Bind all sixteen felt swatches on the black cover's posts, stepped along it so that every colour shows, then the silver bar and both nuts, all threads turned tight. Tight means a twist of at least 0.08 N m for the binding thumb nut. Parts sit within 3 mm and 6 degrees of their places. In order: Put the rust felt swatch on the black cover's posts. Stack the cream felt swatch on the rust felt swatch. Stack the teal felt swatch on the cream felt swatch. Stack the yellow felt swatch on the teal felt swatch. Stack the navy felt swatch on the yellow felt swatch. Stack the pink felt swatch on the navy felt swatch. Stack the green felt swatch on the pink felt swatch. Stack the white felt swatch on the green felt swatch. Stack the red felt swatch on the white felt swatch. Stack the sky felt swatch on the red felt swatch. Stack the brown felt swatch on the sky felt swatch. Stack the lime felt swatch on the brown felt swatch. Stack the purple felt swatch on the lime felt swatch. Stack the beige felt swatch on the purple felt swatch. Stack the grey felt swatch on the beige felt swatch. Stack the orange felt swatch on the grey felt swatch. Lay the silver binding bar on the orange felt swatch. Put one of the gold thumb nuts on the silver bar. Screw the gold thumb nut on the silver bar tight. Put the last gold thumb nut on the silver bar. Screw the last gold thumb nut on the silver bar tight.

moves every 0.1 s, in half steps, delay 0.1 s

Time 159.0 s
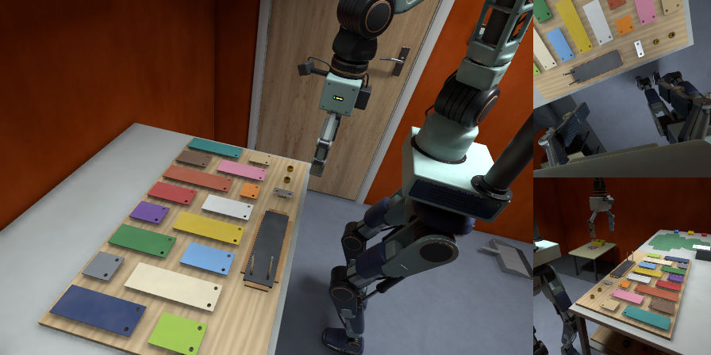C538 R545586386499600500534501594138e618477416

hold
B500501500
B501504501
B501508502
B502512503
B502516503
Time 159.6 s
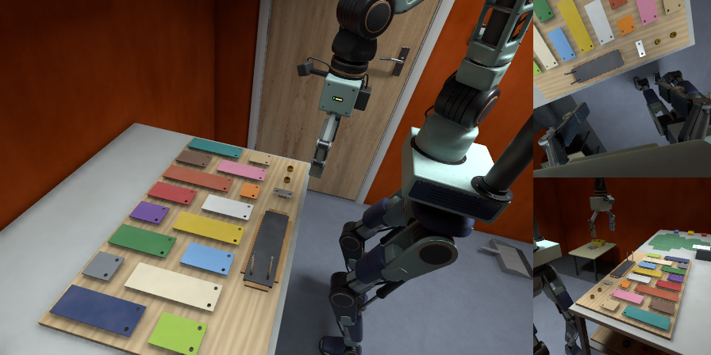C538 R544586384499600500534501594138e617477414

B503519504
B503522505
B504525506
B504529506
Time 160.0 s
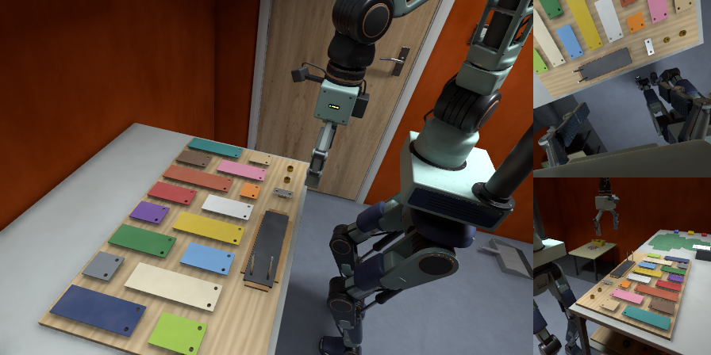C538 R541586375499600500533501594138e613477407

B505531506
B505533507
B505534508
B505536508
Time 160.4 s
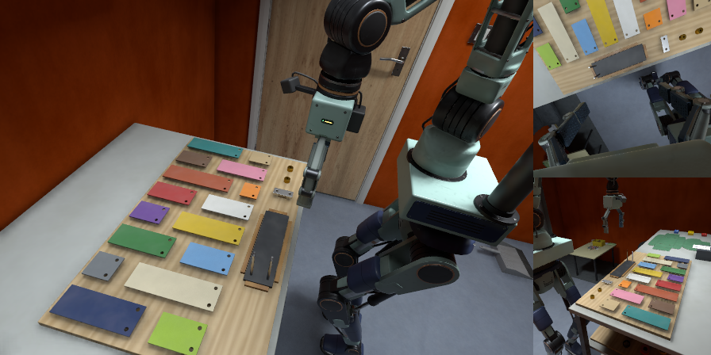C538 R535586361499600500531501595138e607477394

B505538508
B505537508
B506537508
B506537508
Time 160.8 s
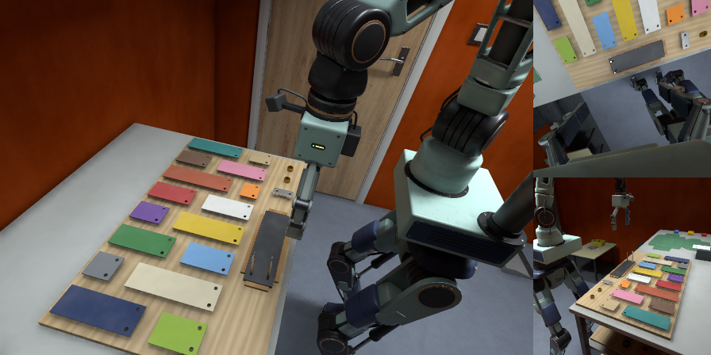C538 R529586344499600500529500596138e600477378

B505537508
B505537508
B505534508
B505533507
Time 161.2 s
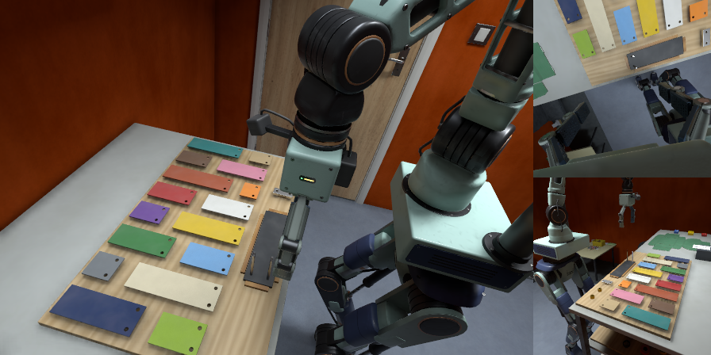C538 R523586326499600500526500596138e594477363

B505531507
B504528506
B503525505
B503522505
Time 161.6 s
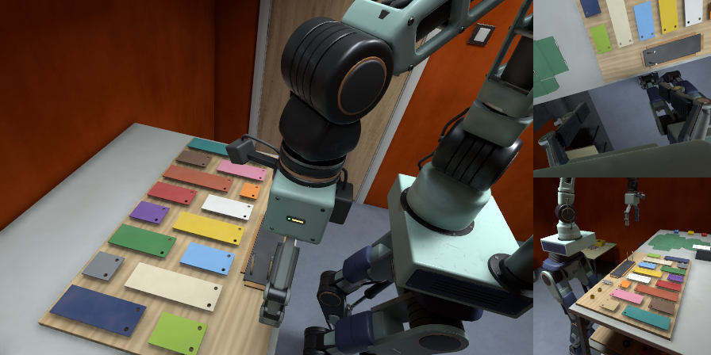C538 R518586312499600500524500597138e588477349

B503519505
B503516504
B502512502
B501508501
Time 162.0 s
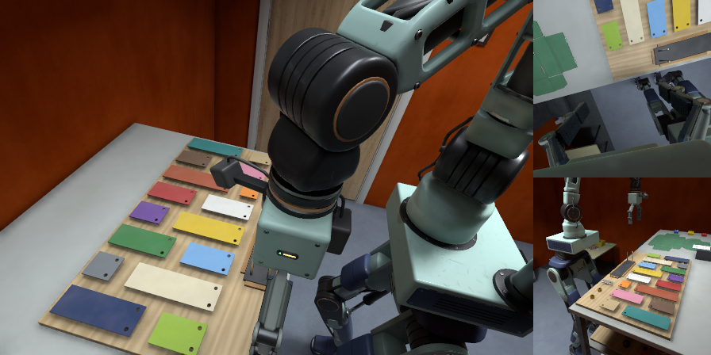C538 R516586302499600500523500597138e585477341

B500504501
hold
hold
hold
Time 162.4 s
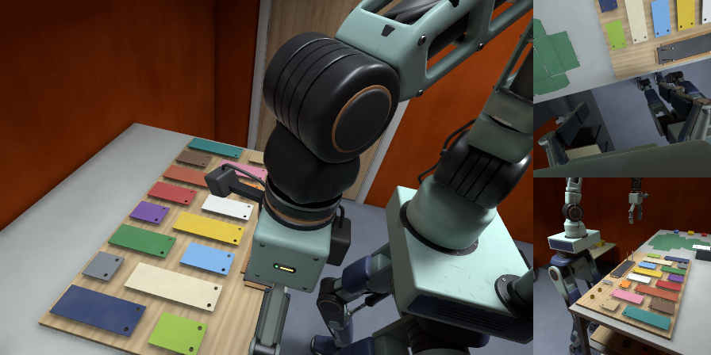C538 R515586300499600500523500597138e584477339

hold
E498501
E484513
E457534
E423561
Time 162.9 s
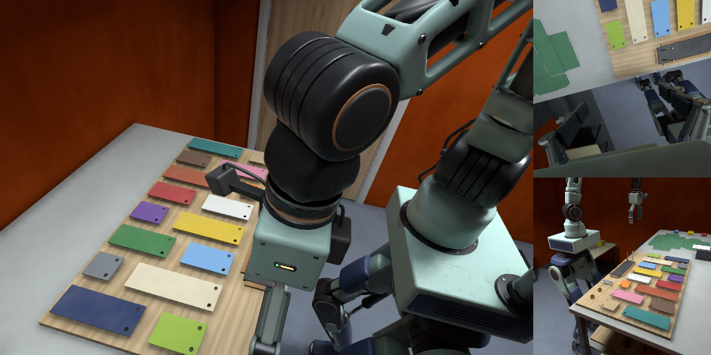C538 R515586300499600500523501597138e584477339

E392584
E370601
E361609
E366606
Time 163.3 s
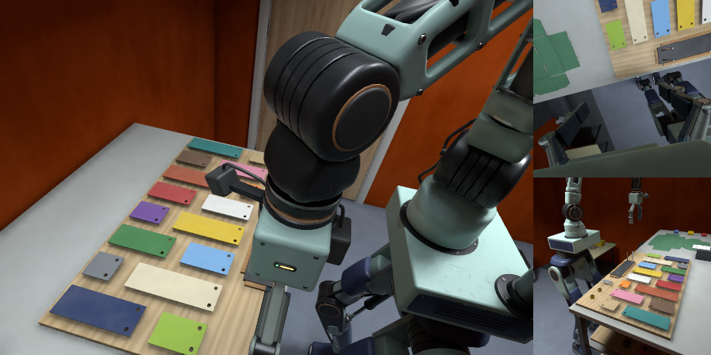C538 R515586300499600500523501597138e584477339

E383592
E412569
E448541
hold
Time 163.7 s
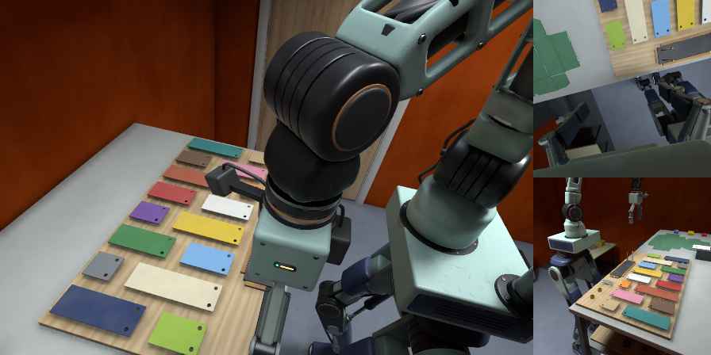C538 R515586300499600500523501597138e584477339

hold
hold
hold
hold
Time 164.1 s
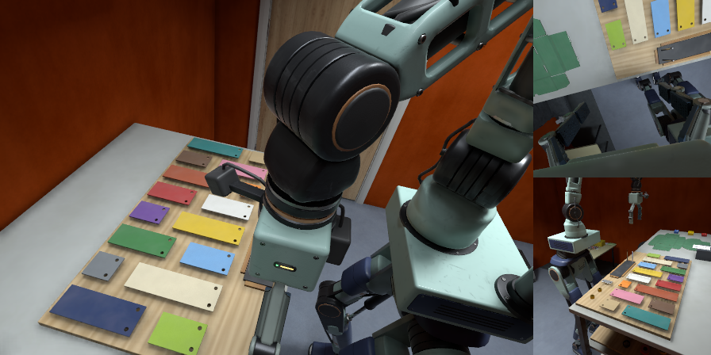C538 R515586300499600500523501597138e584477339

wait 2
R497500503
R492502509
R483504517
R476506524501500502500
R468508534
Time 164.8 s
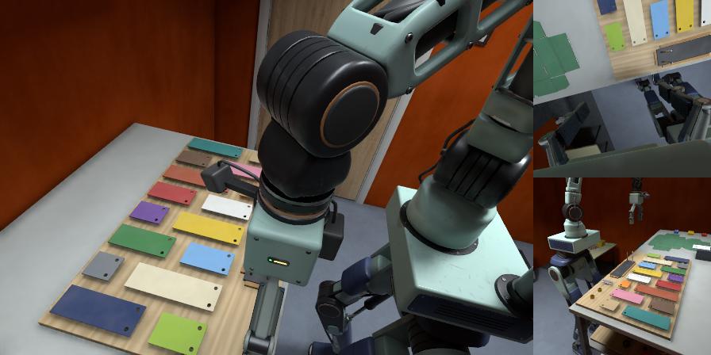C538 R513586302499600500523501597138e583477339

R461510544503500500500e474506506
R455512556e469506509
R452514564503500500500e469508512
R451516573e466508515
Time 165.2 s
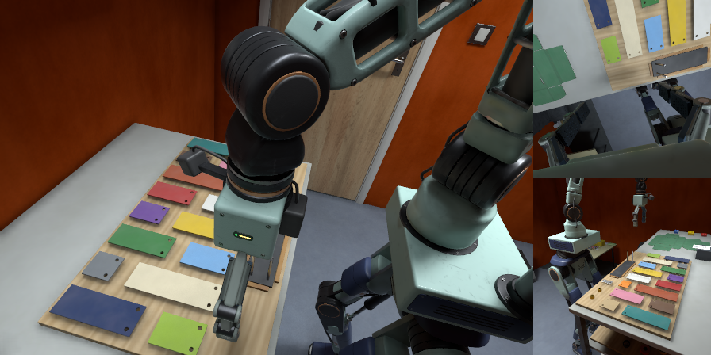C538 R505588312499600501523499597138e578479340

R450516584e464510519
R450518594503500500500e462510523
R453522602e460512530
R456522608502500499500e459514535
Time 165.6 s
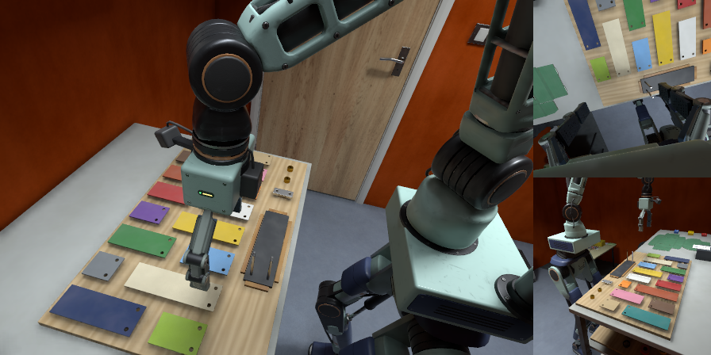C538 R494592330499600503522498597138e570481344

R462522613e463514540
R470522616500500500500e468514546
R479524617500500500500e472514551
R484524618e474514554
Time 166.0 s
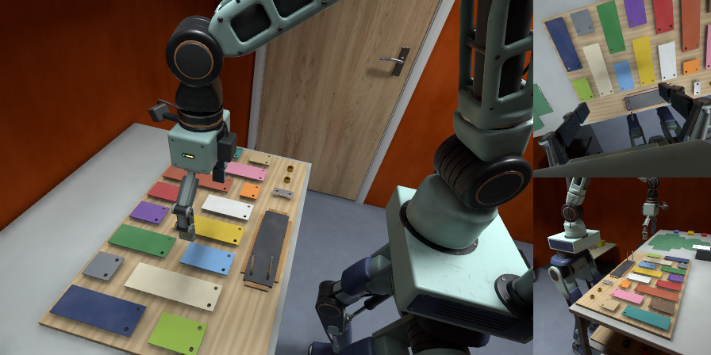C538 R485597354501600503522497597138e561484353

R489524617500500500500e478514556
R495520609498500501500e484514554
R503520603498502501500e491514553
R509520598498502501500e495514551
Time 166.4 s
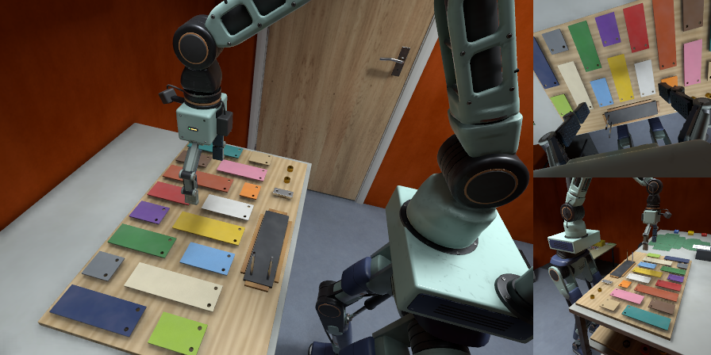C538 R483602380501600502522498598138e556487365

R511516586e498512545
R512514575498500501500e500510541
R510512561e502508534
R510510551e503508529
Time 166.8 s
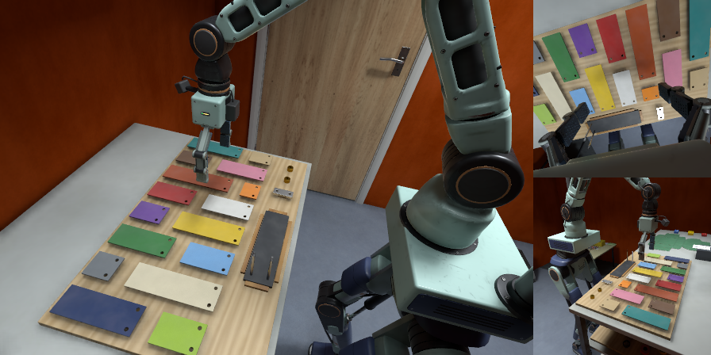C538 R485606401500600500523500597138e556491378

R509508537500502500500
R507504525
R503502513
hold
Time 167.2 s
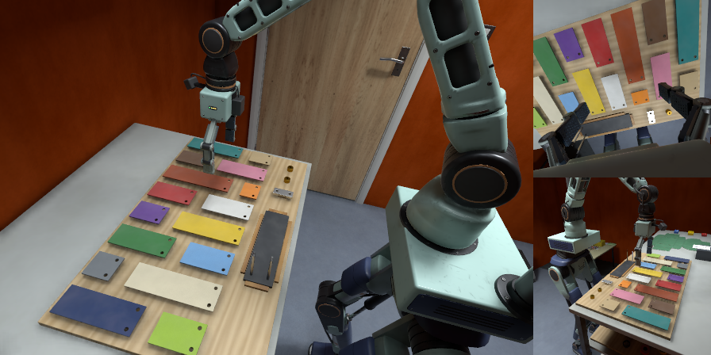C538 R487608408500600500523500597138e556492381

hold
R498512504501500502460
R498526510500500500460
R497542518500500500460
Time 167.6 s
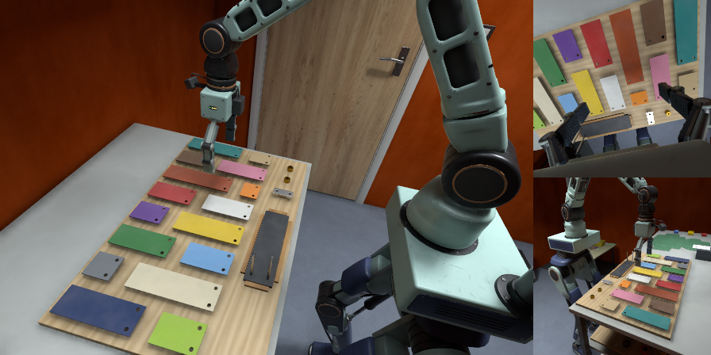C538 R487609409500600500523500597136e555492381

R493556526500500500460
R491568533500500500460
R490572536501500502500
R492562532
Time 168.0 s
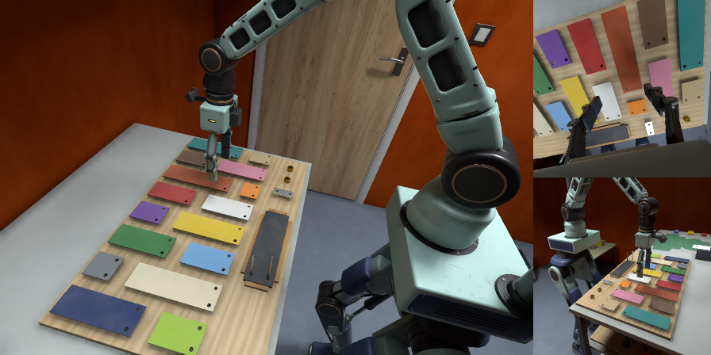C538 R485621415501600500523500597085e549499386

R494546525
R495528517
R498516510
hold
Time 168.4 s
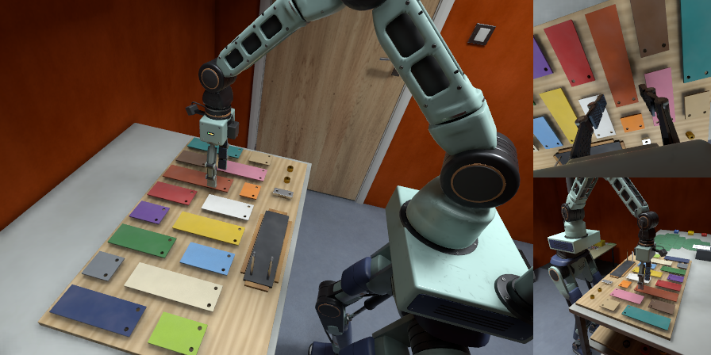C538 R484631420500600500523500597074e545505391

hold
R500500500
hold
R500502500
R504514499
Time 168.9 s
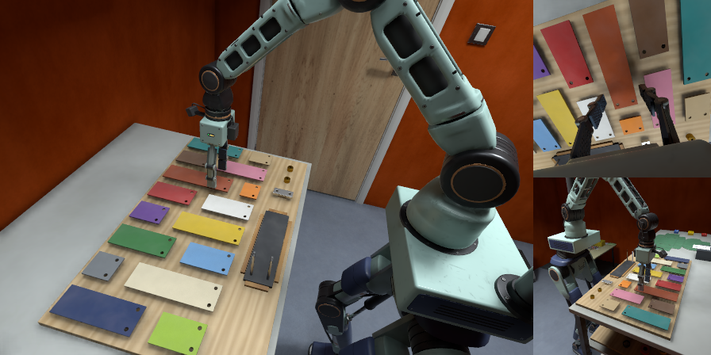C538 R484632421500600501523500597074e545506391

R507526499500498500500
R506526501
R502518499
R500510500
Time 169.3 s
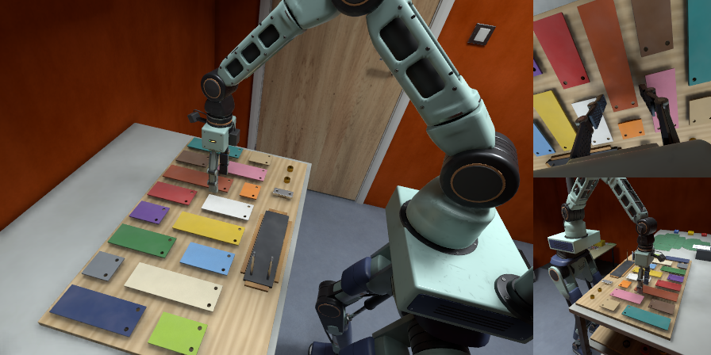C538 R485637421500600501523500597074e543508392

R500504500500500500477
hold
hold
hold
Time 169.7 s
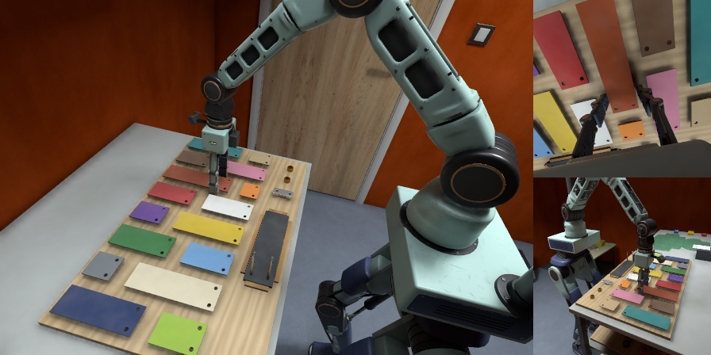C538 R485638421500600501523500597057e543508392

hold
hold
R500498500
R500484497500500500490
R505468491500506500500
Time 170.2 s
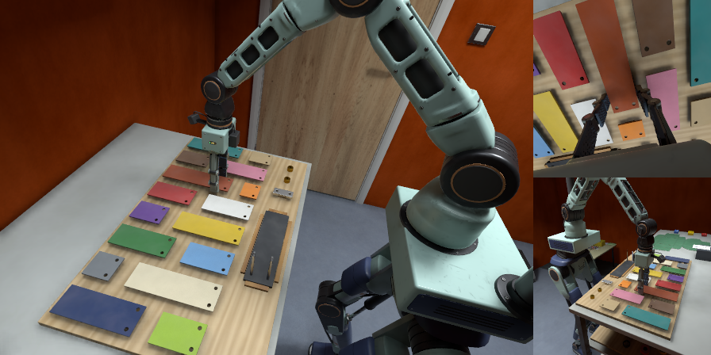C538 R485637421500600500523500597057e543508392

R516452469500528500500
R529442446500550500500
R539450427500560500500
R546464420499562498500
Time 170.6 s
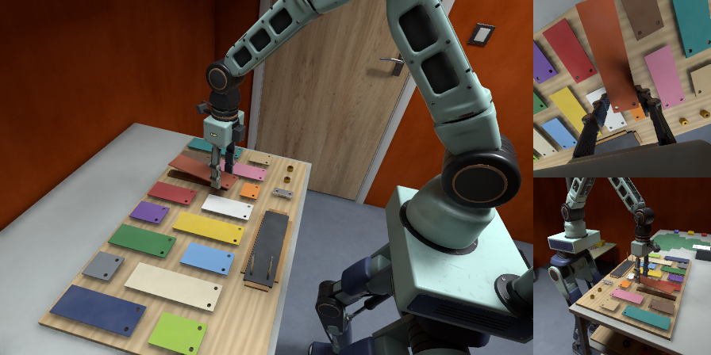C538 R489627412499600501547500588057e548500385

R548472416499562498500
R548472416499562498500
R548472413499564498500
R546474417500562497500
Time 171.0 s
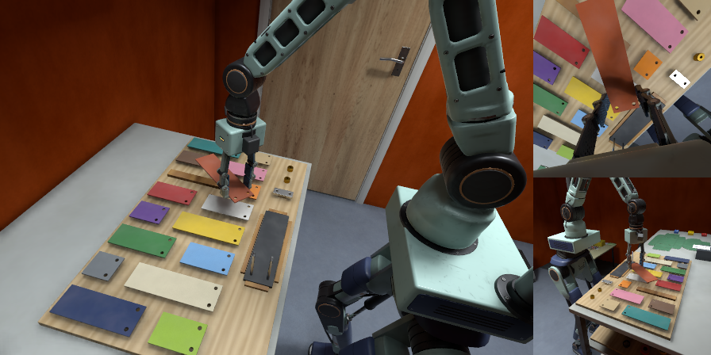C538 R500620394499600501582501557057e556489371

R546476414500562497500
R546478414499562498500
R548484416499562498500
R546492417499560498500
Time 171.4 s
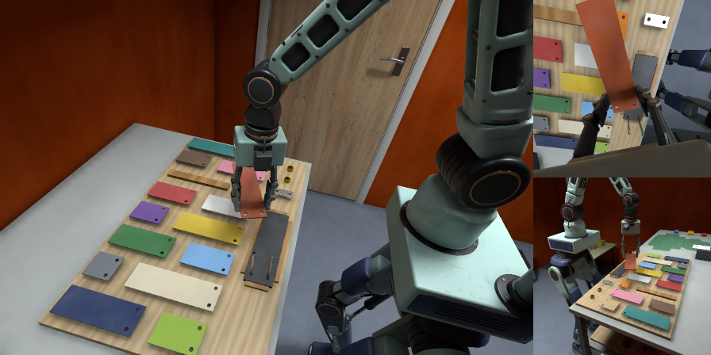C538 R510615375499600501599501513057e567482359

R537500431500550500500
R529504446500538500500
R518504465499522498500
R511504478499510498500
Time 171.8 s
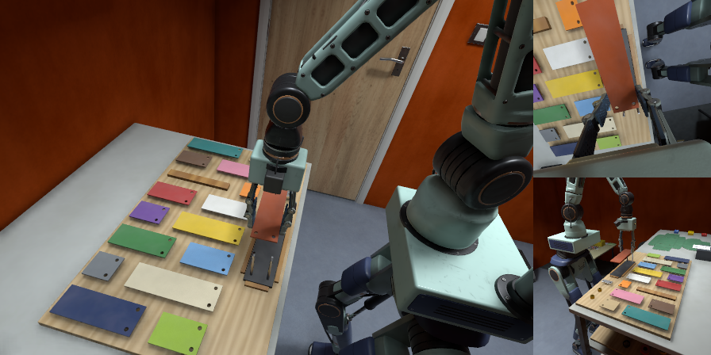C538 R518615360499600501598501479057e575479352

hold
hold
R500500500
hold
hold
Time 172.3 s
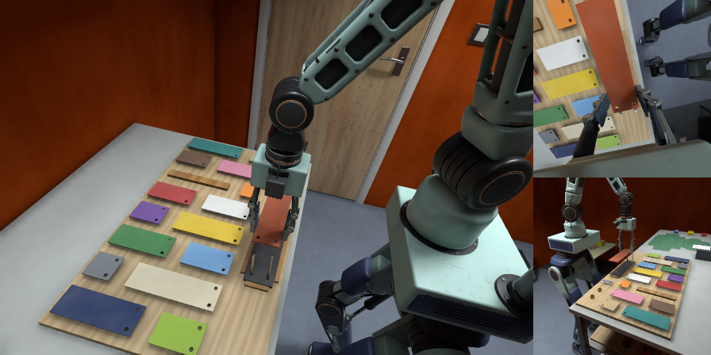C538 R519615359500600500597500477057e575478352

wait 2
R497502484
R493504469
R492506468
R496508475
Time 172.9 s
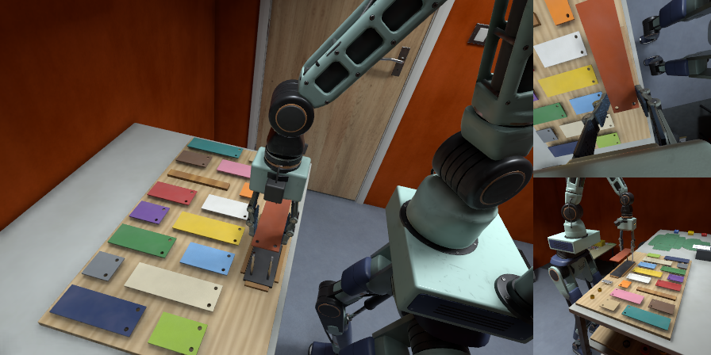C538 R518616355500600501597500477057e574479351

R497510487498500501500
R499512496
R500514500
R500516500
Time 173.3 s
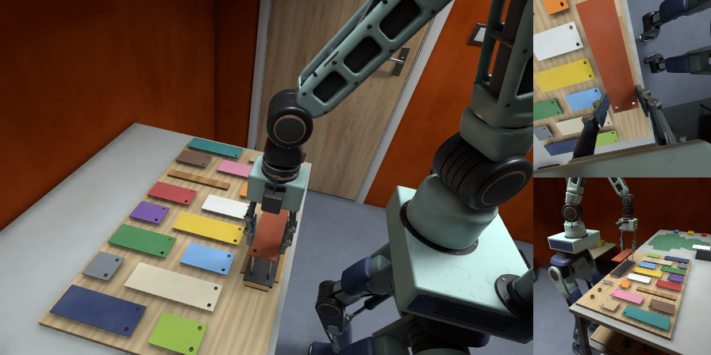C538 R517619352499600500597501477057e572480349

R500516500
R500512500
R501506502
hold
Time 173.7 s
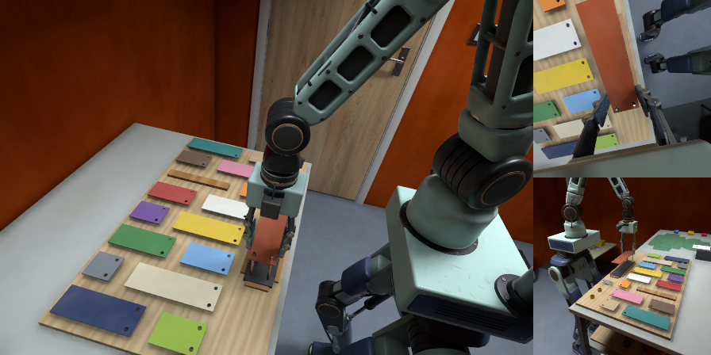C538 R517621352499600500597501477057e569481349

hold
hold
R500516500
R500534500
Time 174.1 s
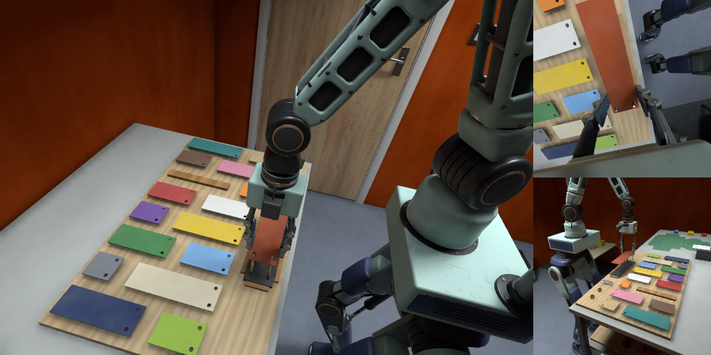C538 R517622352499600500597501477057e569481349

R499546498
R500552500
R500548500
R500542500
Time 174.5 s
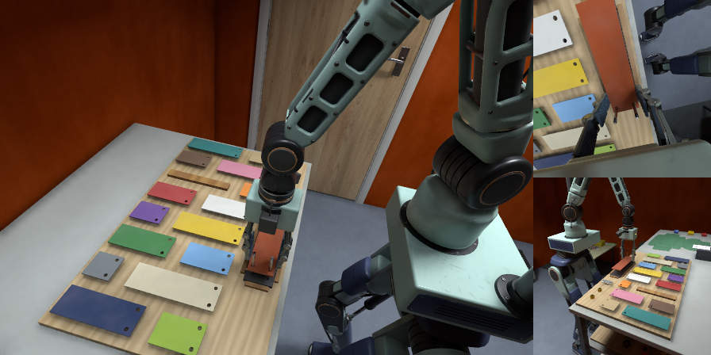C538 R517633352500600500597500477057e561485348

R500528500
R500514500500500500517
R500504500
hold
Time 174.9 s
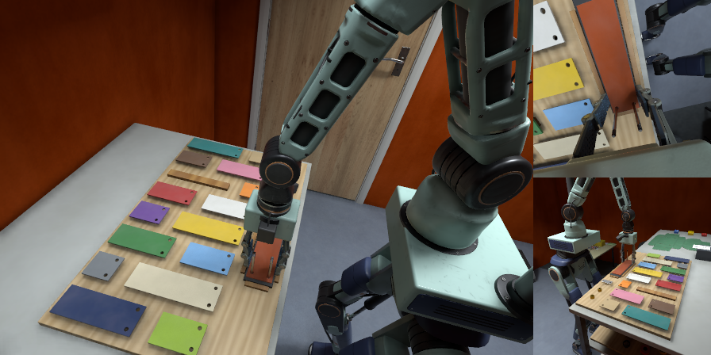C538 R517638352500600500597500477062e555488348

hold
R500496500
R500478500
R500454500
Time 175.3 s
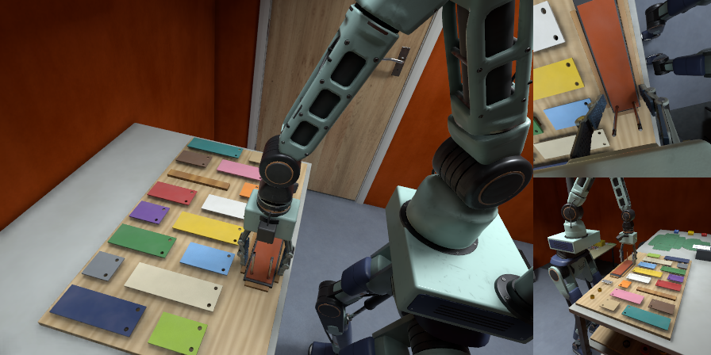C538 R517637352500600500597500477074e555488348

R500418500
R500392500500496500500
R499396498500476500500
R492416496502454499500
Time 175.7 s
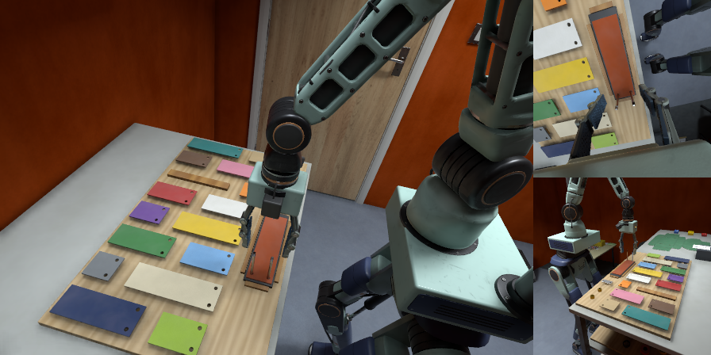C538 R517618352499600500598501480074e570480349

R473438486502440499500
R454458475499436498500
R444490468499436498500
R440516466500436500500
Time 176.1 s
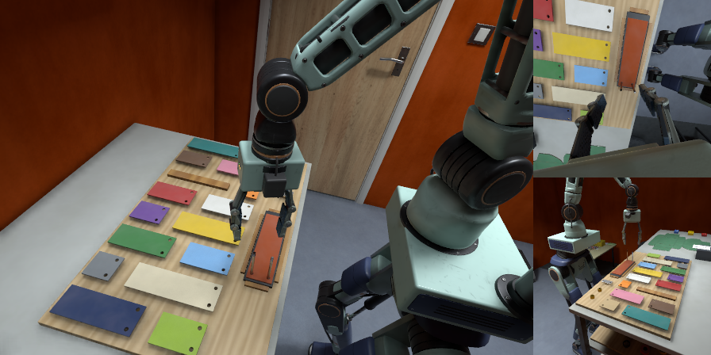C538 R511606348499600500597501524074e578478350

R444536468500436500500
R451548470500438500500e432530498
R454556475500438500500
R456560477498438501500
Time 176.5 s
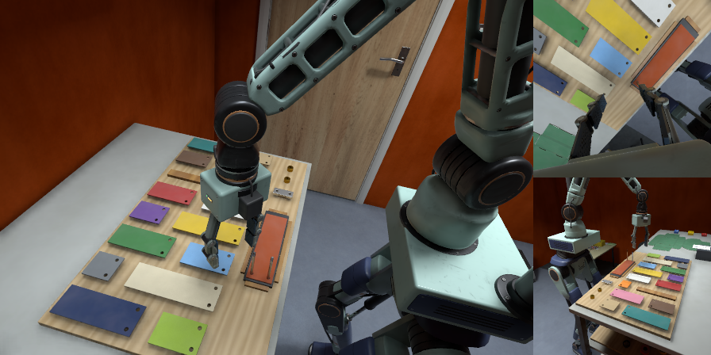C538 R499614341500600501574499567074e564483349

R460560476498438501500
R461556477500440503500
R468546479498450501500
R475534484498462501500
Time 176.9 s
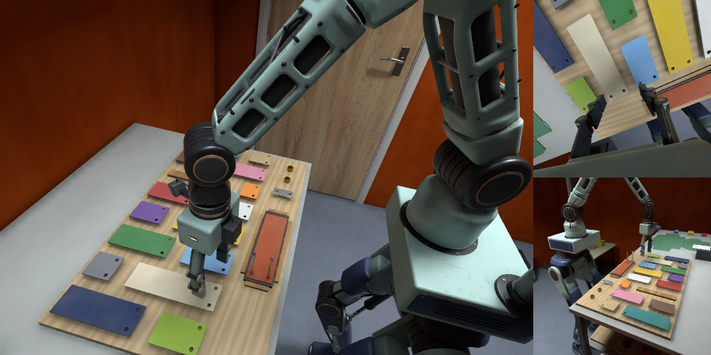C538 R490627336500600501536499593074e549492349

R481522492500480503500
R487516493
R493510495500498500500
hold
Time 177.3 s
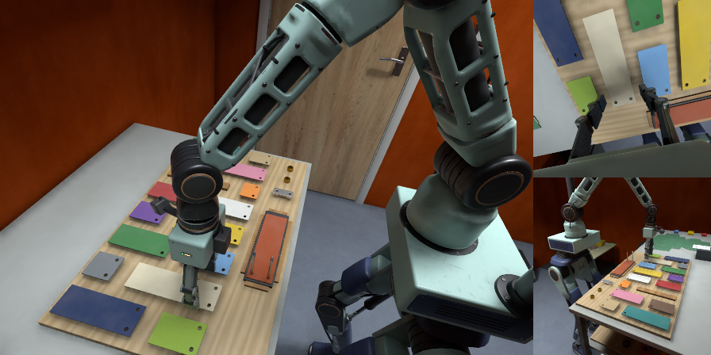C538 R486632334500600500523500597074e543497349

hold
hold
R499516498
R496530495500498500500
R496530495
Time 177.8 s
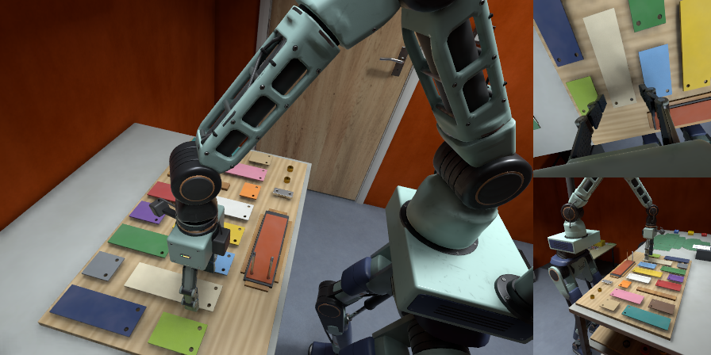C538 R486633334500600500523500597074e542498348

R499518498
R500510500
R500504500498500501477
hold
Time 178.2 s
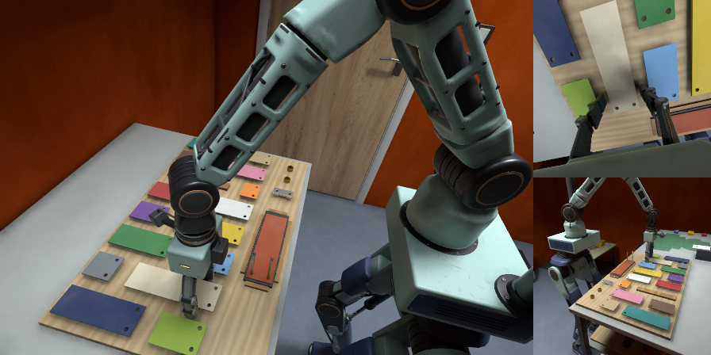C538 R485638333500600500522500598074e539501348

hold
R500500500
hold
hold
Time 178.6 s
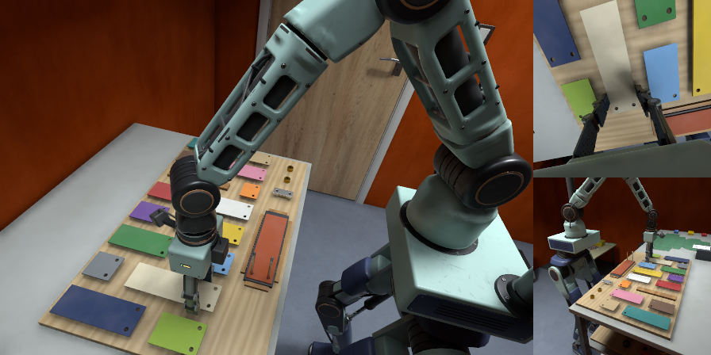C538 R485638333499600500522500598057e539500348

R500498500
R500484500500500500490
R500466500500506500500
R500444500500528500500
R500428500502550499500
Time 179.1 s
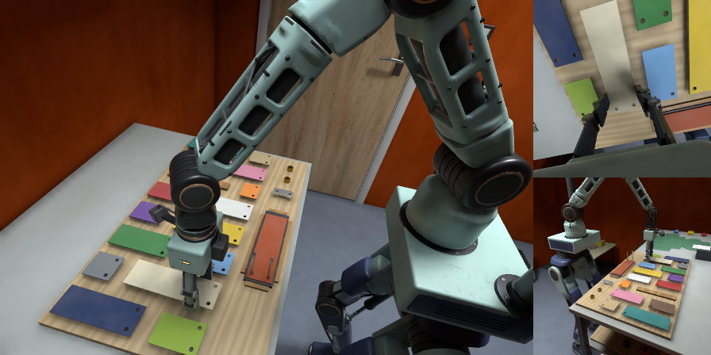C538 R485635333499600500524500597057e542498348

R503422500502560499500
R507422505500562500500
R524434517500562500500
R541450529502562499500
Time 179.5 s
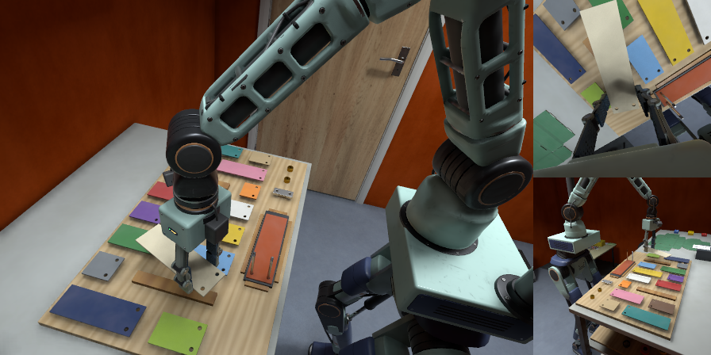C538 R486618333499600500562501579057e552490346

R556474537502560499500
R564492544500562500500
R566504547500562500500
R566510547500562497500
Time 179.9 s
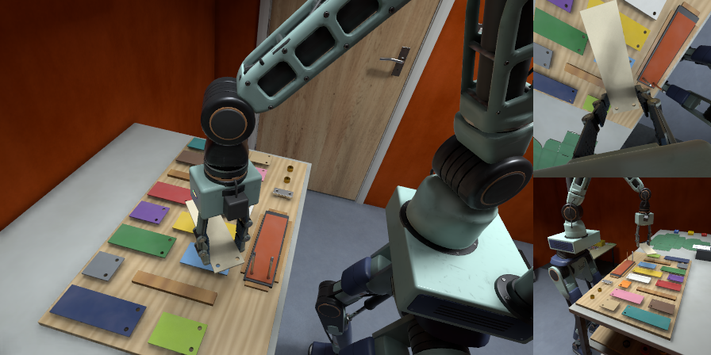C538 R497611341499600500591501542057e564483347

R565514545500562497500
R562516542502560499500
R553516534502550499500
R538514526500536500500
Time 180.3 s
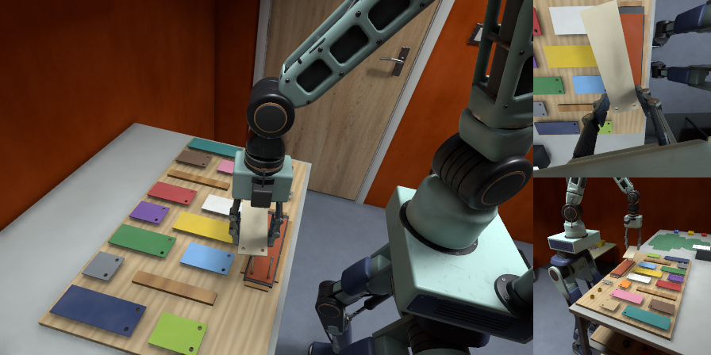C538 R512614351499600500600501495057e572480349

R525510518500520500500
R516506513502508499500
hold
R503502500
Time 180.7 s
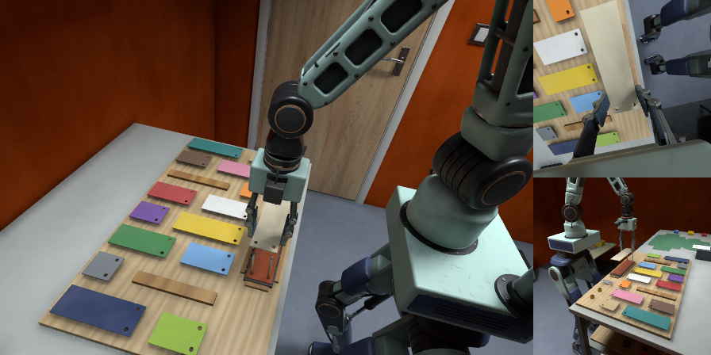C538 R518616356499600500597501477057e574479350

R502500499500500500500
hold
R500500500
hold
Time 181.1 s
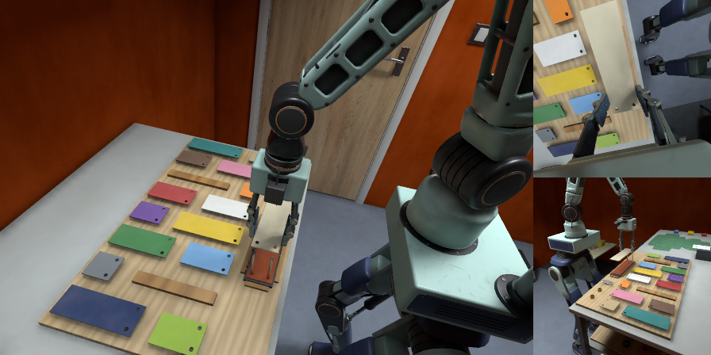C538 R518616356499600500597501477057e574479350

hold
R498502491500498500500
R495502481500496500500
R494504479
R496506485
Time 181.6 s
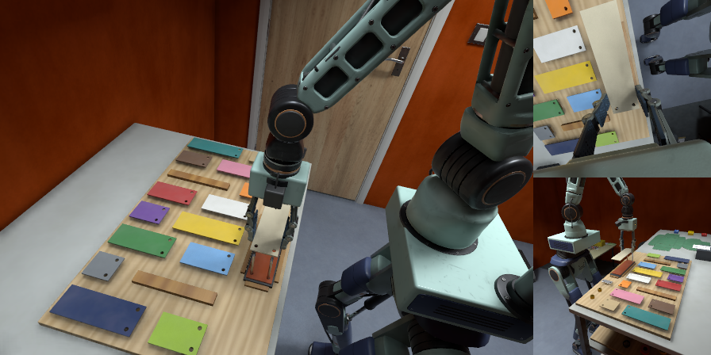C538 R518617353500600500598500479057e574479349

R497510493
R499512498
R500514500
R502514499
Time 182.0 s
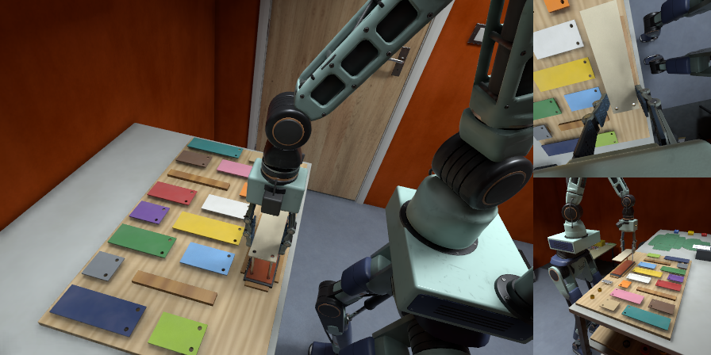C538 R517619352500600500598501479057e572480348

R500514500
R500512500
R500508500
hold
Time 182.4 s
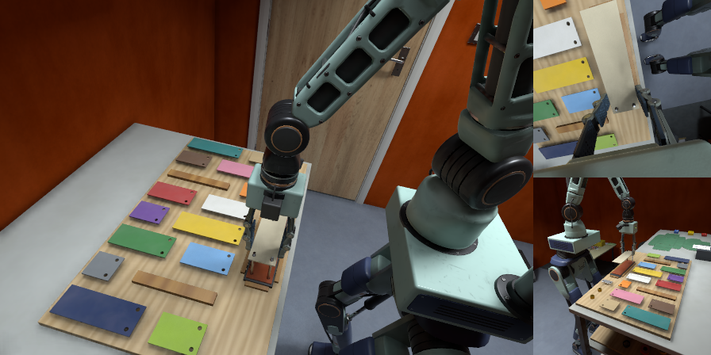C538 R517622352499600500598501479057e569481348

hold
hold
R501514502
R500530500
R500542500
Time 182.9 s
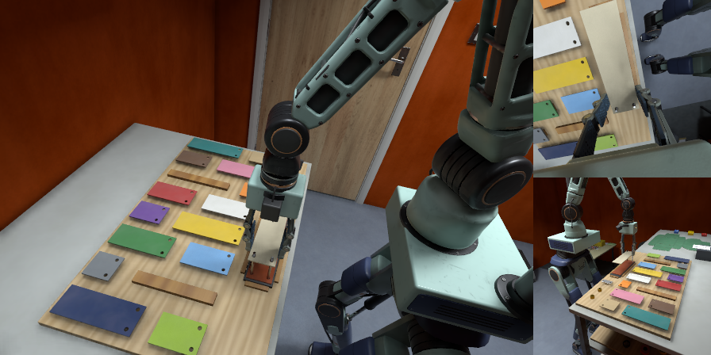C538 R517623352500600500598500479057e568481348

R500548500
R500546500
R500538500
R500524500
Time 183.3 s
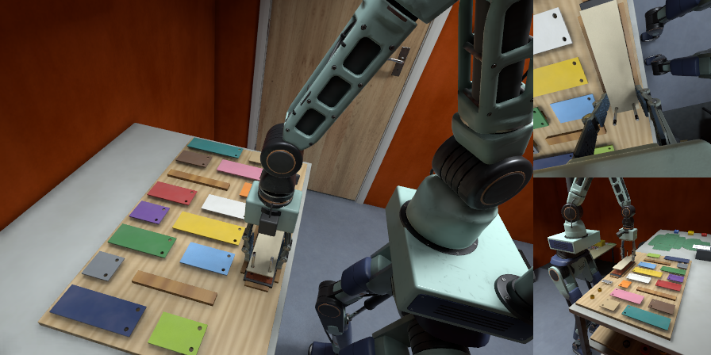C538 R517634352500600500598500479057e557487347

R500512500500500500517
hold
hold
R500500500
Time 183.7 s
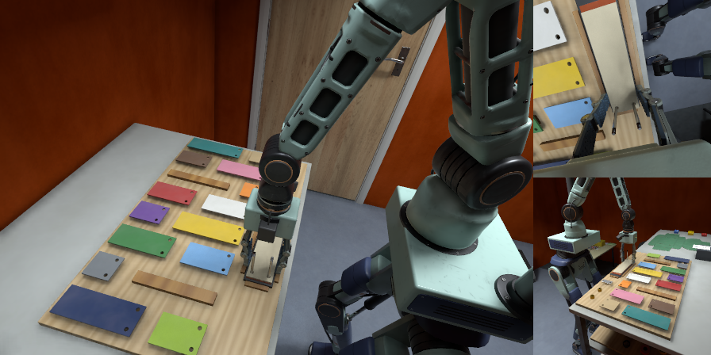C538 R517637352500600500598500479065e555488347

R500496500
R500480500
R500456500
R500422503
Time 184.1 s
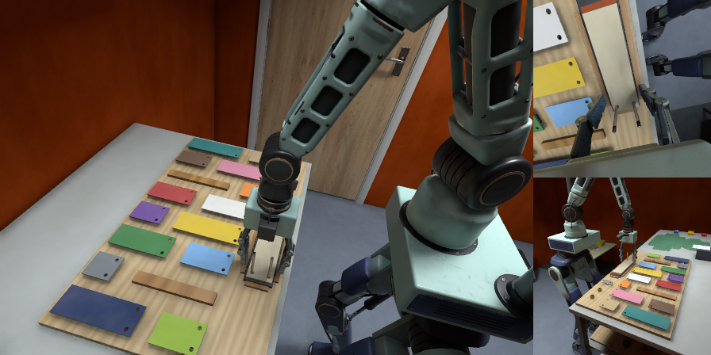C538 R517634352500600500598500479074e560485347

R496400514500496500500
R487418551500480500500
R479456589499464498500
R471484611499456498500
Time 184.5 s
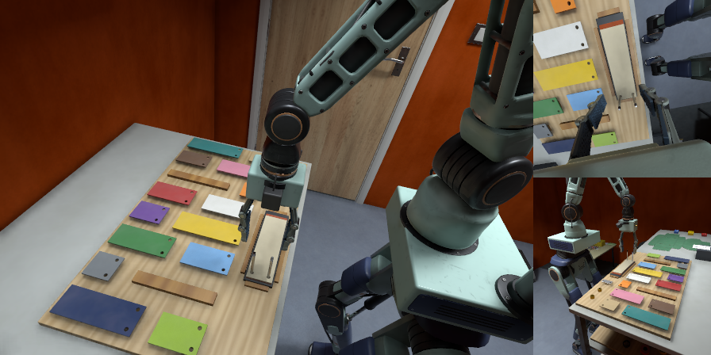C538 R516617357499600500599501485074e572480350

R470500616500454500500
R470510619500452500500
R472514618500452500500
R470516616501452502500
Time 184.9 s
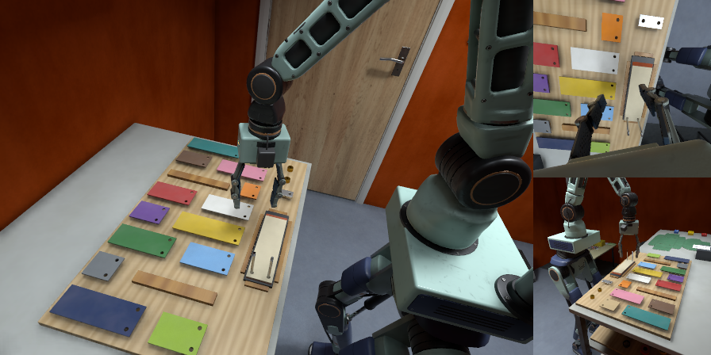C538 R510616382500600499598500520074e566482360

R471518613501452502500
R471518613501452502500
R471518613501454502500
R472518615501454502500
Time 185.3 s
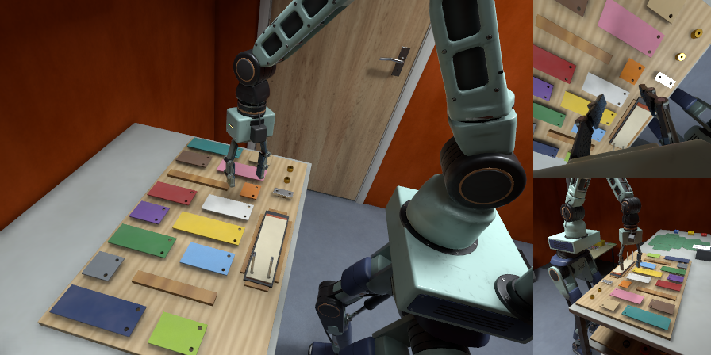C538 R503619408500600499584501554074e556489374

R472518615501452502500
R470518616503452503500
R471518613503452503500
R470522616501452502500
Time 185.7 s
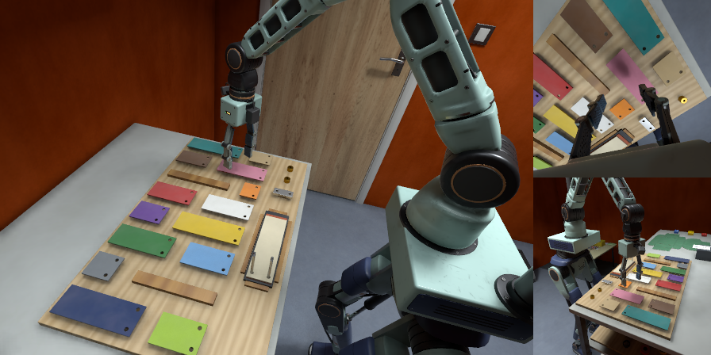C538 R497623433500600499560501580074e551500390

R472526609501456502500
R477530590501462502500
R483528562501472502500
R489524537503484503500
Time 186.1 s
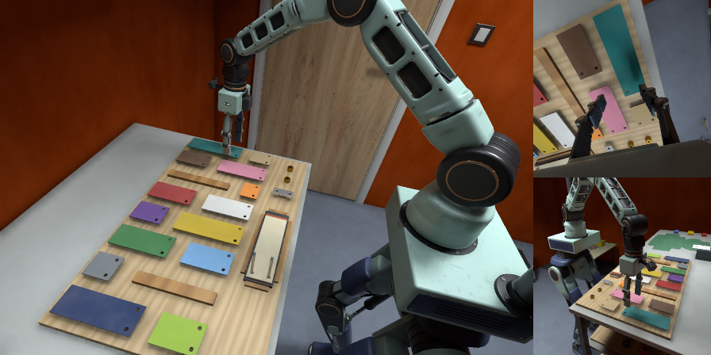C538 R491629457501600499530501595074e547515406

R494516518
R498506507
hold
hold
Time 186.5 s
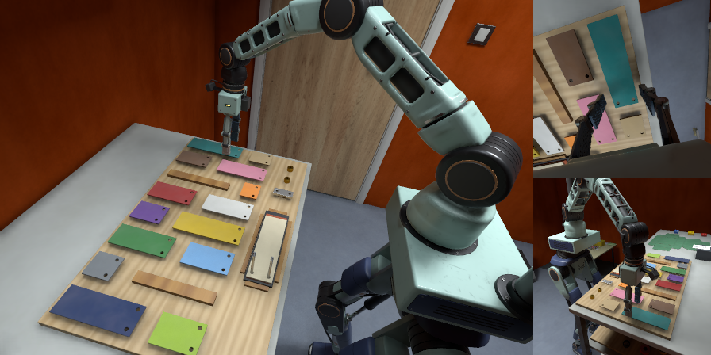C538 R490633462499600500523500597074e546521410

R500514503
R498528507500498500500
R499528506
R498518501
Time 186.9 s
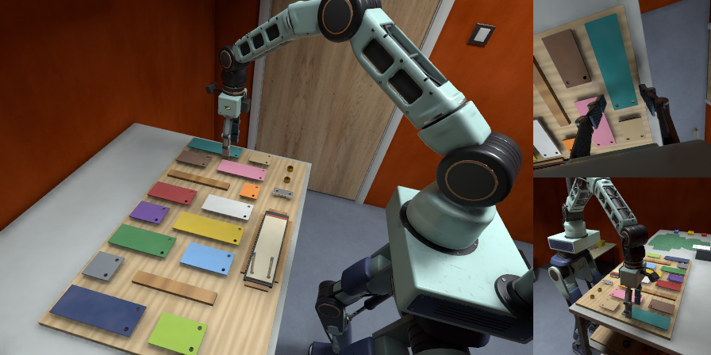C538 R489635463499600500523500597074e546523411

R500508500
R500504500500500500477
R500502500
hold
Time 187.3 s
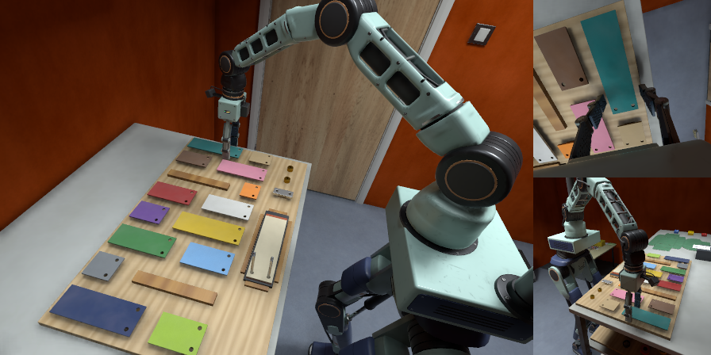C538 R489638463499600500522500597074e545524411

hold
hold
hold
R500498500
R500486497500500500490
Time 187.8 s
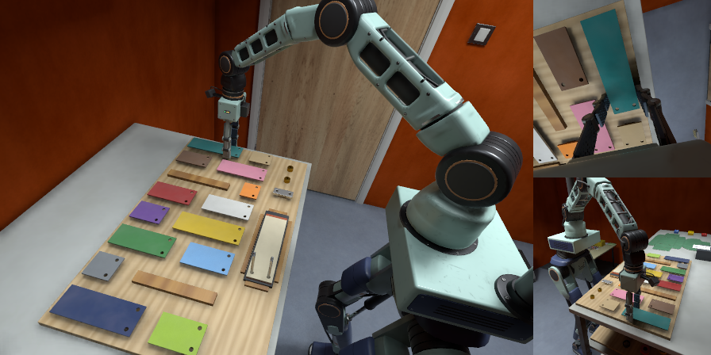C538 R489638463499600500522500597057e545524411

R502470490500504500500
R512452457500520500500
R520446422500538500500
R527456399500546497500
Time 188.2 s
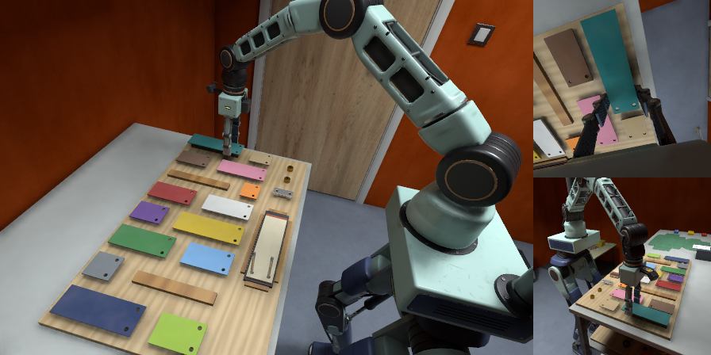C538 R490632459499600500529501596056e547518408

R531472388497548497500
R532480387499548498500
R531480388499548498500
R529482387499548498500
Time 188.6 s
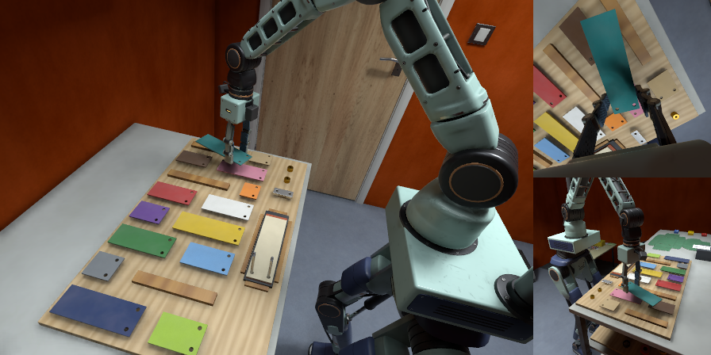C538 R497625436499600501561500579056e550501391

R531482388497548497500
R532482387497548497500
R529480387499546498500
R529480387499546498500
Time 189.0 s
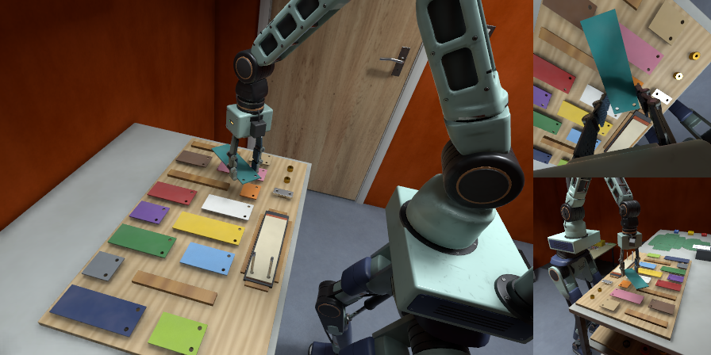C538 R504621411499600500586501552056e556490374

R531482388499548498500
R529484389499548498500
R529484387499548498500
R531488385499548498500
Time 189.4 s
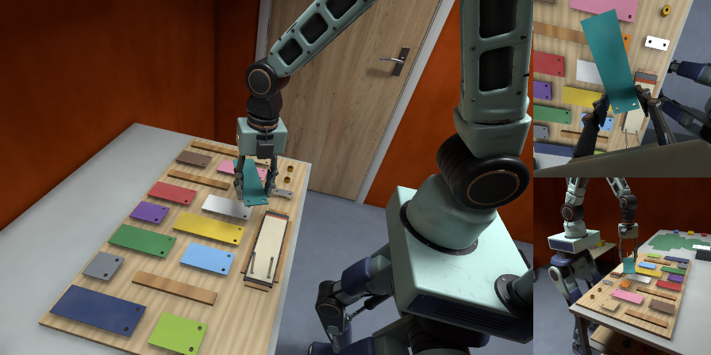C538 R510617386499600500598501519056e565483360

R530496391499546498500
R525504410499538498500
R519506434499530498500
R511506456499518498500
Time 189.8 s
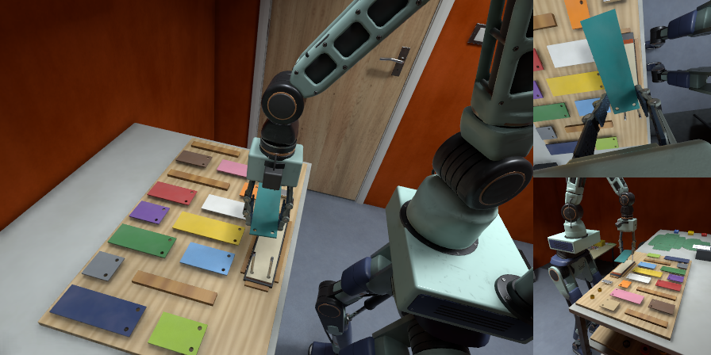C538 R517616362499600501599501486056e573479351

R504504476500506500500
R502504490
hold
hold
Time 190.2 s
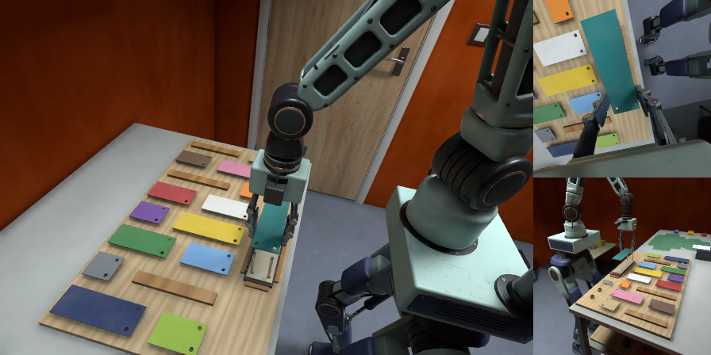C538 R518617356500600500597500477056e574479349

hold
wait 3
R498500491500502500500
R496502483500504500500
R496504483
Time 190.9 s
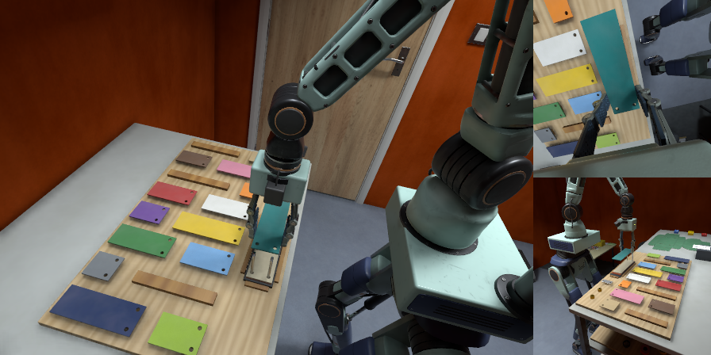C538 R518617355500600500597500477056e574479349

R496506488
R497508493
R499510496
R500512500
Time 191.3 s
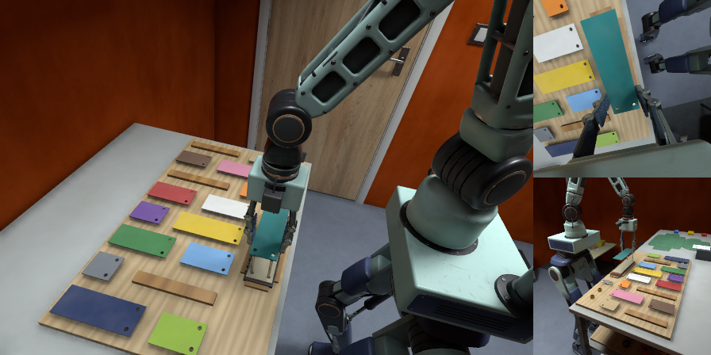C538 R517618352500600500597500476056e572480348

R501516502
R501516502
R500512500
R500506500
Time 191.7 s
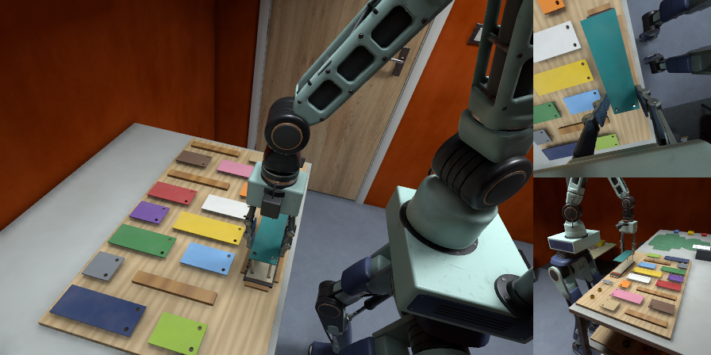C538 R517621352500600500597500476056e570481347

hold
hold
R500514500
R500528500
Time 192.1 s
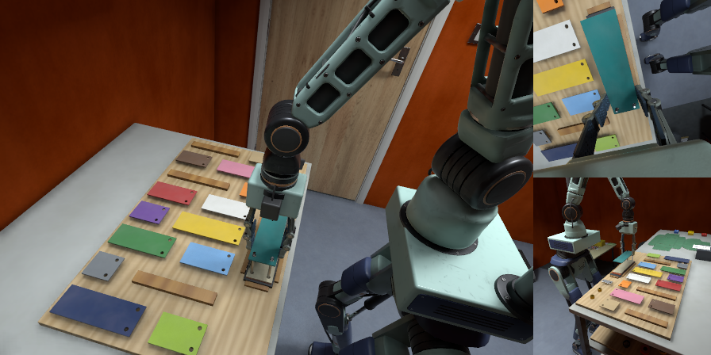C538 R517622352500600500597500476056e569481347

R500540500
R500544500
R500542500498500501500
R500534500
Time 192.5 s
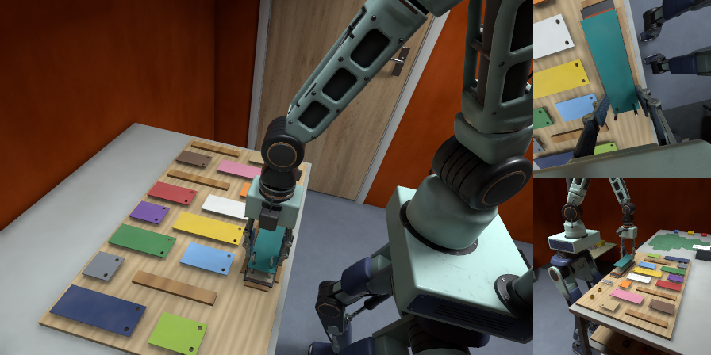C538 R517630352500600500597500476056e561485346

R500522500
R500512500500500500517
R500504500
hold
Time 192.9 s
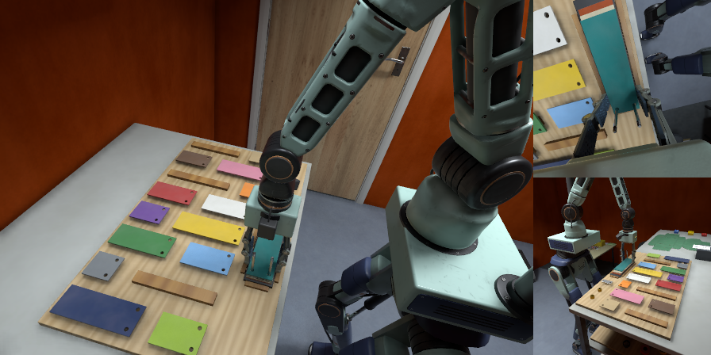C538 R517636352500600500597500476058e556487347

hold
R500496500
R500478500
R500456500
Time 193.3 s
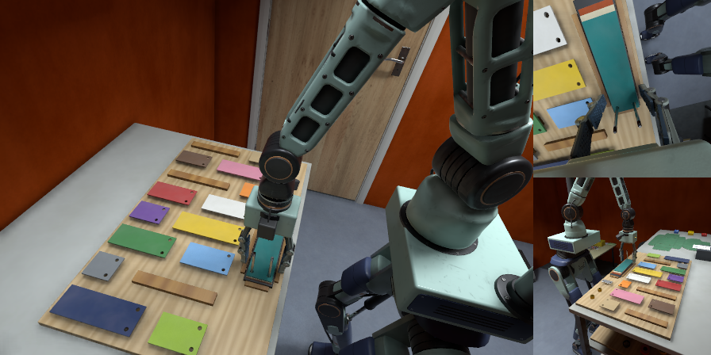C538 R517636352500600500597500476074e557487347

R495422504
R490402510500494500500
R484422518500472500500
R476462527500448500500
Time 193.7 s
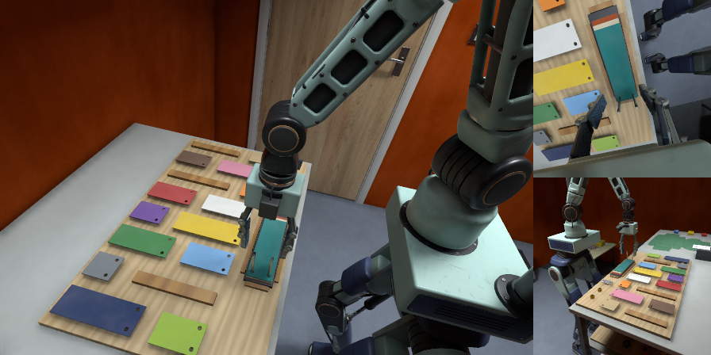C538 R516620353499600499597501478074e570480348

R467490532500438497500
R466502535502436499500
R468514534500438500500
R469520532498438501500
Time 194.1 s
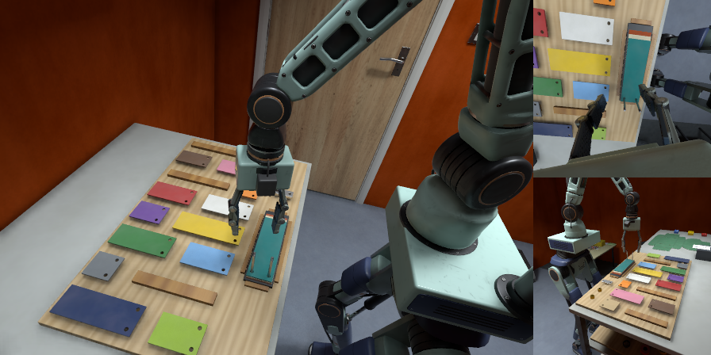C538 R510615360500600500598500521074e569481351

R471526531500438500500
R474530526501440502500
R474532526500438503500
R477532526498438501500
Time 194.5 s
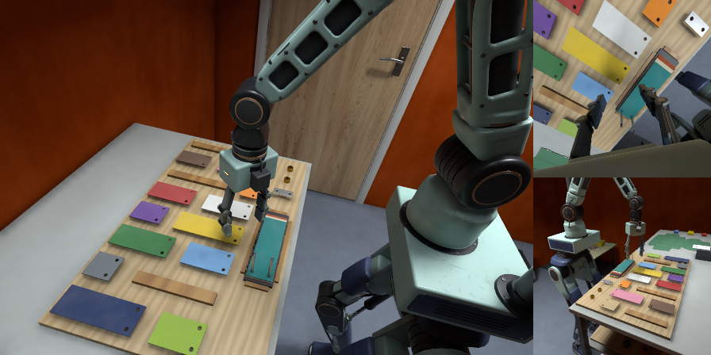C538 R504621366500600500578500563074e560485356

R474532526500438500500
R476534522500440500500e469524538
R481528518500450503500e475520536
R485522517500462503500
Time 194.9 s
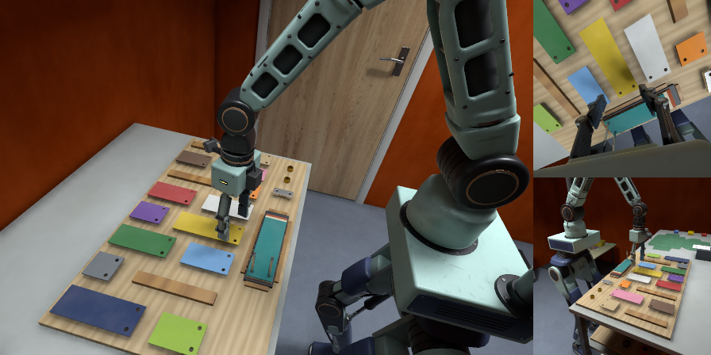C538 R498628372501600500540500591074e553490363

R489516512500478500500
R492514509
hold
R500502503
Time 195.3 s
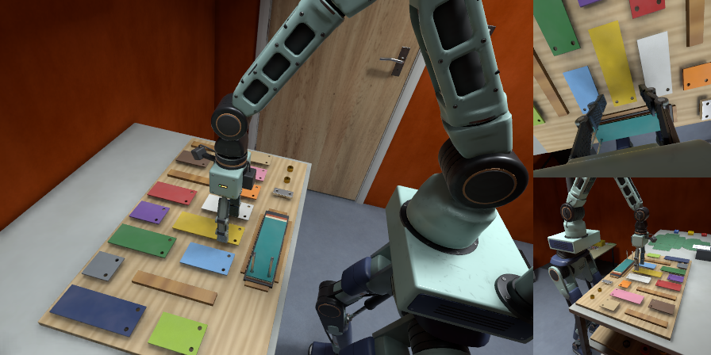C538 R496632375500600500523500597074e549493367

hold
R500500500
R500502500
R499514498
R499526498
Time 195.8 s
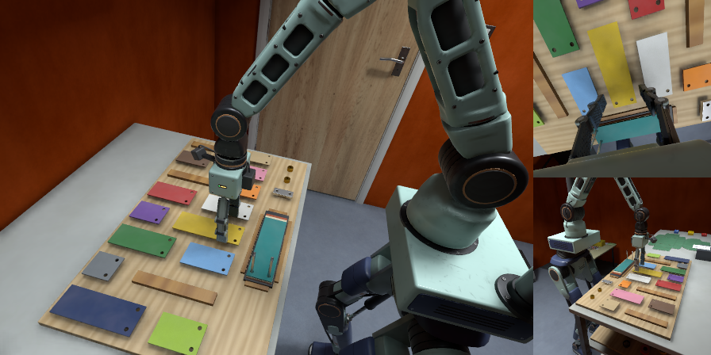C538 R496633375500600500523500597074e549493368

R499526498
R499518498
R502510499
R500504500501500502477
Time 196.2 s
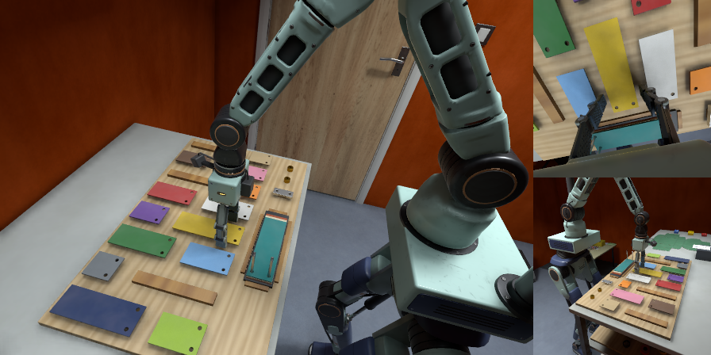C538 R495638375500600500523500597074e545496368

hold
hold
hold
hold
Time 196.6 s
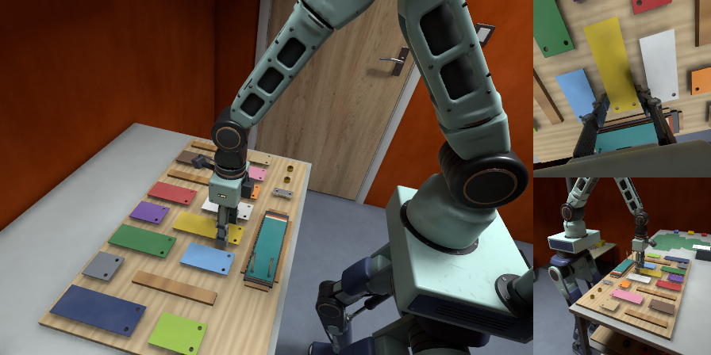C538 R495638375500600500523500597057e545496368

hold
R500498500
R502484499500500500490
R503470497500504500500
R508460494500526500500
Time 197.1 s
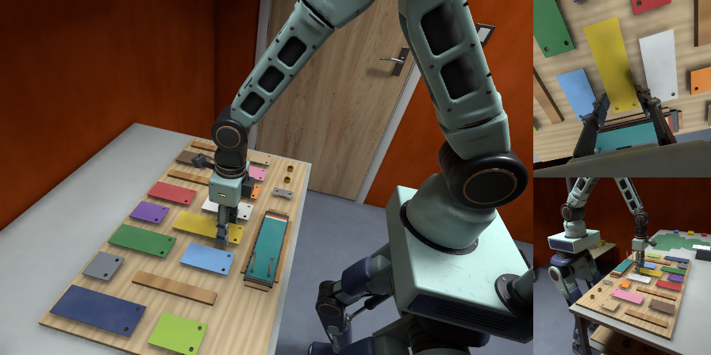C538 R495637375500600500523500597057e546495367

R512456490499550498500
R517456486499560498500
R522458482500562500500
R525464480502562499500
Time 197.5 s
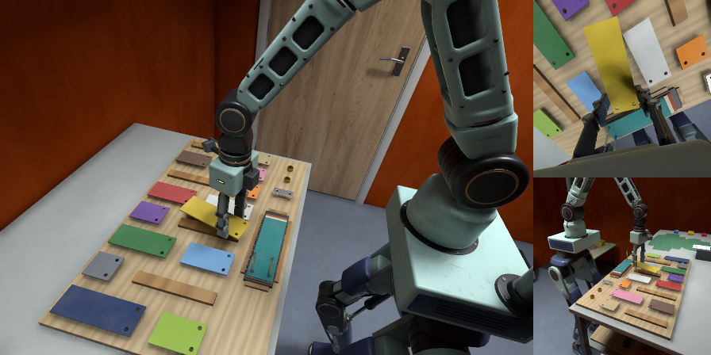C538 R498627372500600500552501585056e553489363

R528468477500562497500
R528470477500560500500
R531472475500560500500
R534478472500562500500
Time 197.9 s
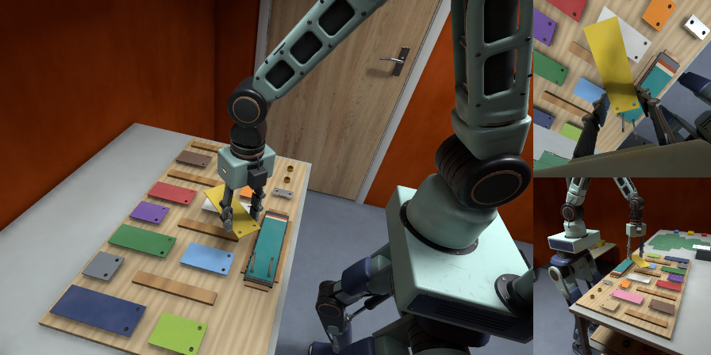C538 R504620368499600500585501552056e561484356

R536484471500562497500
R537490470500562497500
R537496470500560500500
R530500476500550500500
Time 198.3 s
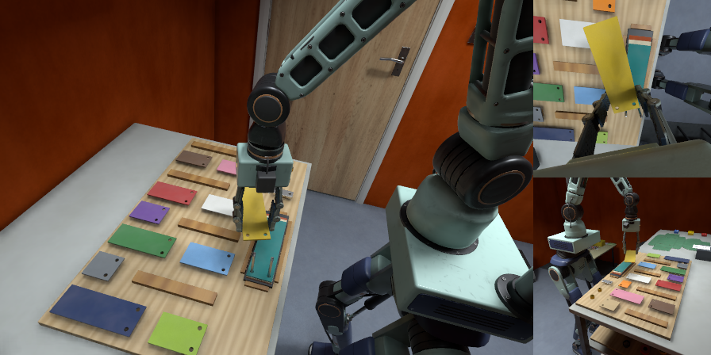C538 R512616361500600500600500507056e569480351

R522502482499538498500
R516504485500522497500
R513504487500508500500
R506502495
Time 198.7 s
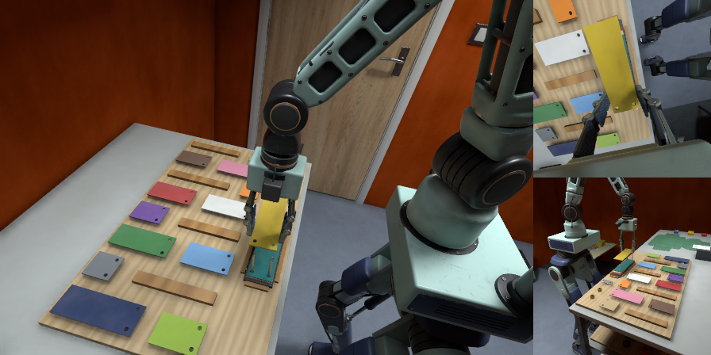C538 R517616357500600500598500478056e573479349

R503500500500500500500
R500500500
hold
hold
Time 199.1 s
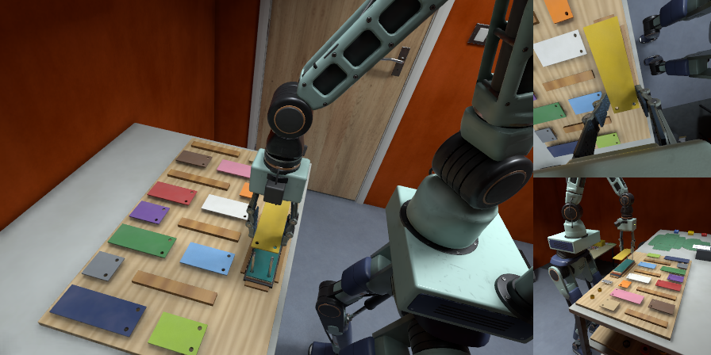C538 R518617356500600500597500477056e574479349

hold
hold
R498500491500502500500
R496502483
R497504480
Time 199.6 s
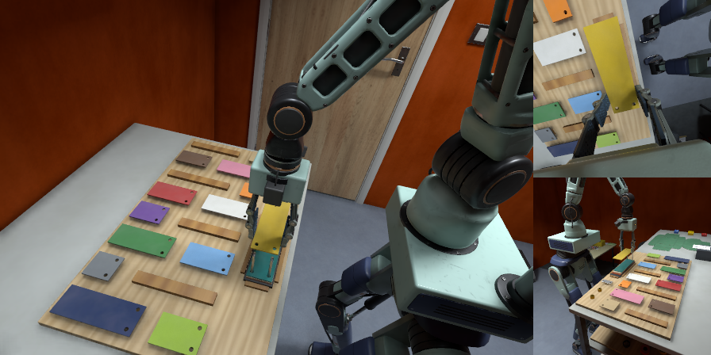C538 R518617355500600500597500476056e573479349

R496506485
R497508493
R499510498
R500512500
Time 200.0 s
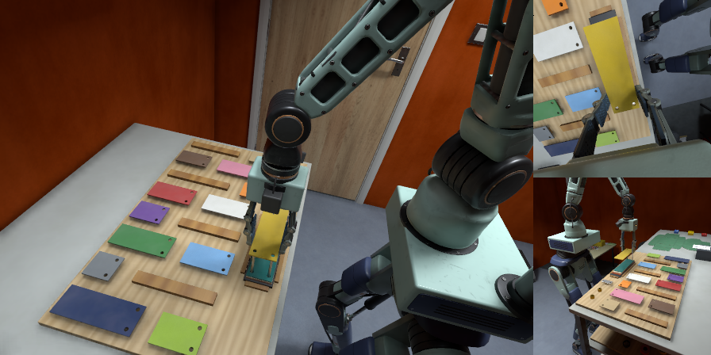C538 R517618352500600500597500476056e572479348

R500514500
R500514500
R500512500
R500508500
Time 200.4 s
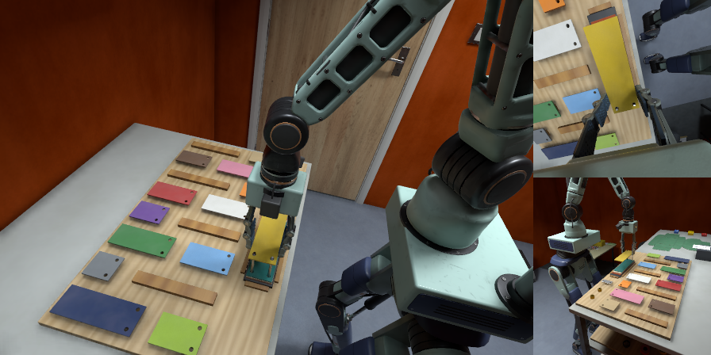C538 R517621352500600500597500476056e569480347

hold
hold
hold
R501512502
R501526502
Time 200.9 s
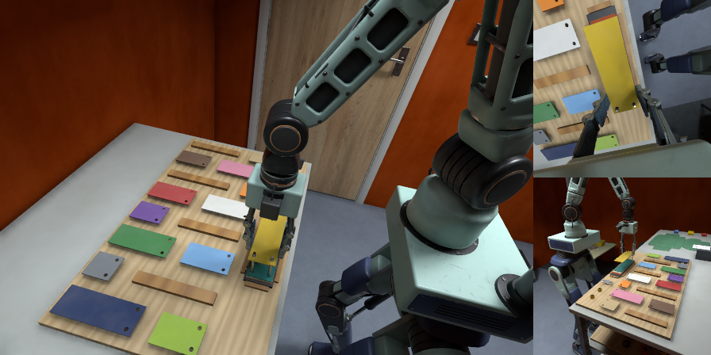C538 R517622352500600500597500476056e569481347

R500538500
R500542497
R500540500
R500534500
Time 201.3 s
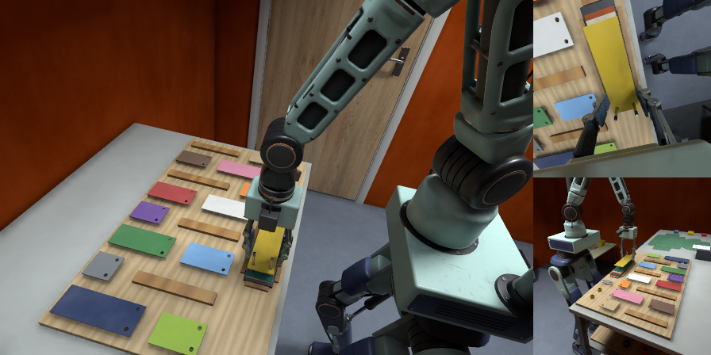C538 R517632352500600500597500476056e560485346

R500522500
R500510500500500500517
hold
hold
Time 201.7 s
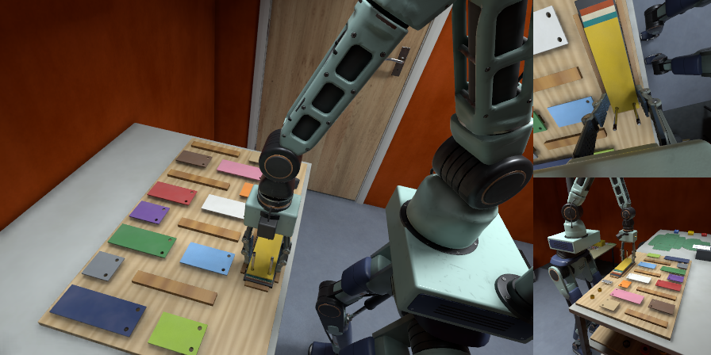C538 R517635352500600500597500476061e557487346

R500500500
R500498500
R500480500
R500454500
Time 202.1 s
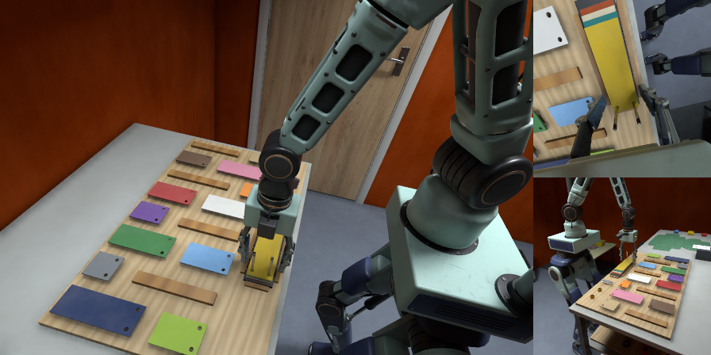C538 R517634352500600500597500476074e557487346

R496420498500498500500
R488400494500492500500
R459422481500470500500
R428454468500448500500
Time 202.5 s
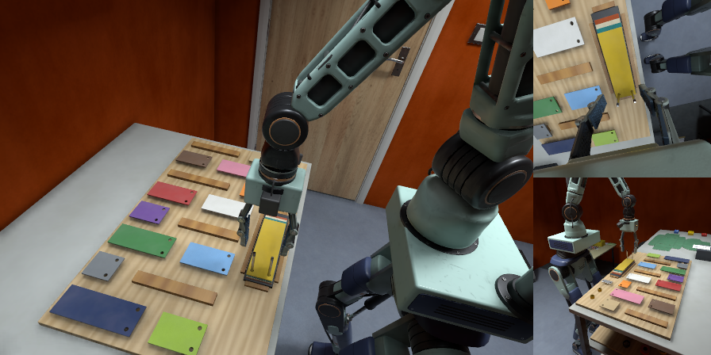C538 R515617351499600500598501482074e571480347

R408486459502438499500
R405504456499438498500
R404514454497438500500
R404522457498438501500
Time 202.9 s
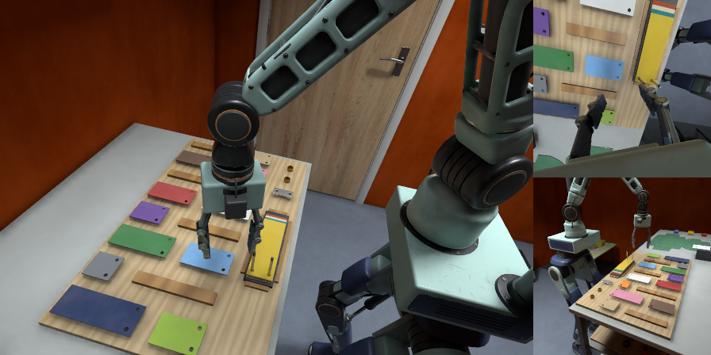C538 R496614342501600500596500527074e563484345

R408526459500438503500
R409530457500440503500
R409532457498440501500
R409532457498438501500
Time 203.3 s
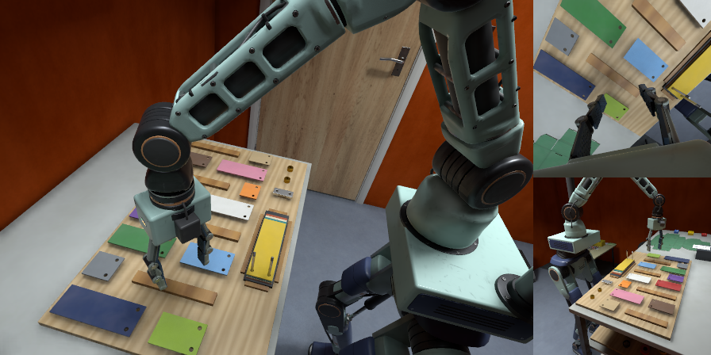C538 R473620331501600500569499572074e542498342

R408536459498438504500
R415538461498442504500
R431536468498452501500
R450532476498462501500
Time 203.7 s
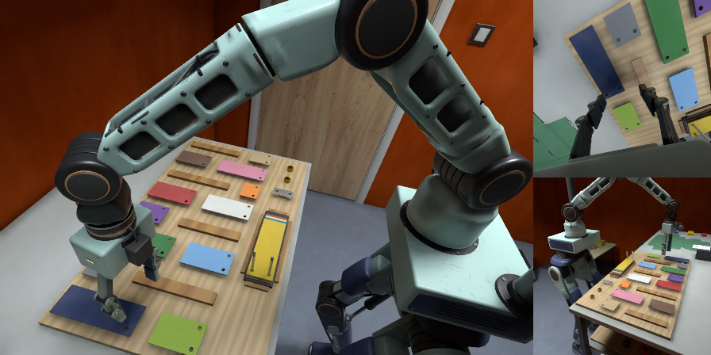C538 R456627323501600500536500593074e531511341

R469524487500480503500
R484516493500494503500
R492508496
hold
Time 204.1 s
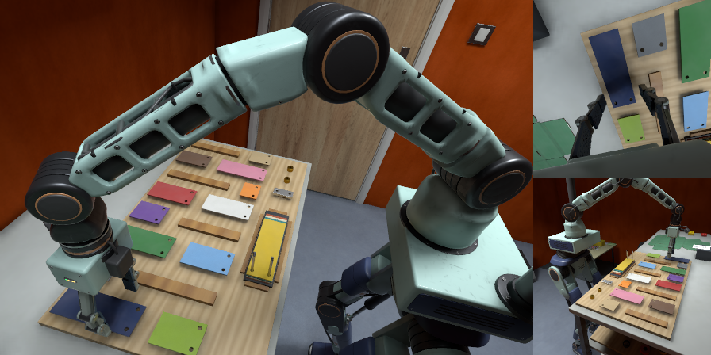C538 R451632321500600500523500597074e525521340

hold
hold
R499516496
R499530493
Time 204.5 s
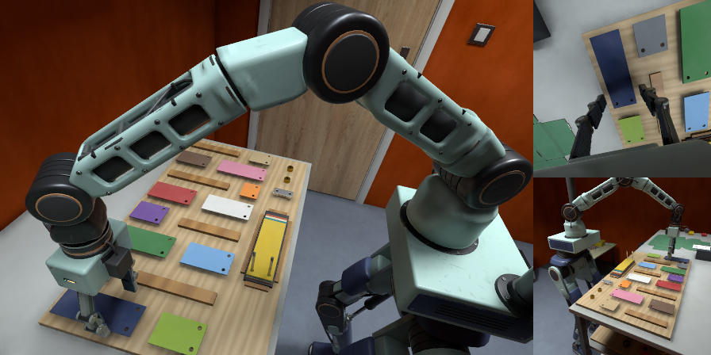C538 R450632321500600500523500597074e525521340

R499528496500498500500
R499518498
R500510500
R500506500500500500477
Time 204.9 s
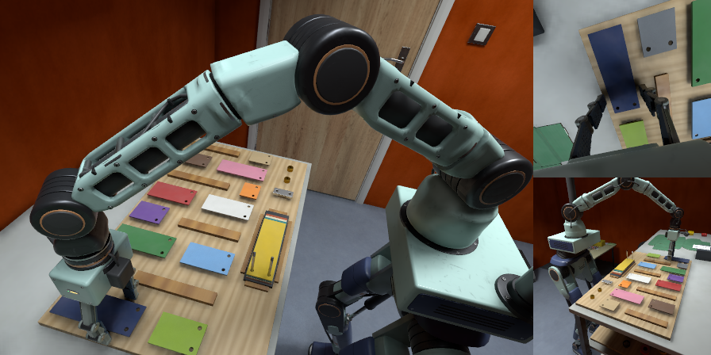C538 R450638320500600500523500597074e524524340

hold
hold
hold
hold
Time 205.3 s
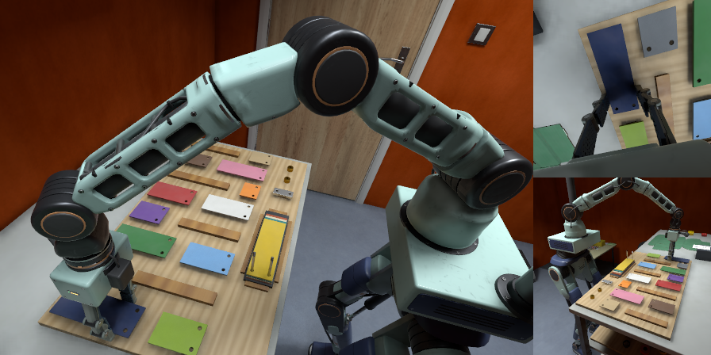C538 R450638320500600500523500597057e523524340

hold
R500496500
R500484500500500500490
R504466502500506500500
R524442514500528500500
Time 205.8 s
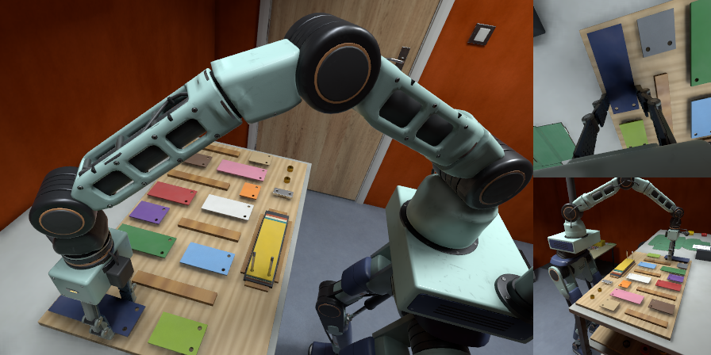C538 R450636320500600500523500597057e524523340

R548426525500550500500
R574438538500560500500
R592464547500562497500
R597478550500562497500
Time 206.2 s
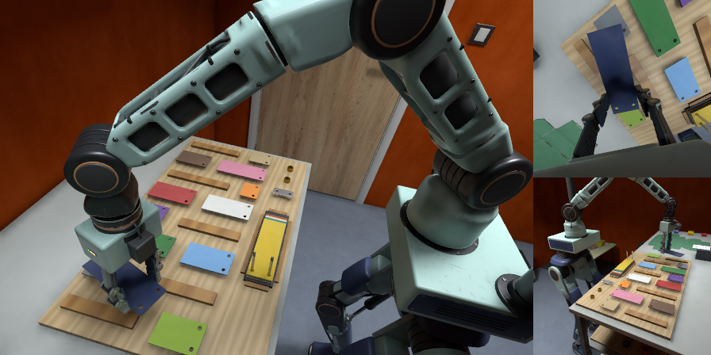C538 R463623326499600500557501582056e534508341

R599478553500562497500
R601478552500562497500
R597480550500562497500
R597482550502562496500
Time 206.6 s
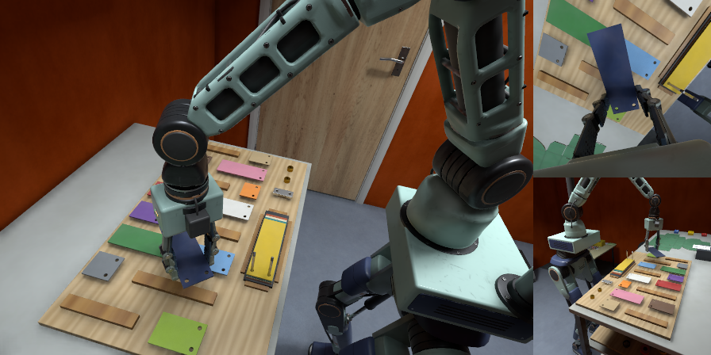C538 R484618338499600499589502546056e549492343

R597484550502560496500
R601490552502560499500
R595498552502558499500
R581504543500550497500
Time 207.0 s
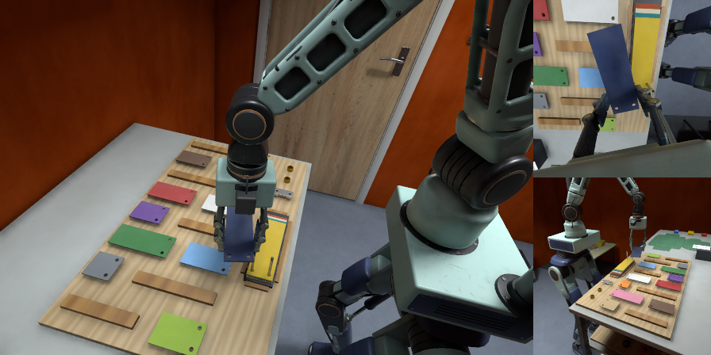C538 R506616349499600499600501502056e565483346

R559506532500538497500
R538506521502522499500
R522504511502508499500
R509502505
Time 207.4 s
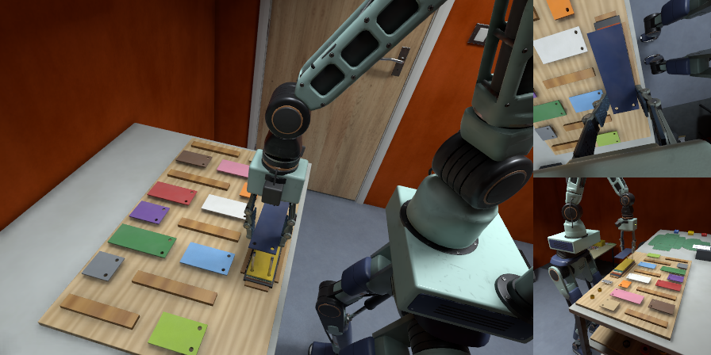C538 R518617356499600499597501477056e573479349

hold
hold
hold
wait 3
R498500491500498500500
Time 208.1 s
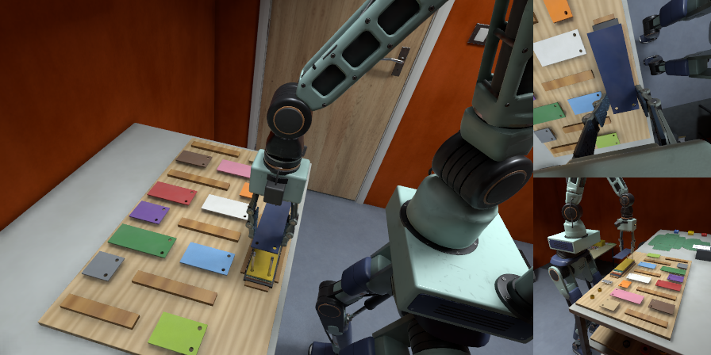C538 R518617356500600500597500477056e573479349

R496502483
R496504483500498500500
R497506487
R498508494
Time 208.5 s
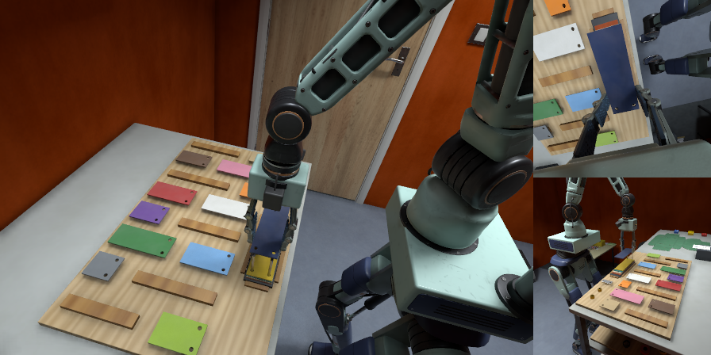C538 R518618353500600500598500479056e573479348

R499512498
R500514500
R500514500
R500514500
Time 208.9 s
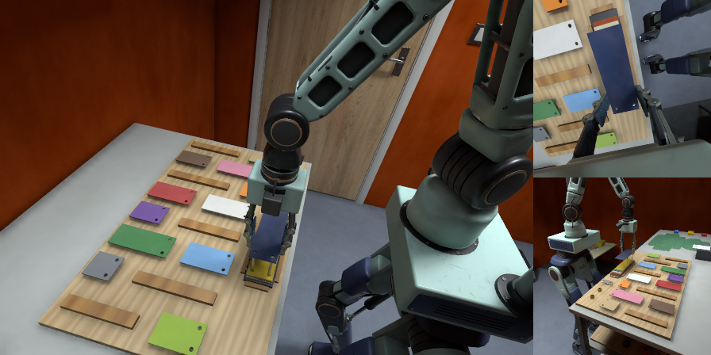C538 R517621352500600499598500479056e570480347

R500512500
R502508499
hold
R500500500
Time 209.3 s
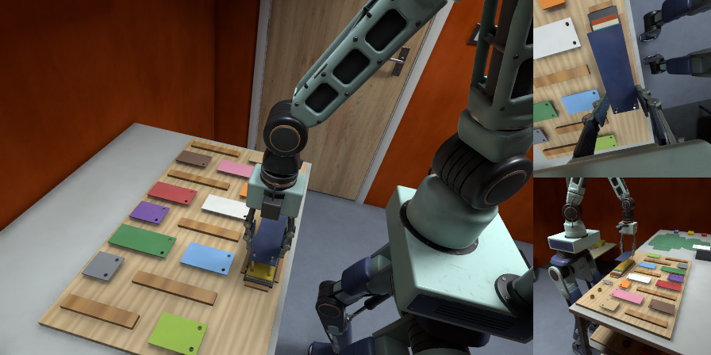C538 R518622352500600499598500479056e568481347

hold
R500502500
R500518500
R500536500
R500546500
R500544500
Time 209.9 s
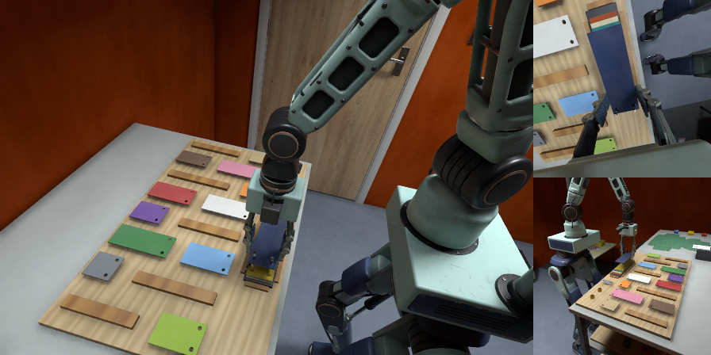C538 R517628352500600500598500479056e562484346

R500530500
R500516500500500500517
R500508500
hold
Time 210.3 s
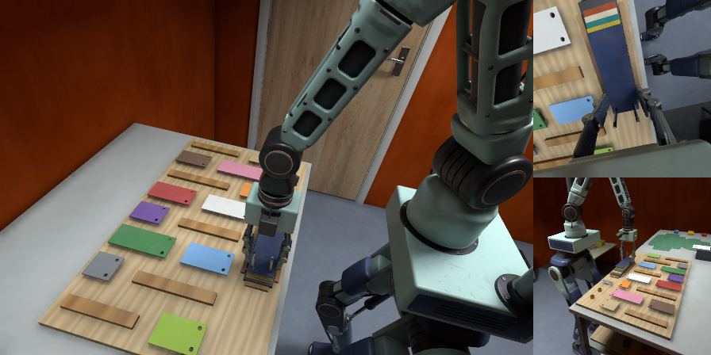C538 R518634352500600500598500479056e558486346

hold
hold
hold
R500496500
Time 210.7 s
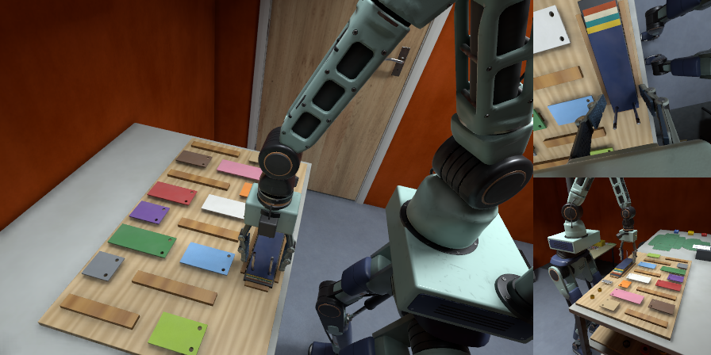C538 R517634352500600500598500479074e558486346

R500478500
R501456502
R500426510500496500500
R497408525500488500500
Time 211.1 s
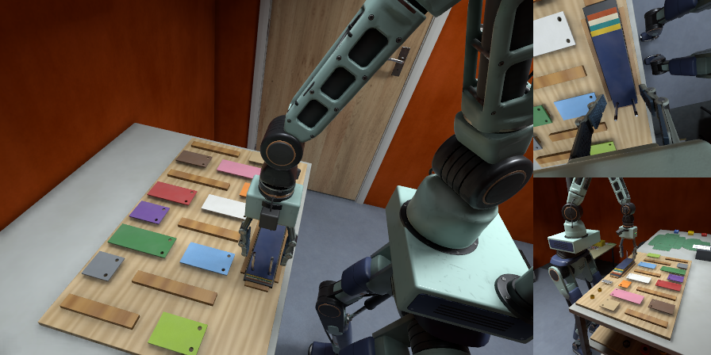C538 R518627353500600500598500479074e562484346

R493432562500470500500
R492472596500450500500
R489498611500442500500
R490508616500440500500
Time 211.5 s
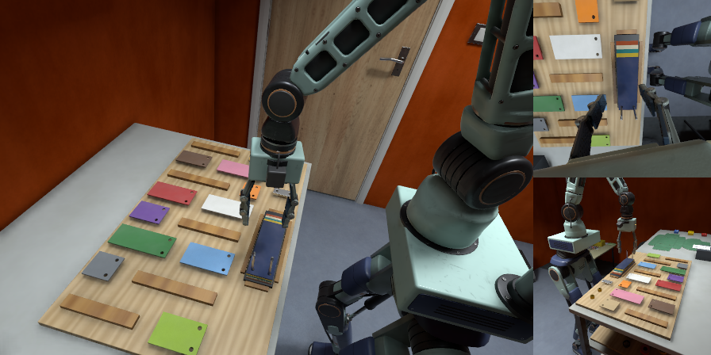C538 R516615368499600499600501507074e573479352

R489516611500440500500
R489520611503438500500
R489524611503438500500
R491524610501440502500
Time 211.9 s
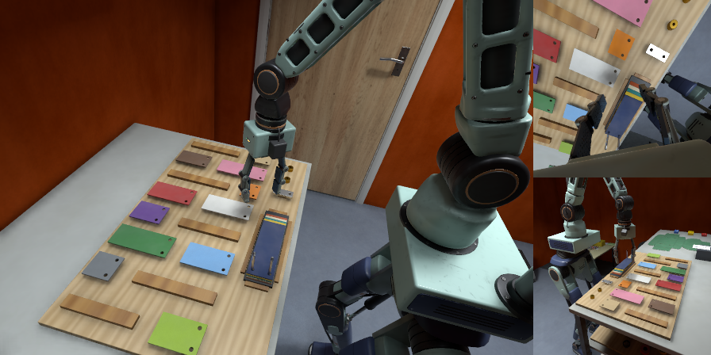C538 R514619396500600500583500556074e563484366

R491526610498440501500
R491526610501440502500
R491530610501440502500
R490532603501442502500
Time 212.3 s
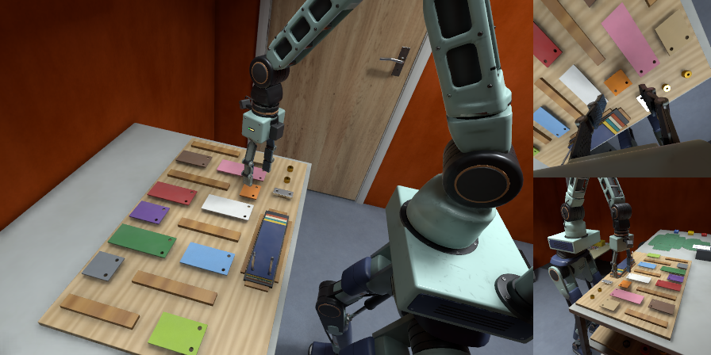C538 R511625420500600499550501586074e557491383

R494532585501450502500
R495530561501462502500
R495524535501480502500
R497516518501494502500
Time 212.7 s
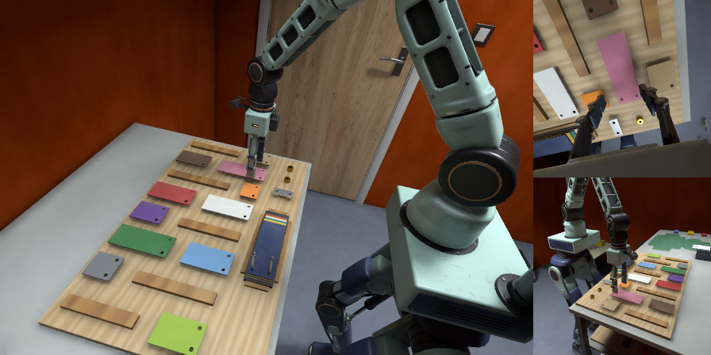C538 R510631434500600499524501597074e555498393

R499508508
R501502502
hold
hold
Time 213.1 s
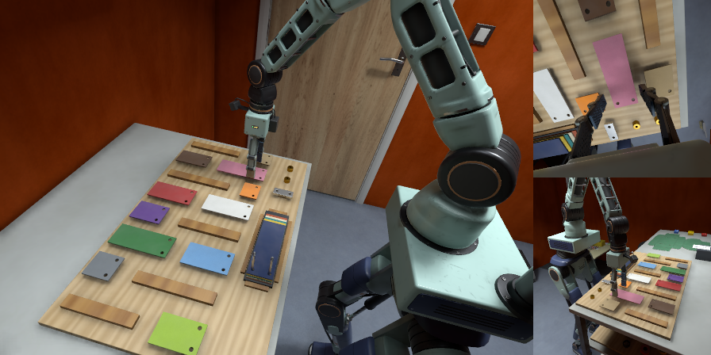C538 R510633436500600499523501597074e555499395

R501512502
R501526502
R501526502500498500500
R500518500
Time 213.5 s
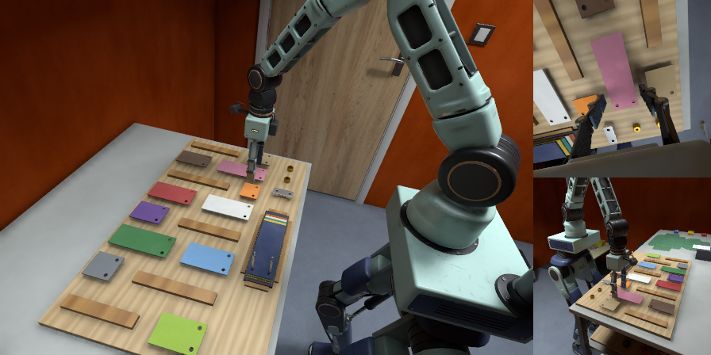C538 R510636436500600499523501597074e554501396

R500510500
R500504500500500500477
hold
hold
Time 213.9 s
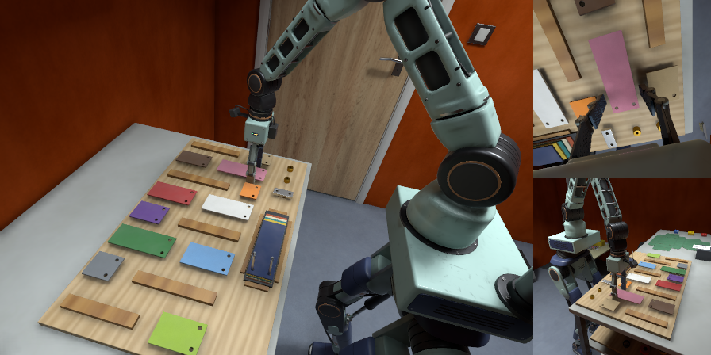C538 R510638436500600500523501597071e553502397

hold
hold
hold
R500498500
R500484497500502500490
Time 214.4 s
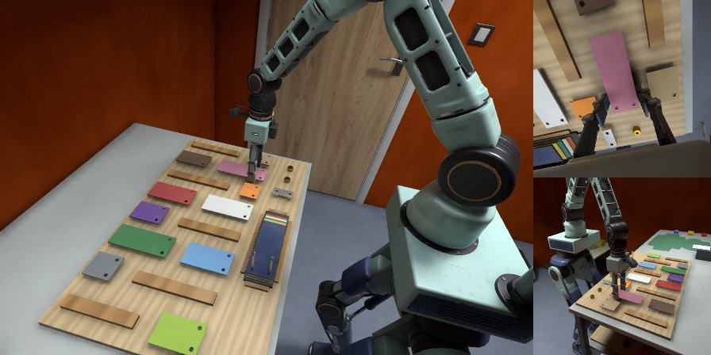C538 R510638436500600500523501597057e553502397

R500468490500506500500
R504452461500526500500
R506444428502550499500
R509452403500560497500
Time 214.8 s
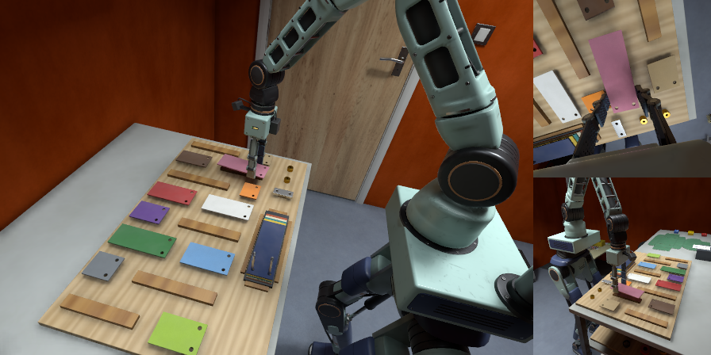C538 R511630430499600500536501593056e555497392

R510466392499562498500
R510474392499562498500
R510474392499560498500
R510476392499560498500
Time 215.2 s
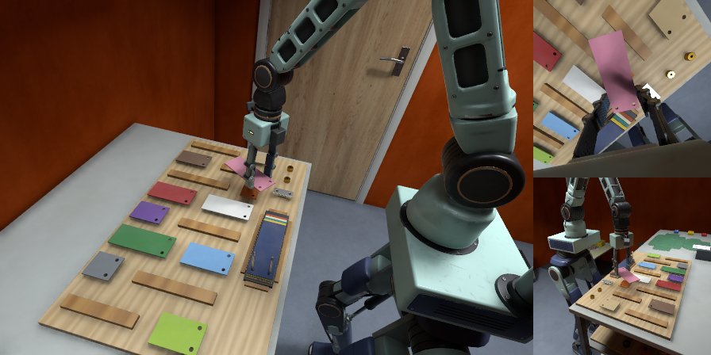C538 R513622407499600500575500566056e560487374

R512476390499562498500
R510476392499562498500
R509478390499564498500
R511484389499564498500
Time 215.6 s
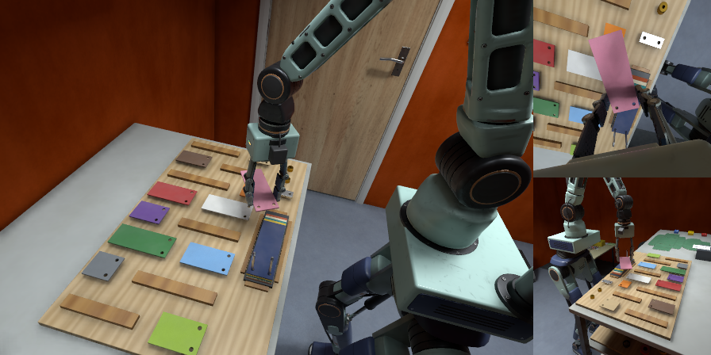C538 R516617382499600500597501525056e567481359

R510492392500560500500
R509500408500552500500
R506504434499538498500
R503504456497522500500
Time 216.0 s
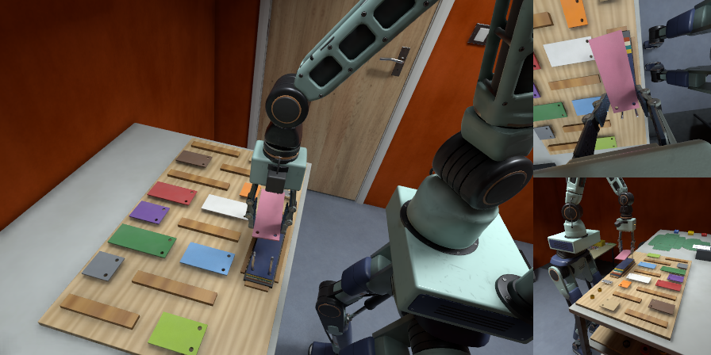C538 R518616361500600501599500484056e573479350

R503504475497508500500
hold
hold
R500500500
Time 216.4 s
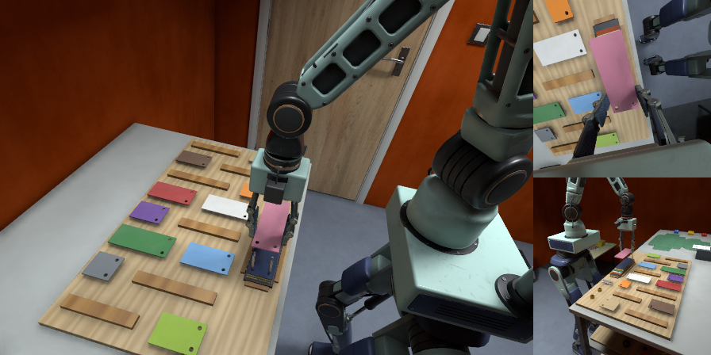C538 R518616356500600499597500478056e574479348

hold
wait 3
R497502490
R495502481
R495504481
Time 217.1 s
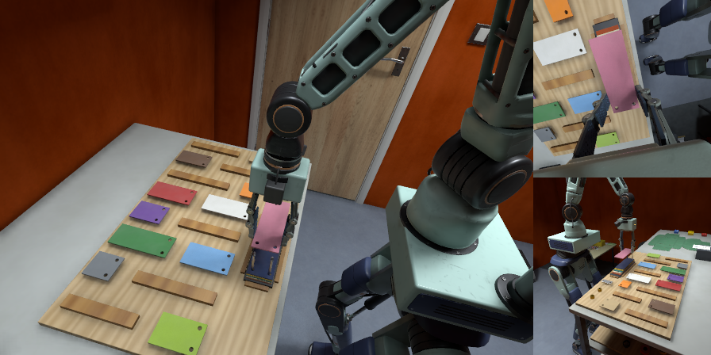C538 R518617354500600499597500478056e573479347

R496506485501500502500
R498510491
R500512497
R500514500
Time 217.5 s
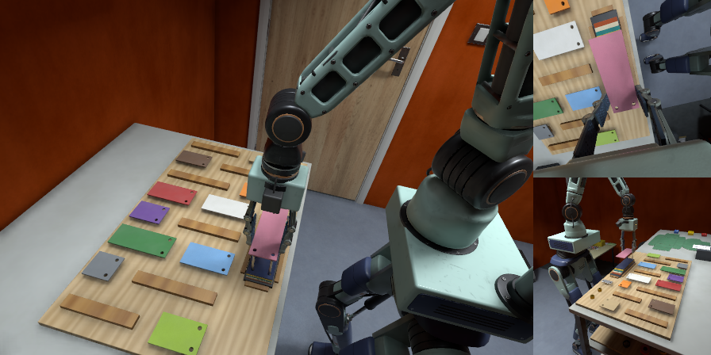C538 R517618352499600500597501478056e572479346

R501514502
R501514502
R500512500
R500508500
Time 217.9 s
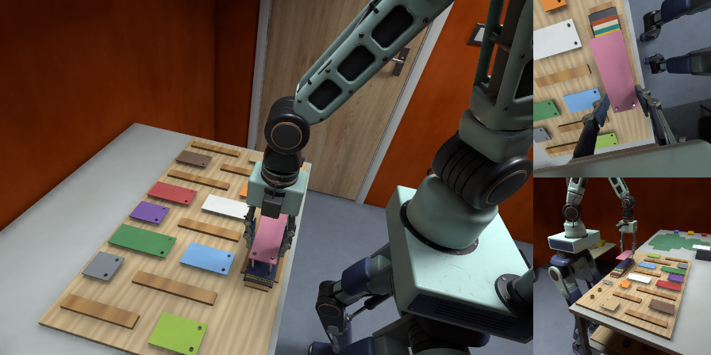C538 R517621352499600500597501478056e570481346

hold
hold
R500518500
R500536500
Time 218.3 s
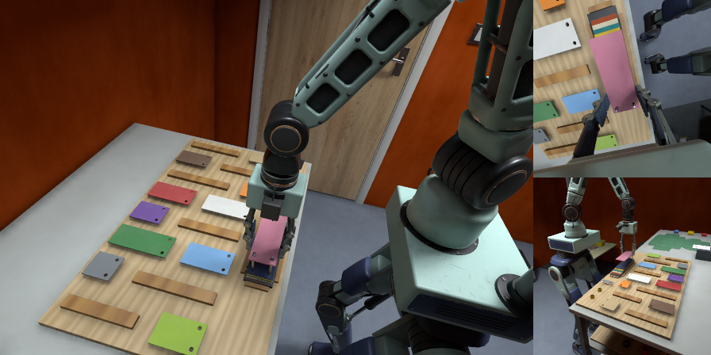C538 R517622352499600500597501478056e567482345

R499544498
R500540500
R500530500
R500516500500500500517
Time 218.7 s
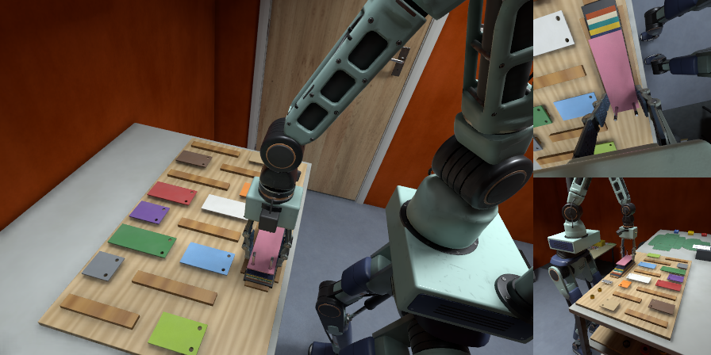C538 R517631352500600500597500478056e561485345

R500506500
hold
hold
R500496500
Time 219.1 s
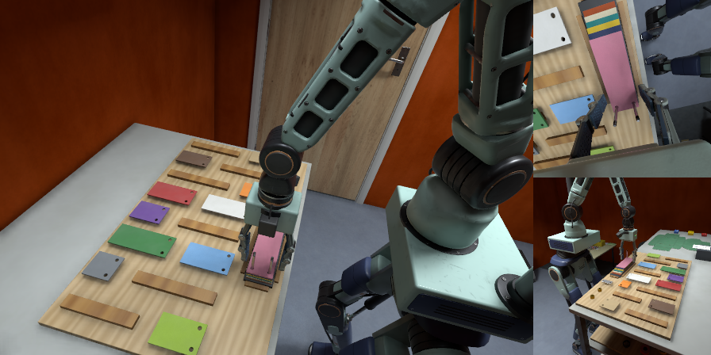C538 R517633352500600500597500478074e559486345

R500480500
R498458501
R488428502500494500500
R475414504500486500500
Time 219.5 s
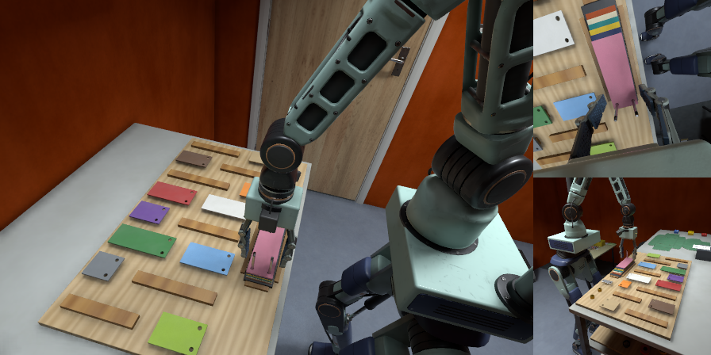C538 R517628352499600500597501478074e563484345

R451436509500468500500
R426470513499448498500
R414496515500440497500
R414506515500440500500
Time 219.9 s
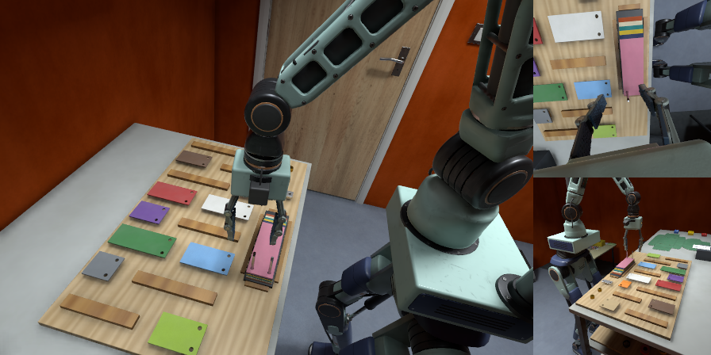C538 R507615354500600500600500502074e567481347

R419512514498442501500
R417518515500440503500
R417524515500440503500
R420526516500440500500
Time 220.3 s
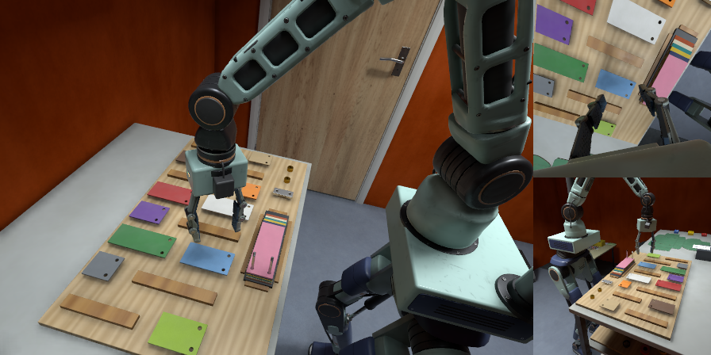C538 R486618357500600500586500551074e550491351

R420526516500442503500
R419530514500440503500
R423534513500440503500
R428536512498442501500
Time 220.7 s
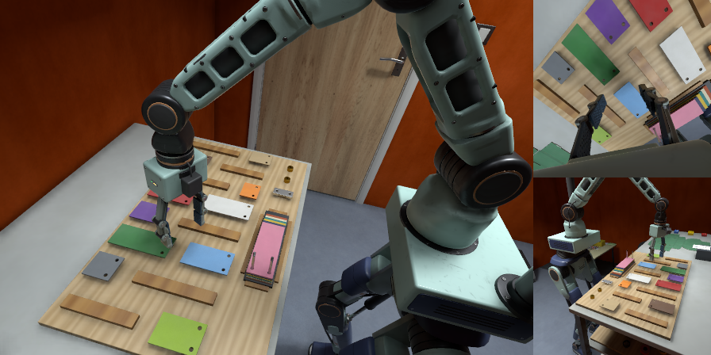C538 R471623360500600500559500581074e540500355

R442532511498452501500
R456528509500464503500
R473520504500480503500
R483516501
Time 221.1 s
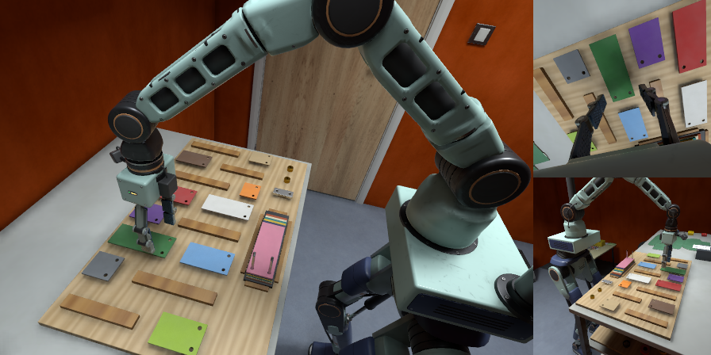C538 R458630362501600500526500596074e530511360

R493508501
hold
hold
hold
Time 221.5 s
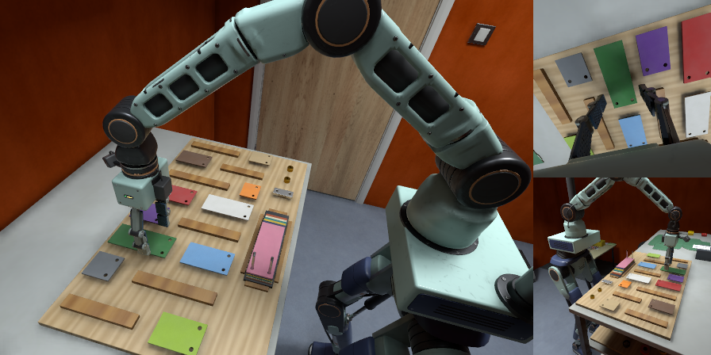C538 R455632363500600500523500597074e528514360

R500512500
R500524497
R500526497
R500518500
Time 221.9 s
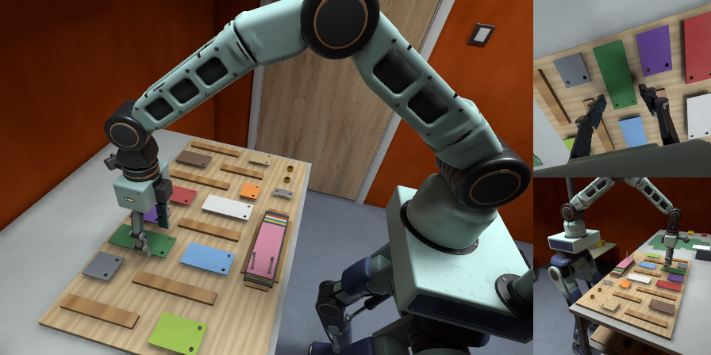C538 R455635362500600500523500597074e527515360

R500510500
R500504500501500502477
hold
hold
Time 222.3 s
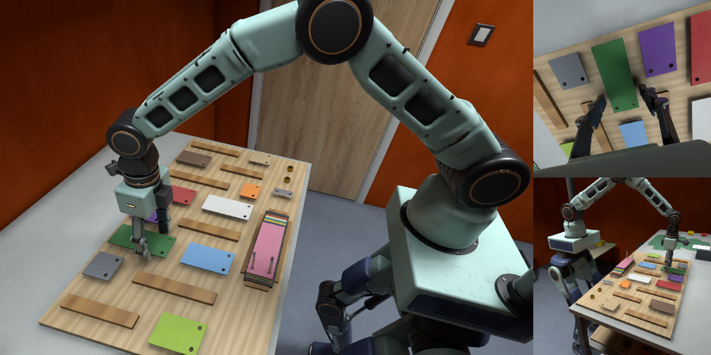C538 R455638362500600500523500597073e527516360

hold
hold
hold
R500498500
R503484500499500498490
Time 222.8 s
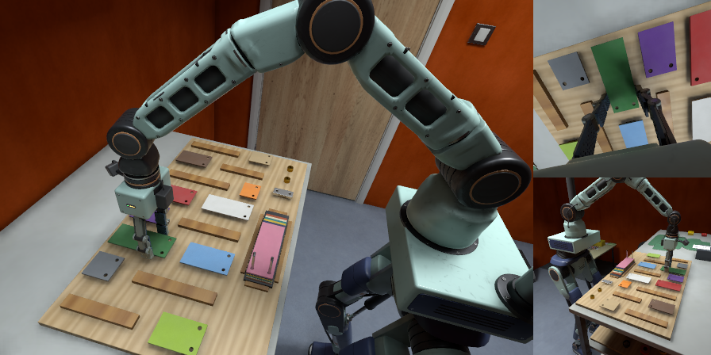C538 R455638362499600500523500597057e527516360

R510468500499504498500
R529452497500526500500
R552446494500550500500
R571454492502560499500
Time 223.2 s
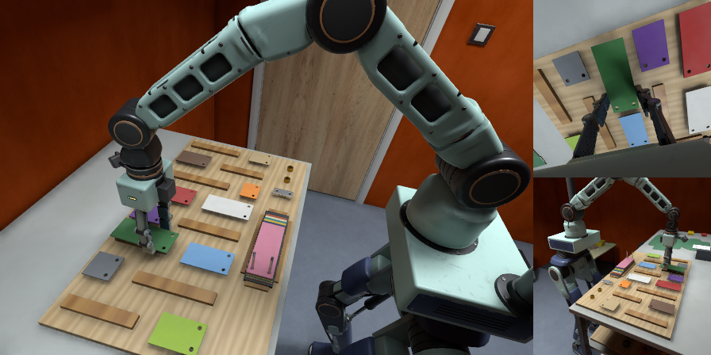C538 R458631362500600500532500595057e530511359

R582468490500560497500
R585474491500560497500
R586474492502562499500
R588474491502562499500
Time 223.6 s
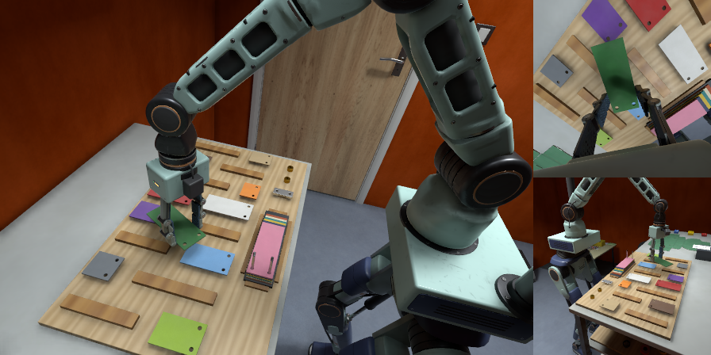C538 R475623360499600500570501571057e543497354

R586474489500562497500
R585478491500562497500
R588482491500562497500
R588488491499560498500
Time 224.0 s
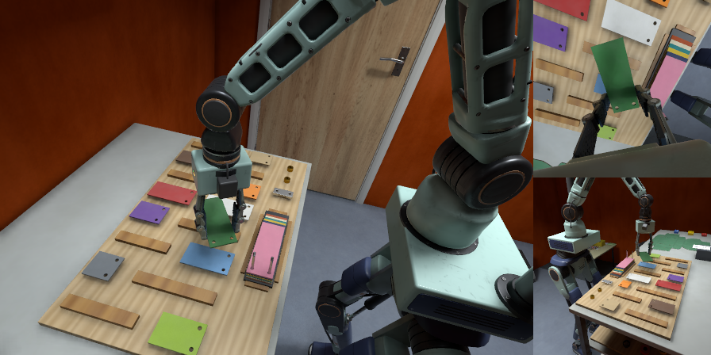C538 R495617358499600500595501530057e557486349

R585494491499558498500
R571500492500550497500
R555504495502538499500
R536506497502520499500
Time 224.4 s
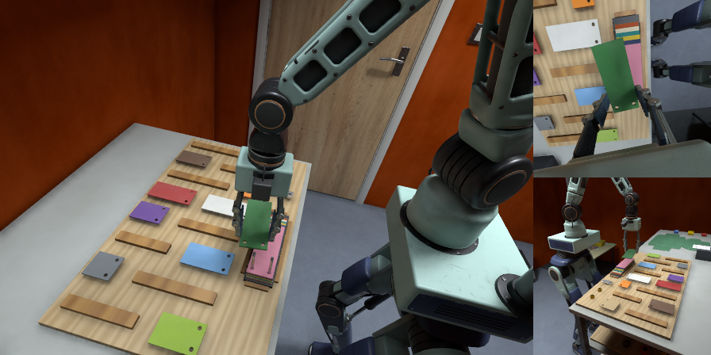C538 R514616356499600500599501484057e572479348

R522504498502508499500
R510502500
R503500500499500498500
hold
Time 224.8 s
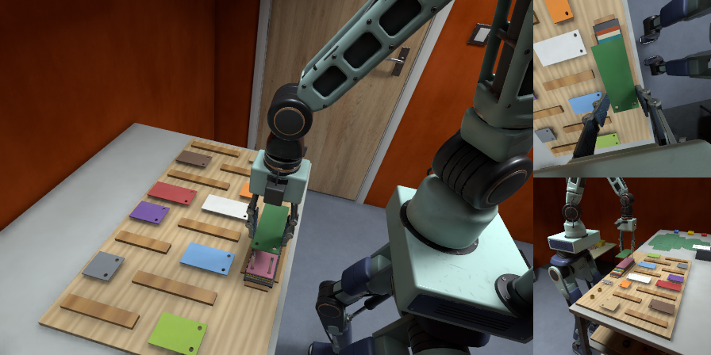C538 R518617356500600500597500477057e574479347

hold
hold
hold
hold
R497502490
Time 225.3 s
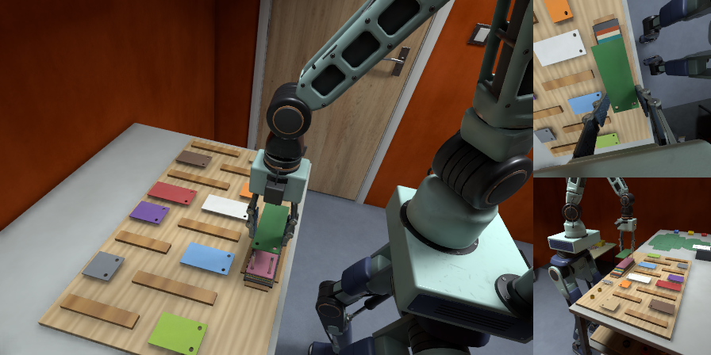C538 R518617356500600500597500477057e573479348

R495502481500502500500
R495502481
R497504487
R499506493
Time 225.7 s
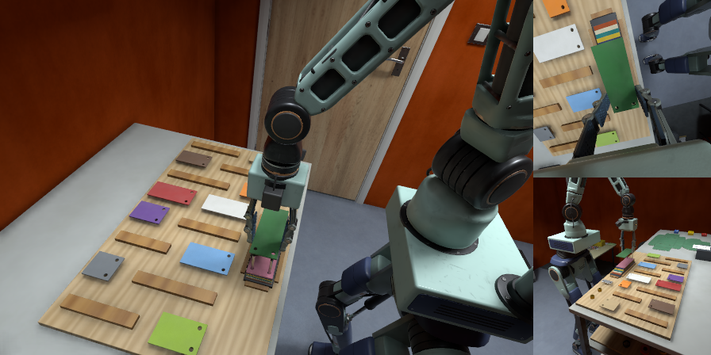C538 R518617353500600500597500477057e573479346

R499506496
R499510498
R500514500
R500516500
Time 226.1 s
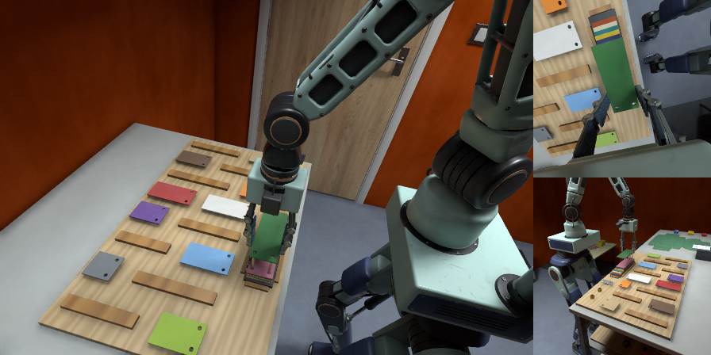C538 R517620352500600500597500477057e570480346

R500512500
R501508502
hold
R500500500
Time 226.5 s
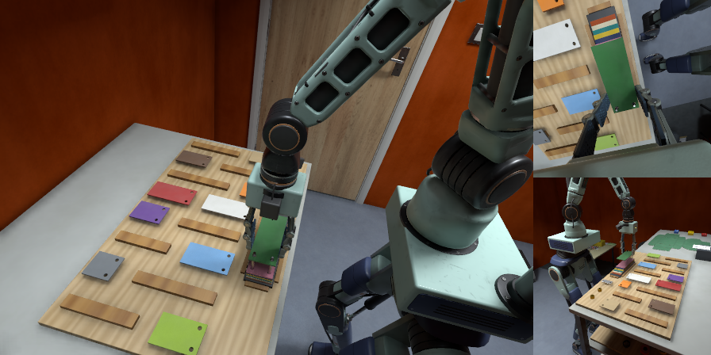C538 R517622352500600500597500477057e569481345

hold
R500502500
R500516500
R500532500
R500540500
R500540500
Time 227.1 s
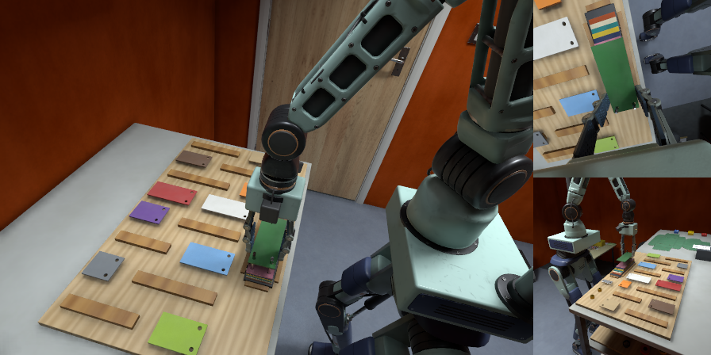C538 R517625352500600500597500477057e566482345

R500530500
R500518500501500502517
hold
hold
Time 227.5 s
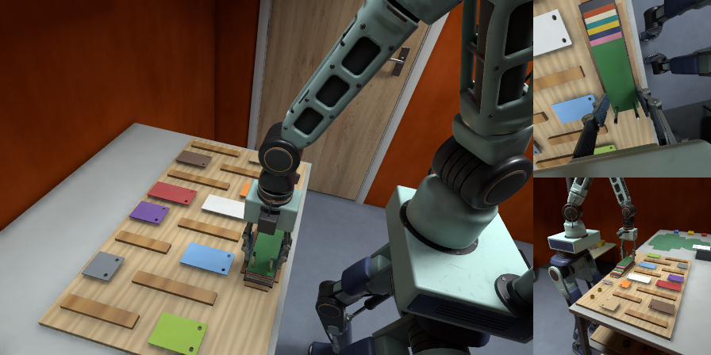C538 R517632352500600500597500477065e560485344

hold
R500496500
R500480500
R498458501500498500500
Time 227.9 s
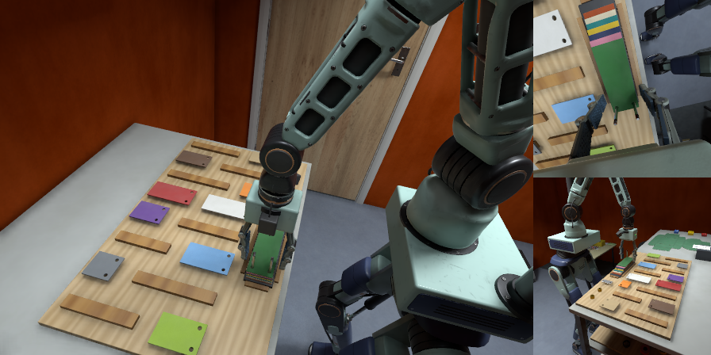C538 R517632352500600500597500477074e560485344

R495432509500492500500
R492420522499484498500
R487444538499466498500
R480474552500448500500
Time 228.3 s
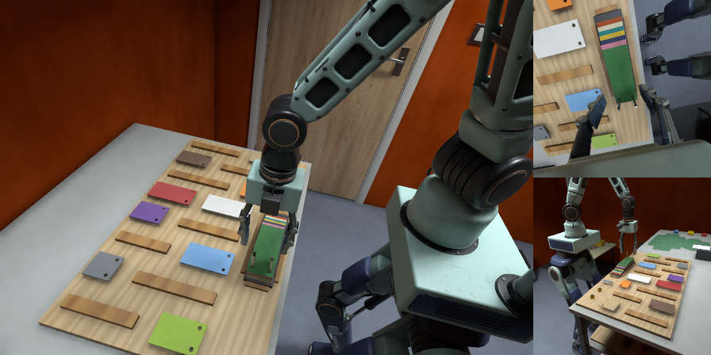C538 R516618354500600500599500483074e571480347

R477496557500440500500
R476504560500440500500
R476512560500440500500
R478518556500442500500
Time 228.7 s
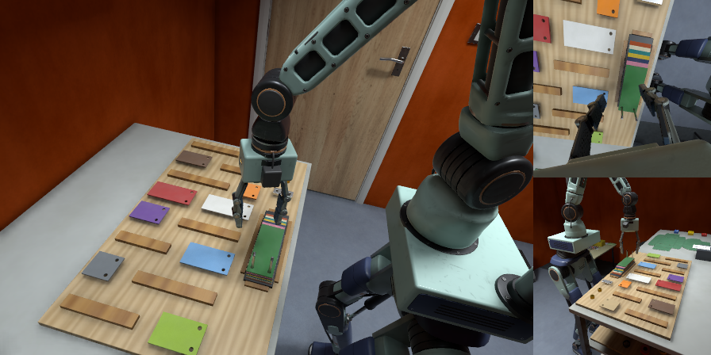C538 R512615367500600500597500525074e569480352

R479522553500442500500
R479526553500440500500
R479530553501440502500
R480532552500440503500
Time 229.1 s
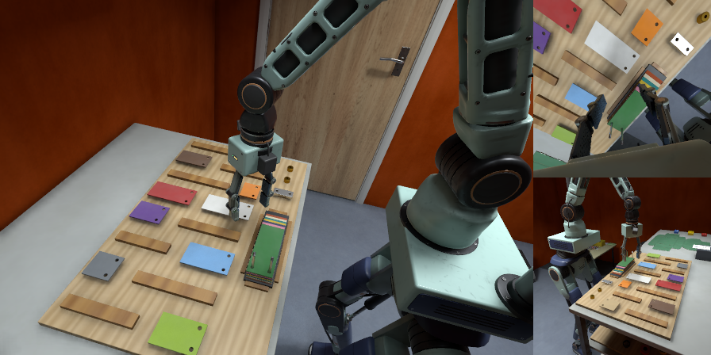C538 R507620379500600499576500565074e561484359

R482534551498440501500
R482534548500442500500
R484530538501452502500
R489524527501464502500
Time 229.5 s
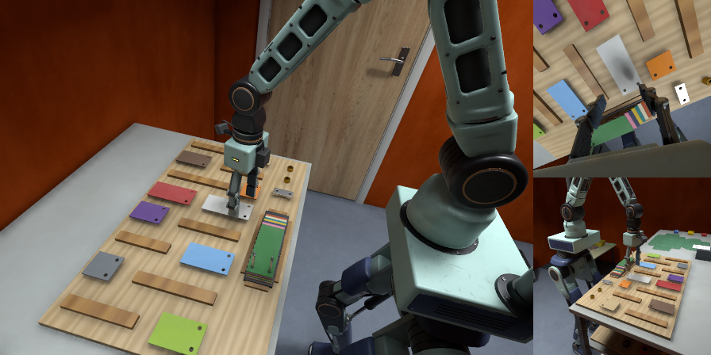C538 R503627390501600499540500592074e554490369

R493520521501480502500
R494514512
R497506505
R500502503500500500500
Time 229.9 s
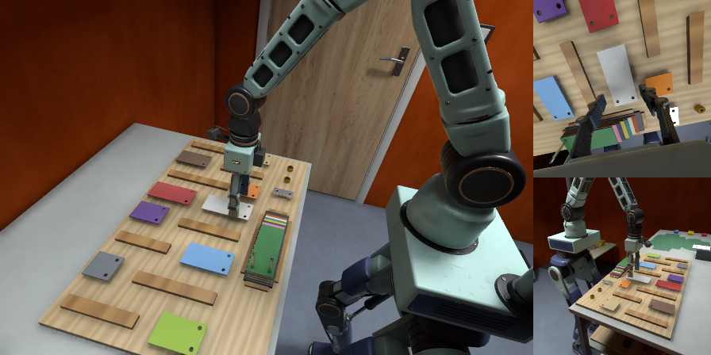C538 R501632395500600500523500597074e551493373

hold
hold
R500514500
R498528501
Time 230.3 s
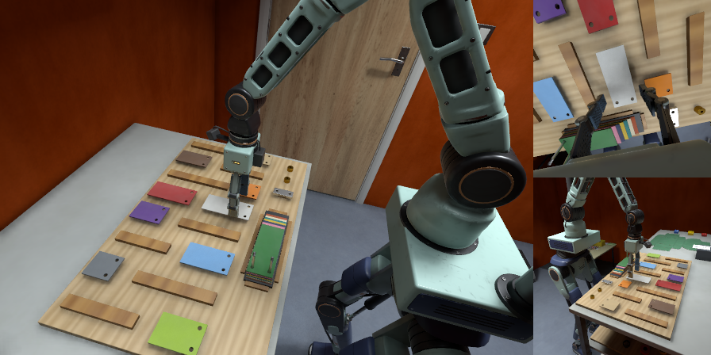C538 R501633395500600500523500597074e550494374

R498528501500498500500
R500520500
R502510499
R500504500500502500477
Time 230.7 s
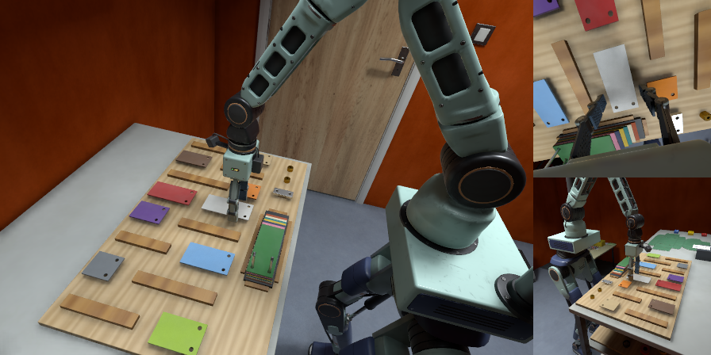C538 R501638395500600500522500597074e547496375

hold
R500500500500500500500
hold
hold
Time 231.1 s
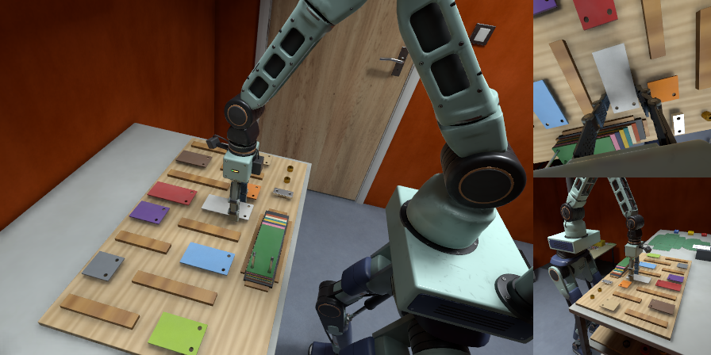C538 R500638395500600500523500597057e547496375

hold
R500496500
R500484500500500500490
R502470496500504500500
R507456484500526500500
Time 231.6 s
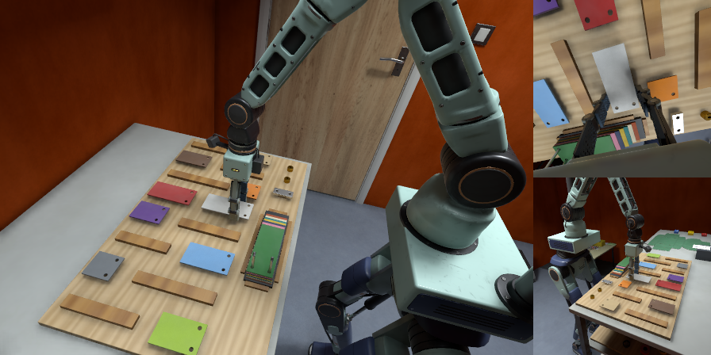C538 R500637395500600500523500597057e548496375

R513450472500550500500
R519454459502560499500
R522462454500560497500
R522468451499562498500
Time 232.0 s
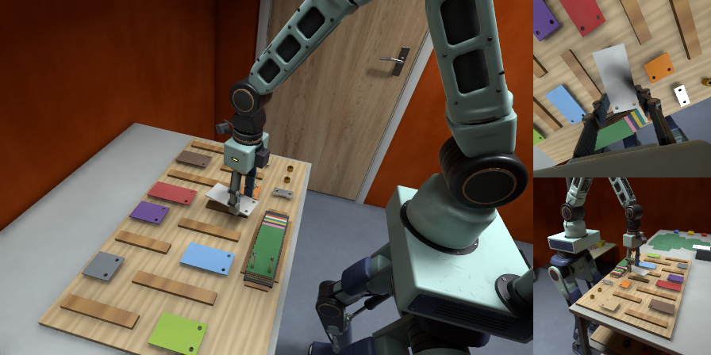C538 R503627389499600500552500585056e554489367

R523470448500562500500
R523472446500562500500
R525476444499562498500
R526480446499562498500
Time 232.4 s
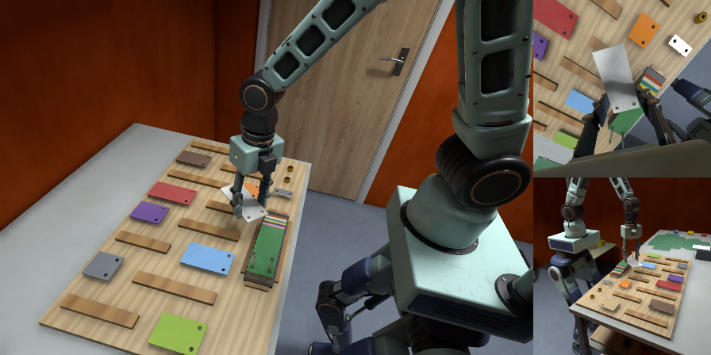C538 R508620378499600500585501552056e562483357

R525484444502562499500
R525488442502562499500
R526494443499560498500
R522500454499550498500
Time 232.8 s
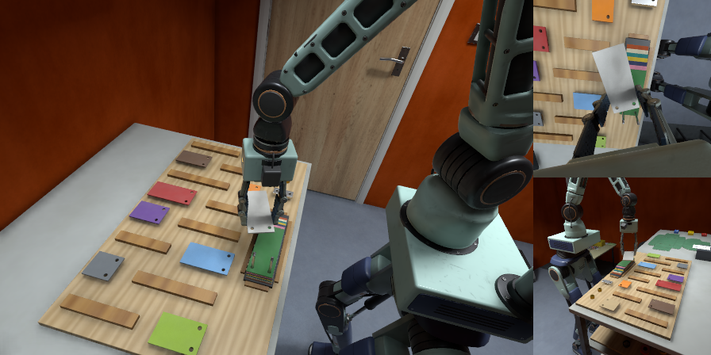C538 R514616365499600501600501508056e570480350

R515502465500538500500
R510504474500522500500
R509504482
R504502492
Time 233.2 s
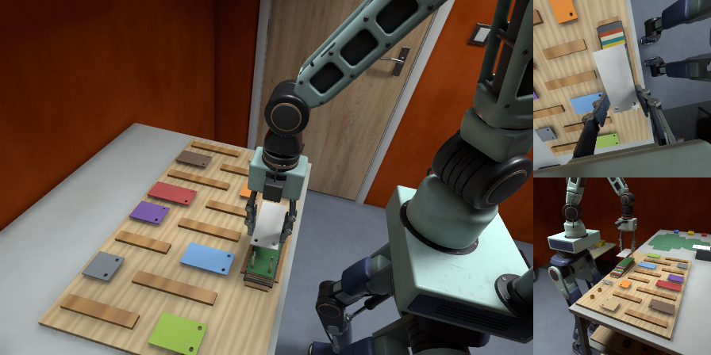C538 R518616357500600500598500478056e573479347

hold
hold
R500500500500502500500
hold
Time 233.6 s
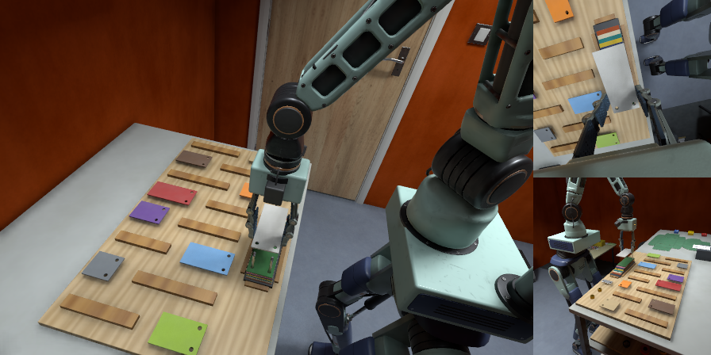C538 R518617356500600500597500478056e574479347

hold
hold
R498500491
R496502483500502500500
R495504481
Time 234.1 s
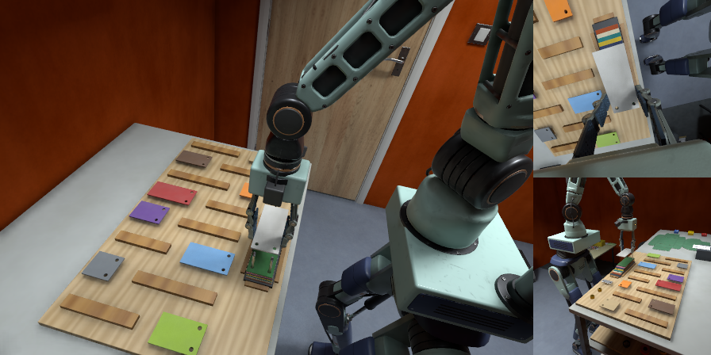C538 R518617354500600500597500477056e574479347

R496506485
R498508491
R500510497
R500514500
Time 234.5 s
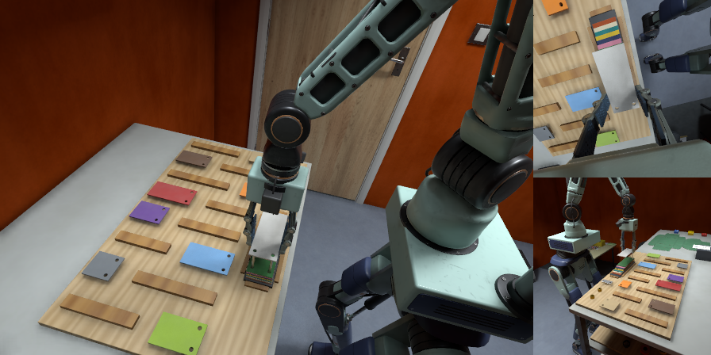C538 R517618352500600500597500476056e572480345

R498514501
R500514500
R502514499
R500508500
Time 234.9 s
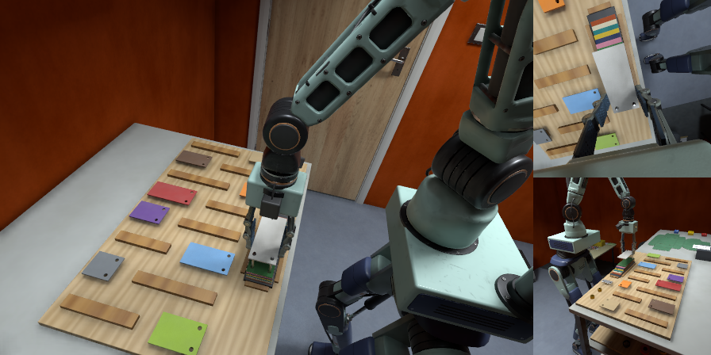C538 R517621352500600500597500476056e569481345

hold
hold
hold
R500514500
R500528500
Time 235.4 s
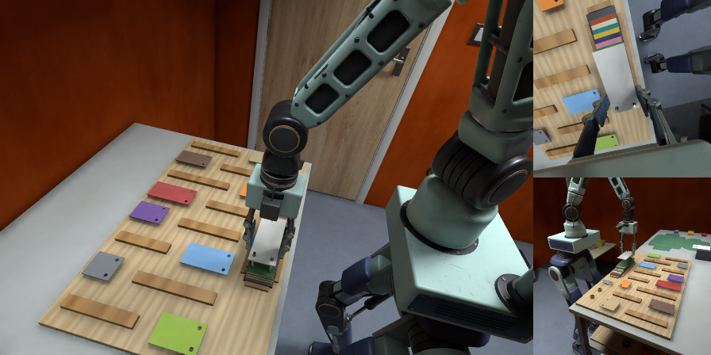C538 R517622352500600500597500476056e569481344

R500536500
R500534500
R500526500
R500514500498500501517
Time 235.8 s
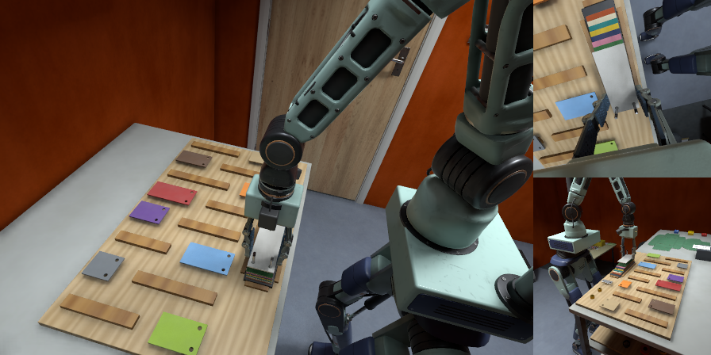C538 R517629352500600500597500476056e562484343

hold
R500500500500500500500
hold
R500498500
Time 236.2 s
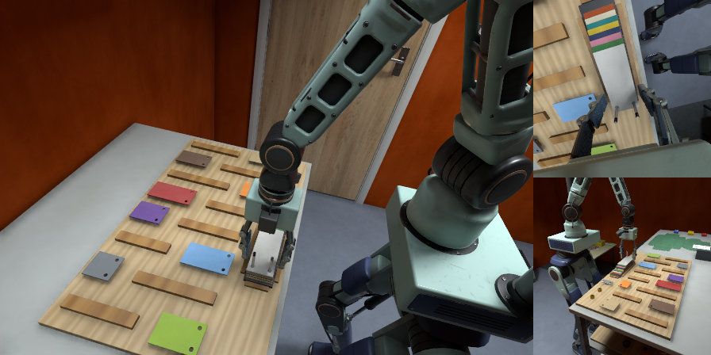C538 R517631352499600500597500476074e561485344

R501480502
R498458501
R486432511500492500500
R472422525500480500500
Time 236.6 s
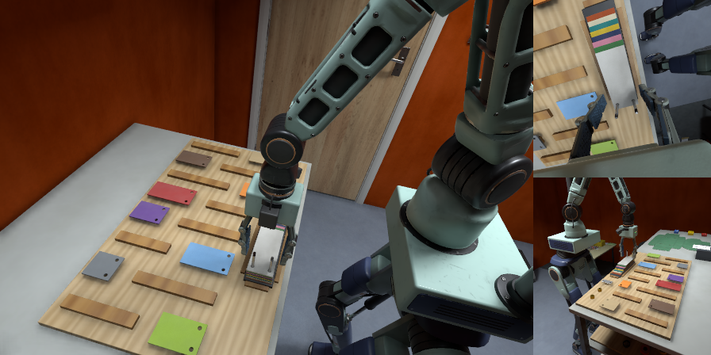C538 R517626352499600500597500476074e565483344

R451446547500462500500
R432480565500448500500
R424504569499442498500
R423510570500440500500
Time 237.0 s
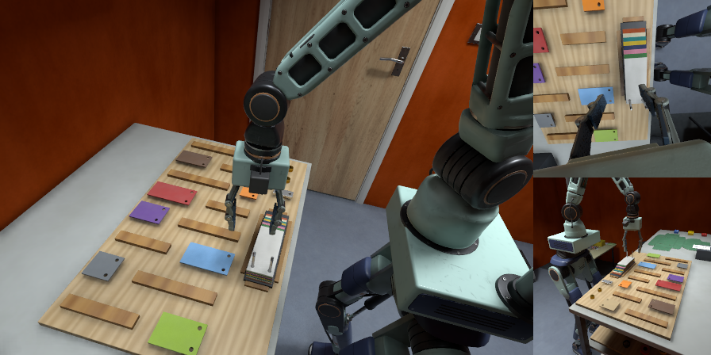C538 R507615361499600500600501502074e567481349

R427516569501440502500
R427520569501440502500
R427522569498442501500
R426524570500440503500
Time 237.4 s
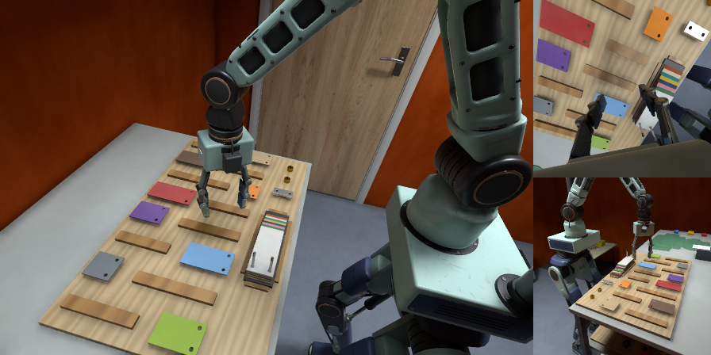C538 R491618376500600500589500546074e552489357

R427526569500440503500
R429526565501440502500
R429530568501440502500
R429532565500442503500
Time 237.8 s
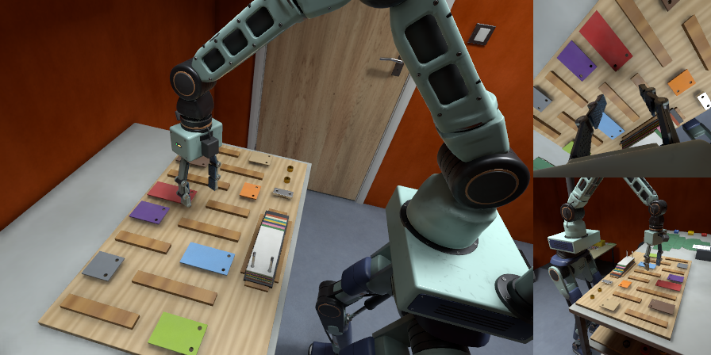C538 R475623392501600500559500581074e540501368

R445532552500452503500
R460530537500464503500
R475522520500482503500
R487516513
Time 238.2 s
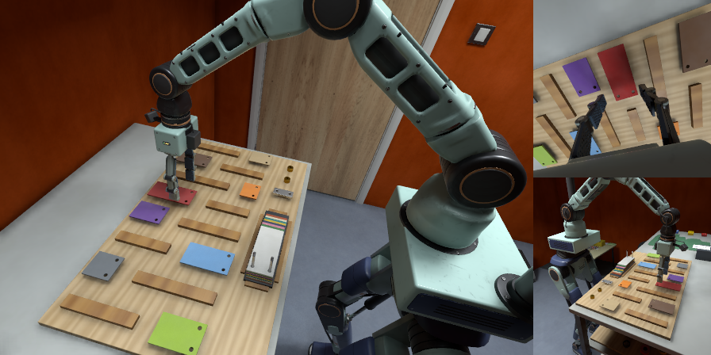C538 R462630403501600499526501597074e532514378

R495508504501500502500
hold
hold
hold
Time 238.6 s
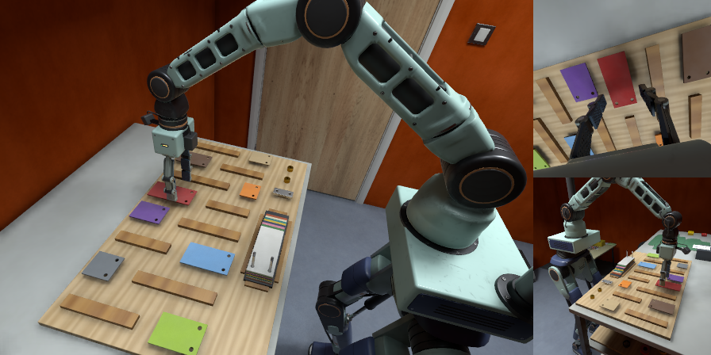C538 R460632405500600499523501597074e530516380

R499514498
R499526496500498500500
R500526497
R500518500
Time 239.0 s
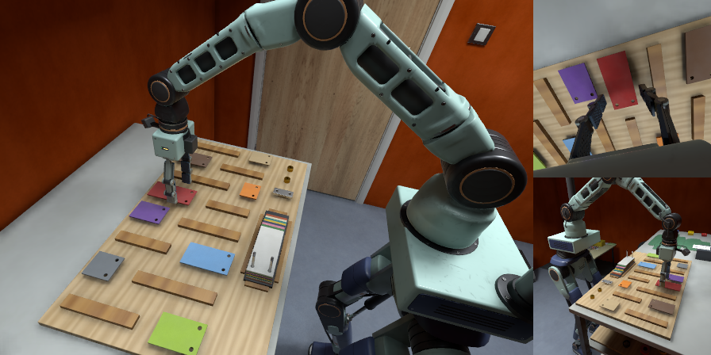C538 R460635404500600500523500597074e530518380

R500510500
R500504500500500500477
hold
R500500500
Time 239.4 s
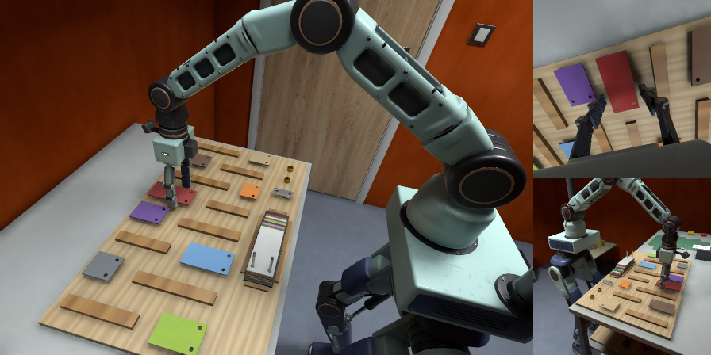C538 R460638404500600500523500597074e529519380

hold
hold
hold
R500498500
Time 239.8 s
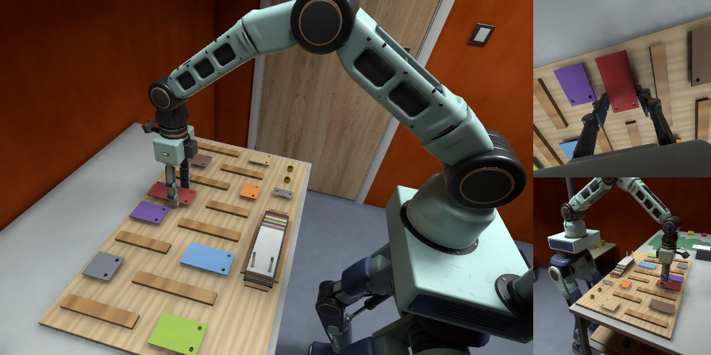C538 R460638404500600500523500597057e529519380

R502486499500500500490
R508468494500506500500
R528450475500528500500
R552442456500550500500
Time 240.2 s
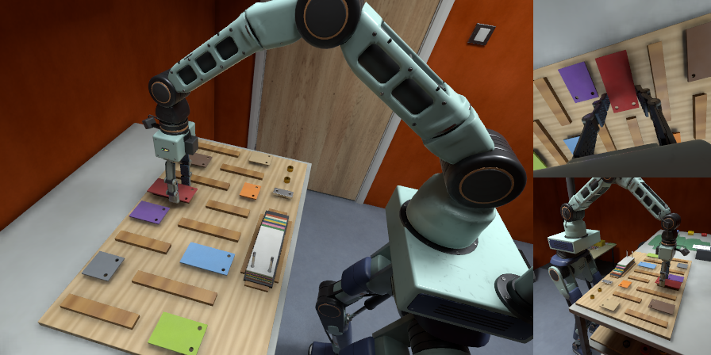C538 R462633403500600499527501596057e530517379

R569452445502558499500
R578468437500560497500
R580476433500562497500
R580476433500562497500
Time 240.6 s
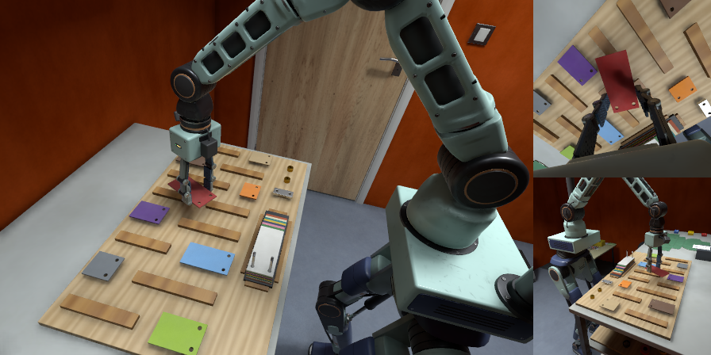C538 R477624390499600500567501575057e540500368

R578476435499562498500
R578476435499562498500
R578476435500560497500
R580478433500560497500
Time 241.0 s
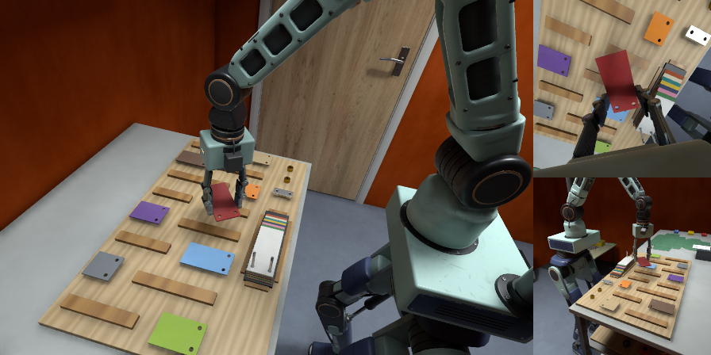C538 R495618376498600500593501536057e553488357

R581486432499562498500
R578494435499560498500
R564500446500550497500
R549504458500538497500
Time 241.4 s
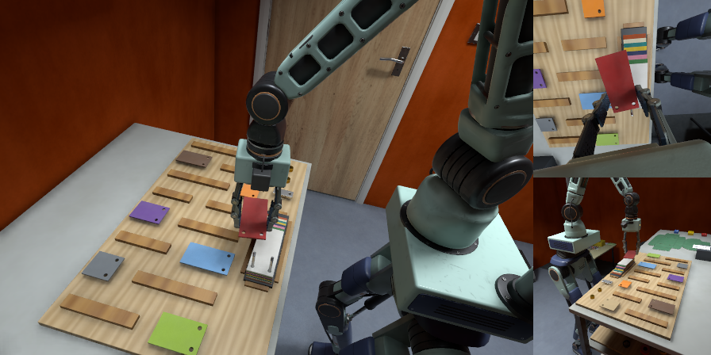C538 R514616360499600500599501487057e571480348

R531506475499522498500
R517504486
R508502494499502498500
hold
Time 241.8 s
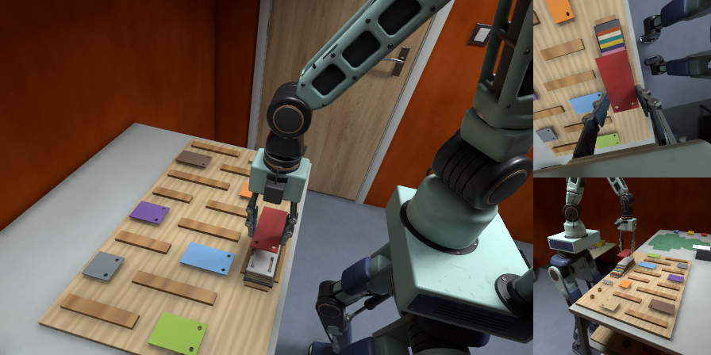C538 R518617356499600500597501477057e573479347

hold
R500500500
hold
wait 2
R497500490
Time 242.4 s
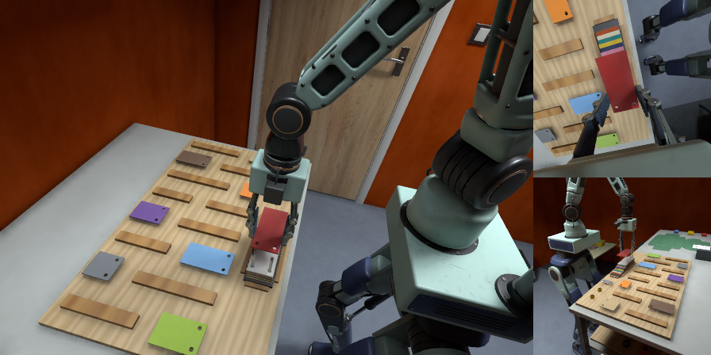C538 R518617356500600500597500477057e573479347

R497502480
R497502480500498500500
R496504485
R497506493
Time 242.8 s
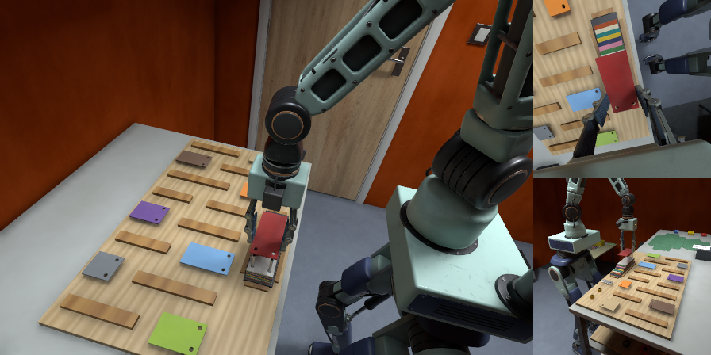C538 R518617352500600500598500478057e573479346

R499508498
R500510500
R500514500
R500516500
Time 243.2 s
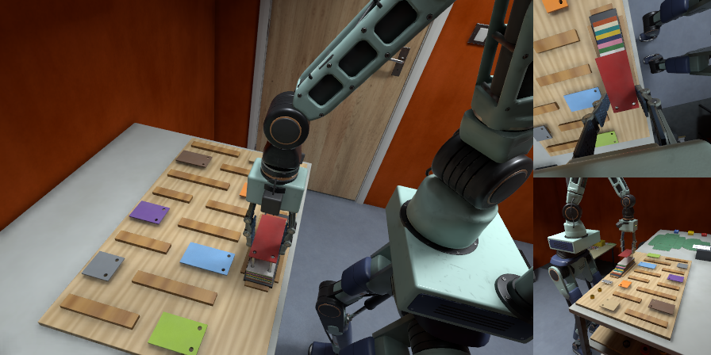C538 R517619352500600500598500478057e571480345

R500514500
hold
hold
hold
R500514500
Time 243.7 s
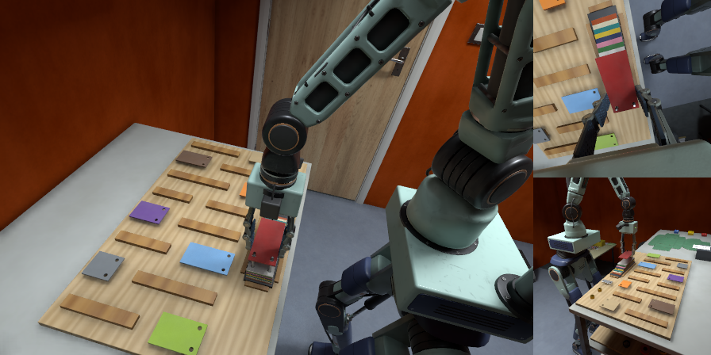C538 R517621352500600500598500478057e569481345

R500528500
R500534500
R500532500
R503524500
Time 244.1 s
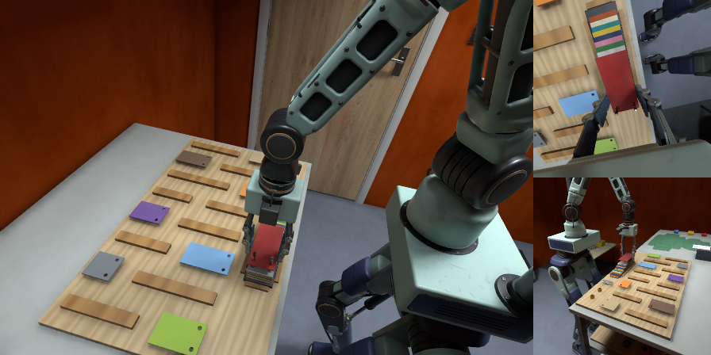C538 R517626352500600500598500478057e565483344

R502512499500500500517
R500504500
hold
hold
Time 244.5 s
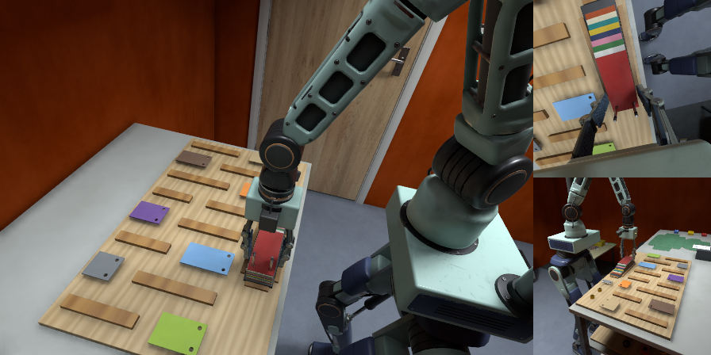C538 R517630352500600500598500478069e561485343

R500496500
R500480500
R499460498
R493440501500490500500
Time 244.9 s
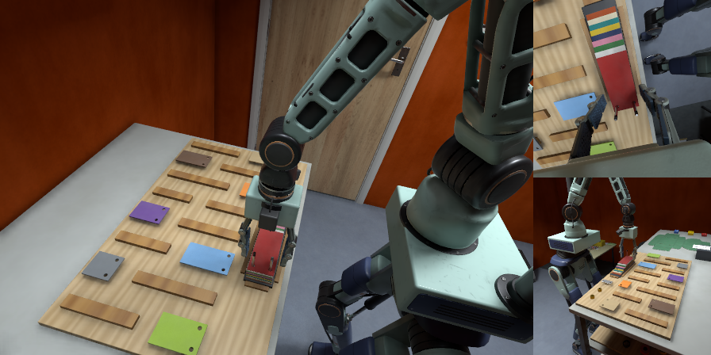C538 R517628352500600500598500478074e563484344

R481432502500478500500
R471452503500462500500
R464478503500448500500
R461498503500442500500
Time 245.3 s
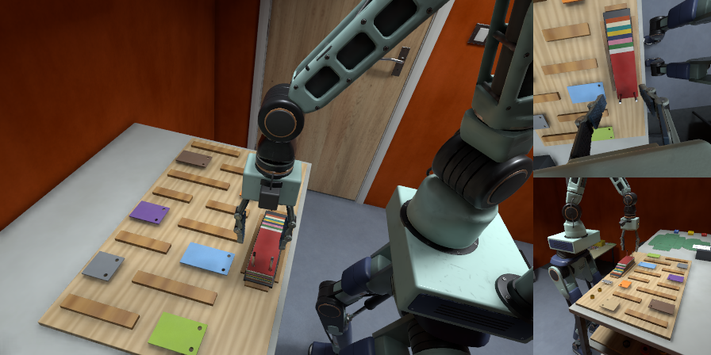C538 R514615352499600500600501494074e572480346

R460510504500442500500
R464518503500442500500
R466524502500442500500
R468526502498442501500
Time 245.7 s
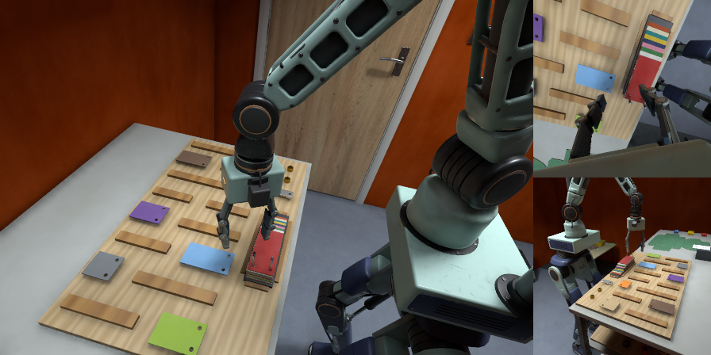C538 R505617353500600500592500538074e565483347

R471528503498442501500
R471530503498442501500
R473532501500442500500
R474530503501442502500
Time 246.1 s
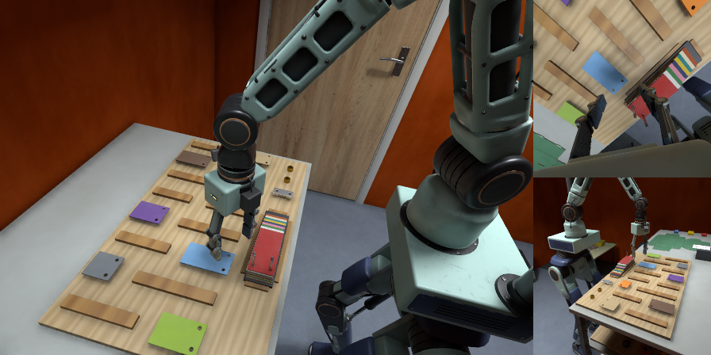C538 R499623353500600499567500575074e556487350

R474528503500444503500
R478524502498454501500
R483520501498466501500
R487516500500482500500
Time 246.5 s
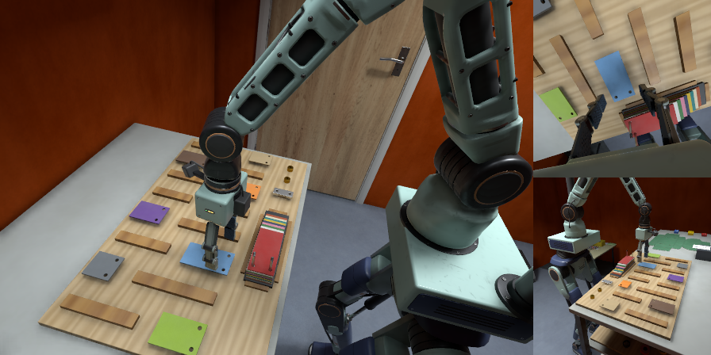C538 R493630354500600500528500596074e548492354

R488512502
R493506501
hold
hold
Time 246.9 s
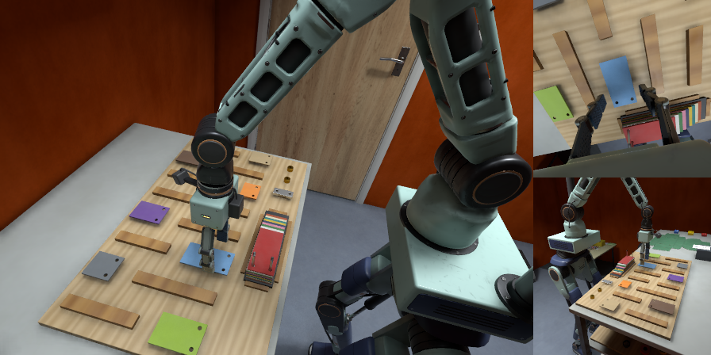C538 R491632354500600500523500597074e546494354

R497518500
R496534498500498500500
R496532498
R499520498
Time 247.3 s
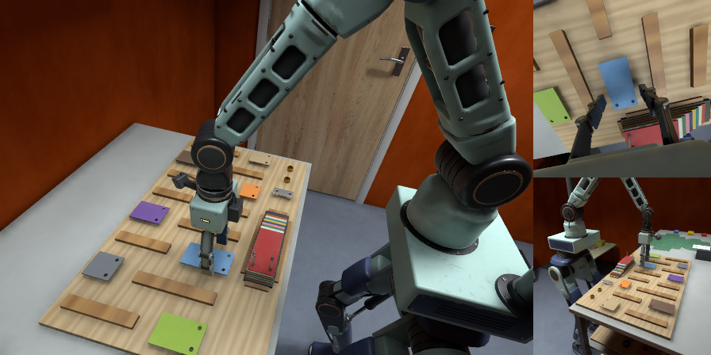C538 R490636354500600500523500597074e543496354

R500510500
R500504500501500502477
hold
hold
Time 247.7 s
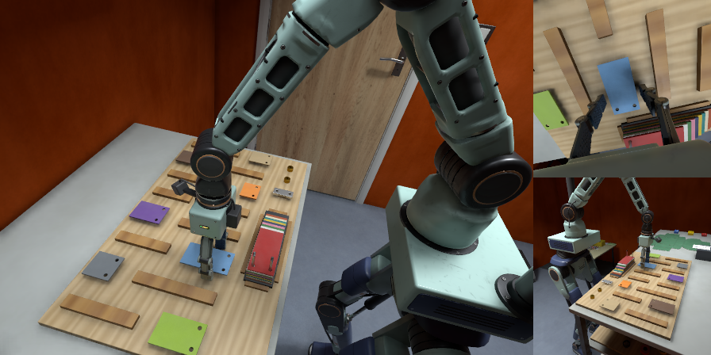C538 R490639354500600500523500597072e542498354

hold
hold
hold
R500498500
R500486500500500500490
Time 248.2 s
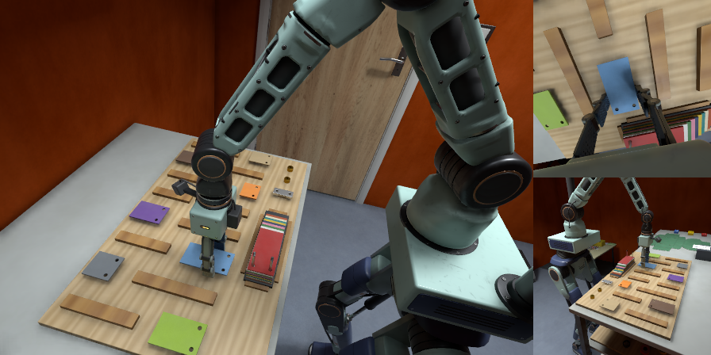C538 R490639354500600500523500597057e542498353

R500470500500506500500
R501456502500528500500
R501448502499550498500
R508446501499560498500
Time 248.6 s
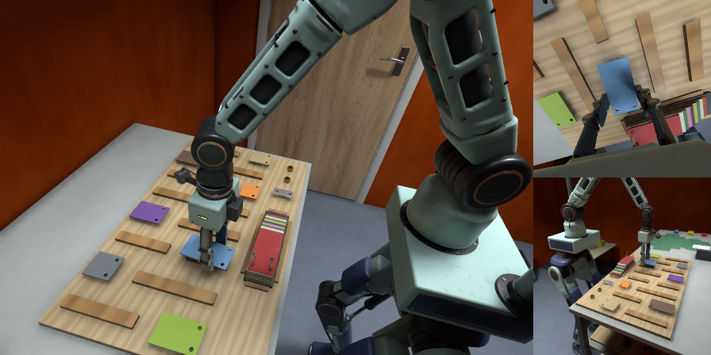C538 R490631354499600500537500593056e545494353

R516450500500560500500
R526454500500562500500
R535462502502562499500
R541470503502562499500
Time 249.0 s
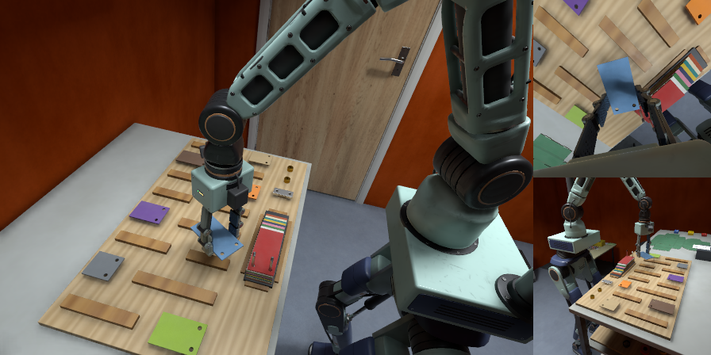C538 R494620354499600499575501566056e554488349

R547476504502562499500
R549484504499560498500
R552490504499562498500
R552498504502562499500
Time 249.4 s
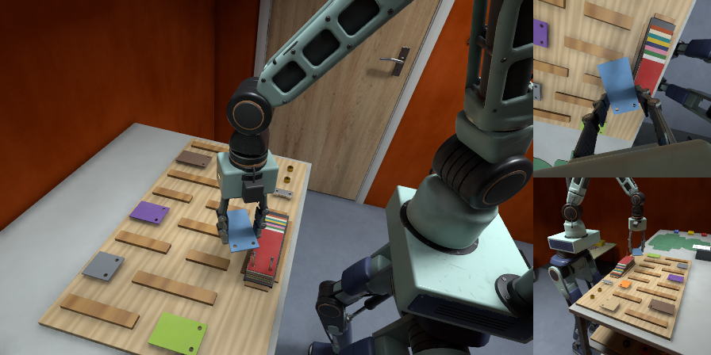C538 R505616355499600499597501525056e564483347

R551502503502558499500
R544504503502550499500
R534504504500538500500
R524504501499520498500
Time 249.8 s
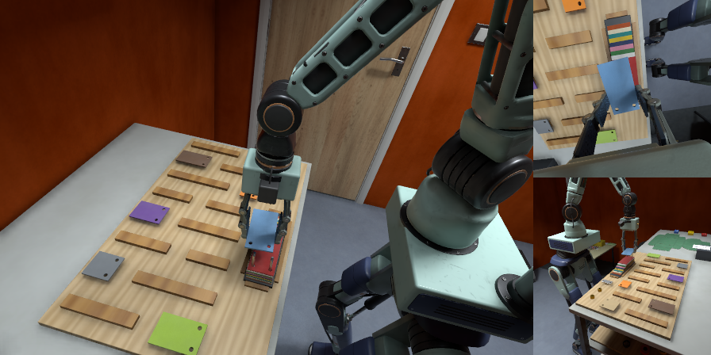C538 R515616356499600500599501484056e572480346

R516504500500508497500
R508502501
hold
hold
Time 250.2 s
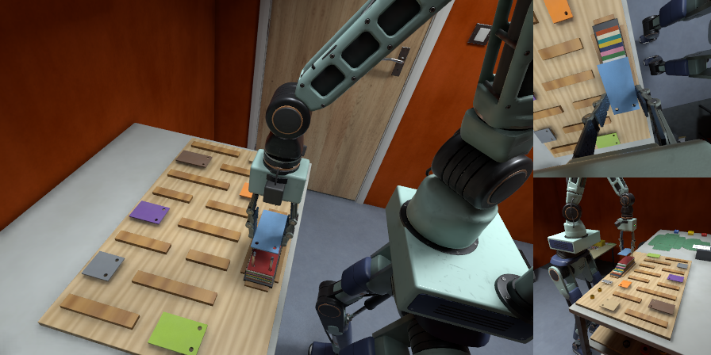C538 R518617356500600500597500477056e573479347

hold
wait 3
R498502491
R496504483500498503500
R496504483
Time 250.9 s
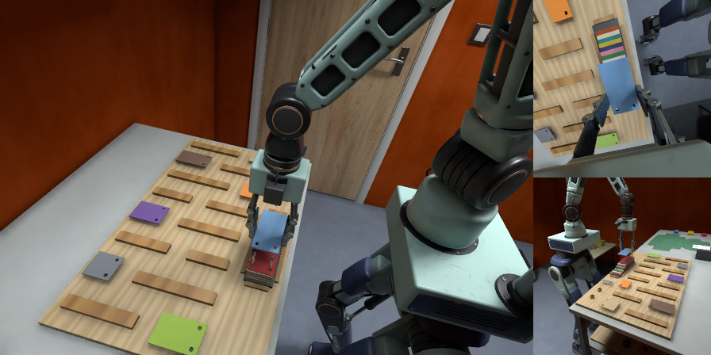C538 R518617355500600500597500477056e573479346

R497506487500500500500
R498510494
R499512498
R500512500
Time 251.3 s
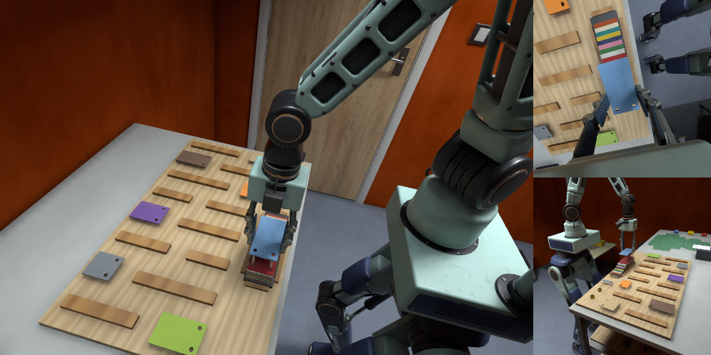C538 R518618352500600500598500478056e572480345

R500514500
R500516500
R500514500
hold
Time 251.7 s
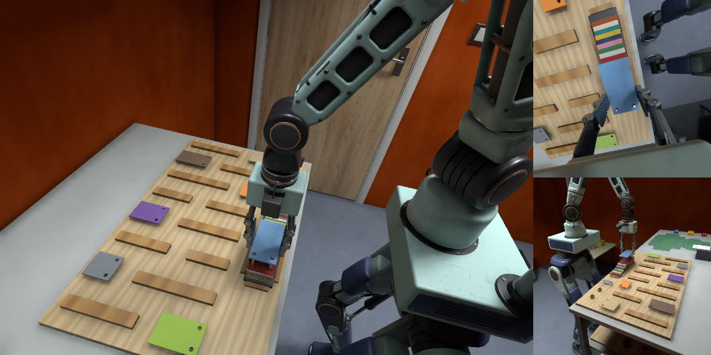C538 R517622352500600500598500478056e569481344

hold
hold
R500512500
R500522500
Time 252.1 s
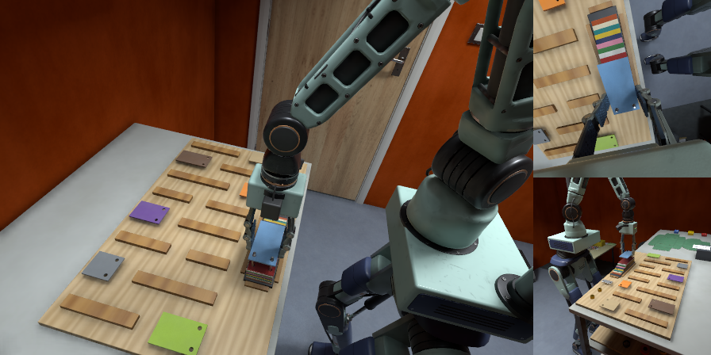C538 R517622352499600500598501478056e568481344

R500528500
R500524500
R500518500
R500510500500500500517
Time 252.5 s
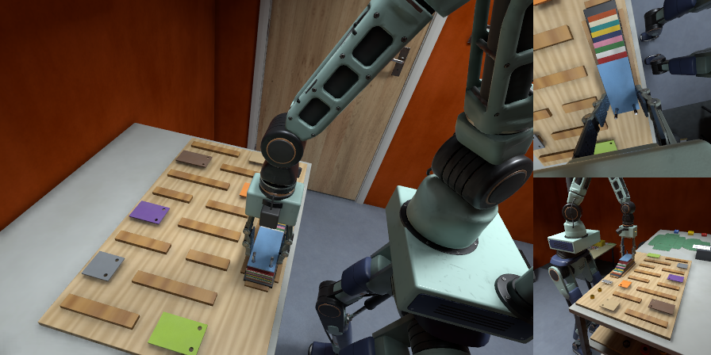C538 R517628352500600500598500478056e563484343

hold
hold
hold
hold
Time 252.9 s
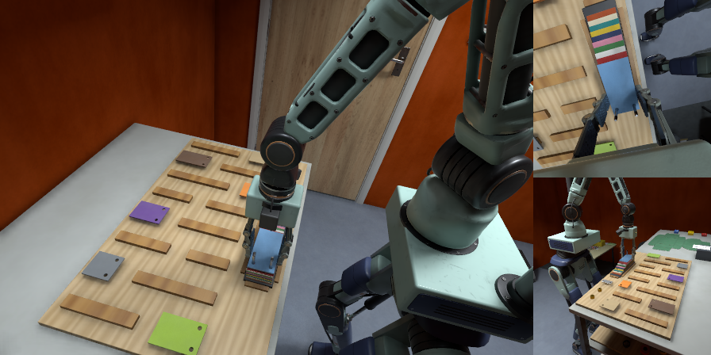C538 R517629352500600500598500478057e562484343

hold
hold
hold
R500496500
R500480500
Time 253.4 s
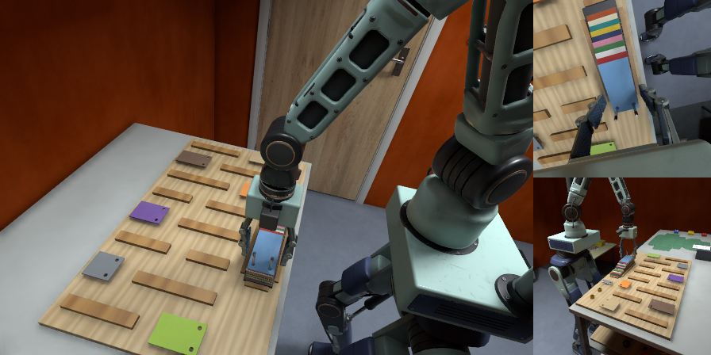C538 R517629352500600500598500478073e562484343

R498460504500498500500
R486440527500488500500
R470432552500476500500
R456456579500464500500
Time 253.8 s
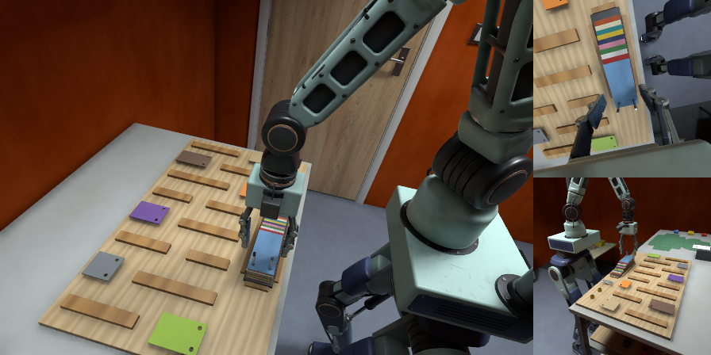C538 R516621355499600500598501482073e569481345

R447486597500456500500
R440506604499450498500
R440512607500448500500
R442516606501450502500
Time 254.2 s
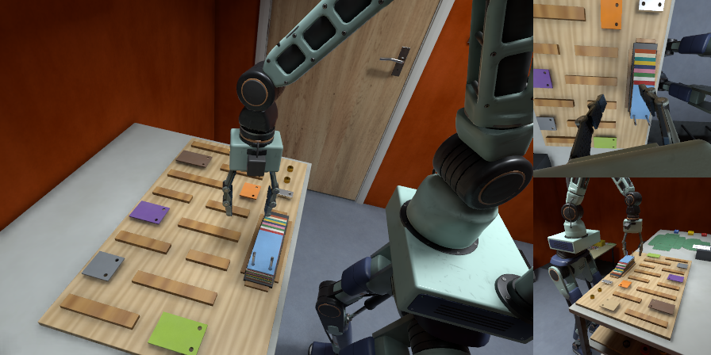C538 R505615374500600499599500513073e563483353

R442518606501450502500
R443520605501450502500
R442520606500450503500
R442520603500450503500
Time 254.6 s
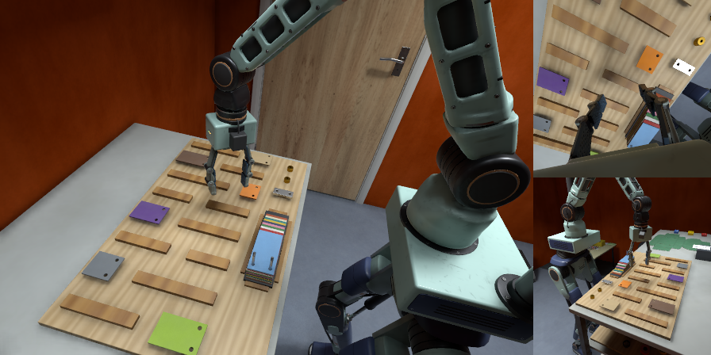C538 R492619398500600500587500550073e550492366

R440520604501448502500
R442520600501450502500
R443520605501450502500
R443522605500450503500
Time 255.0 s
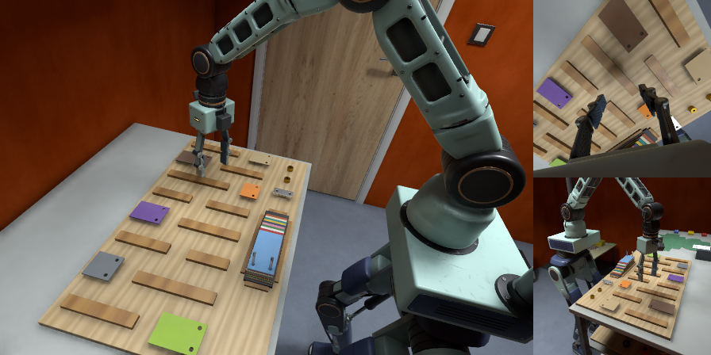C538 R479623421501600499561500579073e540505382

R444526599501452504500
R454530580503460503500
R467530558501470502500
R478524533501482502500
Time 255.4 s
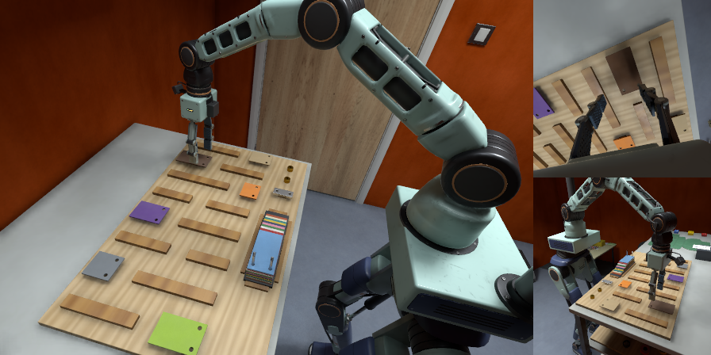C538 R468629442500600499531501595073e534524397

R488516517
R495506507
hold
hold
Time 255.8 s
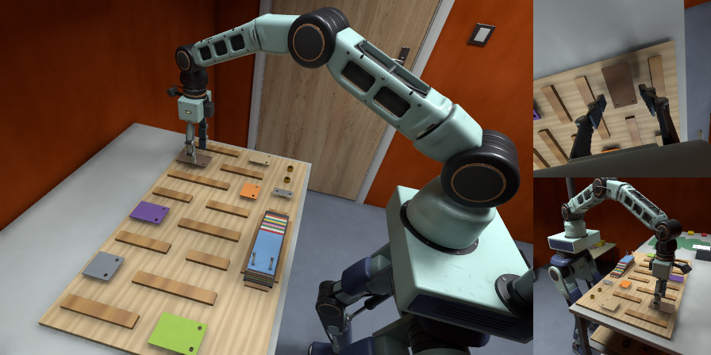C538 R465633447500600500523500597073e532531400

R499500498
hold
hold
R502510499
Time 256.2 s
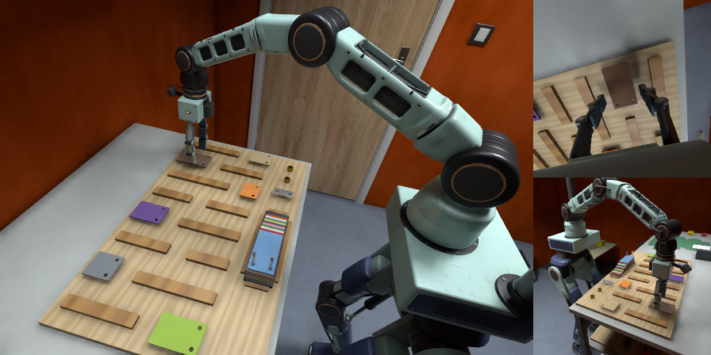C538 R465633447500600500523500597073e532531400

R503522497
R500524497500498500500
R499518498
R500510500
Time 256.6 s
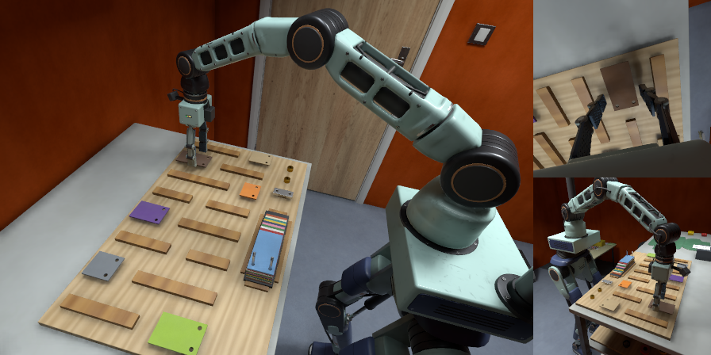C538 R465636446500600500523500597073e532532400

R500504500500500500477
hold
R500500500
hold
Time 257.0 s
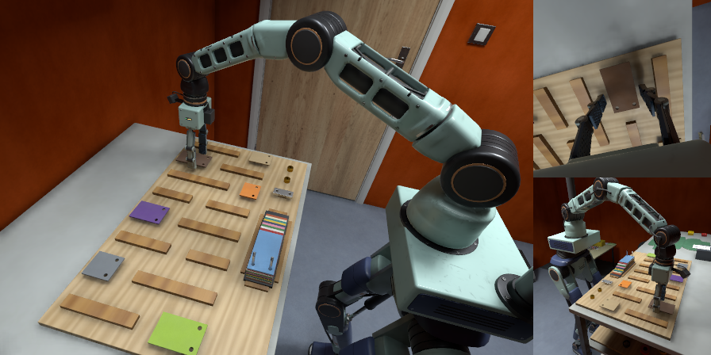C538 R465637446500600500522500597074e532533401

hold
hold
hold
hold
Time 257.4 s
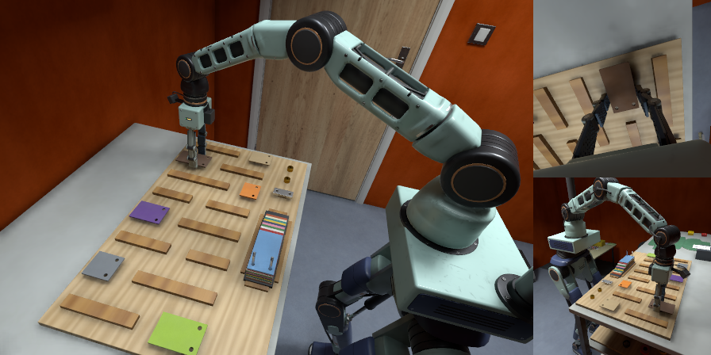C538 R465638446500600500522500597057e532533401

R500498500
R502484499500500500490
R507468489500504500500
R525452457500524500500
R544446424500544500500
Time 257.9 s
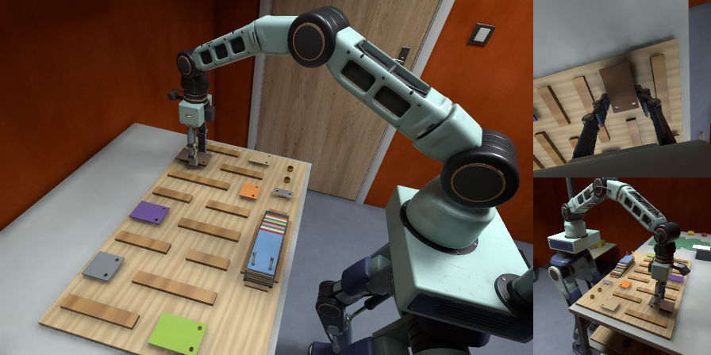C538 R466634445500600500524500597057e533530400

R558454402500552500500
R561470394499554498500
R563480393499554496500
R564480392499554496500
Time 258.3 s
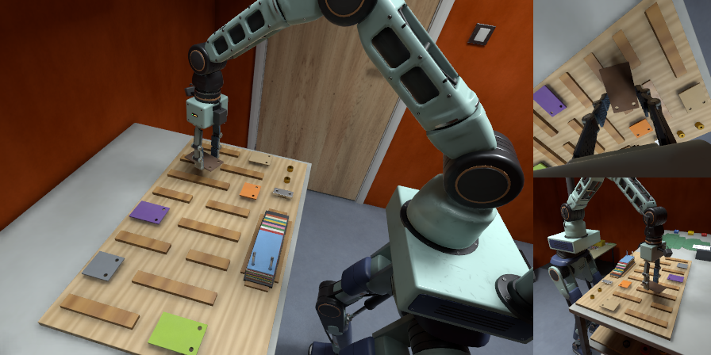C538 R477625426498600500557501582057e540507385

R563480393497552497500
R563480393497552497500
R564480392499554498500
R565480389499554498500
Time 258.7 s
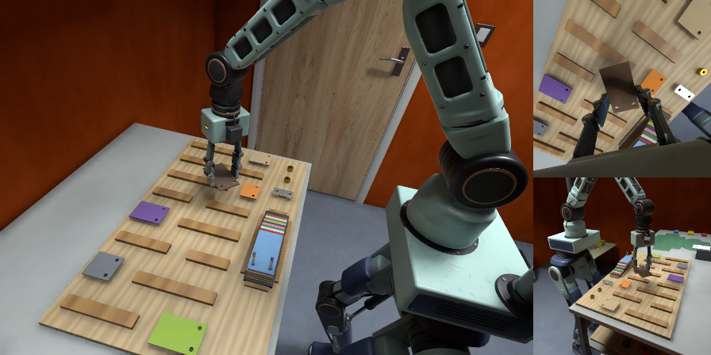C538 R491620403499600500585501553057e549493369

R563480393500552497500
R561482394499554496500
R561488394499554498500
R561494394499552498500
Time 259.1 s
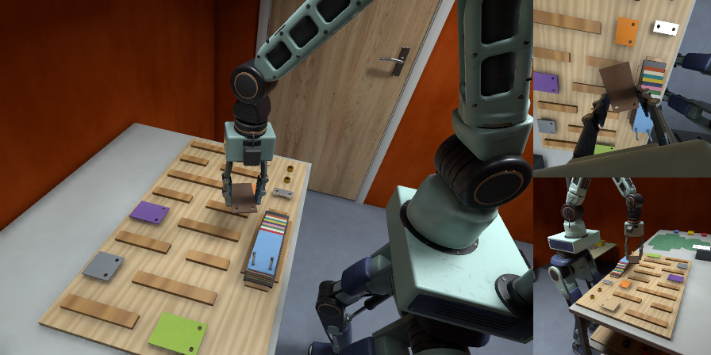C538 R505616378499600500599501514057e562483355

R552502412499542498500
R537506437499532498500
R523506461499520498500
R512504477499508498500
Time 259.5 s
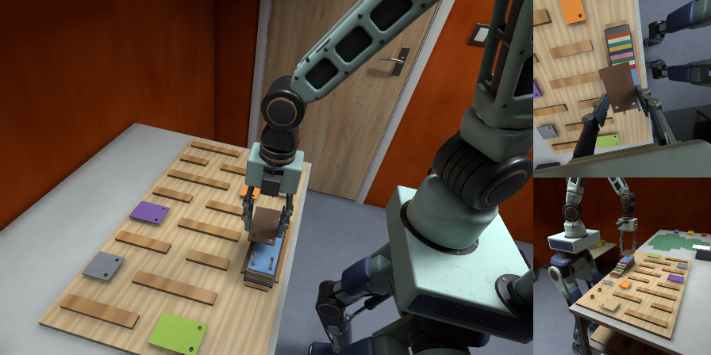C538 R516616359499600500598501481057e573479348

R505502491
hold
R500500500
hold
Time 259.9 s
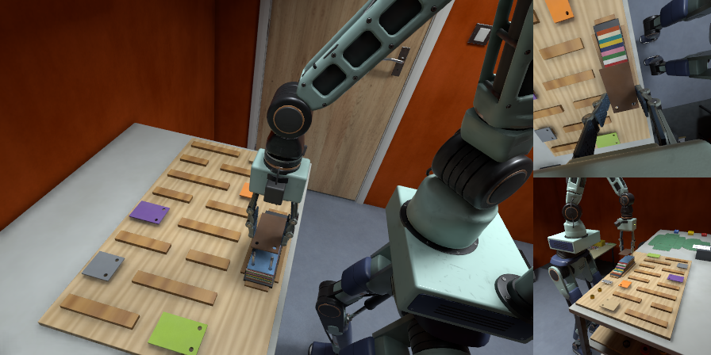C538 R518617356500600500598500478057e574479347

hold
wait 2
R498502491
R495502481
R497502480
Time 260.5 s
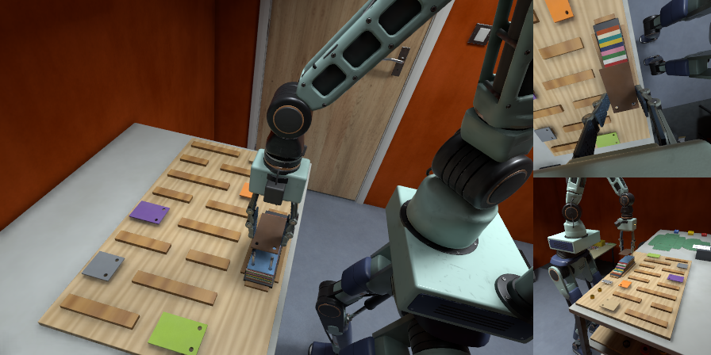C538 R518617355500600500598500478057e573479346

R497504484
R498506491
R499508498
R498512501
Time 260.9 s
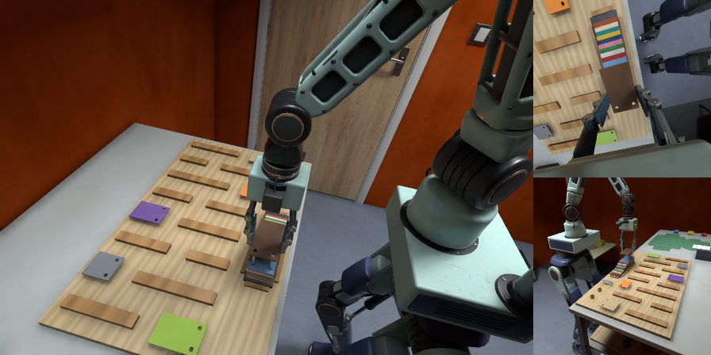C538 R517618352500600500598500478057e573479345

R500514500
R500514500
R500512500
R500508500
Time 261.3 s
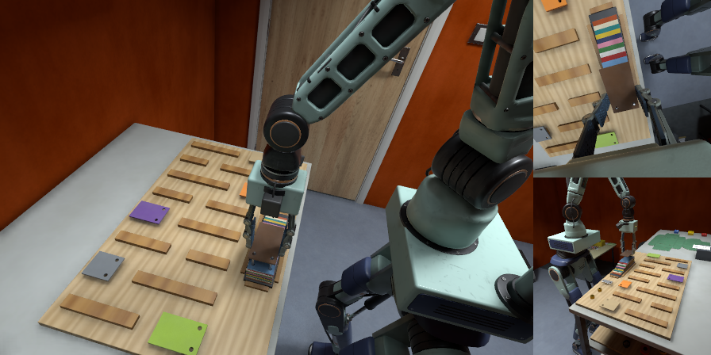C538 R517620352500600500598500478057e570481345

hold
hold
R501510502
R501522502
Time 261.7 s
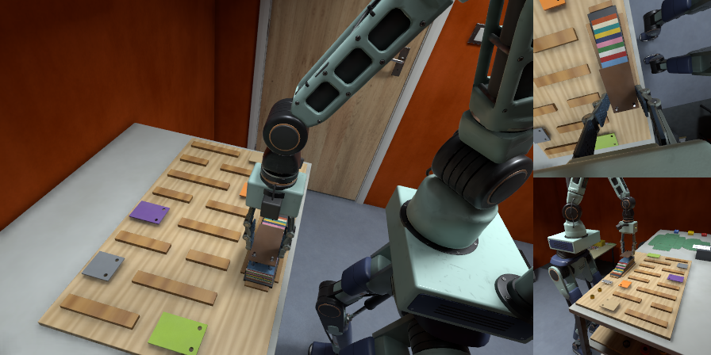C538 R517621352500600500598500478057e569481345

R500526500
R499524498
R500518500
R500510500500500500517
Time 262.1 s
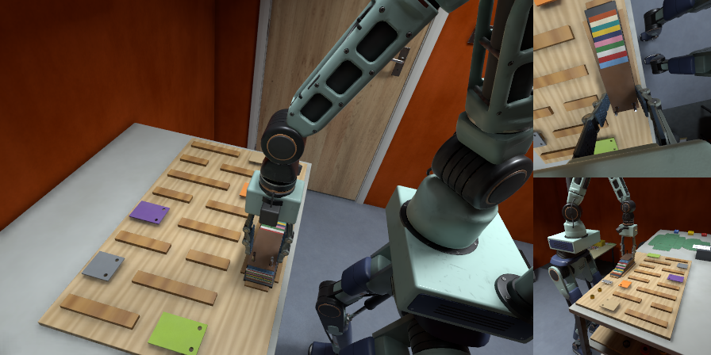C538 R517627352500600500598500478057e564483344

R500504500
hold
hold
R500496500
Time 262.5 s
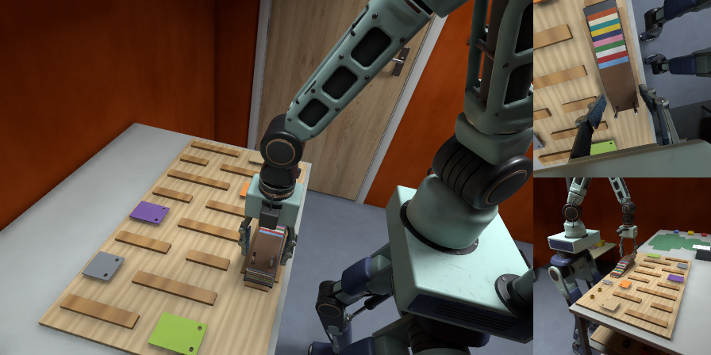C538 R517628352500600500598500478074e563484344

R500480500
R497462497500498500500
R487444487500486500500
R475440472500472500500
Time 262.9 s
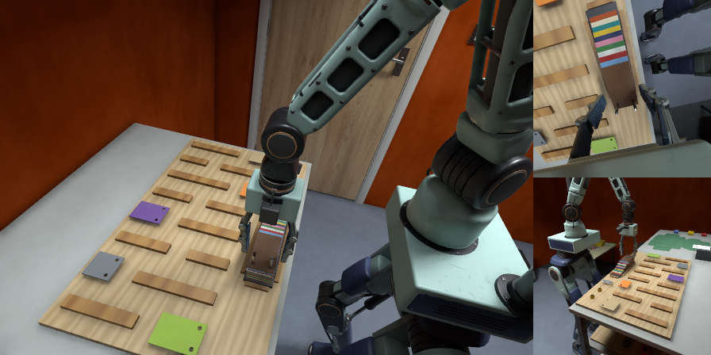C538 R517624352500600500598500478074e567482344

R460458460500458500500
R454484452500448500500
R451502449500444500500
R451508449500442500500
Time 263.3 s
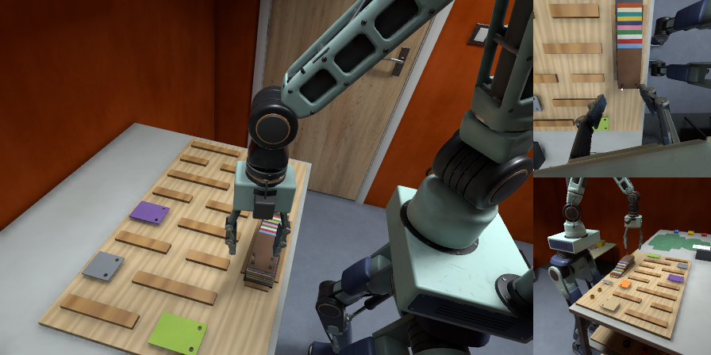C538 R510615344499600500600501508074e570481343

R453512451500444500500
R453518451498444501500
R453522451498442501500
R455524454498444501500
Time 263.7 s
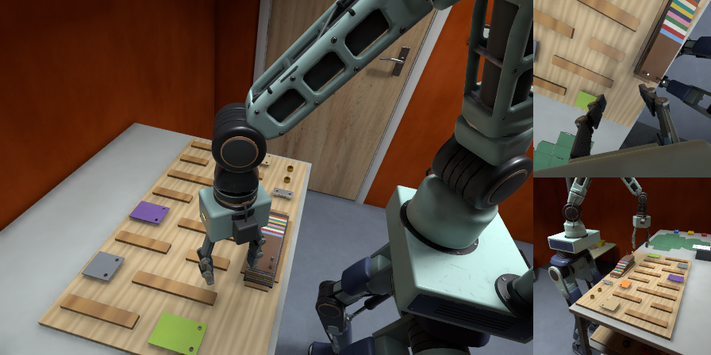C538 R499617332500600500587500550074e561485340

R457528453498444501500
R457532453498444501500
R456534455498442501500
R459534459498444501500
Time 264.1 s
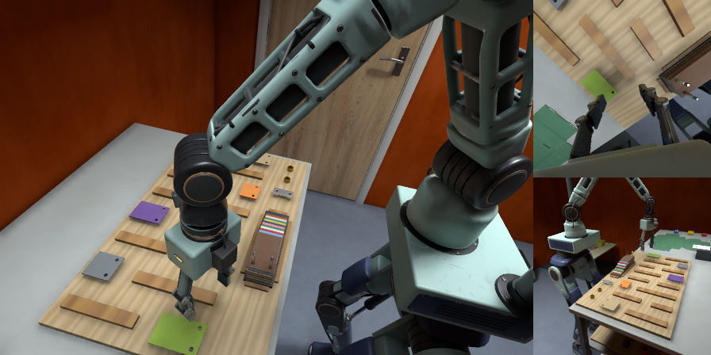C538 R489623322500600500558500582074e551492337

R468530467498456501500
R477526475498468501500
R485518484498482501500
R491514489
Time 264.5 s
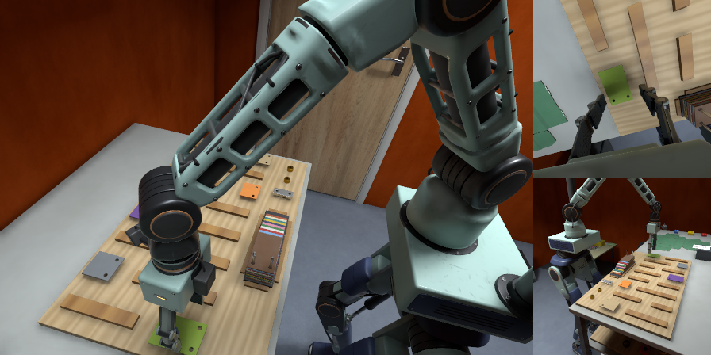C538 R482630314500600500526500597074e542500335

hold
R499502498
hold
hold
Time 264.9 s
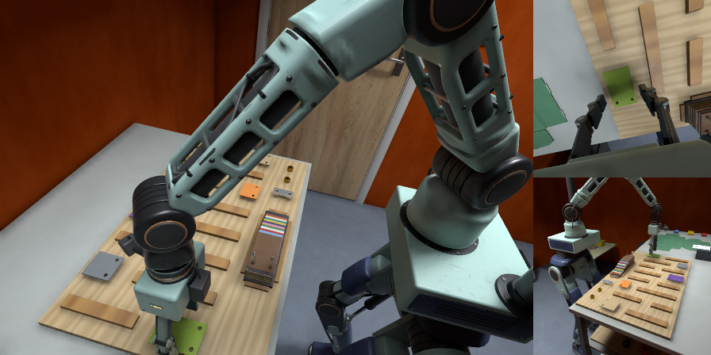C538 R481632313500600499523501597074e541502335

R500516500
R499530498500498500500
R499528498
R502518499
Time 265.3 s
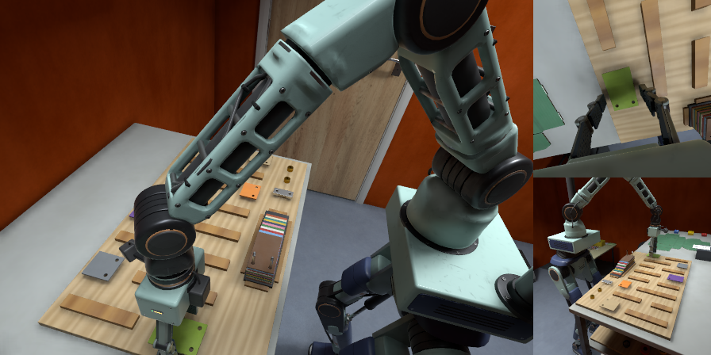C538 R481636313500600499523501597074e539503334

R500508500
R500504500501500502477
hold
hold
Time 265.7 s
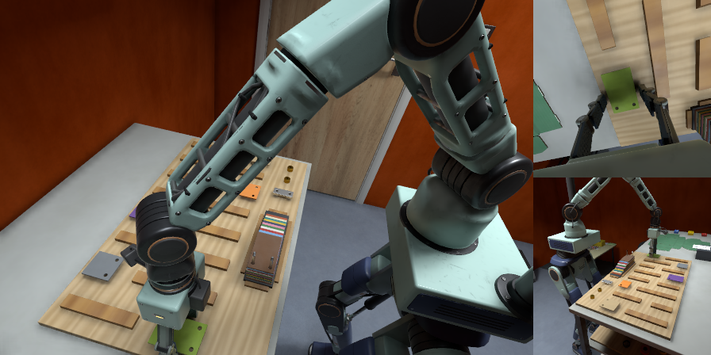C538 R481638313499600500522500597067e538505334

hold
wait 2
R500498500
R500484500500500500490
R500464500500506500500
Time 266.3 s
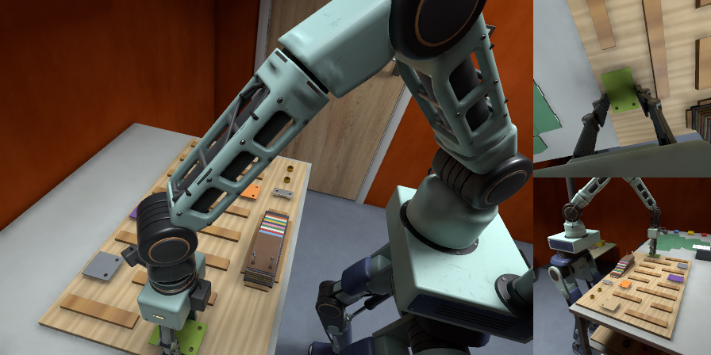C538 R481638313499600500523500597057e538505333

R500434500500528500500
R501410502500550497500
R510400510500560497500
R522410524500562500500
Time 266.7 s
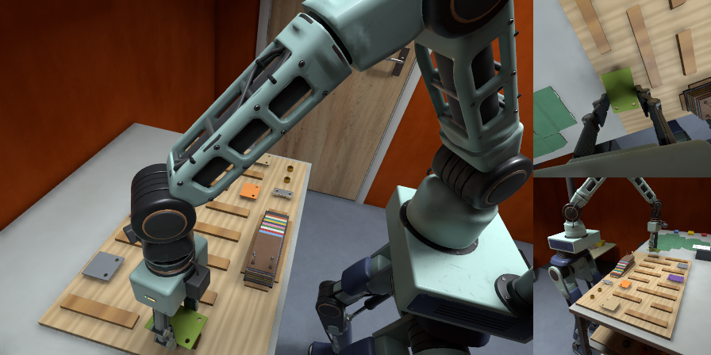C538 R481621313500600500547500588056e548495334

R540442547500562500500
R558476566502560499500
R566496575500560497500
R571504579500562497500
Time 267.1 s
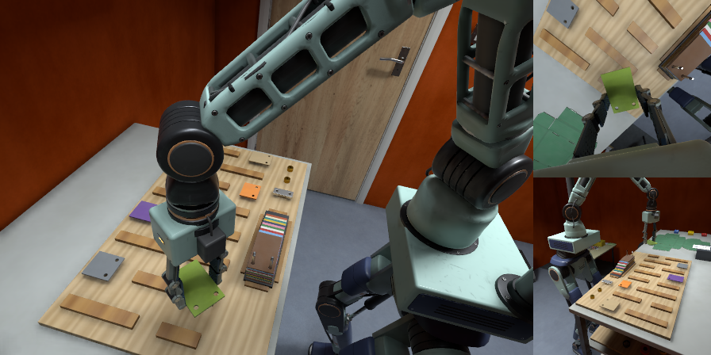C538 R489611322499600500578501562056e558488337

R570508580502562499500
R568510579502562499500
R567514577502562499500
R563518572502558499500
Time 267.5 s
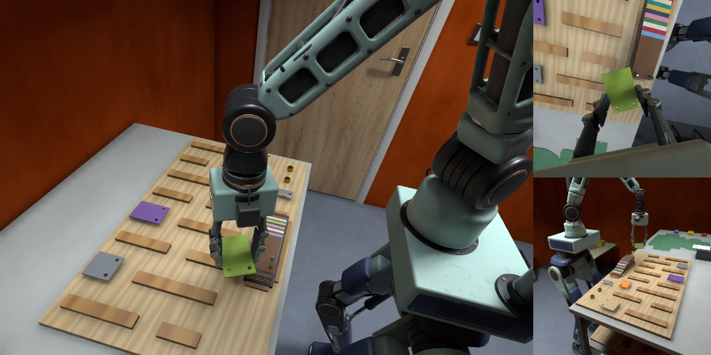C538 R504612340499600499598501519056e568482343

R555518561502548499500
R542516546502536499500
R527510530502522499500
R514506517
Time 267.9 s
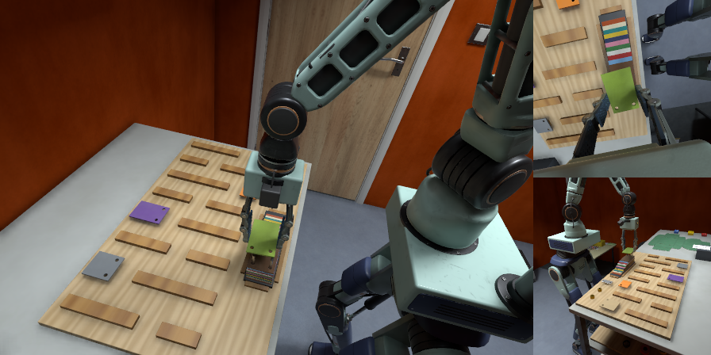C538 R517616354499600499598501479056e573479347

R506504508
R503502503500500500500
hold
hold
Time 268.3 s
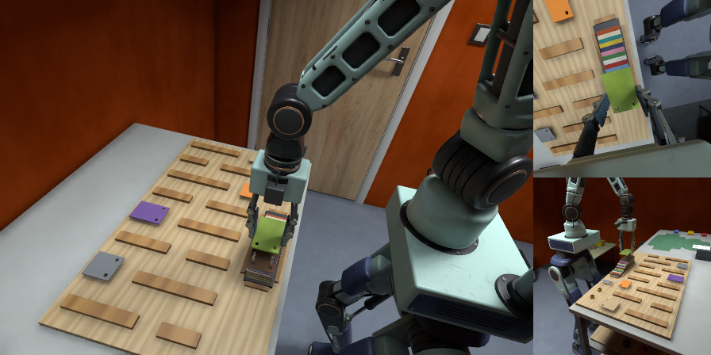C538 R518617356499600500597500478056e573479347

hold
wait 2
R497500490
R497502480
R497504480
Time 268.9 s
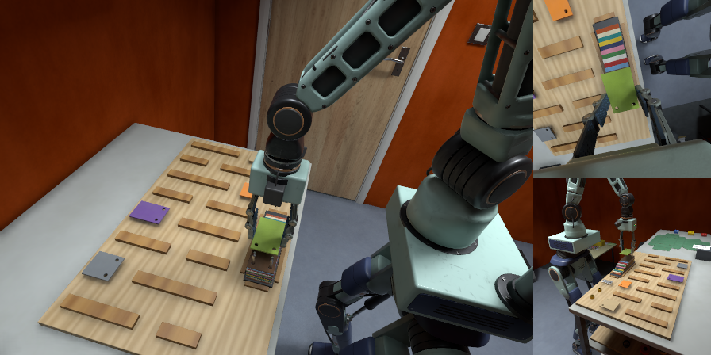C538 R518617355499600500597501478056e573479347

R497504487
R498506494
R500508497
R500510500
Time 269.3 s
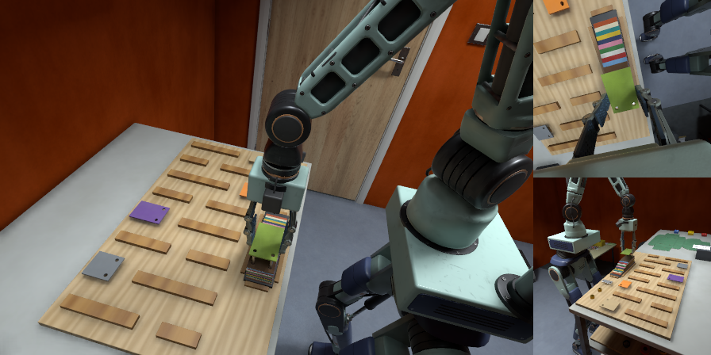C538 R517618352499600500597501478056e572480346

R500514500
R500514500
R500514500
hold
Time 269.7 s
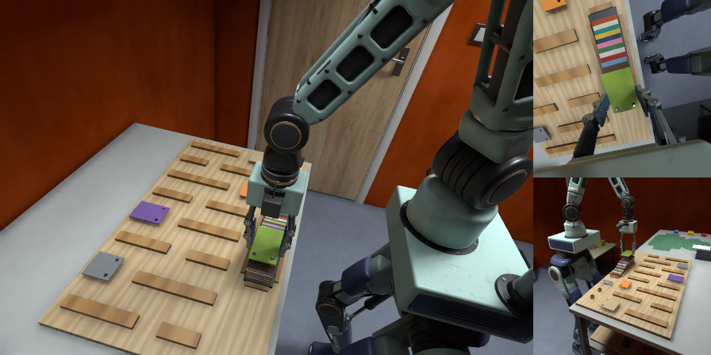C538 R517621352499600500597501478056e570481345

hold
hold
hold
R500508500
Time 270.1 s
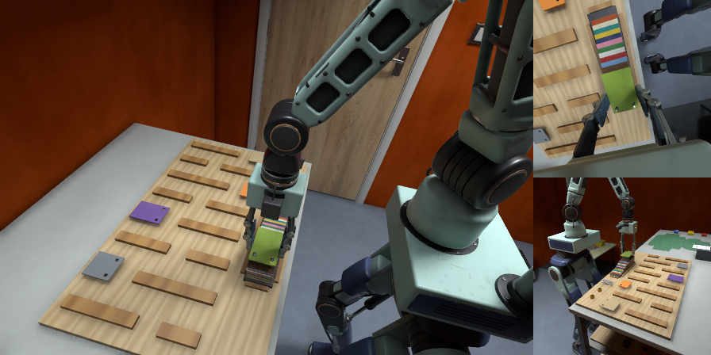C538 R517622352499600500597501478056e569481345

R500518500
R500522500
R500520500
R500514500
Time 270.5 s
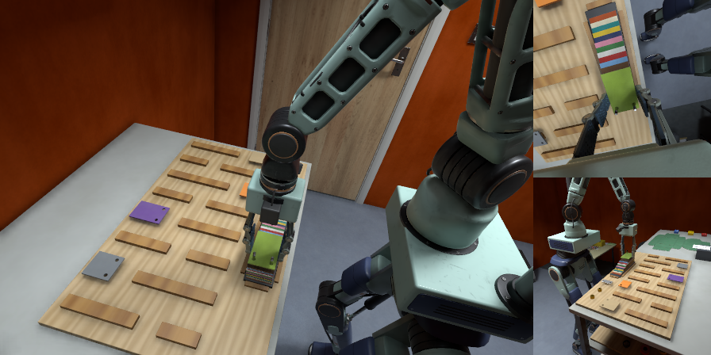C538 R517626352500600500598500478056e566482344

R500508500500500500517
R500504500
hold
hold
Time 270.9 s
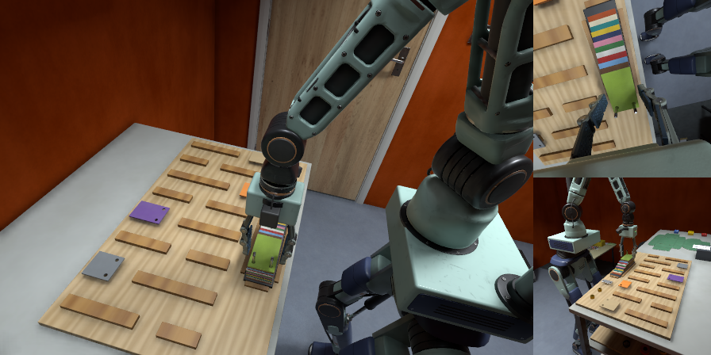C538 R517627352500600500597500478074e564483344

R500496500
R500480500
R497462503500498500500
R474446513500486500500
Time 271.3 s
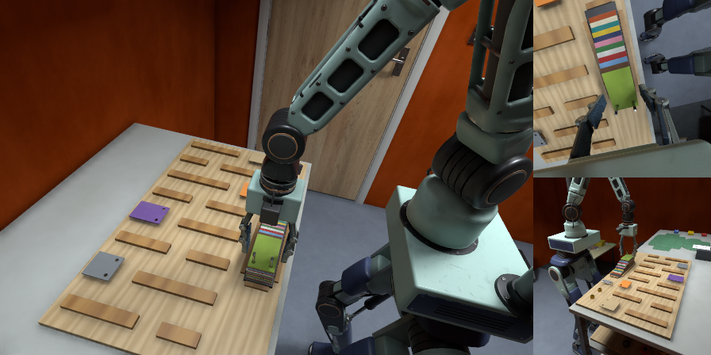C538 R517623352499600500598501478074e568481345

R448444524500470500500
R425466535499456498500
R413490542499448498500
R410508544500446500500
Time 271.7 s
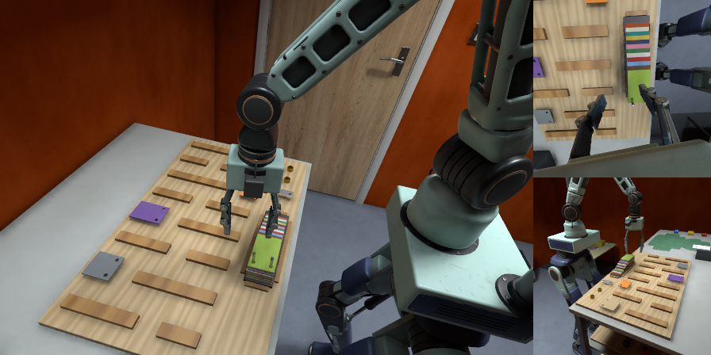C538 R505615358500600499600500504074e567481347

R409512543501444502500
R409516543500442503500
R410520544500442503500
R413524545500444503500
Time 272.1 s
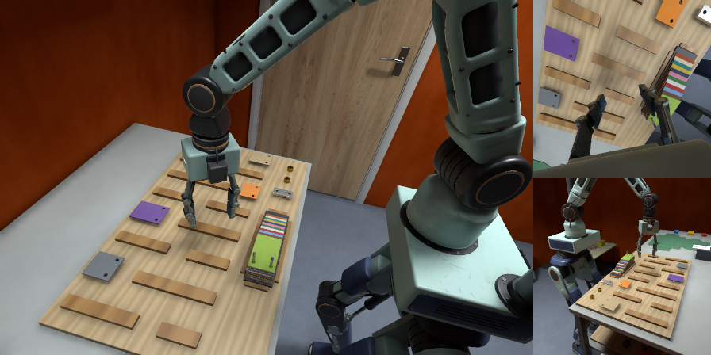C538 R485618368500600500589500545074e552490352

R413524542500444503500
R410524541498442501500
R410524541500444503500
R411528543500444503500
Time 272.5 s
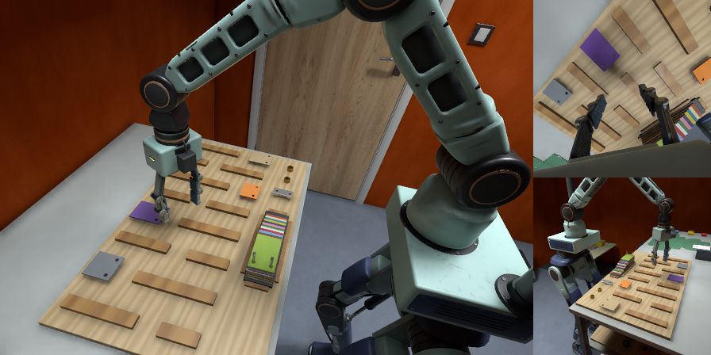C538 R465623377501600499562500579074e538502361

R417532541500446503500
R434532533500454503500
R449530523500466503500
R469522512501482502500
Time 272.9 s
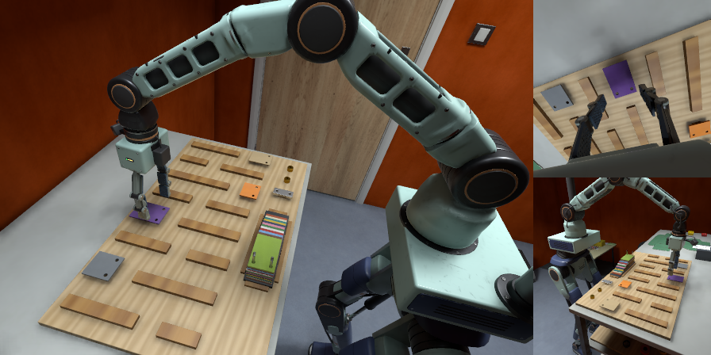C538 R449629385501600499528501596074e526519369

R485514507
R494506502
hold
hold
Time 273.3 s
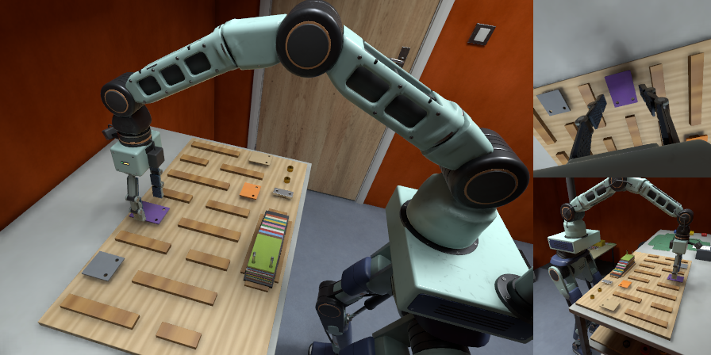C538 R446632386501600500523500597074e523525371

hold
R498514501
R497530503
R498530501
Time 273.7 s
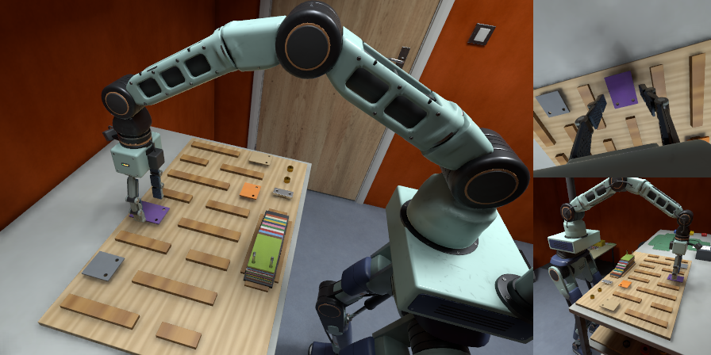C538 R446634386500600500523500597074e523526371

R500518500
R500508500
R500504500501500502477
hold
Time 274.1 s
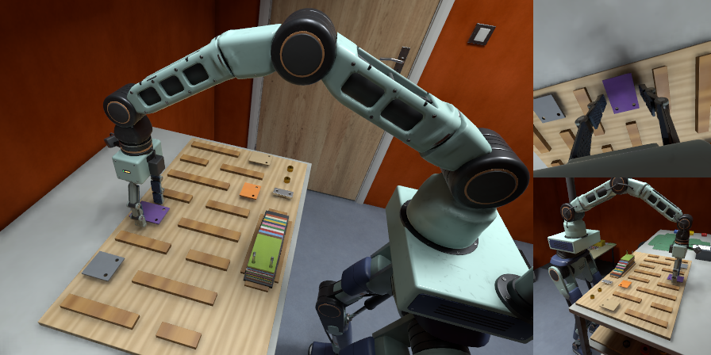C538 R445638386500600500523500597074e522528371

hold
hold
hold
hold
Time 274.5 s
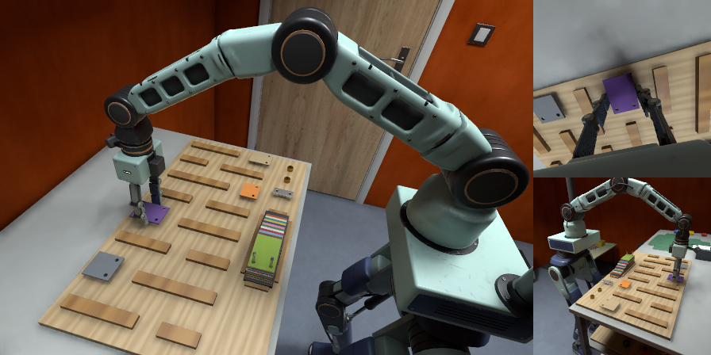C538 R445638386500600500523500597057e522528371

R500498500
R503486500500500500490
R510468497500504500500
R537450486499526498500
R564444471499550498500
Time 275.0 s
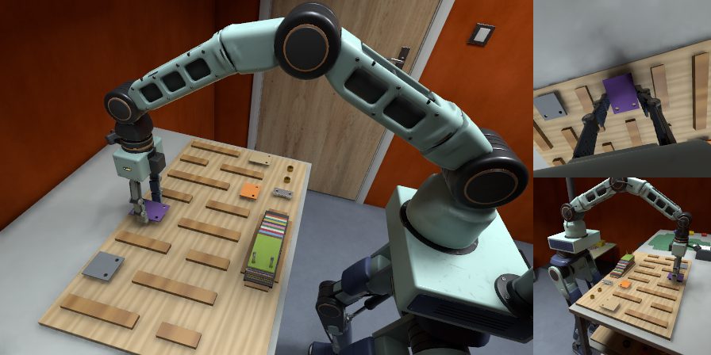C538 R446635386500600500525500597056e523525370

R585452462500560500500
R597466458502562499500
R601474457500562497500
R601474457499562496500
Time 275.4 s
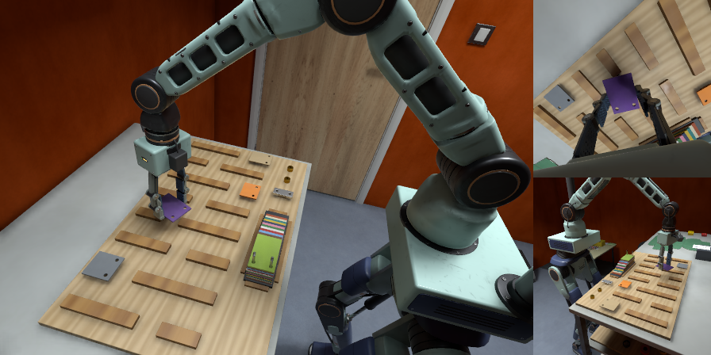C538 R464625379499600500562501578056e535505363

R600474458500560497500
R600476458500560497500
R599476457499560498500
R598478459500560497500
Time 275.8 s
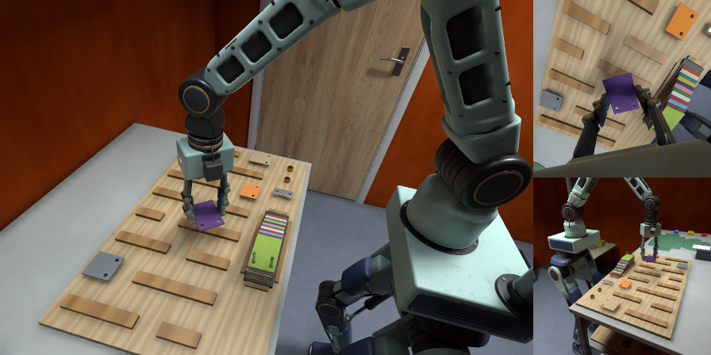C538 R486619369499600500591501541056e550491354

R601486457500562497500
R597494458500560497500
R582500465500550497500
R560504475499536498500
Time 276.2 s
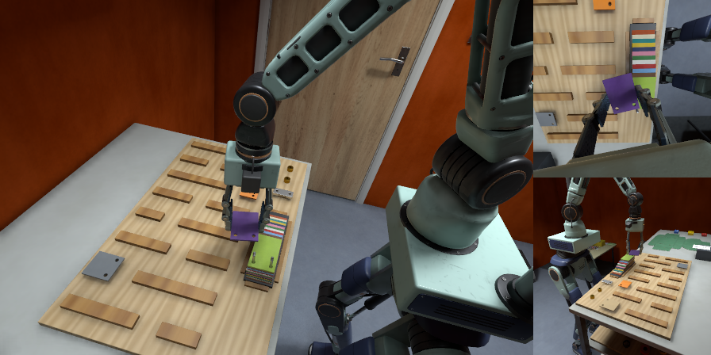C538 R508616360499600500600501496056e567481348

R539506484499522498500
R521504491499508498500
R509502495500502497500
hold
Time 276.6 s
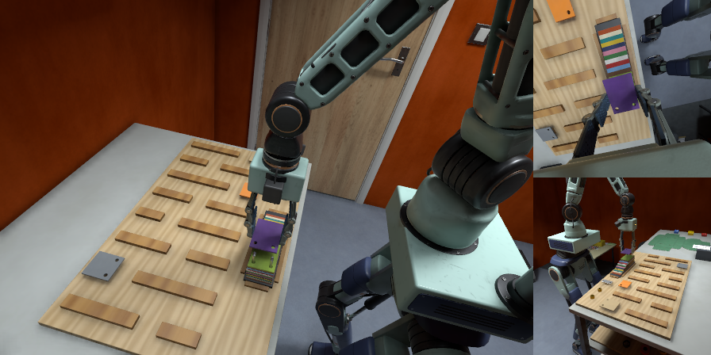C538 R518617356500600499597500478056e573479347

R500500500
hold
hold
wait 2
R498500491
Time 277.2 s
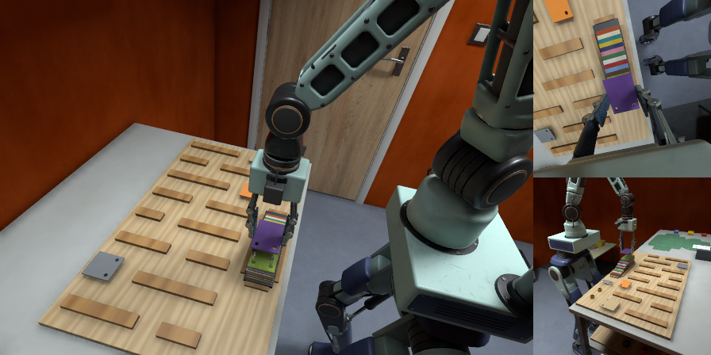C538 R518617356500600500597500478056e573479347

R497502484500502500500
R496504483
R497506487
R499508493
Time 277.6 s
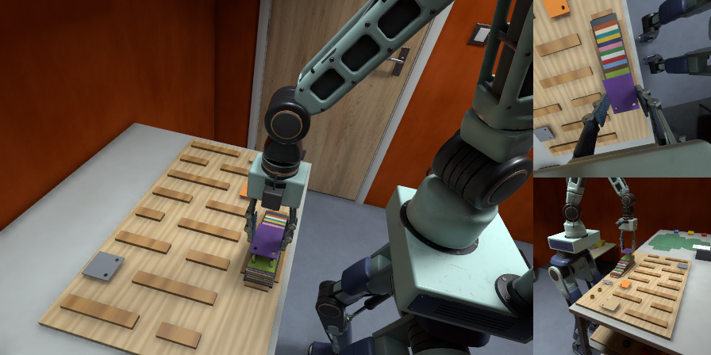C538 R518617353500600500597500477056e573479346

R500510497
R500512500
R498514501
R500516500
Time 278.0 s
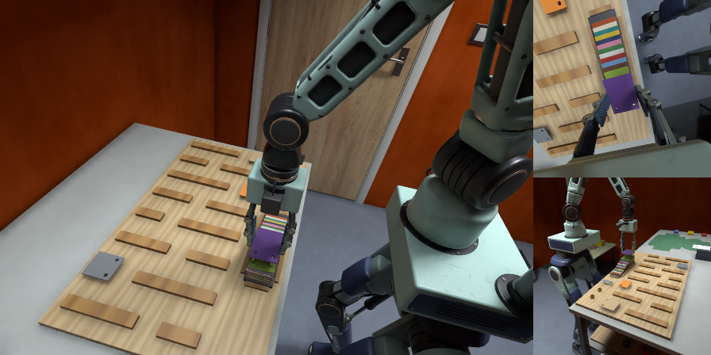C538 R517620352500600500597500477056e571480345

R500514500
R500508500
hold
hold
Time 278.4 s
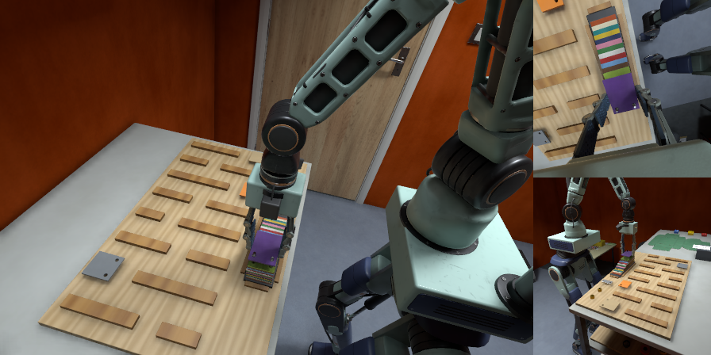C538 R517622352500600500597500477056e568481345

R500510500
R500522500
R500520500
R500512500501500502517
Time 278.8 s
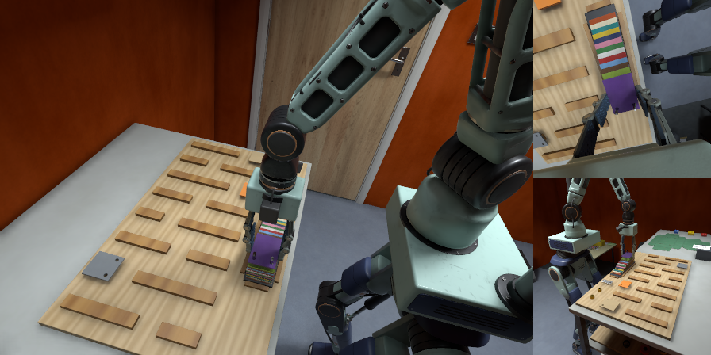C538 R517625352500600500597500477056e566482344

hold
hold
hold
R500498500
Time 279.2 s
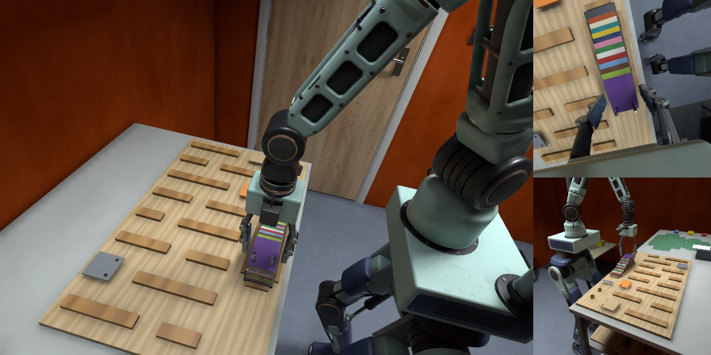C538 R517626352500600500597500477074e565483344

R500482500
R501462507500498500500
R499450537498486501500
R498450571497470500500
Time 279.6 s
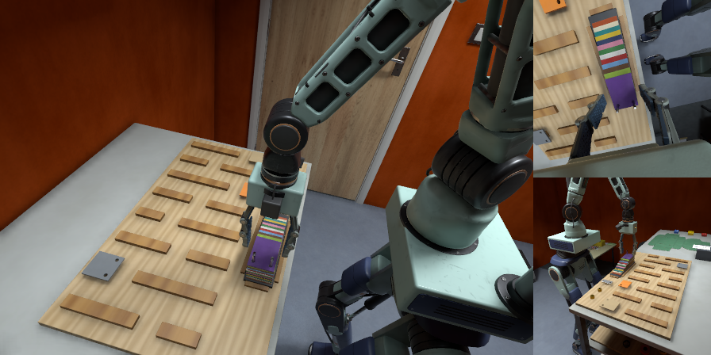C538 R518620354499600500598501479074e569481345

R498468597499460498500
R498492609500454500500
R498508612502450499500
R498512612502450499500
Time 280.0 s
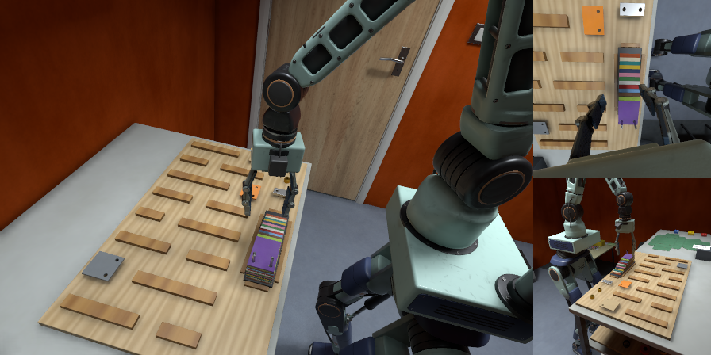C538 R517615375499600499600501510074e572479354

R498516612501450502500
R497518611501450502500
R496518613501448502500
R497518611501450502500
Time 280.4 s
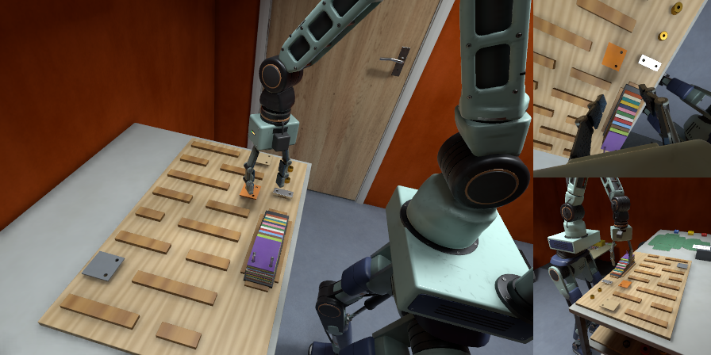C538 R516619401500600499588501547074e565483365

R498518609501450502500
R498520612501450502500
R497520611501452502500
R498520612501450502500
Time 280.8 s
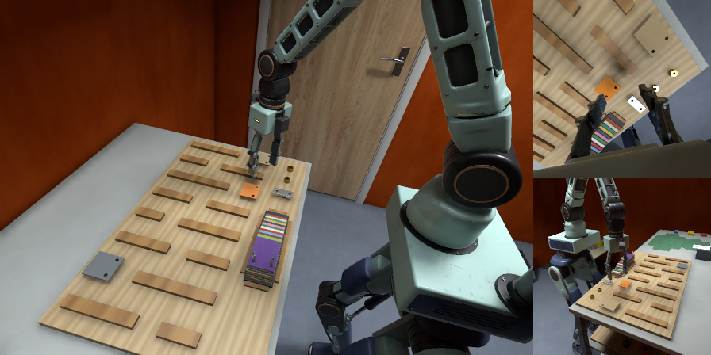C538 R516623429500600499561501579074e558491384

R498522609501450502500
R498526607501452502500
R498530587501460502500
R498530561503470500500
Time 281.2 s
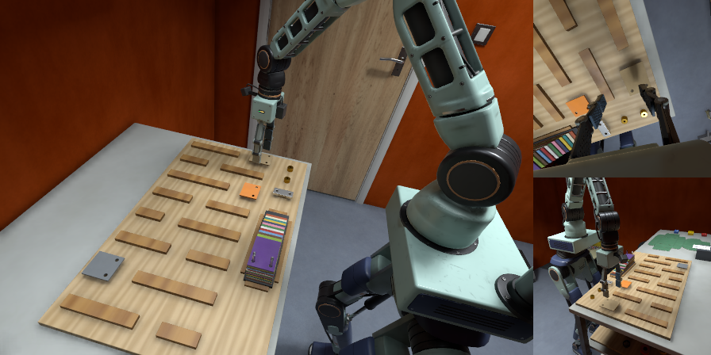C538 R515628449500600499533501594074e557499397

R498522535503484500500e491524520
R499514518e491514508
R501506507501500502500
R498502501
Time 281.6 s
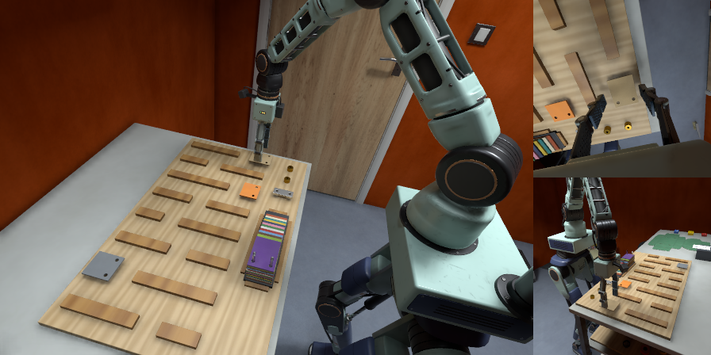C538 R515632456500600499523501597074e555505403

hold
hold
R500514500
R501526502
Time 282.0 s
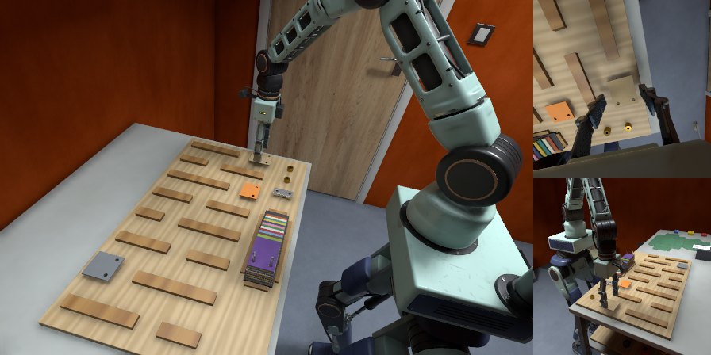C538 R515633456499600500523500597074e555505404

R501526502
R498516501
R500510500
R500506500500500500477
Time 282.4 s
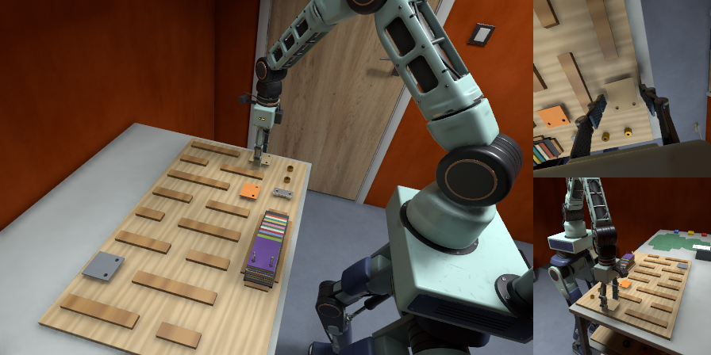C538 R515638457500600500523500597074e554508405

hold
hold
hold
hold
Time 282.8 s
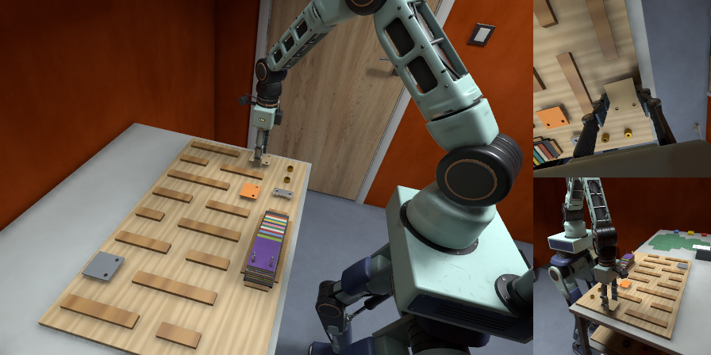C538 R515638457500600500523501597057e554508406

hold
R500496500
R500484497500500500490
R501468489500502500500
R502454455500522500500
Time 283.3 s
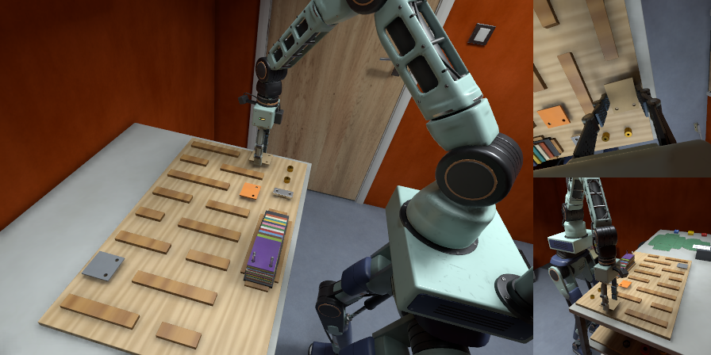C538 R515637456500600500523500597056e554507405

R502446419500544500500
R503454392500552497500
R503470382499554496500
R503478379499554498500
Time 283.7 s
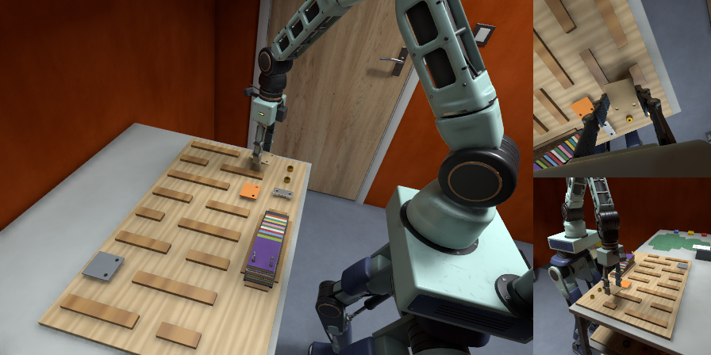C538 R516626441499600500548500588056e556496391

R503478379499554498500
R504478381499554498500
R504480381499554498500
R503480382499552498500
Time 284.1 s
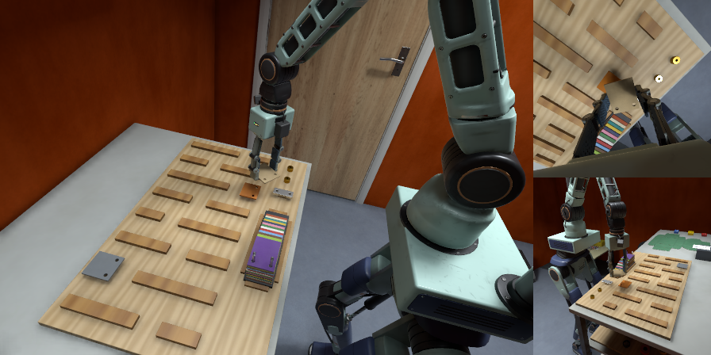C538 R516621414499600501580500560056e560487373

R503480379499554498500
R504480381499554498500
R503480382499554498500
R503486379497554500500
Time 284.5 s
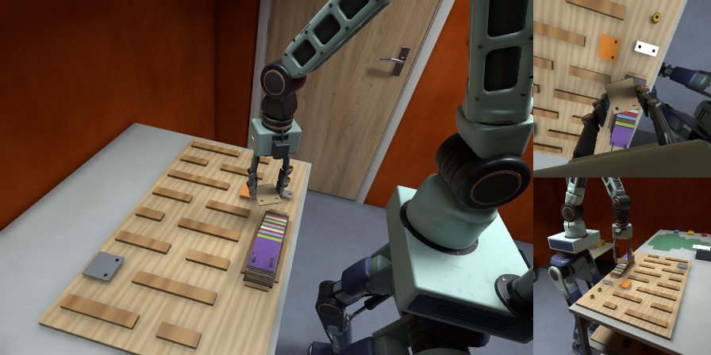C538 R517617388500600501597500524056e567481358

R503494382500554500500
R502502403500544500500
R502506426497534500500
R501506453497520500500
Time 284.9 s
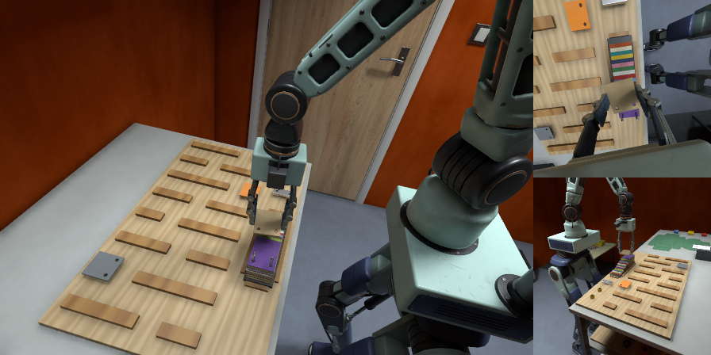C538 R518615363500600501599500487056e574479349

R501504476498508501500
R500502490
hold
hold
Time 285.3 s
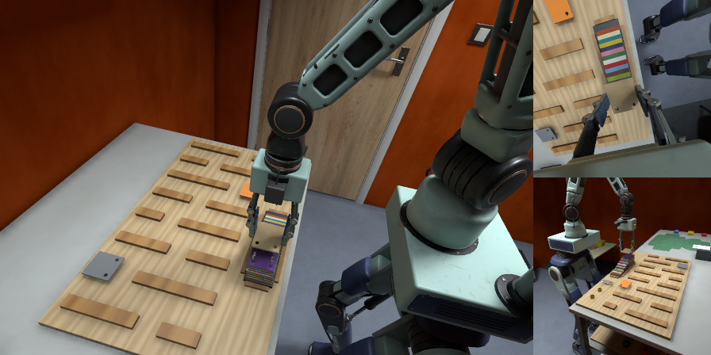C538 R518616356499600500597501477056e574479347

hold
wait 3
R498502491
R496502483
R496504483
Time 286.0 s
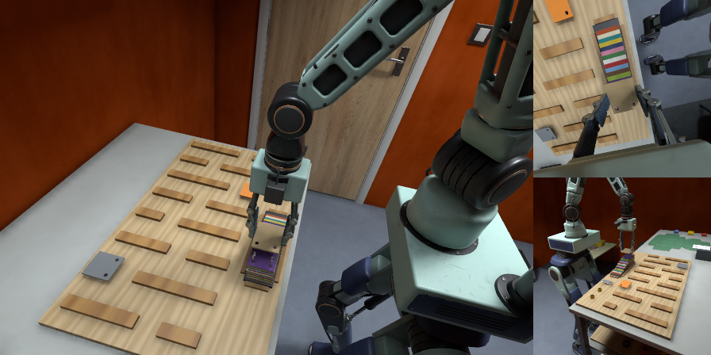C538 R518617355499600500597501477056e574479346

R499508486
R498510491
R499512498
R500514500
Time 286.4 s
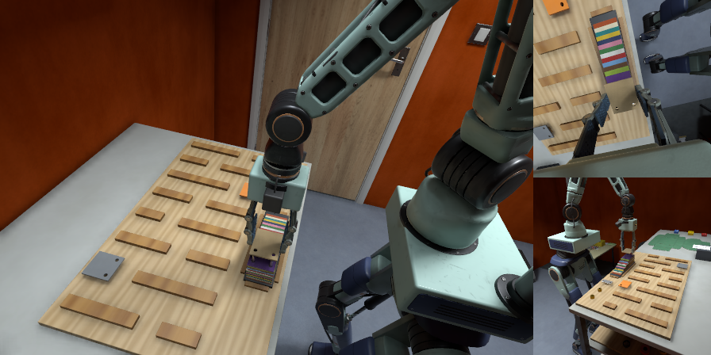C538 R518618352499600500597501478056e572480345

R500514500
R500514500
R500514500
R500508500
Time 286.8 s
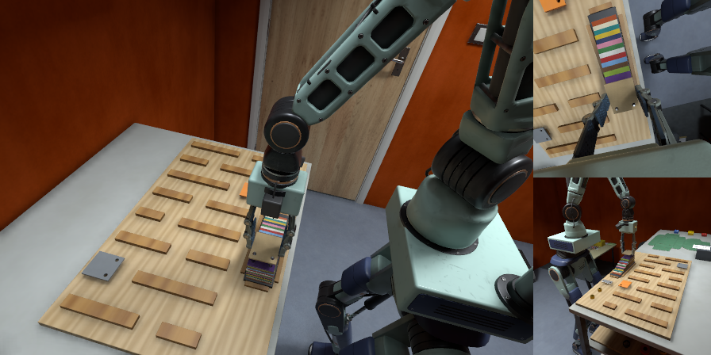C538 R517621352499600500597501477056e570481344

hold
hold
R500508500
R500516500
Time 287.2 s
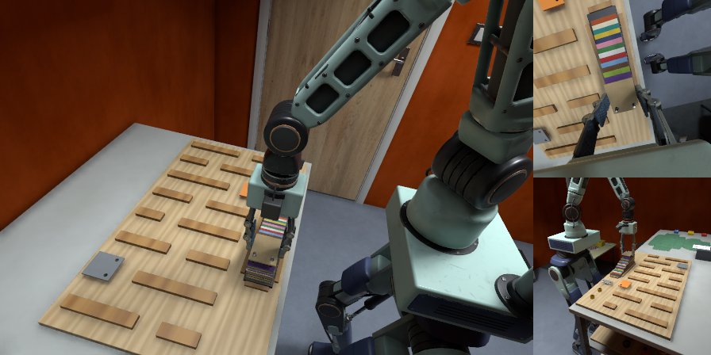C538 R517622352499600500597501477056e569481344

R500516500
R500508500500500500517
hold
R500500500
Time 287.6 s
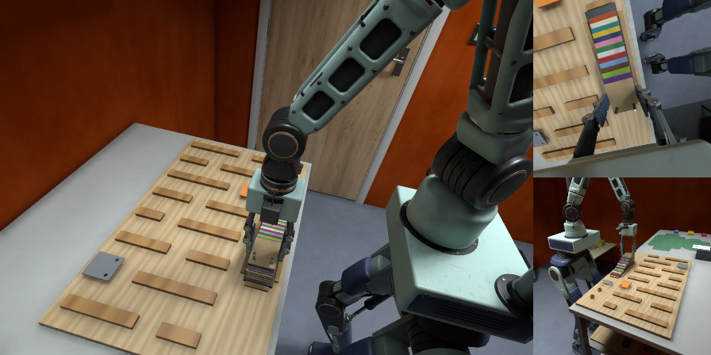C538 R517625352499600500597500477058e566482344

hold
R500498500
R500482500
R496462501500498500500
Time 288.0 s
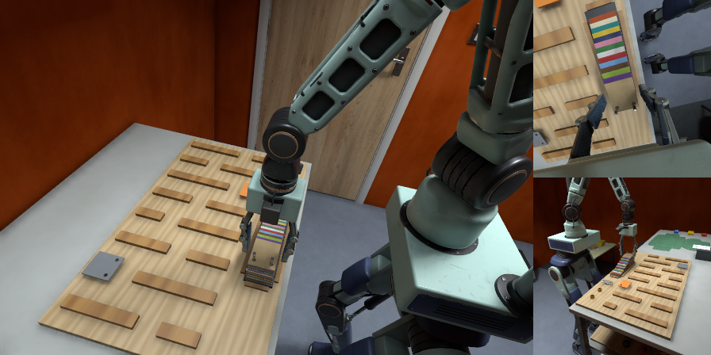C538 R518624352500600500597500477074e568482344

R469446499500482500500
R438444496500466500500
R411466495500454497500
R395490494500446500500
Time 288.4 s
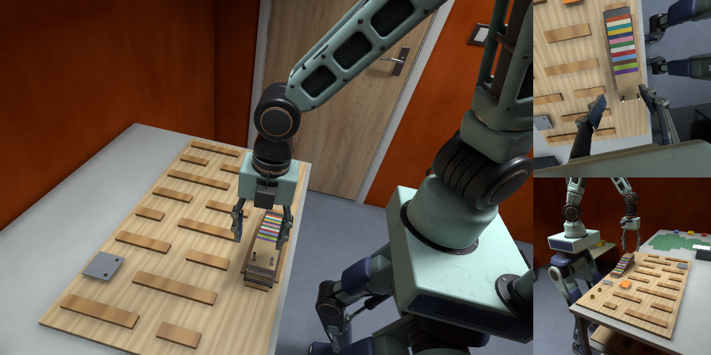C538 R511614352499600500600501490074e571480345

R390510494500444500500
R388516495498442501500
R390522494498444501500
R393524494500446503500
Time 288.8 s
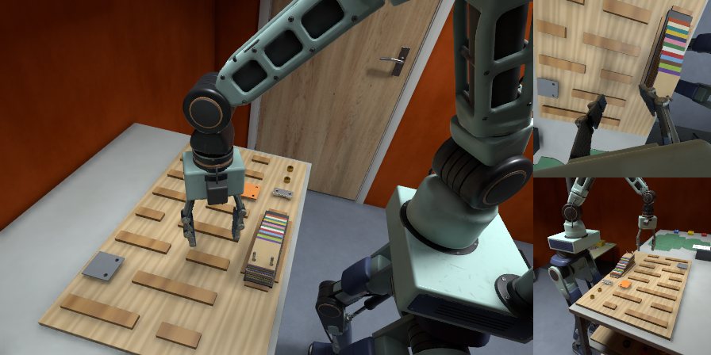C538 R484615350501600500593499537074e550492345

R393526494500444503500
R393528494500444503500
R393528494498446501500
R391528495498446501500
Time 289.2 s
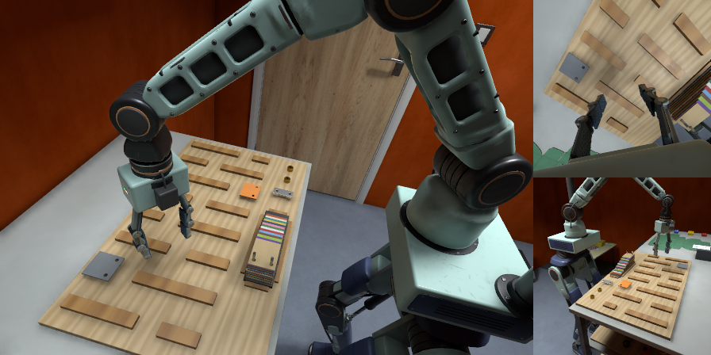C538 R464620349501600500573499569074e537503346

R393530494498444504500
R397534493498446504500
R417536495500456503500
R442534498500468503500
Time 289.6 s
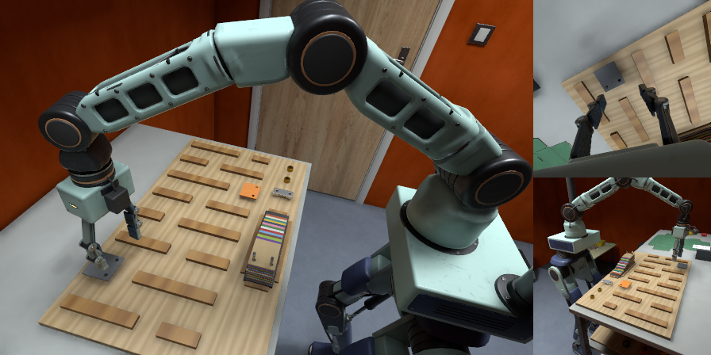C538 R438627347501600500535500594074e519531350

R464524500500482503500
R480516498500494503500
hold
hold
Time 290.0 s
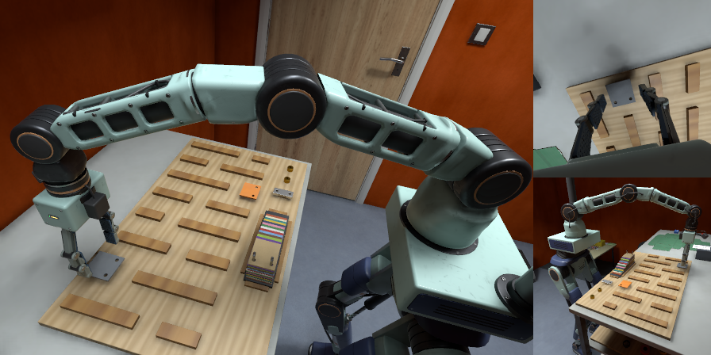C538 R431632347501600500523500597073e516540351

R500500500
hold
R499502498
R499512496
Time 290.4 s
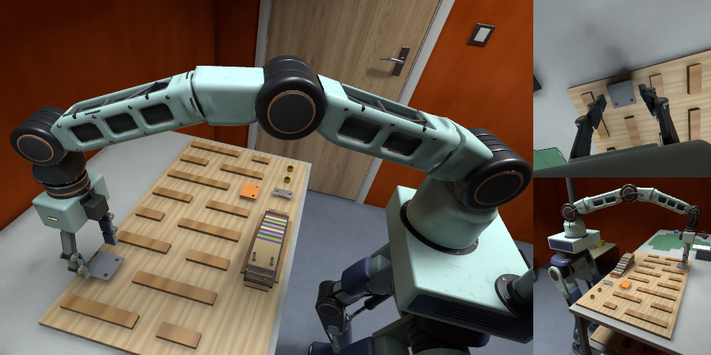C538 R431632347500600500523500597073e516540351

R501524494
R500526497
R499518498
R500508500
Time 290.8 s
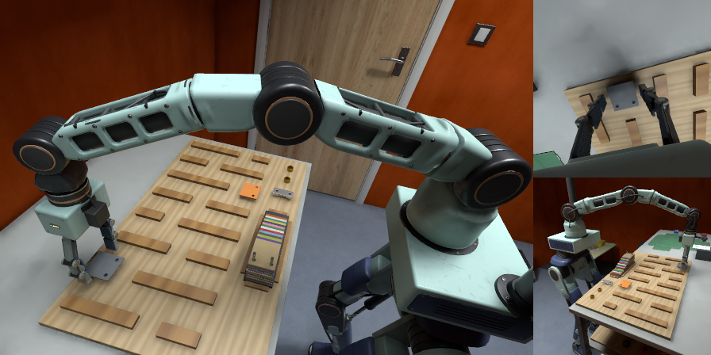C538 R431636346500600500523500597074e515542350

R500504500500498500477
hold
hold
hold
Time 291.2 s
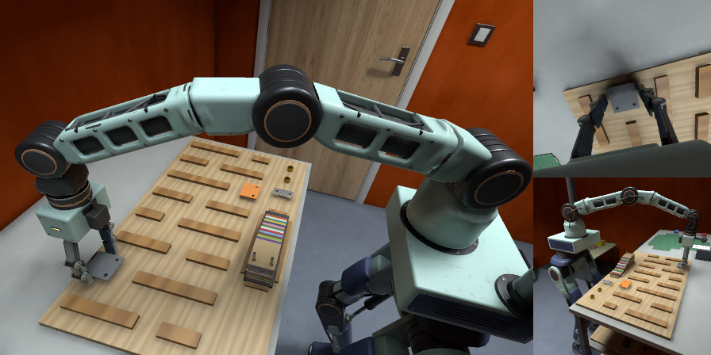C538 R431637346500600500522500597062e515543350

hold
hold
R500498500
R503484500500502500490
R511470501500504500500
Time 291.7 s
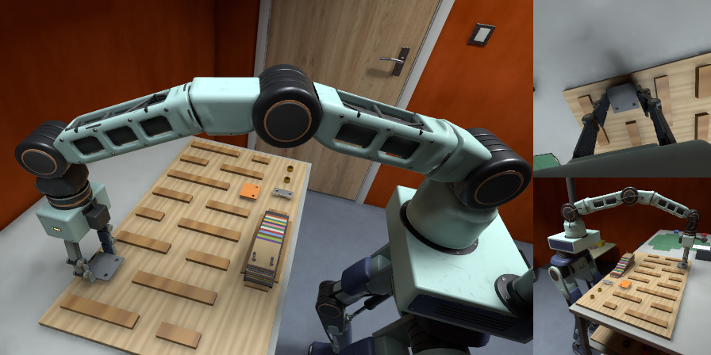C538 R431637346500600500522500597057e515543350

R539454504500522500500
R569448506500544500500
R596450510500556500500
R614466514500560497500
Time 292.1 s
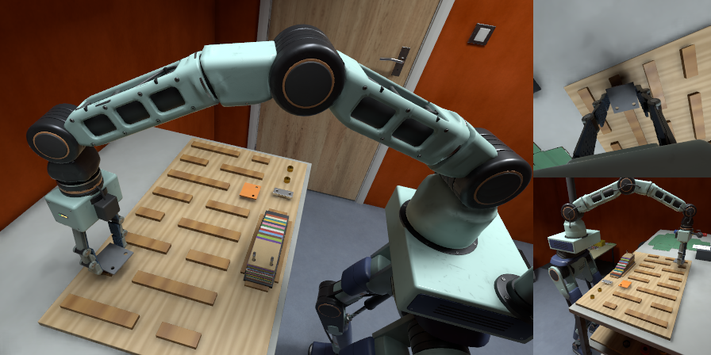C538 R439629347499600500539501592057e521526350

R621476513499560496500
R621478513502560496500
R624478513502562496500
R622478512500562497500
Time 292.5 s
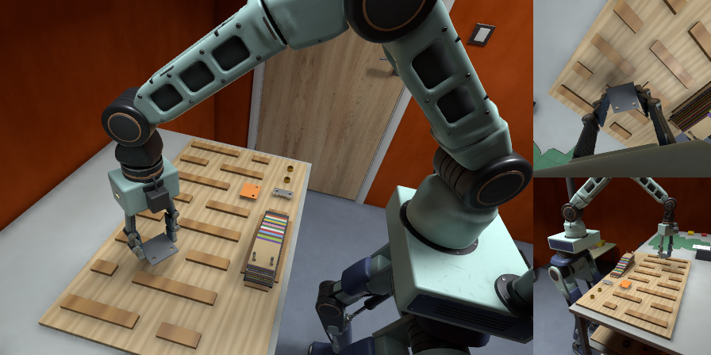C538 R464622350498600500576502564057e538502347

R622478512499562496500
R621478513499560496500
R621484513502560496500
R621492513502560496500
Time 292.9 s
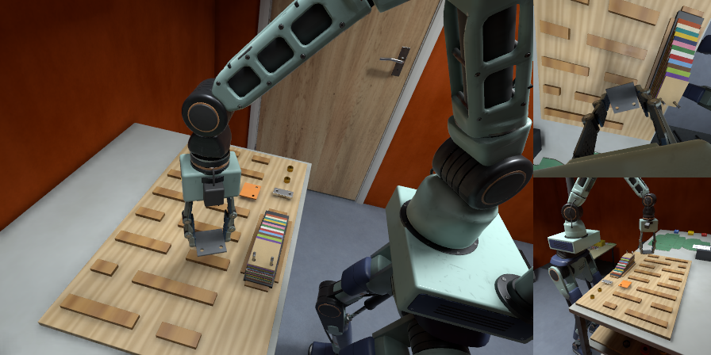C538 R491617353498600499597502522057e556487345

R604500511500552497500
R583506510500542497500
R556506506500526497500
R531506503500510497500
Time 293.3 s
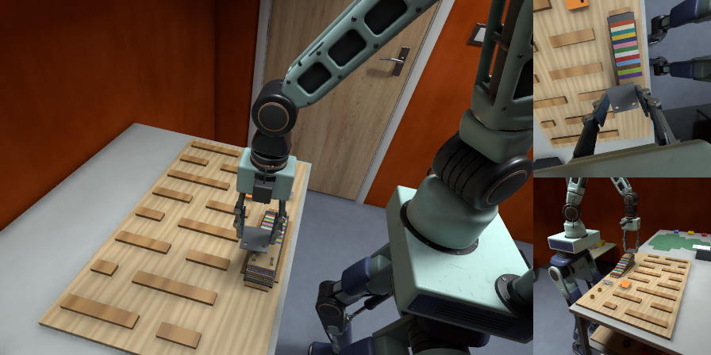C538 R515616356499600500598501480057e573479347

R514504502
hold
hold
hold
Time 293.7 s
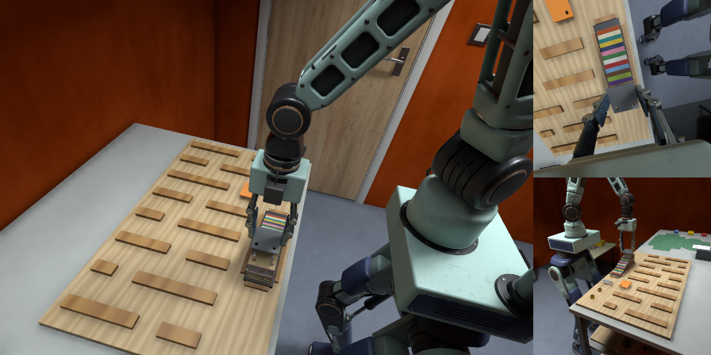C538 R518617356500600500598500478057e573479347

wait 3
R500500490500502500500
R498502481
R498504481
R497504487
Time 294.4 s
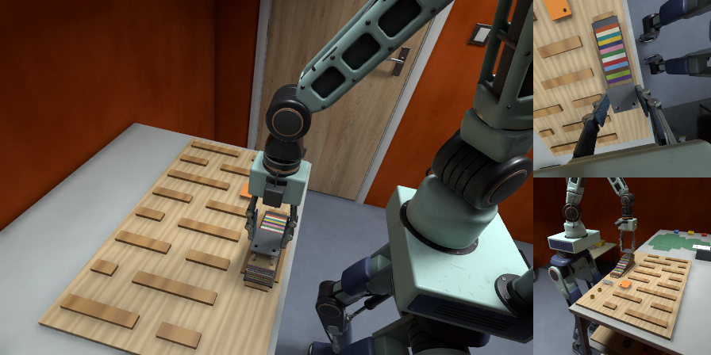C538 R518617354500600500597500477057e573479346

R498504494
R499508498
R500512500
R500514500
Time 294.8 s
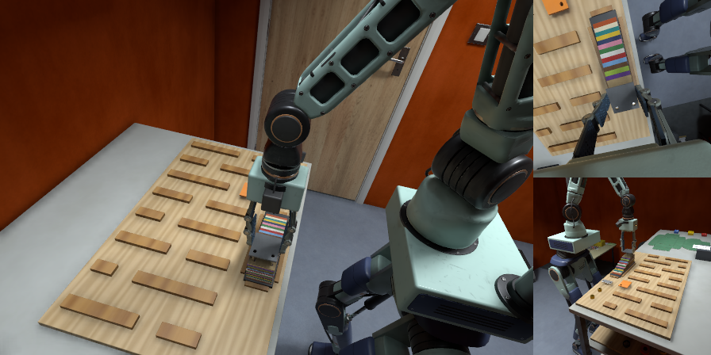C538 R517618352500600500597500477057e572480345

R500514500
R502512499
R500508500
R500502500
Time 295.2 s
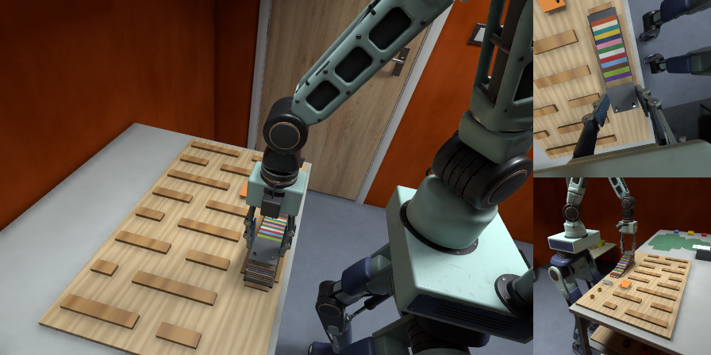C538 R518621352500600500597500477057e569481344

hold
hold
R500508500
R500514500
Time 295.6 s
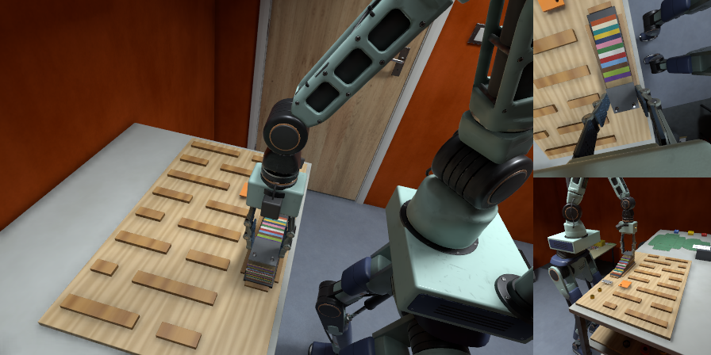C538 R517622352500600500597500477057e569481344

R500512500
R500508500500502500517
hold
hold
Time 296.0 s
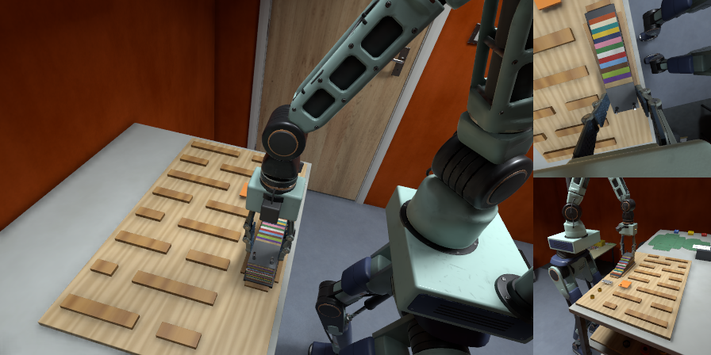C538 R518624352500600500597500476062e567482344

hold
R500496500
R500478503
R499460511500496500500
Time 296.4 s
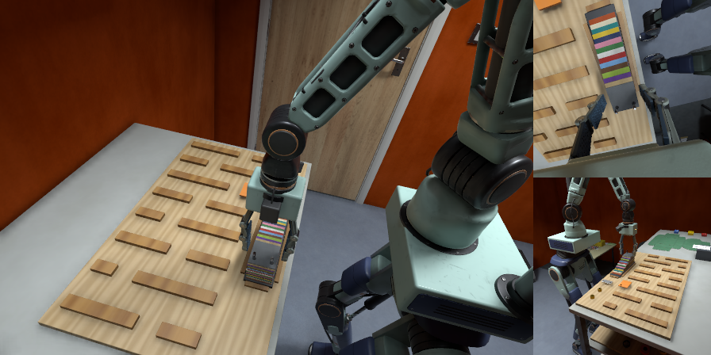C538 R518623352500600500597500476074e567482344

R493458539500476500500
R487466567500452500500
R484482582500442500500
R485498587500438500500
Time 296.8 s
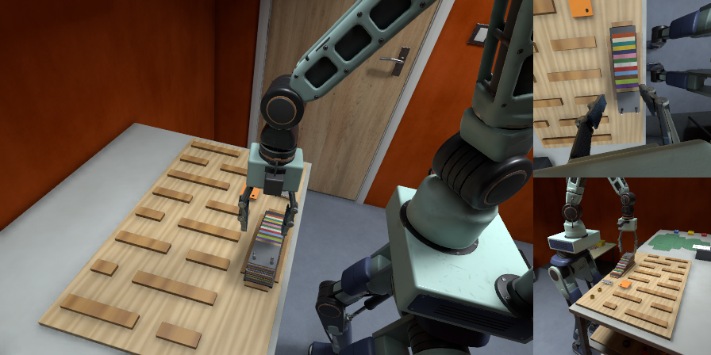C538 R515615363499600500600501501074e573479349

R483510588500438500500
R483518588500436500500
R484522585500436500500
R482524583501438502500
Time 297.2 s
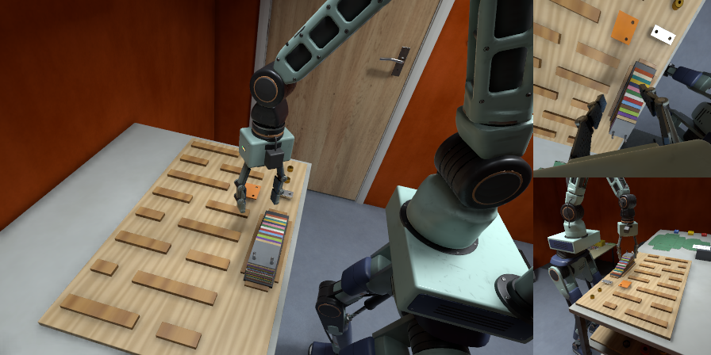C538 R512618382500600499588500547074e566482357

R484526582501438502500
R485528584501436502500
R485532584501436502500
R486536581501438502500e468534556
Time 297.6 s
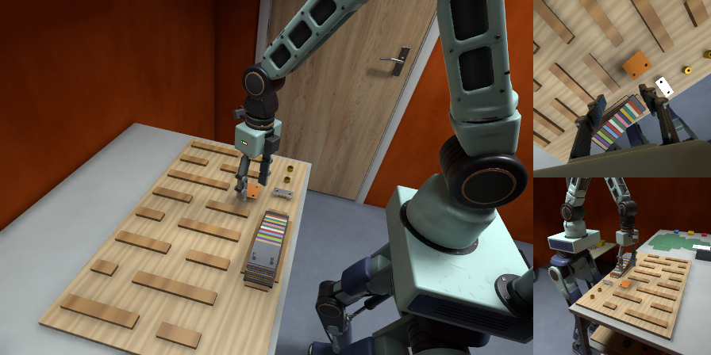C538 R508624401500600500556500583074e558487369

R489534563500448500500
R492530545500462500500
R494522528501478502500
R495514517
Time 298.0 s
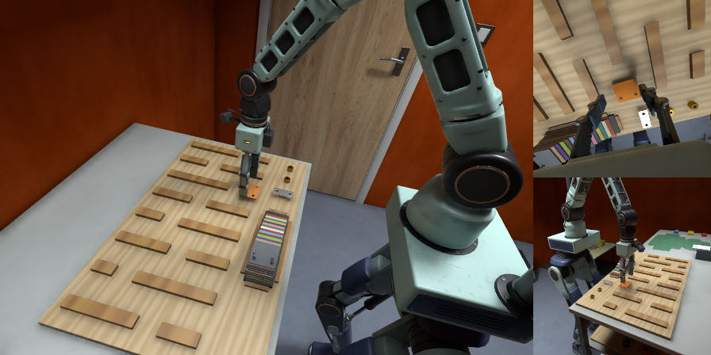C538 R506631414501600499525501597074e552494380

R498508507
hold
hold
hold
R497514503
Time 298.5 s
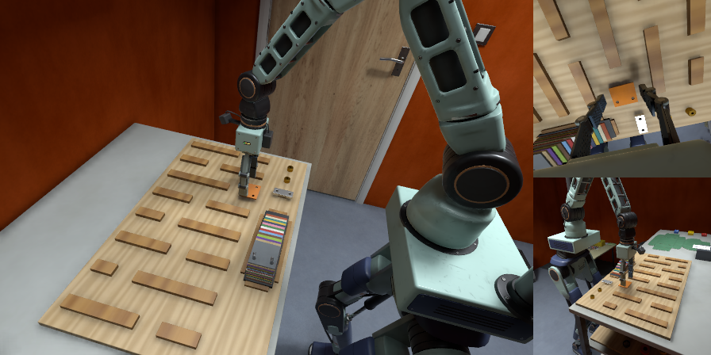C538 R506632415500600500523500597074e551495382

R497530505
R498530504
R498518501
R500508500
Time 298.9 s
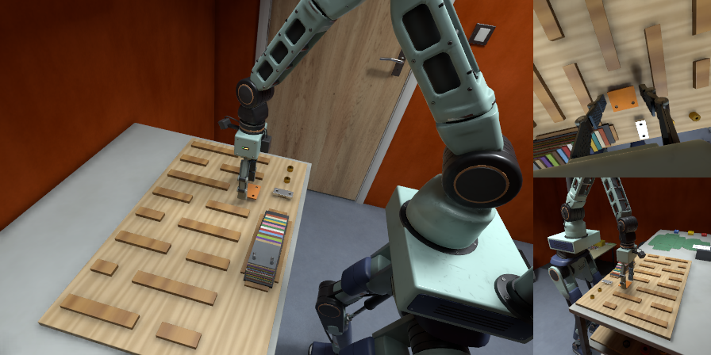C538 R505637416500600500523500597074e549498384

R500504500500500500477
hold
hold
hold
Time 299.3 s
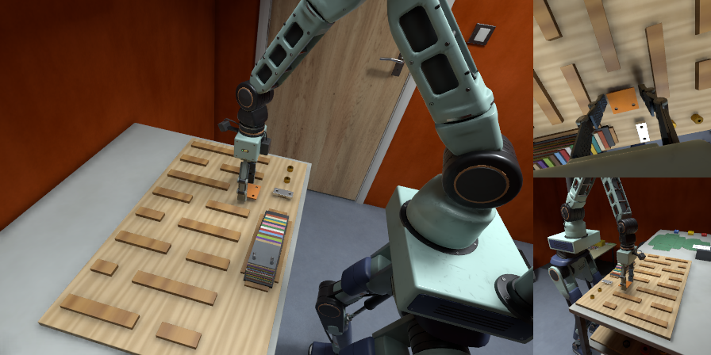C538 R505638416500600500523500597067e548499384

hold
hold
R500498500
R502484499500500500490
R502468493500504500500
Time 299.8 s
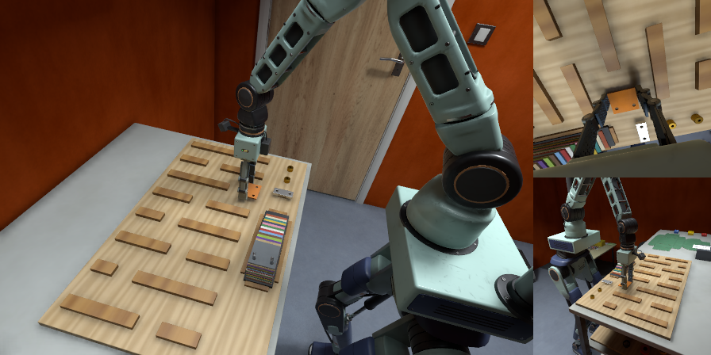C538 R505638416500600500523500597057e548499384

R506452472500526500500
R511446450500550500500
R515452432502560499500
R517464422499562498500
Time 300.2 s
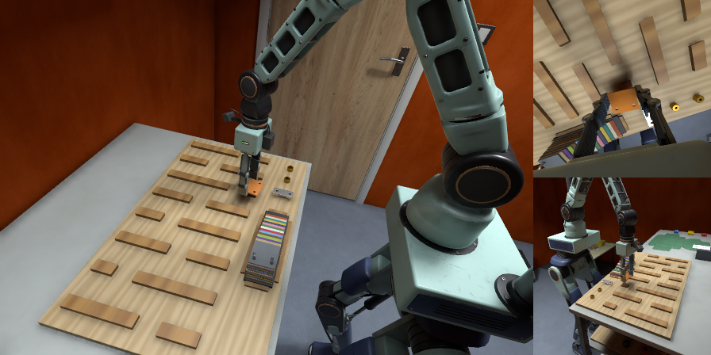C538 R507629410499600500542500591056e553492377

R516474421499560498500
R516474421499560498500
R517472419500562497500
R517474419499562498500
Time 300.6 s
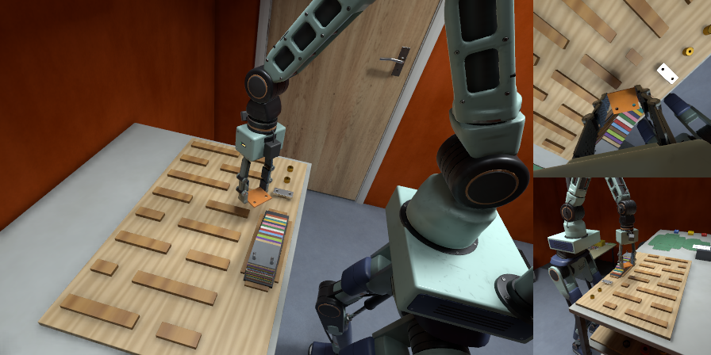C538 R510622392499600500579501562056e560485363

R519478418500562500500
R519482418500562500500
R518486417499562498500
R516492418499560498500
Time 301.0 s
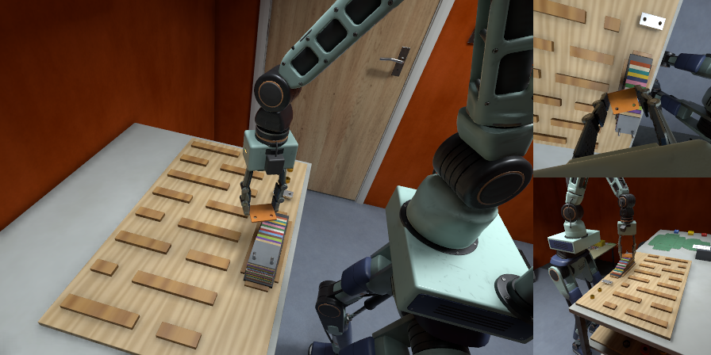C538 R515616372499600500599501513056e571480351

R515500432499550498500
R511504447500538500500
R508504468500522500500
R505504481
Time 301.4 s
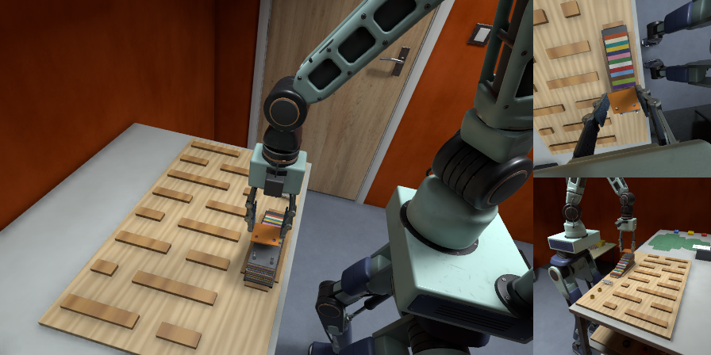C538 R518616358500600500598500479056e574479346

R502502490499502498500
hold
hold
hold
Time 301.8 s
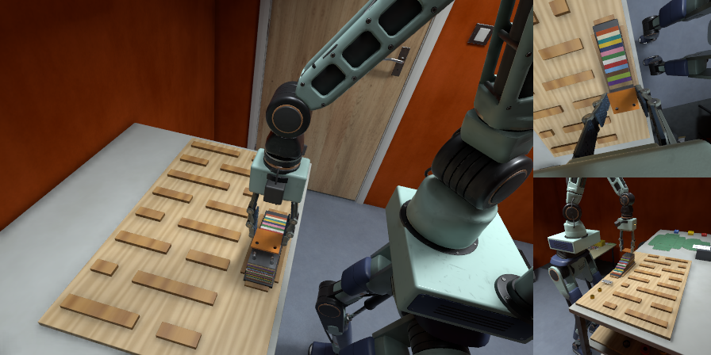C538 R518616356500600500597500477056e574479346

hold
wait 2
R498502491
R496504483501498502500
R496506483
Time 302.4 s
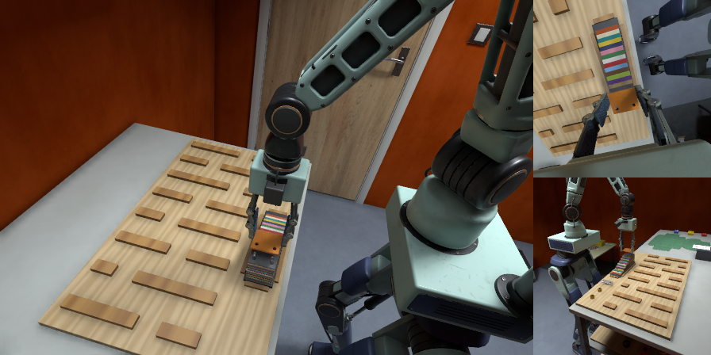C538 R518617354500600500598500478056e573479345

R498506488
R498510494
R500512497
R499514498
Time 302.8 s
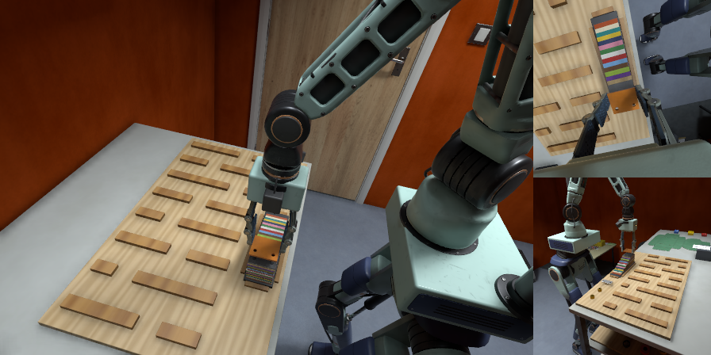C538 R518619352500600500598500478056e572480344

R500514500
R500516500
R500514500
hold
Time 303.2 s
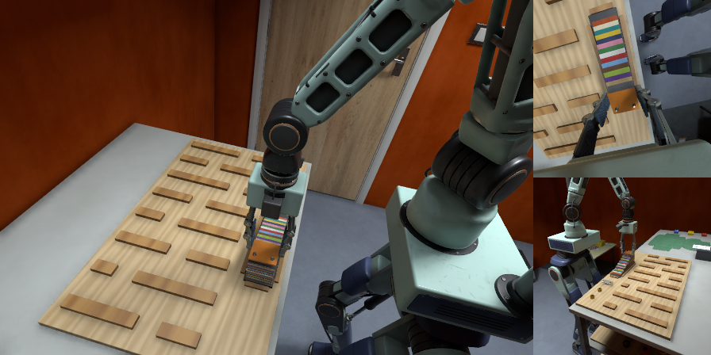C538 R518622352500600500598500478056e569481343

R501502502
hold
hold
R500502500
R500504500
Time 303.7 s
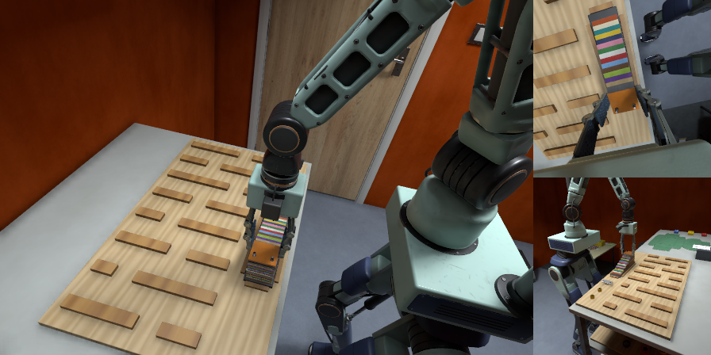C538 R518622352500600500598501478056e569481343

R500504500
R500504500500500500517
hold
hold
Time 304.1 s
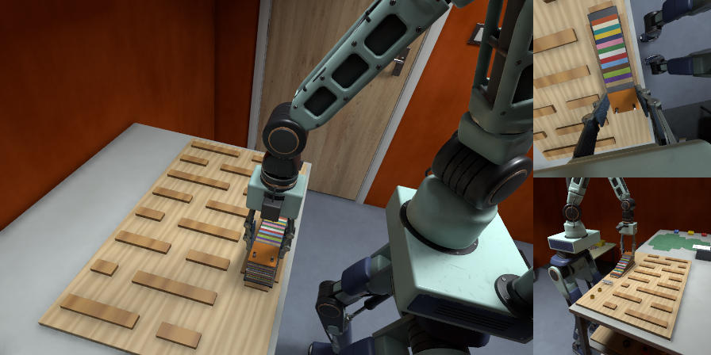C538 R518623352500600500598500478057e568482343

hold
R500496500
R501482502
R503466510
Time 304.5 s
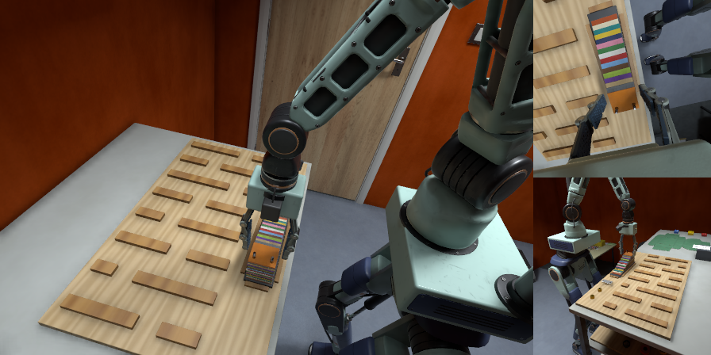C538 R518623352500600500598500478074e568482343

R511462545
R518466580
R523484599499502498500
R524502604
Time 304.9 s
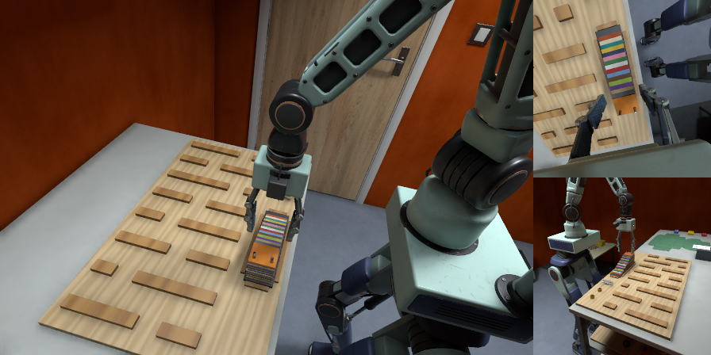C538 R520616362499600500598501478074e575479348

R524518604
R524524604
R526528602501502502500
R523532599
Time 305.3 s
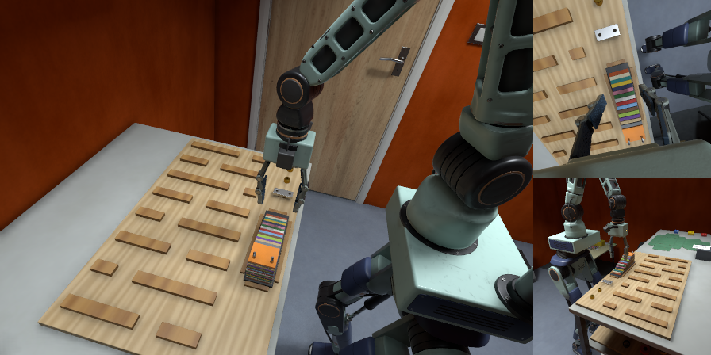C538 R525618385500600499597500478074e571480355

R523538599
R523540592
R519538577
R514534556
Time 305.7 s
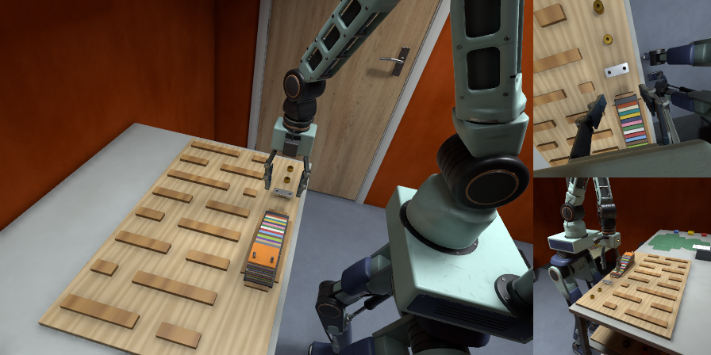C538 R530626407499600499597500477074e562485367

R507524531
R504516517
R501506507500502500500
hold
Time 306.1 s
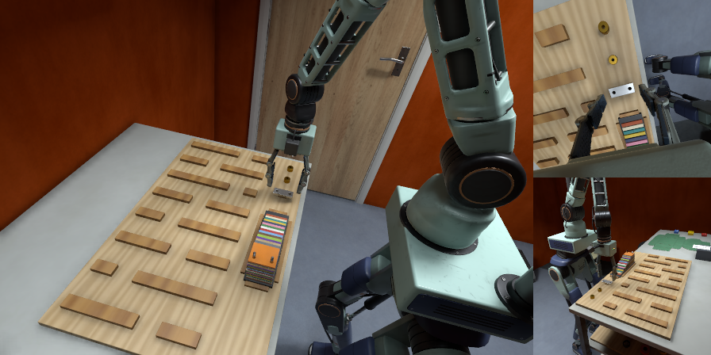C538 R532632415500600500597500477074e557489374

hold
R502500499
R502502499
R500516500
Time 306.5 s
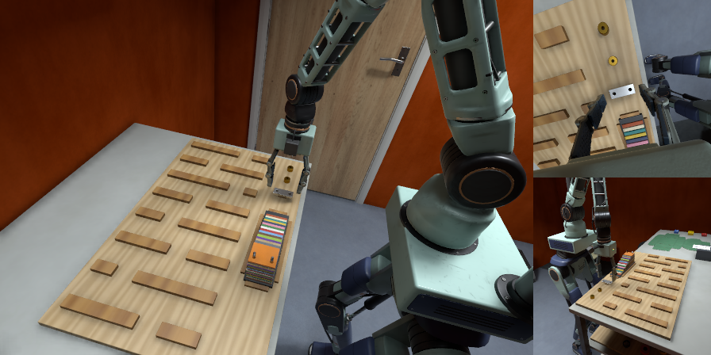C538 R532632415500600500597500476074e557489374

R500528500
R498526501
R500518500
R499510498
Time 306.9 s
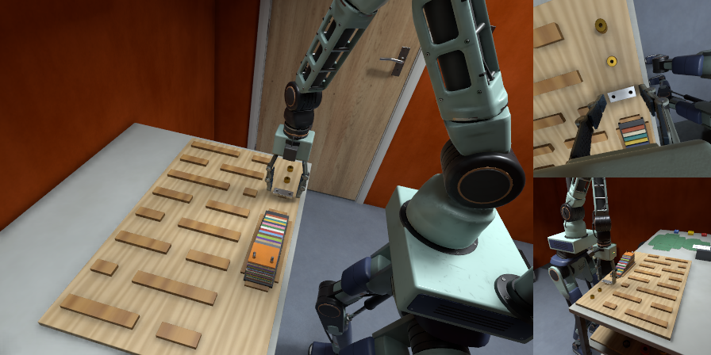C538 R532637416500600499597500476074e555491377

R500504500500500500477
hold
R500500500
hold
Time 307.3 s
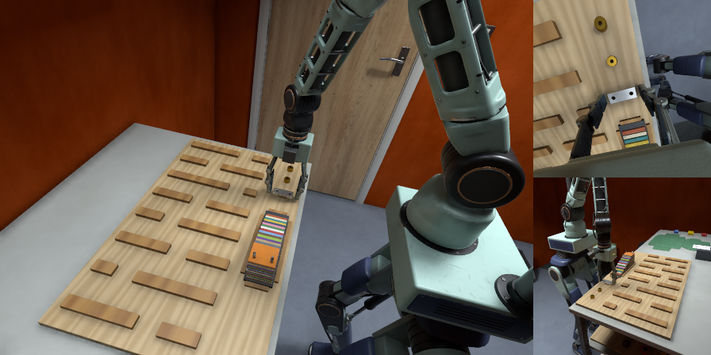C538 R532638415500600500597500476067e554492378

hold
hold
R500498500
R500486497500500500490
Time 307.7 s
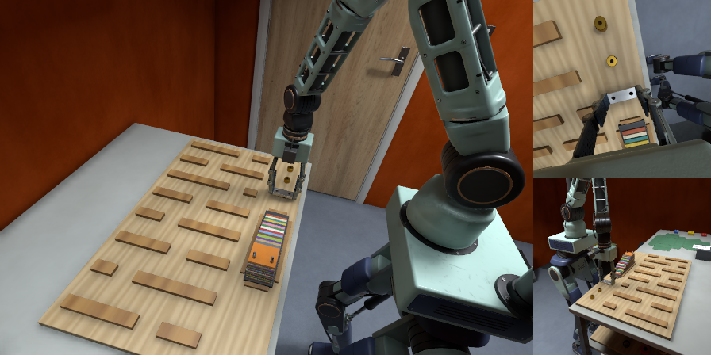C538 R532638415500600500597500476057e554492377

R498470491
R491450463
R485438433
R479446409
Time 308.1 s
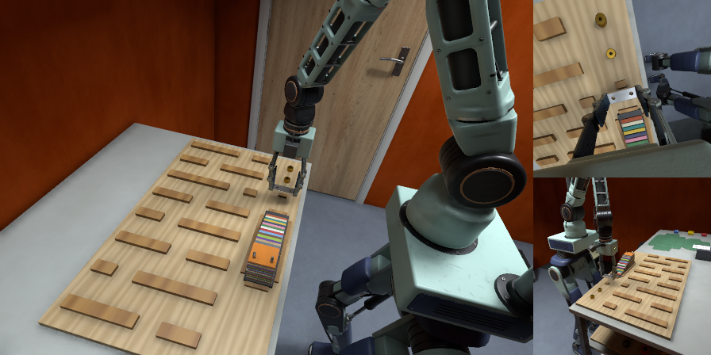C538 R531630410499600500597501476057e558488372

R475462399
R474468395
R476468396500498500500
R474470395500498500500
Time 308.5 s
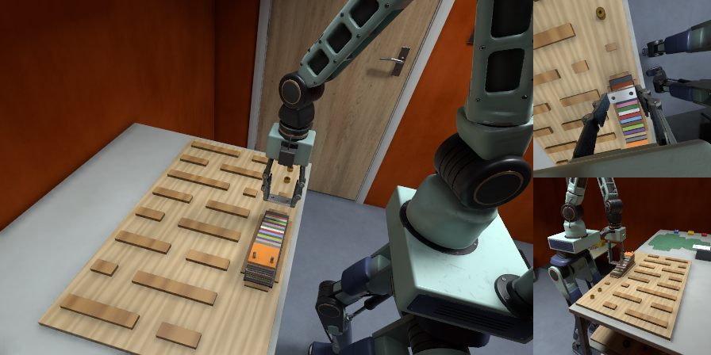C538 R526621388500600500597500476057e567481357

R475472392
R473478390
R474486395
R479498414
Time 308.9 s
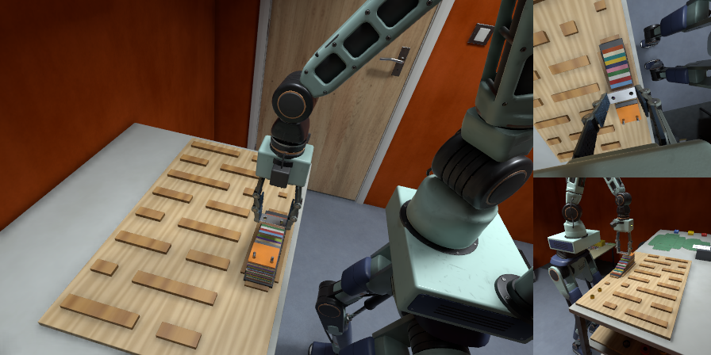C538 R520615363500600501597500477057e575478349

R483504434
R489506458
R494504477
hold
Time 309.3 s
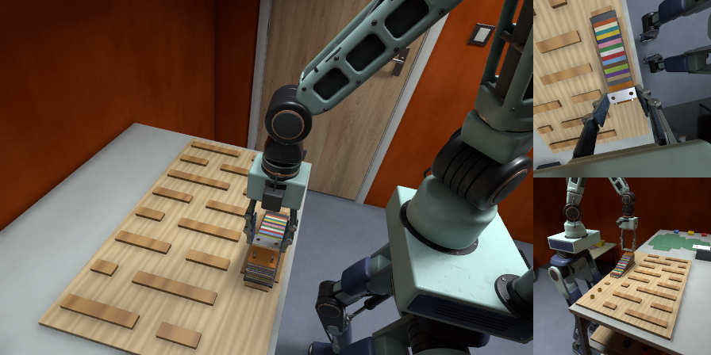C538 R517616350500600500597500477057e574479344

R499500498
hold
hold
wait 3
R497500490
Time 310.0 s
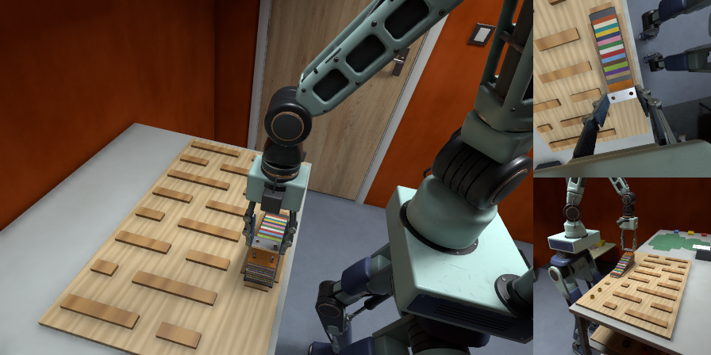C538 R517616350500600500597500477057e574479344

R495502481
R495504481
R496506485
R498508491
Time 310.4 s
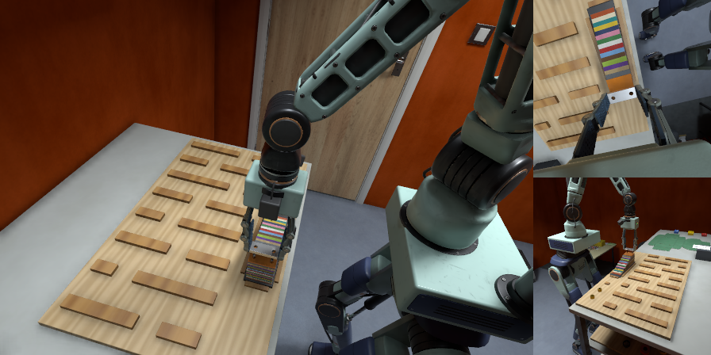C538 R516617346500600500597500477057e573480342

R500510497
R500512500
R501514502
R501516502
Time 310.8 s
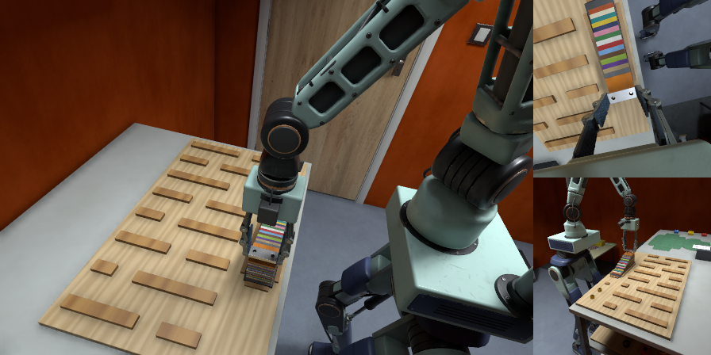C538 R516619346500600500597500477057e571481341

R500512500
R500506500
hold
hold
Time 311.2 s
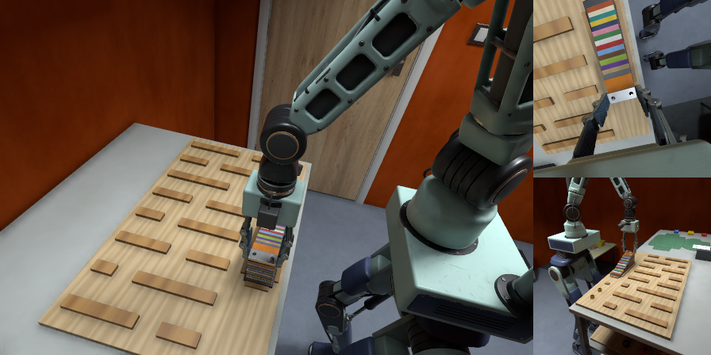C538 R516621346499600500597500477057e569482341

R500504500
R500506500
hold
R500502500500500500517
hold
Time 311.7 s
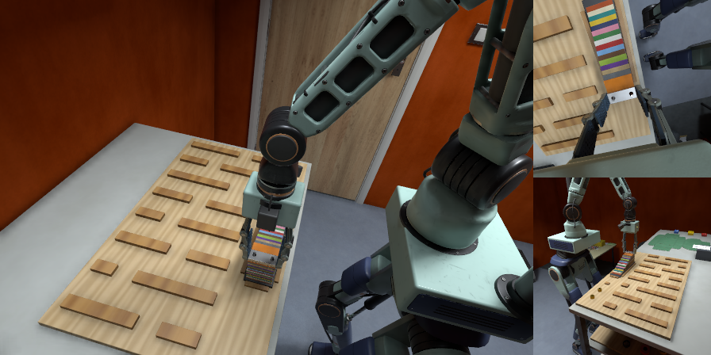C538 R516622346500600500597500477057e569482341

hold
hold
R500496500
R501480504
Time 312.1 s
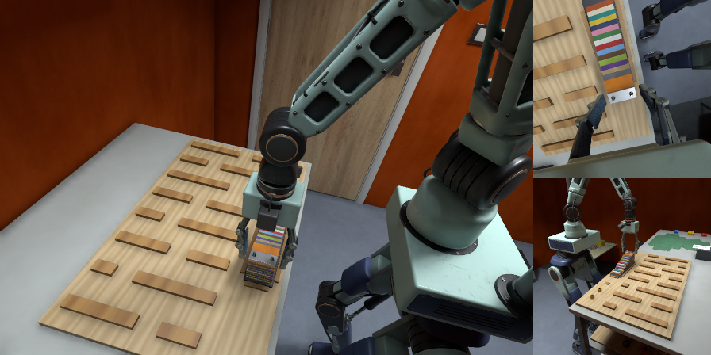C538 R516622346500600500597500477074e568482341

R505464519500494500462
R515466557500472500500
R522478595500450500500
R526492615499440498500
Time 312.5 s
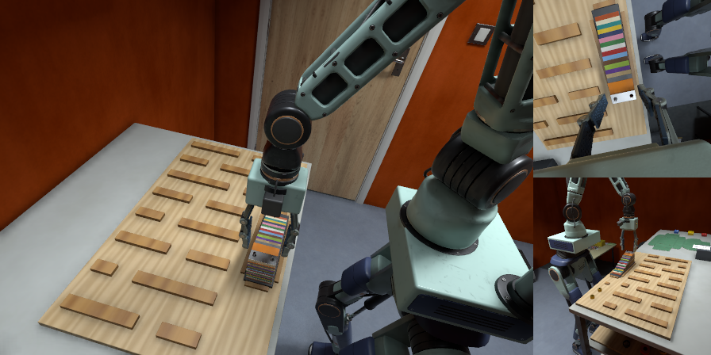C538 R517616352499600500599501486063e574479345

R528506618500438500500
R529516615500438500500
R527520614502438499500
R526524615503438500500
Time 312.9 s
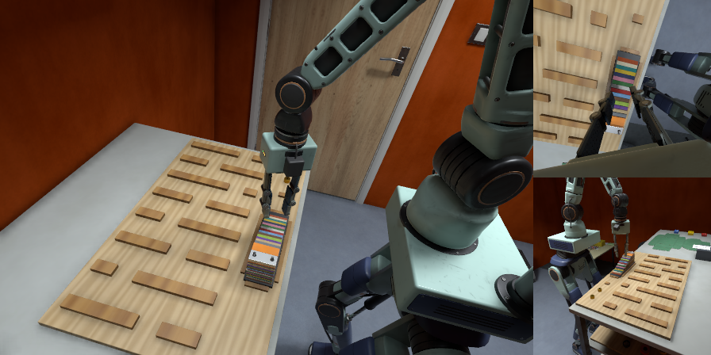C538 R524617381500600499593501537036e573479358

R527526620501436502500e466516550
R527526617500438500500e468520556
R527526614502438499500
R527528614503436500500
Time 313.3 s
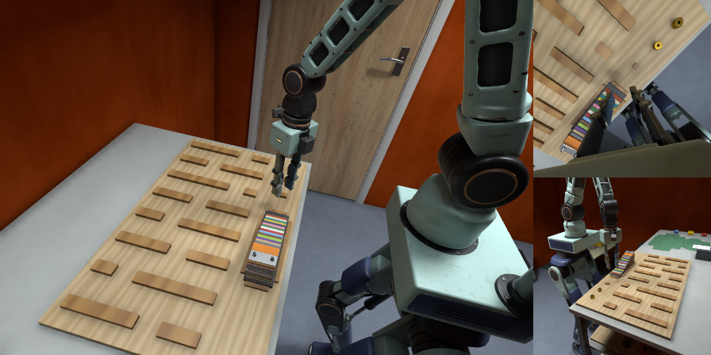C538 R529622403500600499570501571036e567482367

R527532610501438502500
R520534589501450502500
R514534566501462502500
R509524537503478500500
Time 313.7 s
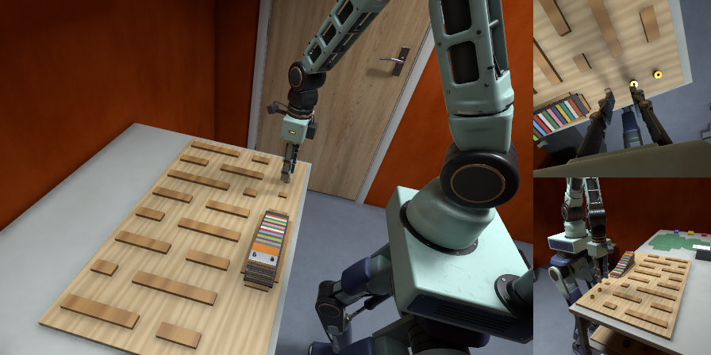C538 R535629427500600499533501595036e564489384

R506516521
hold
hold
R499500498
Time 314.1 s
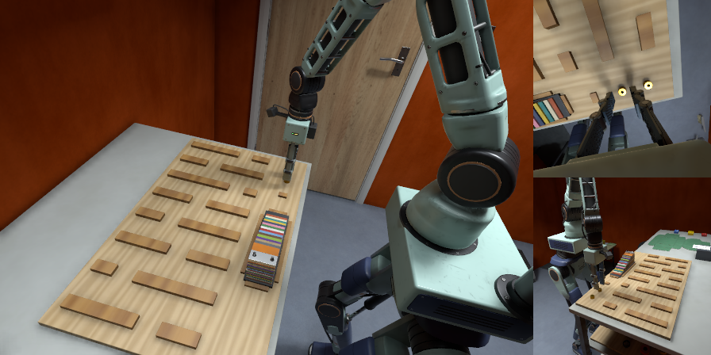C538 R536633433500600500523500597036e563491390

hold
R500502500
R500512500
R498524501
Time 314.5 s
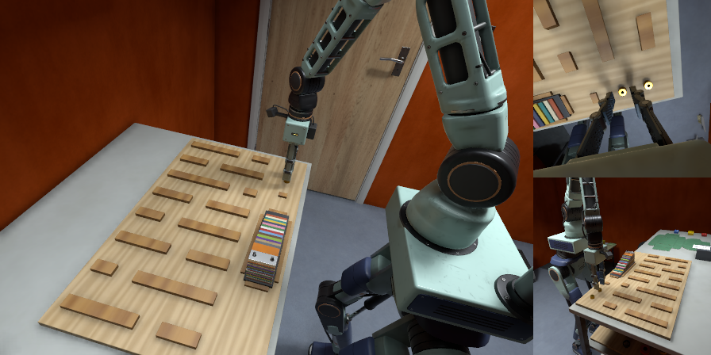C538 R536633432500600500523500597036e563491389

R498526501
R500520500
R501510502
R501504502500500500478
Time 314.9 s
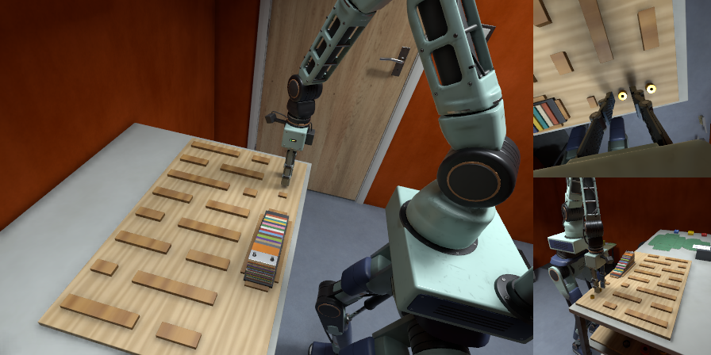C538 R536638432500600500523500597036e560494392

hold
hold
hold
hold
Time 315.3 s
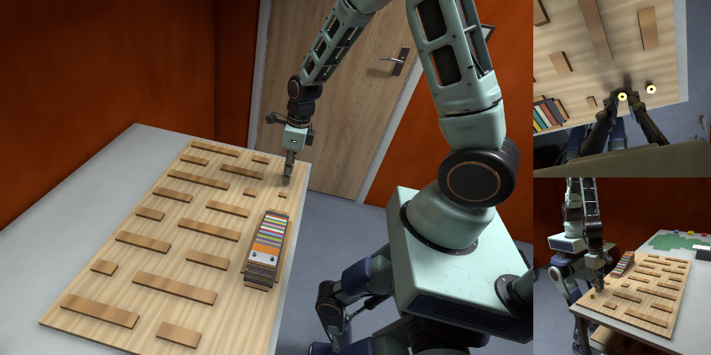C538 R536638433500600500523500597019e560494393

hold
R500498500500500500492
R499486498
R497470490500494500500
R491452461498462501500
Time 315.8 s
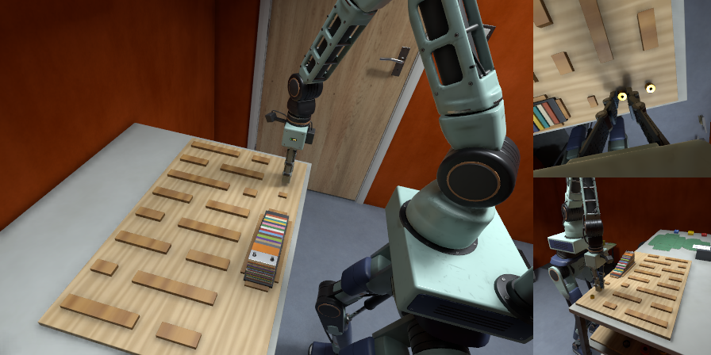C538 R536636432500600500523500597019e561494392

R483440431498426501500
R477450411500410500500
R474466398500406500500
R474474395500408500500
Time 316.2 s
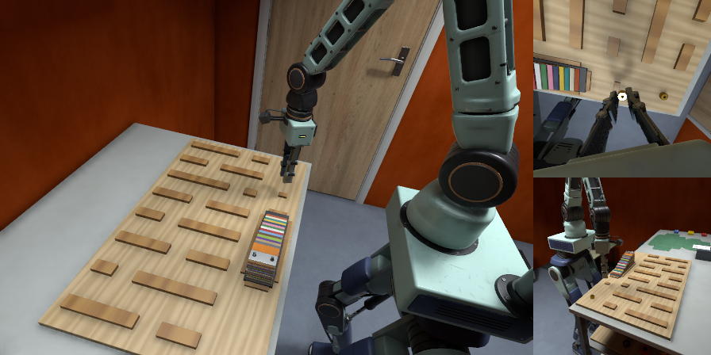C538 R532625416500600500468500595019e569485382

R476474396497410500500
R474474395497408500500
R474474398497410500500
R473474396498410501500
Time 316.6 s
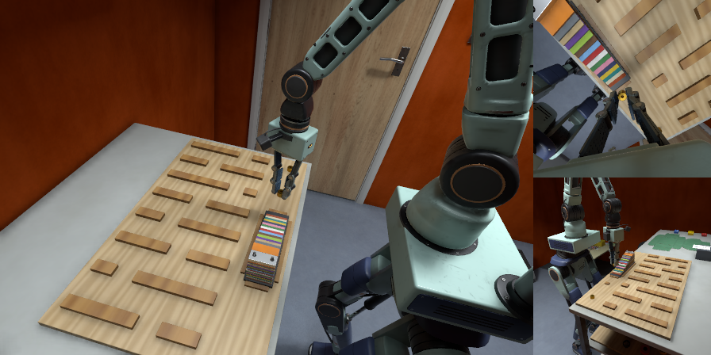C538 R526620393500600500414500551019e575480372

R474476398498410501500
R474476395497408500500
R474478395497410500500
R470484393498410501500
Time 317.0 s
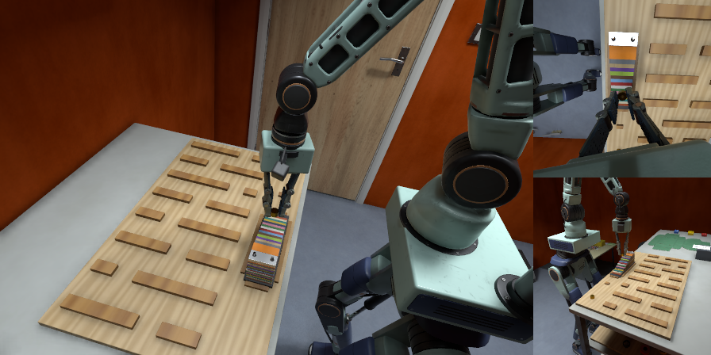C538 R521614370500600500401500484019e578478365

R473492396497412500500
R477500414497426500500
R483506437497446500500
R489506458498468501500
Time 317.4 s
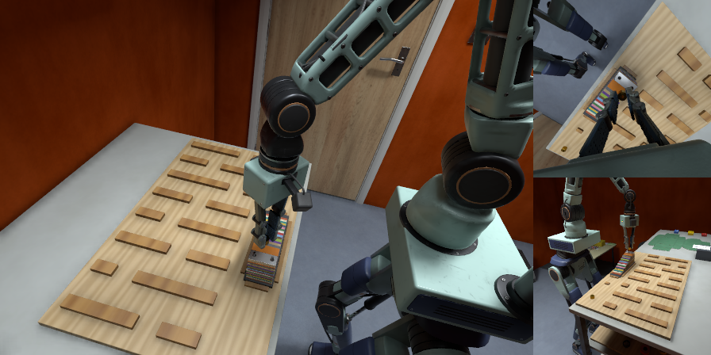C538 R516613349500600500428500430019e575479362

R494504477498488501500
R498502491
hold
R500500500
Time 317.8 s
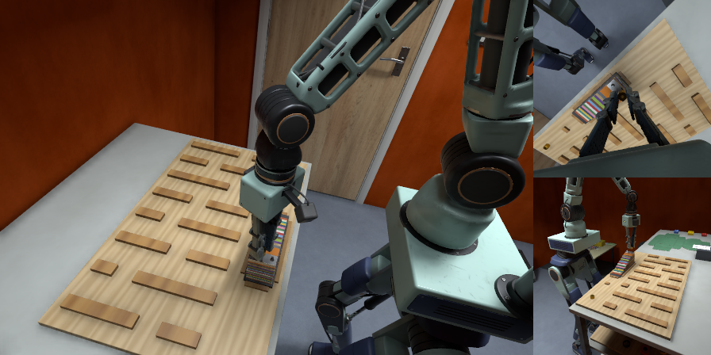C538 R514614344500600500436500423019e572480362

hold
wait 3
R492500506500456500500
R486502511500412500500
R486506514498406501500
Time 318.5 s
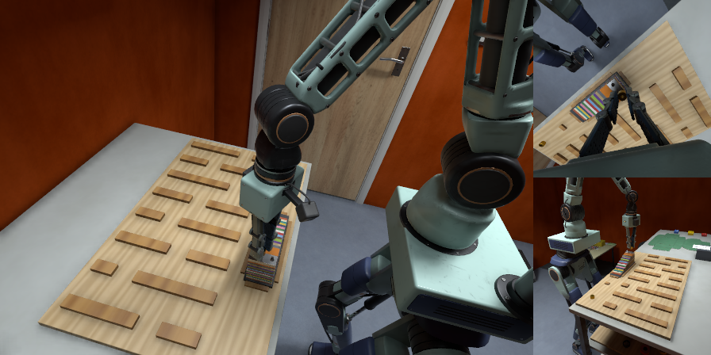C538 R514614345500600500447500415019e572480363

R489508512498414501500
R494508505500448500500
R497510500
R500512500
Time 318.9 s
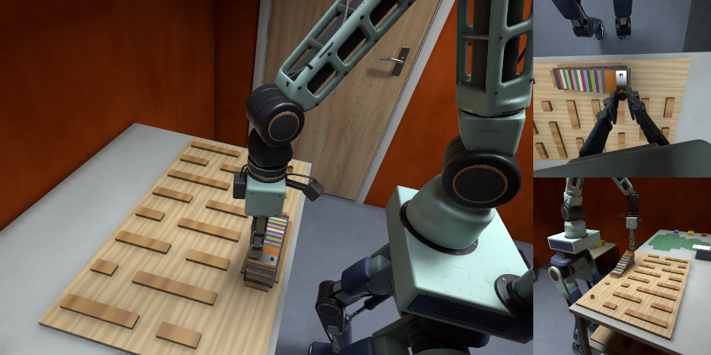C538 R512615347500600500502500400019e569482368

R501512502
R502508499
R500506497500508500500
R500502500500548500500
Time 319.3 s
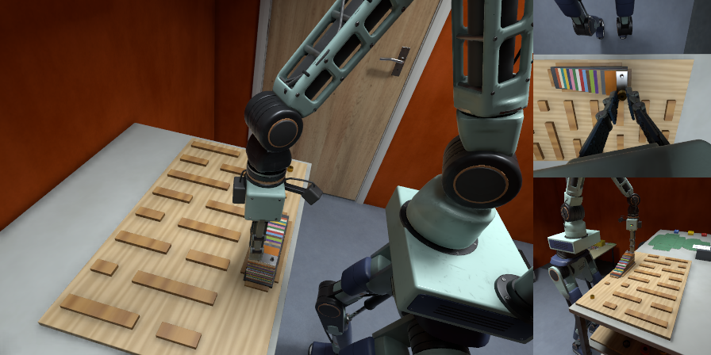C538 R512617347500600500503500400019e567483368

R500502500500592500500
R500500500500612500500
R500500500502618499500
R501500502502616499500
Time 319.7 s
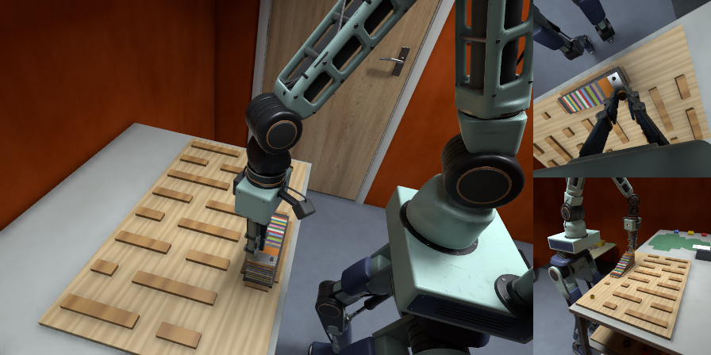C538 R511618347500600499447499415019e567482364

R501500502502616499500
R501500502502616499500
R500500500502614499500
R501500502502618499500
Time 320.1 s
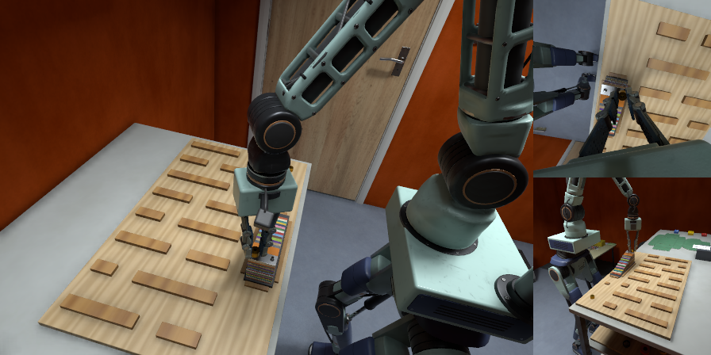C538 R511618347500600499401500486019e568481359

R501500502502616499500
R501500502502616499500e500498472
R501500502502618499500
R503500500502618499500
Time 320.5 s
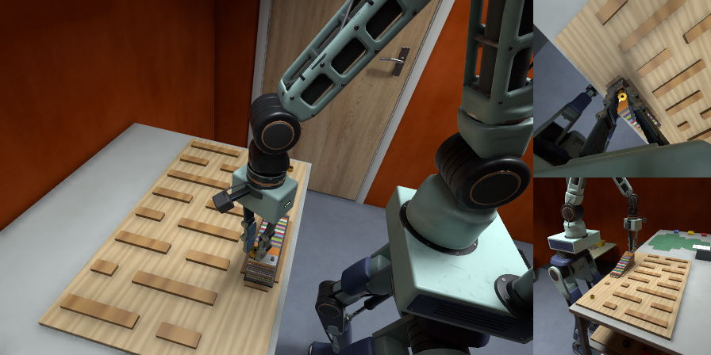C538 R511618347499600499427500568019e568481354

R503500500500616497500
R503500500500616497500
R503502500502618499500
R502502499500614500500
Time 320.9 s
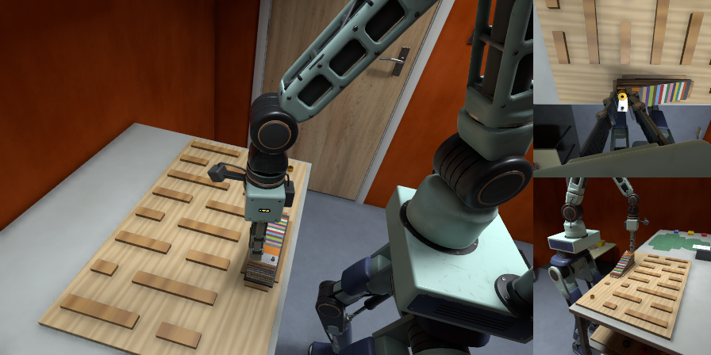C538 R511618347500600500508500600019e568481350

R502502499500616500500
R502502499502616499500
R502502499502616499500
R502500499502618499500
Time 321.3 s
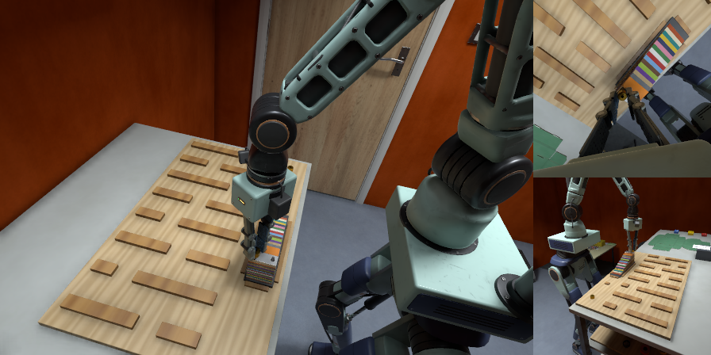C538 R511618347500600500581501558019e569481346

R500500497502618499500
R500500497502616499500
R500500497500616500500
R500500500501616502500
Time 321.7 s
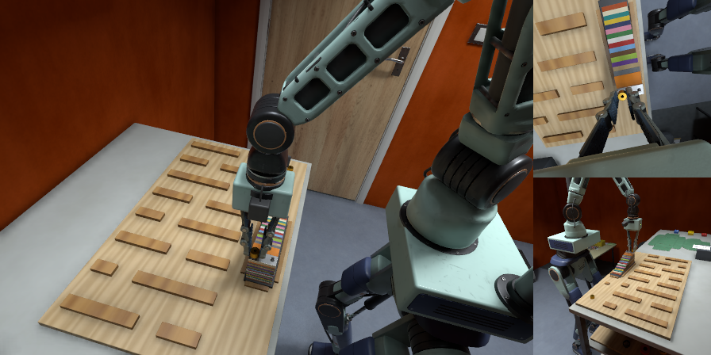C538 R512618347500600500596500474019e569482340

R500500500501610502500
R500500500502568499500
R498500501502522499500
hold
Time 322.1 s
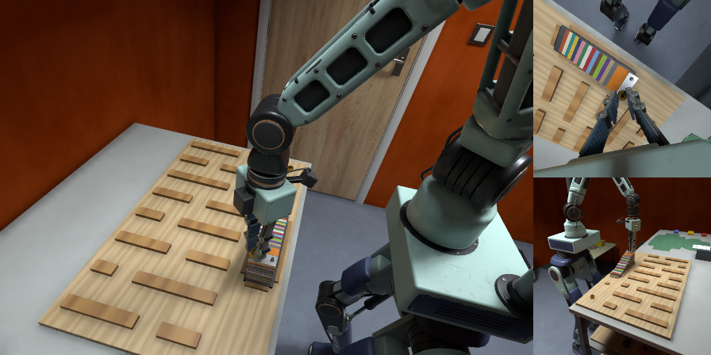C538 R512618347500600500554500416019e569483336

hold
R500498500498450501510
R500498500498402501505
R500498500498386501500
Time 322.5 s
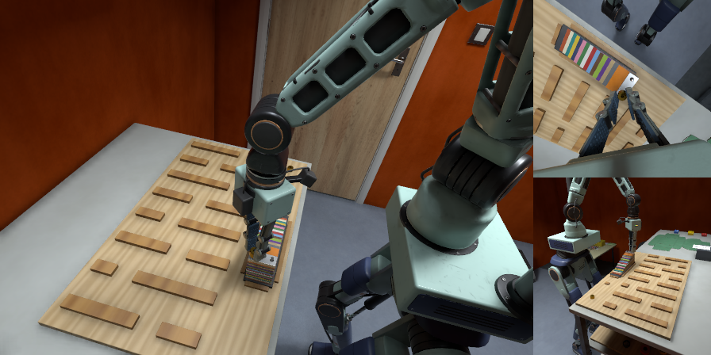C538 R512618347500600500566500424020e569482337

R499498498500380500500
R500498500500384500500
R500500500498382501500
R500502500498384501500
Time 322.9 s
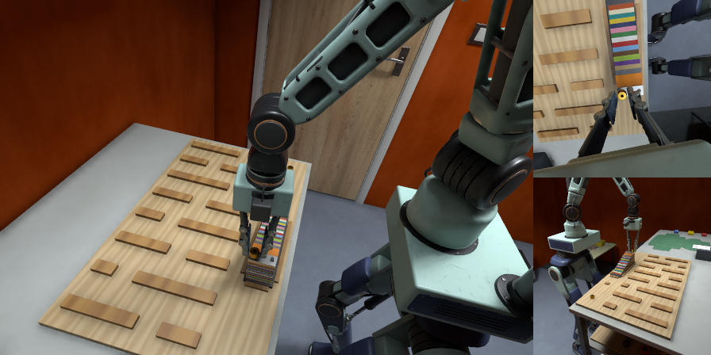C538 R511618347500600500600500503024e569481343

R500500500500384500500
R500500500500382500500
R500500500499382498500
R500500500499380498500
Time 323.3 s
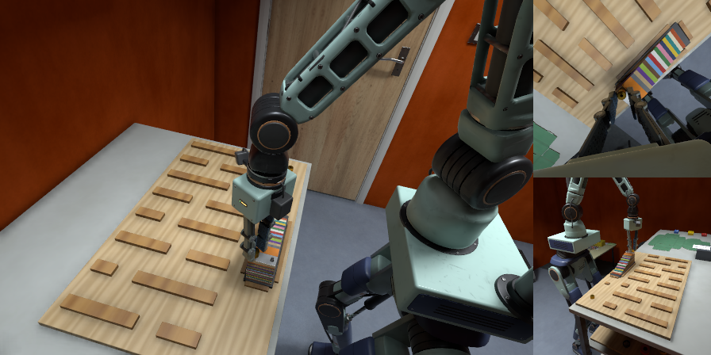C538 R511618347499600500561500579024e569481347

R500500500498382501500
R500500500498384501500
R500500500500382500500e499500511
R499500498500380500500
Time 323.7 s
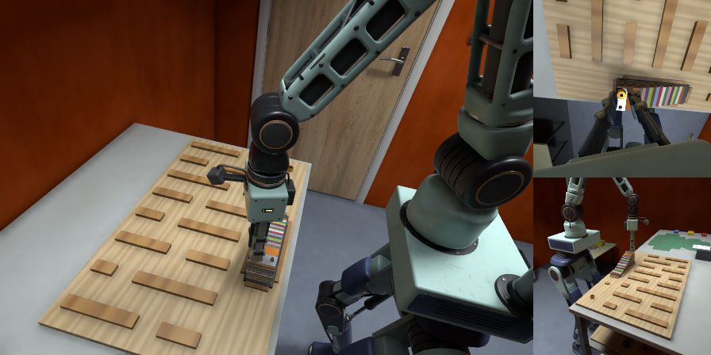C538 R511618347500600500476500597024e568481352

R502500499500382500500
R501500502500382500500
R500500500498384501500
R499500498497384500500
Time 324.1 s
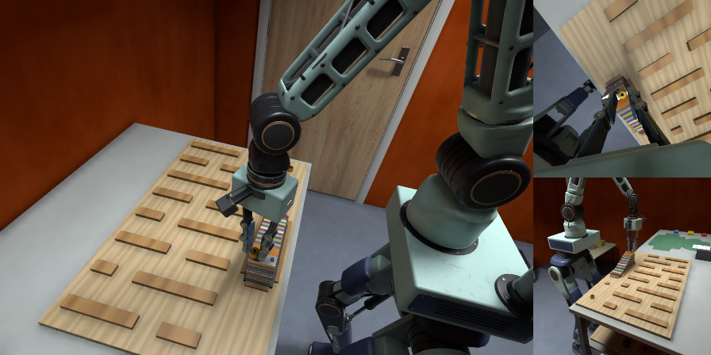C538 R512618347500600500408500540024e568481355

R500500500500384500500
R500500500500382500500
R500500500500390500487
R500500500498432501500
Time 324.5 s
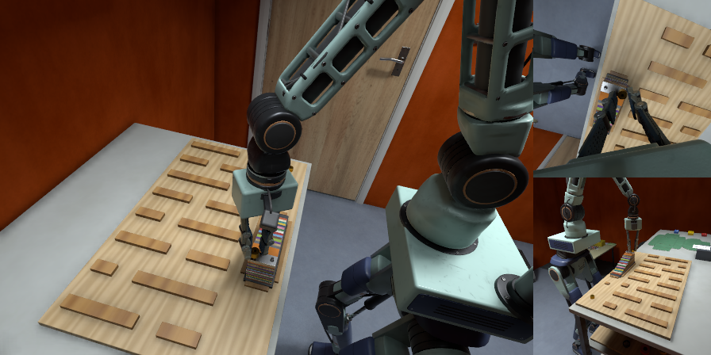C538 R512618347500600500411500455024e567481360

R500500500498478501500
hold
R500500500500510500500
R500500500502552499500
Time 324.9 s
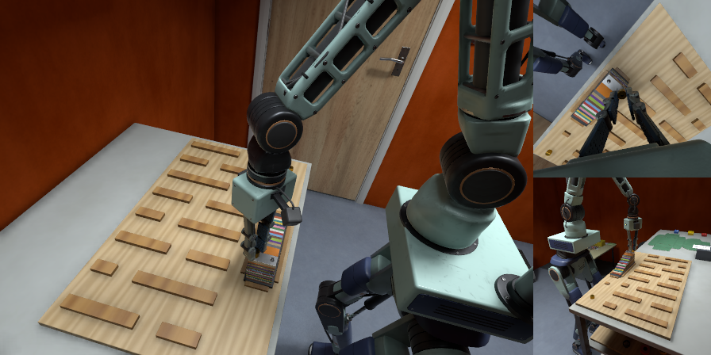C538 R511618347499600500429499429019e567481362

R500500500502594499500
R500500500500612500500
R500500500500618500500
R500500500502618499500
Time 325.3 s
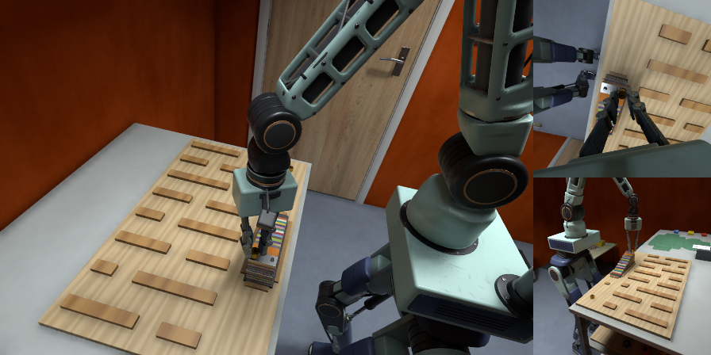C538 R511618347499600500402499481019e568481359

R500500500502618499500
R500500500500618500500
R500500500500620500500
R500500500500616500500
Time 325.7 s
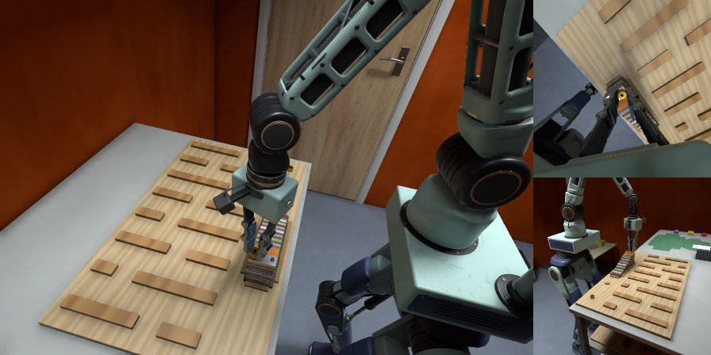C538 R511618347500600500425500566019e568481354

R500500500502620499500
R500500500502616499500
R500500500500616500500
R500500500500618500500
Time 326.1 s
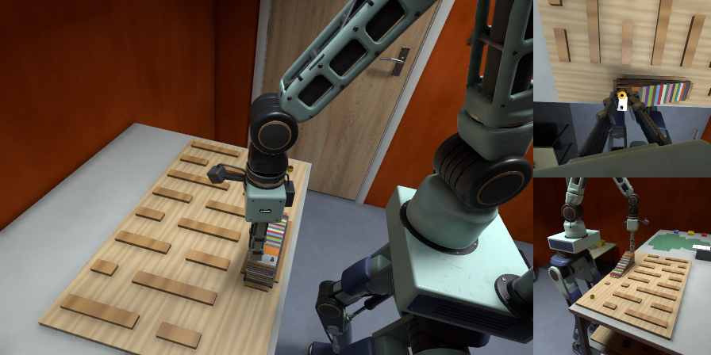C538 R511618347500600500515500599019e568481349

R501500502502618499500
R500500500502618499500
R500500500502620499500e502502470
R500500500502618499500
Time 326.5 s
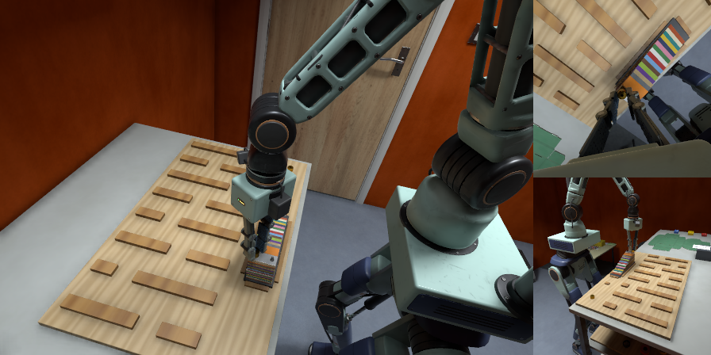C538 R511618347500600499580500559019e568481346

R500500500503616500500
R501500502503618500500
R501500502500618500500
R500500500500616500500
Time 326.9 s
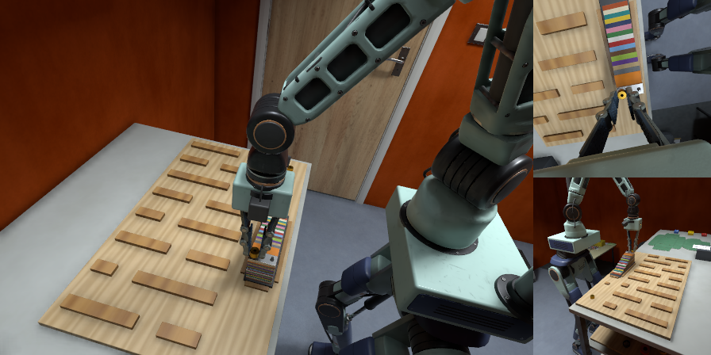C538 R511618347500600500596500473019e569482340

R500500500502618499500
R500500500502618499500
R500500500502610499500
R500500500500568500500
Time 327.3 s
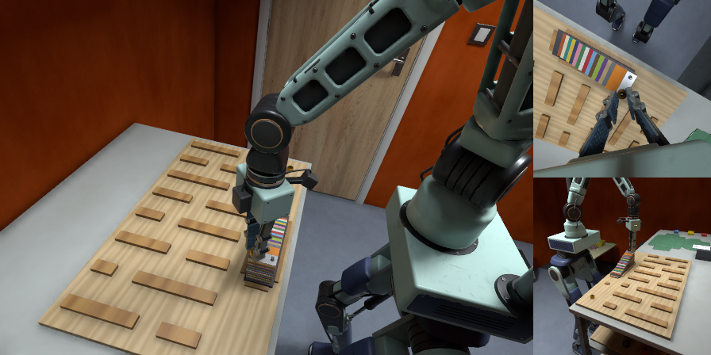C538 R511618347500600499540500408019e569483334

hold
hold
R500500500500450500510
R500500500500400500505
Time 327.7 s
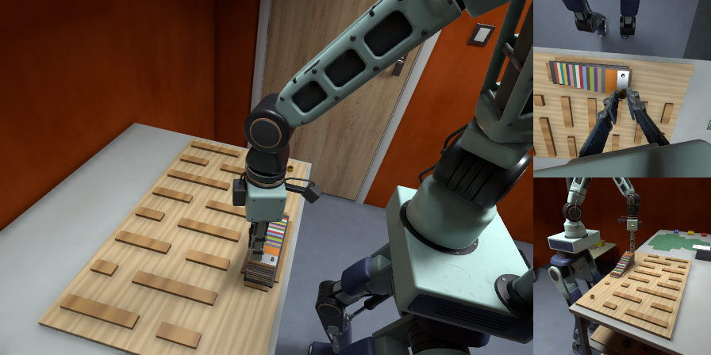C538 R511618347500600499511499401019e569484332

R500500500500386500500
R500500500498384501500
R500500500498384501500
R500500500500384500500
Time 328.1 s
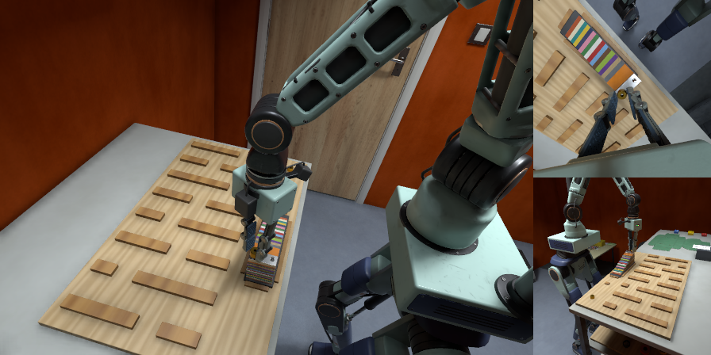C538 R511618347500600500580500440024e569482338

R500500500500382500500
R500500500498380501500
R500500500497380500500
R500500500499382498500
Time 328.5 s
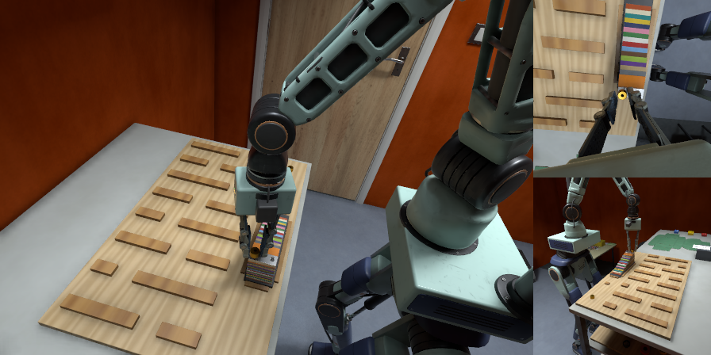C538 R511618347500600500597500524024e569481344

R500500500500384500500
R500500500498382501500
R500500500498382501500
R500500500500382500500
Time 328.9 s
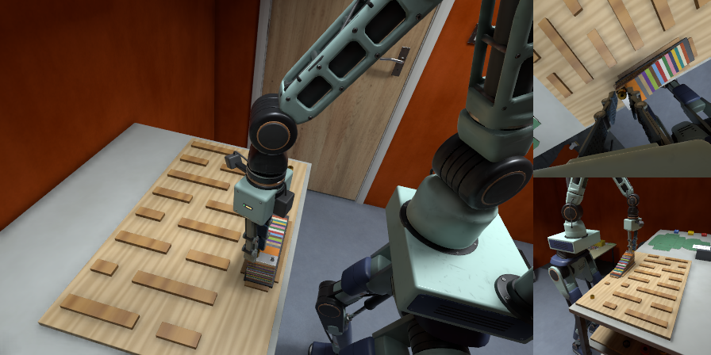C538 R511618347500600500541500591024e568481349

R502500499500382500500
R500500500500384500500
R500500500500382500500
R500500500497380500500
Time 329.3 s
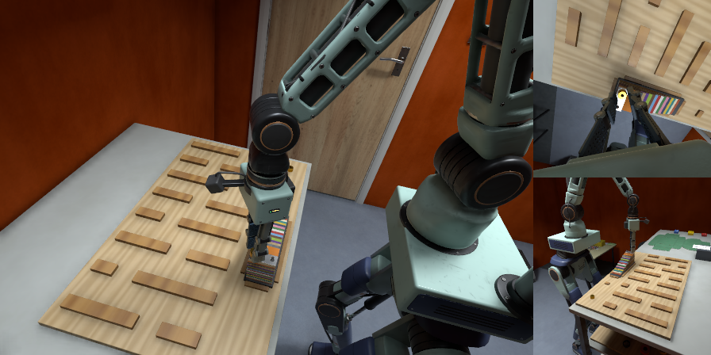C538 R511618347500600500445500583024e568481354

R500500500497382500500e498500514
R500500500500384500500
R500500497500380500500
R500500500498382501500
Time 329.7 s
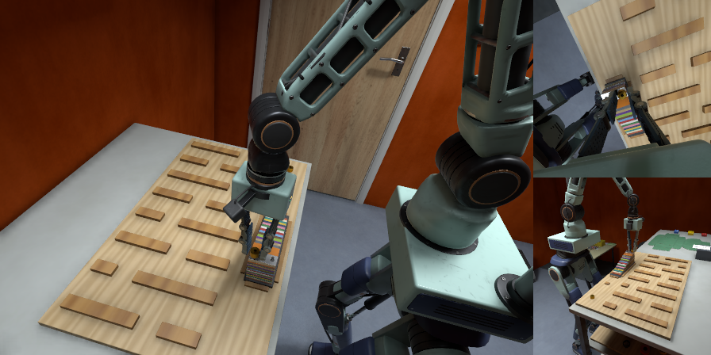C538 R511618347500600500402500520024e567481356

R498500501498384501500
R500500500500392500487
R500500500500432500500
hold
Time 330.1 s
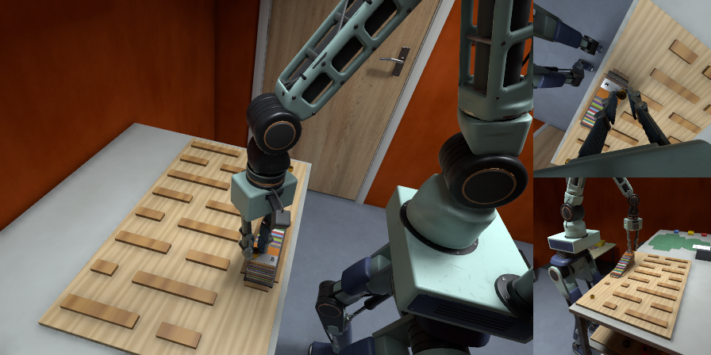C538 R511618347500600500422500438023e567482361

hold
R500500500500508500500
R500500500500550500500
R500500500500594500500
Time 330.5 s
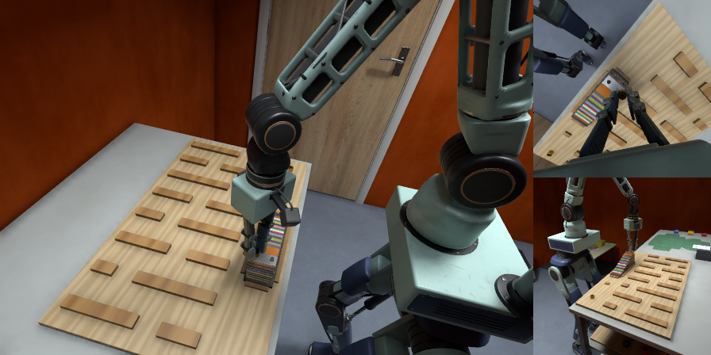C538 R511618347500600500424500435019e567482361

R500500500500616500500
R500500500502618499500
R501500502502616499500
R501500502502616499500
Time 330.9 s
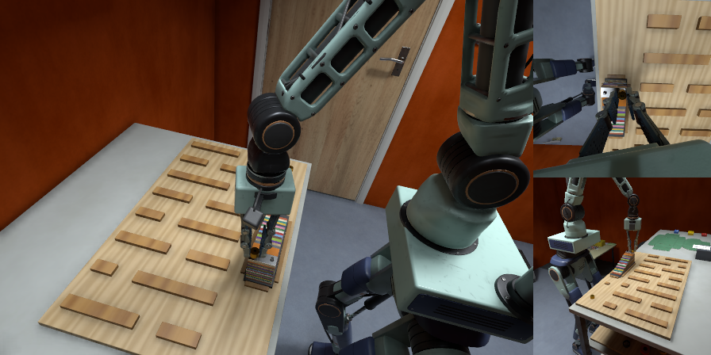C538 R511618347500600500401500515019e568481356

R501500502502618499500
R500500500502618499500
R500500500500618500500
R502500499500618500500
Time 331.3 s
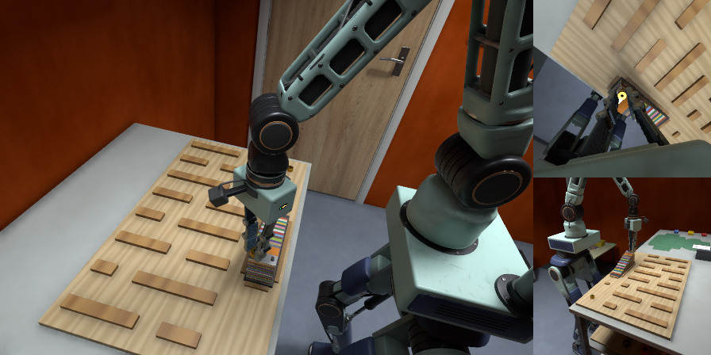C538 R511618347500600500441500581019e568481353

R502500499502618499500
R502500499502618499500
R500500500500618500500
R500500500500618500500
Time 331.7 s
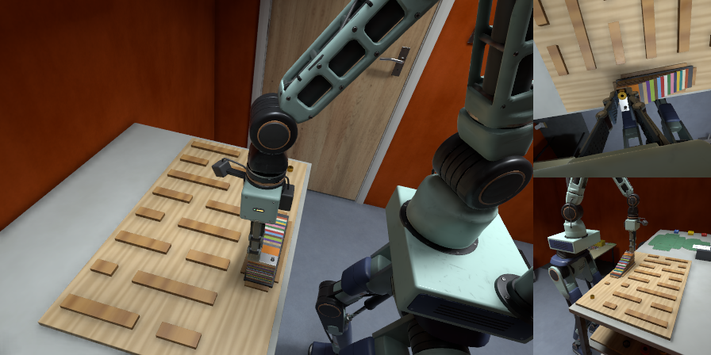C538 R511618347500600500537500593019e568481348

R500500500502616499500
R500500500502616499500
R502500499502616499500
R500500500502616499500
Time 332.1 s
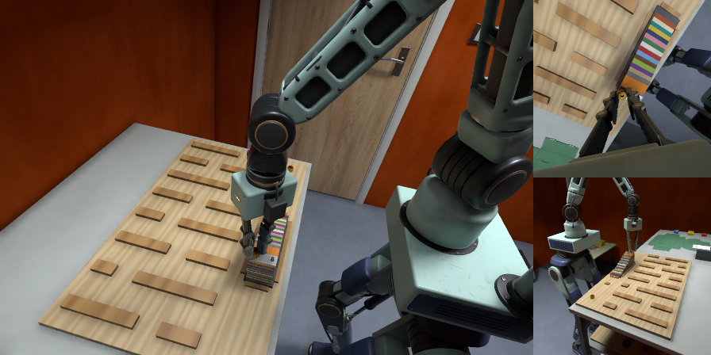C538 R511618347500600499592500539019e568481345

R500500500502618499500
R500500500502618499500
R500500500502618499500
R500500500500608500500e502506468
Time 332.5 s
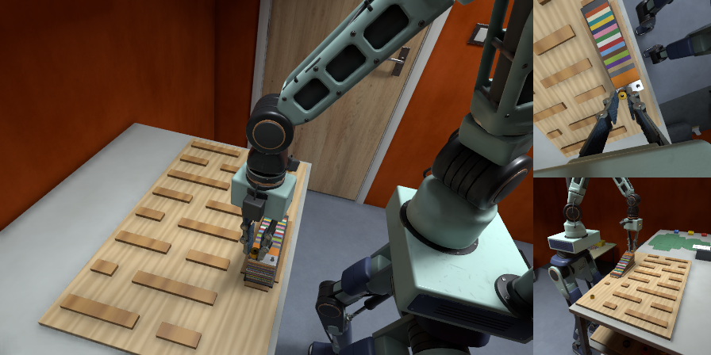C538 R511618347500600500588500453019e569482339

R500500500501566502500
R500500500502524499500
R500500500500504500500
hold
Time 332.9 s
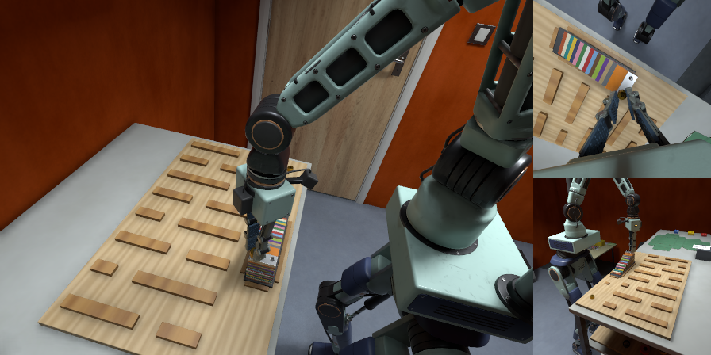C538 R511618347500600500552500415019e569483335

hold
R500500500500450500510
R500500500500400500505
R500500500500384500500
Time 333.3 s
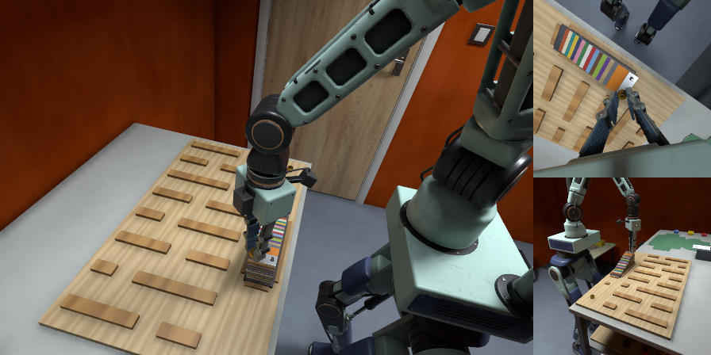C538 R511618347500600500565500424019e569483336

R500500500500382500500
R500500500500382500500
R500500500498382501500
R500500500497384500500
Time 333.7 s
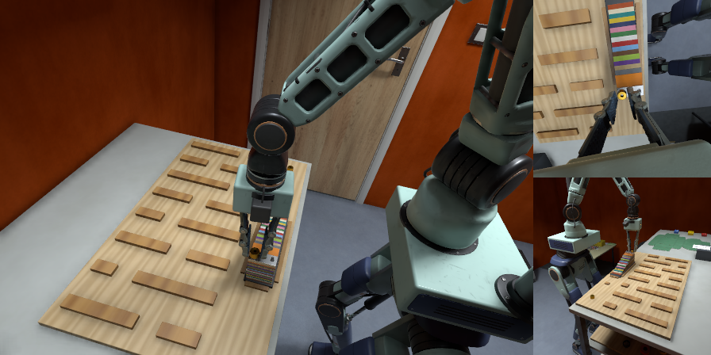C538 R511618347500600500600500503024e569482342

R500500500499382498500
R500500500500382500500
R500500500498382501500
R500500500498382501500
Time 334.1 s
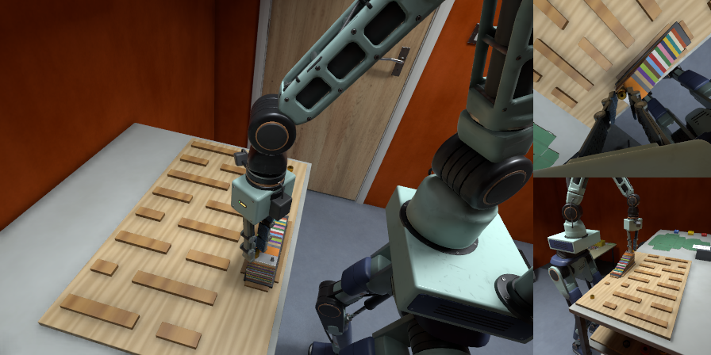C538 R511618347500600500560500580024e568481347

R500500500500382500500
R500500500500384500500
R500498500500380500500
R500500500500384500500
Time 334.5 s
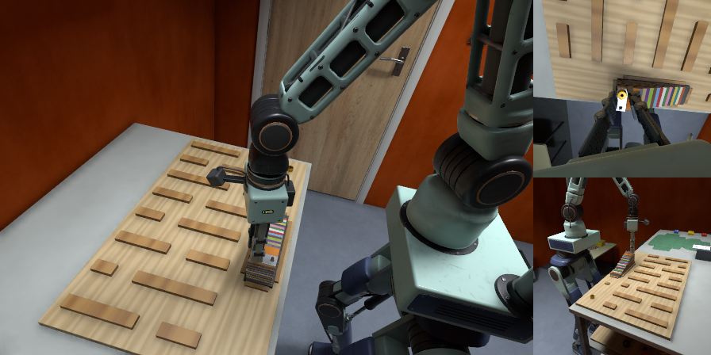C538 R511618347500600500475500597024e568481352

R500500500499384498500
R500500500499380498500
R500500500498380501500
R500500500498384501500
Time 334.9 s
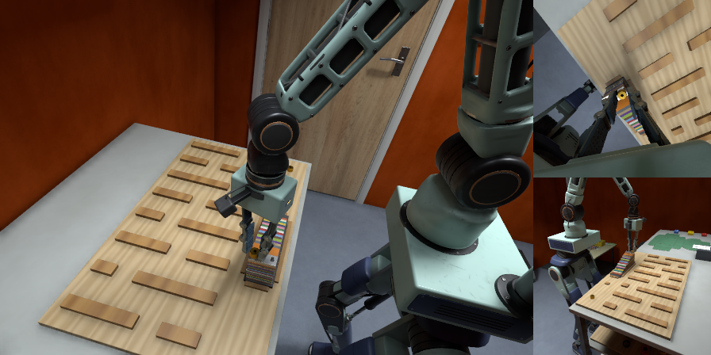C538 R511618347500600500405500530024e567481357

R500500500498382501500
R500500500500382500500
R500500500500390500487e498502514
R500500500500432500500
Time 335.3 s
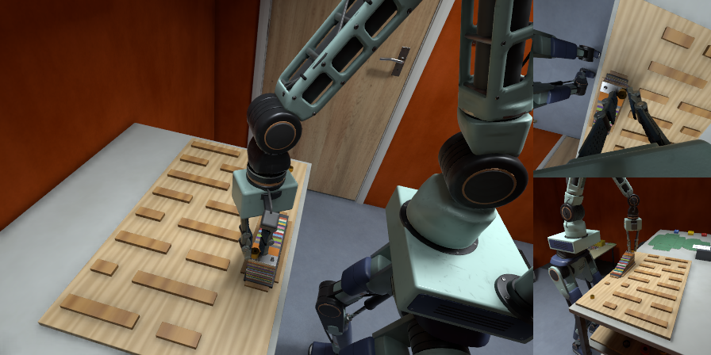C538 R511618347500600500411500455024e567482361

R500500500500476500500
hold
R500500500500510500500
R500500500500552500500
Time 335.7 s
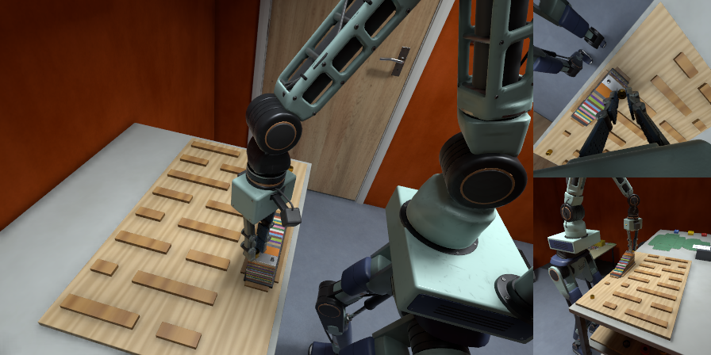C538 R511618347500600500429500429019e567482362

R500500500500594500500
R500500500500614500500
R500502500500618500500
R500502500502618499500
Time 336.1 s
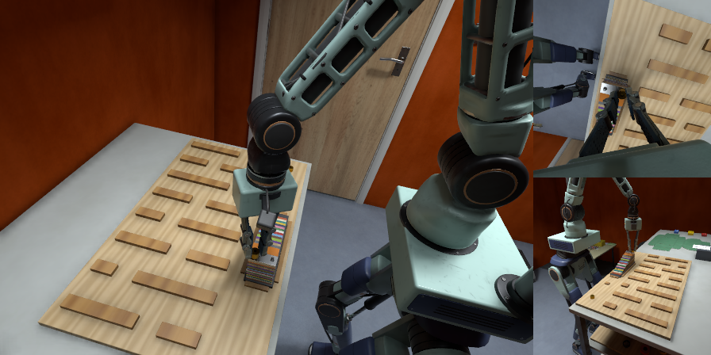C538 R511618347500600500402500482019e567481359

R500500500502618499500
R500502500500620500500
R500502500500620500500
R500502500502620499500
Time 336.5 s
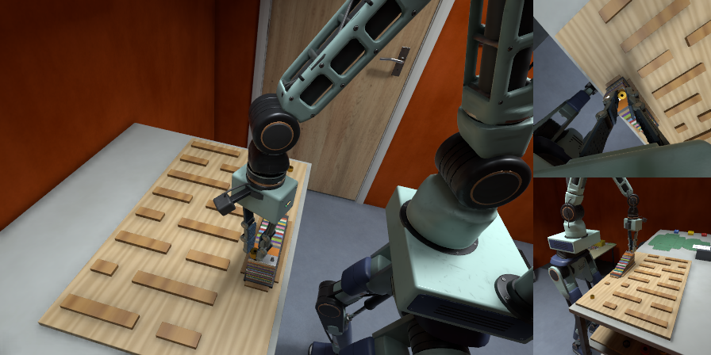C538 R511618347500600500424500565019e568481354

R500502500502616499500
R500502500500618500500
R500502500500616500500
R500502500502618499500
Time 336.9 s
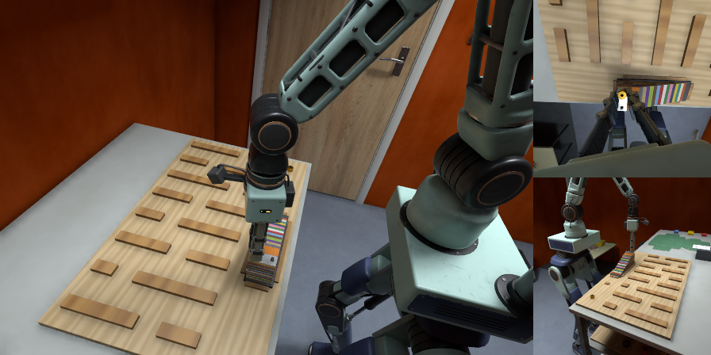C538 R511618347500600499504501600019e568481350

R500502500502618499500
R500502500502618499500
R501502502502620499500
R501502502502616499500
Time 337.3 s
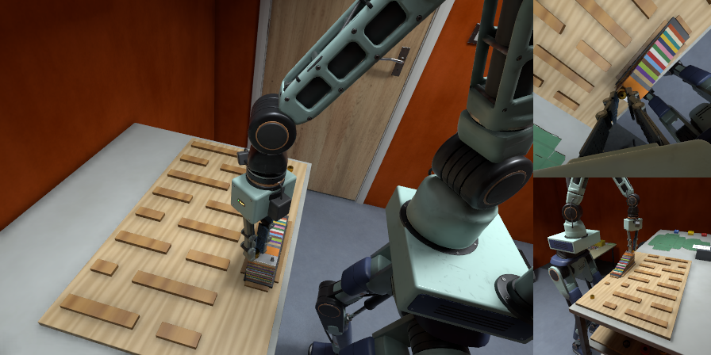C538 R511618347500600499581500559019e568481346

R501502502502616499500
R501502502502618499500
R500500500502616499500
R500500500502616499500e501506466
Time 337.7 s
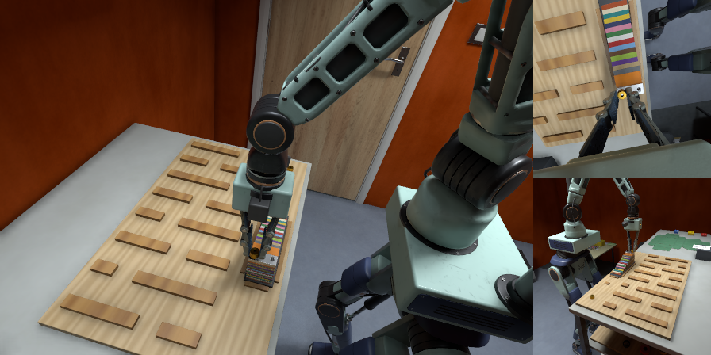C538 R511618347500600499596500474019e568482341

R500502500502616499500
R500502500503620500500
R500500500502608499500
R500500500500566500500
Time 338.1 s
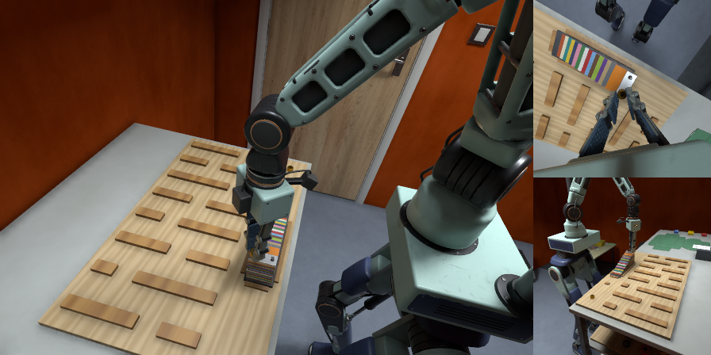C538 R511618347500600500539500408019e569483334

R500500500500524500500
hold
hold
R500500500500450500510
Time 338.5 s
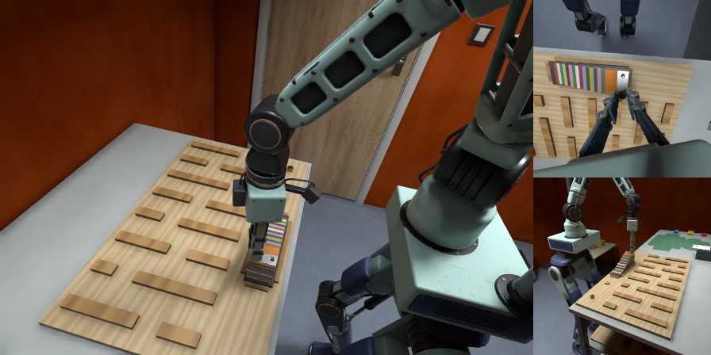C538 R511618347500600499511499401019e569484331

R500500500500400500505
R500500500500386500500
R500500500498382501500
R500500500498382501500
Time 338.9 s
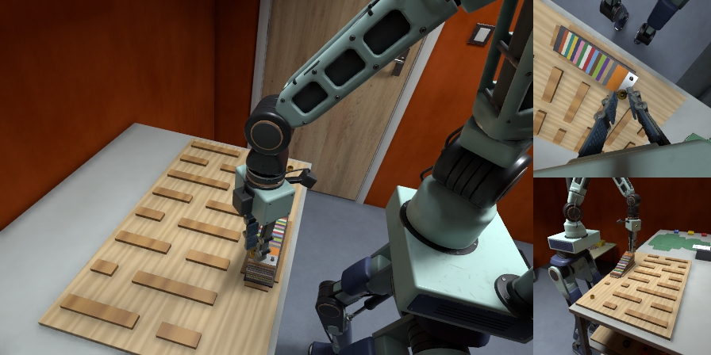C538 R511618347500600500564500423024e569483336

R500500500500382500500
R500500500500384500500
R500500500497380500500
R500500500497382500500
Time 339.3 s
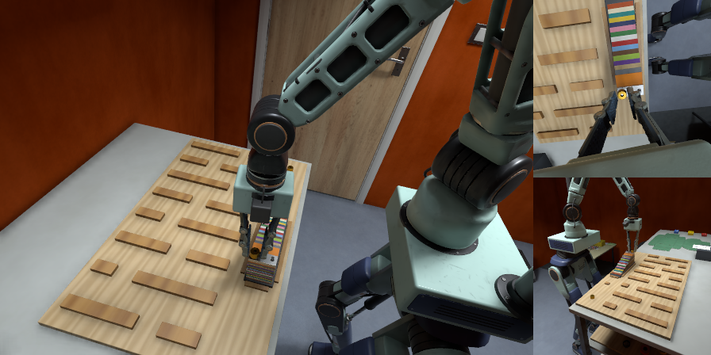C538 R511618347500600500600500503024e568482342

R500500500500382500500
R500500500500384500500
R500500500498384501500
R500500500498382501500
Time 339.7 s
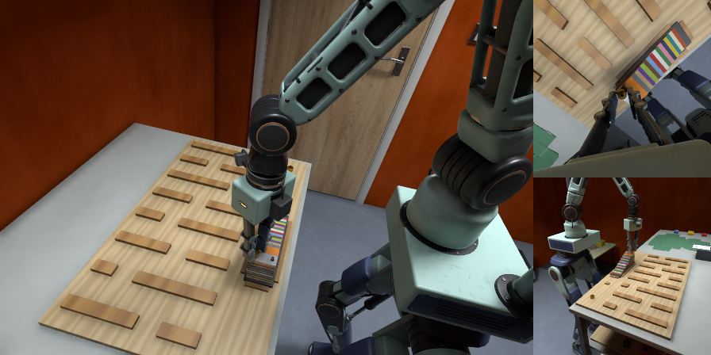C538 R512618347500600500560500580024e568481347

R500500500500382500500
R500500500500384500500
R500500500499382498500
R500500500499382498500
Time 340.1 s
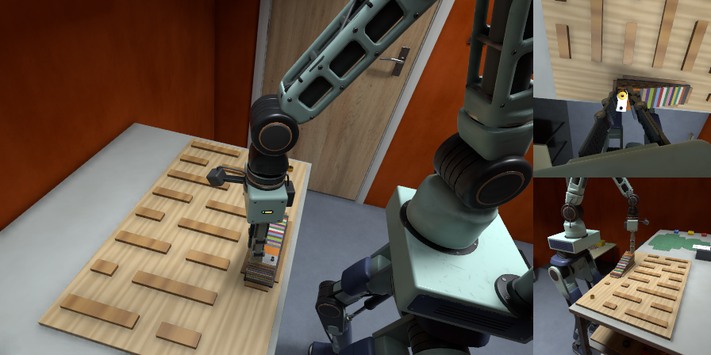C538 R511618347500600500476500597024e568481352

R500500500498382501500
R500500500498380501500
R500500500498380501500
R500500500500384500500
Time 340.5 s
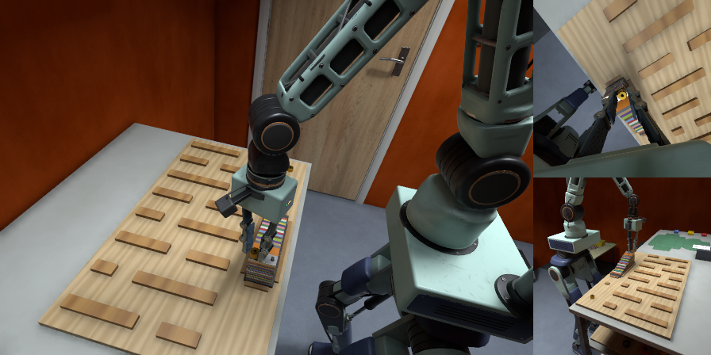C538 R511618347500600500409500540024e567481357

R500500500500382500500e498502514
R500500500498382501500
R500500500498390501487
R500500500500432500500
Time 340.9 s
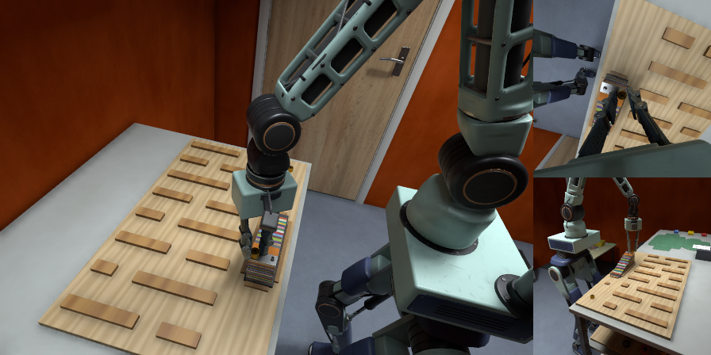C538 R511618347500600500411500454024e567482361

hold
hold
hold
hold
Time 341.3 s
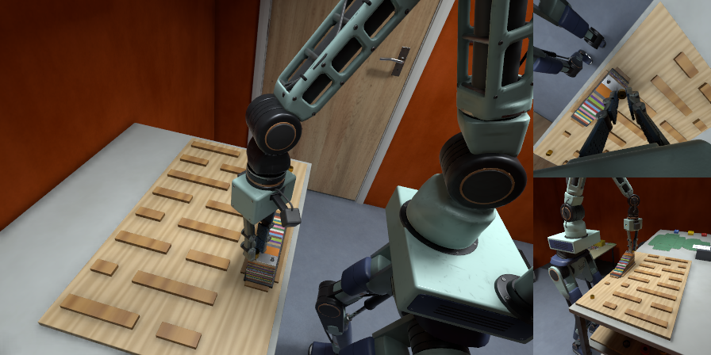C538 R511618347500600500429500430019e567482362

R500500500500508500500
R500500500500544500500
R500500500500584500500
R502500499500604500500
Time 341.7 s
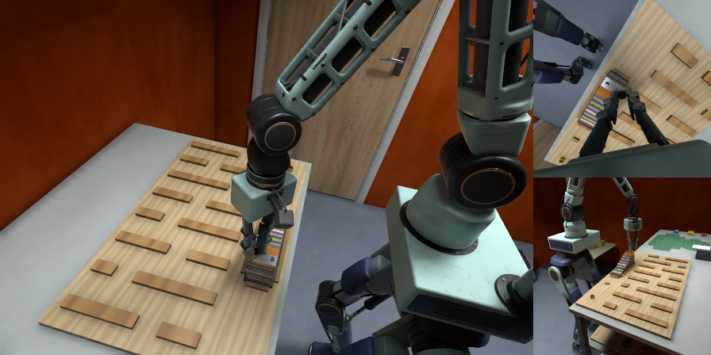C538 R511618347500600500410500456019e567482361

R500500500502608499500
R500500500502606499500
R500500500500606500500
R500500500500604500500
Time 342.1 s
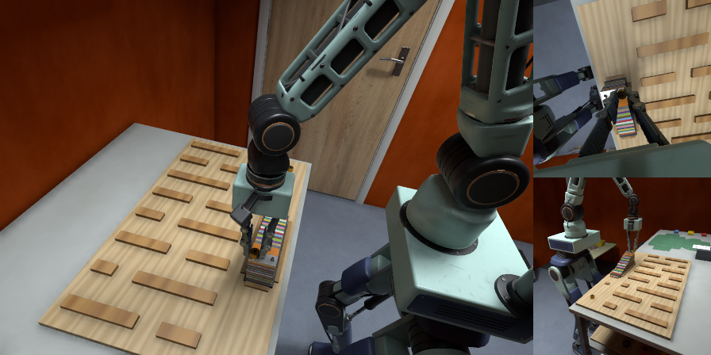C538 R511618347500600500407500536019e568481356

R500500500502606499500
R500500500502606499500
R500500500500606500500
R500500500500608500500
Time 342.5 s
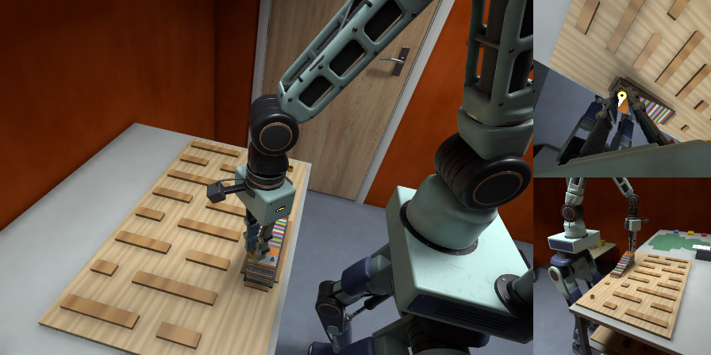C538 R511618347500600500452500588019e568481353

R500500500500606500500
R500500500502604499500
R500500500502606499500
R500500500500606500500
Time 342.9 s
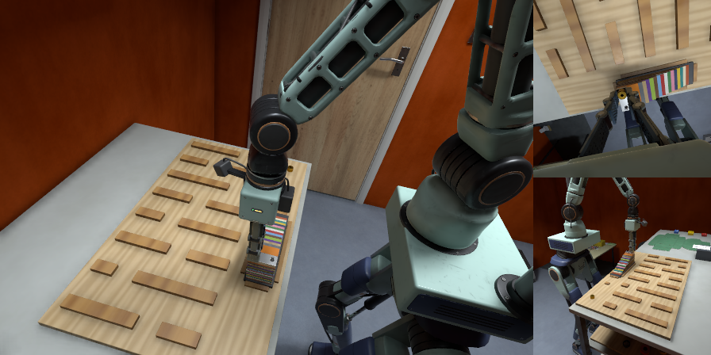C538 R511618347500600500530500595019e568481349

R500500500500606500500
R500500500502608499500
R500500500502606499500
R500500500502604499500
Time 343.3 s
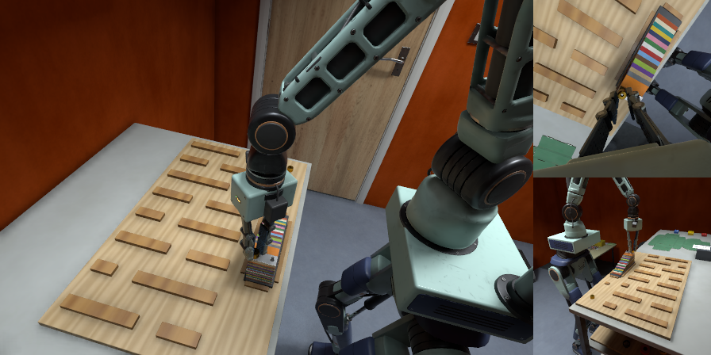C538 R511618347500600499590500543019e568481346

R501500502502598499500e501502473
R500500500502560499500
R500500500500520500500
R500500500500504500500
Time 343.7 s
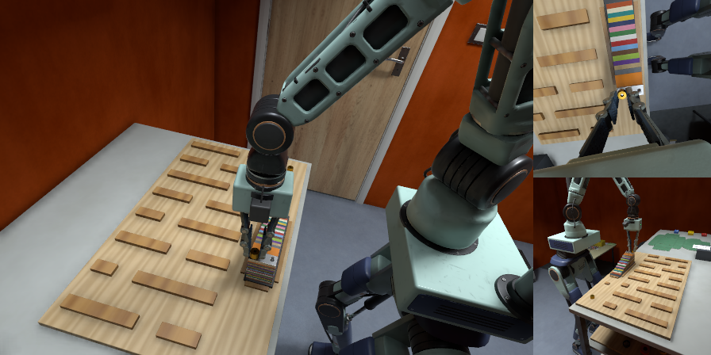C538 R511618347500600499599500488019e568482341

hold
hold
R500500500500524500500
R500500500500548500500
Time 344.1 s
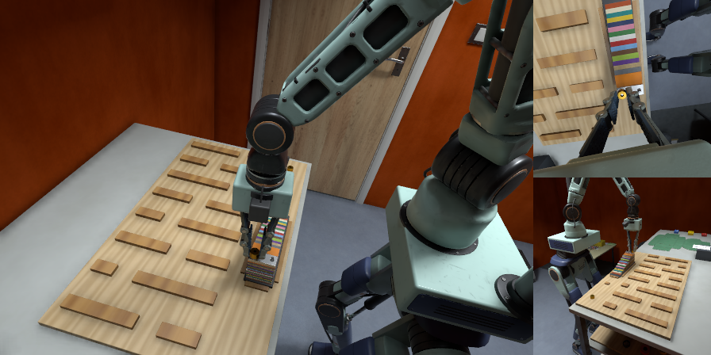C538 R511618347500600499599500485019e568482341

R500500500502554499500
R501500502502554499500
R500500500500556500500
R500500500500556500500
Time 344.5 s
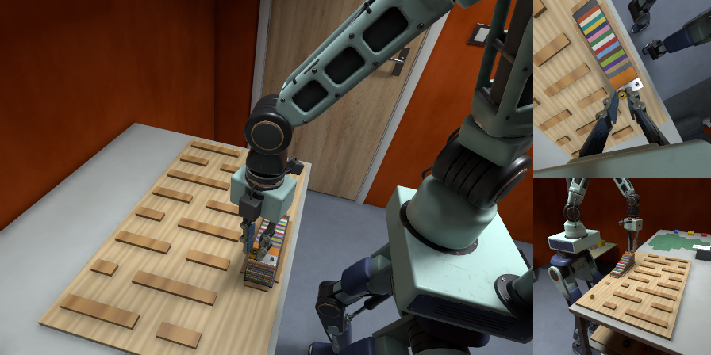C538 R511618347500600500584500447019e568482338

R500500500500556500500
R500500500500554500500
R502500499500542500500
R502500499502526499500
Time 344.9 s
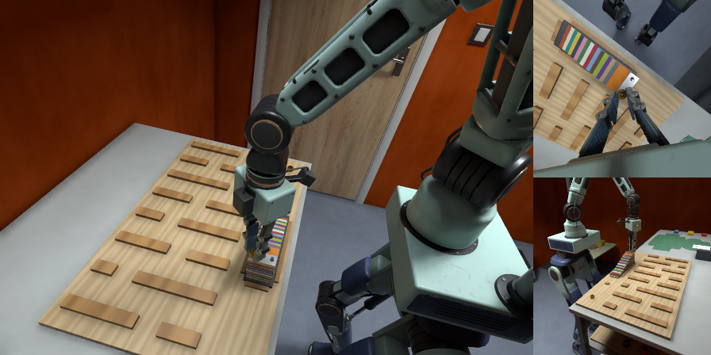C538 R511618347500600499557499418019e569483336

R500500500502512499500
hold
hold
R500500500500522500500
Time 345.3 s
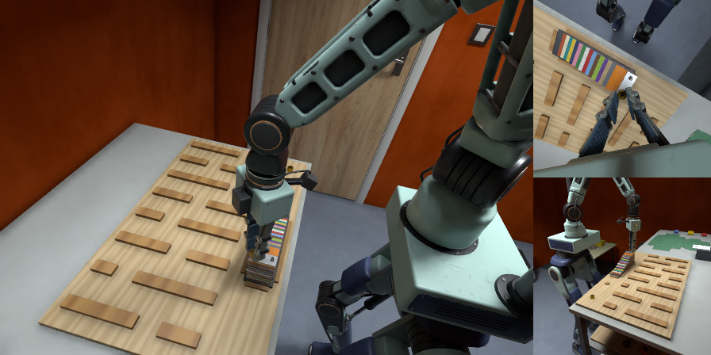C538 R511618347500600500550500414019e568483335

R500500500500540500500
R500500500500528500500
hold
hold
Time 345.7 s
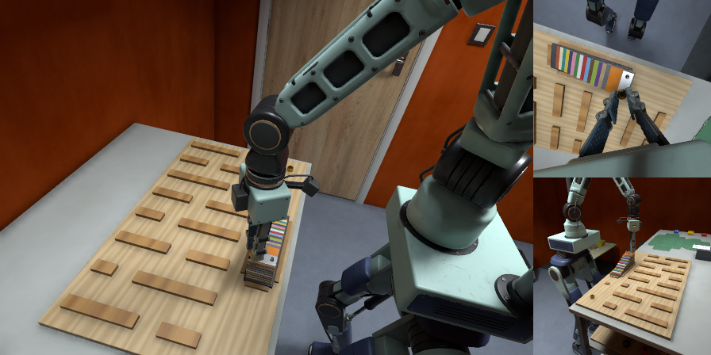C538 R511618347500600500533500405019e568483333

R500500500500522500500
R500500500500540500500
R501500502500528500500
R502500499500510500500
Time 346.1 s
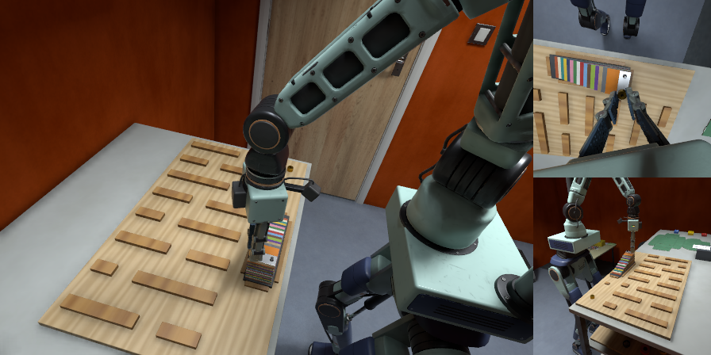C538 R511618347500600499516499401019e569484332

hold
hold
R500500500500502500510
R500500500500502500506
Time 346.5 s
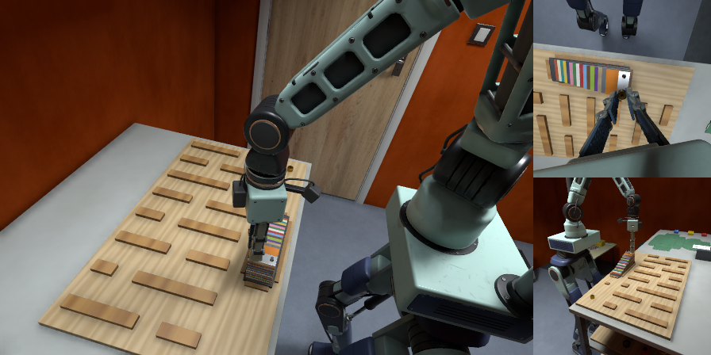C538 R511618347500600499514499401021e569484332

hold
hold
R501498502500498500511
R503484510500492500500
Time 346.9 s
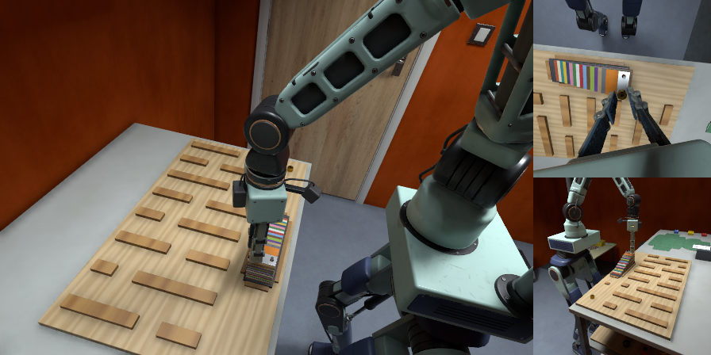C538 R511618347500600499514499401025e569484332

R509470527500480500500
R517474563500452500500
R529486600500422500500
R533498617500408500500
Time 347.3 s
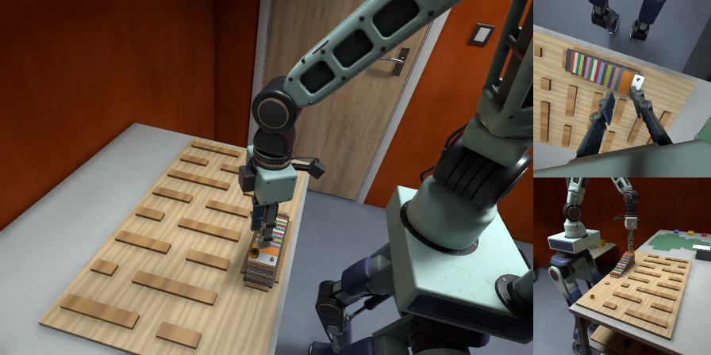C538 R514614357500600500540500408036e572481337

R534508616500406500500
R533516615500404500500
R533520615500406500500
R532522616500408500500
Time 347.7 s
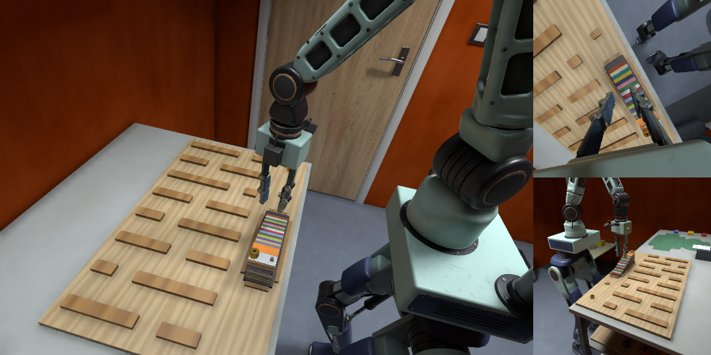C538 R522616383500600499590500457036e571480351

R533522617500406500500
R533522615501406502500
R534524616501404502500
R534524616501404502500
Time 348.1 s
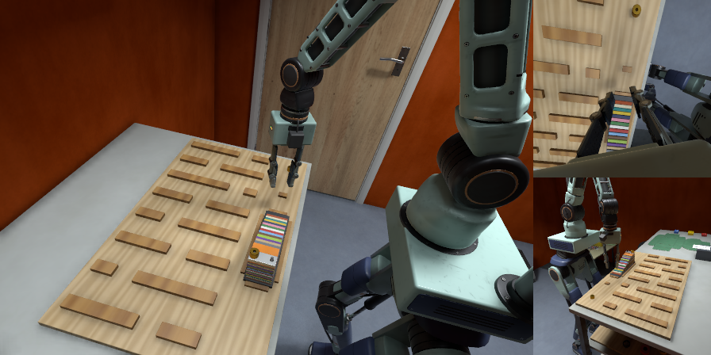C538 R529621408500600499597501526036e566482365

R533524617501406502500
R534526616501406502500
R532530610501408502500
R526532590501424502500
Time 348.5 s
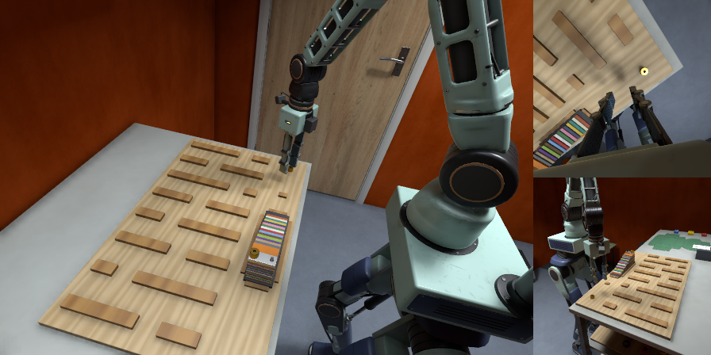C538 R536626434500600499556501583036e565488384

R519530565501444502500
R511524540503468500500
R506516521503488500500
R502508506
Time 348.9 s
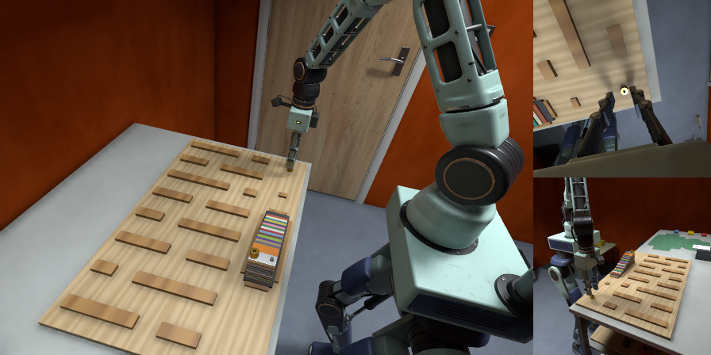C538 R540632447500600499524501597036e566494398

hold
hold
hold
R501512502
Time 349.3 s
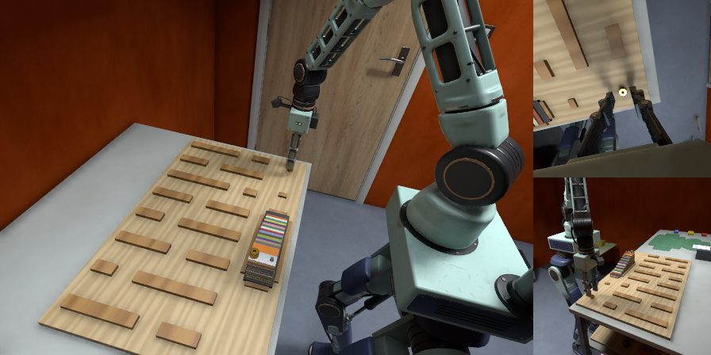C538 R540633447500600500523500597036e566495399

R501524502
R500526503
R500520500
R500510500
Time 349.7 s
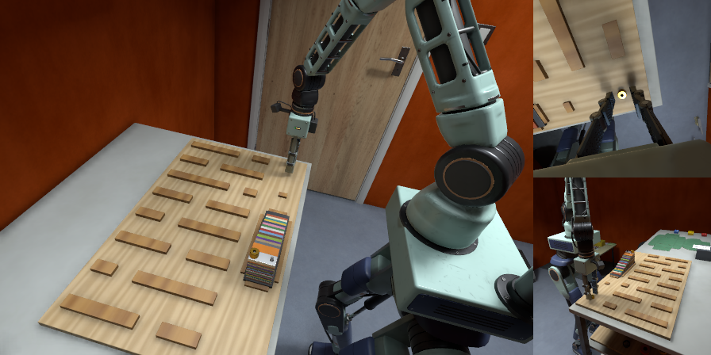C538 R540638447500600500523500597036e564497401

R500504500500500500478
hold
hold
hold
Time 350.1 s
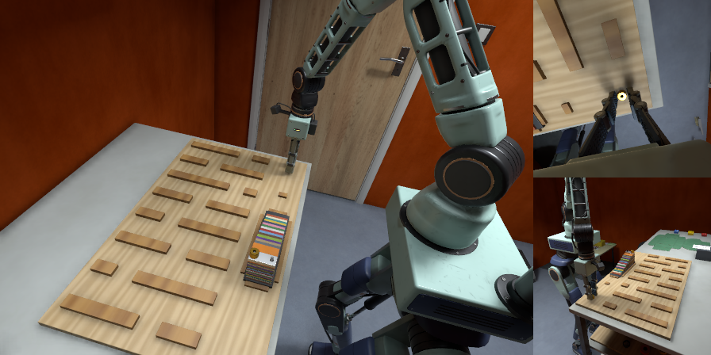C538 R540638447500600500523500597019e564498402

hold
hold
R500498500500500500492
R500486497
R500470490500494500500
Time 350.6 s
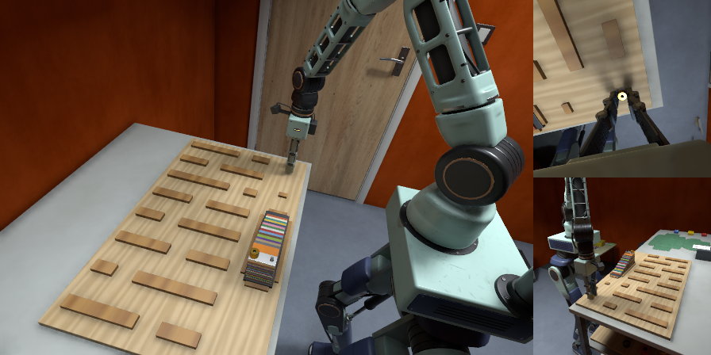C538 R540638447500600500523500597019e564497402

R493452459500466500500
R488444428500436500500
R486454403500422500500
R485470392499418498500
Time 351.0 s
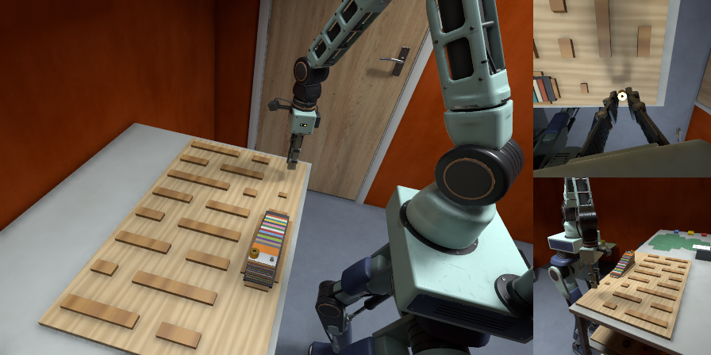C538 R538627433499600501482499598019e571487390

R482478391497420500500
R482478391497420500500
R482476389497418500500
R483476390498420501500
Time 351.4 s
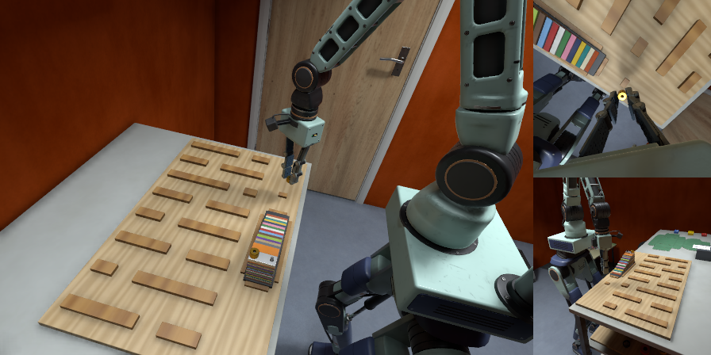C538 R534622411500600500434500575019e576482381

R482478389498418501500
R483478390497420500500
R483478390497420500500
R482478391497420500500
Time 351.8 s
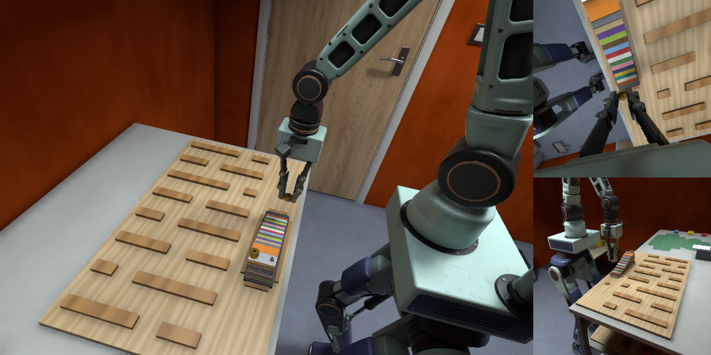C538 R531617387500600500403500523019e581478370

R482478389497418500500
R481480390497420500500
R481486387498418501500
R481494390497422500500
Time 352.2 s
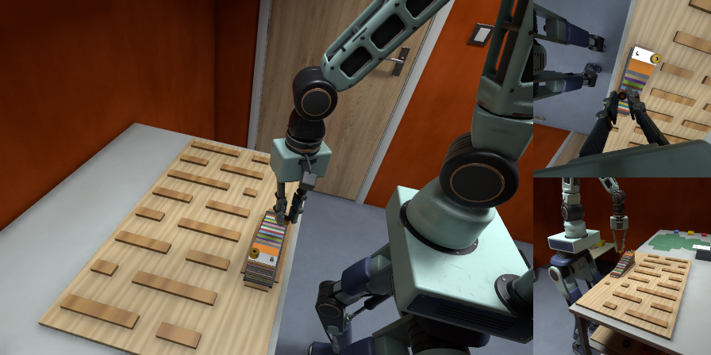C538 R527613363500600501408500461019e584476363

R484502407497436500500
R488506430497452500500
R491506456496472501500
R496504475
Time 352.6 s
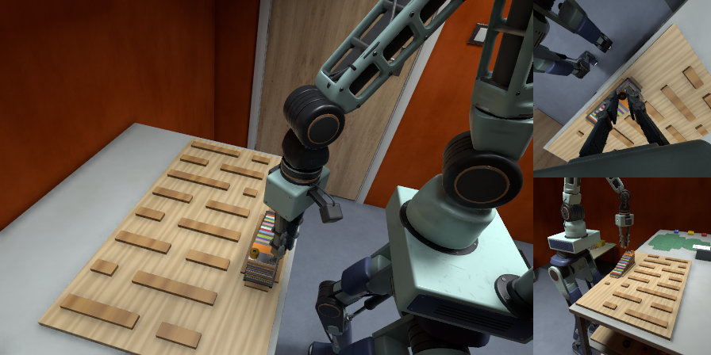C538 R524613344500600501434501425019e581477360

R497502490498498501500
hold
hold
hold
R500500500
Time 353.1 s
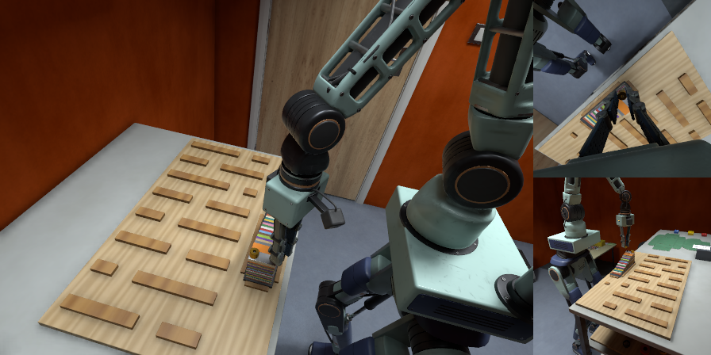C538 R524613342500600499435499424019e579477360

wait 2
R492502506500454500500
R484502513500408500500
R483504514500400500500
R489508509500414500500e484506515
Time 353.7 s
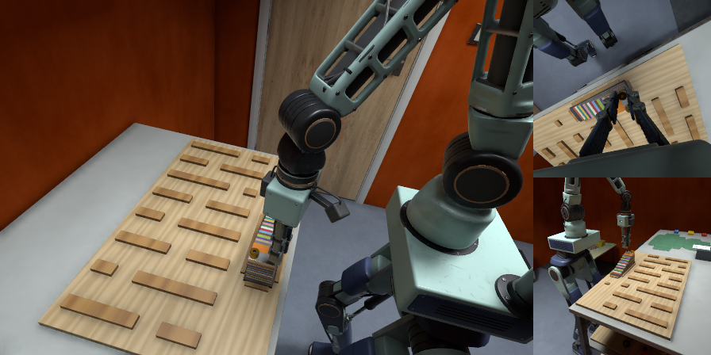C538 R522614343500600500465500406019e577478363

R494510502500446500500
R497512500
R500514500
R500512500
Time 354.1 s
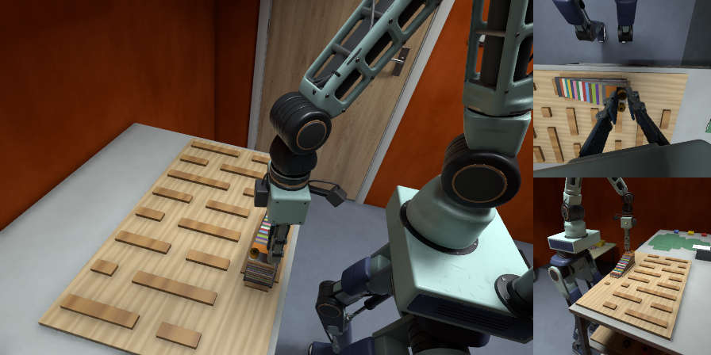C538 R521616344500600500506500400019e574479365

R500508500
R500504500498508501500
R500502500500548500500
R500500500500592500500
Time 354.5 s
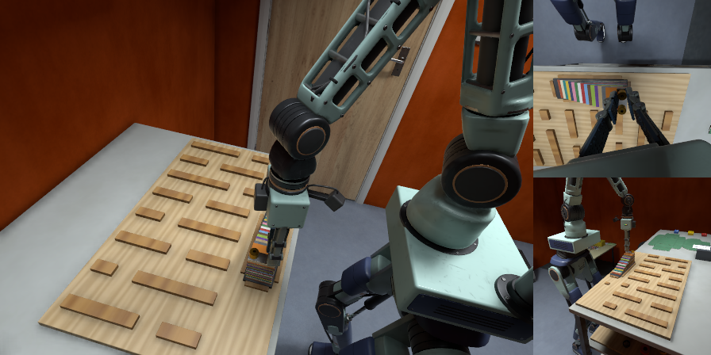C538 R521618344500600500503500400019e572480366

R500500500500612500500
R500500500502616499500
R500500500502616499500
R501500502502618499500
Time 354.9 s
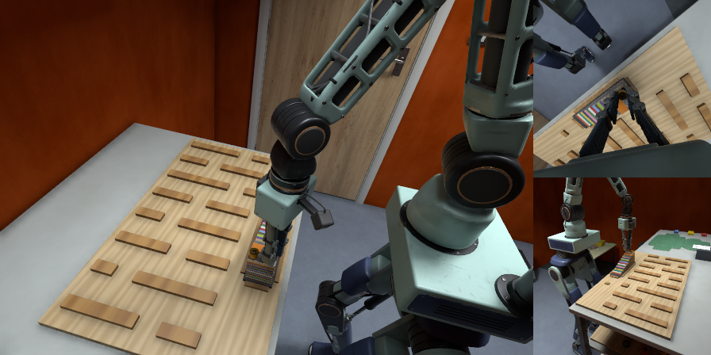C538 R521618344500600499432499426019e573479362

R501500502502614499500
R500500500502616499500
R500500500502616499500
R500500500502616499500
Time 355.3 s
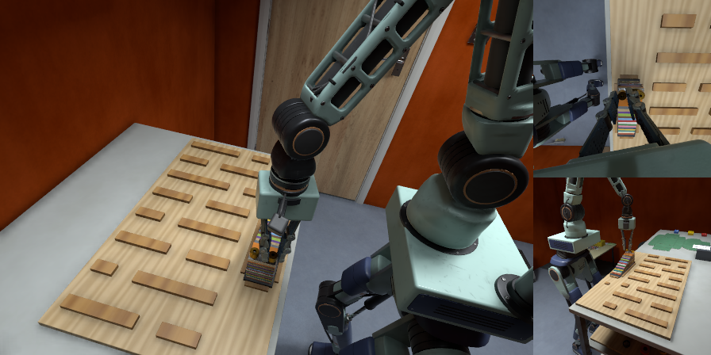C538 R520618344499600500400499506019e573479358

R501500502502616499500
R501500502502616499500
R500500500500618500500
R500500500500616500500
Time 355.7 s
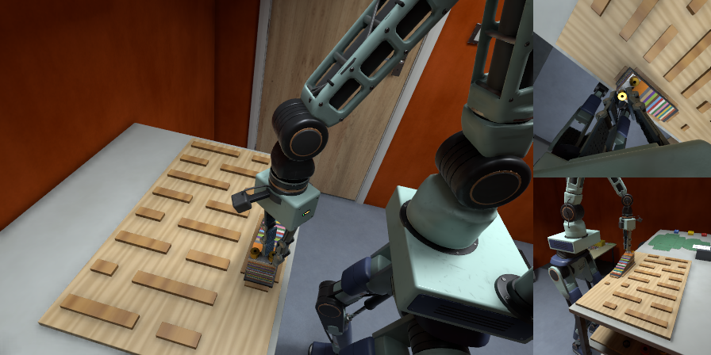C538 R520618345500600500442500582019e574479354

R502500499500618500500
R502500499500614500500
R502502499502614499500
R502502499502618499500
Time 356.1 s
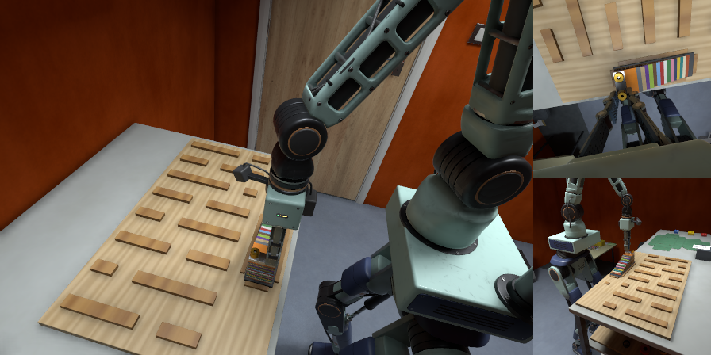C538 R520618345500600500525500597019e574479351

R502500499502616499500
R502500499500618500500
R500500500500618500500
R500500500502616499500
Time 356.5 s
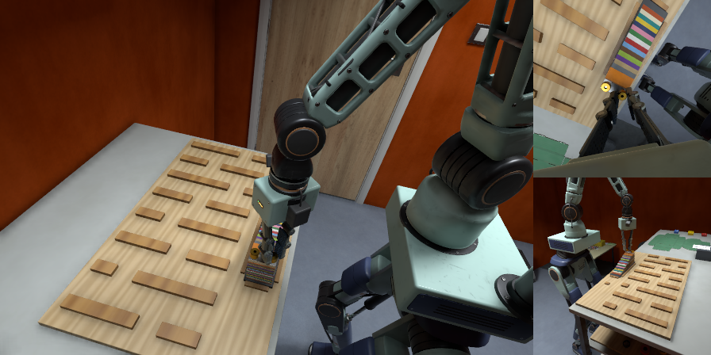C538 R521618345500600500595500530019e574479348

R499500498502614499500
R499500498503618500500
R500500500501616502500
R500500500500608500500
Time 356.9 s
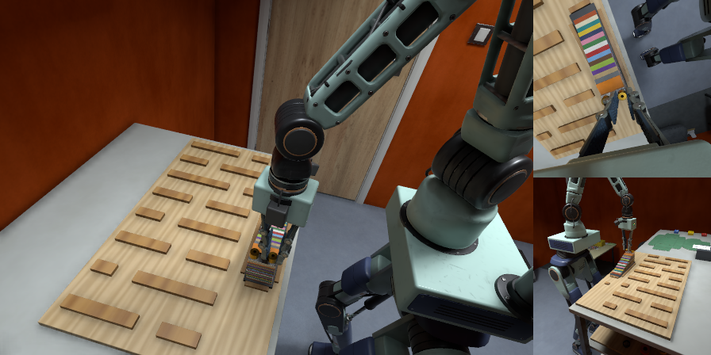C538 R521618344500600500589500455019e574479345

R498500501500566500500
hold
R500500500500504500500
hold
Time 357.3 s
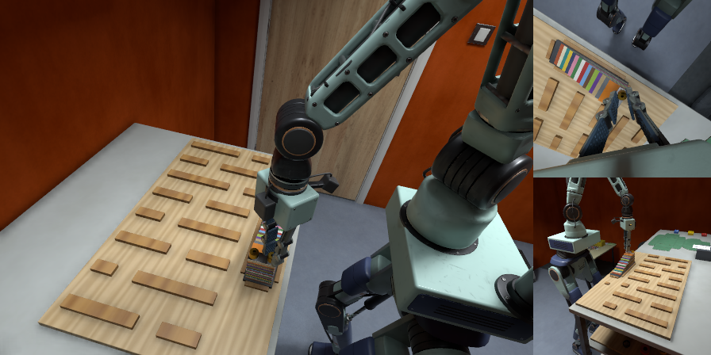C538 R520618344500600499555500417019e575479343

hold
R500500500500450500510
R500498500500400500505
R500498500498384501500
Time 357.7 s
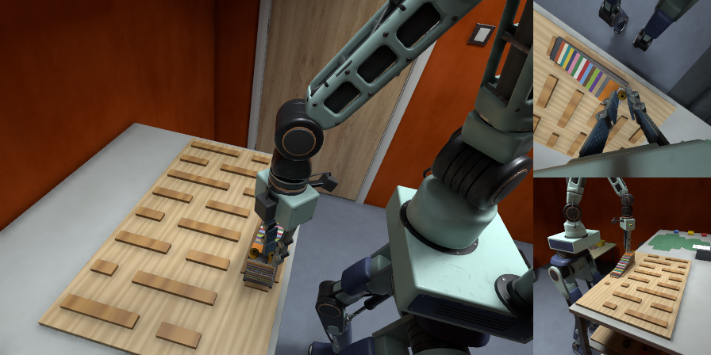C538 R520618344500600500567500426019e575479343

R500498500498380501500
R500500500500382500500
R500500500500384500500
R500500500500382500500
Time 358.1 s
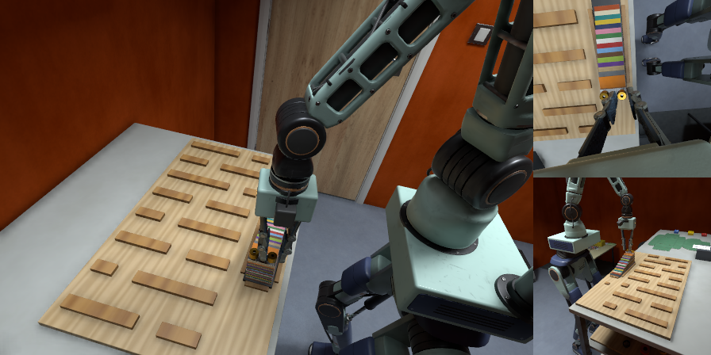C538 R520618344500600500600500505024e575479347

R500500500499382498500
R502500499499380498500
R500500500498382501500
R500500500498382501500
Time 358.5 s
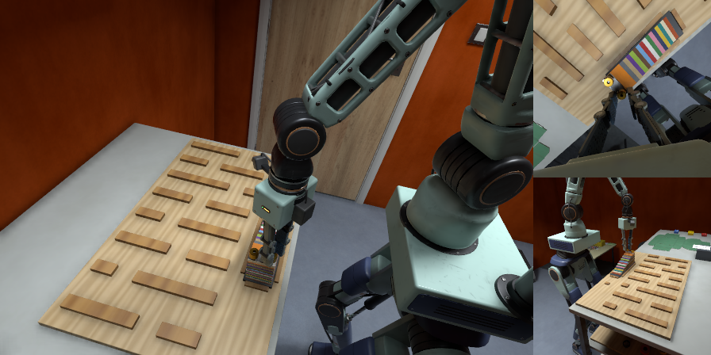C538 R521618344500600500558500581024e574479350

R500500500500382500500
R500500500500382500500
R500500500500382500500
R500500500500382500500
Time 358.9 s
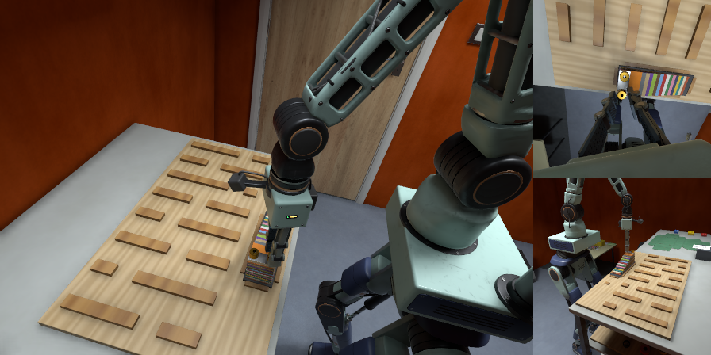C538 R520618344500600500473500596024e574479353

R500500500499382498500
R500500500499380498500
R500500500498382501500
R500500500498382501500
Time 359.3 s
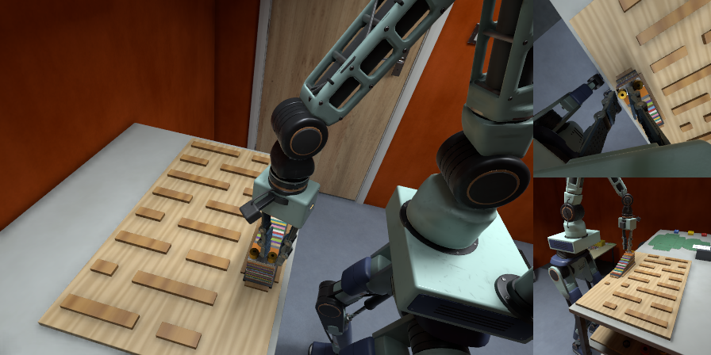C538 R521618344500600500408500539024e573479357

R500500500498382501500
R500500500500384500500
R500500500500390500487
R499500498498432501500
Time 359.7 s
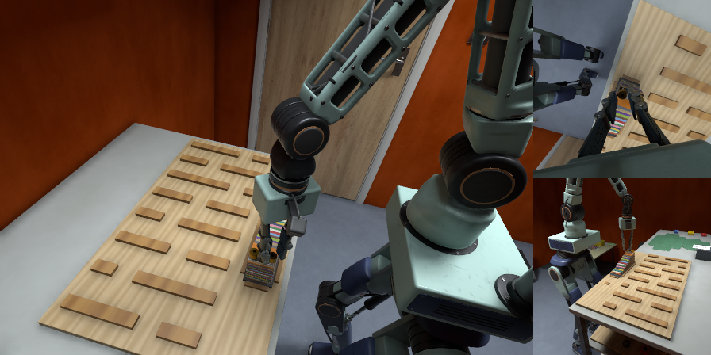C538 R521618345500600500412500452024e573479360

hold
R500500500
R500500500500508500500
R500500500500550500500
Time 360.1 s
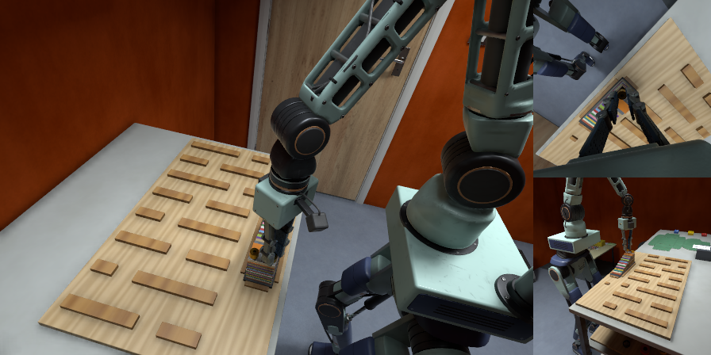C538 R520618344500600500431499428019e573479362

R500500500502596499500
R500500500502616499500
R500500500502616499500
R500500500500616500500
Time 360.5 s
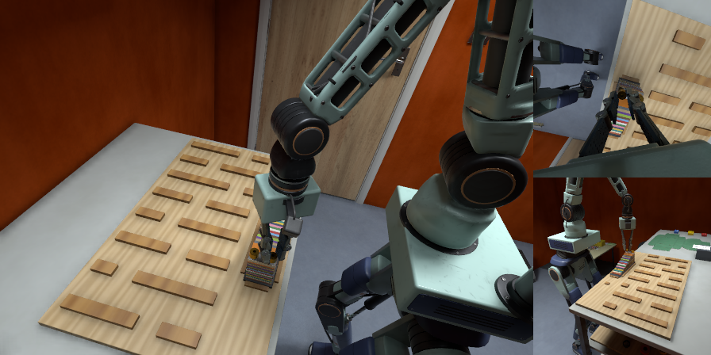C538 R520618344500600500402500480019e573479359

R500500500500616500500
R500500500502618499500
R500500500502618499500
R501502502500618500500
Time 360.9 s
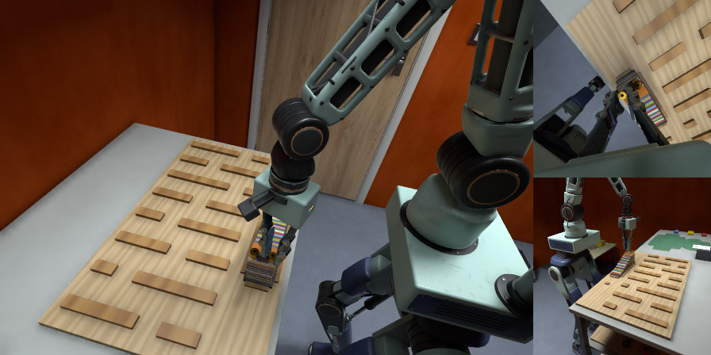C538 R520618344500600500423500564019e574479355

R501502502500616500500
R500502500502618499500
R500502500502620499500
R500502500500618500500
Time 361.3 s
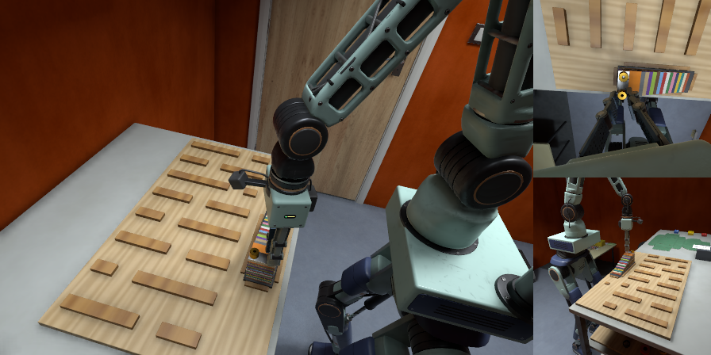C538 R520618344500600500501500600019e574479352

R500500500500618500500
R500500500500616500500
R500502500500618500500
R500502500502620499500
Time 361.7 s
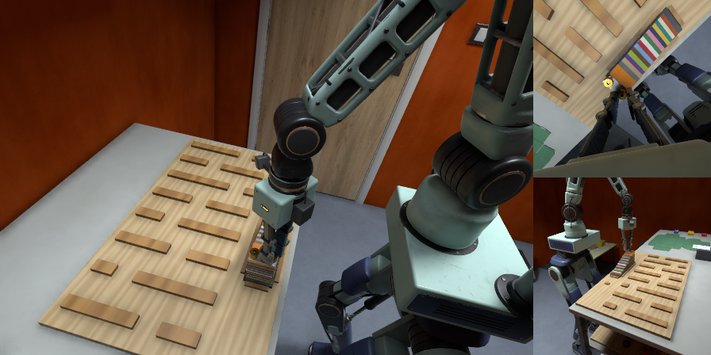C538 R520618345500600499578501562019e574479350

R500502500502620499500
R500500500502618499500
R500500500500618500500
R500500500500618500500
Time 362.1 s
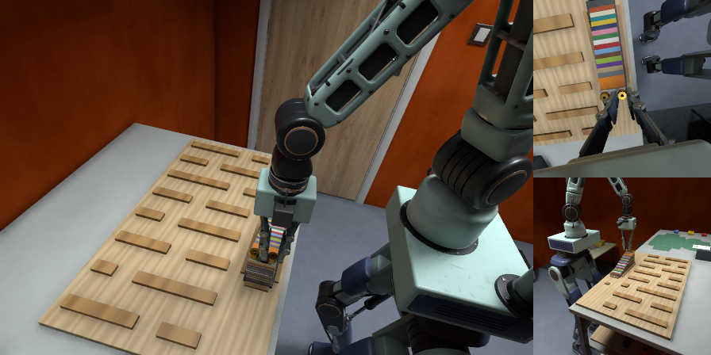C538 R520618344500600500597500477019e575479346

R500500500502616499500
R500500500502618499500
R500500500502608499500
R500500500500566500500
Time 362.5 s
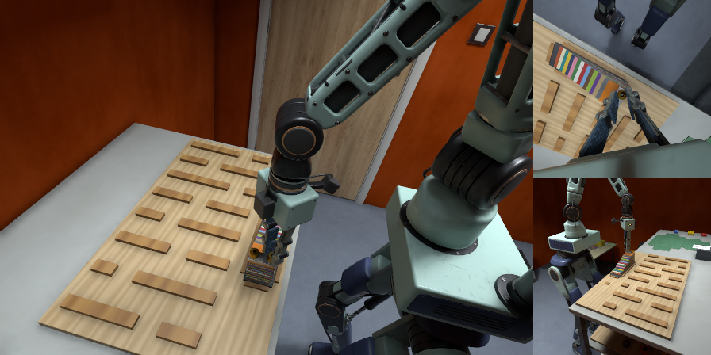C538 R520618344500600499542499409019e575479343

R500500500500526500500
hold
hold
R500500500500450500510
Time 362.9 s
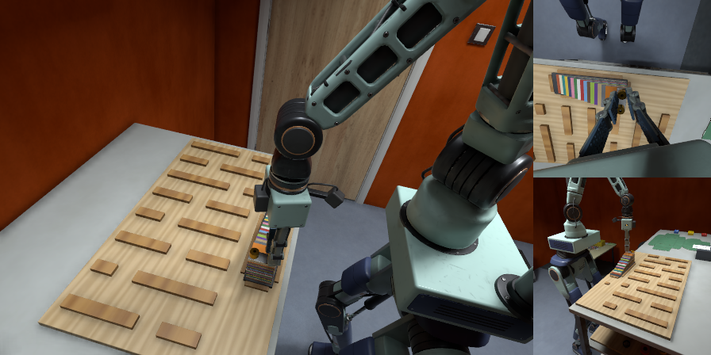C538 R521618344500600499513499401019e575479341

R500500500500400500505
R500500500500382500500
R500500500498384501500
R500500500498382501500
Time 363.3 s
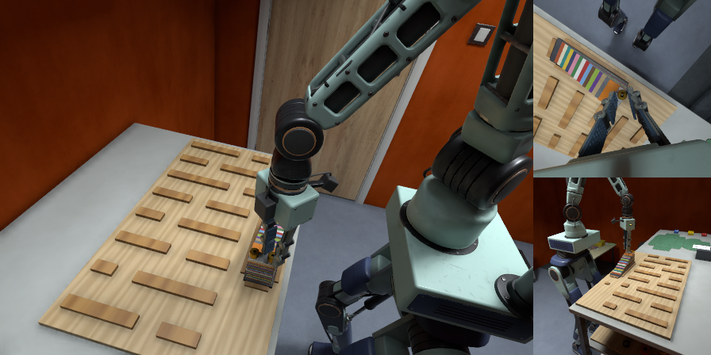C538 R521618344500600500566500425024e575479344

R500500500498380501500
R500500500500382500500
R500500500500380500500
R500500500499382498500
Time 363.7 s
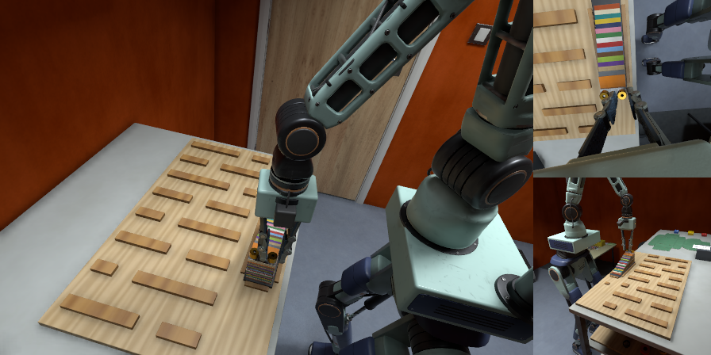C538 R520618345500600500600500505024e575479347

R500500500499382498500
R500500500498382501500
R500500500498382501500
R500500500500384500500
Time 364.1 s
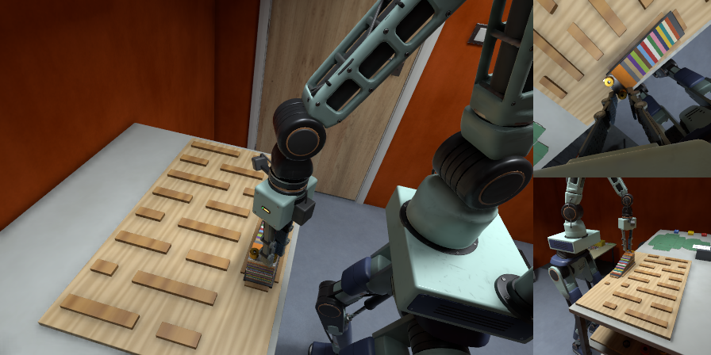C538 R520618344500600500557500582024e574479351

R500502500500382500500
R500500500500382500500
R500500500500382500500
R500500500499384498500
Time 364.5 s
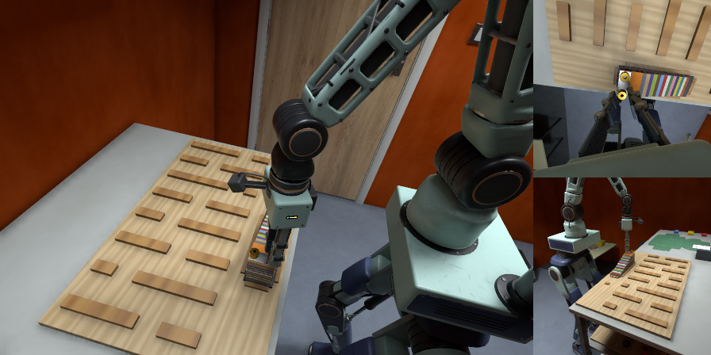C538 R520618345500600500472500596024e574479354

R500500500499380498500
R500500500498382501500
R500500500498382501500e502500509
R500500500498384501500
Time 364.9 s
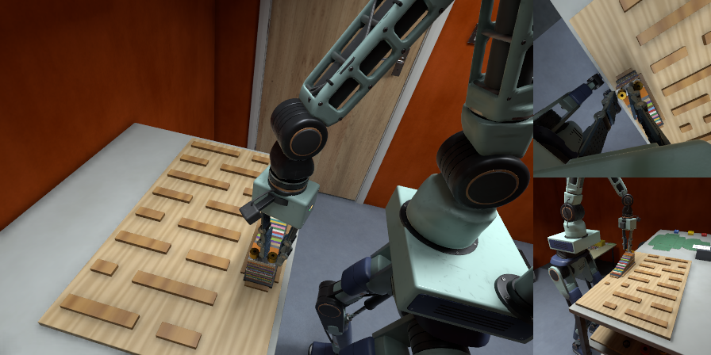C538 R520618344500600500408500538024e573479357

R499500498500384500500
R500500500500382500500
R500500500498390501487
R500500500498432501500
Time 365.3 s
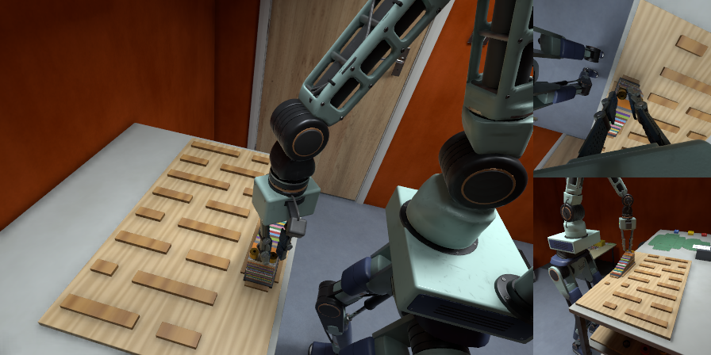C538 R520618344500600500413500451024e573479360

R500500500500476500500
hold
R500500500500510500500
R500500500500550500500
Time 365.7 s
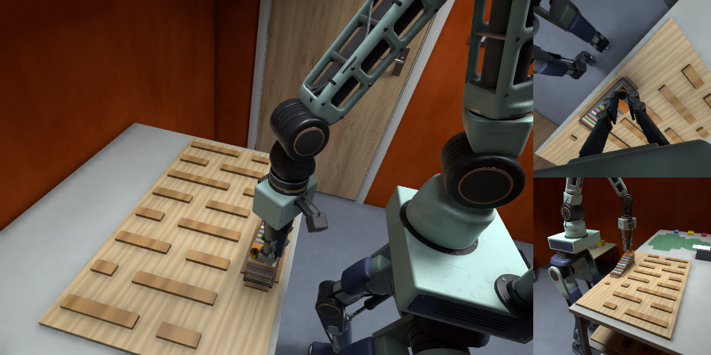C538 R520618344500600500430500428019e573479361

R500500500500594500500
R500500500502614499500
R500500500502618499500
R500500500502620499500
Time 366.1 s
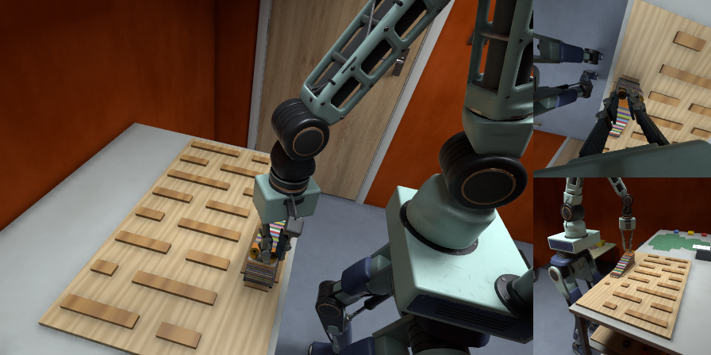C538 R520618344500600500402500478019e573479359

R500500500500620500500
R500500500500616500500
R500500500502616499500
R500500500502620499500
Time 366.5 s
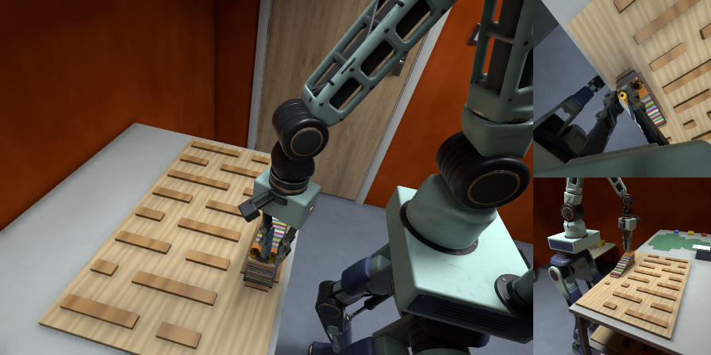C538 R520618344499600500422500563019e574479355

R500500500500618500500
R500500500500618500500
R500500500500618500500
R500500500502618499500
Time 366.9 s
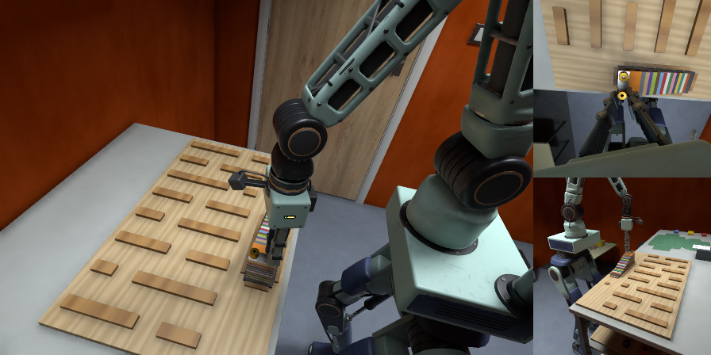C538 R520618344500600500500500600019e574479352

R500500500502618499500
R500500500500620500500
R500500500500616500500
R500500500502616499500
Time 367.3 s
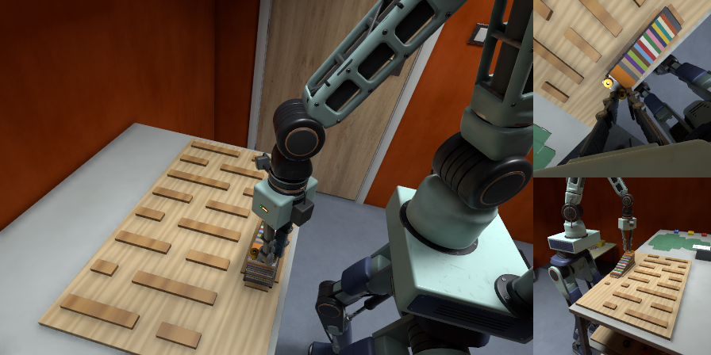C538 R520618344500600499585501552019e574479348

R500500500502618499500
R500500500503618500500
R500500500503616500500
R500500500500618500500
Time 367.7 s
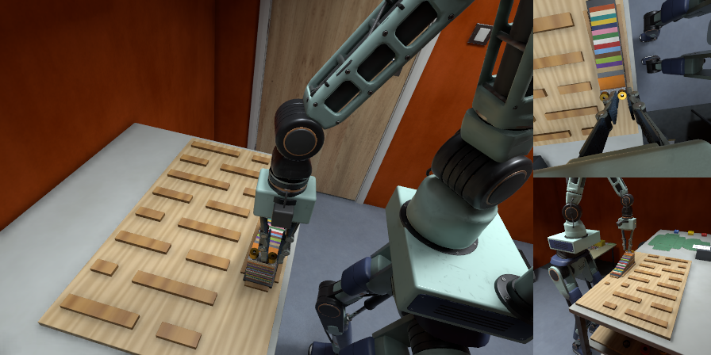C538 R520618344500600500597500477019e574479346

R500500500500608500500
R500500500500570500500
hold
hold
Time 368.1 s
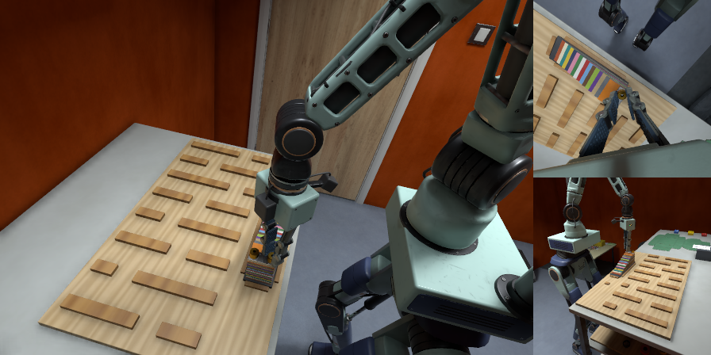C538 R520618344500600499556500417019e575479343

R500500500500500500500
hold
R500500500500492500510
R500500500500450500505
R500500500500406500500
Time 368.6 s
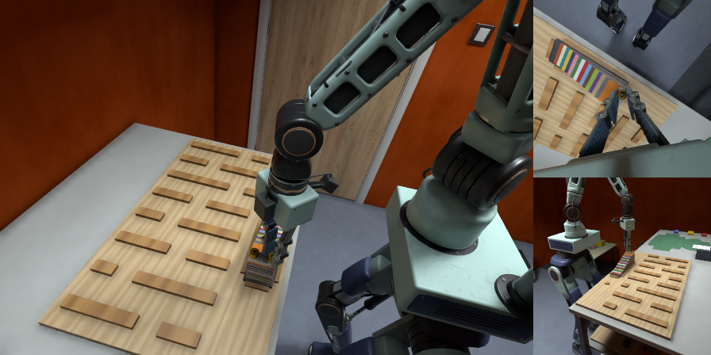C538 R520618344500600499557500418020e575479343

R500500500500386500500
R500500500498382501500
R500500500498380501500
R501500502500380500500
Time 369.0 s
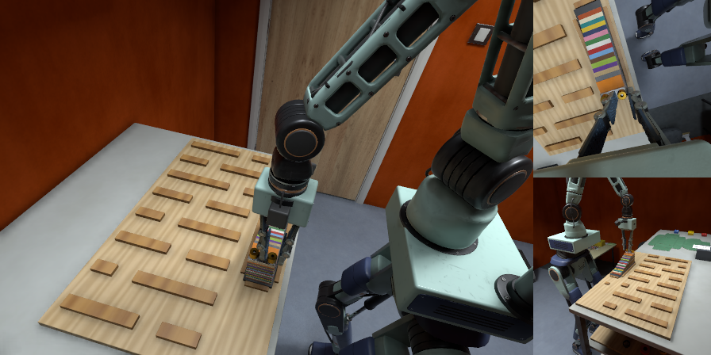C538 R520618344500600500598500483024e574479346

R500500500500384500500
R500500500499382498500
R500500500499384498500
R500500500500380500500
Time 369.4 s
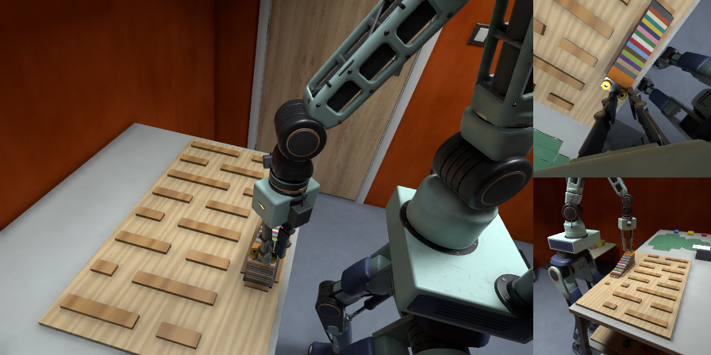C538 R520618344500600500575500566024e574479349

R500500500498382501500
R500500500498380501500
R500500500500380500500
R502500499500382500500
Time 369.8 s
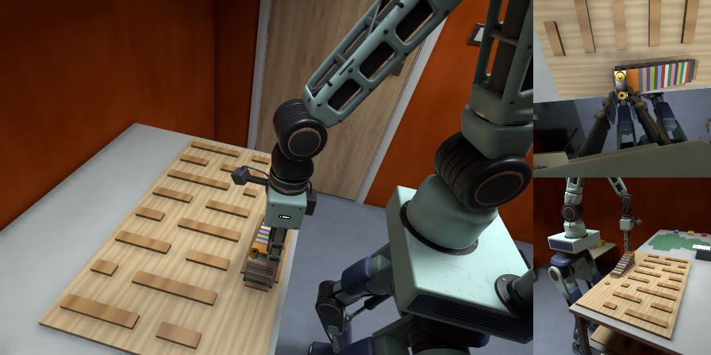C538 R520618345499600500495500600024e574479353

R500500500500384500500
R500500500500382500500
R500500500499382498500
R500500500499382498500
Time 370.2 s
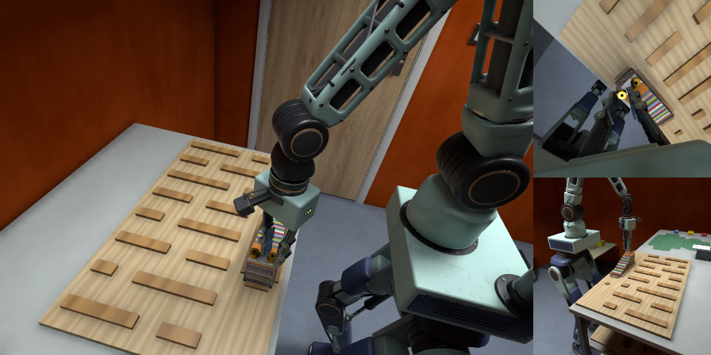C538 R520618344500600500419500558024e573479356

R500500500498384501500
R500500500498380501500
R500500500498382501500
R500500500498390501487
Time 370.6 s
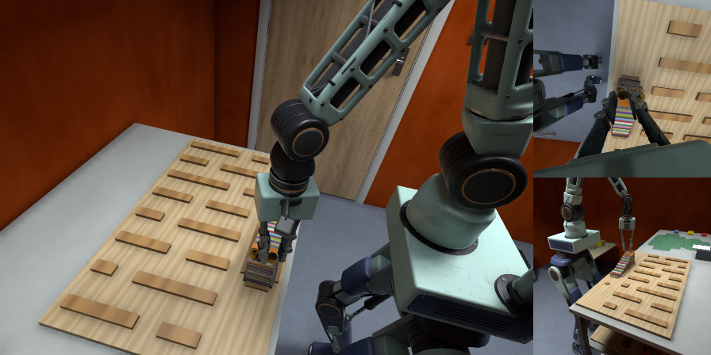C538 R521618344500600500404500472024e573479360

R500500500500434500500
R500500500500476500500
hold
hold
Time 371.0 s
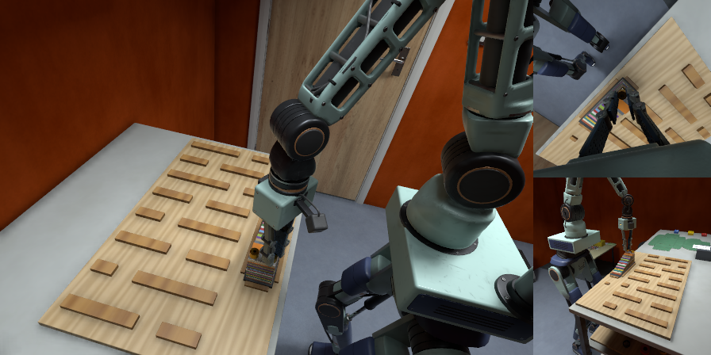C538 R521618345500600500431500428019e573480362

hold
R500500500500510500500
R500500500500550500500
R500500500500594500500
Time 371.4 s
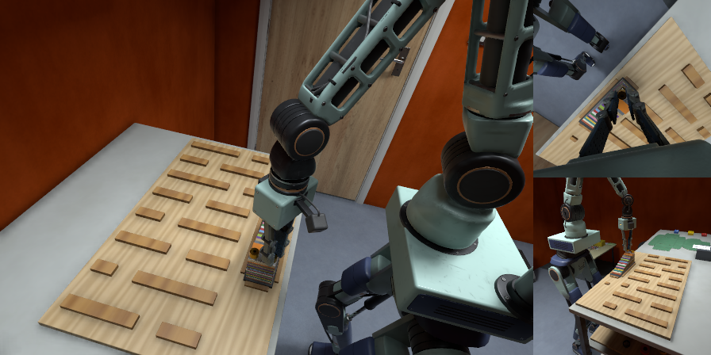C538 R521618345500600500429500430019e573480362

R500500500502614499500
R500500500502616499500
R500500500502620499500
R500500500502618499500
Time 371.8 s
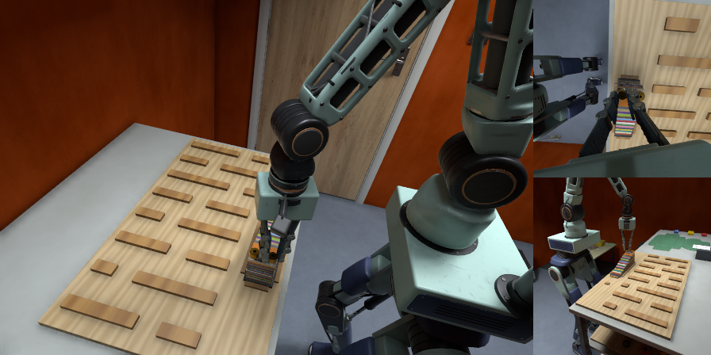C538 R520618344500600500400500501019e573479358

R500500500500618500500
R500500500500616500500
R500500500502616499500
R500500500502620499500
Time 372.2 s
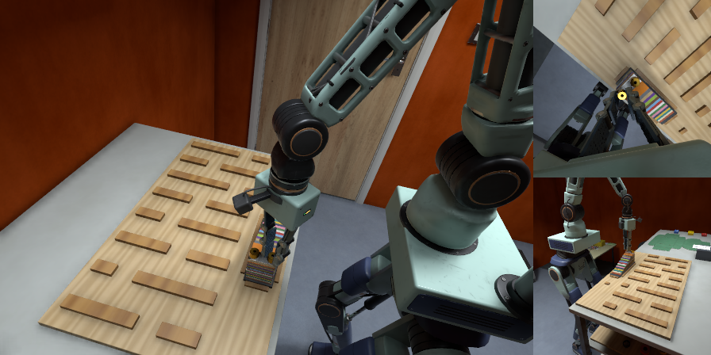C538 R520618344500600499438500578019e574479355

R500500500500618500500
R500500500500618500500
R500500500502618499500
R500500500502620499500
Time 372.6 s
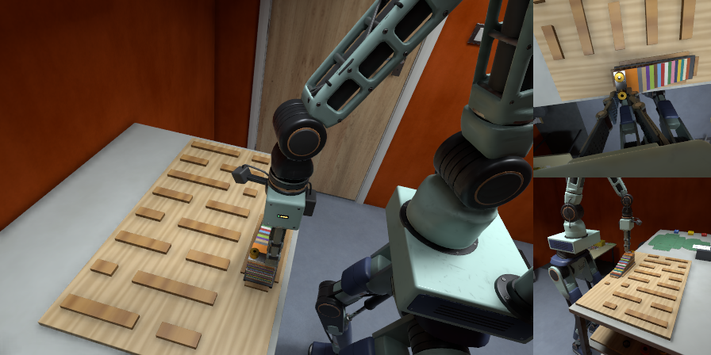C538 R520618345500600499522501597019e574479352

R500500500502620499500
R500500500500618500500
R500500500503616500500
R500500500502620499500
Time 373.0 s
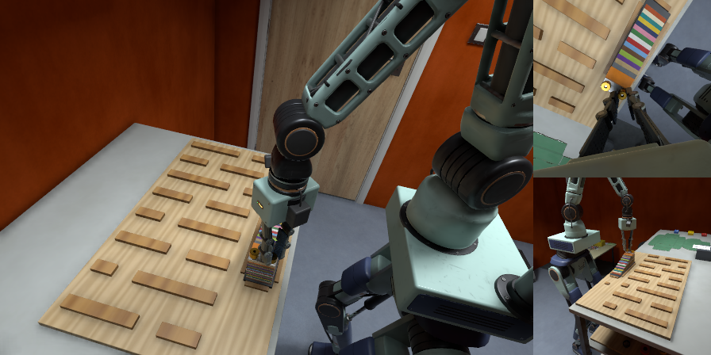C538 R520618345500600499590500543019e574479349

R500500500500618500500
R500500500500620500500
R500500500502620499500
R500500500502616499500e503502475
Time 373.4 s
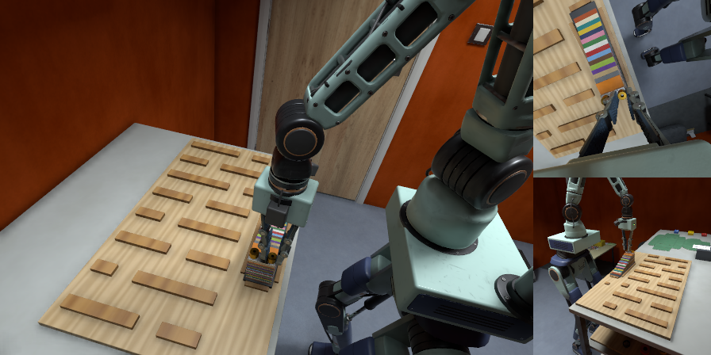C538 R520618345500600499589500455019e574479345

R500500500502618499500
R500500500503608500500
R500500500501568502500
hold
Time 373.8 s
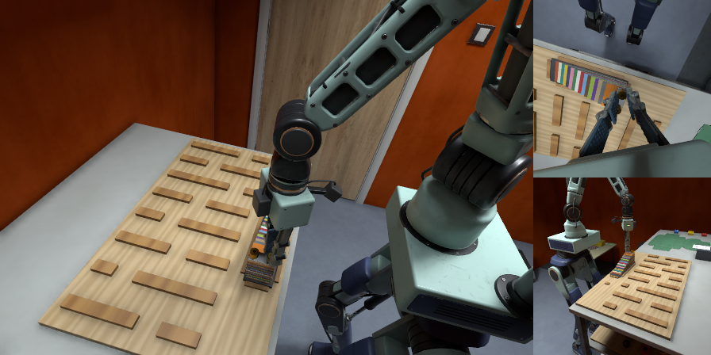C538 R520618344500600500523500403019e575480340

hold
hold
R500500500500450500510
R500500500500400500506
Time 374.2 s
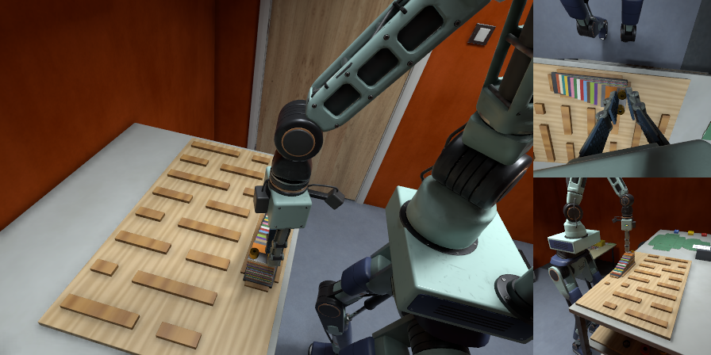C538 R520618344499600500514500401019e575480340

R500500500500384500500
R500500500500382500500
R500500500499382498500
R500500500499382498500
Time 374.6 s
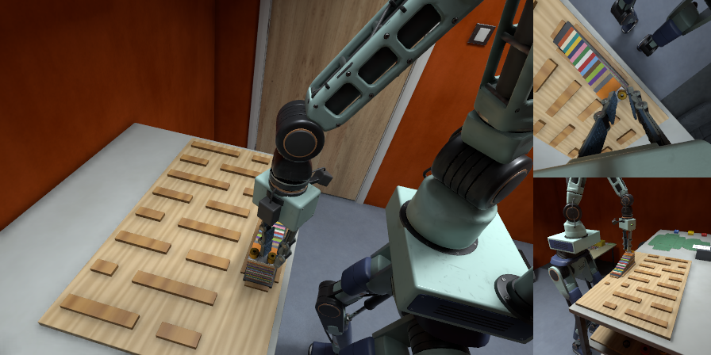C538 R520618344500600500581500442025e575479344

R500500500498380501500
R500500500498380501500
R500500500500382500500
R500500500500382500500
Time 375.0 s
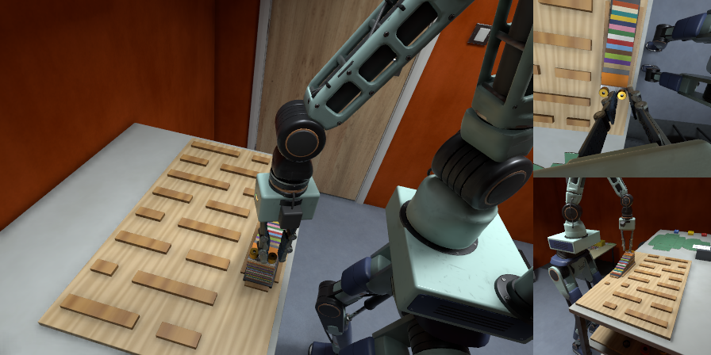C538 R520618344500600500596501528025e574479347

R500500500499384498500
R500500500499382498500
R500500500498382501500
R500500500498382501500
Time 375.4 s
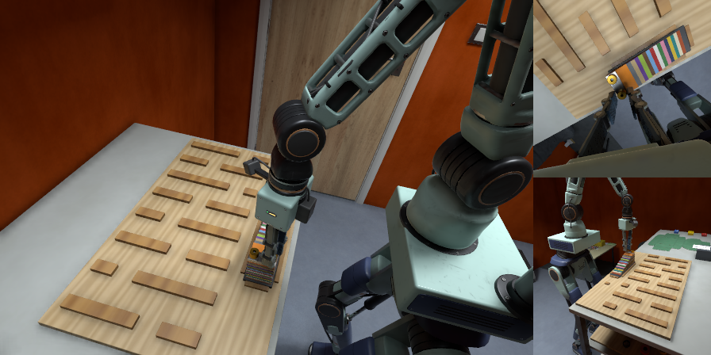C538 R520618344500600500538500592025e574479351

R502500499500384500500
R500500500500384500500
R500500500500382500500
R500500500500382500500
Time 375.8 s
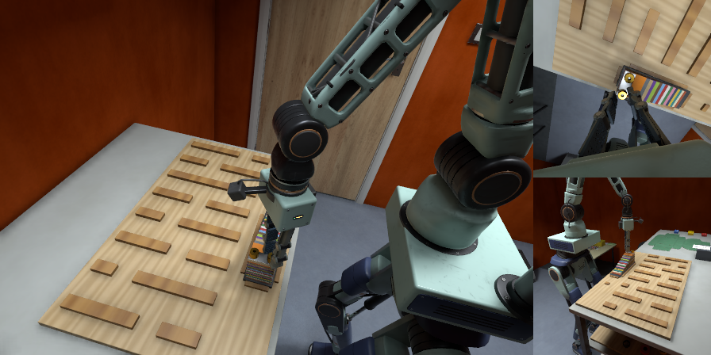C538 R520618344500600500452500588025e574479354

R500500500500380500500
R500500500499382498500
R500500500499382498500
R500500500498382501500
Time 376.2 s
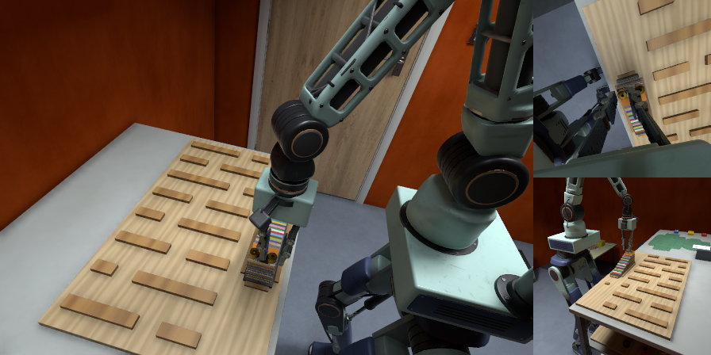C538 R521618344500600500402500517025e573479357

R500500500498382501500
R500500500498390501486
R500500500500432500500
R500500500500476500500
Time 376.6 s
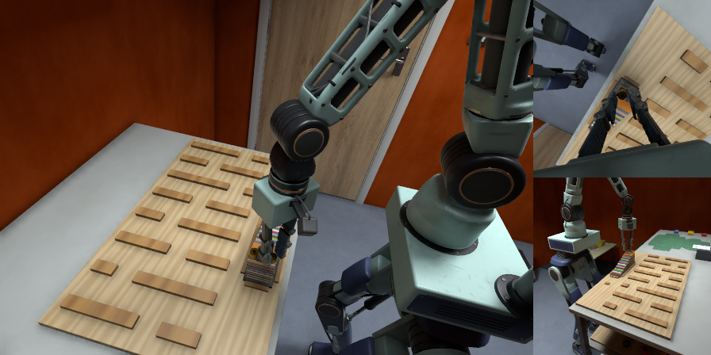C538 R520618344500600500423500436022e573480361

hold
R500500500500508500500
R500500500500546500500
R500500500500586500500
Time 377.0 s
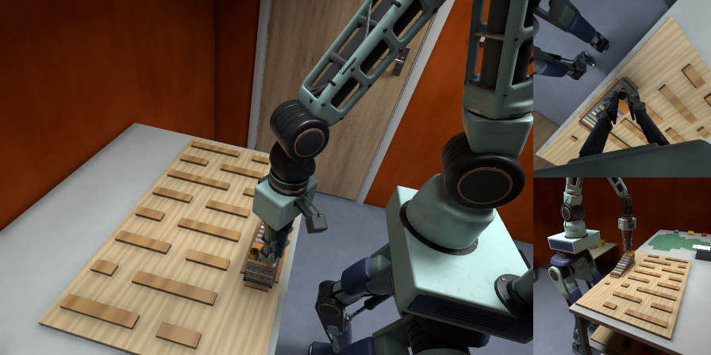C538 R520618344500600500426500433019e573480361

R500500500500602500500
R500500500502604499500
R500500500502606499500
R500500500500606500500
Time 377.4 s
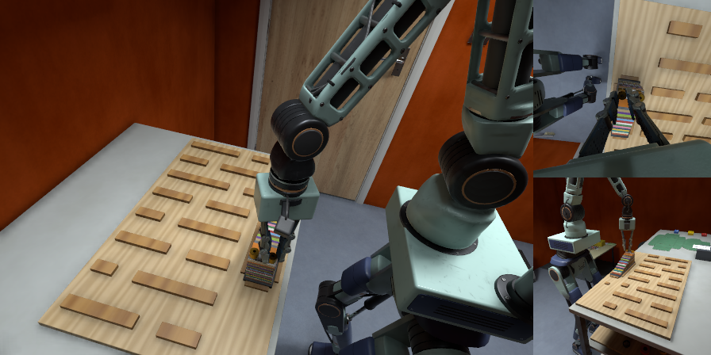C538 R520618344500600500400500503019e573479358

R501500502500606500500
R501500502502606499500
R500500500502606499500
R500500500500608500500
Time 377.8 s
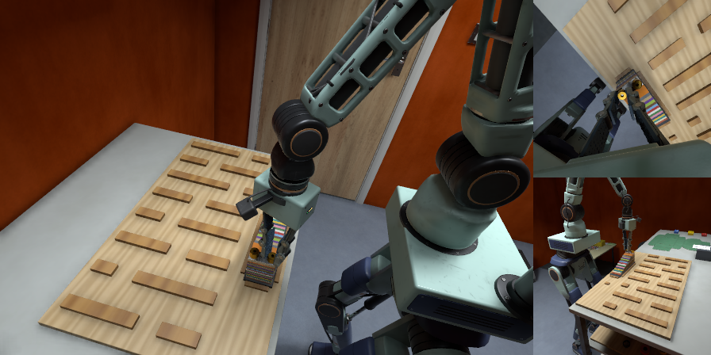C538 R520618345500600500426500567019e573479355

R500500500500606500500
R500500500502606499500
R502500499502604499500
R502500499500608500500
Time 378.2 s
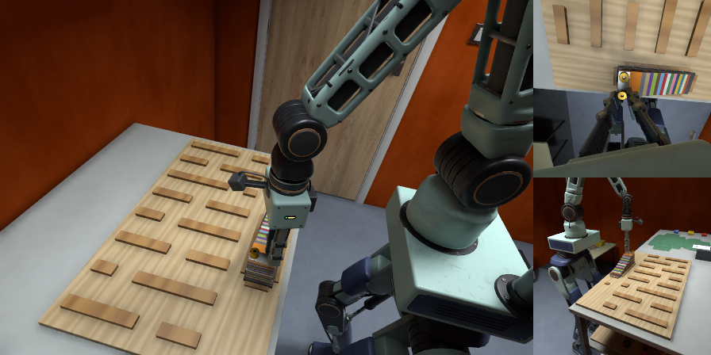C538 R520618345500600500497500600019e574479352

R500500500500604500500
R500500500502606499500
R500500500502608499500
R500500500500606500500
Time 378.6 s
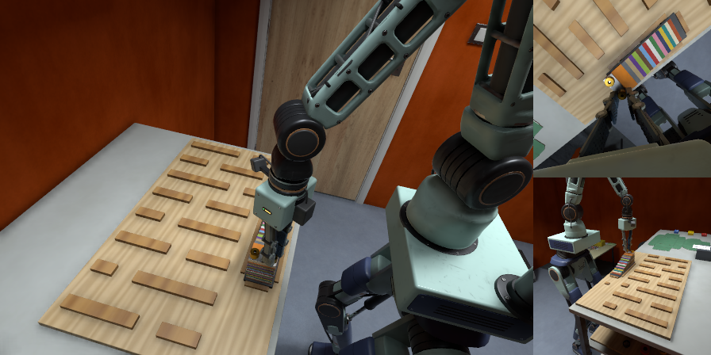C538 R520618344500600500571500570019e574479350

R500500500500604500500
R500500500502598499500
R500500500502562499500
R500500500500520500500
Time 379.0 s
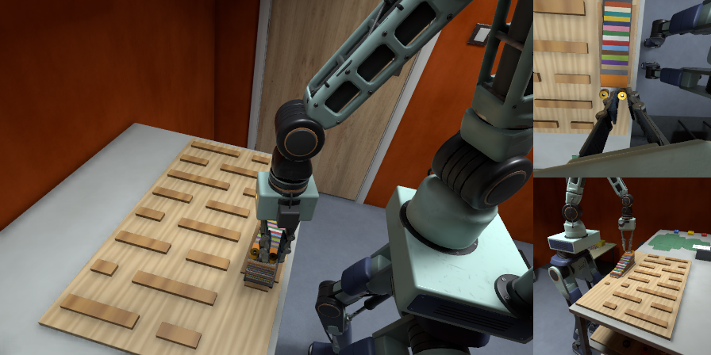C538 R521618344500600499600500499019e574479347

hold
hold
R500500500500524500500
R500500500500548500500
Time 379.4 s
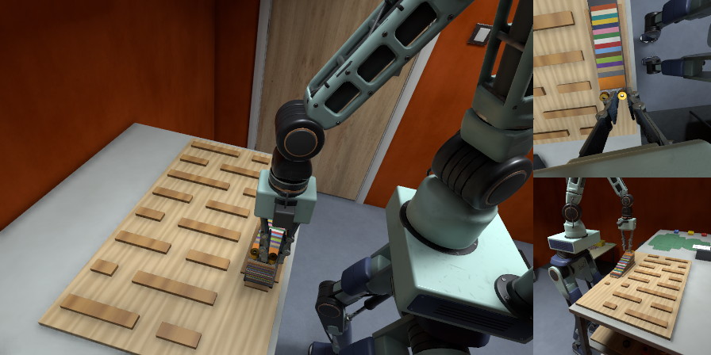C538 R521618344500600499599500488019e574479346

R500500500502556499500
R500500500502556499500
R500500500500556500500
R500500500501558502500
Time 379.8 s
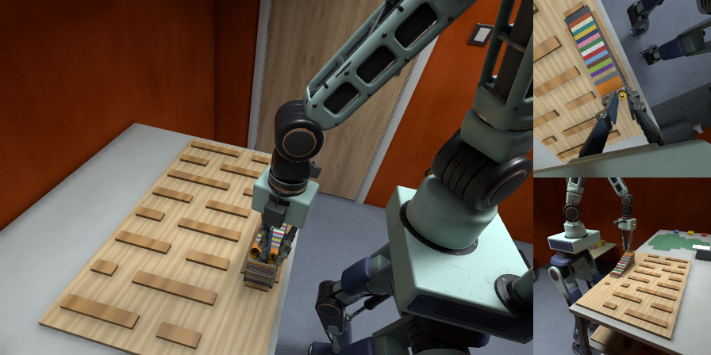C538 R521618344500600500589500453019e574479345

R500500500501558502500
R500500500500552500500
R500500500499540498500
R500500500500526500500
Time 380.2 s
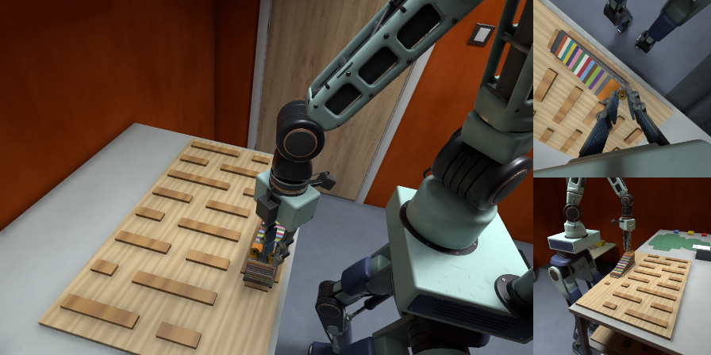C538 R520618344500600500559500419019e575479343

R500500500500512500500
hold
hold
R500500500500500500510
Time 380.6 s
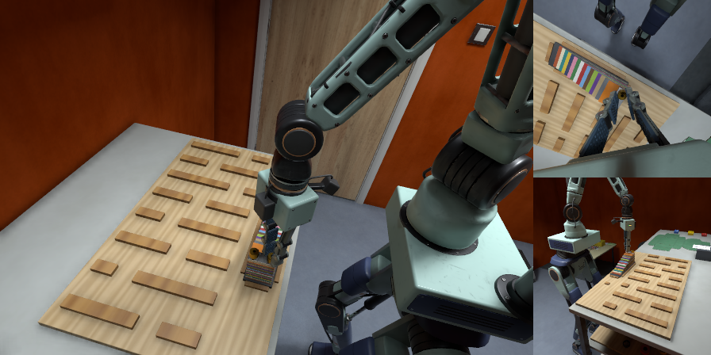C538 R520618344500600499552500415019e575479343

R500500500500500500505
hold
hold
R500494500
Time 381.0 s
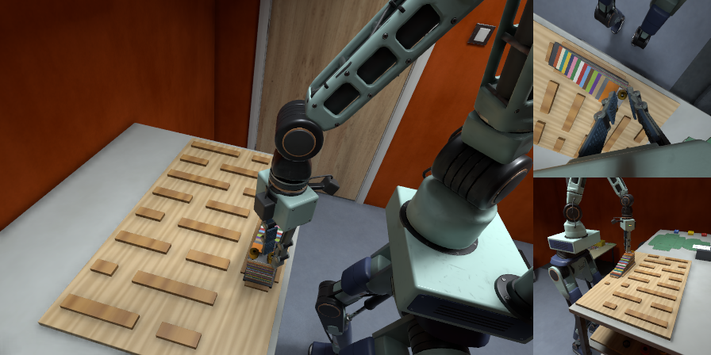C538 R520618344500600499552500415024e575479343

R500484500
R497460500500500500540
R489428499500500500540
R475414497500500500540
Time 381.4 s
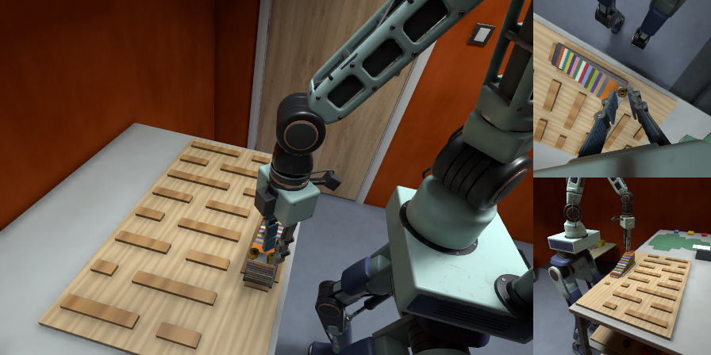C538 R520614344500600499552500415026e578478344

R457416494502500499538
R447432494
R449448495
R465468498
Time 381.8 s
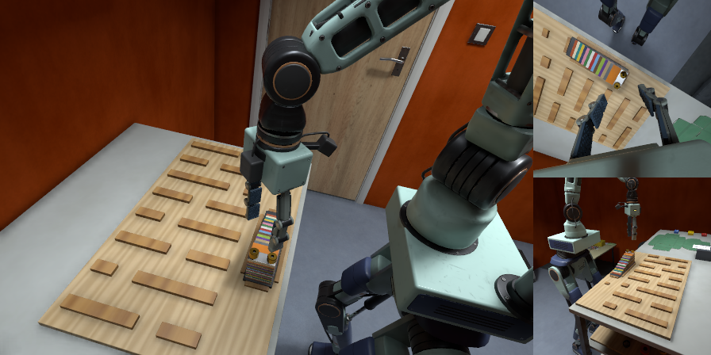C538 R512596343500600500552500415075e584476347

R478482498
R487490497
hold
hold
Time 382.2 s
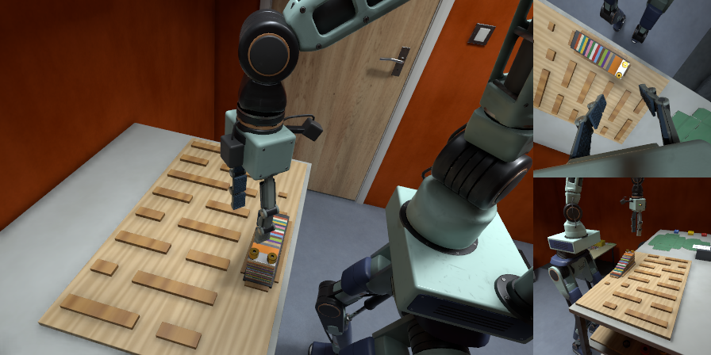C538 R507591343500600500552500415074e582477346

hold
hold
hold
hold
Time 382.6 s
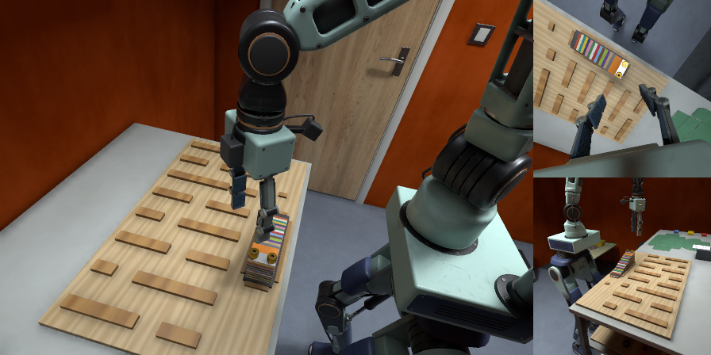C538 R507591343500600500552500415074e582477346

hold
hold
hold
hold
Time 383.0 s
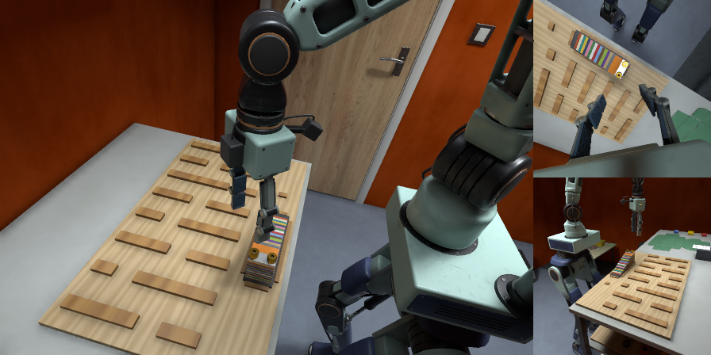C538 R507591343500600500552500415074e582477346

done
